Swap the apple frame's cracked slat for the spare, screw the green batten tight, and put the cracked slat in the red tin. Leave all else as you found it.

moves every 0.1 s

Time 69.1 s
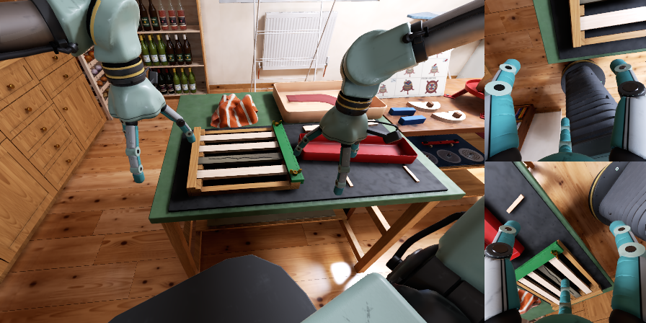C543 R549593347500600500412500453142t500418647i571541647m429541647e595497308 L448576340500600500588500547142t500582647i571459647m429459647e407519283 E472543

R500498499 L500499498
B503497496
B510490485
L500499500 B520481471
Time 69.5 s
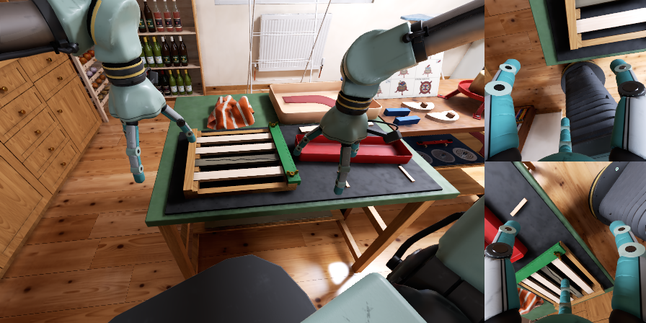C543 R549592348500600500412500453142t500418647i571541647m429541647e594498310 L449576341500600500588500547142t500582647i571459647m429459647e407519283 E472543

B529471457
B537462447
B542457439
B544454435
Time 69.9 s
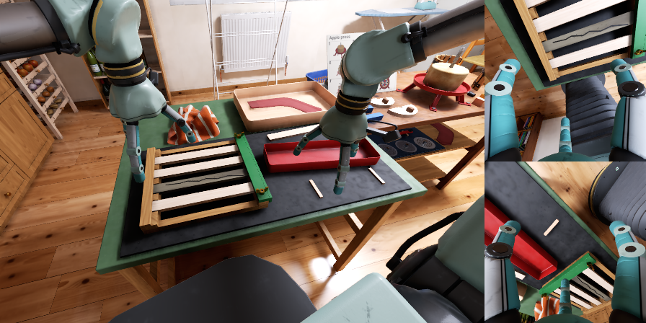C544 R549593348500600500412500453142t500418647i571541647m429541647e592498307 L448577341500600499588500547142t500582647i571459647m429459647e406519278 E472543

B543454434
R500497495 B541457438
B536463445
B529470456
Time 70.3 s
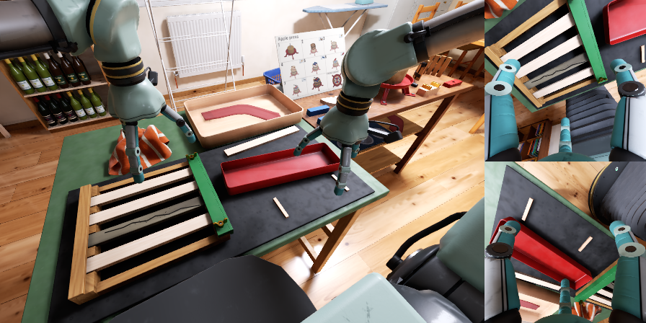C544 R548593347499600500412499453142t500418647i571541647m429541647e595497306 L448576340500600499588501547142t500582647i571459647m429459647e406519282 E472543

R498497496 B521478469
B511489484
hold
hold
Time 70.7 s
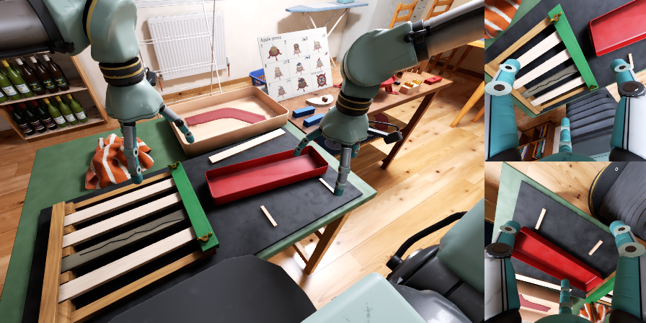C544 R548593346500600500412500452142t500418647i571541647m429541647e594497306 L448576339500600500588500547142t500582647i571459647m429459647e405519282 E472543

hold
hold
hold
hold
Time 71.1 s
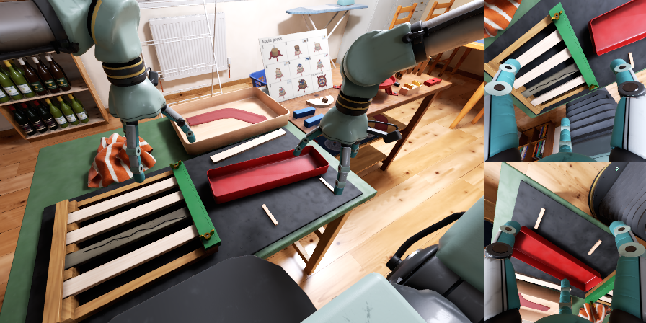C544 R549593347500600500412500453142t500418647i571541647m429541647e595498308 L448576341500600499588500547142t500582647i571459647m429459647e407519283 E472543

hold
hold
hold
hold
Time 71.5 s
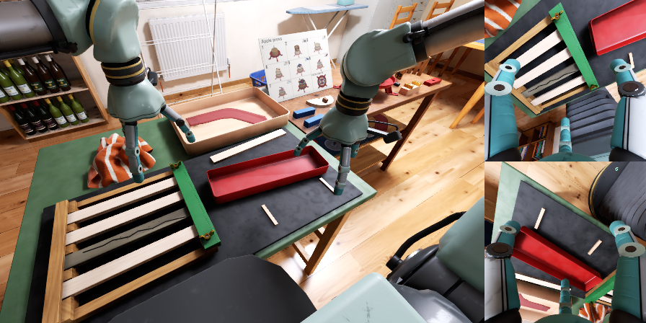C543 R549593347500600500412500453142t500418647i571541647m429541647e595497308 L448576340500600500588500547142t500582647i571459647m429459647e407519283 E472543

hold
L500499499
E510505
E535518
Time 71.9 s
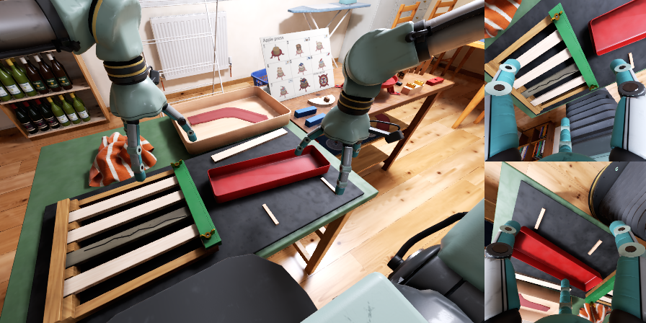C544 R551593346500600500411500454142t500418647i571541647m429541647e596497306 L450576341500600500589500546142t500582647i571459647m429459647e408519285 E473544

E564533
E581542
E576539
E551526
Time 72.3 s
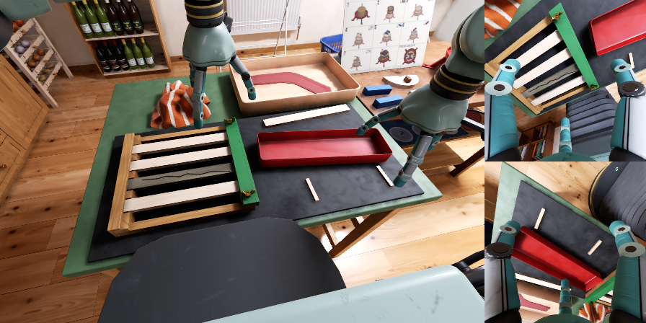C553 R582590327500600500402500483142t500418647i571541647m429541647e613495275 L485574352500600500599500517142t500582647i571459647m429459647e427516311 E491553

hold
hold
hold
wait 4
R500498498500501500500
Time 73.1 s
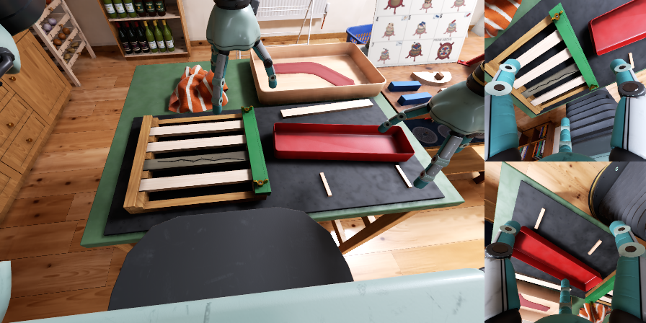C555 R587590322500600500401500488142t500418647i571541647m429541647e616494268 L492573353500600500599500511142t500582647i571459647m429459647e432516315 E494554

R501498498500503500500
R504497497501506501500e504504497
R506497497501509501500e508506493
R509496495502512502500e512510489
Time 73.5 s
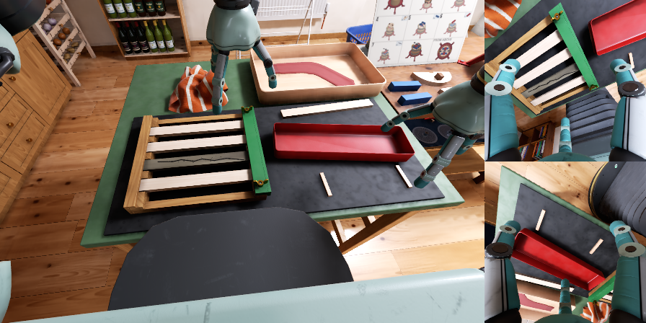C555 R589589322499600500400499494142t500418647i571541647m429541647e617495266 L492573353500600500599500511142t500582647i571459647m429459647e432516315 E494554

R511497494502515503500e513511486
R512497493502519504500e515513483
R513498492501522504500e517517482
R514499492501524505500e519521481
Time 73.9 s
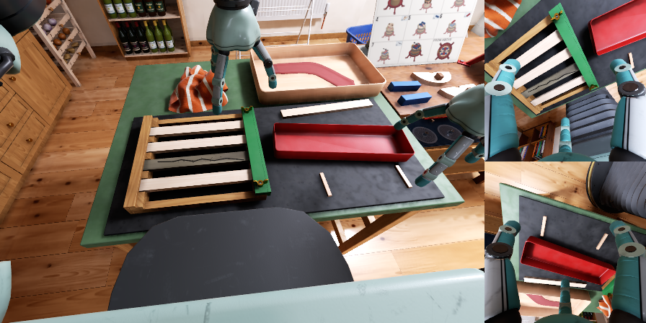C555 R592589320495600503401495514142t500418647i571541647m429541647e622499260 L492573353500600500599500511142t500582647i571459647m429459647e432516315 E494554

R514500491500526506500e520524480
R513502491500528508500e521528479
R511505491499529509500e521532480
R508507492498530510500e521536482
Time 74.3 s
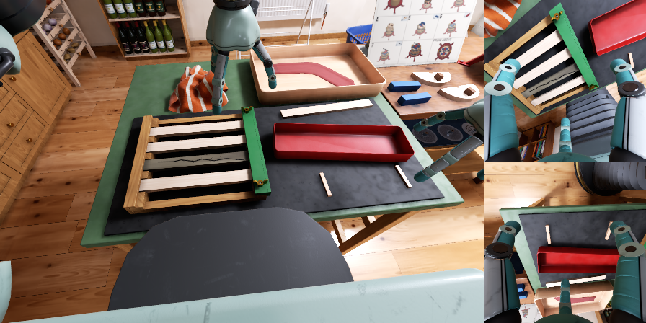C555 R597590318488599506411487544142t500418647i571541647m429541647e629508252 L491573353500600500599500511142t500582647i571459647m429459647e432516315 E494554

R505510493497531510500e521540485
R501511495496531511500e520544488
R497513497494531512500e519547493
R493514499493530512500e517550498
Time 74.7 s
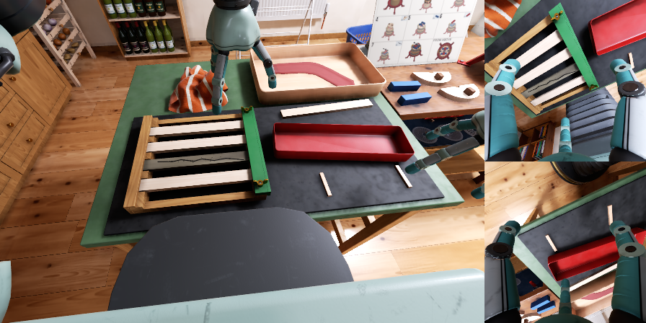C555 R598593316479597508431480569142t500418647i571541647m429541647e635521247 L491573353500600500599500511142t500582647i571459647m429459647e432516315 E494554

R488515502492529512500e515551504
R484514505491527511500e512550511
R480513509490526511500e509550518
R476511512489524510500e506546524
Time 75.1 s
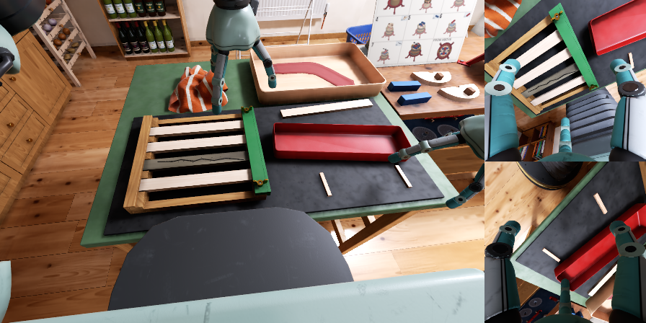C555 R593599318467594507464481591142t500418647i571541647m429541647e640537249 L491573353500600500599500511142t500582647i571459647m429459647e432516315 E494554

R473509514488523509500e504544529
R470506516488521507500e500538534
R468503517488519504500
R467501518488518502500e493528543
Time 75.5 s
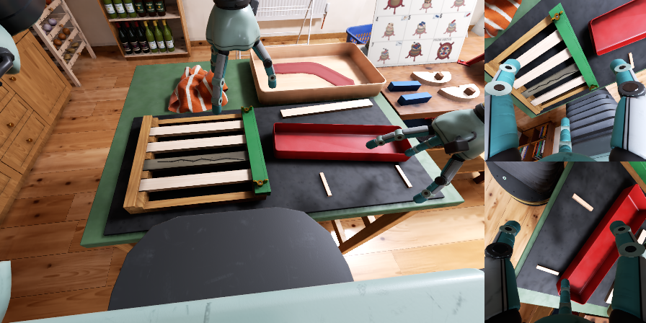C555 R584602323460591503490492599142t500418647i571541647m429541647e640550259 L491573353500600500599500511142t500582647i571459647m429459647e431516315 E494554

R467498518488516500500e491521545 Le502499501
R468495517489515498500e489514547
R469492516489513495500e486507547 Le503502500
R471490516490513493500e484501548
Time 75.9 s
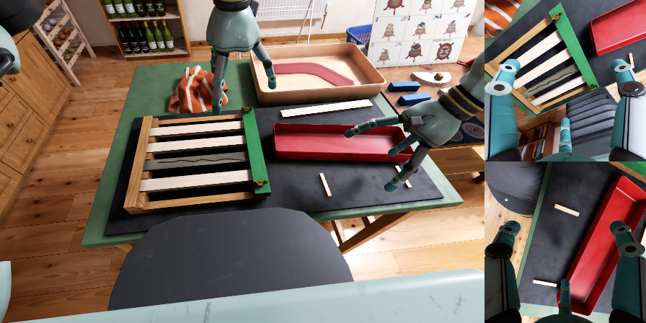C555 R573602328461592498507506600142t500418647i571541647m429541647e637556273 L491573353500600500599500511142t500582647i571459647m429459647e432516315 E494554

R474488514492512491500e483494545
R477487513494511489500e482488541 Le502500500
R480485512495511488500e481485538
R483484511497511487500e481482535
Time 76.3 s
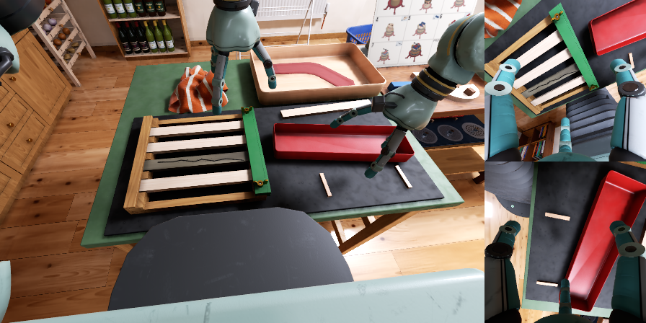C555 R566598333471596494521512597142t500418647i571541647m429541647e631553287 L491573353500600500599500511142t500582647i571459647m429459647e432516315 E494554

R486483511498511487500e481481532
R488483509499510487500e482477527
R491484509500509488500e483476523
R493484508501509489500
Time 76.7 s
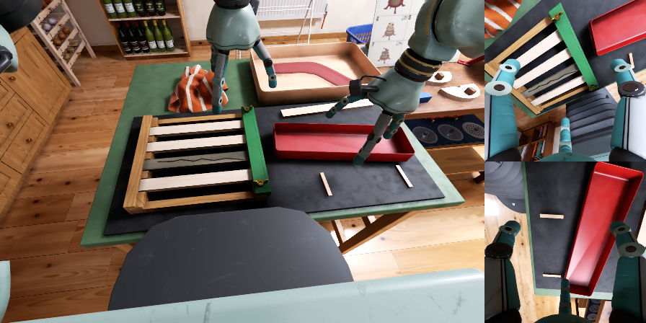C555 R562592337485599495534510593142t500418647i571541647m429541647e625545296 L491573353500600500599500511142t500582647i571459647m429459647e432515314 E494554

R495484507502508490500
R496486505502507491500
R497488504502506492500
R498490503502505494500
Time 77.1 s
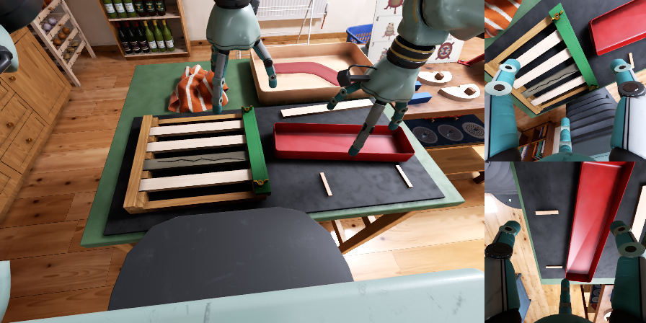C555 R561589339494600498542505590142t500418647i571541647m429541647e621539300 L492573353500600500599500511142t500582647i571459647m429459647e432515314 E494554

R498492502502504495500
R499494501
R499496500
hold
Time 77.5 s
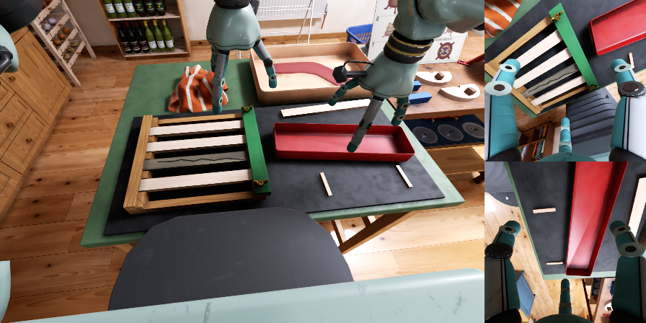C555 R561587340500600500546500589142t500418647i571541647m429541647e619537302 L492573353500600500599500511142t500582647i571459647m429459647e432515314 E494554

hold
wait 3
R498497498
hold
hold
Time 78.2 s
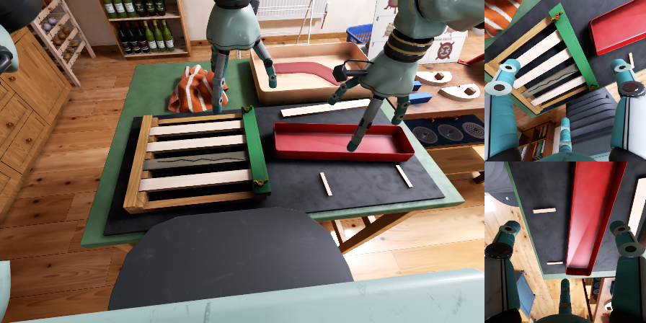C555 R561586340500600500546500589142t500418647i571541647m429541647e619537302 L492573353500600500599500511142t500582647i571459647m429459647e432515314 E494554

hold
R509498499500502500500t500503500i497498500m503498500 L502503491500509500500t500497500i497502500m503502500
R520498501500503500500t500512500i490494500m510494500 L506508483500519500500t500488500i490506500m510506500
R536499504500505500500i490494500m510494500 L511515472500529500500t500488500i490506500m510506500
R542500509500506500500t500510499i491495499m509495499 L514520464500535500500t500490500i490505500m509505500
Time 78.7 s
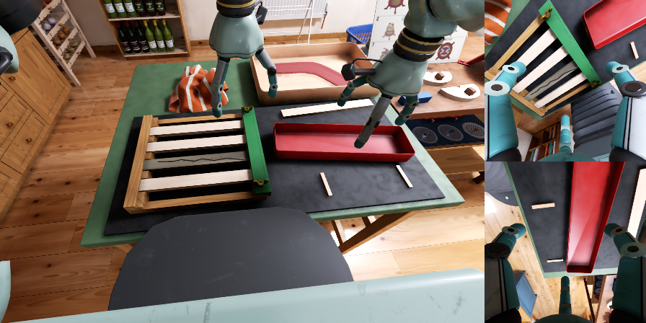C555 R566586341500600500549501587128t500428647i562536647m438536647e622537299 L493575348500600500600500495128t500572647i562464647m438464647e432516315 E494554

R527503522500507500500t500507499i491495499m509495499 L518527456500539500500t500494500i490505500m509505500
R502505535500507499500t500506500i490495500m510495500 L521531450500542499500t500495500i490506500m510506500
R469507541501507499500t500505500i489494500m511494500 L522536446500544499500t500495500i491506500m510505500
R446507540501507499500t500506500i489494500m511494500 L520537447500545499500t500494500i491506500m510505500e513523510
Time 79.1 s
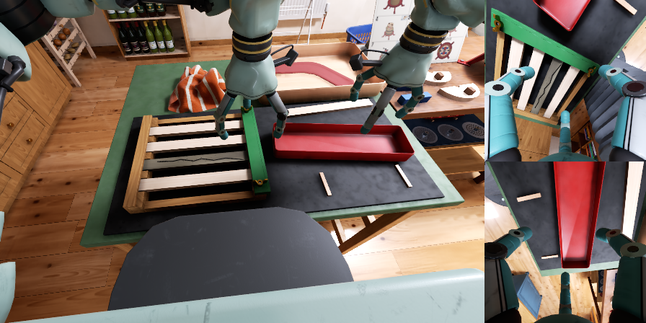C555 R570588351500600499556501583105t500436646i551530647m449530647e619538302 L500585334500600500587500450106t500564647i551470647m449470647e432520317 E494554

R432507535501508499500t500507500i490494500m510494500 L518537452500545500500t500493500i490506500m510506500
R428506532501508500500t500508500i490494500m510494500 L516535459500545500500t500492500i490506500m510506500
R427506530501508500500t500509500i490494500m510494500 L512532470500543500500t500491500i490506500m510506500
R428506530501508500500t500509500i496497500m504497500 L508529479499540500500t500491500i491505500m509505500
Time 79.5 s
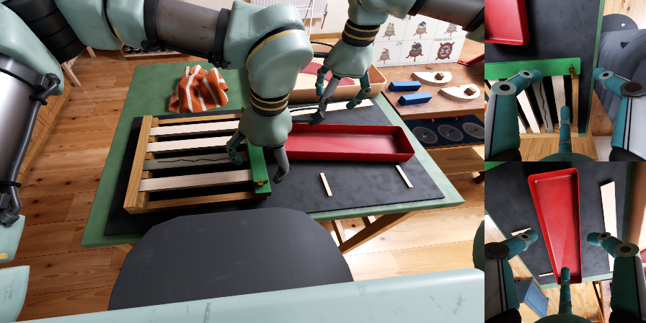C555 R548591362500600500563500578080t500446646i539523647m461523647e602536318 L506598319500600501550501413082t500555647i540477647m460477647e438527319 E494554

R427506530501508500500t500509500i496497500m504497500 L504523488499536500500t500491500i495502500m504503500
R427506531501508500500t500512500i497498500m503498500 L501517494499531500500t500491500i497502500m503502500
R427508531501508500500t500503500i494497499m506497499e427508530 L499509498500520499500t500500499i498501499m502501499
R430509530501508500500t500513497i480489494m520489494 L499503499500510499500t500492498i487508496m514508496
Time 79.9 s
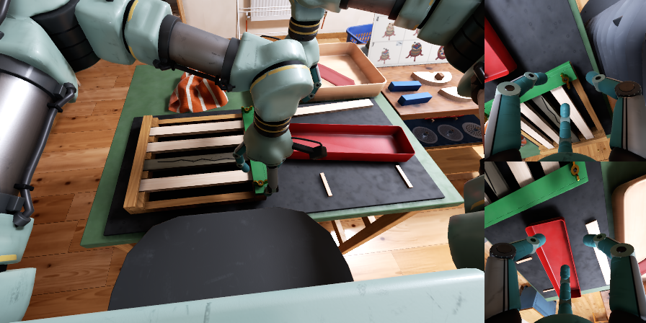C555 R524593373501600500570500571065t500457646i534519646m466520646e579535329 L508605316500600500515500401068t500545647i534480647m465480647e440529320 E494554

R436512526501507501500t500501500i499499500m501499500 Lt500496500i499500500m501500500
R445515522501507501500t500514498i488493497m512493497 Lm498499501
R458519517501507501500t500498502i510506503m490506503 Lt500497501
R470521512501507500500t500498501 Lt500498500
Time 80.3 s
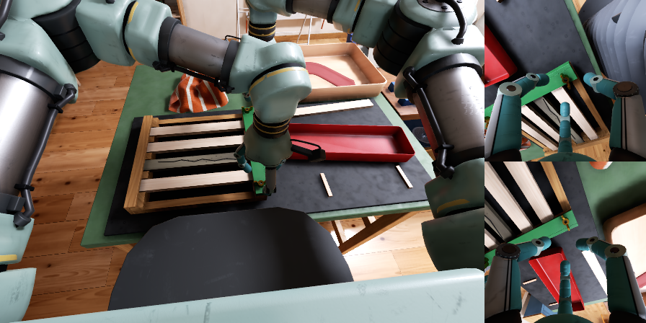C555 R504599381500600500576500565044t500467645i524514645m476514645e558540334 L508605316500600500512500401062t500541647i532481647m467481647e440530320 E494554

R483519506501506500500
R492516502501505500500 Li501500500
hold
R499504499
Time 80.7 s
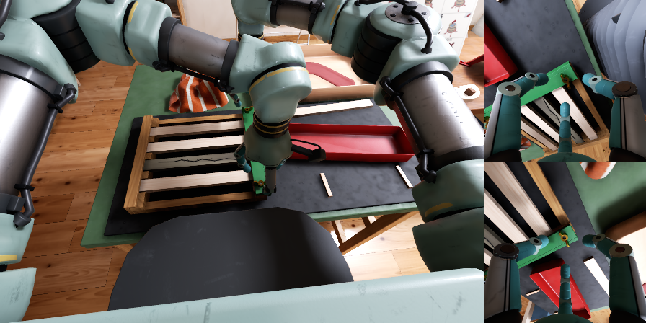C555 R500604383500600500580500561062t500461647i534520647m466520647e552543335 L508605316500600500512500401062t500539647i533481647m467481647e440530320 E494554

hold
hold
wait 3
R501498498
L499498498
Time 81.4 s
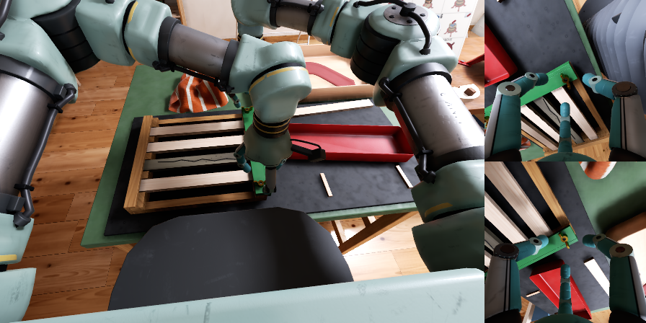C555 R500605383500600500580500560062t500461647i534520647m466520647e552544335 L508605317500600500512500401062t500539647i534481647m467481647e440530320 E494554

hold
hold
hold
R499507498t500504500i496498500m504498500 L499508498500518500500t500496500i496502500m504502500
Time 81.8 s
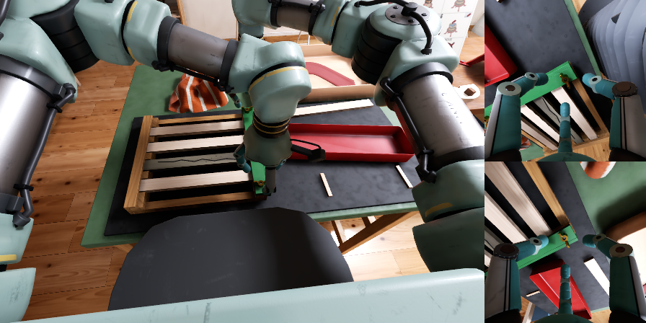C555 R500605383500600500580500560062t500461647i534520647m466520647e553544335 L508605316500600500512500401062t500539647i534481647m467481647e440530320 E494554

R498515498t500505500i495497500m505497500 L498517498500536500500t500495500m505503500
R497522498500499500500t500505500 L498523498500555500500t500495500i495503500
R496522499t500505500i495497500m505497500 L498523499501563500500t500495500i495503500m505503500
R497517499500499500500t500505500i495497500m505497500 L498518499501563500500t500495500i496503500m505503500
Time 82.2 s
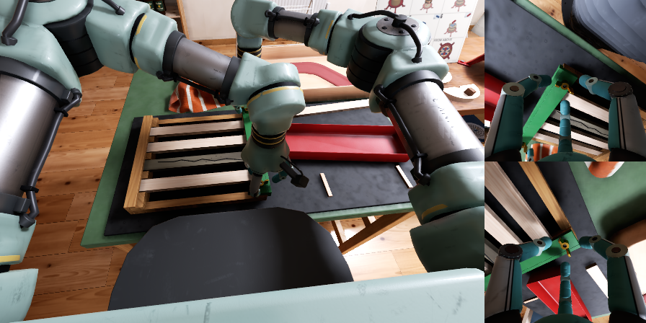C555 R499611382500600500580500561051t500467647i529517647m471517647e552547335 L507612316500600500463500407050t500533647i529483647m472484647e441531320 E494554

R498510498t500505500i495497500m505497500 L499512499501557500500t500495500i495503500m505503500
R499504498t500505500i495497500m505497500 L499505499500539500500t500495500i495502500m505503500
R499501498t500505500i495497500m505497500 L500501499500521500500t500495500i495502500m505503500
Rt500505500i495497500m505497500 Lt500495500i495503500m505503500
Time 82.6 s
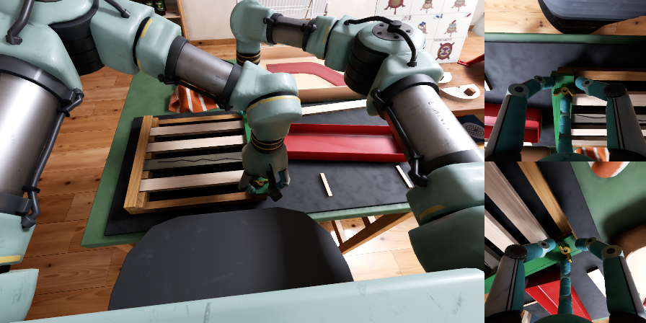C555 R499614382500600500579500561036t500474647i522513647m478513647e552549335 L507615316500600500421500439036t500526647i522487647m478488647e442531320 E494554

Rt500505500i495497500m505497500 Lt500495500i496503500m505503500
Rt500505500i495497500m505497500 Lt500495500i496503500m505503500
Rt500505500i495497500m505497500 L499499499500500500500t500495500i495503500m505503500
Rt500505500i495497500m505497500 Lt500495500i495503500m505503500
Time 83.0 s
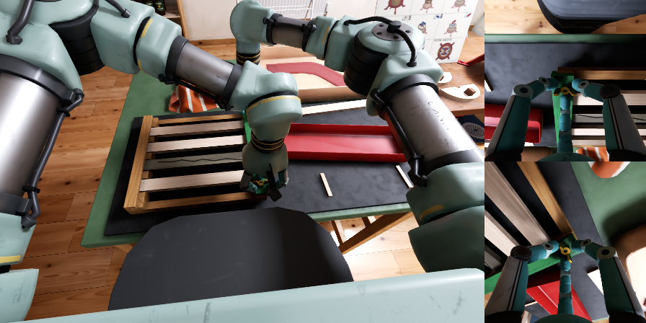C555 R499614382500600500579500561023t500481647i516510647m484510647e552549335 L507615316500600500420500439023t500520647i517490647m484491647e442531320 E494554

Rt500505500i495497500m505497500 Lt500495500i495503500m505503500
Rt500505500i495497500m505497500 Lt500495500i495503500m505503500
Rt500505500i495497499m506497499 Lt500495500i495503500m505503500
Rt500499500i499499499m506497499 Lt500497500i495503500m501500499
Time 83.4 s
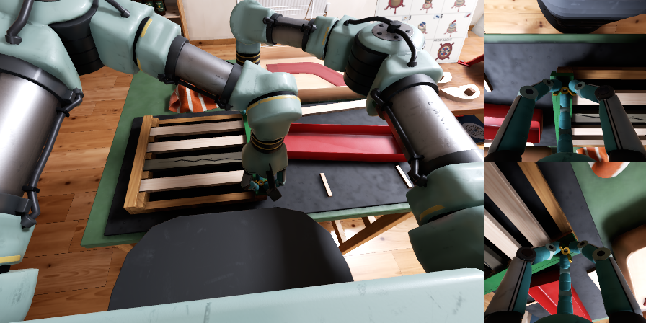C555 R499614382500600500579500561014t500485647i513508648m487507648e552549335 L507615316500600500420500439014t500515647i513493648m487492648e442530320 E494554

Rt500499500m507497499 Lt500501500i494503500
Rm507497499 Lt500498499i496501498m505503498
R499499499500496500500t500504499i495497498m506498497 L499499499500496500500t500492496i490505494m513508494
R499499499500478500500t500510496i487493494m513494492 L499500499500477500500t500486493i483509488m520511489
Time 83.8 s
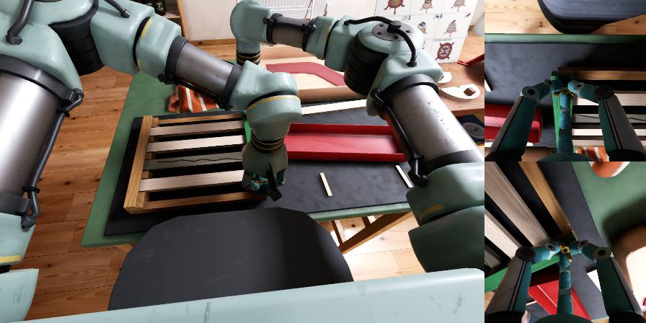C555 R499614382500600500578500563012t500485647i513507647m489505648e551549336 L507615316500600500422500437011t500513646i511495647m487493647e442531320 E494554

R499500499500457500500t500515492i480489488m520490486 L499500499500455500500t500484492i478512485m524513485e496513503
R499499499500441500500t500513493 L500500499500438500500t500490496i484507491m518510490
R500499499500434500500t500509495i485490491m517495490 L500499499500431500500t500491496i483505491
R500498499500432500500t500508496i486489491m518498491 L500499499500428500500t500491495i481502490m516513489
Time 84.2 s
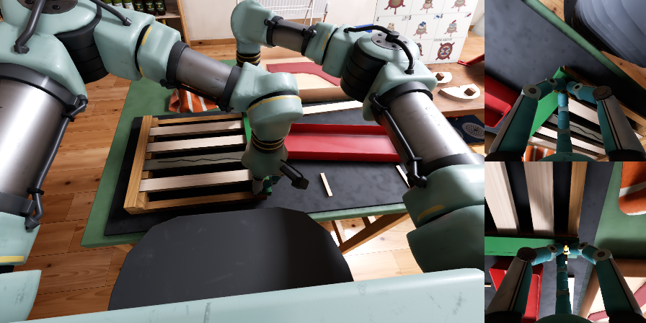C555 R499615382500600500525500597009t500488645i510509646m489499646e552553335 L507615316500600500478500402009t500511646i513500646m490490647e441534321 E494554

R501498500500431500500i487487491m519502492 L500499499500428500500t500490494i478501489m517516487
R500498499500431499500i487486491 L499499499500428500500t500492496i481498492m514515490
R500499499500431499500 L499499499500428499500i480498491m513515490
R499499499500432499500i486486490m518502492 L499499499500428499500i480497491m514515490e494522503
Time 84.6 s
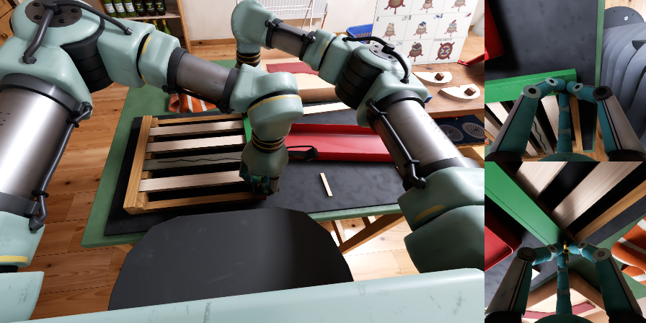C555 R499614383500600500448500586009t500488645i512508647m489501646e551558335 L507615316500600500557500418009t500511646i512499646m489492647e440538322 E494554

R499499499500432500500 L499499499500428500500t500490495i478498490m516516488
R499499499500432500500m519503492 L499500499500428500500t500488494i477500488m519516486
R500499499500431500500 L499500499500427500500t501487493i475500487m521517485
R500499499500431500500 L499499499500427500500
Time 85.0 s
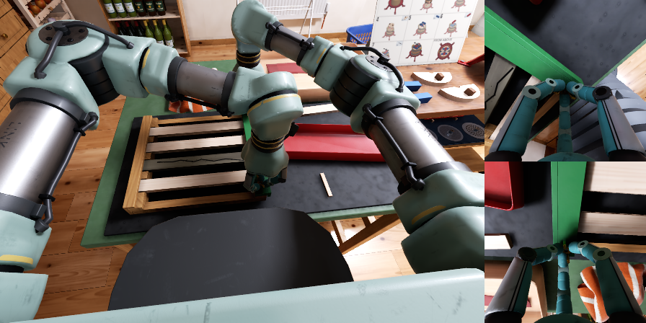C555 R499614383500600500403500524009t500489645i513508647m490502646e551562335 L507615317500600500599500487008t500511645i511498646m489492647e439545323 E494554

R499499499500431500500t500507497i484486489m519503492 L499499499500428500500m521518484
R499499499500432499500 L499499499500428500500i475499487
R499499499500432499500i482486488m519502491 L499500499501428500500t501490495i478497490m518517487e497524501
R499499498500432500500i483487489m518502492 L499500499501428500500t501489494i476498488m520518485
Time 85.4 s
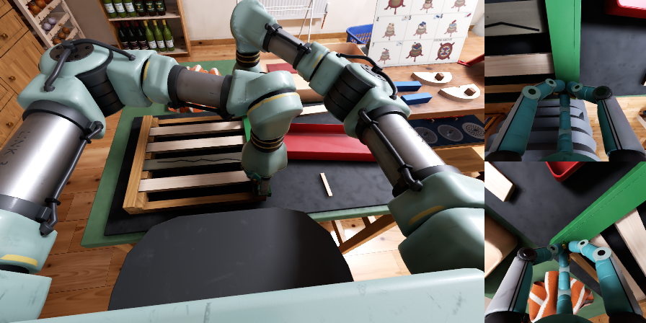C555 R499614383500600500414500449009t500489645i514507647m491503646e549566335 L507615317500600500577500564008t500511645i511497646m488493647e438551323 E494554

R500499498500431500500t500506497i483488489 L499500498500428500500t501488493i475499487m521518484
R500499498500431500500t500508496i480487487m520501490 L499500498500428500500t501488493
R500499498501431500500t500506497i481487488m517501492 L500500498500428500500t501488493i475499487m522517484
R500499498500432500500t500507497i480487487m519501491 L500500498500428500500e501526498
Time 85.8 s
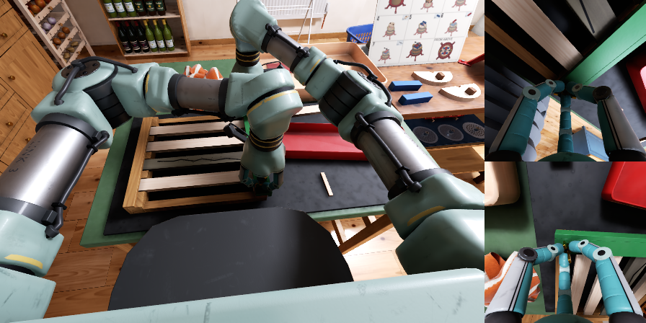C555 R499614383500600500476500403008t500489645i514507647m491504646e548569334 L507614317500600500505500600008t500511645i510496646m487493647e437558323 E494554

R500499499500432500500t500508496i479486486m521499489 L501500498500428500500
R500499499500432500500t500510495i477485484m523498487 L501500498500428500500
R501499499500431500500m523499488 L501500498500428500500
R501499498500431500500i477485483 L501500498500428500500t501488494i477500488m525515483e502515498
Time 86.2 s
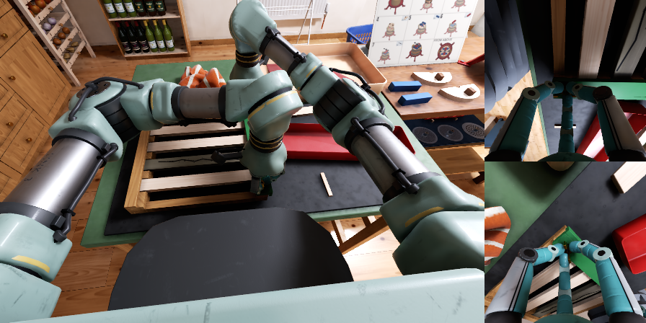C555 R499614383500600500543500410008t500490645i513508647m491504646e545573334 L507615316501600500438500578009t500511645i508493646m485496647e438567322 E494554

R501499498500431500500 L501500499500428501500i478502488m526512483
R501499498500432500500e493507498 L501499499500428501500t500490495i481508488m529506484
R501499498500435500500t500508495i476485483m524500487 L501499499500432500500i483511488m530502484
R500499498500453500500 L501498500500451500500t500495497i484514488m529498486
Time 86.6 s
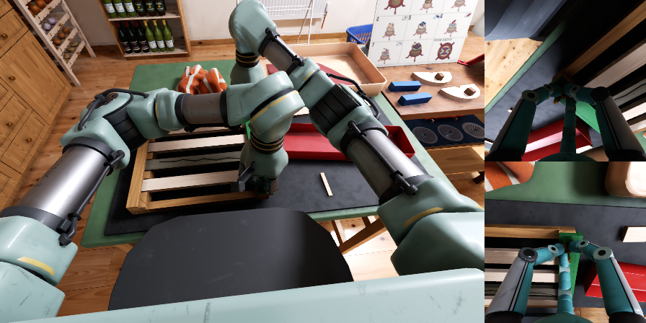C555 R499614383501600500594499466008t500490645i514507647m491504646e544575333 L507615316500600500400500508006t500505643i504488645m486504645e439572321 E494554

L500499500500473500500i484515488m530497485
Rt500507497i477487485m521500490 Lt500496497i485515488m531496484
Rt500504498i481489488m516501492
Rt500505498i479488487m519500491 Lt500497498i484514487m531495484
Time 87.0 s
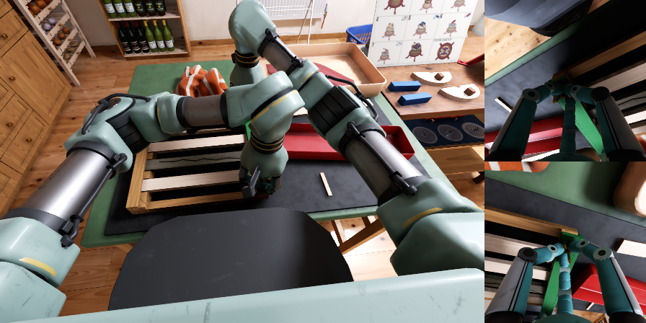C555 R499614383501600500599499488008t500489645i514508647m491504646e543576333 L507615316500600500401500484004t500505643i506492646m486503645e440574321 E494554

Rt500507496i477487484m521499489
Rt500504498i488493493m510498495 L499498500t500499499i491507494m516502493
R500498498t500501500i500499500m501500500 L499497500t500499500i499499500m500501500
R500493498t500498500i501501500m499501500 L499493500t500502500i501498500m499499500
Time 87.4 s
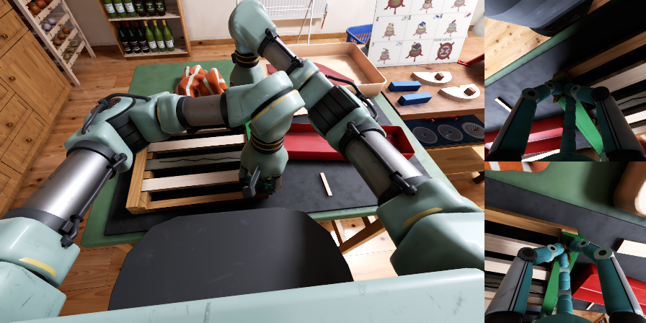C555 R499614383501600500599499488010t500488645i515508647m490503647e543576333 L507615316500600499401500484006t500506643i507492646m484503646e440574321 E494554

R500486499t500497500i502501500m498502500 L499486501t500503500i502498500m498498500
R500481499500513500500t500496500i502501500m497503500 L500481501501514500500t500504500i503498500m498497500
R500479499501537500500t500495501i503502500m493506500 L501479500501537500500t500508501i507497500m497494500
R501484498501559500500t500495501i501501500 L502483500501559500500t500511502i507498500m498492500
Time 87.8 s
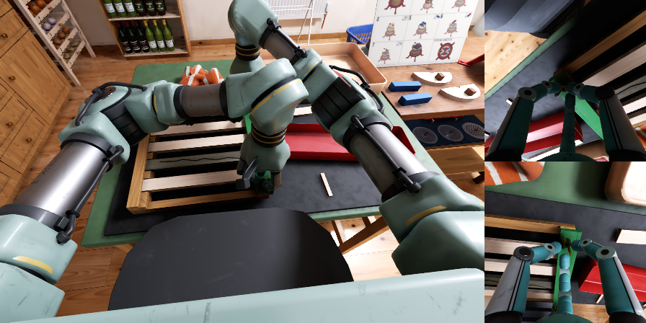C555 R499609383501600500594499466020t500484646i518510647m485507646e544572333 L507610316500600500400500506016t500513644i512489646m482499646e440569322 E494554

R502490498501571501500 L502490500500572500500t500509503i506500501m500492501
R502495498500575501500m498502500 L501495500500576500500m501494501
R502498499500577501500t500499500 L501498499500577500500m501496500
R501498499500577500500 L501498499500577500500i501501500
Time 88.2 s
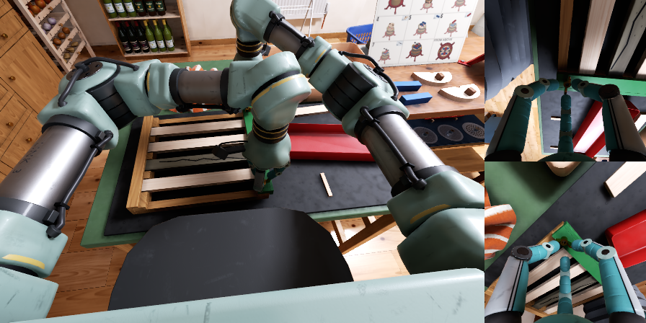C555 R499608383500600500536500407024t500481646i518510647m482510646e548566335 L508608316500600500440500580024t500520647i517489647m483491646e439559323 E494554

R501498498500577500500 L502499499500577500500m500499500
R502498498500577500500 L502499500500576500500
R502498499500577500500 L501499499500576500500
R502498499500577500500 L501499499500577500500e501479499
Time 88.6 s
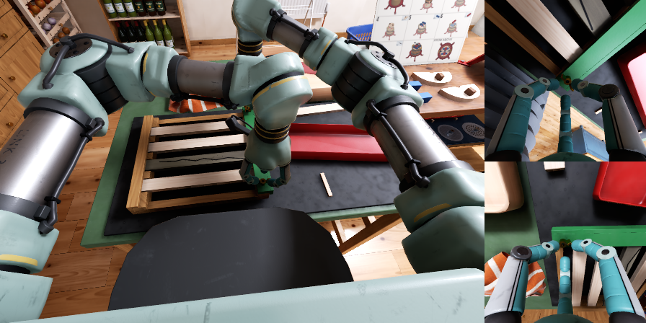C555 R500608383500600500450500413024t500481646i518510647m482510646e551560335 L508608316500600500524500597024t500520647i517490647m482490647e439550323 E494554

R502498499500577500500 L501498499500577500500
R501498498500577500500 L502498500500577500500
R501498499501577500500 L502499500500577500500
R501498499501577500500 L501499500500577500500e502484498
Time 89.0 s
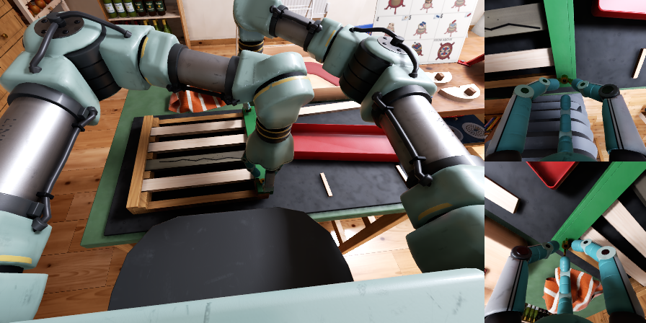C555 R500608383500600500401500483024t500481646i518510647m482510646e553555335 L509608317500600500590500543024t500520647i517490647m482490647e440543322 E494554

R502499499500577500500 L501499499500577500500
R502499499500577500500 L501499499500577500500
R501499498500577500500 L501498500500577500500
R501498499500577500500 L501498500500577500500
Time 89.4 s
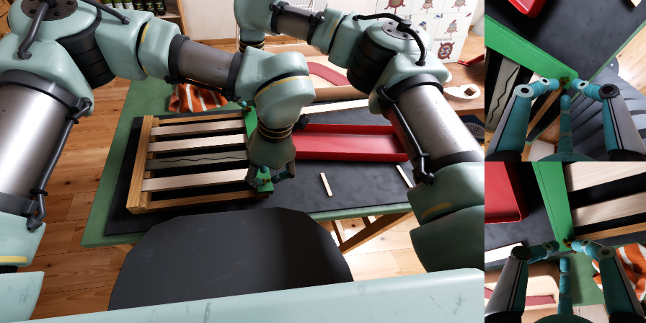C555 R501608383500600500425500566024t500481646i518510647m482510646e553549335 L510608317500600500591500457024t500520647i517490647m482490647e441537322 E494554

R501498498500577500500 L501498499500577500500
R502498499501577500500 L501499499500577500500
R502498499501577500500 L501499499500577500500e503491498
R501498499501577500500 L502499500500577500500
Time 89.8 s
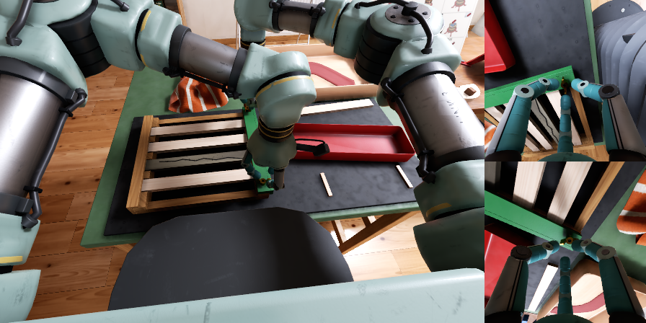C555 R502608383500600500503500600024t500481646i518510647m482510646e553543335 L510608317500600500525500403024t500520647i517490647m482490647e442531320 E494554

R501498499500577500500 L502499499500577500500
R501498499500564500500 L501499500500564500500
R501499499500540500500 L500498499500540500500
L500499499500518500500
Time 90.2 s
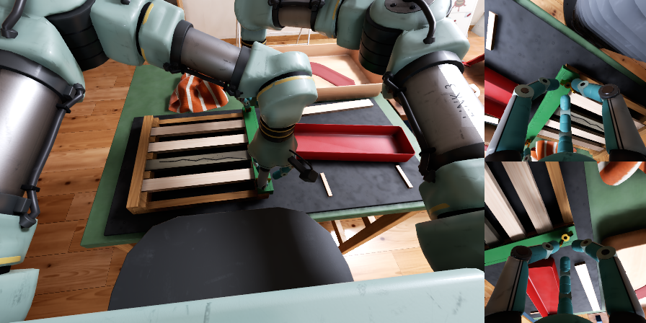C555 R502608383500600500564500577024t500481646i518510647m482510646e552539334 L511608317500600500460500409024t500520647i517490647m482490647e444529320 E494554

L500499499
R499499498500501500500
hold
hold
R499504499 L499505500
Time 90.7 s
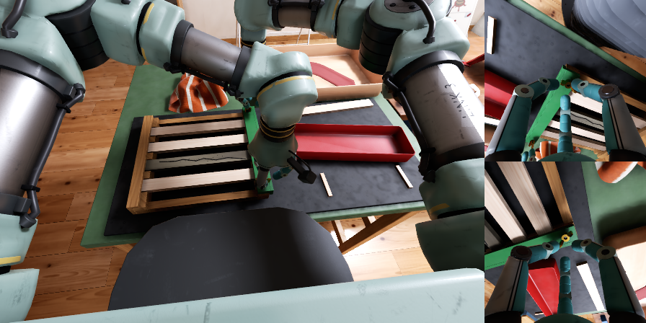C555 R502608383500600500566500575024t500481646i518510647m482510646e552538334 L511608317500600500458500409024t500520647i517490647m482490647e444528320 E494554

R499510500500496500500 L500511501500496500500
R499514502500476500500 L499514503500476500500
R499512503500453500500 L499512504500453500500
R498507504500436500500 L497507505500436500500
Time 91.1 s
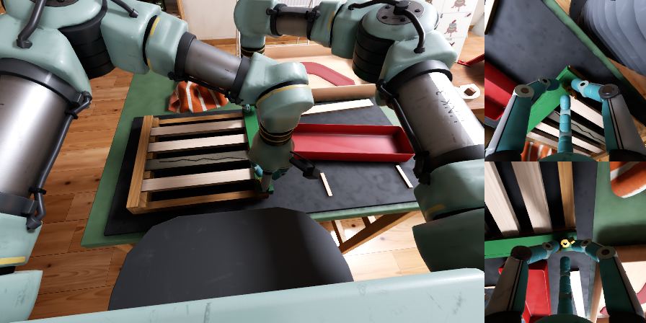C555 R502612384500600500539500592024t500481646i517510647m482510646e551543335 L511613319500600500488500401024t500520647i517490647m482490647e444532321 E494554

R498502504500428500500 L496502504500428500500e492518504
R497500504500426500500i500499499 L495499503500426500500e489519504
R496499503500425500500i501499499 L494499502500425500500e491517503
R495499502500425500500 L494499501500425500500e489517503
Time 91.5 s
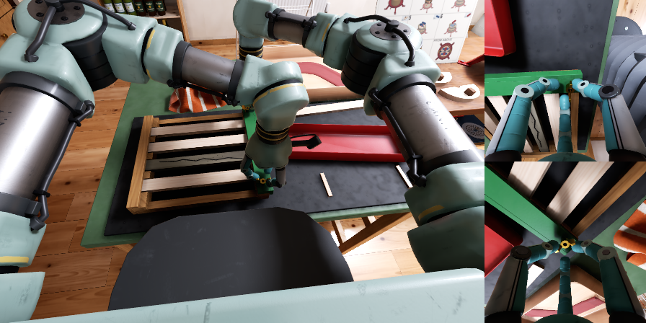C555 R501613386500600500457500591025t500480646i517511646m482510646e550549335 L509613320500600500566500425024t500520647i517490647m483489647e441538322 E494554

R494499501500425500500t500500501i501498500 L494499499500425500500
R494499500500425500500i501498500 L493499498501425500500
R494499499500425500500 L494499497501426500500
R494499497500425500500 L494499496500425500500
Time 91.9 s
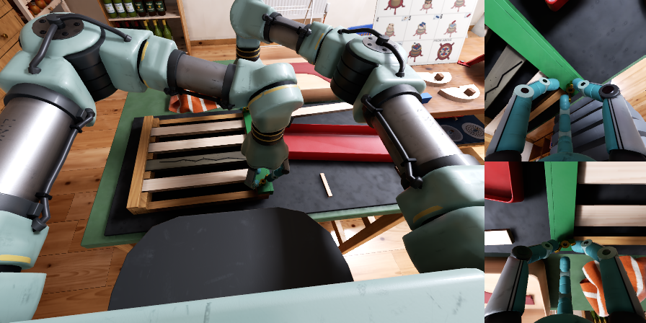C555 R499613386500600500404500527025t500479647i517511646m482510646e548555336 L507613320500600500600500500025t500521647i517490647m483489647e438543322 E494554

R494498496500425500500t500502499 L495499495500425500500
R495499495500425500500i501498500 L496499495500425500500t500498499
R496498494500425500500 L497499494500425500500e496524501
R497499493500426500500i502497500 L499499493500425500500m499501500e498526501
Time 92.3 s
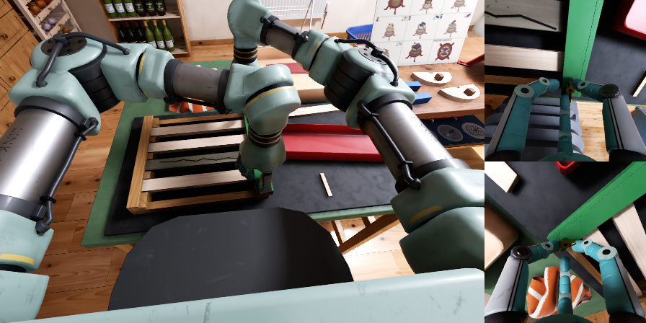C555 R497613385500600500417500444025t500480647i517511646m482510646e547559335 L506613318500600500565500576024t500520647i517490647m483490647e436549323 E494554

R498498492500426500500e497511500 L500499493500425500500e500527500
R500499492500425500500 L501499493500425500500e501525500
R501498493500425500500i501498501 L502498493500425500500e505526499
R503499493500425500500 L503499494500425500500t500498500m500502500
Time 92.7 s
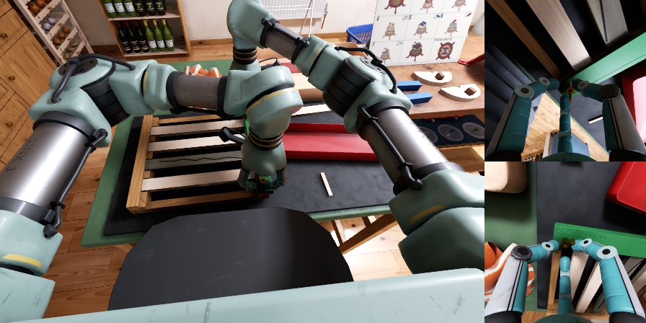C555 R497613383500600500487500401025t500480647i518510647m482510646e548563335 L507613316500600500485500599025t500520646i517490647m482489647e437557323 E494554

R504498494500425500500t500501499 L504498495500425500500
R505499495500425500500 L505499496500425500500
R505499495500425500500t500501499 L505499497500425500500m500502499
R505498497500426500500 L506499499500426500500
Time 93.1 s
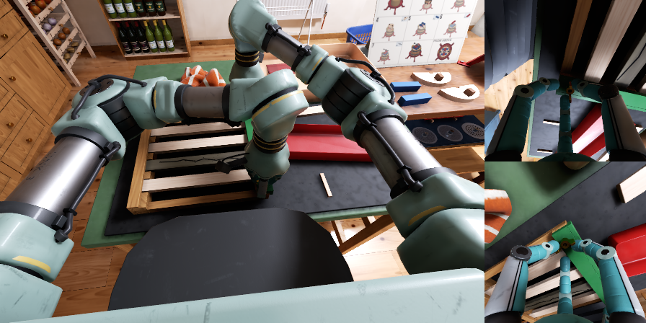C555 R498613382500600500559500419024t500480646i517510647m482510646e549568334 L508613315500600500421500562024t500520647i517490647m482489647e440566322 E494554

R505498498500429500500i501498499 L505499500500430500500
R504498499500449500500 L504499500500449500500
R502498498500472500500t500501500 Lm500503500
R500498498 L500499499500490500500
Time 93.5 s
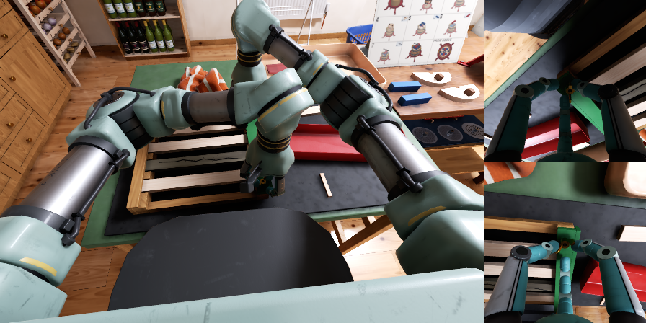C555 R500613381500600500596500472024t500480646i517510646m482510646e549571334 L510613315500600500400500501024t500519647i517490647m483490647e442571321 E494554

Lt500500499
Rt500501500
hold
R498495499500513500500 L498496499500513500500
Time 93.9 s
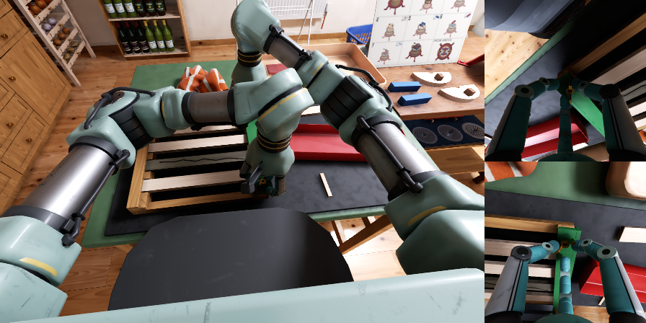C555 R500613381500600500596500472024t500480646i517510646m482510646e549571334 L510614315500600500400500500024t500520646i517490647m483490647e442572321 E494554

R496490499500537500500 L496491498500537500500e492478504
R495486499501560500500i501499500 L494486498500559500500
R494484500501573500500t500499500 L493484499500573500500
R495487500501577500500i500501500 L494486500500577500500t500500501m500499500
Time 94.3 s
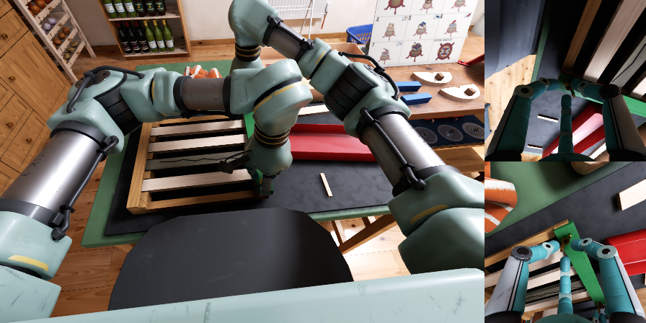C555 R498609382500600500560500420024t500480646i518509646m482510646e549566335 L508609315500600500421500561023t500520646i517490647m482492647e440562323 E494554

R497491501500578500500i499501500 L496491501500578500500m500498500
R499495501500578500500i499501500 L499496501500578500500
R500497501500578500500e498489500 L500498501500578500500e496478500
R501498501501578500500 L500499501500578500500
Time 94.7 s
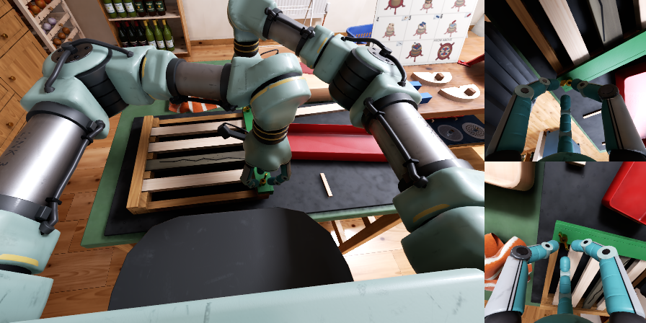C555 R498608382500600500486500401025t500480646i517510646m482510646e549559335 L508608316500600500487500599024t500520647i517490647m482490647e438552323 E494554

R501499501500578500500 L499499502500578500500
R501498502500578500500 L499498502500578500500
R501498501500578500500 L499498502500578500500
R500498501501578500500 L500499501500578500500
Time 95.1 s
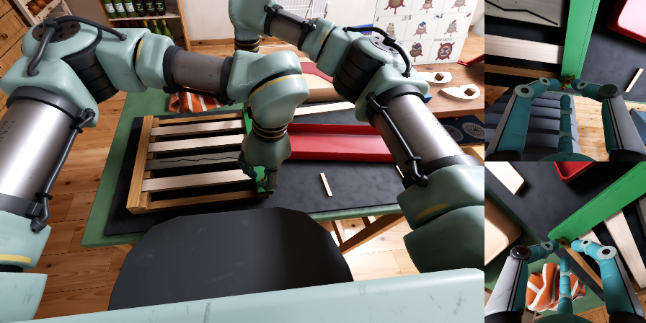C555 R498608383500600500409500459024t500480646i517510646m482510646e550555335 L507608317500600500577500564024t500520647i517490647m482490647e438544323 E494554

R500498501501578500500e498482500 L500499501500578500500e499485498
R501498501501578500500 L500499502500578500500
R501498501500578500500 L500499502500578500500
R501499501500579500500 L499499502500578500500
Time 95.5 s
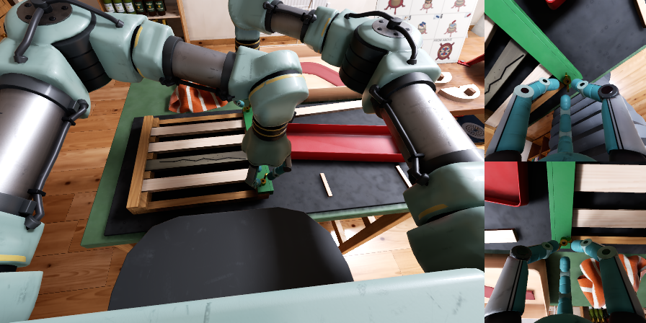C555 R498608384500600500411500546024t500480646i517510646m482510646e550548335 L508608318500600500598500480024t500520647i517490647m482490647e439538322 E494554

R500499501501579500500 L499499501500578500500
R500499501501578500500 L499498501500578500500
R500498501501578500500 L500498502500578500500
R501498501500578501500 L500498502500578500500
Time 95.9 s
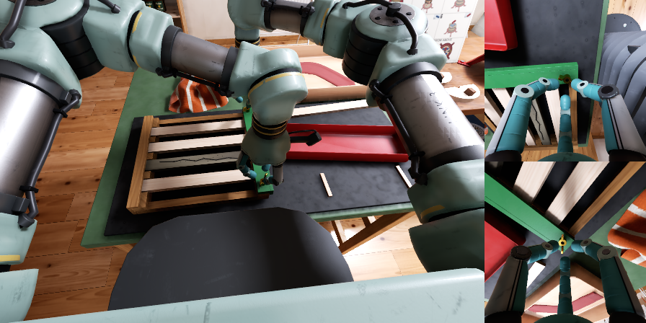C555 R498608385501600500470500595024t500480646i517510646m482510646e548544335 L507608319500600500555500417024t500520647i517490647m482490647e440532321 E494554

R501498501501578501500e491486499 L500499502500578500500
R501498502501578500500 L500499501500579500500
R501498502501578500500 L500499501500579500500
R500498501500565500500 L499499501500565500500
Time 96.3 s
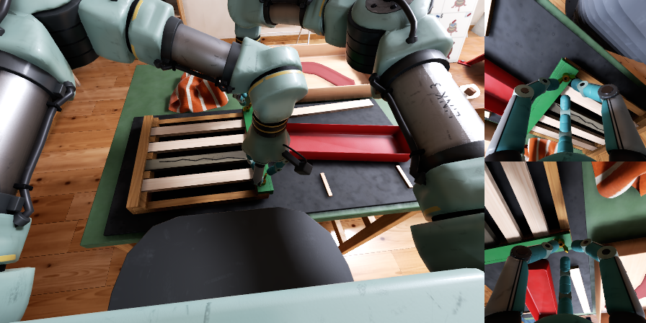C555 R499607386500600500565500576024t500480646i517510646m482510646e546538334 L508608319500600500459500409024t500520647i517490647m482490647e441528319 E494554

R501498500500541500500 L499499501500541500500
R500498499
hold
hold
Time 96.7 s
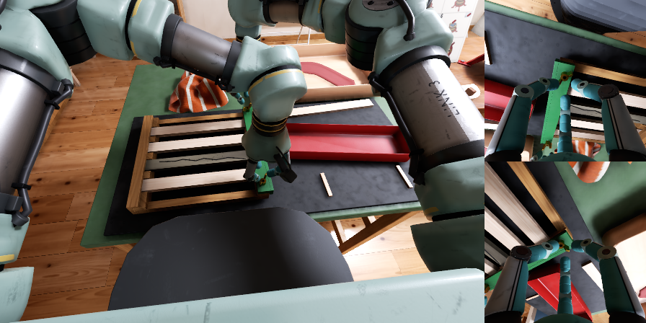C555 R499607386500600500582500558024t500480646i517510646m482510646e545536334 L507608320500600500437500422024t500520647i517490647m482490647e441527319 E494554

hold
R500506498 L500505498
R500512498500496500500e500516502 L500510498500496500500
R498515498500475500500 L498514497500475500500e497518505
R496512497500451500500 L496512497500451500500e495520505
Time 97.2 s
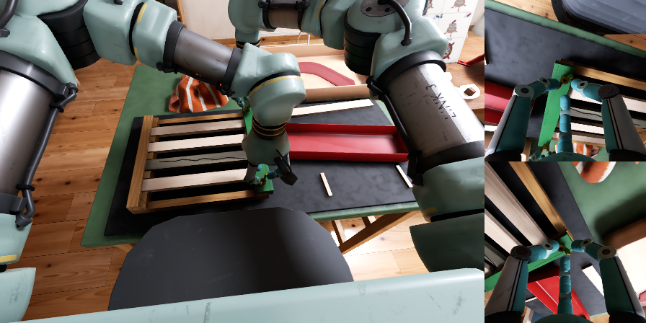C555 R499611386500600500577500563024t500480646i517510646m482510646e546539334 L507611320500600500443500418024t500520647i517490647m482490647e441529320 E494554

R495507496500433500500 L495507495500432500500e491520505
R495503495500425500500m501500500 L496502494500425500500e492518504
R496500494500423500500 L497500493500422500500t500501500
R497499493500422500500 L498500493500422500500
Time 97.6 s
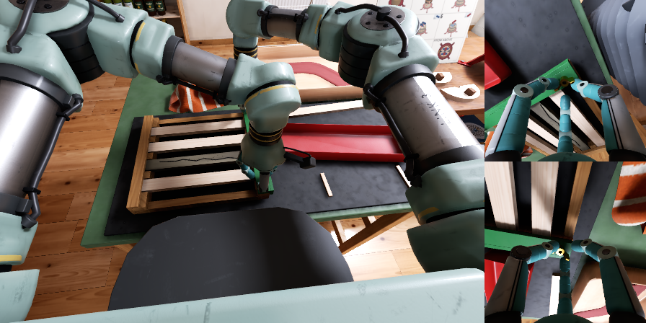C555 R497613385500600500508500600025t500480646i517510646m481510647e547545335 L506613318500600500519500402025t500519647i518490647m482490647e439535321 E494554

R499499492500422500500m502500500 L500500493500421500500
R500499492500421500500 L501499493501422500500t500501500i498499500
R502499493500421500500t500500501 L502499493500422500500
R503499493500422500500 L503499494500422500500e500522503
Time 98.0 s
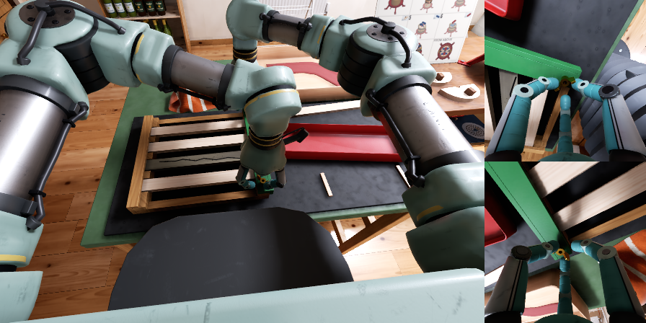C555 R497612383500600500427500568025t500480646i517510646m482510647e550551336 L506613316500600500589500454025t500520647i519490647m482490647e438540322 E494554

R504499494500422500500m502500499 L505499495500421500500i497499499e502524503
R504499495500422500500 L505499496500421500500e504524502
R505499496500422499500m502500499 L506499498500421500500e503525502
R505499497500422499500 L506499499500422500500
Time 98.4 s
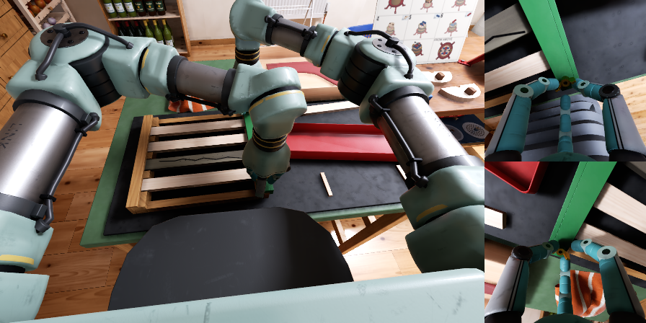C555 R498612381500600500401500486024t500480647i517510646m483510646e552556336 L508612315500600500591500541025t500521647i518490647m482490647e439547323 E494554

R506498498500422500500 L506498501500422500500t500499500
R506499499500422500500m502500500 L505499502500422500500i498500499
R505498501500421500500t500500499 L504499503500421500500
R504499502500421500500 L503499504500421500500
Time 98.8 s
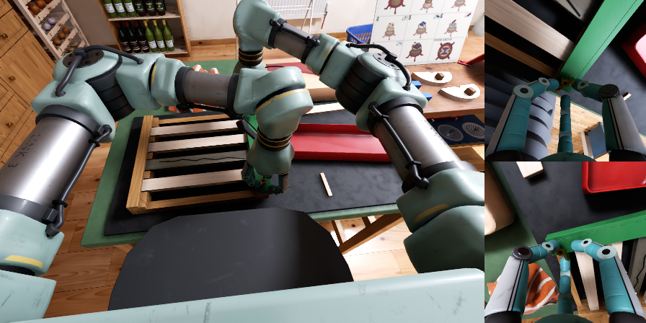C555 R500612381500600500440500420024t500480647i517510646m482510647e553562335 L510613316500600500536500593025t500520647i517489646m482490647e441555323 E494554

R503498503500421500500 L502499504500421500500e502525499
R502498504500422500500 L501499505500422500500e503527498
R501498504500422500500 L499499505500422500500e503528497
R500498505500422500500 L498498505500422500500
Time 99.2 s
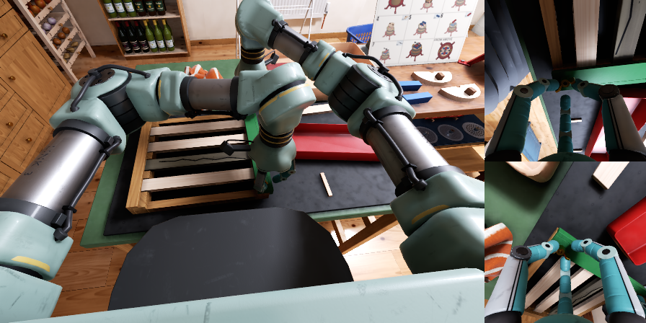C555 R501612383500600500525500403024t500480646i517510646m483510647e551566334 L511613318500600500449500586024t500520647i517489646m482490647e442563323 E494554

R498498504501422500500 L496499504500422500500i499501500
R497499504501426500500 L496499503500426500500
R498499502501446500500 L496499502500447500500t500500499
Rm502499499 L498499500500471500500i499501500
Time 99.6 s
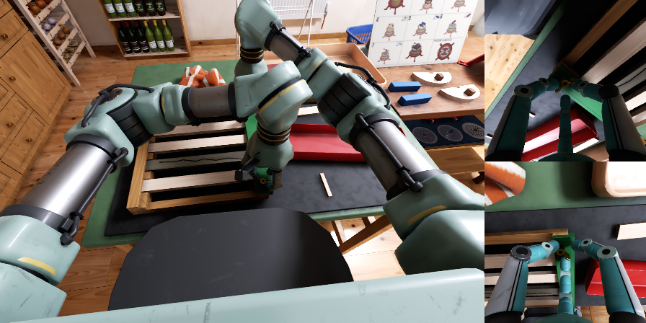C555 R501613385500600500593500463024t500480646i517510646m483510647e547571334 L510613320500600500400500509024t500520646i517490646m482490647e442571321 E494554

hold
Rt500500501
R500498498m501500499 Lt500500501
Li500501500
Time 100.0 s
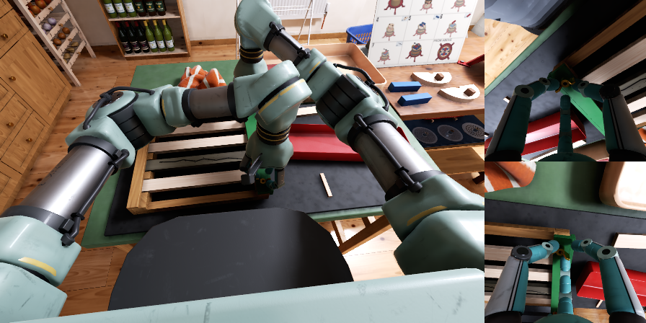C555 R501613385500600500596500472024t500480647i517510646m483510647e546571334 L510613320500600500400500500024t500520646i517490647m482490647e442572321 E494554

R500495497500513499500 L500495498500514500500e499490502
R501490496500537500500 L501490497500537500500e499477504
R502485494500559500500 L502486495500559500500i500499500e498467505
R502483492500572500500m500500501 L503484494500572500500i500499500
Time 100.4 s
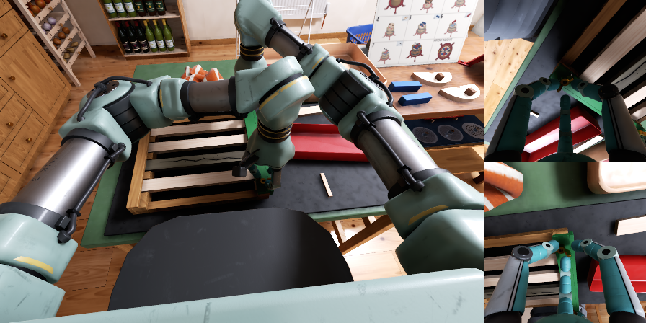C555 R501611385500600500587500451024t500480647i517510646m483510646e548568334 L510611319500600500403500523024t500520647i517491647m482490647e442565322 E494554

R501486492500577500500 L502487494500577500500
R499491495500578500500 L500492495500578500500
R498496497500579500500m499500500 L498496496500578500500
R497498498500578500500 L497498497500578500500
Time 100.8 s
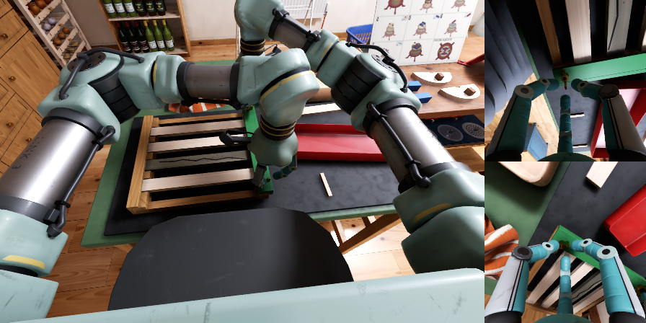C555 R501608383500600500519500402024t500480647i517510646m483510647e551561335 L511608318500600500455500589024t500520647i517490647m482490647e441554323 E494554

R497499498500578500500 L497498498500578500500e494481500
R497498498501578500500 L497499498500578499500
R497498498500578500500 L497499498500578499500
R497499498500578500500 L497500498500578500500
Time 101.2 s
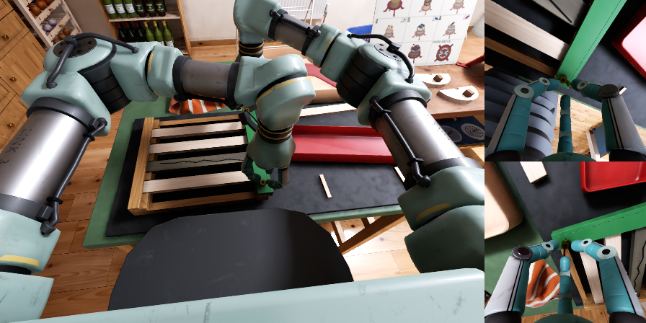C555 R501609383500600500435500424024t500480647i517510646m482510647e552557335 L510609317500600500542500591024t500520647i517490647m482490647e440549323 E494554

R497499498500578500500 L497499498500578500500
R497498498501579500500 L497498498500578500500
R497498497501579500500 L497498497500578500500e498484497
R497498498500578500500 L497498497500578500500
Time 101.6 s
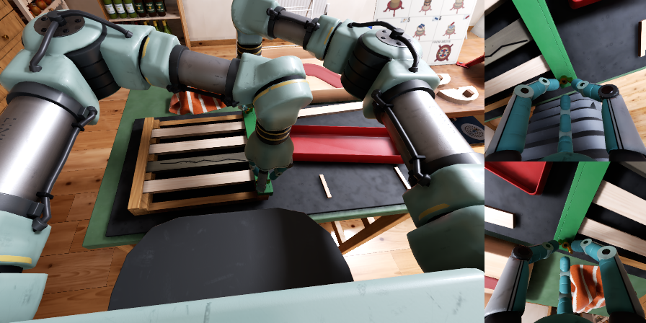C555 R500609383500600500401500515024t500480647i517510646m482510647e552551335 L509609317500600500599500513024t500520647i517490647m482490647e440541322 E494554

R497498498500578500500e493484498 L497499497500578500500
R497497498500578501500 L497498498500578500500
R497498498501578500500 L497498498500578500500
R497499498500578500500 L497499498500578500500
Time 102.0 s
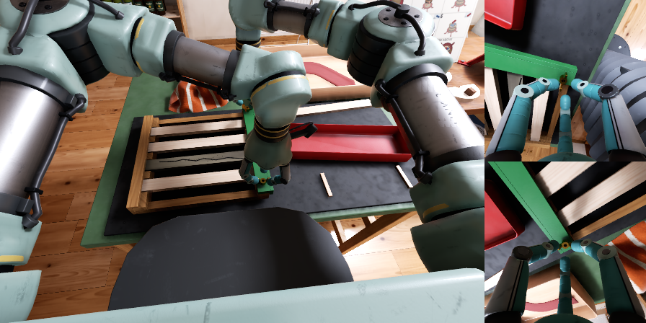C555 R499607383500600500450500586024t500480647i517510646m482510647e551544335 L508608316500600500572500431024t500520647i517490647m482490647e440534321 E494554

R497499498500578500500 L498499498500578500500
R497498498500578500500 L497499497500578500500
R497498498501578500500 L497499497500578500500
R498498498501578500500e488483497 L497499497500578500500
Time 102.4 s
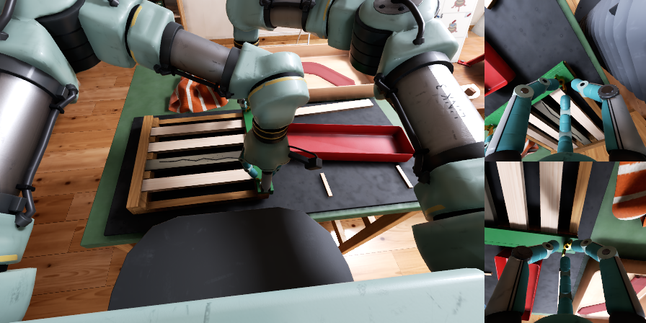C555 R498608382500600500536500593024t500480647i517510646m482510647e548538334 L507608316500600500491500400024t500520647i517490647m482490647e440529320 E494554

R499498498501565500500 L498499498500565500500
R499498498500541500500 L499499499500541500500
L499498499500519500500
hold
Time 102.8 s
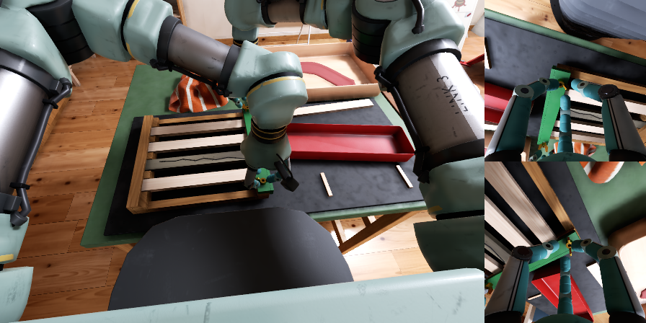C555 R497607382500600500581500559024t500480647i517510646m482510647e546533333 L507608316500600500438500421024t500520647i517490647m482490647e441526319 E494554

R500499499
hold
R500500499 L500500499
R500505499 L500505499
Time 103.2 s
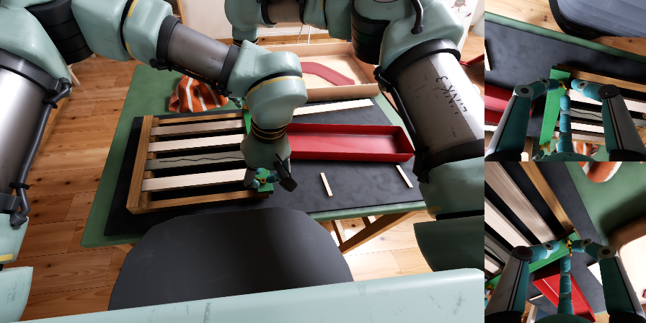C555 R497607382500600500582500558024t500480647i517510646m482510647e546534333 L507608316500600500437500422024t500520647i517490647m482490647e441526319 E494554

R500511498501496500500e501516504 L500511499500496500500
R501513497500475500500e506523504 L502513498500475500500e501518505
R503511496500451500500 L503512498500451500500
R505507496500433500500 L505507497500432500500
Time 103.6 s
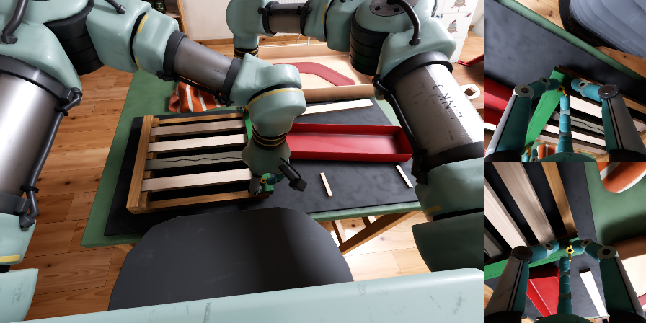C555 R498611382500600500566500575024t500480647i517510646m482509647e548539334 L508612316500600500456500410024t500520647i517491647m482490647e441531320 E494554

R506503496500425500500m501501500 L506503498500424500500
R506500497500423500500 L506500499500422500500
R506499499500422500500 L506499501500422500500i500498500m501501500
R506499501500422500500m501502500 L505499502500422500500e499521504
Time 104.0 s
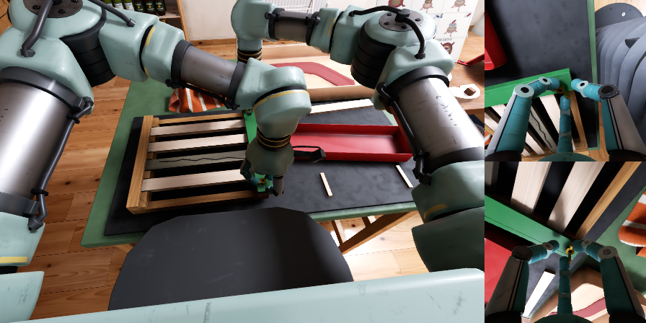C555 R500612382500600500475500597025t500480647i518511647m482509647e553546335 L510612316500600500551500414025t500520647i518491646m482489647e442536321 E494554

R505499502500422500500 L504499504500422500500
R504499503500422499500m502502500 L503499504500421500500i499497500
R503499503500422499500m502503500 L501499505501421500500m502502499
R502499504500421499500i499498500 L500499505501422500500
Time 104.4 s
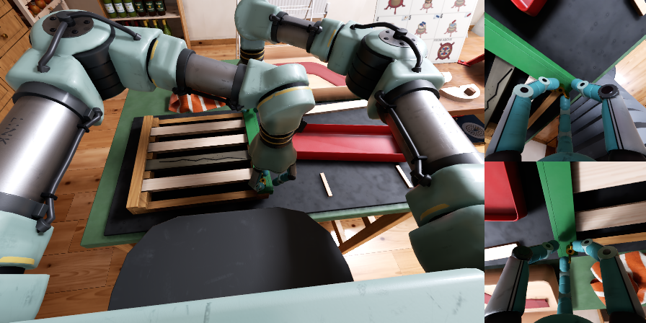C555 R501612383500600500409500541025t500480647i518511647m482510647e554552335 L511613317500600500599500486025t500520647i518491646m482489647e442542322 E494554

R501499505500421500500i498498500 L499499505501422500500
R499499505500422500500 L497499505500422500500
R498499504500422500500 L496499504500422500500e495523501
R497498504500422499500e485512500 L495499504500422500500m502502499e493525502
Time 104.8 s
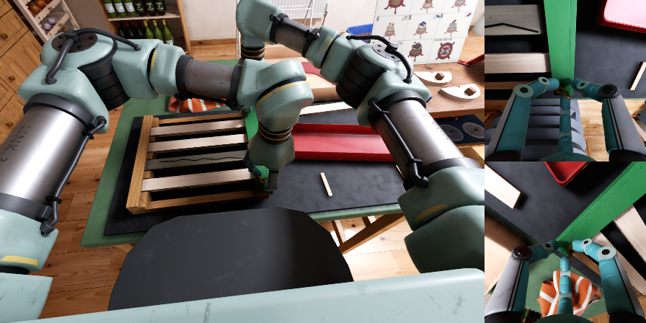C555 R501611385500600500411500454025t500480647i518510647m483510647e552557335 L510612319500600500573500569025t500520647i518490646m482490647e441547323 E494554

R496499503500421499500i498498499e485511499 L494499502500421500500e493527501
R494497503500421500500 L493498501500421500500i498497501
R494498501500422500500 L493499499500422500500
R493499499500422500500 L493499498500422500500
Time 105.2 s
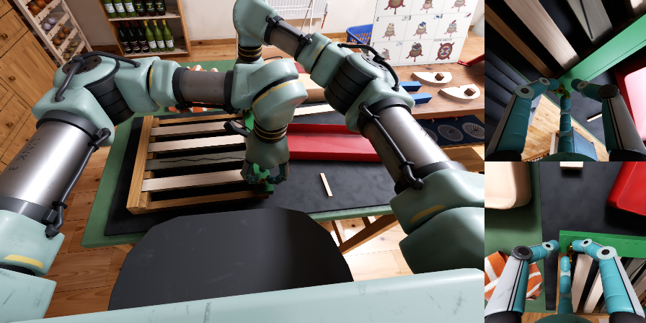C555 R500612386500600500470500405024t500480647i517510647m483511647e548561335 L508613320500600500502500600024t500520647i517490647m482490647e439556323 E494554

R494498498500422500500 L494499497500422500500i499498500m502501499
R493498496500421500500m501501500 L494499496500422500500e499529497
R494498495500422500500i499497499 L495499495500422500500
R495498494501422500500i499497498 L496499494500422500500
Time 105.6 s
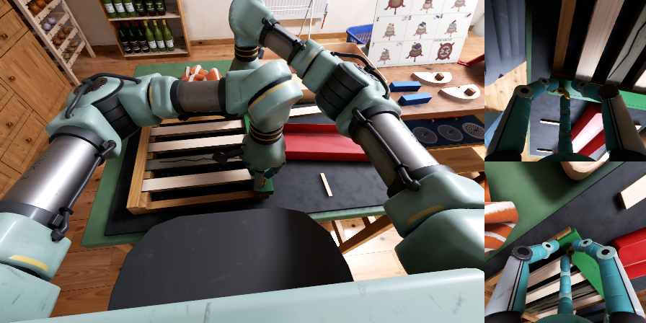C555 R498612385500600500565500424024t500480647i517510647m483510647e545565335 L506613319501600500417501555024t500520647i517489647m483490647e438565322 E494554

R496498494500426500500 L497499493500426500500
R498498495500446500500m501501500 L499499495500446501500
Li499499499
L500499498
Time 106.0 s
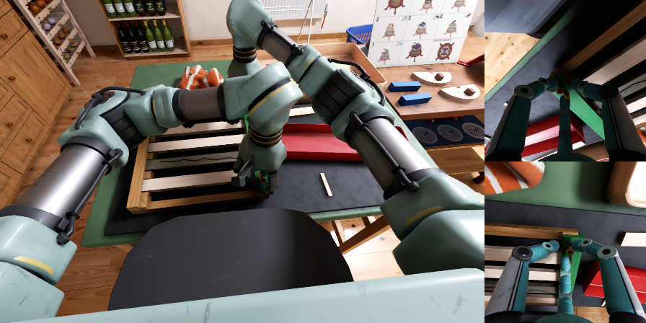C555 R497612385500600500596500471024t500480647i517509646m483510647e544568334 L506613318500600500400500501024t500520647i517489647m483490646e439571321 E494554

Rm501500499 L500499499500497500500
Li499500500m502502500
Ri499499500 Li499500500
Li499500500
R500496499501513500500t500492499i507504500m494505500 L500497500500514500500t500509500i507495500m493498500e497490502
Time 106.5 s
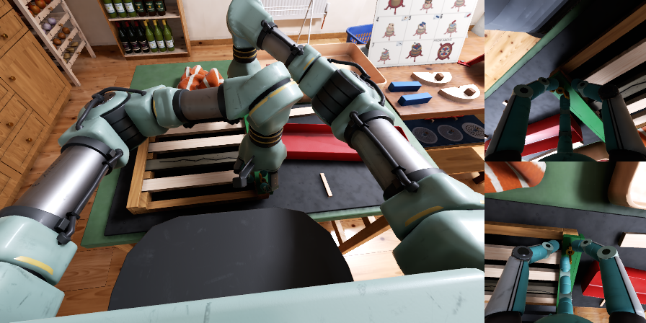C555 R497612384500600500596500472024t500480647i517509646m483510646e544568334 L506613318500600500400500500024t500520647i518490647m483490647e439572321 E494554

R501492501501536500500t500491499i509505500m491506500 L500493502500537500500t500510500i509494500m491496500
R503489502501558500500i509505500m491506500 L501489504500559500500t500508500i510494500m490495500
R504487503500571500500i504503500m496502500 L502487504500571500500i504498500m495497500
R505489499500576500500 L504489501500575500500i500501500
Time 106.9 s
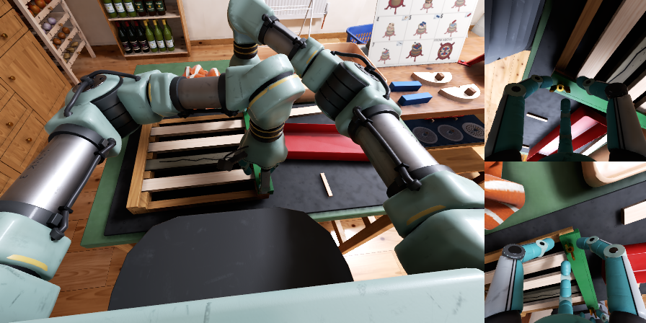C555 R498610385501600500569500428043t500471646i526514646m474516646e545564335 L506610319500600500414500551044t500529647i527484647m474486647e438563323 E494554

R505493494500577501500 L506493496500576500500m500499500
R505497491501577500500m500499500 L506497493500577499500
R504499492500577500500 L504499494500577500500
R501499495500577500500 L502500496500577500500
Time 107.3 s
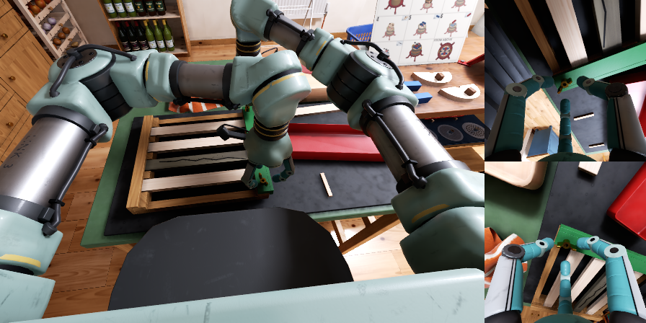C555 R499609384500600500499500400043t500471646i526515646m474515646e549560335 L508609318500600500474500596043t500529647i525485647m474485647e439553323 E494554

R500500498500577500500 L500500498500577500500
R499501499500577500500 L499501499500577499500e498484499
R500501499500577500500 L499502499500577499500
R500502499500577500500 L499502499500576500500
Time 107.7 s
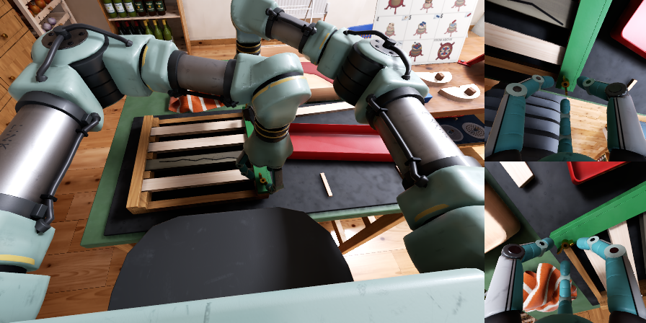C555 R499609384500600500415500447043t500471646i526515646m474515646e550555335 L508609318500600500567500575043t500529647i525485647m474485647e439546323 E494554

R500501499501577500500 L500502499500576500500
R500502498501577500500e498485500 L500502499500577500500e501489499
R500501498501577500500 L500502499500577500500
R500502498500577500500 L499503499500577500500
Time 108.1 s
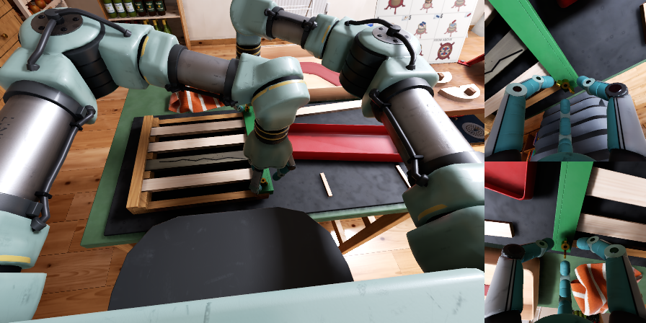C555 R499611384500600500405500532043t500471646i526515646m474515646e551550335 L508611318500600500600500496043t500529647i525486647m474485647e440541322 E494554

R500502499500577500500 L499502499500577500500
R500502499500577501500 L499502499500577500500
R500502499501577500500 L500502499500577499500
R500502498501576500500 L500502499500577499500
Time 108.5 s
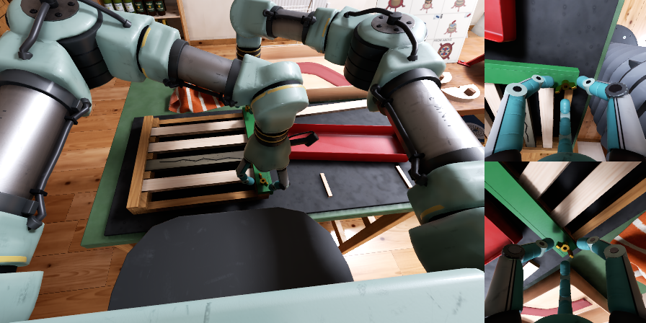C555 R499612384500600500454500589043t500471646i526515646m474515646e550546335 L508612318500600500569500427043t500529647i525486647m474485647e441536321 E494554

R499502498500576500500 L500502499500577500500
R499501498500577500500e491485497 L499502499500577500500
R499501499500577500500 L499502499500577500500
R500501499501577500500 L499502499500577500500
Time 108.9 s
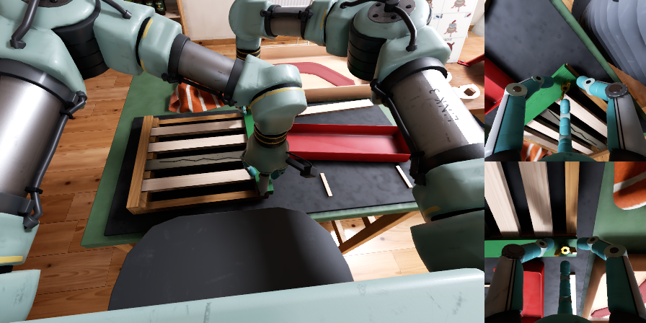C555 R499613384500600500549500587043t500471646i526515646m474515646e548541335 L508613318500600500477500403043t500529647i525486647m474485647e442532321 E494554

R500502499501577500500 L500502499500577500500
R500501498501564500500 L500502499500564500500
R500500499500540500500 L500501499500540500500
hold
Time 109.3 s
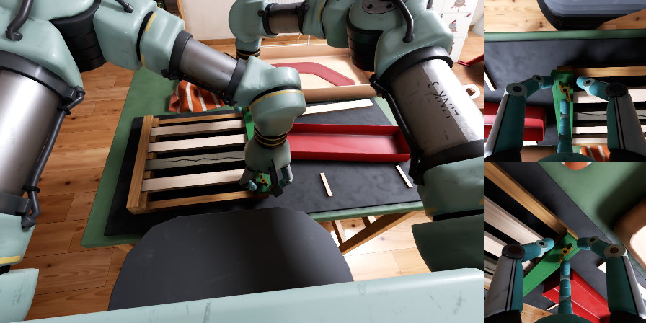C555 R499614384500600500595500530043t500471646i526515646m474515646e546537334 L508614318500600500417500445043t500529647i525486647m474485647e443529320 E494554

R500499499
hold
hold
R501500498501499500500t500503500i498499500m503499500 Lt500495500i496502500m504502500
R501500498501498500500t500504500i497498500m504498500 L500499499t500494500m505503500
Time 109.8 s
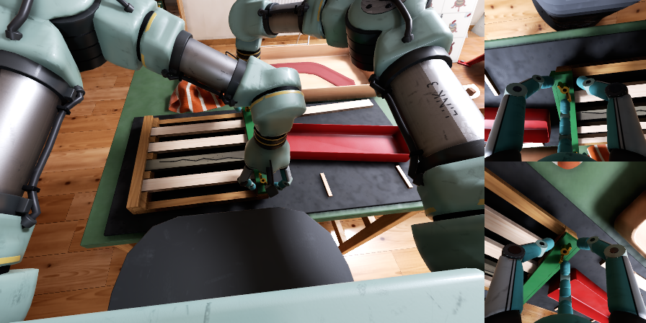C555 R499614384500600500597500526043t500471646i526515646m474515646e546537334 L508614318500600500414500449043t500529647i525486647m474485647e444529320 E494554

R501500498500497500500i497498501 Lt500494500i496502500
R501499498500496500500t500504500i497498500m503498500 L501499499500499500500t500494500i496503500m505503500
Rt500504500i496498500m503498500 Lt500494500i496503500m505503500
Rt500504500i496498500m503498500 L500499499t500494500i496503500m505503500
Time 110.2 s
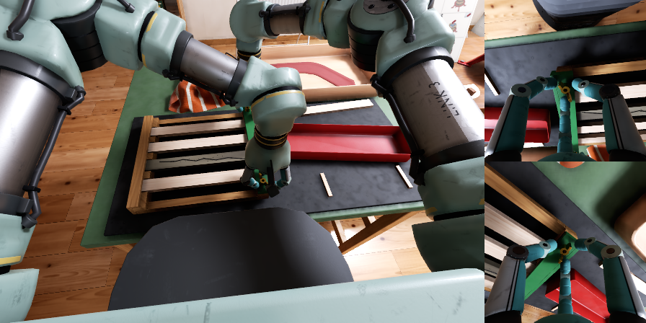C555 R500614384500600500596500529033t500477646i522512646m479512646e547537334 L509614318500600500415500448028t500520647i520489647m481489647e444529320 E494554

Rt500504500i496498500m503498500 Lt500494500i495502500m505503500
Rt500504500i496498500m503498500 Lt500494500i495502500m505503500
Rt500504500i496498500m503498500 Lt500494500i495502500m505503500
Rt500504500i496498500m504498500 Lt500499500i495503500m505503500
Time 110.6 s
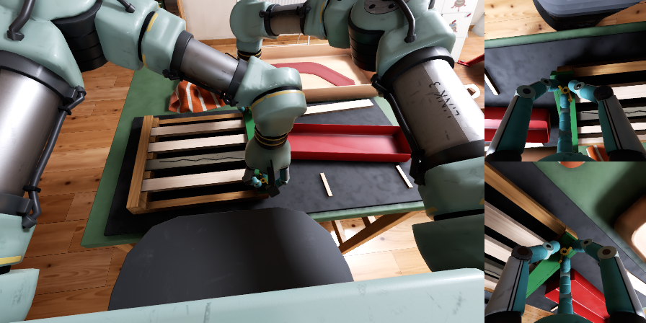C555 R500614384500600500595500530024t500481646i518510646m482510646e547537334 L509614318500600500415500448017t500515647i515491647m486491647e444529320 E494554

Rt500504500i496498500 Lt500500499i495503500m500501499
R500499499500496500500t500504500i496497500m504498500 L500499499501496500500i495504499
R500499499500477500500t500499500i496497500m504498500 L499499499500477500500i494504499
R500499499500454500500i496497500m504498500 L499499499500455500500t500498499i498502498m501501499
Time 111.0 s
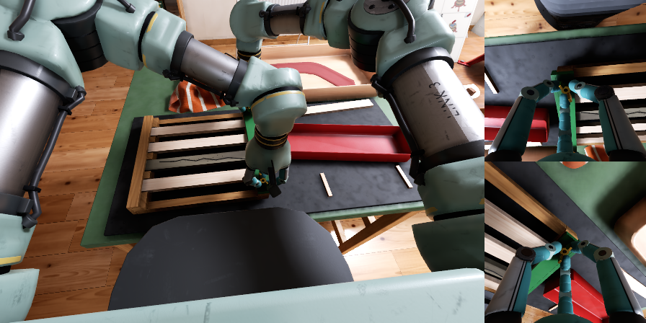C555 R499614384500600500593500536016t500484647i513508647m486508646e547537334 L509614318500600500418500442014t500515647i511493648m486491647e444529320 E494554

R499499499500437500500i495497500m504498501 L498499500500438500500t500493497i493505495m508505496e495512503
R498499498500430500500i495496499m504498500 L498499500500430500500t500489495i487507492m513511493
R498499498500428500500i495494499m504497500e501516502 L498498499500428500500t500488494i485507491m514512491
R498498498500427500500i495493499m505497500 L498498499500428500500t500487494i484508491m511512493
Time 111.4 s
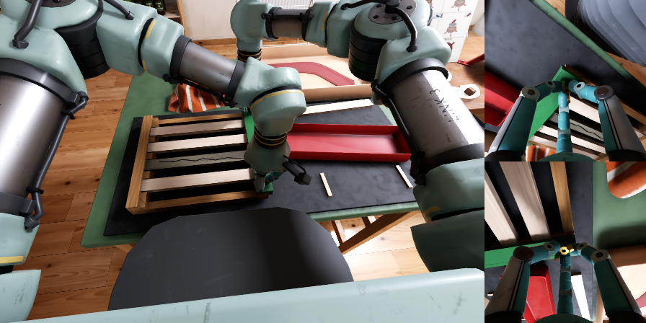C555 R499614384500600500544500590012t500482647i509509648m490506647e549542335 L508614318500600500479500402010t500514647i510495646m491492645e442533321 E494554

R498498497500427499500i495493499m505497500 L499498498501428500500i486506492m508510494
R498499497500427499500t500503499i496494497m504498498 L499498499501428500500m508511494e495515503
R498499497500427500500t500508497i490490492m509495493 L499498498501428500500
R499499497499427500500t500513494i484487487m515491488 L499498499500427499500t500487493m509511493
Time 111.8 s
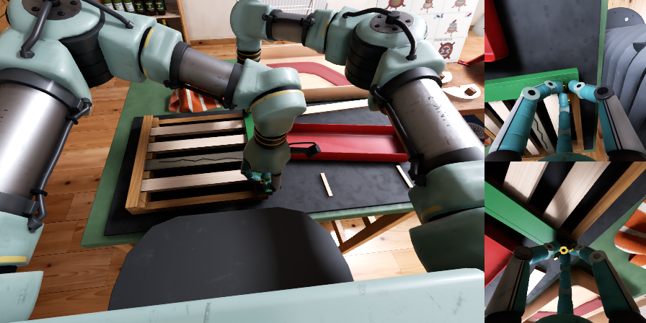C555 R499614384500600501463500593009t500483646i507508648m492505647e550547335 L508614318500600500557500418009t500514647i508494646m490492646e441537321 E494554

R499499497499427500500i484486487m516490488 L499498499500427500500
R500498497500427500500t500513494i486486489 L500498499500427500500t500486492i488508492m510512492
R500498497500427500500m515491490 L500498499500428500500t500485493i487508492m511513492e498519502
R501498497500427500500i488486490 L500498499501428500500
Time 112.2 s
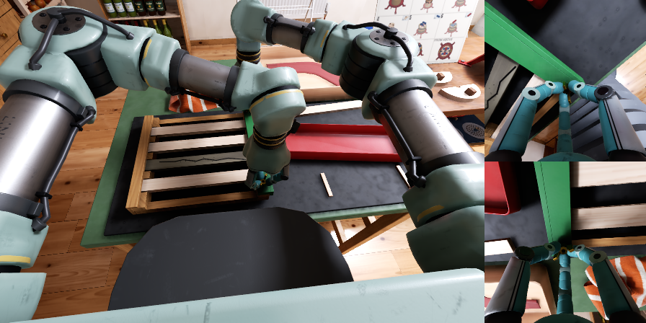C555 R499614384500600500406500535007t500484646i505508646m492504646e551553335 L508614317500600499599500487009t500514646i508494646m490492646e440542322 E494554

R500497498500427500500e497513499 L500498499501428500500t500486493i488508492
R500497498500427500500 L500498499500428500500
R501497498500427500500 L500498499500428500500e498524502
R501498498500427500500t500511495i491487492m513492492 L500498499500428500500m511514491
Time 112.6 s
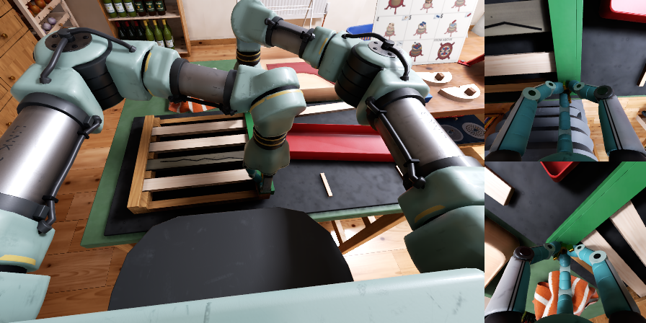C555 R499615383500600500412500453007t500484646i505508646m493504646e551557335 L508614318500600500577500564009t500514647i508494646m490493646e439549323 E494554

R501497498501427500500t500509496i493488494m510494494 L500498498500428500500
R501499498501427500500 L500499498500428500500
R500498498501427500500i493488494 L500499498500428500500
R500498499500427500500 L500498499500427500500
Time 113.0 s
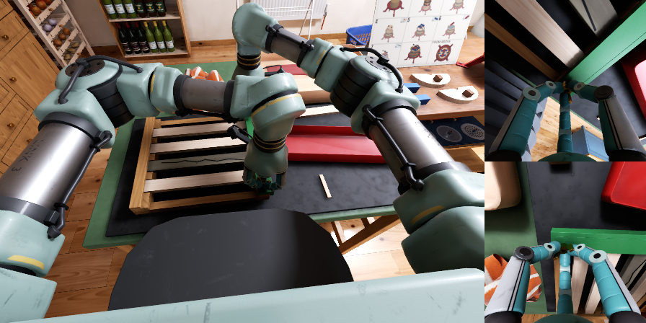C555 R499616383500600500465500406008t500483646i506508647m492504646e551563335 L508616317500600500515500599009t500514647i508494646m489493646e439558323 E494554

R500498499500427499500 L500498499500427500500t500485492i489508493m511514491
R500498499500427500500 L500498499500428500500
R500498499500427500500m510493493 L499498499500428500500
R499498499500427500500 L499499499500428500500
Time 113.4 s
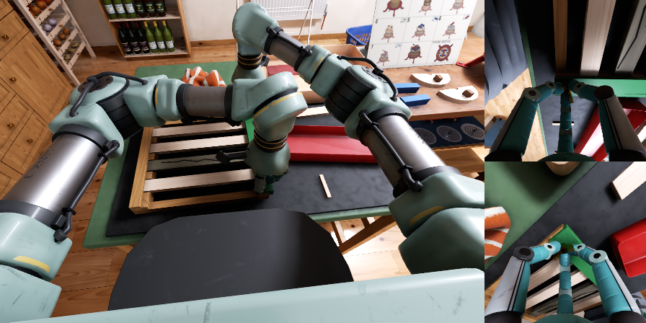C555 R500616383500600500555500417008t500483646i506508647m492504646e549567334 L509616318500600500429500571009t500514647i507494645m488494646e440565322 E494554

R499498499500427500500 L499499499500428500500i491508494e502517499
R499498499500431500500t500511494i490488492m511493493 L499499499499432500500
R499498499500450500500t500513494i488487491m512492493 L499499499500451500500
Rt500514493i486486489m513491491 L499498499500473500500
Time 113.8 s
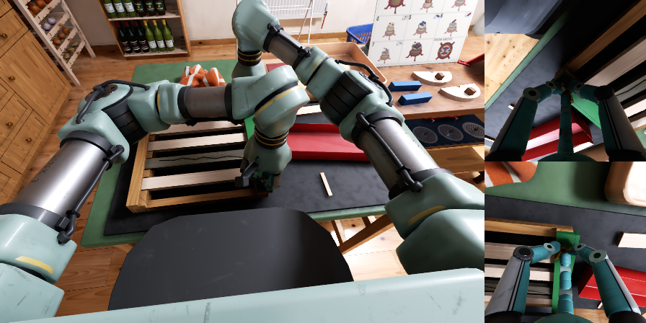C555 R500614384500600500598500479007t500483646i507507647m494504646e548569334 L509613318500600500400500502009t500514647i507494646m488494646e440569322 E494554

Lt500487493i494507496m511511492
Lt500489495i497506498m509510494
Rm511490492
Lt500488494
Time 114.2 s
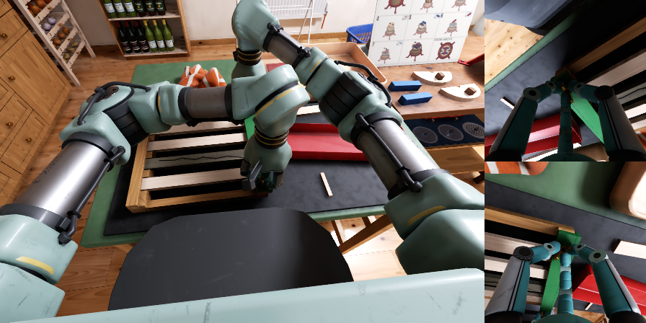C555 R500613384500600500599500488007t500483646i507507647m494504645e547569334 L509613318500600500400500493010t500514647i508494646m487494646e441569322 E494554

R499496498 L499497499t499487493
R499492498 L499493499
R501485496 L500487499
R506476493500502500500t500512495i490487492m508492494 L503479499500501500500t499488494m509510494
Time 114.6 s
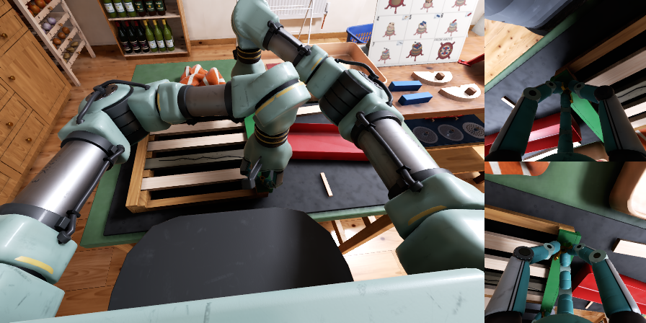C555 R499612383500600500599500487005t500483646i506506646m495503645e548568334 L509612318500600500400500494010t500514647i508494646m488494646e441568322 E494554

R519475486500505500500t500510495i494489494m504494496 L514477501500502500500
R534481476500509500500t500511495i495490496m504494497 L529480503
R549490465500513500500t500512494m503494497 L544488506500502500500
R560496457500515500500t500514494i494490495m504494497 L555494508500502500500
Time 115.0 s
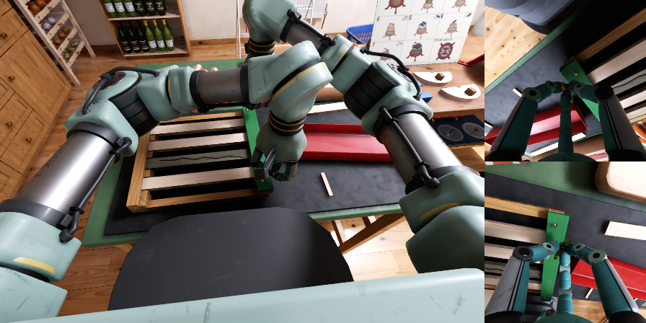C555 R509606377500600501598500479006t500482647i506506647m495502645e562565334 L517606319500600500400500495010t500514647i508494646m488494646e449562322 E494554

R566498452500517500500t500515493i492488493m506493495 L555504508500503500500
R568499450499518500500t500516492i491487492m507492494 L548518506
R567498450499519500500i490487491m508491494 L532531504501503499500t499486493i495507496m511511493e529515492
R566498450499519500500 L516539502501503499500t499485492i494508495m512512491e513521494
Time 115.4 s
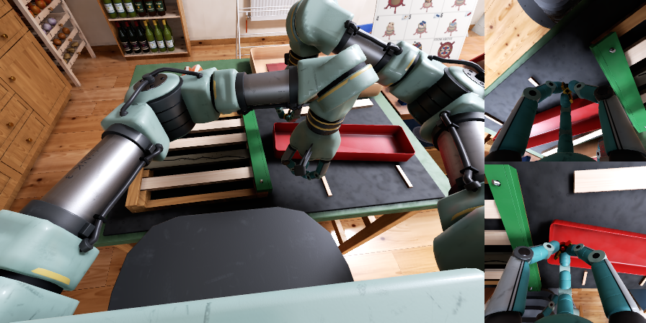C555 R530606362500600501592501460005t500482647i506505646m495502645e588563326 L532611322499600500400499498010t500514647i508494646m488494646e463563320 E494554

R566498451499520500500 L505538500t499484491i492509493m514513490
R567499450499521500500 L500533499500502499500t499485492i492509494
R567499450499521500500i492487493m506491495 L499525499t499485492
R568499451499521500500 L499517499t499485492i493508495
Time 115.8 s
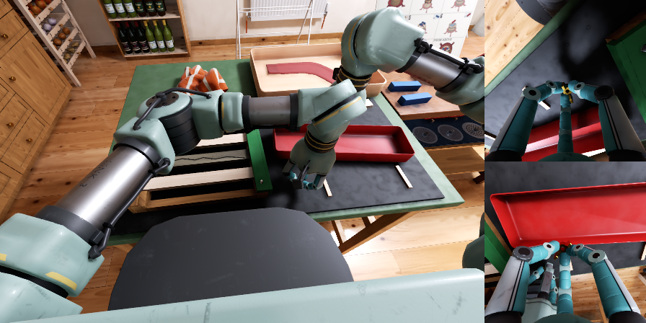C555 R553606346500600501580501440005t500482647i505505646m495502645e612561311 L534623322500600500400500501009t500514647i508495646m488494646e464571319 E494554

R567499451499520500500 L499509499501501500500
R567498451499520499500 L499504499
R564502452499519499500t500513494i497490496m502495498 Lt499484492
R560508455499518499500
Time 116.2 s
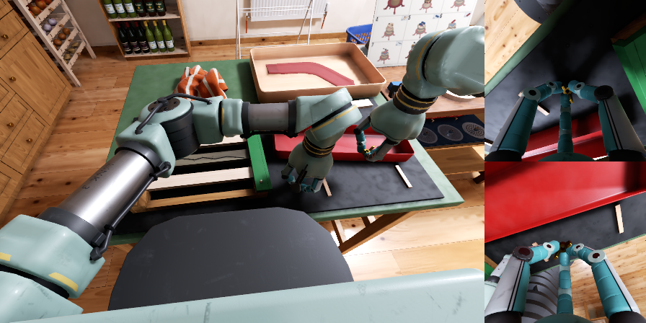C555 R573606333500600501566501425005t500482647i506505646m495502645e630558288 L534626322500600500400500502009t500514647i508495646m488494646e464572319 E494554

R547521465500517500500
R528534479500516500500i495490495
R512541491500514500500 Lt499484491
R502540497500511499500
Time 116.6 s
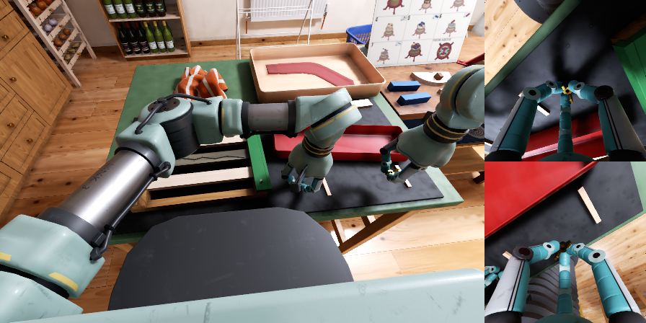C555 R588616323500600500548500413006t500482647i507506647m494502646e637557272 L534626323500600501400500502009t500514647i508495646m488494646e463572319 E494554

R500532499500508499500t500514493
R499522499 Lt499484492i494507496
R499512499 Lt499484492
Rt500513494 Lt499484492
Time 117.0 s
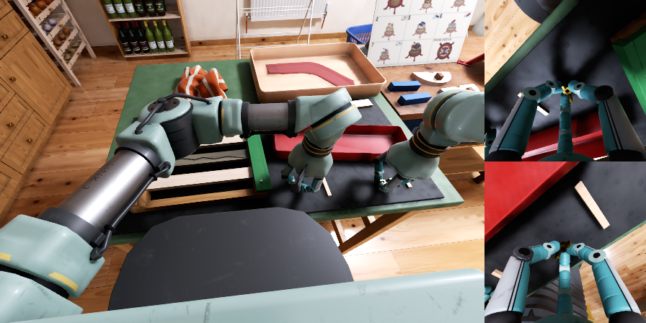C555 R588625322500600500542500409007t500482646i507506647m494502646e637560272 L534626323500600500400500502009t500514647i508495646m488494646e464572319 E494554

Lt499484491
hold
hold
hold
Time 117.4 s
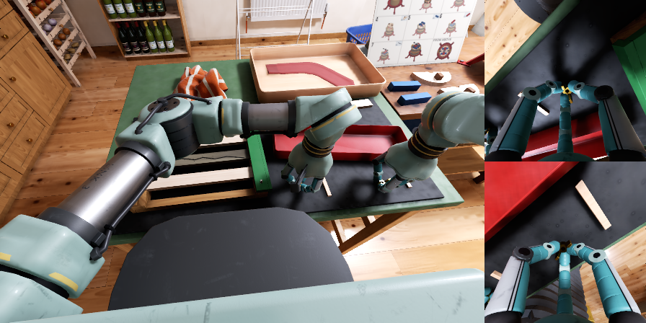C555 R588626322500600500542500409007t500482646i507506647m494502646e637560272 L534626323500600500400500502009t500514646i509495646m488494646e464572319 E494554

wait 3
R499497499t500507497i497495497m502497498 L499497499t499492496i497504498m507507496
R499496499t500501500i499500500m501500500 L499496499t500501500i499500500m501500500
R499494500t500498500i501501500m499501500 L499494499t500501500i501499500m499499500
R499492499t500497500i502501500m497501500 L499493499t500502500i502499500m497499500
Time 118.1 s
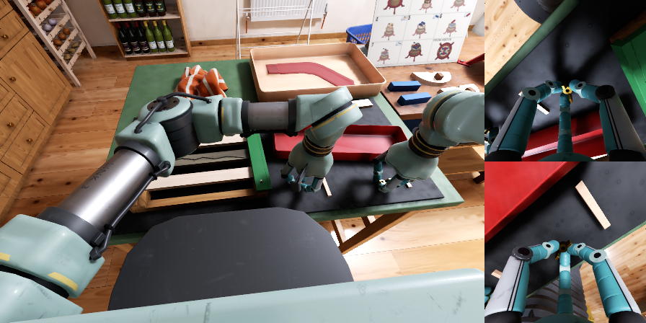C555 R588625322500600500542500409009t500481647i508507647m493503646e637560272 L534625323500600500400500502012t500516647i509494647m488493646e464572319 E494554

R499485499t500497500i504501500m496501500 L499486499t500503499i504498499m496499499
R498475499500501500500t500493499i511505499m489506500 L499478499t500507500i510495500m493496500
R498462501500503500500t500485500i518509500m482511501 L498465501500499500500t500515500i516491500m486492500
R495453505500506500500t500481500i521511500m478514501 L493458505500498500500t500521500i521488501m481488501
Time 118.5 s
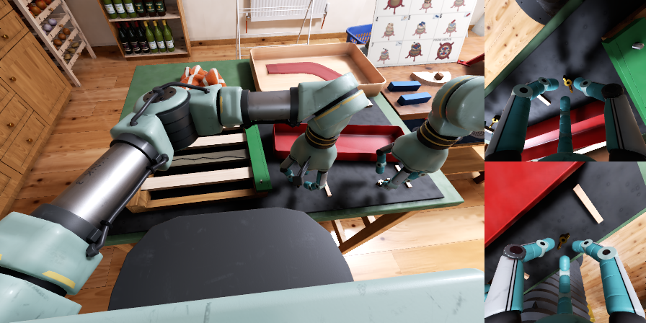C555 R588619323500600500541500409028t500472647i517511647m484508646e637558272 L534619323500600501400500502029t500524647i518490646m480489646e464568320 E494554

R485451519500508500500t500487500 L482457518500496500500t500520500i520488501m482489501
R474455535500510500500t500496500 L470463531500496500500i514492500
R466469546500511500500t500501500 L459476544499495500500
R464482548500511500500t500502500 L454487550499495500500
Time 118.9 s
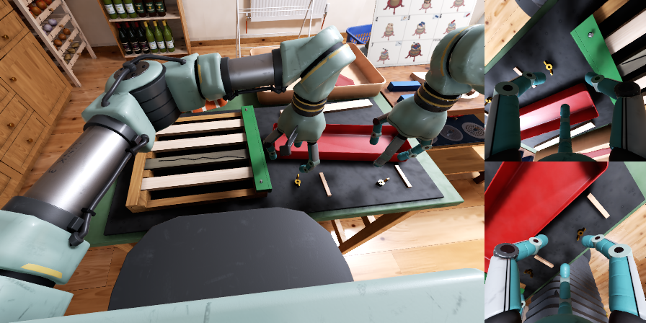C555 R580604334500600500530500405060t500461647i532519647m468518647e632557285 L524607334500600500400500496071t500544647i537478647m463478647e457558322 E494554

R468492543500511500500 L455495548500494500500
R473495535500511500500 L459498543501494500500
R481496526501510500500 L466500535501495500500
R486497518501509500500 L472502529500495500500
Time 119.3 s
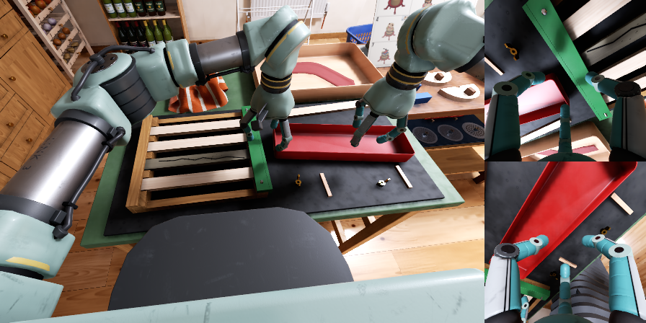C555 R572602345500600500518500402060t500462647i532519647m467518647e623557299 L511606348500600500400500490072t500544647i538478647m463478647e446556323 E494554

R491498510501506500500 L480505520500496500500
L487506512500496500500
L493505505
L496502502
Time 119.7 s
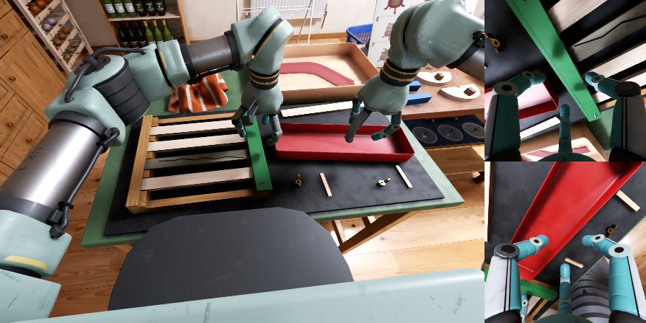C555 R570602348500600500514500401060t500462647i532519647m467518647e621557301 L507608352500600499401500486072t500544647i538478647m463478647e443557323 E494554

hold
hold
hold
L499507498
L500515497
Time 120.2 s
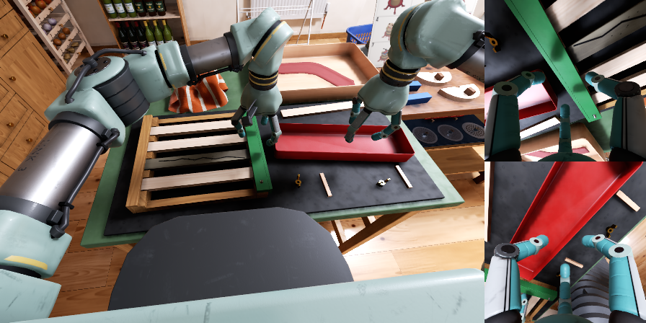C555 R570602348500600500514500401060t500462647i532519647m467518647e621557301 L506609352500600500401500486072t500544647i538478647m463478647e442557323 E494554

L500522497
L500523498
L499519498
L499513498
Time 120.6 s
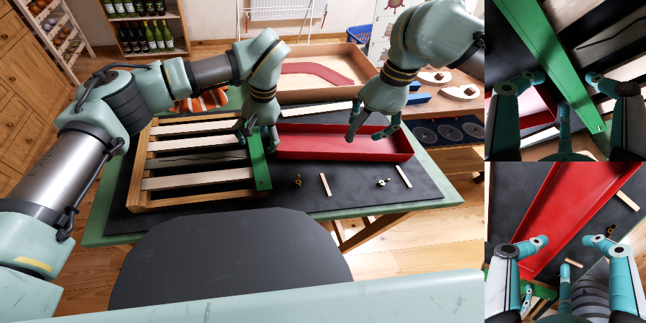C555 R570602348500600500514500401060t500462647i532519647m467518647e621557301 L507617352500600500401500486072t500544647i538478647m463478647e442563323 E494554

L499506499
hold
hold
hold
Lt500495500i496502500m504503500
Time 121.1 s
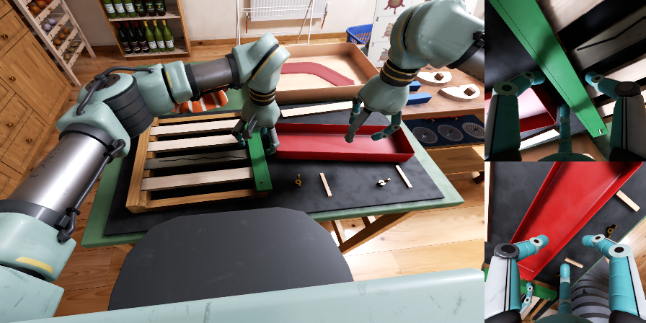C555 R570602348500600500514500401060t500462647i532519647m467518647e621557301 L507618352500600500401500486072t500544647i538478647m463478647e442564323 E494554

Lt500488500i490506500m511506500
Lt500488500i490506500m511507500
Li490506500m505503500
Lt500500499i495503500
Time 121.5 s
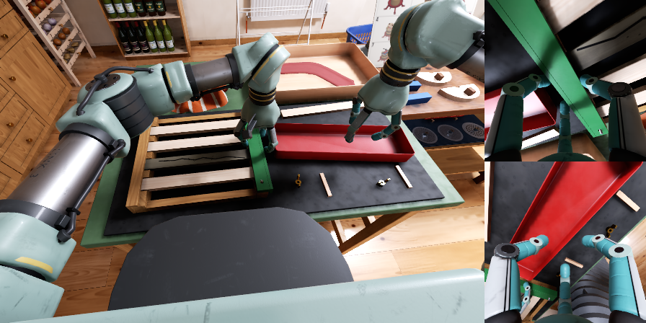C555 R570602348500600500514500401060t500462647i532519647m467518647e621557301 L507618352500600500401500486052t500535647i528483647m471483647e442564323 E494554

Lt500497499i499501499m503502499
L499496499t500492498i496504498m508506497
L499493498t500487497i491507496m513509495
L499485498t500486496i487509495m514510494
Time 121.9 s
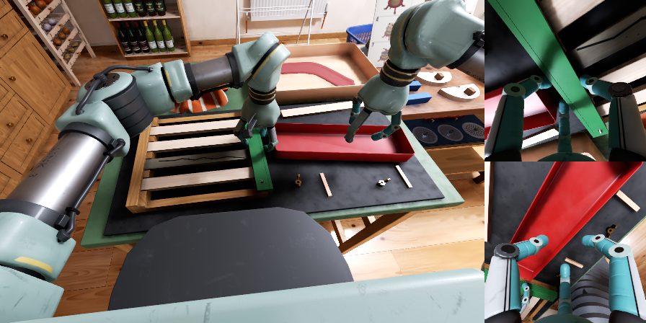C555 R570602348500600500514500401060t500462647i532519647m467518647e621557301 L507617352500600500401500486045t500534647i525484646m477484646e442563323 E494554

L499478498t500486496i489509496m510510496e502490501
L499475499i493509497m506510497
L499477499i497509498m504510498
L500484499m503510498
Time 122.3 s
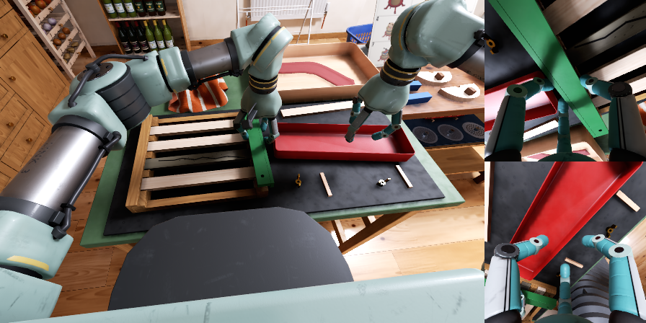C555 R570602348500600500514500401060t500462647i532519647m467518647e621557301 L506610352500600500401500486042t500534647i521484645m480484645e442559323 E494554

Li498510498m503511498
hold
hold
Li499510498m502511497
Li493507497m508508496
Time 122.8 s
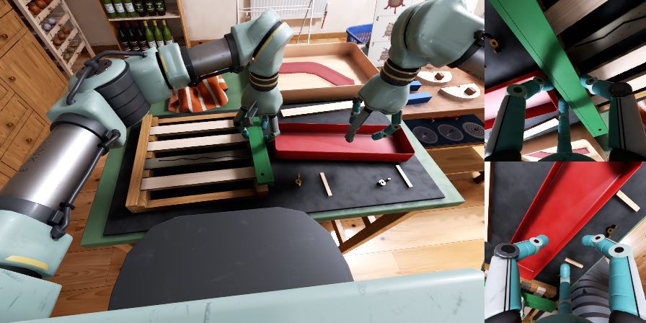C555 R570602348500600500514500401060t500462647i532519647m467518647e621557301 L507609352500600500401500486042t500535647i521485645m480485646e443558323 E494554

R494498498 L494496498
R484499498 L486490497
R469499497 L474484496
R455499495 L462479494
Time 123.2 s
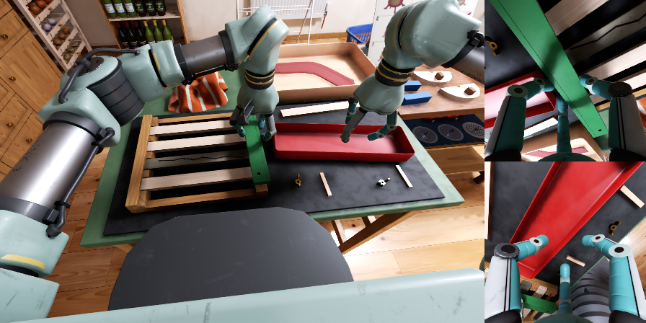C555 R568602347500600500514500401060t500462647i532519647m467518647e619557303 L504608351500600500401500486040t500534647i520484645m482484645e439557323 E494554

R441499494 L448479493i495508497m505509497
R430499493 L436480491
R421500492 L427485490
R418500492 L423489489
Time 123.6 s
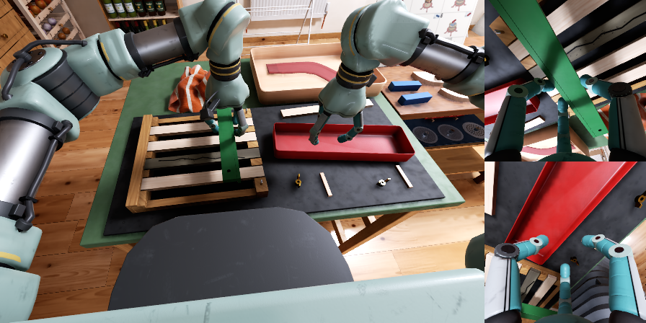C555 R545602345500600500514500401060t500462647i532519647m467518647e607555315 L484601349500600500401500486040t500534647i519485645m482484645e420553321 E494554

R417500491 L421493489
R417500491 L421495488i496509497m504510497
R417500491 L421496488
R417500492 L421496488
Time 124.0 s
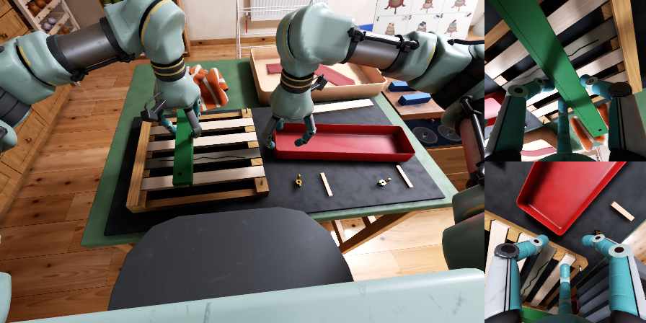C555 R518603342500600500514500401060t500462647i532519647m467518647e586553328 L458599345500600500401500486040t500535647i519485645m482485645e398552311 E494554

R417502491 L425496489i495507497m506508496
R418505491e420505519 L431496490
R422509491 L441496491
R429512492 L451496493
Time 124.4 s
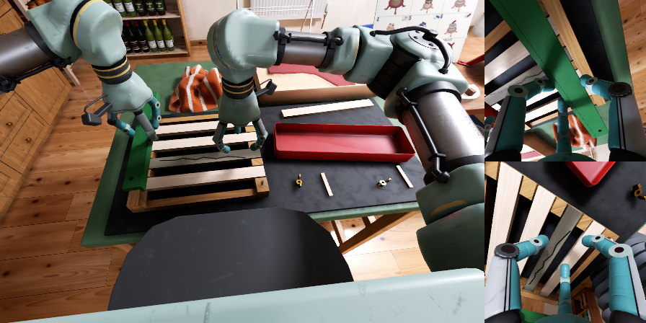C555 R491605340501600500514500401060t500462647i532519647m467518647e560552335 L435599342501600500401501486039t500534647i519485644m482485644e381551298 E494554

R440513492 L463497494
R451513493 L473497496
R463511494 L483498497
R473509495
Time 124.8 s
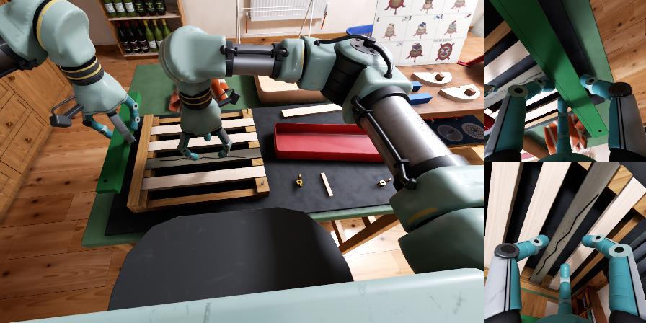C555 R472610337500600500514500401060t500462647i532519647m467518647e542556335 L424598340501600500401501486039t500534647i519485644m483485644e374550292 E494554

R484505497500501500500
R492502498
L501498499m504509497
hold
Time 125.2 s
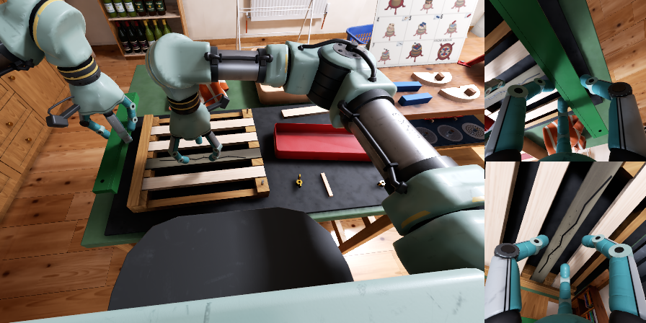C555 R468611337501600500513500401060t500462647i532519647m467518647e538557335 L423598340500600500401500486039t500534647i519485644m483485644e374550291 E494554

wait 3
R502498499 L502498499
R503499499
hold
L502498499
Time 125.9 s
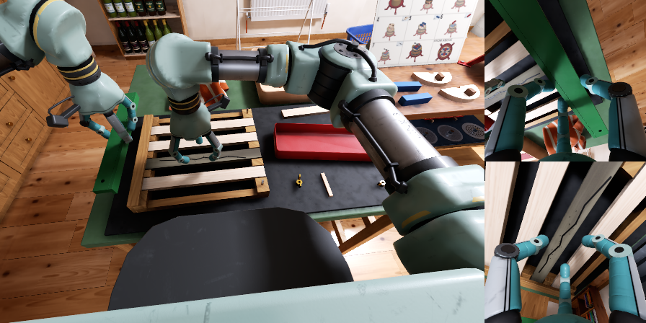C555 R468611337501600500513500401060t500462647i532519647m467518647e538557335 L423598340500600500401500486039t500534647i519485644m483485644e374550291 E494554

hold
hold
R502506499
R502514499
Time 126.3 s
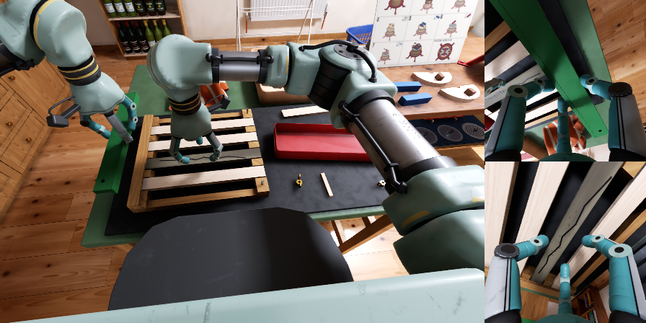C555 R468612337501600500513500401060t500462647i532519647m467518647e538557335 L423598340500600500401500486039t500534647i519485644m483485644e374550291 E494554

R503522498500499500500
R502523498e501525498
R502519498
R501512499 Li496508497m503509497
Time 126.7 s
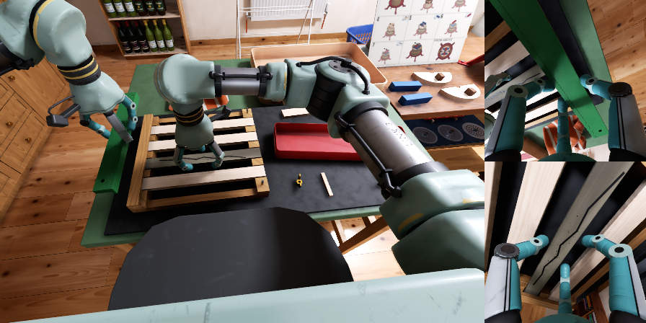C555 R469619336501600500514500401060t500462647i532519647m467518647e538563334 L423598340500600500401500486039t500534647i519485644m483485644e374549291 E494554

R501505499
hold
R501500499 Li496507498m505508497
hold
hold
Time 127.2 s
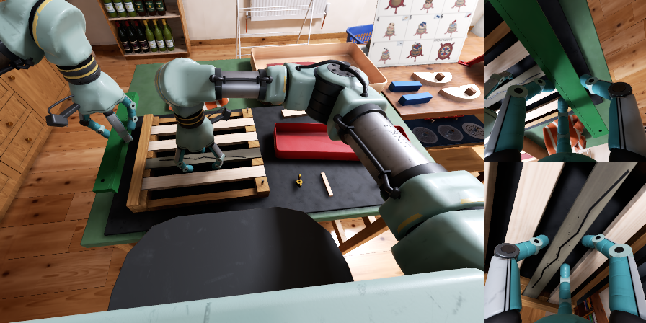C555 R469621337501600500514500401060t500462647i532519647m467518647e539565334 L423598340500600500401500486039t500534647i519485644m482485644e374549291 E494554

hold
Rt500509500i492495500m508496500
Rt500512500i490493500m511494500
Rt500502499i498498499m503499499
Rt500503499i495497498m505497498
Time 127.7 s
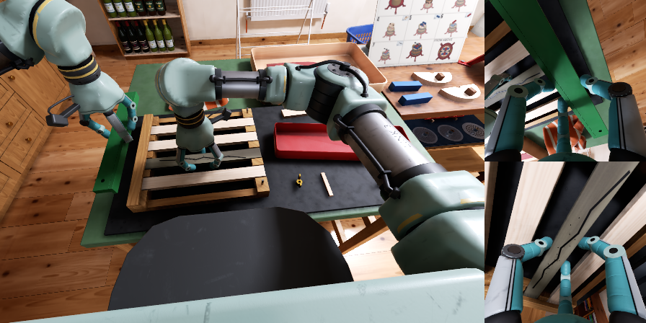C555 R469621337501600500514500401046t500469647i526516647m474516647e539565334 L423598340500600500401500486039t500534647i519485644m482485644e374549291 E494554

Rt500507497i492495496m507495496
R502498499t500509497i490494496m509494496
R508498500t500510497i492494497m509494497
R515498501t500510497i495494498m506494498
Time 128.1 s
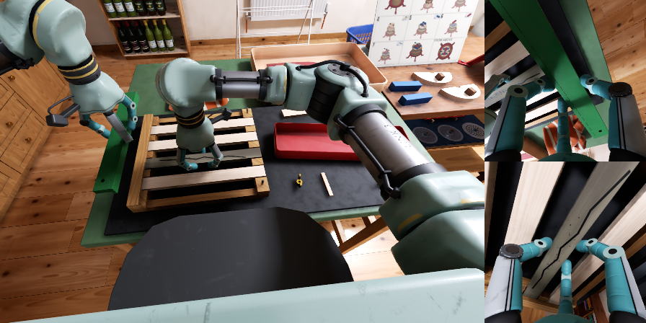C555 R469621337501600500514500401039t500469646i520515644m479515644e539565334 L423598340500600500401500486039t500534647i519485644m482485644e374549291 E494554

R518498501i497494499m504494499
R516498501m502494499
R510494500
R505488500i498493498m502493498
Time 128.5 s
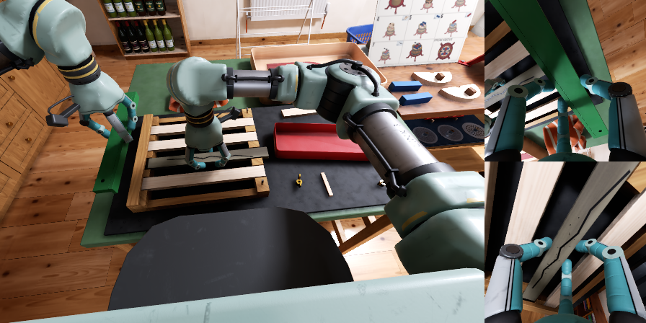C555 R474621337501600500514500401038t500469646i520514645m480514645e544565335 L423598340500600500401500486039t500534647i519485644m482485644e374549291 E494554

R504478500
R507469500
R522465502i499493499m501493499
R539467505
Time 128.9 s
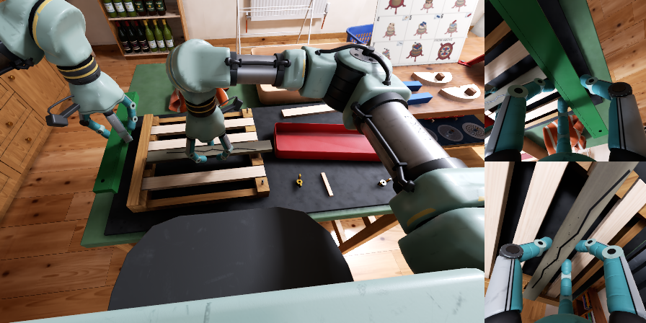C555 R476612338501600500514500401038t500469646i520514645m480514645e546557335 L423598340500600500401500486039t500534647i519485644m482485644e374549291 E494554

R558478508e556491498
R570488510500501500500 Le501505502
R577496511500502500500i500492499m500492499
R579498511500503500500
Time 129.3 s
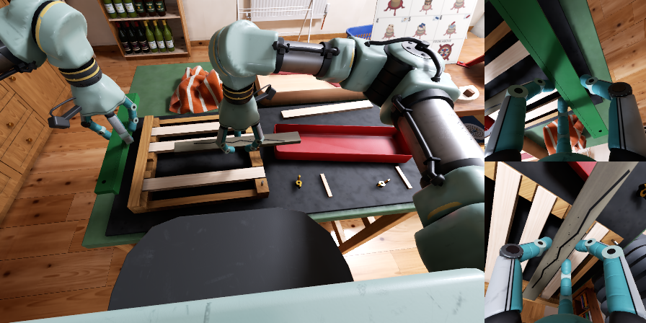C555 R497608341500600500513500401038t500468646i520514645m480514645e566556334 L423599340500600500401500486039t500534647i519485644m482485644e374552292 E494554

R579499511500503500500
R579498511500504500500
R579498511500504500500
R579498512500505500500e560506468
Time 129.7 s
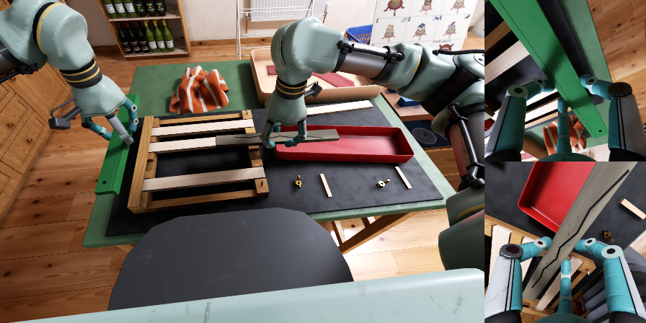C555 R520608345500600501510501400038t500468647i521513645m480513645e590557326 L423600340500600500401500486039t500534647i519485644m482485644e374552291 E494554

R579499512500505499500e555507466
R578500511500505499500e551509464
R572501510500504499500
R564504508500504500500
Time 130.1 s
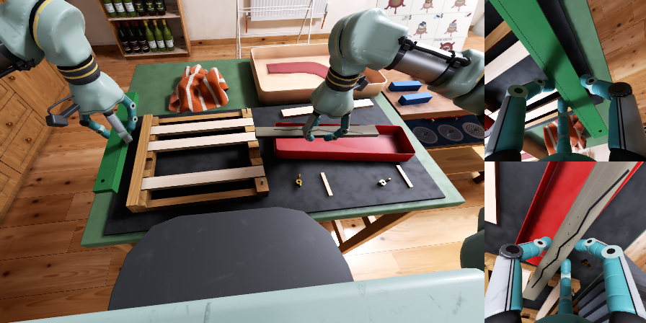C555 R549607350500600500503500400038t500468647i521513645m480513645e609558315 L423598340500600500401500486039t500534647i519485644m482485644e374551292 E494554

R554506506500504500500
R544506505500504500500
R533506504500504499500
R523504502500503499500
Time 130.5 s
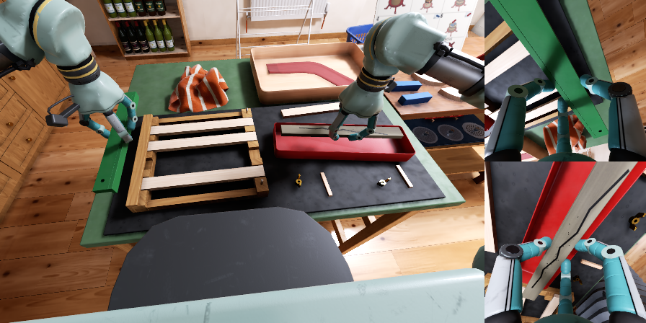C555 R565609353500600500499500400038t500468647i521513645m480513645e617560306 L423598340500600500401500486039t500534647i519485644m482485644e373551292 E494554

R513502501
hold
hold
hold
hold
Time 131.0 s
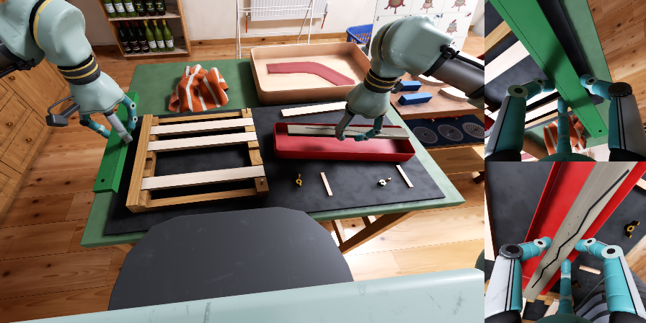C555 R568610353500600500497500400038t500468647i521513645m480513645e618560305 L423598340500600500401500486039t500534647i519485644m482485644e374551292 E494554

L500498499
R498498499
R497499498
hold
hold
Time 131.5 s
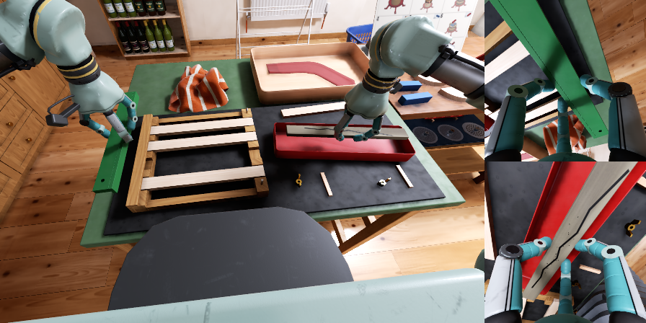C555 R568610353500600500497500400038t500468647i521513645m480513645e618560305 L423598340500600500401500486039t500534647i519485644m482485644e374551292 E494554

R500498499
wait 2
R503504500
R506512500
R507521499
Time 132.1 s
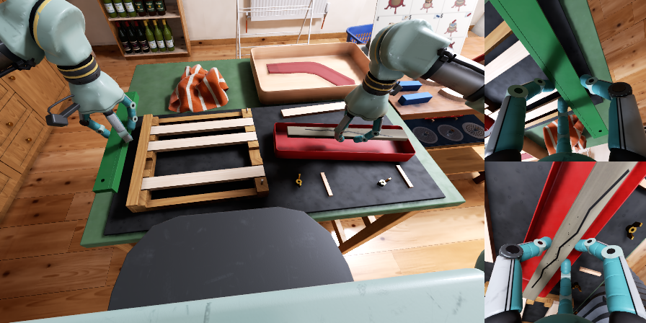C555 R569613354501600500497500400038t500468647i521513645m480513645e619561305 L423598340500600500401500486039t500534647i519485644m482485644e374551292 E494554

R507527499
R505527499
R503524500
R501516499
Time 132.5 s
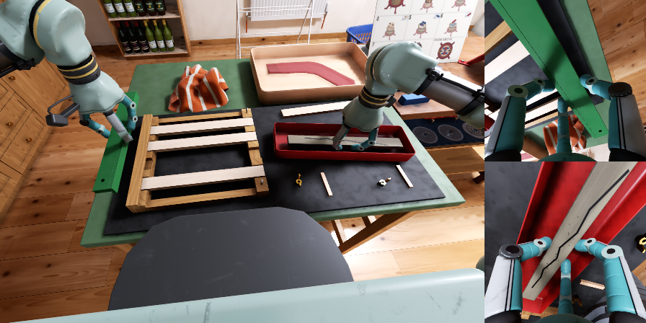C555 R570622354500600500497500400038t500468647i521513645m480513645e619566303 L423598340500600500401500486039t500534647i519485644m482485644e374551292 E494554

R500510499501499500500
hold
R500501499
hold
hold
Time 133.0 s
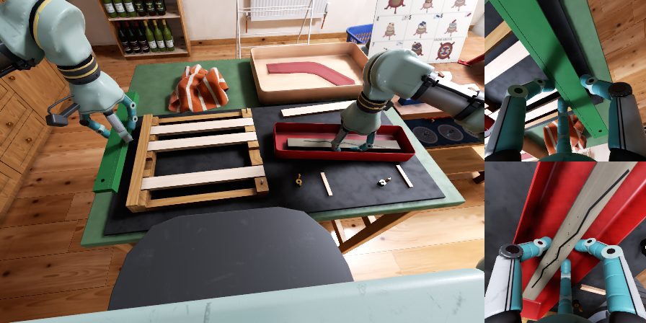C555 R570624354500600501498501400038t500468647i521513645m480513645e619568303 L423598340500600500401500486039t500534647i519485644m482485644e374551292 E494554

Rt500506498i500496499m500496499
R499497499t500499500i499500500m501500500
Rt500499500i501501500m499501500
R499495499t500498500i503501500m497501500
R500491499t500497500i504502500m496502500
R500484499t500493500i510505501m490505501
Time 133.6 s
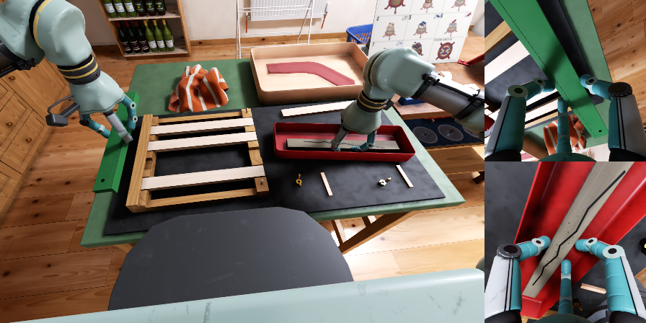C555 R570623354500600501498501400044t500464647i523514645m478514645e619568303 L423598340500600500401500486039t500534647i519485644m482485644e374551292 E494554

R500474499t500495500i510505501m490505501
R500466501t500499500
R500459512
R500458526500498500500m498500500
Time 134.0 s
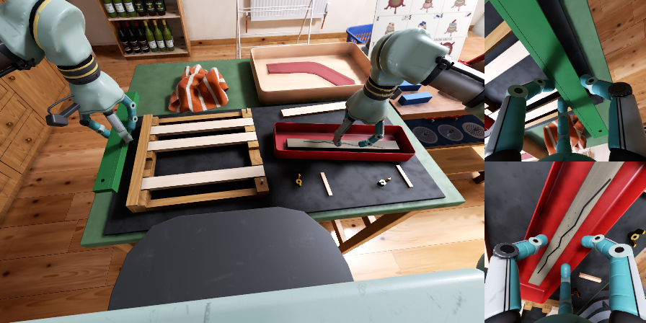C555 R570613355500600501498501400060t500461647i532519646m468519646e619562304 L423598340500600500401500486039t500534647i519485644m482485644e374551292 E494554

R499468543499497500500
R499481557499495500500
R499492565500494500500
R500497567501493500500
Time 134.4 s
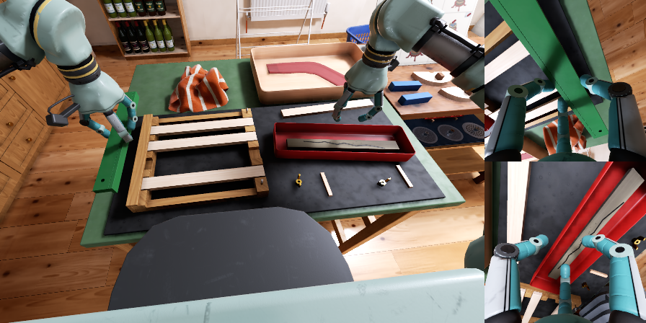C555 R570605372500600499503499400060t500461647i532519646m467519646e609559314 L423598340500600500401500486039t500534647i519485644m482485644e374551292 E494554

R500500562501492500500 Lt500486496i495507497
R500504555501492500500
R500511541501492499500
R500518528501493499500
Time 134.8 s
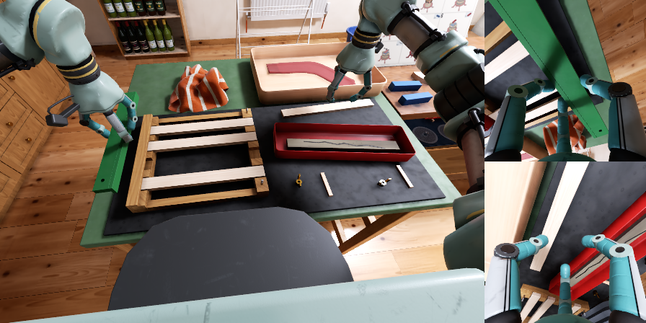C555 R570606391499600499512499401060t500461647i532519646m467519646e592560325 L423598340500600500401500486039t500534647i518484644m482485644e374551292 E494554

R501520515501494499500
R501517506501495500500
R501510501
R500505499501498500500
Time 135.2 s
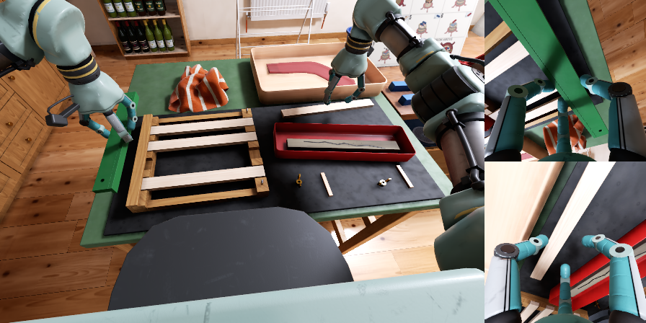C555 R570612395500600500518500402060t500461647i532519646m467519646e587563327 L423598340500600500401500486039t500534647i518484644m482485644e374551291 E494554

hold
hold
hold
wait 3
R501498497
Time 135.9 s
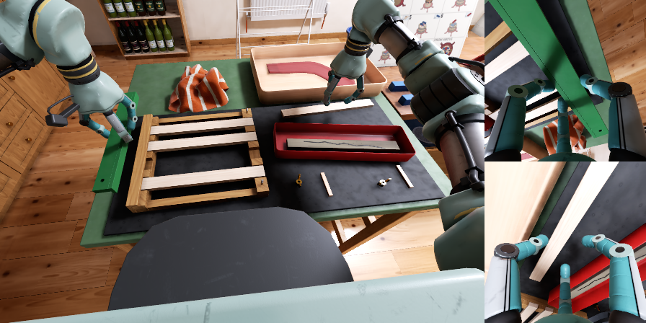C555 R570613395500600500519500402060t500461647i532519646m467519646e587564327 L423598340500600500401500486039t500534647i518484644m482485644e374551292 E494554

hold
hold
hold
hold
R500509500
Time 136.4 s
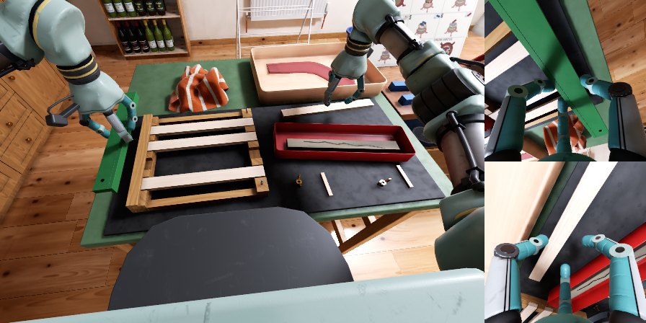C555 R570613395500600500519500402060t500461647i532519646m467519646e588564327 L423598340500600500401500486039t500534647i518484644m482485644e374551292 E494554

R500519501
R500528501
R500529500
R500523499500499500500
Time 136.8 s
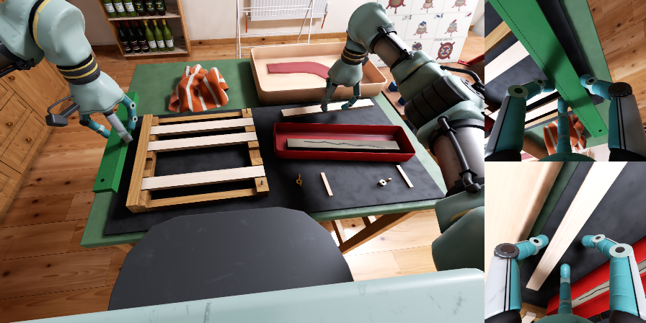C555 R570620396500600500519500402060t500461647i532519646m467519646e586568327 L423598340500600500401500486039t500534647i518484644m482485644e374551292 E494554

R500516498
R500507498
hold
hold
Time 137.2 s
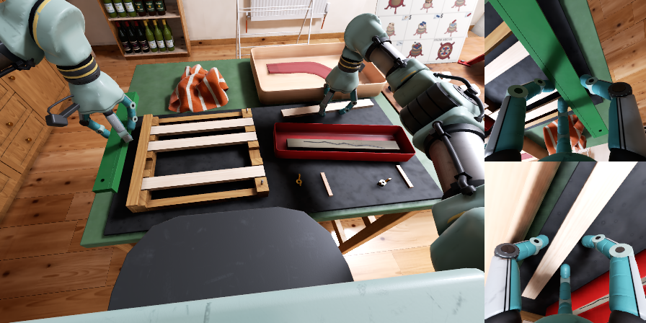C555 R570625396500600500519500402060t500462647i532519646m467519646e586570327 L423598340500600500401500486039t500534647i518484644m482485644e374551292 E494554

hold
Rt500505500i497498501m503498501
Rt500512500i490494501m510494501
Rt500512500i490494500m510494500
Rt500503499i496497499m504498499
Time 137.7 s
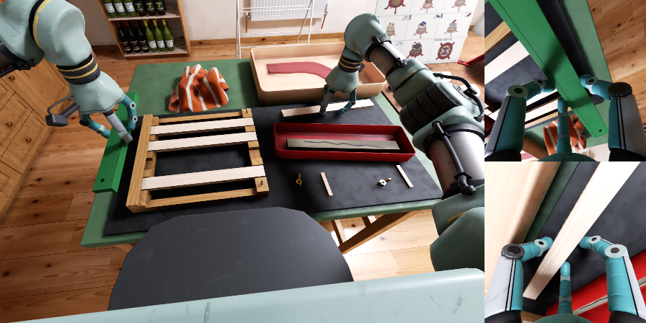C555 R570625396500600500519500402046t500469647i527516647m473516647e586570327 L423598340500600500401500486039t500534647i518484644m482485644e374551292 E494554

Rt500505497i494495497m507495497
R500499498t500509496i492493496m509493496
R500493498
R500484498t500511497i493493497m506493497
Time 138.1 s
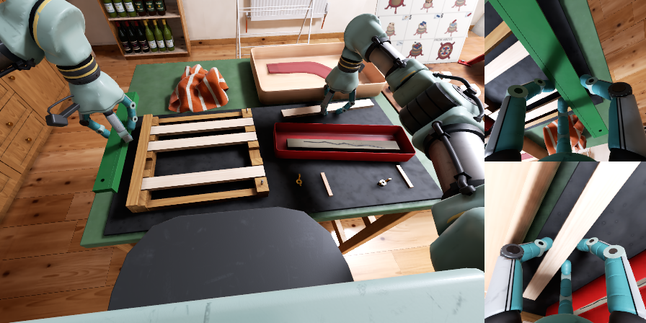C555 R570625396500600500519500402040t500469646i522515645m478515645e586570327 L423598340500600500401500486039t500534647i518484644m482485644e374551292 E494554

R499472498i495493498m504493498
R497462496t500510497i493494497m506494497
R487455489
R474455481
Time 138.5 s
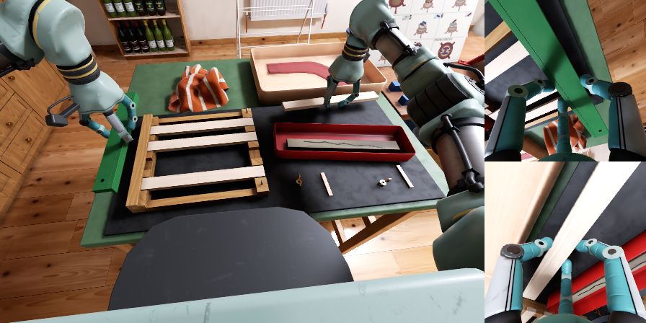C555 R569615395500600500519500402038t500469646i520515645m479515645e587565327 L423598340500600500401500486039t500534647i518484644m482485644e374551291 E494554

R457466470i496494498
R446480461
R438492456500501500500
R436497454i498493498m503494498
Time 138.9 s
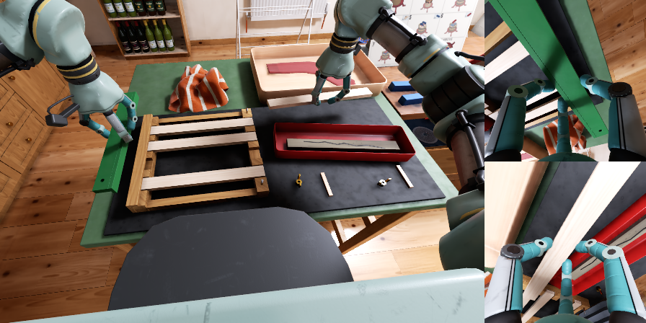C555 R553607384500600501519501402037t500469646i519515645m480515645e591562326 L423598340500600500401500486039t500534647i518484644m482485644e374551292 E494554

R435499454
R435499453500501500500
R435499453i496494498m504494498
R435499453500501501500
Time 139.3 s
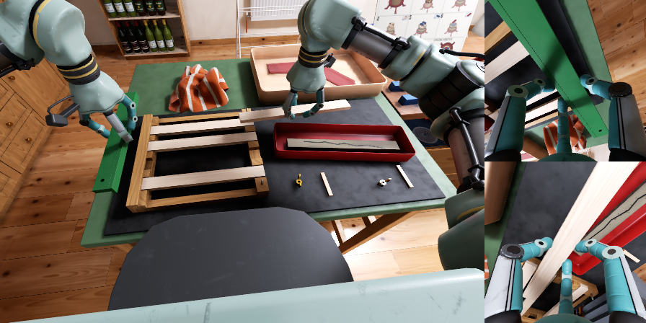C555 R532607369501600501518501402037t500469646i520514645m480515645e588560327 L423598340500600500401500486039t500534647i518484644m482485644e374551292 E494554

R435499454500501501500
R435499455500502501500
R436499455
R436499455
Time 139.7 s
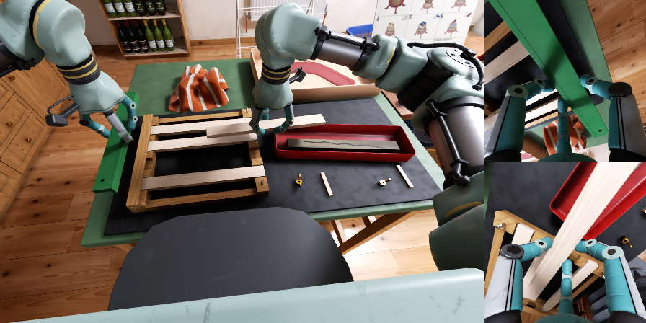C555 R510607354500600502516502401037t500469646i519515645m480515645e577557332 L423598340500600500401500486039t500534647i518484644m482485644e374551292 E494554

R436502457501501500500
R436505462
R440511471501501501500e445509507
R446514480500501501500
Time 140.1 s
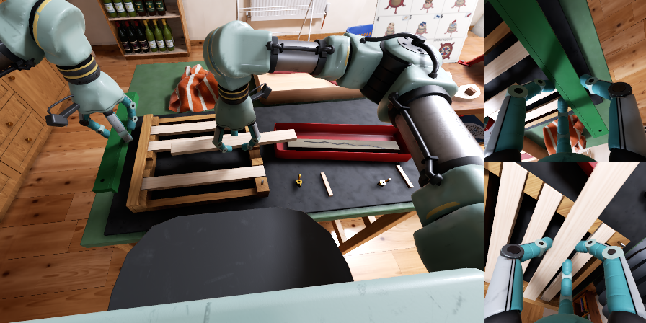C555 R489609341501600503516503401037t500469646i519515645m480515645e559555335 L423598340500600500401500486039t500534647i518484644m482485644e374551292 E494554

R456515487
R465514492500501501500
R475511495
R483507497
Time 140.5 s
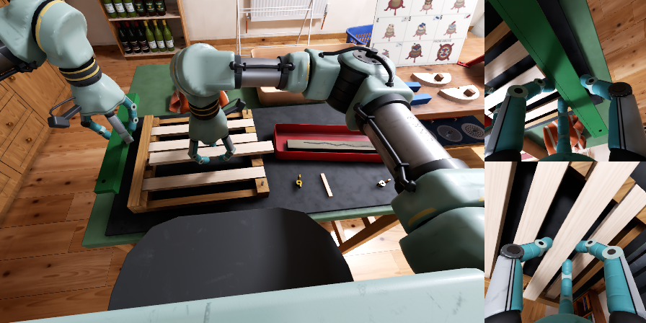C555 R476615337500600502514502401037t500469646i519515645m480515645e546560335 L423599340500600500401500486039t500534647i518484644m482485644e374552292 E494554

hold
R497500498
hold
hold
hold
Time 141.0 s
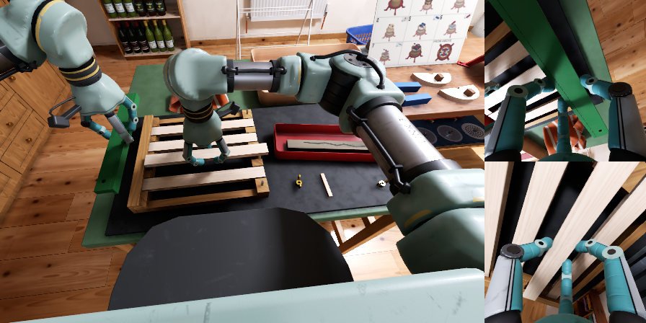C555 R473616337500600503514503401037t500469646i519515645m480515645e544561335 L423599340500600500401500486039t500534647i518484644m482485644e374552292 E494554

hold
hold
R502499500
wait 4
R501500499
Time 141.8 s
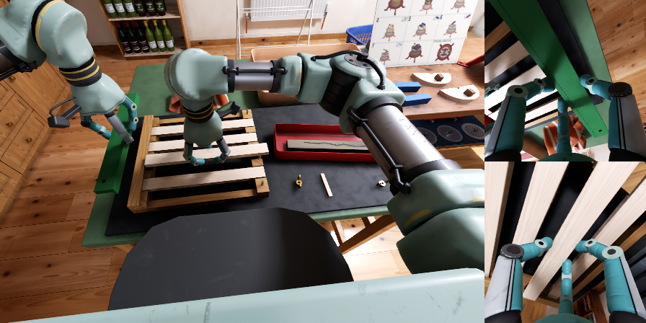C555 R474616337499600503514503401037t500469646i519515645m480515645e544561335 L423599340500600500401500486039t500534647i518484644m482485644e374552292 E494554

R501502499501500499500
R501503499
R501502499
R501503499
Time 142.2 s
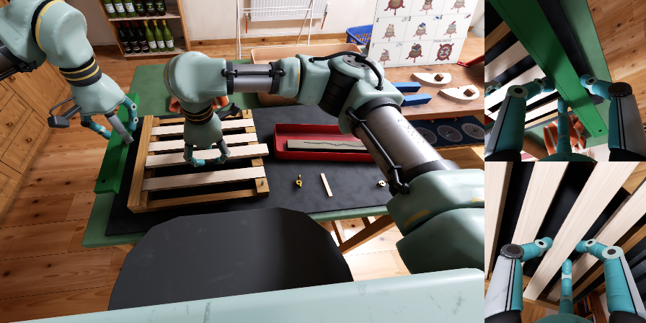C555 R474617337500600503514503401037t500469646i519515645m480515645e544561335 L423599340500600500401500486039t500534647i518484644m482485644e374552292 E494554

R501504499
R501508499
R501510499
R501509499
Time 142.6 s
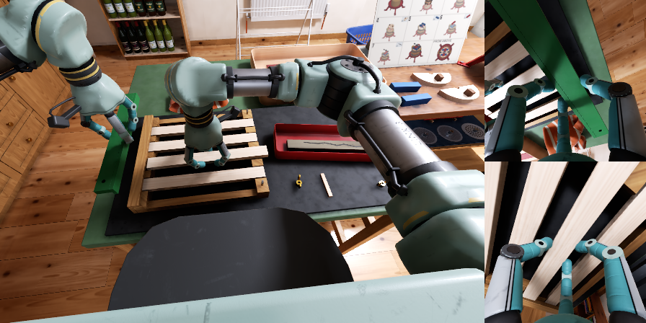C555 R474619337500600503514503401037t500469646i519515645m480515645e544564335 L423599340500600500401500486039t500534647i518484644m482485644e374552292 E494554

R501506500
R501503499
hold
hold
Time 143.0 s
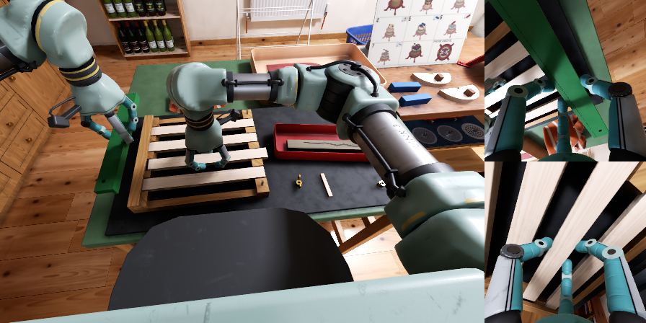C555 R474622337500600504514503401037t500469646i519515645m480515644e544565335 L423599340500600500401500486039t500534647i518484644m482485644e374552292 E494554

R499500499
R496500499
R491500498
R487499497
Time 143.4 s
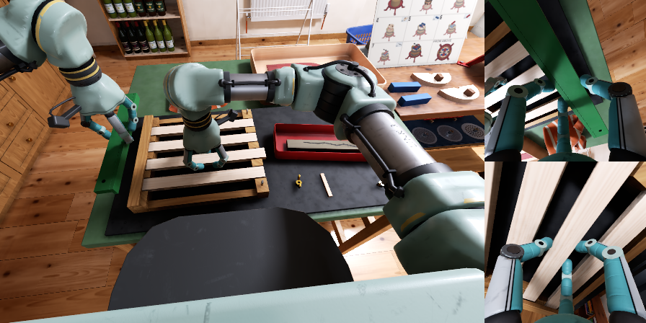C555 R472622337500600504514503401037t500469646i519515645m481515644e542565335 L423599340500600500401500486039t500534647i518484644m482485644e374552292 E494554

R488499497
R491500497
hold
hold
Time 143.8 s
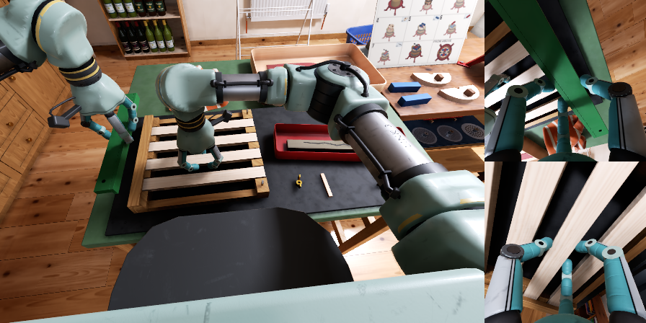C555 R469622337500600504514504401037t500469646i519515645m481515644e539565334 L423599340500600500401500486039t500534647i518484644m482485644e374552292 E494554

R500499499
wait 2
Rt500505499i498497499m501497499
Rt500499500i499500500m501500500
R501498499t500498500i501501500m499501500
R501496499t500497500i503501500m497501500
R501490499t500497500i504502500m496502500
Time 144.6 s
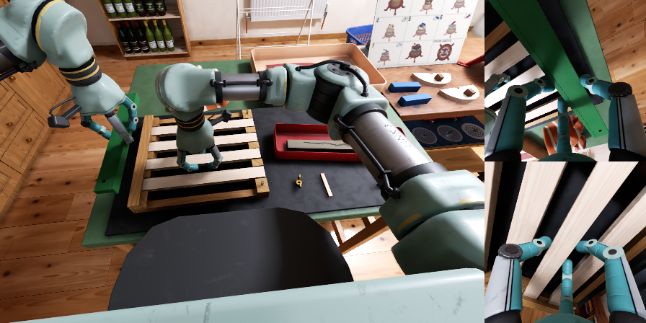C555 R469621337501600503514503401042t500466647i521516645m479516644e539565334 L423599340500600500401500486039t500534647i518484644m482485644e374552292 E494554

R501483499t500493500i510504501m490504501
R504472499t500495500i510503502m490503502
R509464498i509502502m491502502e507476503 L503498499
R524461496i506501501m494501501 L512498500e506499507
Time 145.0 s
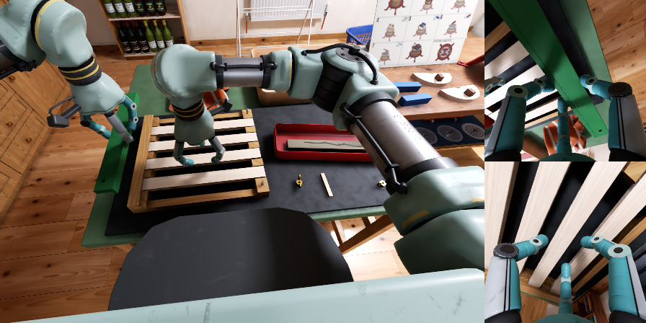C555 R470612337500600504514504401059t500461647i531519647m469519646e540557335 L424598340500600500401500486039t500534647i518484644m482485644e374551292 E494554

R541465494 L523499502
R559474493 L539497504501500501500
R570487491m499500500e566493497 L552499505
R575496490e572503493 L565499507
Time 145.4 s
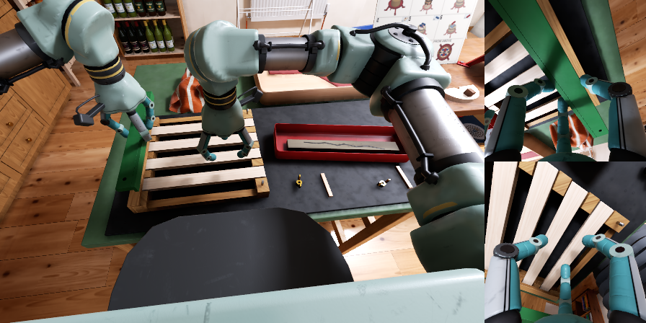C555 R489604335500600504514504401062t500461647i533520647m467520646e556550336 L436598342500600500401500486039t500534647i518484644m482485644e380551298 E494554

R576498490499499500500 L574499509
R576497490 L580497510
R577499489 L583499509500500501500
R577499489 L583500509
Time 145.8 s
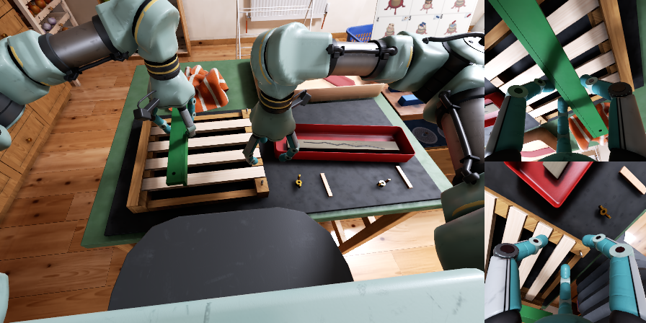C555 R511605332500600503515503401062t500461647i533520647m467519646e581552330 L459599346499600500401499486039t500534647i518484644m482485644e399552312 E494554

R576499489499499499500 L583501509
R576499489e570507459 L581505508
R575499489e566510453 L577511508
R575499490499499500500 L568517507
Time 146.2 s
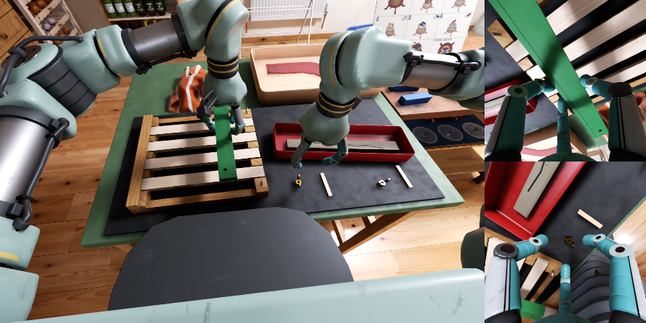C555 R536605329500600503516503401062t500461647i533520647m467519646e605553317 L486600349498600500401498486039t500534647i518484644m482485644e423552321 E494554

R575498490 L559521507501500500500
R574498490 L546521505
R574498489499499499500 L535520503
R574499489 L523516502500500500500
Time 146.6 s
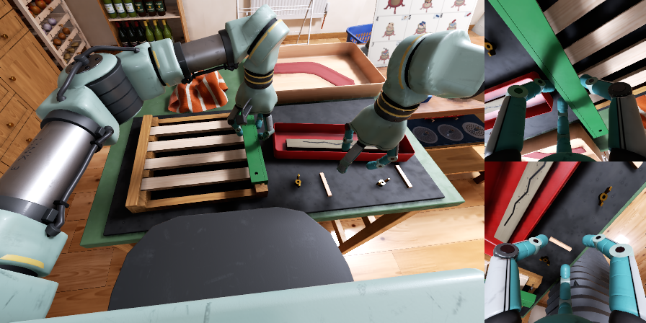C555 R561604327499600502517502401062t500461647i533520647m467519646e624555297 L503608352497600500401497486039t500534647i518484644m482485644e440556323 E494554

R572500490 L515511501
R564507491
R554514492 L503502500501500500500
R537522494499499499500
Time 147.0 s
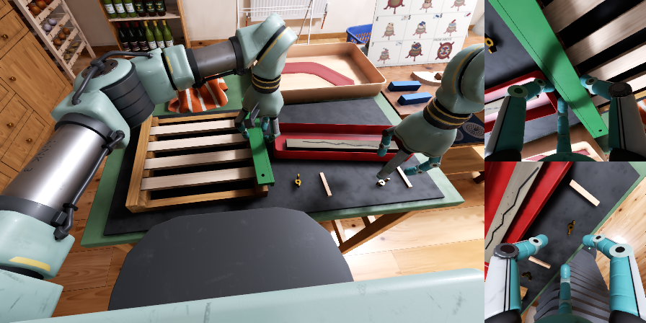C555 R585608324500600501517501401062t500461647i533520647m467519646e635555277 L507611353497600500401497486039t500534647i518484644m482485644e444558323 E494554

R522526496 L499499499
R509524498
R503518499
R500509499
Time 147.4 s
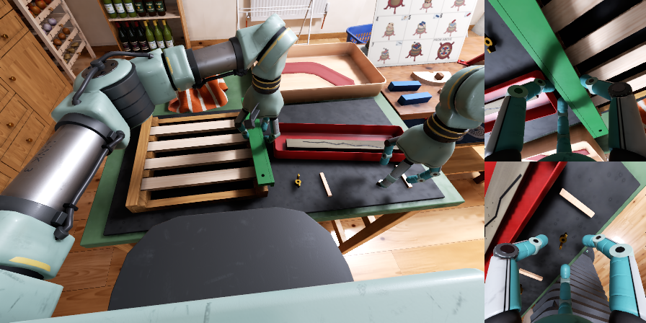C555 R589616324500600500518500402062t500461647i533520647m467519646e637556272 L507611353497600500401497486039t500534647i518484644m482485644e444558323 E494554

hold
R499500499
hold
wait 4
R497498499 L498498498
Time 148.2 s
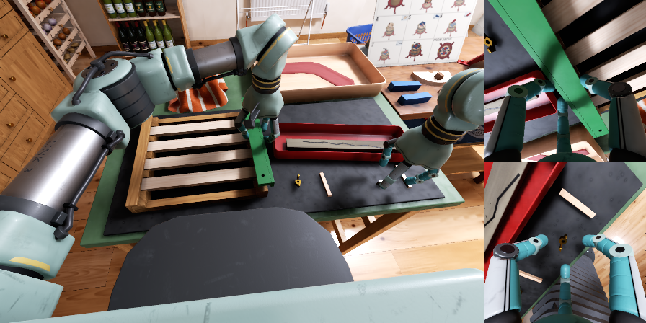C555 R589616324500600500518500402062t500461647i533520647m467519646e637557272 L507611353497600500401497486039t500534647i518484644m482485644e444558323 E494554

L497498498
hold
hold
hold
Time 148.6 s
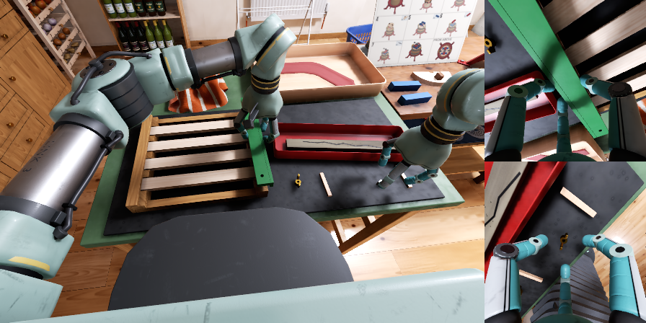C555 R589616324500600500518500402062t500461647i533520647m467519646e637557272 L506611352497600500401497486039t500534647i518484644m482485644e444558323 E494554

R499498499 L499499499
L499501499499500500500
L499503498498500500500
L499505498
L499505498
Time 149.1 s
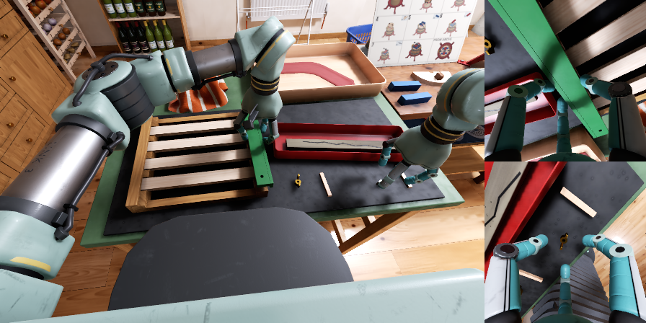C555 R589616324500600500518500402062t500461647i533520647m467519646e637557272 L506612352497600499401497486039t500534647i518484644m482485644e444559323 E494554

L499505498
L500505498
L500506499
L501506499
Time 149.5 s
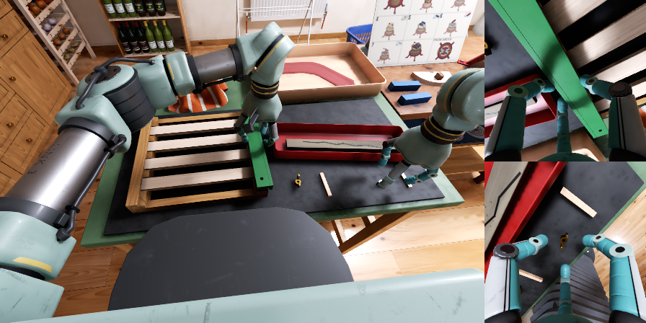C555 R589616324500600500518500402062t500461647i533520647m467519646e637557272 L506615352497600498401497486039t500534647i518484644m482485644e444560323 E494554

L501506499
L500505499
L500505499
L500505499
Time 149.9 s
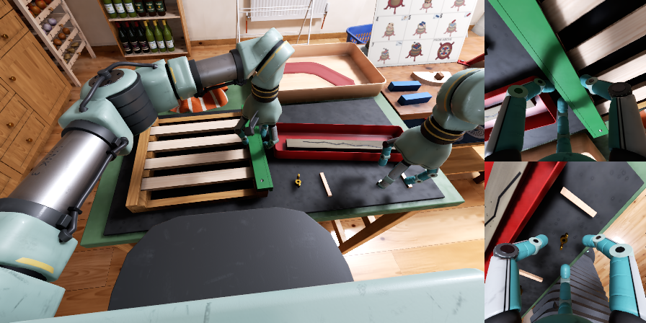C555 R589616324500600500518500402062t500461647i533520647m467519646e637557272 L507617352497600499401497486039t500534647i518485644m482485644e445562323 E494554

L500504499
hold
hold
hold
hold
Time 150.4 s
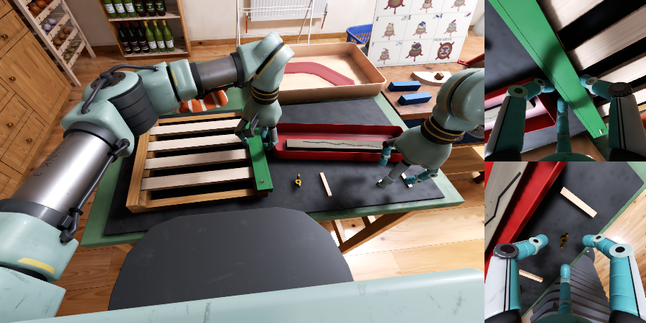C555 R589616324500600500518500402062t500461647i533520647m467519646e637557272 L507618352497600499401497486039t500534647i518485644m482485644e445563323 E494554

Li496506498m505507497
L499497499t500489497i498505499m503505499
Lt500496498i506500501m494500501
L499495499t500503499i513496502m486496502
L499489499t500504499i515495502m485495502
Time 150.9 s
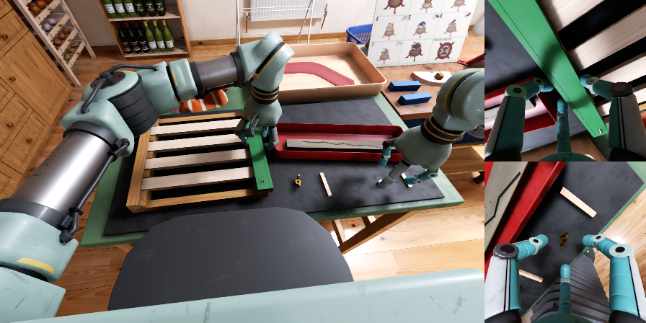C555 R589616324500600500518500402062t500461647i533520647m467519646e637557272 L507618352497600499401497486046t500536647i523483645m478483645e445563323 E494554

L500482498t500504500i514497502m486496502
L503472494500502500500i507499501m493499501
L510466487500504499500i502500500m498500500
L522468473500507499500m500501500
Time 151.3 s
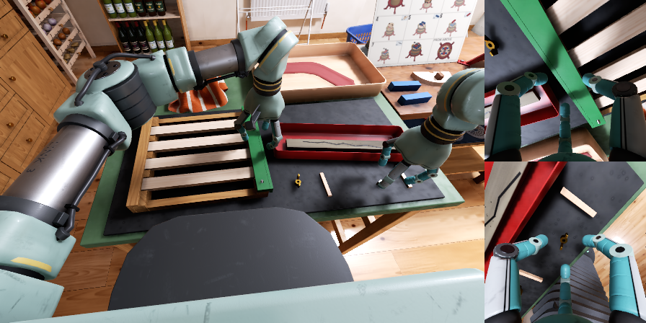C555 R589616324500600500518500402062t500461647i533520647m467519646e637557272 L508611351497600499401497488064t500539647i535480647m466480647e445558323 E494554

L535475458500510499500
L545486447500512499500
L549494443500514499500
L545505447500514499500e539513493
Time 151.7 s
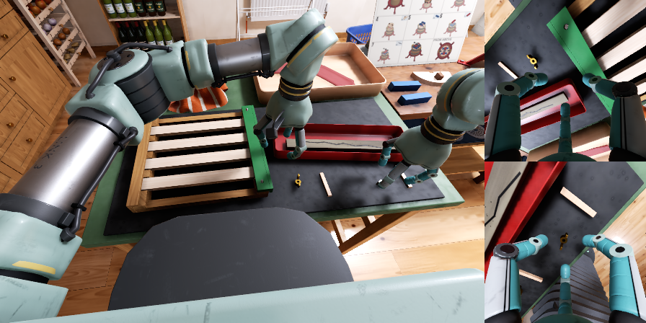C555 R589616324500600500518500402062t500461647i533520647m467519646e637557272 L522605336498600499400498500063t500539647i534480646m466481647e454554323 E494554

L538515454500515499500e535519492
L526524468500514499500e524523493
L515528480500514499500e514522495
L507526490501512499500e505519497
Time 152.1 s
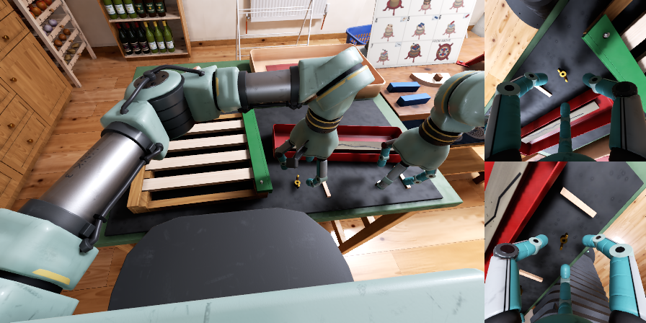C555 R589617324500600500518500402062t500461647i533520647m467519646e636557273 L532612324499600499401499517063t500539647i534480646m466481647e463562321 E494554

L502519496501511499500e500512499
L500510498
L499504499500504499500
hold
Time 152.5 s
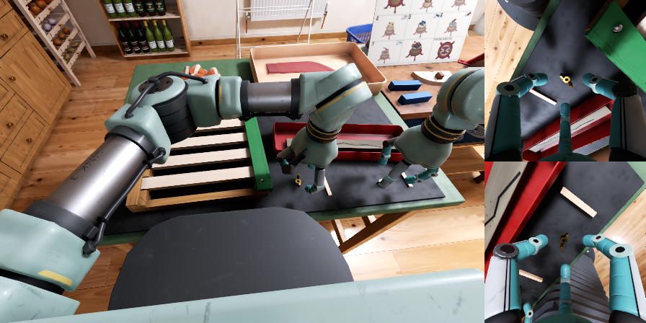C555 R589616324500600500518500402062t500461647i533520647m467519646e637557273 L533616323500600500404500526063t500539647i534480646m466481647e463563320 E494554

hold
hold
R499507499500497500500t500504500i496498500m503498500 L499507500500496500500t500496500i497502500m504502500
R499516500500495500500t500505500i496497500m504497500 L498515500500493500500t500495500i496502500m505503500
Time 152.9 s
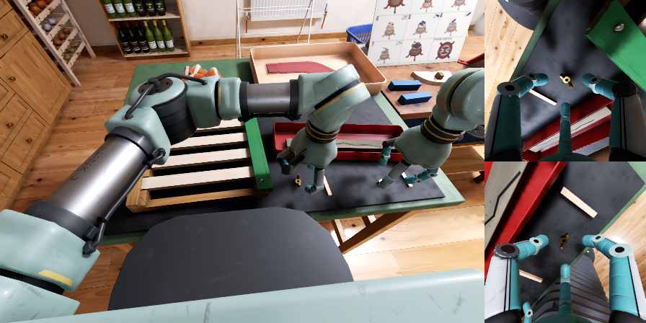C555 R589617324500600500519500402058t500463647i532519647m468519646e637557273 L533617324500600500403500525060t500537647i533481646m468481647e463564321 E494554

R499523500500492500500t500505500i496497500 L498522500500490500500t500495500i496502500
R499523500500491500500t500505500i496497500m504498500 L498522500500489500500t500495500i496502500m505503500
R499517500500491500500t500505500i496497500m504498500 L499517500500488500500t500495500i496502500m505503500
R499511500500492500500t500505500i495498500m504498500 L499511500500489500500t500495500i496502500m505503500
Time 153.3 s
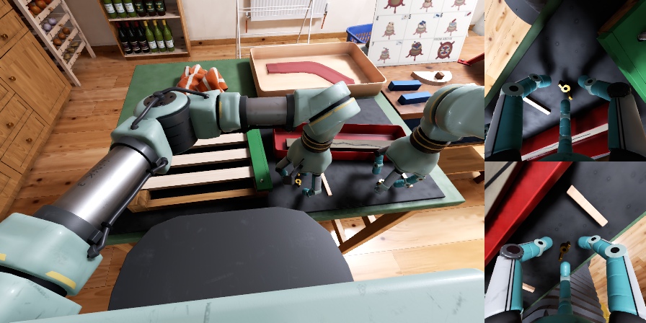C555 R589624324500600500528500404048t500468647i528516647m472516646e636559273 L533624324500600500401500514049t500532647i529483646m473484647e463570320 E494554

Rt500505500i495498500m504498500 Lt500495500i496502500m505503500
Rt500505500i495498500m504498500 L499501499t500495500i496502500m505503500
Rt500505500i496497500m504498500 Lt500495500i496502500m505503500
Rt500505500i496497500m504498500 Lt500495500i496502500m505503500
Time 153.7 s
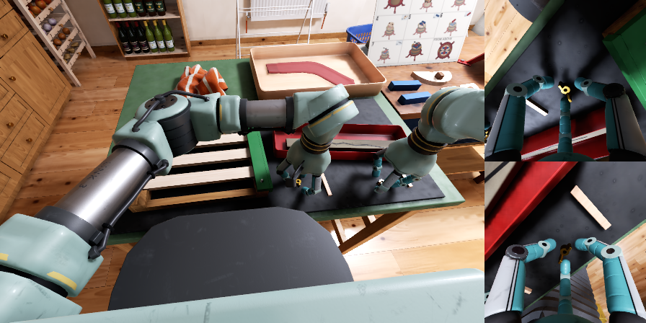C555 R589625324500600500532500405035t500475647i522513647m477513646e636559273 L533625324500600500400500508036t500525647i524486646m479488647e463571319 E494554

Rt500505500i496497500m504498500 Lt500495500i496502500m505503500
Rt500505500i495497500m504498500 Lt500495500i496503500m505503500
Rt500505500i495498500m504498500 Lt500495500i496503500m505503500
Rt500505500i495497500m504497500 Lt500495500i496503500m505503500
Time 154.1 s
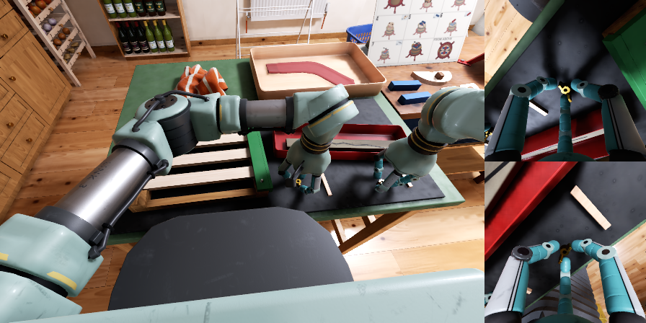C555 R589625324500600500532500405024t500481647i517510647m481511646e636559273 L533625324500600500400500508024t500518647i519489646m484491647e463571319 E494554

Rt500505500i495497500m504497500 Lt500495500i496502500m505503500
Rt500505500i495497500m504497500 Lt500495500i496502500m505503500
Rt500505500i495497500m504498500 Lt500495500i496502500m505503500
Rt500500499i499499500m504497500 Lt500501500i496503500m501500500
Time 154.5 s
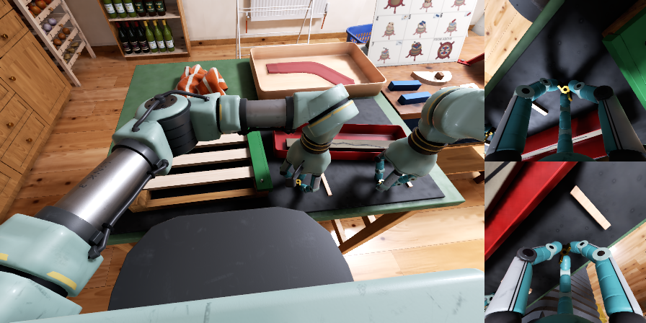C555 R589625324500600500532500405015t500485647i512507647m485509647e636559273 L533625324500600500400500508015t500514647i515490647m488493648e463571319 E494554

Rt500500499m505497499 Lt500501499i496503500
Ri500500499m505496499 Lt500501499i495504500m500500499
Rm505497500 Li495503499
Rt500501500m505497500 Li495503500
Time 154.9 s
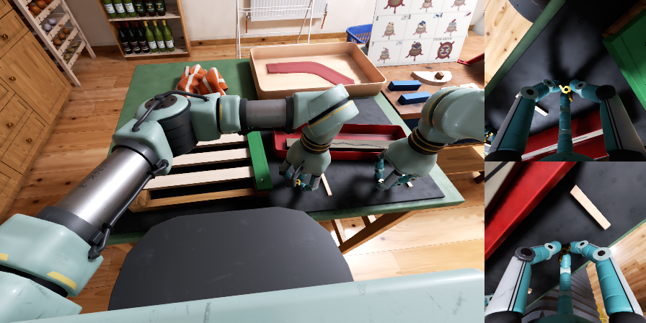C555 R589625324500600500532500405014t500484647i513507647m489507647e636559274 L533625324500600500400500508014t500517647i511493647m488493647e463571320 E494554

R499499499t500504498i496497498m504497498 Li495504500
R500498499t500508496i491494495m508495494 L499498499t500497499i497503498m503502499
R500492499t500511495i487492493m510494493 L499493500501499500500t500493497i493505495m509505496
R499483499501499500500t500508496i490494495m507495495 L499485500501498500500t500489495i489507492m514508492
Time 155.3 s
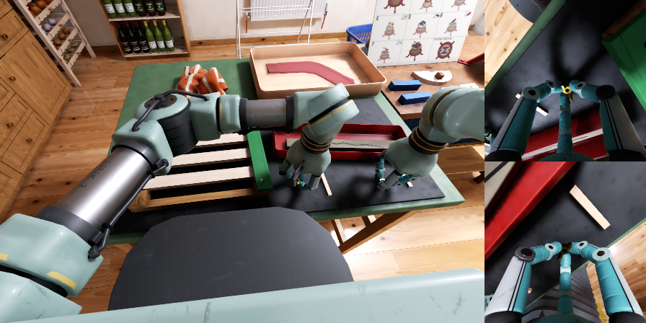C555 R589624324500600500532500405010t500485646i511507646m491506646e636559273 L533625324500600500400500508011t500516646i509495646m489493646e463571319 E494554

R498469500501497500500i491494495m506496496 L499471499500497500500t500492496i492505495m509506495
R495459501501495500500 L496461498500495500500
R484453509500492500500i492493495 L485453496500494500500i493504496
R470453519500490500500e485493540 L471452493500493500500
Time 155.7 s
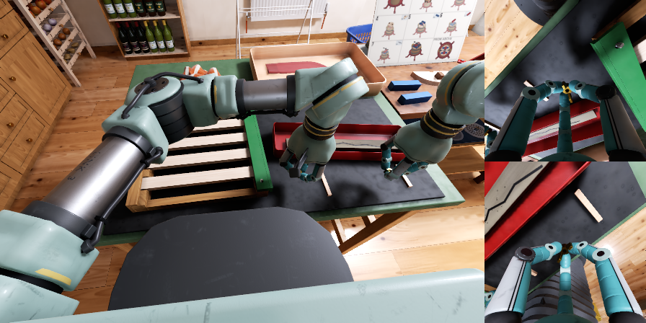C555 R586612326500600501538501407010t500485646i511507646m491506646e636557275 L530612324500600500400500502010t500516646i509495646m490493646e461564321 E494554

R454465531499488500500 L457463491500493500500
R443479539500487499500 L449478490500492500500m507507496
R436492543500486499500 L450491490500492500500t500491496i491505495m508508494
R434497544500485500500 L457497490500492500500t500490496i490505494m510509494
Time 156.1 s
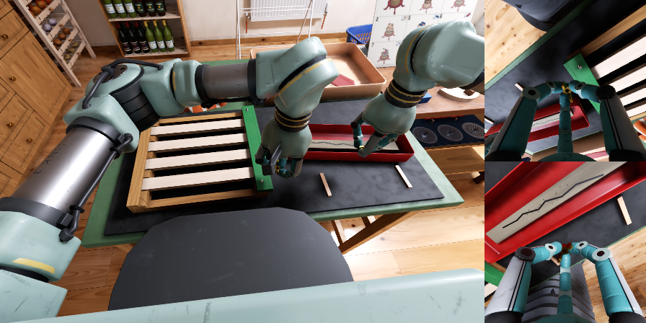C555 R571606337500600500550500413010t500485646i511507646m491506646e626557295 L517606321500600500400500494010t500515646i509495646m489494646e448560323 E494554

R433498544500485500500t500508497i492492495m507495496 L468498492500493500500t500489495i488506493m512510492e473510500
R434499544500485500500 L477499494500494500500e480508500
R434499544501484500500t500509496i491491494 L487498496
R434499544501484500500t500510495i490491493m509495495 Li490506494
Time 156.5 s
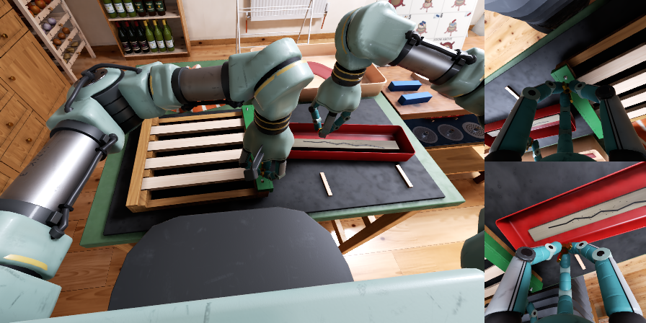C555 R546605353500600499566499425010t500485646i511507646m491505646e607558315 L508605319501600500401501487009t500515646i508495646m489494646e440562323 E494554

R433497544501484500500t500512494i489490492m510494494
R433497544501484500500 L499499499499500501500
R433498544501484500500i489490493
R434499543501484501500t500511495
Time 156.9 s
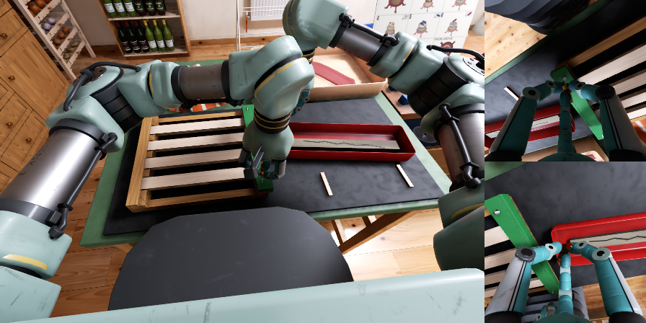C555 R524605368501600499579499438009t500485646i511506646m491505645e584559329 L508605318500600499401500487009t500515646i508495646m489494646e440561323 E494554

R439499540501485501500
R445499535501486500500
R455499530501486500500
R463499524501487500500 L500498499501500499500m511511492
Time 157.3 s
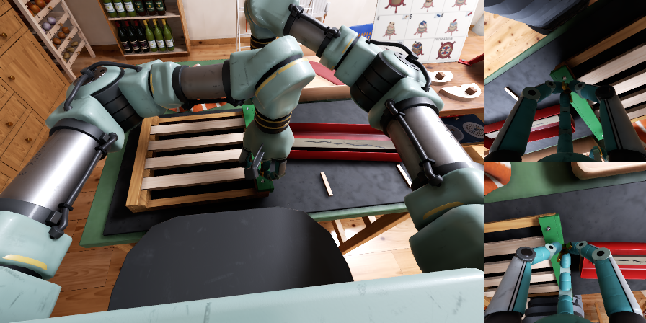C555 R506605380500600499588499452009t500485646i511506646m491505645e560560335 L508605318500600499401499487009t500515646i508495646m489494646e441561323 E494554

R473499518501488500500
R481499512501490500500
R489499507 L500499499500500500500
Ri489489493m509494495
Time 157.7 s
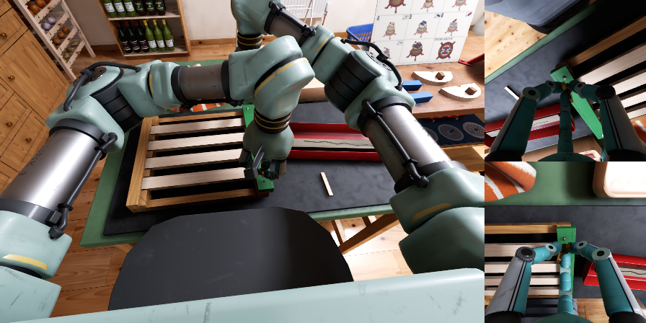C555 R500605384500600500592499461009t500485646i511506646m491505645e548561335 L508605318500600500401500487009t500515646i508495646m489494646e441561323 E494554

hold
hold
R500498498
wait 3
R501498497
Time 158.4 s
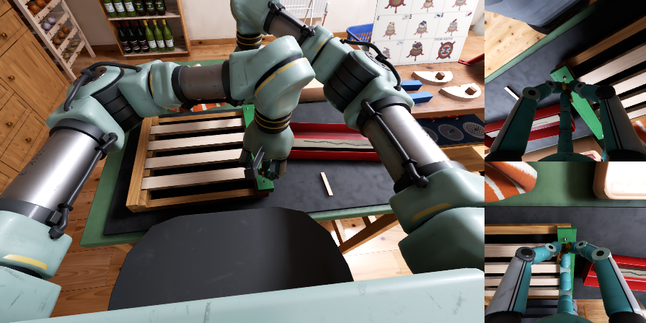C555 R499605385500600500592500462009t500485647i511506646m491505645e547561335 L508605318500600500401500487009t500515646i508495646m489494646e441561323 E494554

hold
Li491506495m511511492
Rt500512494i489489492m508495495
hold
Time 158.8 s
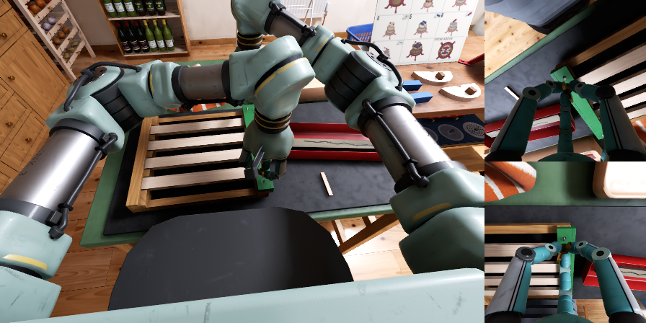C555 R500605384500600500592500462009t500485646i511506646m491505645e548561335 L508605318500600500401500487009t500515646i509495646m489494646e441561323 E494554

hold
R499508497501499501500 L501508498501500501500
R499516496502499501500 L502517497502500501500
R499519495503500502500m507495496 L503520497502500502500
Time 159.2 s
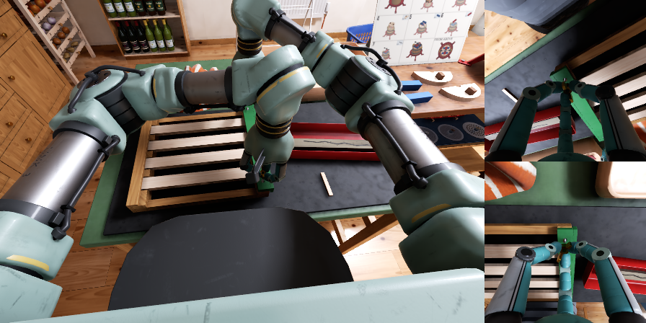C555 R500608384500600501593501463009t500485646i511506646m491505645e549563335 L509608318499600501401499487009t500515646i509495646m489494646e441562323 E494554

R500513497503500502500 L502515498502500502500
R500507497 L501509498
R500504498 L500505498
R500503498 L500504498
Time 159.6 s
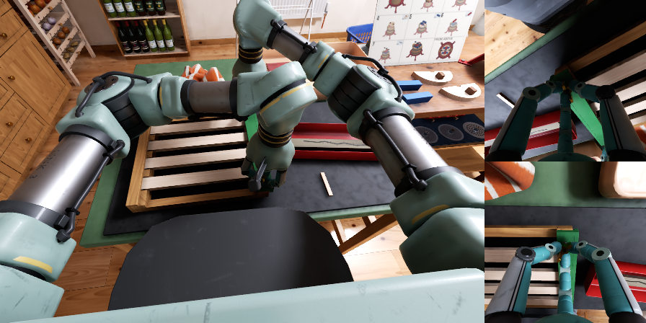C555 R499611384498600503593503463010t500485646i511506646m491505646e551567335 L509612318497600502401498487009t500515646i509495646m489494646e442565322 E494554

R499503498 L500503499i492505495
R499503498 L500503499
R499502499 L500502499
R500501498 L499502499
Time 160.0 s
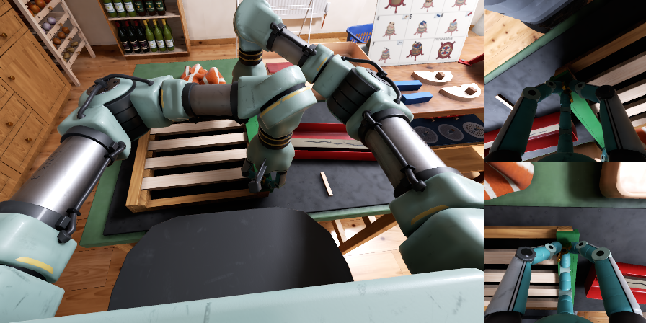C555 R499613384498600503593503463010t500485646i511506646m491505646e551568334 L509613318497600502401498487009t500516646i508495646m489494646e442566322 E494554

hold
L499499499
Ri489488492m506495497
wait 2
R498499498501523500500t501515492i487487490m508494495 L499499498500523500500t499486492i491506494m513513490
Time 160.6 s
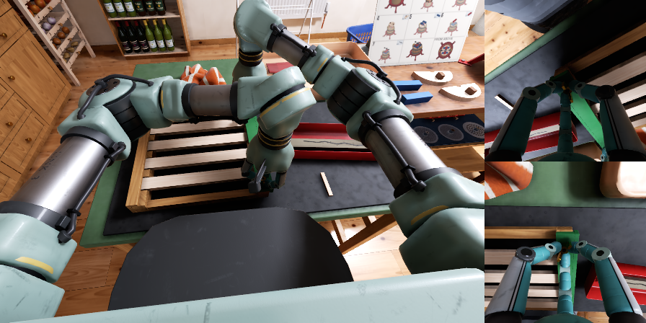C555 R500613383498600503592503462010t500485647i511505646m491505646e551568334 L509613318497600502401498487009t500515646i509495646m489494646e442566322 E494554

R497499498501545500500t501515492i486487490 L498499497500545500500t499486492i490506494
R497498498500563500500 L498499497501564500500t499486493m514513490
R497498499500568500500t501514493 L497499497500569500500t499486493i491507494
R497498500500570500500 L497499497500571500500
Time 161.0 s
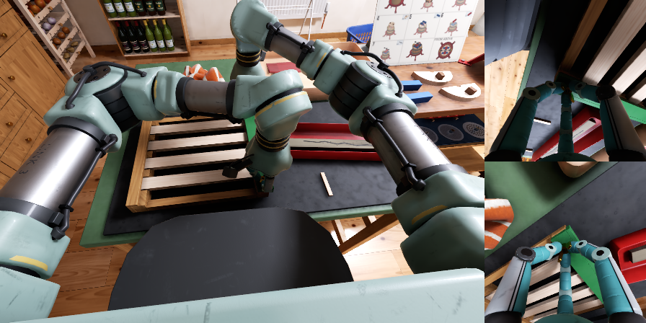C555 R499613384501600504548503412009t500485646i512505646m492505646e551565335 L509613318500600504415498553009t500515646i508495645m488496646e440560323 E494554

R497499500500570500500 L497499498500571500500
R497498501500571500500 L496499498500571500500t499486493i492507495m515511490
R498498501500571500500 L496499499500571500500e491484500
R498498502500571500500 L496499499500571500500
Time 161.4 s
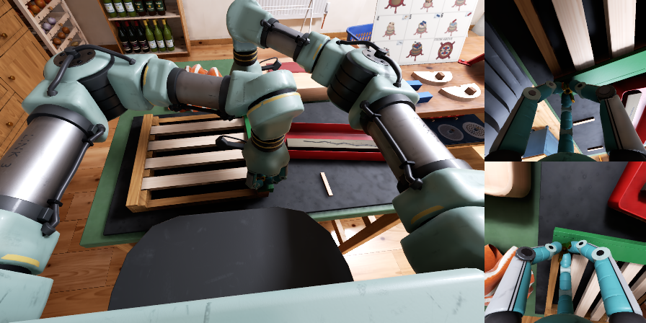C555 R498614384503600502470503405009t500485646i512505646m492505646e549560335 L508614317502600503481498598009t500516646i508495645m488496646e437554323 E494554

R499499502501570500500t501514493m507492495 L497499500500571500500
R499499502501570499500 L497499500500571500500
R500499502500570500500t501515492i484488489m506492495 L497499501500572500500
R501498502500570500500t501514492 L498499501500572500500t499486493i493506495m516511489
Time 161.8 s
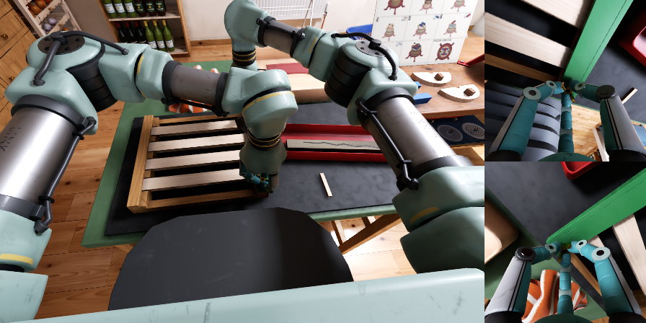C555 R498614385504600499410503456009t500485646i512505646m492505646e546556335 L507615318504600500559498581009t500516646i508495646m488496646e436548323 E494554

R502498502500571500500 L498499501500572500500
R502498501501571500500 L499499501500571500500
R502498501501571499500 L499499501500571500500t499485492m516510489
R503498500501570500500 L500498501500571501500t499485493e508486498
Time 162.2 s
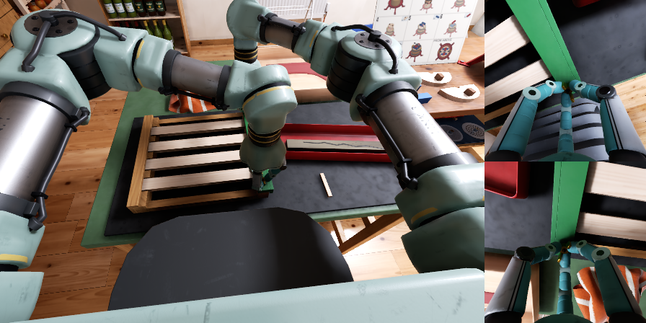C555 R498614385502600497406503535009t500485646i512505646m492505645e545553335 L507615319503600497599497512009t500516646i508496646m489495646e437542322 E494554

R503498500500570500500e499490500 L500499501500571501500t499485493e506492499
R504498499500570500500 L501499501500572500500t499485493
R504498499500571500500t501515493m506493496 L501498501500572500500t499486493
R503498498500571500500 L502498500500572500500t499485493
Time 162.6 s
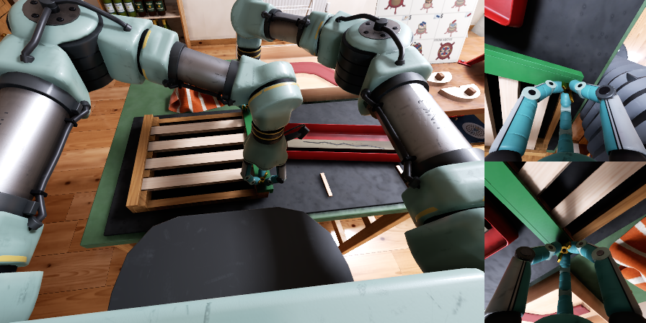C555 R499614385499600496460503592009t500485646i512505646m491505646e547549335 L508614319500600496577498436009t500516646i509495646m489495646e440538322 E494554

R503498497500570500500t501515493m505493496 L502498500501571500500t499485493i492506496
R503498497500570500500t501515493e504486499 L502499499500571500500t499485493m515511490
R502499496500570500500t501515492 L502499499500571500500t499486492
R502499496500570500500t501515492 L502499498500572500500t499485492i492506495
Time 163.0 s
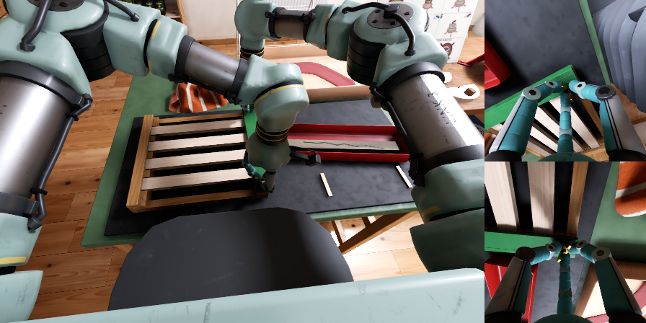C555 R500614385496600498538503592009t500485646i511505646m491505646e549544335 L509615319497600497506498400009t500515646i509495646m489495646e444533321 E494554

R501499496500570500500t501515492 L502499498500572500500t499486493
R500499496500570500500t501515492 L502499497500572500500t499486493
R500499496500567500500t501515492e493482497 L502498497500568500500t499486492
R500498496500548500500t501515492e493487498 L501498498500548500500t499486492
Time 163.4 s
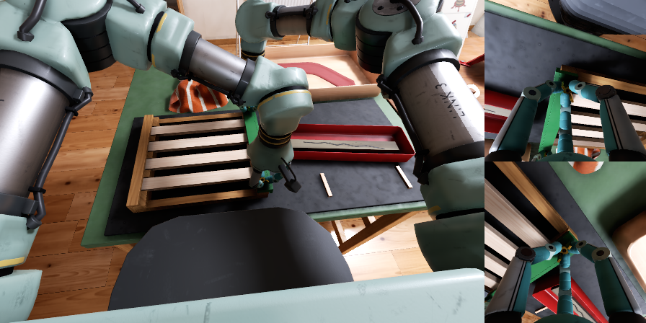C555 R500614384496600501592503538009t500485646i511505646m491505646e550538334 L509615319496600500432497426009t500516646i509495646m489495646e447529320 E494554

R500498497500527500500t501515492 L500498498500526500500t499486493
Rt501515492 L500498499t499485492
Rt501515492 Lt499485492
Rt501515492m505493496 Lt499485492
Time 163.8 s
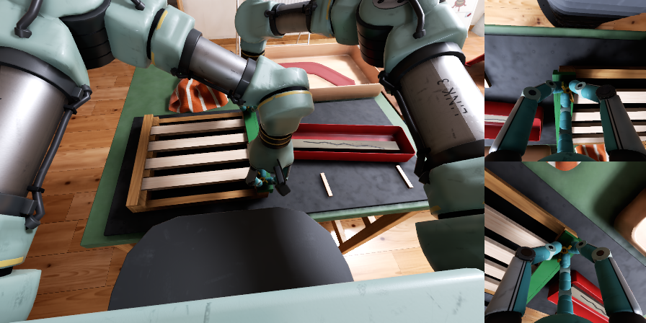C555 R500614384496600502597503524009t500485646i511505646m491505646e549535334 L509614319496600500423497437009t500516646i509495646m489495646e447528319 E494554

Rt501515492 Lt499485492
R500498498500499498500t501508496i492494495m503496498 L500498499500500498500t499493497i496503498m508506495
R500497499499499496500t500499500i499500500m501500500 L500497499500500497500t500501500i499500500m501500500
R499493499498499496500t500499500i501501500m499501500e489509501 L500493499500500496500t500501500i501499500m499499500
R499486498t500498500i502501500m497502500e494506501 L499486499t500502500i503499500m498499500
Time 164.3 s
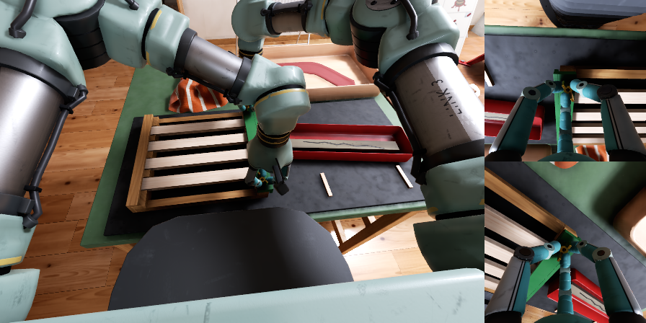C555 R500613384499600500597500524013t500483647i513507647m490506646e547535334 L509613319499600500422500437013t500518647i510495646m488494646e445528319 E494554

R499481498499488499500t500497499i503501499m496502499 L499482499500488498500t500503499i504498499m497498499
R500480498500466499500i503501500 L499481498500465499500i503498500
R499484498500445500500t500499500i503501500 L499485497499444500500t500501500i506496500m496497500
R499491498500432500500m496502500 L499490498499432500500m497498501
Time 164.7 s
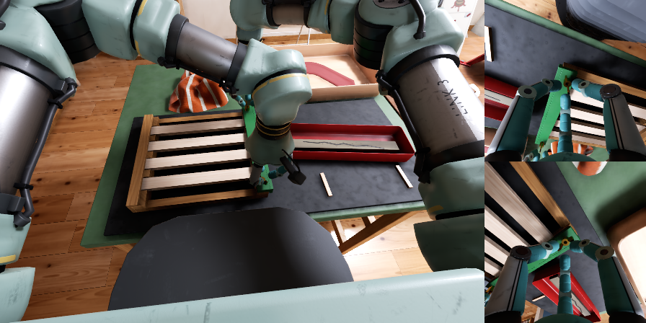C555 R500608384500600500580500560019t500480646i516508646m487507645e548536334 L509608319500600500454500411021t500520646i514492646m484492646e443526319 E494554

R499496498500428500500i502501500m496502501 L499495498500429500500m498498501
R499498498500428500500i501502500m497502501 L499498498500428500500
R499499498500428500500 L498499497500428500500
R498498498500427500500t500499500 L498499497500427500500
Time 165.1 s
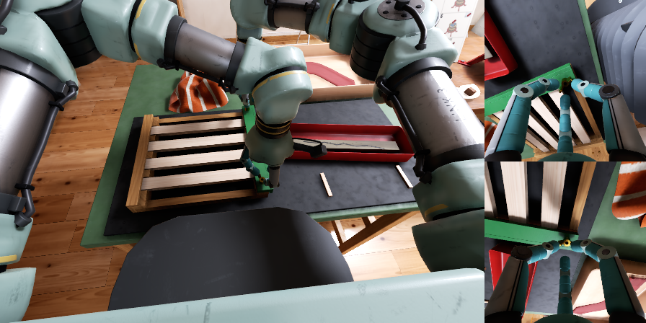C555 R499607384500600500509500600023t500481646i517510646m484509646e550541335 L509607318500600500534500406023t500520646i517490646m483490646e442527319 E494554

R498499497500427500500 L498499498500427500500
R498499497500427500500e497515502 L499499498500427500500
R499499498500428500500 L499499498500427500500e495516504
R499499498500428500500 L499499497500427500500
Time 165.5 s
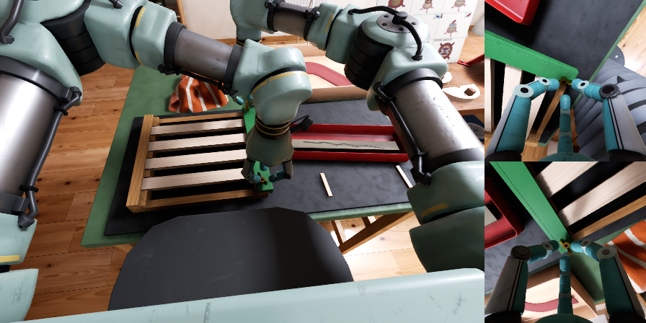C555 R499607383500600500432500574023t500480646i517510646m483509646e551546335 L509607318500600500592500462023t500520646i517490646m483490646e441531320 E494554

R499498498500427500500 L499499497500427500500
R499498498500427500500 L498499497500427500500
R499498498500427500500 L499499498500427500500
R498499497500427500500 L499499497500427500500
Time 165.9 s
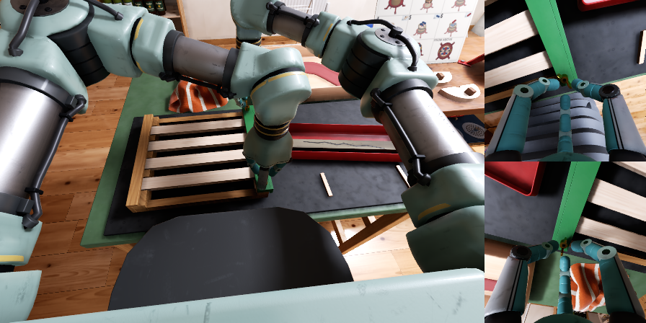C555 R499607383500600500400500499023t500480646i517510646m483509646e551552335 L508607317500600500590500543023t500520646i517490646m483490646e440535321 E494554

R498499497501427500500 L499499497500427500500
R498499497500427500500 L499499497500427500500
R499499498500428500500 L499499498500427500500
R499499498500428499500 L499499498500427500500e497523503
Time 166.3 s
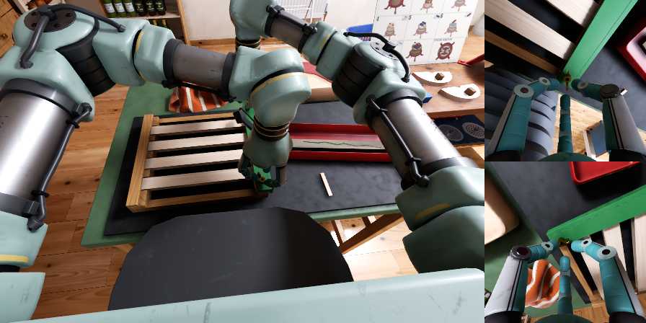C555 R498607383500600500434500425023t500480646i517510646m483509646e550557335 L508607317500600500528500596023t500520646i517490646m483490646e439541322 E494554

R499499498501428500500e494511500 L498499498500427500500
R498498498501427500500 L498499498500427500500
R498498497500427500500 L498499497500427500500
R498498497500427500500 L499499497500427500500
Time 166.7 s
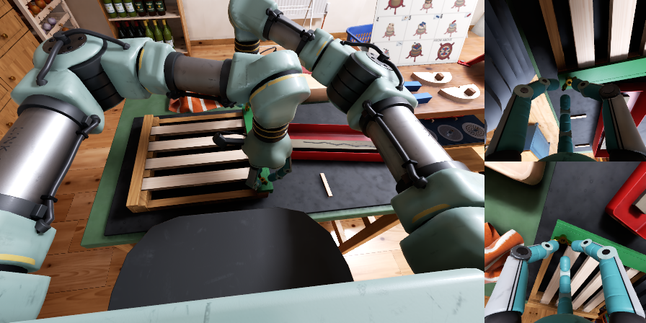C555 R498607382500600500511500401023t500480646i517510646m483509646e549561335 L508608316500600500447500585023t500520646i517490646m483490646e438548323 E494554

R499498498500440500500 L499499498500440500500
R500499498500462500500 L500499498500462500500
hold
hold
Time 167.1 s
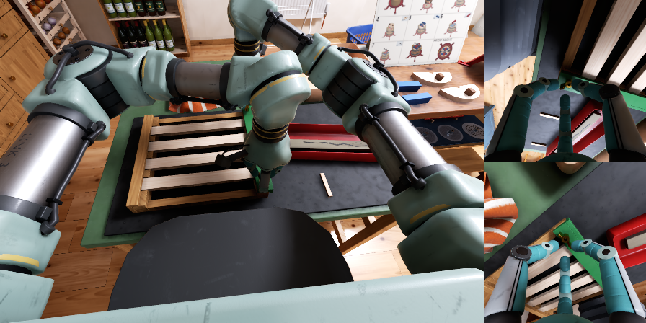C555 R498608382500600500552500415023t500480646i517510646m483509646e548564335 L508608316500600500416500555023t500520646i517490646m483490646e438553323 E494554

hold
L499499499
R499500499 L499500499
R500505498 L500506499
R500510498500504500500 L500512499500504500500
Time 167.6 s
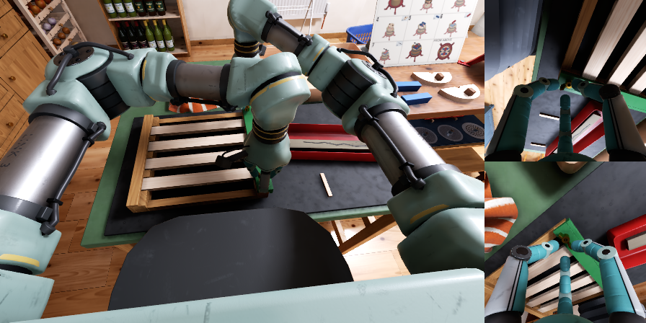C555 R498609382500600500552500415023t500480646i517510646m483509646e548564335 L508609316500600500416500555023t500520646i517490646m483490646e438553323 E494554

R499513499500524500500 L498514500500525500500
R498511501500548500500 L496512501500548500500
R497506503501567500500 L494507501500567500500
R496501504501574500500 L494503502500574500500
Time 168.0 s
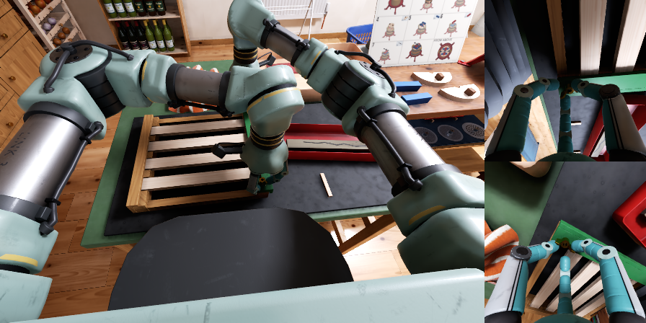C555 R497612383500600500502500400024t500480646i517510646m483509646e548565335 L507613316500600500456500590024t500520646i517490646m482490647e437552323 E494554

R498500505501576500500 L496500503500576500500
R500499505500577500500 L497499504500577500500
R501499505500577500500 L498499505500577500500t500500501
R502499504500577500500i499500500 L499499505500577500500
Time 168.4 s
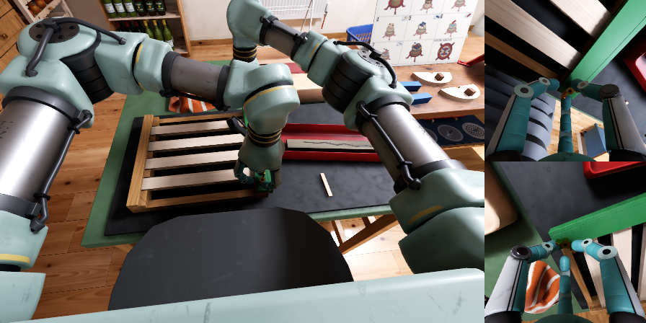C555 R497613385500600500424500435024t500480646i518510646m483509646e547560335 L506613318500600500541500591024t500520647i517490646m482491647e437544322 E494554

R504499503500577500500 L501499505501577500500m502499500
R505499503500577500500t500500501 L502499504501577500500
R506499502500577500500 L503499504500577500500e505487498
R506499500501577500500 L504499503500577500500e507489498
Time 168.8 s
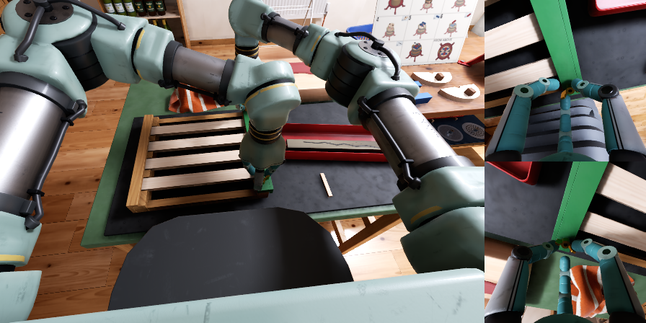C555 R498613387500600500402500517024t500480647i518510647m483509646e546556335 L506613320500600500596500526024t500520647i517490646m482490647e438538322 E494554

R506498499501577500500 L505499502500577500500m502499499e507490498
R506498497501577500500 L505499501500578500500t500500499e508490498
R505498496500577500500 L505499499500578500500
R505499495500577500500 L505499498500578500500
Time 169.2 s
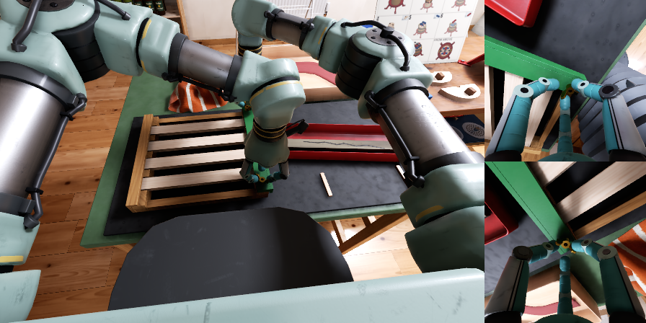C555 R500612387500600500442500581024t500480647i518510647m483509646e549552335 L508613321500600500587500451024t500520647i517490646m483490646e441534321 E494554

R504499494500577500500i498499500 L505499497500577500500
R503499493501577500500t500499499 L505499496500577500500m501500500
R502498493501577500500e501482499 L504499494500577500500
R501499492501578500500 L502499494500577500500
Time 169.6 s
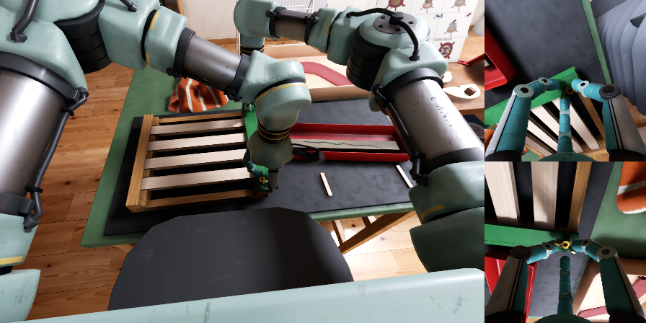C555 R501612385500600500536500593024t500480646i518510647m483509646e551546335 L510613320500600500507500400024t500520646i517490646m483489647e444530320 E494554

R499498493500578500500 L501499493500577499500
R498498493500573500500 L500499493500573500500m501501500
R498498495500552500500i498500499 L499499495500553500500
R498499496501529500500i498500499 L499499497500529500500t500500501
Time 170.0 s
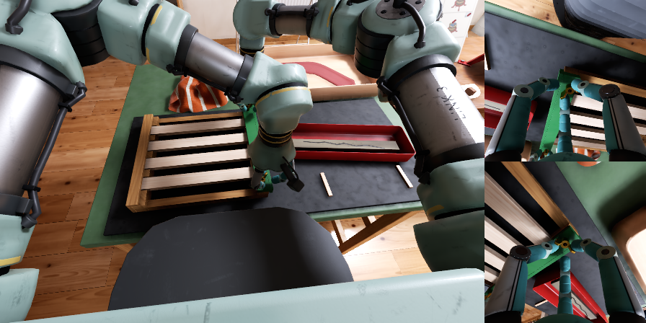C555 R501612383500600500590500543024t500479646i518509647m483509646e551540335 L510613318500600500437500423024t500520646i517490646m483490647e446527319 E494554

R499499498
Ri498501499
Rt500501501
hold
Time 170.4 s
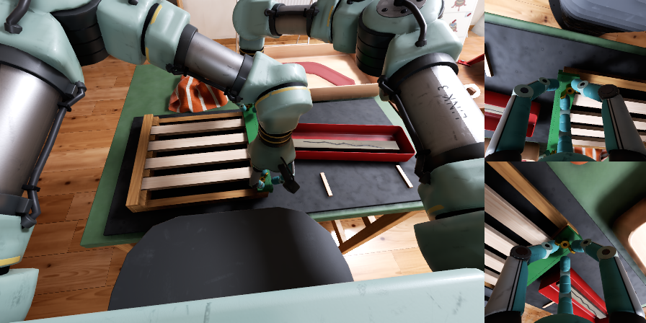C555 R501612383500600501592500539024t500480646i517510646m483509646e551539335 L510613318500600500433500426024t500520647i517490646m483490647e446527319 E494554

R500495500500486500500 L499496500500487500500
R501490502500462500500 L499491502500463500500m500501499
R501486503499440500500i498500500 L499486504500440500500
R501485504500428500500i500500501 L498484505500427500500t500500499m499500500
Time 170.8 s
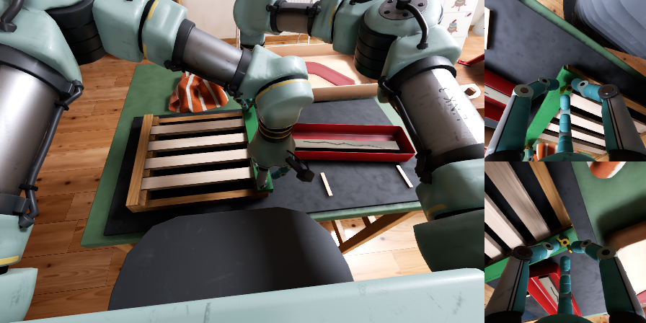C555 R501610384500600500567500574023t500480647i516510646m483509646e551541335 L510610319500600500471500404023t500520647i517490646m483491646e445526319 E494554

R500487503500424500500i501500501 L497487503500423500500
R499492502500422500500 L497492501500422500500
R498496500500422499500 L497496500500422500500
R497498500500422499500 L497498499500422500500e493513504
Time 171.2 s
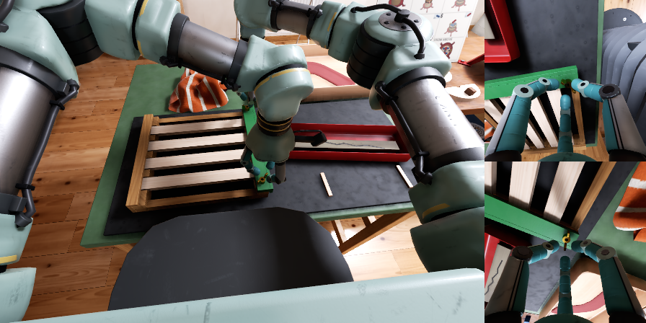C555 R501607385500600500485500599023t500480647i516510647m483509646e552546335 L509608320500600500556500417024t500520646i517490646m483490646e443527319 E494554

R497499499500422500500 L497499498500422500500
R497498499500422500500 L497499497500422500500
R497499499500422500500 L497499498500422500500
R497499499500422500500 L497499498500422500500
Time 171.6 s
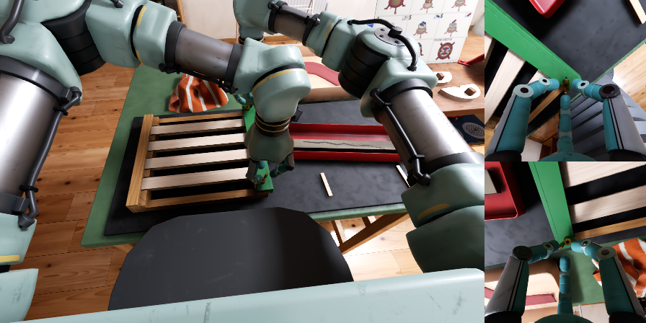C555 R500607385500600500413500550023t500480647i517510647m483509646e551552335 L509608320500600500600500492024t500520646i517490646m483490646e441531320 E494554

R497499499500422500500 L497499498500422500500
R497499498500422499500 L497499498500422500500
R497498498500422500500 L497499498500422500500
R497498498500422500500e491512499 L497499498500422500500
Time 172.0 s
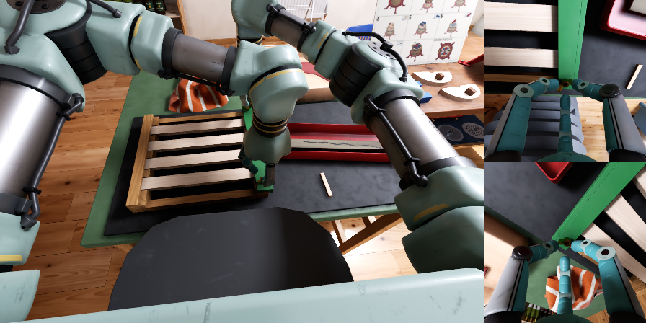C555 R499607385500600500407500463023t500480647i517510647m483509646e549557335 L508608319501600500569500573024t500520646i517490646m483490646e439535321 E494554

R497498499500422500500 L497499498500422500500
R497499499500421500500 L497499498500421501500e496519503
R497499499501421500500 L497499498500421501500
R497499498500422500500 L497499498500422500500
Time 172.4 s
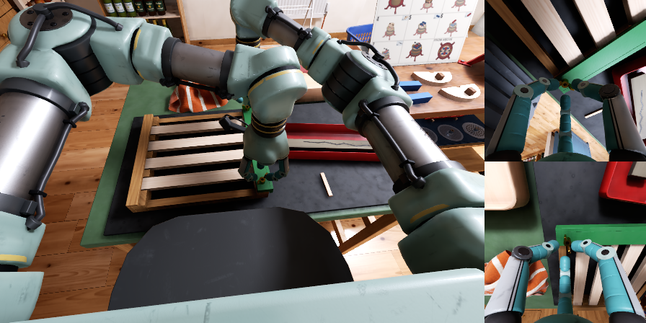C555 R498607385500600500471500404023t500480647i517510647m483509646e547560335 L507608319500600500486500599024t500520646i517490646m483490646e438540322 E494554

R497498499501422500500 L497499498500422500500
R497498498500422500500 L497499498500422500500
R497499499500422500500 L497499498500422500500
R497499498500422500500 L497499498500422500500
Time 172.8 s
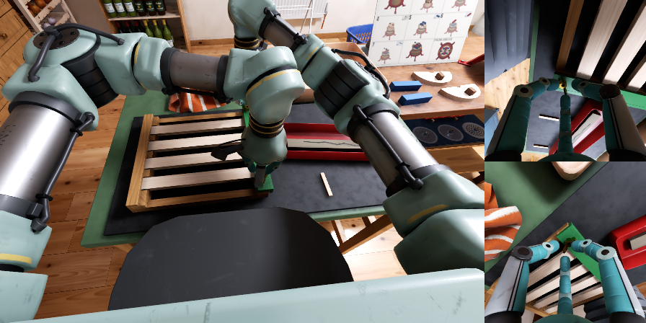C555 R497607386500600500557500418023t500480647i517510647m483509646e544564335 L506608319500600500414500551024t500520646i517490646m483490646e437547323 E494554

R498499499500435500500 L498498498500435500500e498522501
R499498498501459500500 L498499498500459500500
R499498498 L499499499500481500500
hold
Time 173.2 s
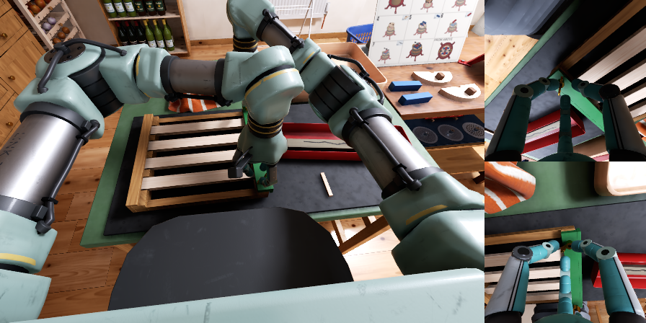C555 R497607386500600500588500452023t500480647i517510647m483509646e542567334 L506608319500600500400500507024t500520646i517490646m483490646e436552323 E494554

R500498498500499500500
hold
hold
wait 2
R500504498 L500505498
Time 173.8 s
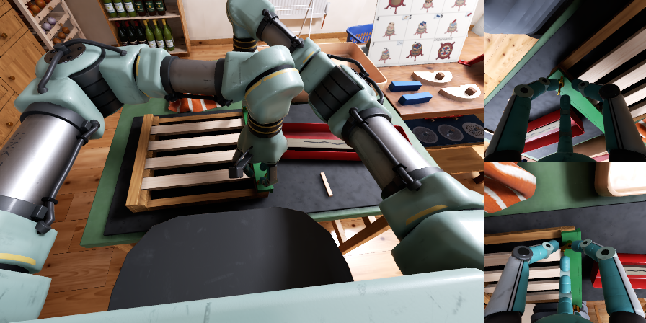C555 R497607386500600500588500453023t500480647i517510647m483509646e542567334 L506608319500600500400500505024t500520646i517490646m483490646e436552323 E494554

R500510499500504500500 L500511499500504500500
R502513500500525500500 L500514501500525500500
R503511502500549500500 L501512503500549500500
R505507502500568500500 L502506504500568500500
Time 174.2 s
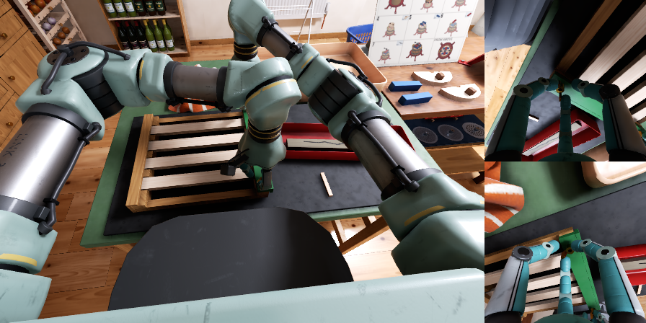C555 R498611386500600500568500427024t500480647i517509647m483511646e542568334 L506612319500600500407500537025t500520646i518489646m482491646e436553323 E494554

R506503501501575500500 L503503504500575500500i500501500
R506500500501578500500m500499500 L504500503500578500500
R507499499501578500500 L505500502500578500500m501498500
R507499497500579500500i500501499 L506499501500578500500
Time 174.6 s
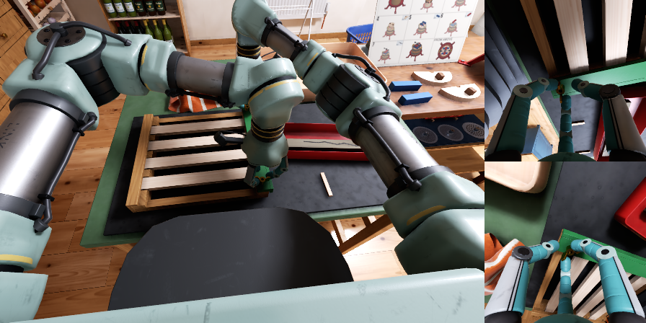C555 R500612387500600501487501401024t500480647i517509647m482511647e545566335 L507613321500600500470500595025t500520646i518489646m482491646e438546323 E494554

R506499496500578500500i500502499 L506499500500578499500i499502500
R505498495500578500500 L506499498500578499500m501497500
R504499494500578500500i500502500m501498500 L505499496500579499500
R503498493500579500500 L505499495501579500500i499502500
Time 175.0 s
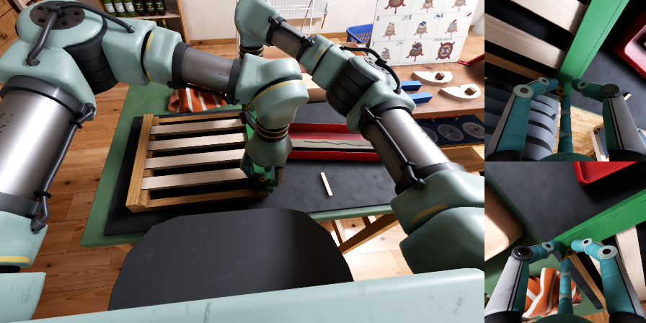C555 R501612386500600500421500439025t500480647i518510646m482511647e549563335 L509613321500600500546500589025t500520646i518489647m482491646e441539322 E494554

R502498492500579500500m501497500 L504499494501578500500i499502500
R500498492500579500500 L502499493501578500500
R499499492500578500500m501497499 L501499493500578500500m502498500
R498499493500578500500 L499499493500579500500
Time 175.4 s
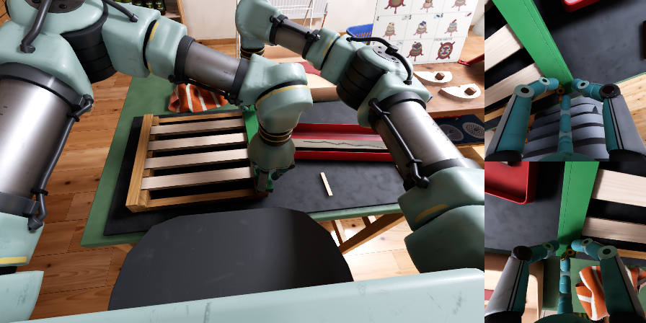C555 R501612384500600500406500535025t500480647i518510646m482510647e552558335 L510613319500600500600500508025t500520646i518490647m482490647e443534321 E494554

R496499493500578500500i499502501 L498499493500578500500
R495499494500578500500 L497499493500578500500
R494498495501578500500 L496499494500578500500i499501499
R494499497501579500500i498502500 L495498495500579500500
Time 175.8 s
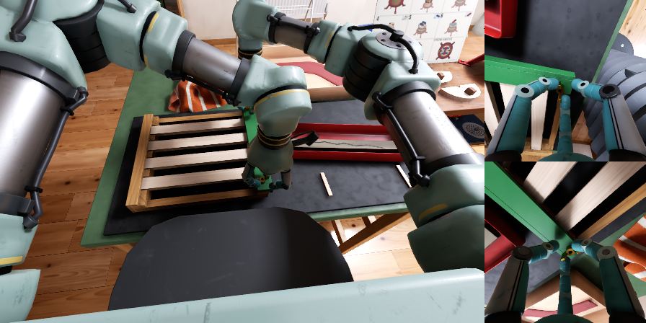C555 R500612382500600500469500595025t500480647i518510647m483510647e553553336 L510613317500600500568500427025t500520646i518490647m482490647e444530320 E494554

R493499498501579500500 L494499496500579500500
R494499500500579500500 L493499497500578500500m502498500
R494499501500578500500 L493499499500578500500i498501499
R495498503500578501500 L493499500500578500500
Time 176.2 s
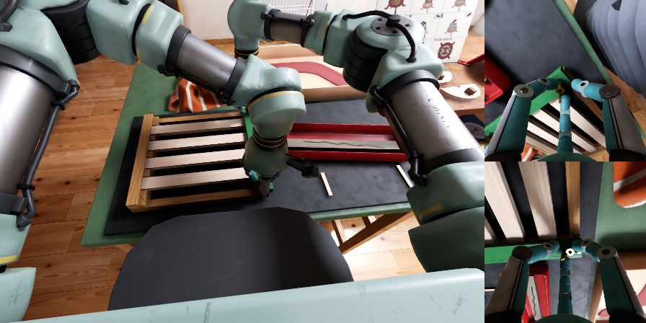C555 R498613382501600500546500589024t500480647i518510647m483510647e550547335 L508613316500600500497500400025t500520646i518490647m483490647e444526319 E494554

R496498503501574500500 L494499501500574500500
R497498502501554500500 L496499501500554500500
hold
Ri498501499
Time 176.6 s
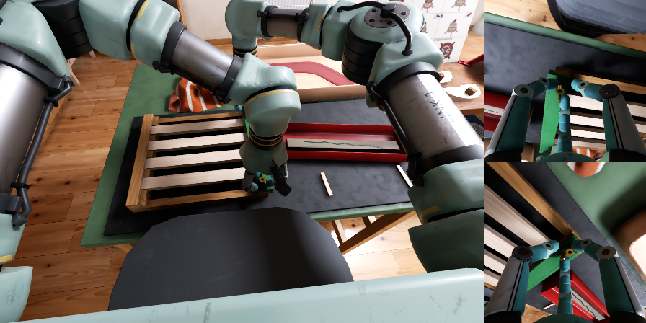C555 R497612383500600500592500540024t500480647i517510647m483509647e548544335 L506613317500600500434500425025t500520646i518490647m483489647e443524318 E494554

hold
Rm501499499
R500499499500500500500 Li498502499
hold
Ri499501500 Lm501499500
R500498498
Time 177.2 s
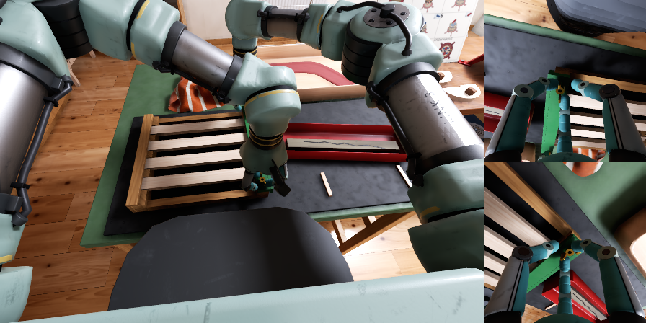C555 R497613384500600500592500539024t500480647i517510646m482509646e547544335 L506613317500600500433500425025t500520646i518490647m483489647e443524318 E494554

hold
Rm502500500 Li497501499
hold
Lm501500500
Ri499501500 L500499499
hold
Li498502499
hold
Rm501499499
R501496498500487500500 L501496498500487500500
R502491496500463500500 L503491497500463500500i499501499m501499499
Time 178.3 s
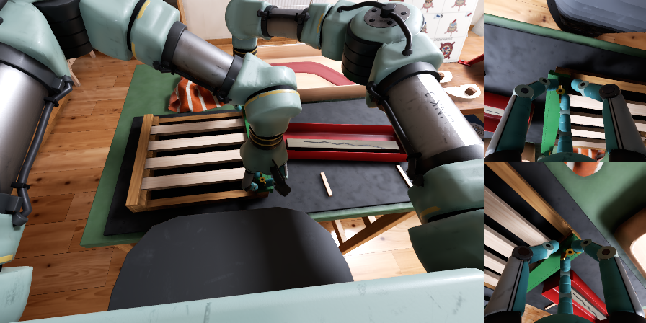C555 R497612383500600500591500542024t500480647i517510647m483510646e548544335 L507613317500600500435500424024t500520646i517490646m483490647e443524318 E494554

R503486495500441500500 L505486497500441500500
R505484494500428500500m499500500 L505484497500428500500i501500500
R505487496500423500500i501499500m499501501 L505487498500424500500i501499501m499500500
R504492498500422500500 L503492500500422500500m499501501e498508503
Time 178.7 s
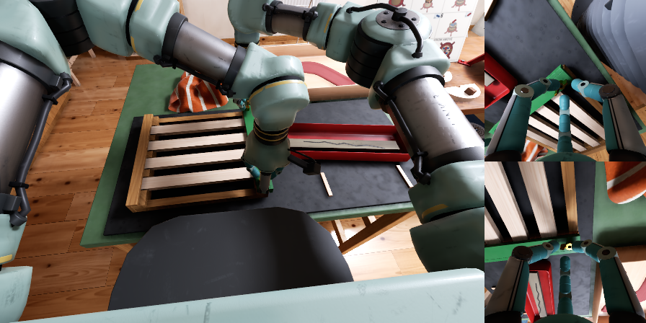C555 R498608382500600500540500592023t500480647i517511647m483509646e551546335 L508609316500600500503500400023t500520646i516491646m484489646e443523318 E494554

R502496500500422500500 L501496501500422500500i501499501
R501498501500422500500 L500498502500421500500
R501499501500422499500 L500499502500421500500
R501499500500422499500 L500499502500422500500
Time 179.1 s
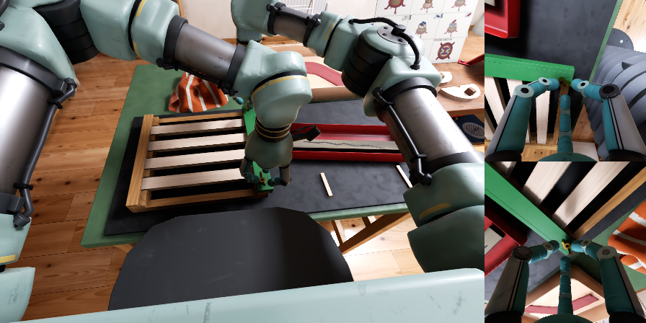C555 R499608383500600500453500588024t500480647i517510647m483510647e552552335 L509608317500600500580500440024t500520646i517490647m483490647e443526319 E494554

R501498500500422499500 L500499501500422500500
R501498500500422500500 L500499501500422500500
R501498501500422500500 L500499501500422500500
R502499501500422500500 L500499501500422500500
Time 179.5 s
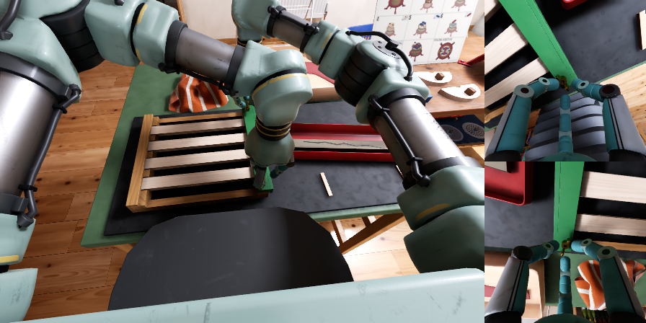C555 R499608383500600500402500518024t500480647i517510647m483510647e551557335 L509608318500600500597500525024t500520646i517490647m483490647e442530320 E494554

R502499501500422500500 L500499502500422500500
R501499500500421499500 L500499502500421500500
R501498500500421499500 L500499502500421500500
R501498500500422500500 L500499501500422500500e497519504
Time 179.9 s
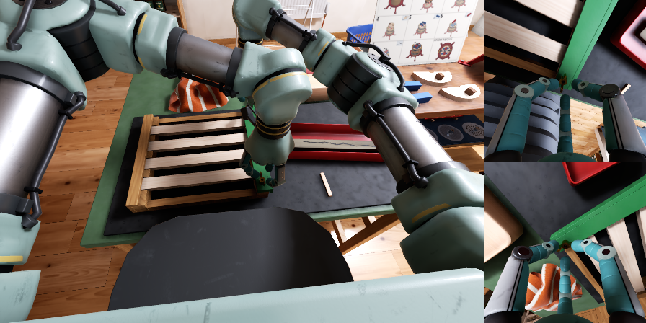C555 R500608384500600500418500443024t500480647i517510647m483510647e549562335 L509608318500600500551500586024t500520646i517490647m483490647e441534321 E494554

R502498501500422500500 L500498501500422500500
R502499501500422500500 L500499501500422500500
R501499500500422500500 L501499502500422500500
R501499500500422500500 L501499502500422500500
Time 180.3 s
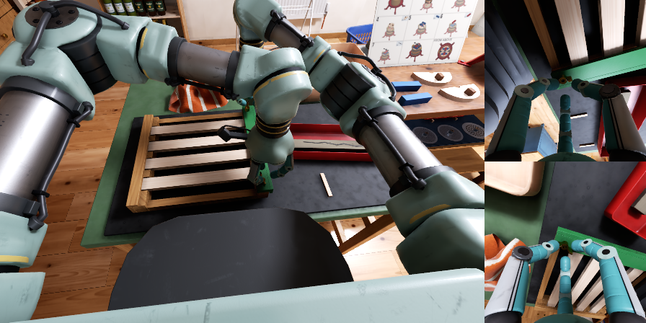C555 R501608385500600500493500400024t500480647i517510647m483510647e547566335 L509608319500600500464500593024t500520646i517490647m483490647e440540322 E494554

R501498500500422500500 L500499501500422500500
R502498500500422500500 L500499501500422500500
R501498500501435500500 L500499501500435500500
R501499499500459500500 L500499500500459500500
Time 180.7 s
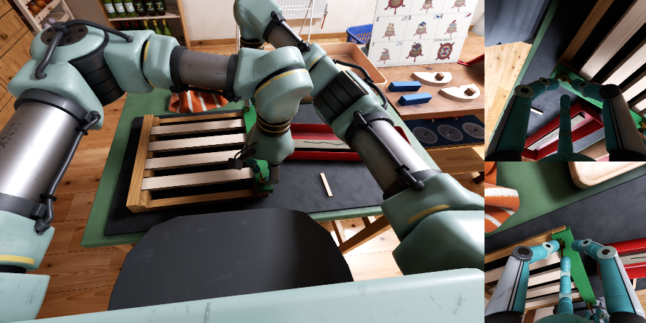C555 R501608386500600500579500439024t500480647i517510647m483510647e544570334 L510608320500600500402500522024t500520646i517490647m483490647e440546323 E494554

hold
L500499499
L500499499500499500500
hold
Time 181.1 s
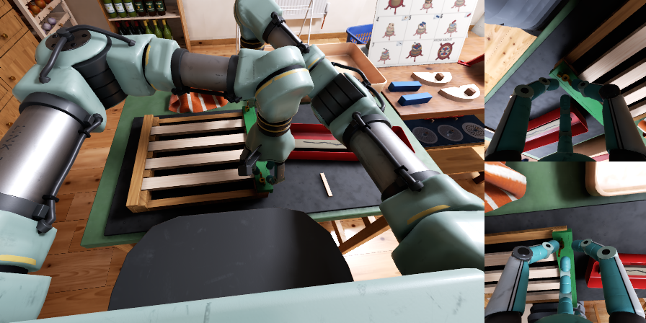C555 R501608386500600500588500452024t500480647i517510647m483510647e544570334 L510608320500600500400500506024t500520646i517490647m483490647e440547323 E494554

R499499498501500500500 L500500499
R499504498 L499504499
R499509497500504500500 L499510499500504500500
R501511496500525500500e505502500 L501512498500525500500
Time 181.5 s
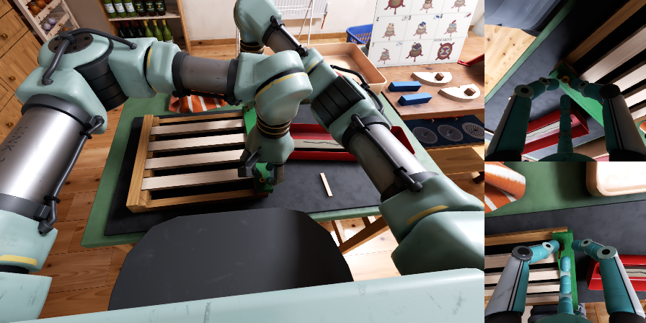C555 R501610386500600500587500450024t500480647i517510647m483510647e544572333 L510611320500600500400500508024t500520646i517490647m483490647e440548323 E494554

R501510494500549500500 L502511496500549500500
R502506493501568500500 L503506494500568500500
R500502492501575500500t500500499 L502503493500575500500
R499500492500577500500m499498500 L501501493500577500500
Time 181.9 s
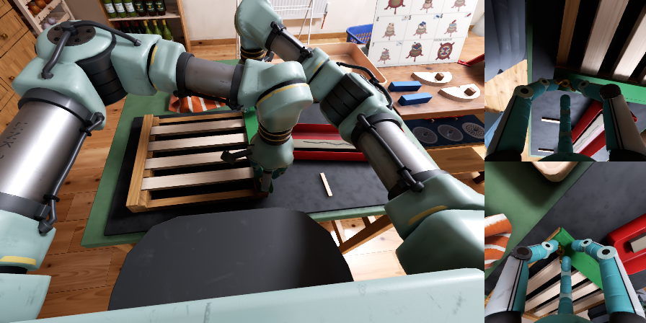C555 R501613384500600501531500405025t500479647i517510647m483511647e548570334 L510613319500600500432500573025t500521646i517489647m483490647e441545323 E494554

R497499493500578500500 L499500493500578500500i501502500
R496499493500579501500 L498499493500578500500
R495499494500579500500m499498500 L497499493500579499500t500498501
R494499496500578500500m499497500 L496499494500578499500
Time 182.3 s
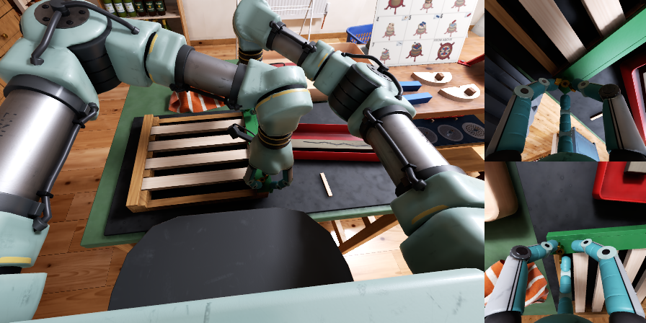C555 R500613382500600500445500417025t500479647i517510647m483511647e551566335 L510613317500600500515500599025t500521647i517489647m483490647e442539322 E494554

R494498497500578500500t500502500e494490502 L495499495500578499500t500498500i502503499
R494499499500577500500e494493500 L494499496501577500500
R494499500500576500500 L493499498501576500500
R494499501500576500500t500502499m499498499 L493499499500576500500i501502500
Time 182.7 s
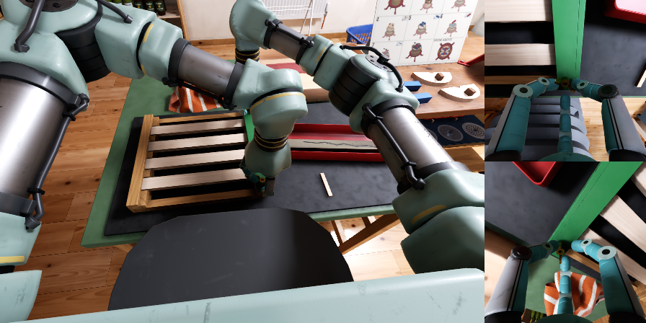C555 R498613382500600500401500489025t500480647i517510647m483510647e550562335 L508613316500600500586500552024t500520647i517490646m483490647e442534321 E494554

R495499502501577500500 L493499501500577500500t500499499
R496498504501578500500 L494499502500578500500
R497498504501578500500m499497500 L495499503500578500500
R498498505500578500500 L496499504500578500500
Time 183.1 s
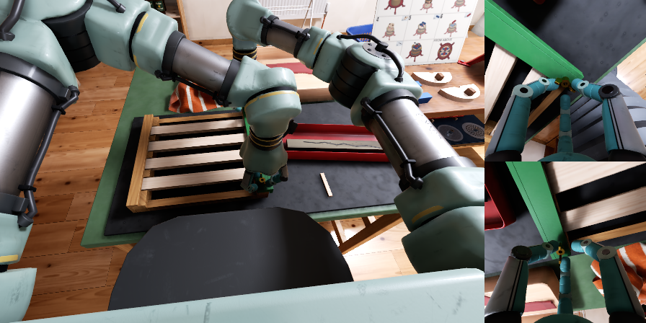C555 R497613384501600500429500571024t500480646i517510647m482510646e548557335 L506613317500600500594500466024t500520647i517490646m483490647e441529320 E494554

R500498505500578500500t500501500m500497500 L497499505500578500500i501502501
R502498505501579500500 L498499505500579500500
R503498504501578500500 L500499505500579500500
R504498503501578500500 L501499505500579500500
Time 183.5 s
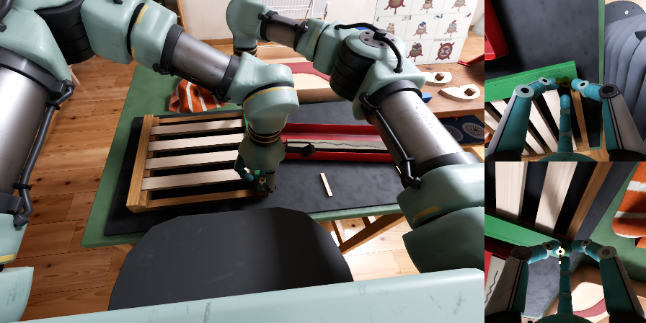C555 R497613386501600500511500599024t500480647i517510647m483510647e547552335 L506613319500600500532500405024t500520647i517490647m483490647e442526319 E494554

R505499502501578501500 L503499505500578500500
R506498501501578500500 L504499504500578500500
R506499500500576500500 L505499503500576500500t500498499
R504498499500556500500 L503499501500556500500
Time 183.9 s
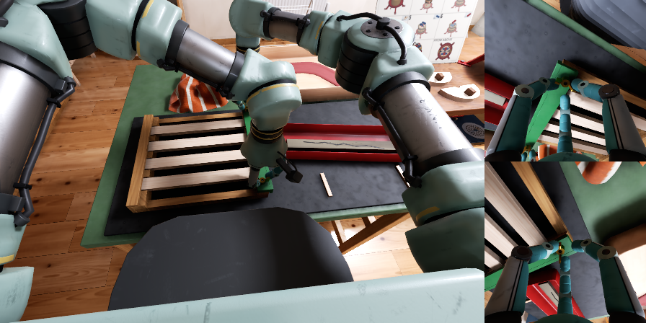C555 R499613387500600500584500555024t500480647i517510647m483510647e547548335 L507614321500600500447500415024t500520647i517490647m483490647e444524318 E494554

R502499499500532500500 L502499500500532500500
hold
Rt500500499m500499500
hold
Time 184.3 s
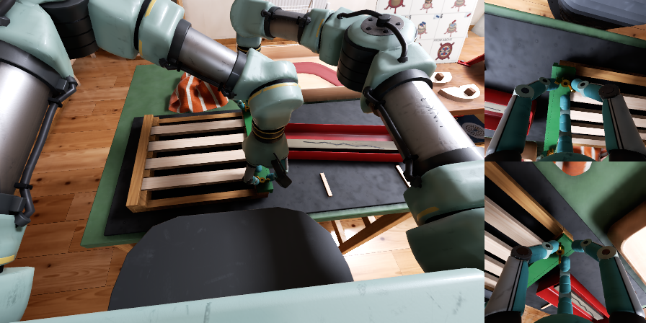C555 R499613387500600500592500539024t500480646i517510647m483509647e547547335 L507614321500600500433500426024t500520646i517490647m483490647e445524318 E494554

Li501501500
R499496498500489500500t500501500m500499500 L498496498500489500500i501501499
R497491498500467500500 L497491497500467500500
R495486497500445500500 L495486496501445500500
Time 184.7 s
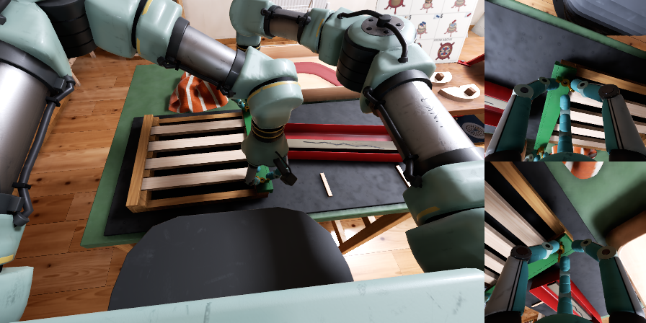C555 R499612387500600500583500556024t500480646i517510647m482509647e547547335 L507612320500600500449499414023t500519646i518491646m483490647e444524318 E494554

R494484496500431500500m500501500 L495485495501431500500t500500501
R495486496500426500500t500499500 L496487495501427500500t500501501i500499501
R498491495500425500500 L499491495500425499500
R500496495500425500500 L501496496500425499500
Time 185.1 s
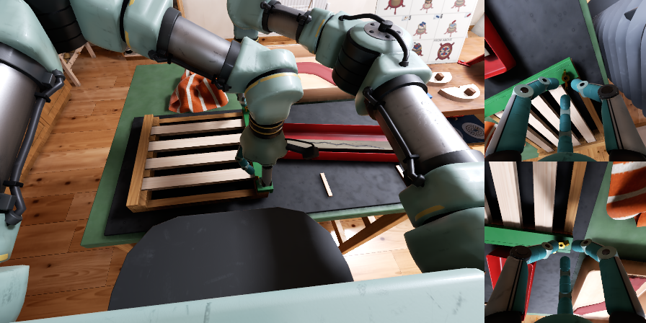C555 R498608386500600500524500597024t500480646i517510647m483510647e547549335 L506609319500600500519500402024t500519647i518491647m483490647e442522318 E494554

R502498494500426500500 L503498496500425500500i499499500
R502499494500426500500 L504499496500425500500
R502498494500426500500 L504499496500425500500
R502499494500425500500 L503499495500425500500
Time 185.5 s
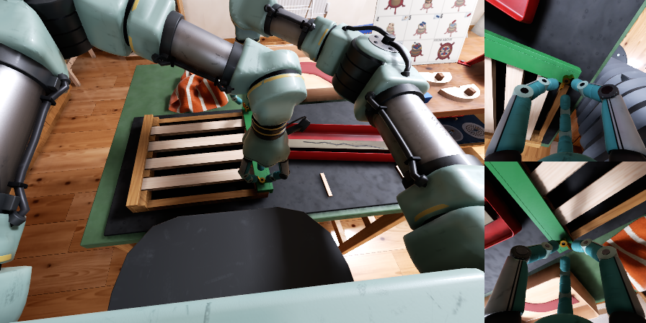C555 R498608384500600500434500575025t500480646i517510647m483510647e549554335 L507608318500600500592500460024t500519647i518490647m483490647e442524318 E494554

R502499494500425500500 L503499495500425500500
R502499494500425499500 L503499495500425500500
R502498495500425499500 L503499496500425500500
R501498495500425499500 L503499496500425500500
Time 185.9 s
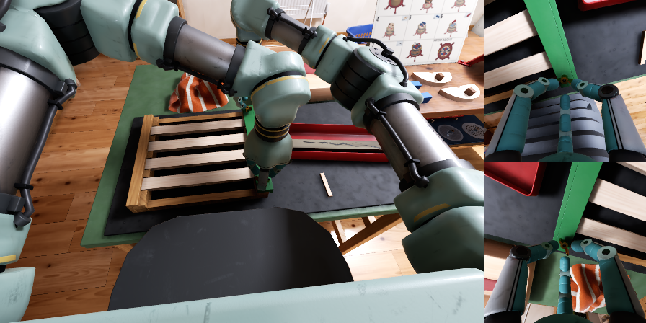C555 R499608383500600500400500499025t500480646i517510647m483510647e550559335 L509608317500600500590500543024t500519647i518489647m483490647e442526319 E494554

R501498494500425500500 L503499496500425500500
R501499495500436500500 L503499497500436500500
R501499496500459500500 L502499497501458500500
hold
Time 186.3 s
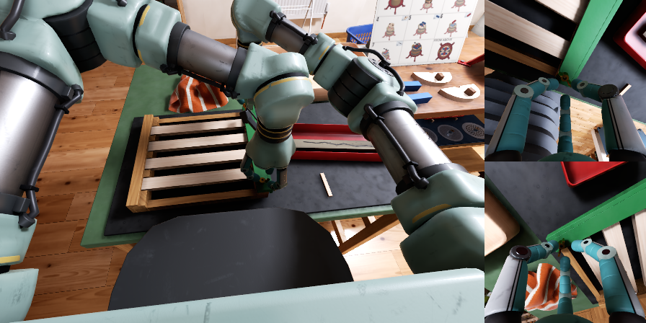C555 R500608382500600500422500437025t500480646i517510647m483510647e550563335 L510609316500600500544500590024t500519647i518489647m483490647e443529320 E494554

R499498498500494500500
L499498499500499500500
hold
hold
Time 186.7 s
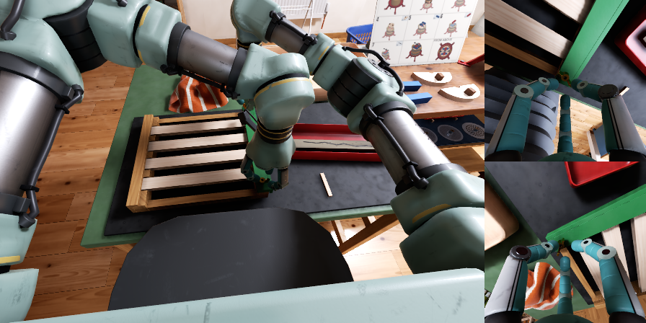C555 R499608382500600500424500435025t500480646i517510647m483510647e550563335 L510608316500600500542500591024t500519647i518489647m483490647e443529320 E494554

hold
hold
R500505498 L499506499
R499511498500504500500 L499511498500504500500
R498514498500523500500 L498514498500522500500
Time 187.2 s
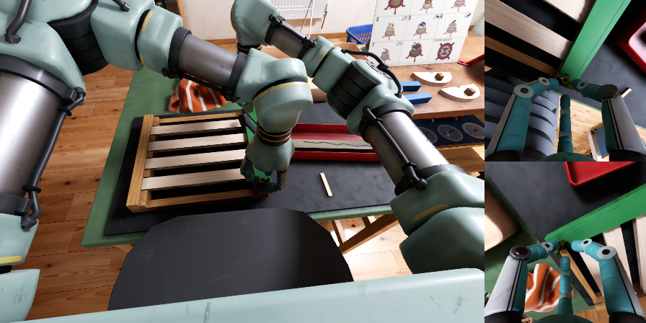C555 R499610382500600500422500437025t500480646i517510647m483510647e550565335 L509611316500600500544500590024t500519647i518489647m483490647e443530320 E494554

R496512499500545500500 L497512497500544500500
R495506499500563500500 L495507498500561500500
R495502500501570500500 L494503498500568500500
R495499501501572500500t500501500 L493500499500570500500i500501500
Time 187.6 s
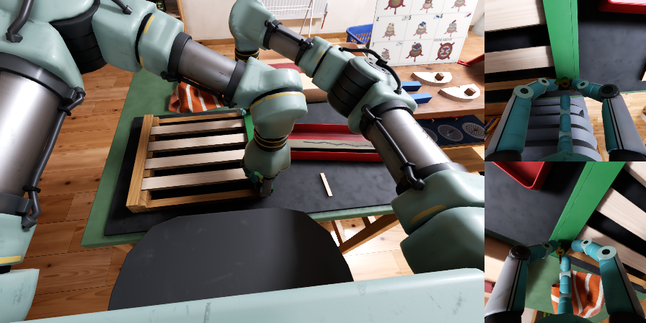C555 R498613382500600500400500501025t500479646i517510647m483511647e550563335 L508613316500600500590500544025t500520647i517488647m483490647e443530320 E494554

R495499502500572500500 L494500500500570500500
R496499503500572500500 L494499501500570500500i501502500
R497499504500573500500 L495499502500570500500t500499499
R499498504500573500500m499498500 L496499503500570500500i501503499
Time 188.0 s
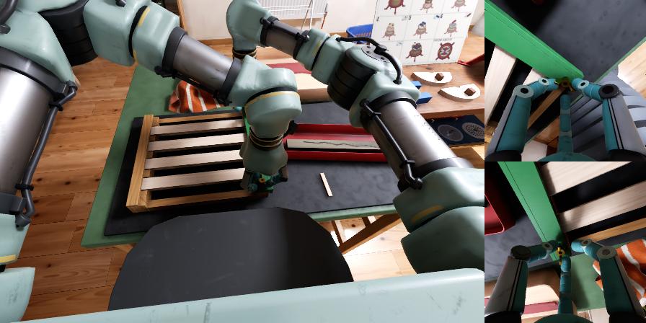C555 R497613383500600500425500567025t500479646i517510647m483511647e548558335 L506613317500600500597500475025t500521647i517489647m483490647e442527319 E494554

R500498505501573500500t500502500 L497499504500570500500
R501498504501572500500 L498499505500570500500
R503498504501572500500 L499499505500571500500
R504499503501573500500m499497500 L501499504500571500500
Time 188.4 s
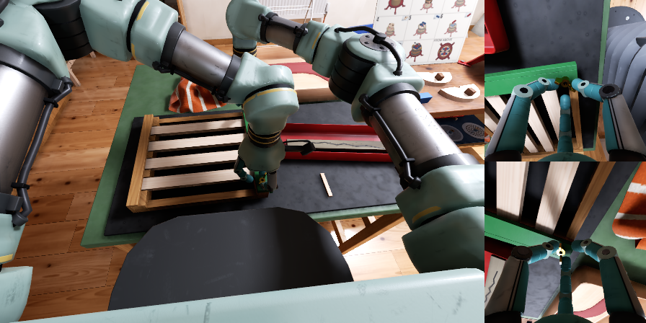C555 R497613385501600500510500600024t500480647i517510647m483511647e547554335 L506614319500600500540500408025t500521647i517490646m483490647e443524318 E494554

R504498503500569500500 L502499504500567500500
R503499501500550500500 L501499502500548500500t500498500
L500499501500526500500i501502501
L500499499
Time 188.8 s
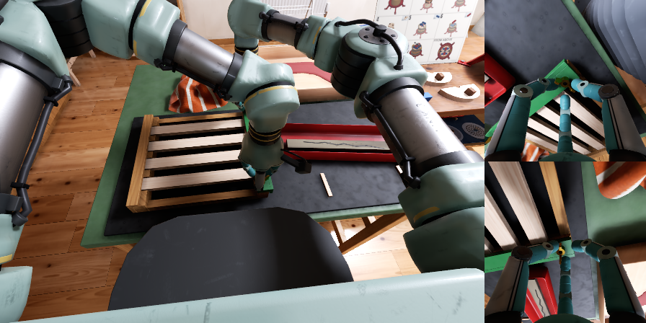C555 R498613386500600500558500581024t500480647i517510647m483510647e547551335 L506614320500600500491500400024t500520647i517490646m483490647e443523318 E494554

R500498498
Li500503500
Rm498498500
R499496497500488500500t500491500i507504500m491502500 L499497498500488500500t500507500i508498500m493496500
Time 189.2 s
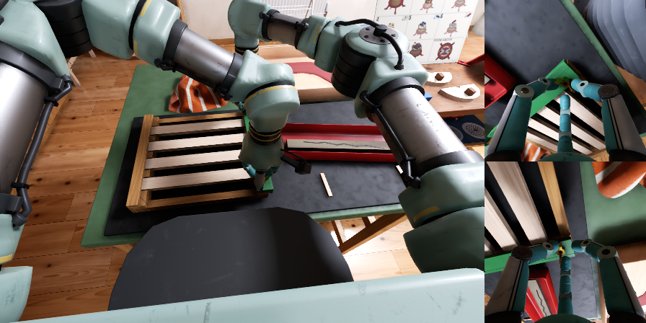C555 R498613386500600500560500580024t500481647i517510647m483510647e547551335 L506614320500600500489500401024t500520647i517490647m483490647e443523318 E494554

R498493496500467500500t500488500i508505500m488503500 L498493496500467500500t500511499i511496500m492495500
R497489495500447500500t500490500i507504500m487504499 L498489494500447500500i511495499
R497487494500435500500t500497500m491503499 L498487494500435500500t500504500
R499488494500431500500m500502500 L502488495500432500500i500498500
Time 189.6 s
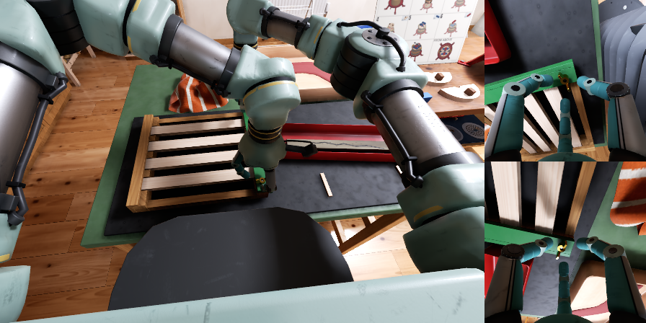C555 R497610385500600500506500600046t500470647i525515647m470514646e547552335 L506611318500600500545500411044t500530646i528486646m475486647e442523318 E494554

R504491494500430500500m503501501 L506491498500430500500
R507495495500431500500m504500501 L508495499500430500500
R507497496500431500500 L507498500500430500500
R503499497500430500500 L504500499500430500500i499500500
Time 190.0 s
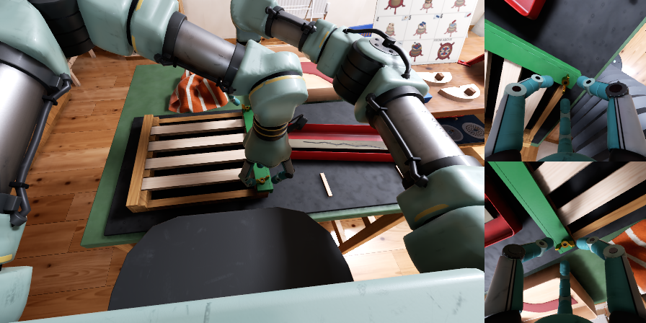C555 R499609384500600500432500574043t500470647i525515647m474514647e550555335 L508609318500600500596500470043t500529647i526485647m475485647e443523318 E494554

R500502498500430500500m501500500 L501502499500430500500
R499503499500430500500 L499504498500430500500
R499505498500430500500 L499504499500430500500
R500505498500430499500 L499505499500430500500
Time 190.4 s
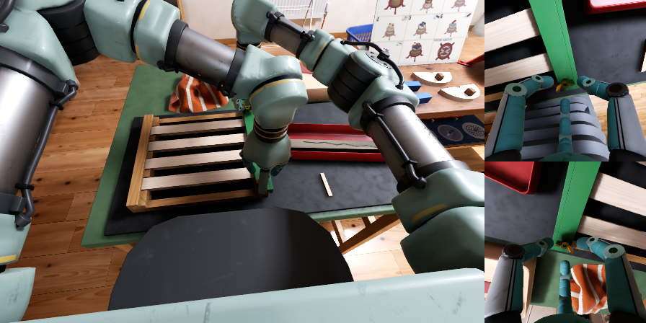C555 R499610384500600500400500502043t500470647i525515647m474515647e549560335 L508611318500600500588500548043t500529647i526485647m475485647e443527319 E494554

R500505498500430499500 L499505499501430500500
R500505499500430500500 L499505499500430500500
R500505499500430500500 L500505499500430500500
R500505498500430500500 L500505498500430500500
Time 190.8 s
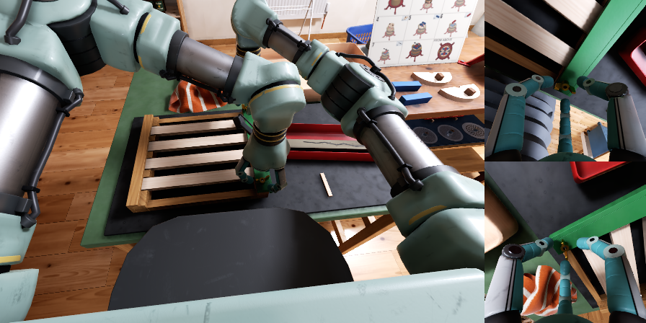C555 R499612384500600500429500429043t500470647i525515647m474515647e548566335 L508613318500600500526500597043t500529647i526485647m475485647e442531320 E494554

R499504498500430500500 L500505499500430500500
R500503498500442500500 L499504499500442500500
R500501498500464500500 L499502499500463500500
R500500499501484500500
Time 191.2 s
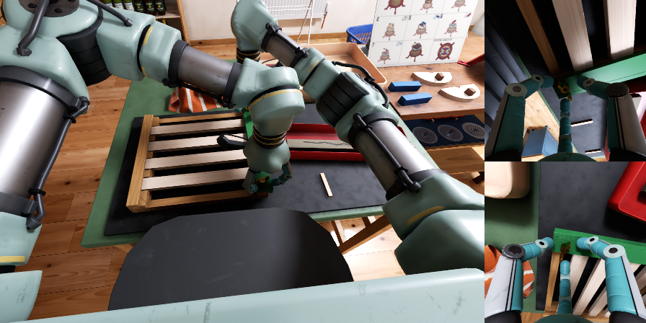C555 R499614384500600500482500402043t500470647i525515647m474515647e546570334 L508614318500600500466500594043t500529647i526485647m475485647e441535321 E494554

hold
hold
hold
R500499498500499500500t500505500i496498500m504498500 L500500498500499500500t500496500i496502500m504503500
R500500498t500506500i496497500m505497500 L500501498t500495500i496503500m505503500
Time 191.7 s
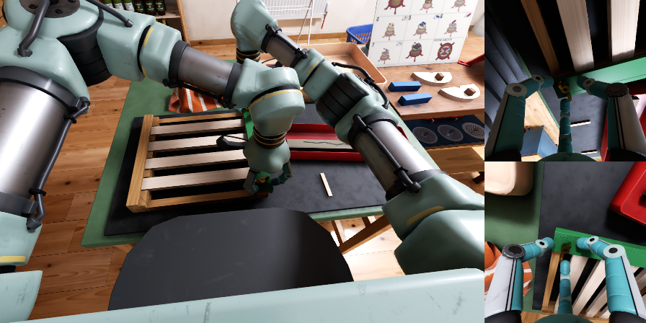C555 R499614384500600500484500401042t500471647i525514647m475514647e546570334 L508614318500600500464500593042t500529647i525485647m475486647e441535321 E494554

R500501497500498500500t500506500i496497500 L500502498500498500500t500495500i496503500m505503500
R500500497500497500500t500506500i495497500m505497500 L500501498500498500500t500495500i496503500m505503500
Rt500506500i495498500m505497500 L500500499500498500500t500495500i496502500m505503500
Rt500506500i495498500m505497500 Lt500495500i495502500m505503500
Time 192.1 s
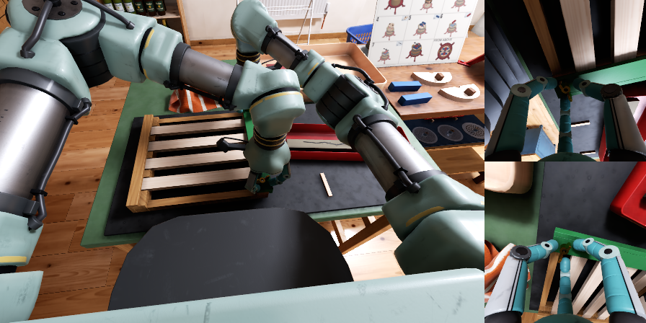C555 R499615384500600500487500401027t500480647i519511647m481511647e546571334 L508615318500600500462500593029t500522647i520489647m481489647e441536322 E494554

R500499499t500506500i495497500m505497500 Lt500495500i495502500m505503500
Rt500506500i495497500m505497500 L499500499t500495500i495503500m505503500
Rt500503500i495497500m505497500 Lt500495500i496503500m505503500
Rt500500499i495497500m505497500 Lt500495500i495503500m501501499
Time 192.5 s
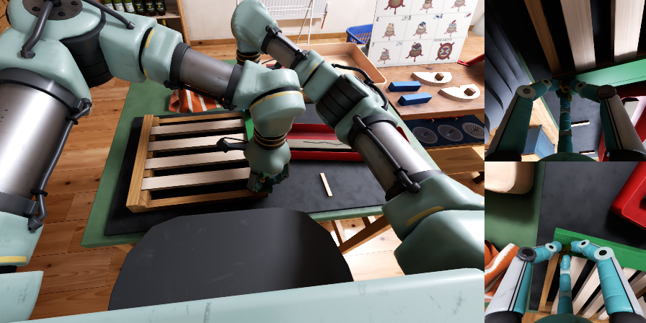C555 R499615384500600500487500401016t500485647i514508647m486508647e546571334 L509615318500600500462500592019t500517647i515491647m485491647e441536322 E494554

Ri495497499m501499499 Lt500500499i495503500m500500499
Ri494496499m500500499 Lt500501499i495503499
Rt500501500i498498499m503498499 Lt500493497i493505496m509506496
Rt500508497i491494495m511494495 Lt500485494i487509491m517510491
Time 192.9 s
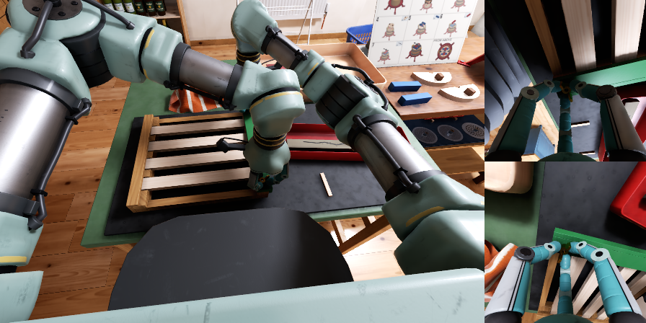C555 R499615384500600500487500401013t500483647i511507647m488507647e546571334 L508615318500600500462500592013t500516646i511493647m487492646e441536322 E494554

Rt500515493i484490489m518489489 Lt500480490i481512486m522513486
R500498499500504500500t500518490i479487484m521487485 L500499499500504500500t500483492i484511489m517511490
R500498498500523500500t500515493i482489488m517489489 L500499499500523500500t500483491i482512487m518512488
R500498499500546500500t500512495i486491491m513491492 L499499499500546500500i482513487
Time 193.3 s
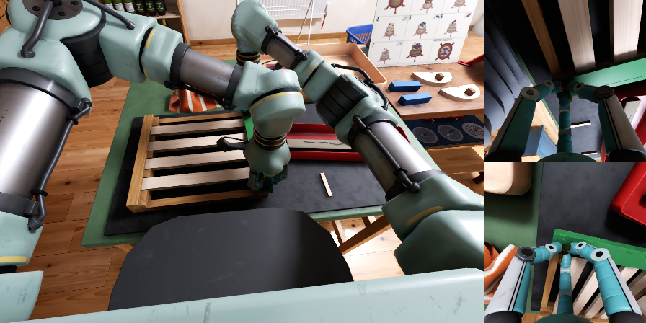C555 R499615384500600500481500402009t500486646i510506646m491506646e546571334 L508615318500600500468500595009t500514646i510493646m490494645e442536321 E494554

R499498499501563500500t500512494 L499499499500563500500
R500498499501571500500m512488492 L499499499500570500500t500486492i487514489m515509490
R500498499500573500500t500513493i483490489m513486490 L499499499500572500500t500489494i491513492m512508492
R500498499500573500500t500514493 L499499499500573500500
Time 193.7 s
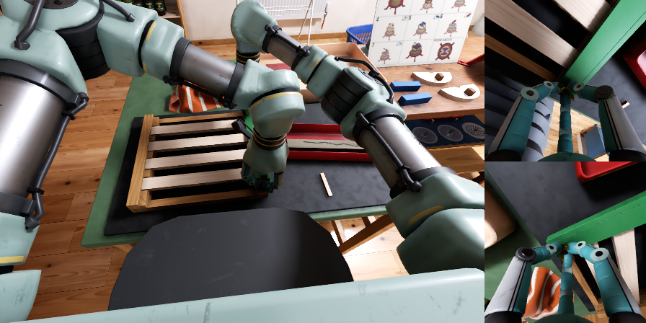C555 R499615384500600501419500442009t500486646i510505646m492508646e548567334 L508615318500600500541500591009t500514646i509492646m490494645e443532321 E494554

R500498499500573500500t500515492i482490488m515484488 L499499499500574500500t500488494
R501498499500573500500t500517490i480489486m517483486 L500499500500574500500i491513492m513507493
R501498499500574500500e498492501 L500499500500574500500i491514492
R501497499500574500500t500517491 L500499500500573499500
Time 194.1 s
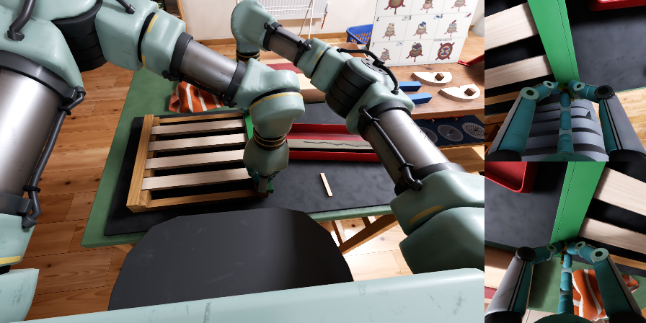C555 R499615384500600500402500521008t500486646i509505646m492508646e549563335 L508615318500600500595500530010t500514646i509492646m489495646e444529320 E494554

R500497499500573500500m516482486 L500499500500573499500t500487493i491515491m514508491
R500497498500573500500 L500499500500573500500t500485493i489517490m516509490
R500497498501573500500 L500499500501573500500t500483491i488518488m518510488
R500497498501573500500i481490488m515481486 L500499500501574500500i487519487m519510487
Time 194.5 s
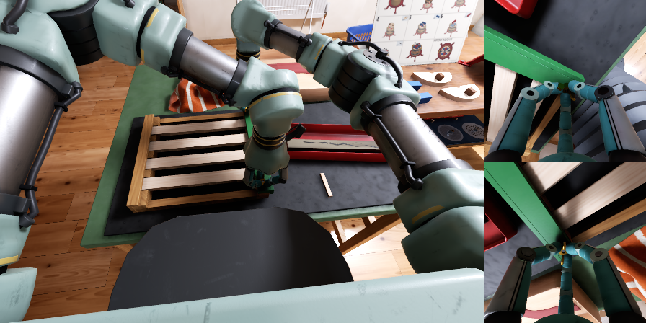C555 R499615384501600500451500587008t500485646i509504646m493508646e550559335 L508615318500600500586500450009t500514646i508492645m490495645e445526319 E494554

R499497498501573501500 L500499499500574500500i489519488
R499497498501574501500i481491488m513479487 L500499499500574500500i491520489m519509488
R499498498500574501500 L500499499500574500500
R499498498500570500500i482493488m511477487 L500499499501570500500i493522489m519508488
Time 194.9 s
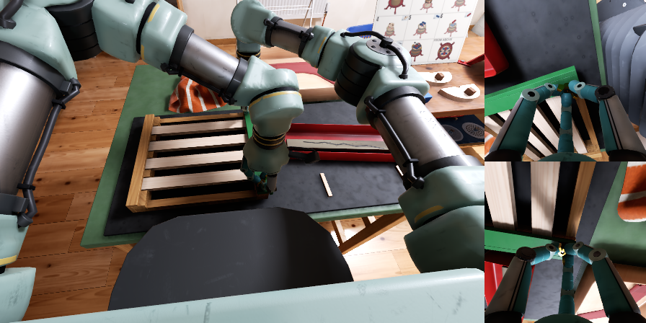C555 R499615385500600500532500595007t500485647i507502645m495510645e550555335 L508615318500600499520499402008t500515646i504492644m489497645e445524318 E494554

R499498497500551500500i484495489m510475486 L500499499501551500500i496521491
Lt499481490i498521492m519506488
Rt501518490i483496490m508474487 L500499499501511500500
hold
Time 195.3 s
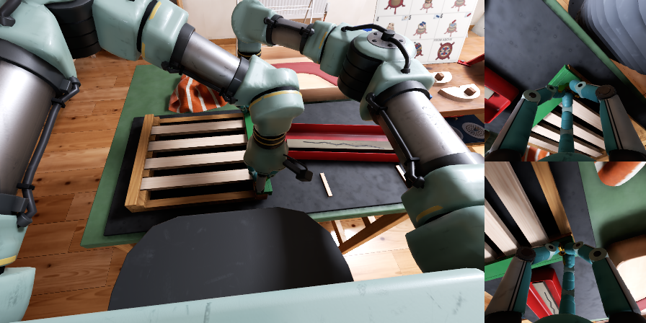C555 R500615384500600499569500573007t500485647i508502645m496510644e550553335 L508615318500600499478499403009t500517647i501492643m488498645e446524318 E494554

Rt501518490i483497491m507474488 Lt499480490i501521494m520504489
hold
R498497498t500510496i491498496m507490495 Lt499489496i500510498m511502495
Rt500500501i500499500m501500500 L500498500t500499500i500500499m500501500
R498496498t500498500i501501500m499500500 Lt500501500i501500500m499499500
R499496499t500497499i502501499m497500500 L500498499t500503500i503500500m498499500
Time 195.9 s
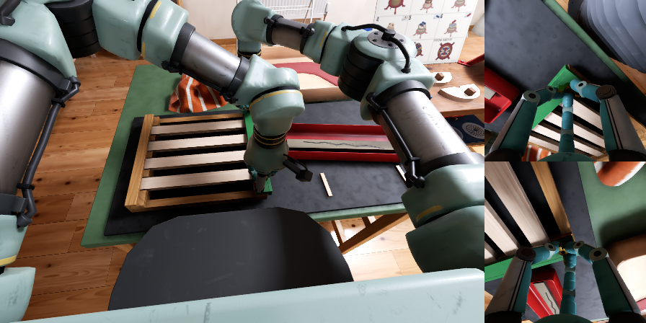C555 R499615384500600500569500572011t500483647i510503646m497513645e550553335 L508615319500600499476499403012t500518648i500490642m486498646e446524318 E494554

R499496499t500496499i502502499m495500500 L499497499t500503499i505499500m498498499
R499495498t500493500i509506500m489503501 Lt500507499i514496502m493494500
R500492498t500483500i516511501m477505501 L499493498t500516499i526490503m486489501
R500486498t500477499i521514501m467510500 L500488498t500522499i538487502m481485501
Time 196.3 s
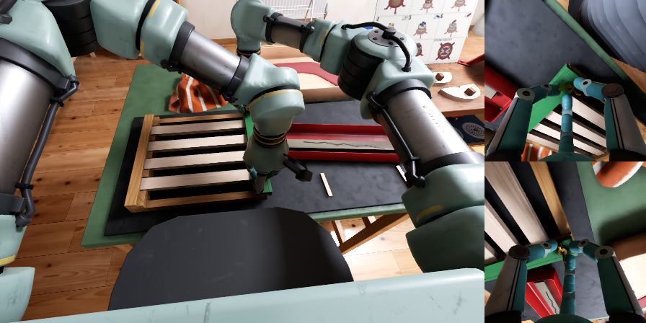C555 R499614384500600500569500572028t500474647i517508646m488516645e550552335 L508614319500600500476500403029t500527647i512486644m480492646e446523318 E494554

R502477497t500476500i524515501m459513498 L498479498t500523500i536487501m478484501
R505466495t500486500m472509499 L496469499t500513500i519493501
R513458488500498500500t500494500i511507500m491503500 L486461499500499500500i506498501
R525452479500495500500m504498502 L473456498500497500500
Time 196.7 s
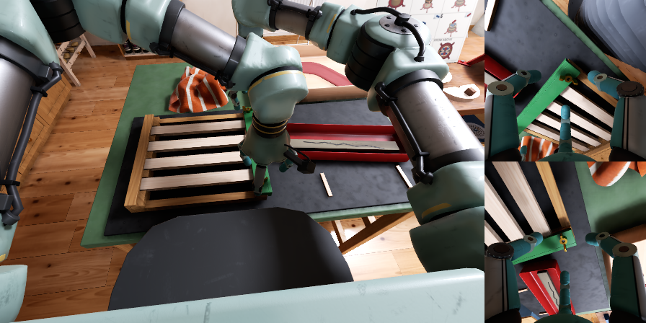C555 R501604383500600500569500572084t500452647i540522647m452527645e553546335 L507606319500600500476500403080t500548647i543475646m460478647e443517316 E494554

R539455467500492500500 L457457497500496500500
R551461458500491500500 L444463497500495500500i499500500
R557470453500490500500 L435471497500494500500i499500500m500499500
R558476452499489500500 L430478497500493501500
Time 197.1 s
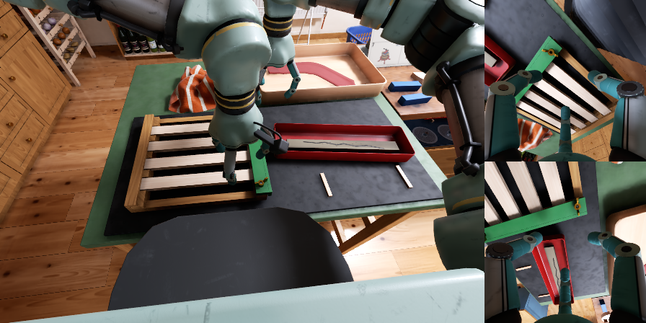C555 R516591372500600501562499579081t500452647i542524647m458524647e573536331 L491593318501600500481500402081t500548647i542476646m459477647e425509310 E494554

R554481455499488499500 L430482497500493501500
R548484460499489499500 L432483497500493501500
R540487467499489499500 L437485497500493500500e443495468
R532489473499491500500 L444487497500493500500e452496469
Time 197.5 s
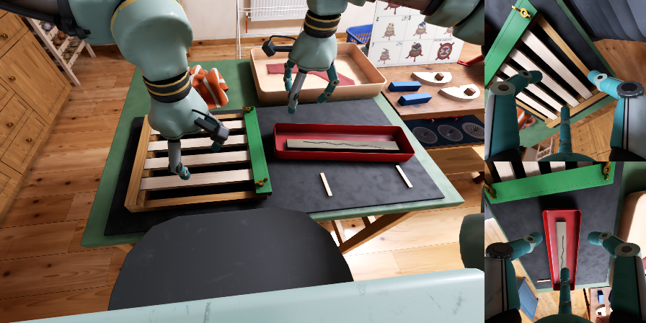C555 R533585359500600501551499586081t500452647i542524647m458524647e593533323 L468587317500600501489501401080t500548647i542476646m459476647e403506300 E494554

R522492481499493500500 L454489497499493500500
R512495489 L464491498499494501500
L475493498500495501500
L485496499
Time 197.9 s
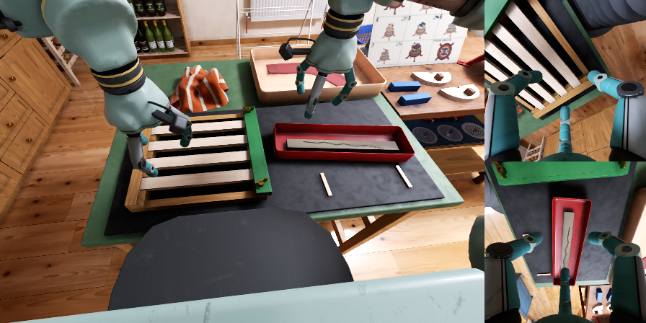C555 R538584354500600500546500589081t500452647i542524647m458524647e599533319 L455585317500600500497500400080t500548647i542476646m459476647e392505291 E494554

hold
L498499499500500500500
hold
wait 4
R500499500
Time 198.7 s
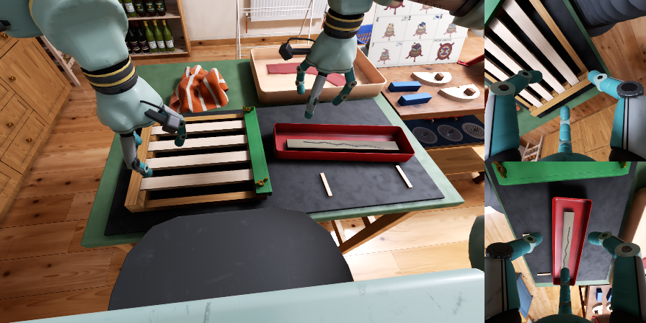C555 R538584354500600500546500589081t500452647i542524647m458524647e599532319 L453584317500600500497500400080t500548647i542476646m459476647e391505290 E494554

hold
hold
hold
hold
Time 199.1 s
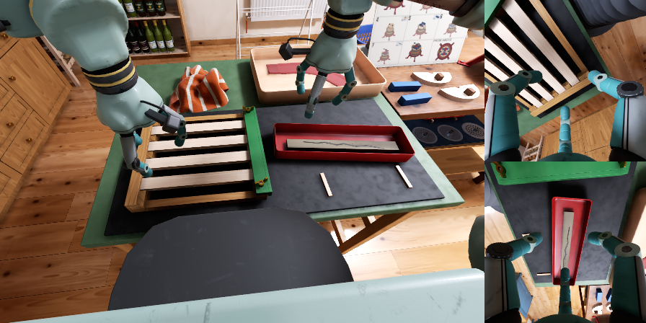C555 R538584354500600500546500589081t500452647i542524647m458524647e599532319 L453584317500600500497500400080t500548647i542476646m459476647e391505290 E494554

hold
hold
hold
hold
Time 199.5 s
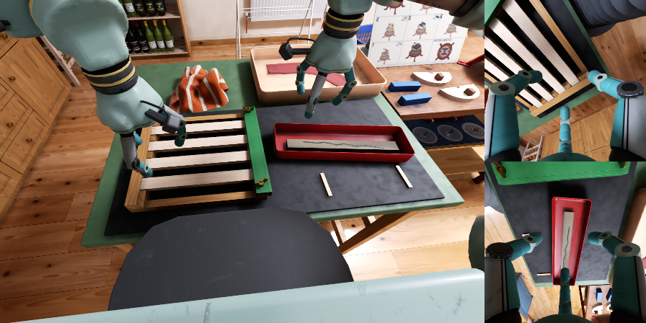C555 R538584354500600500546500589081t500452647i542524647m458524647e599532319 L453584317500600500497500400080t500548647i542476646m459476647e391505290 E494554

done
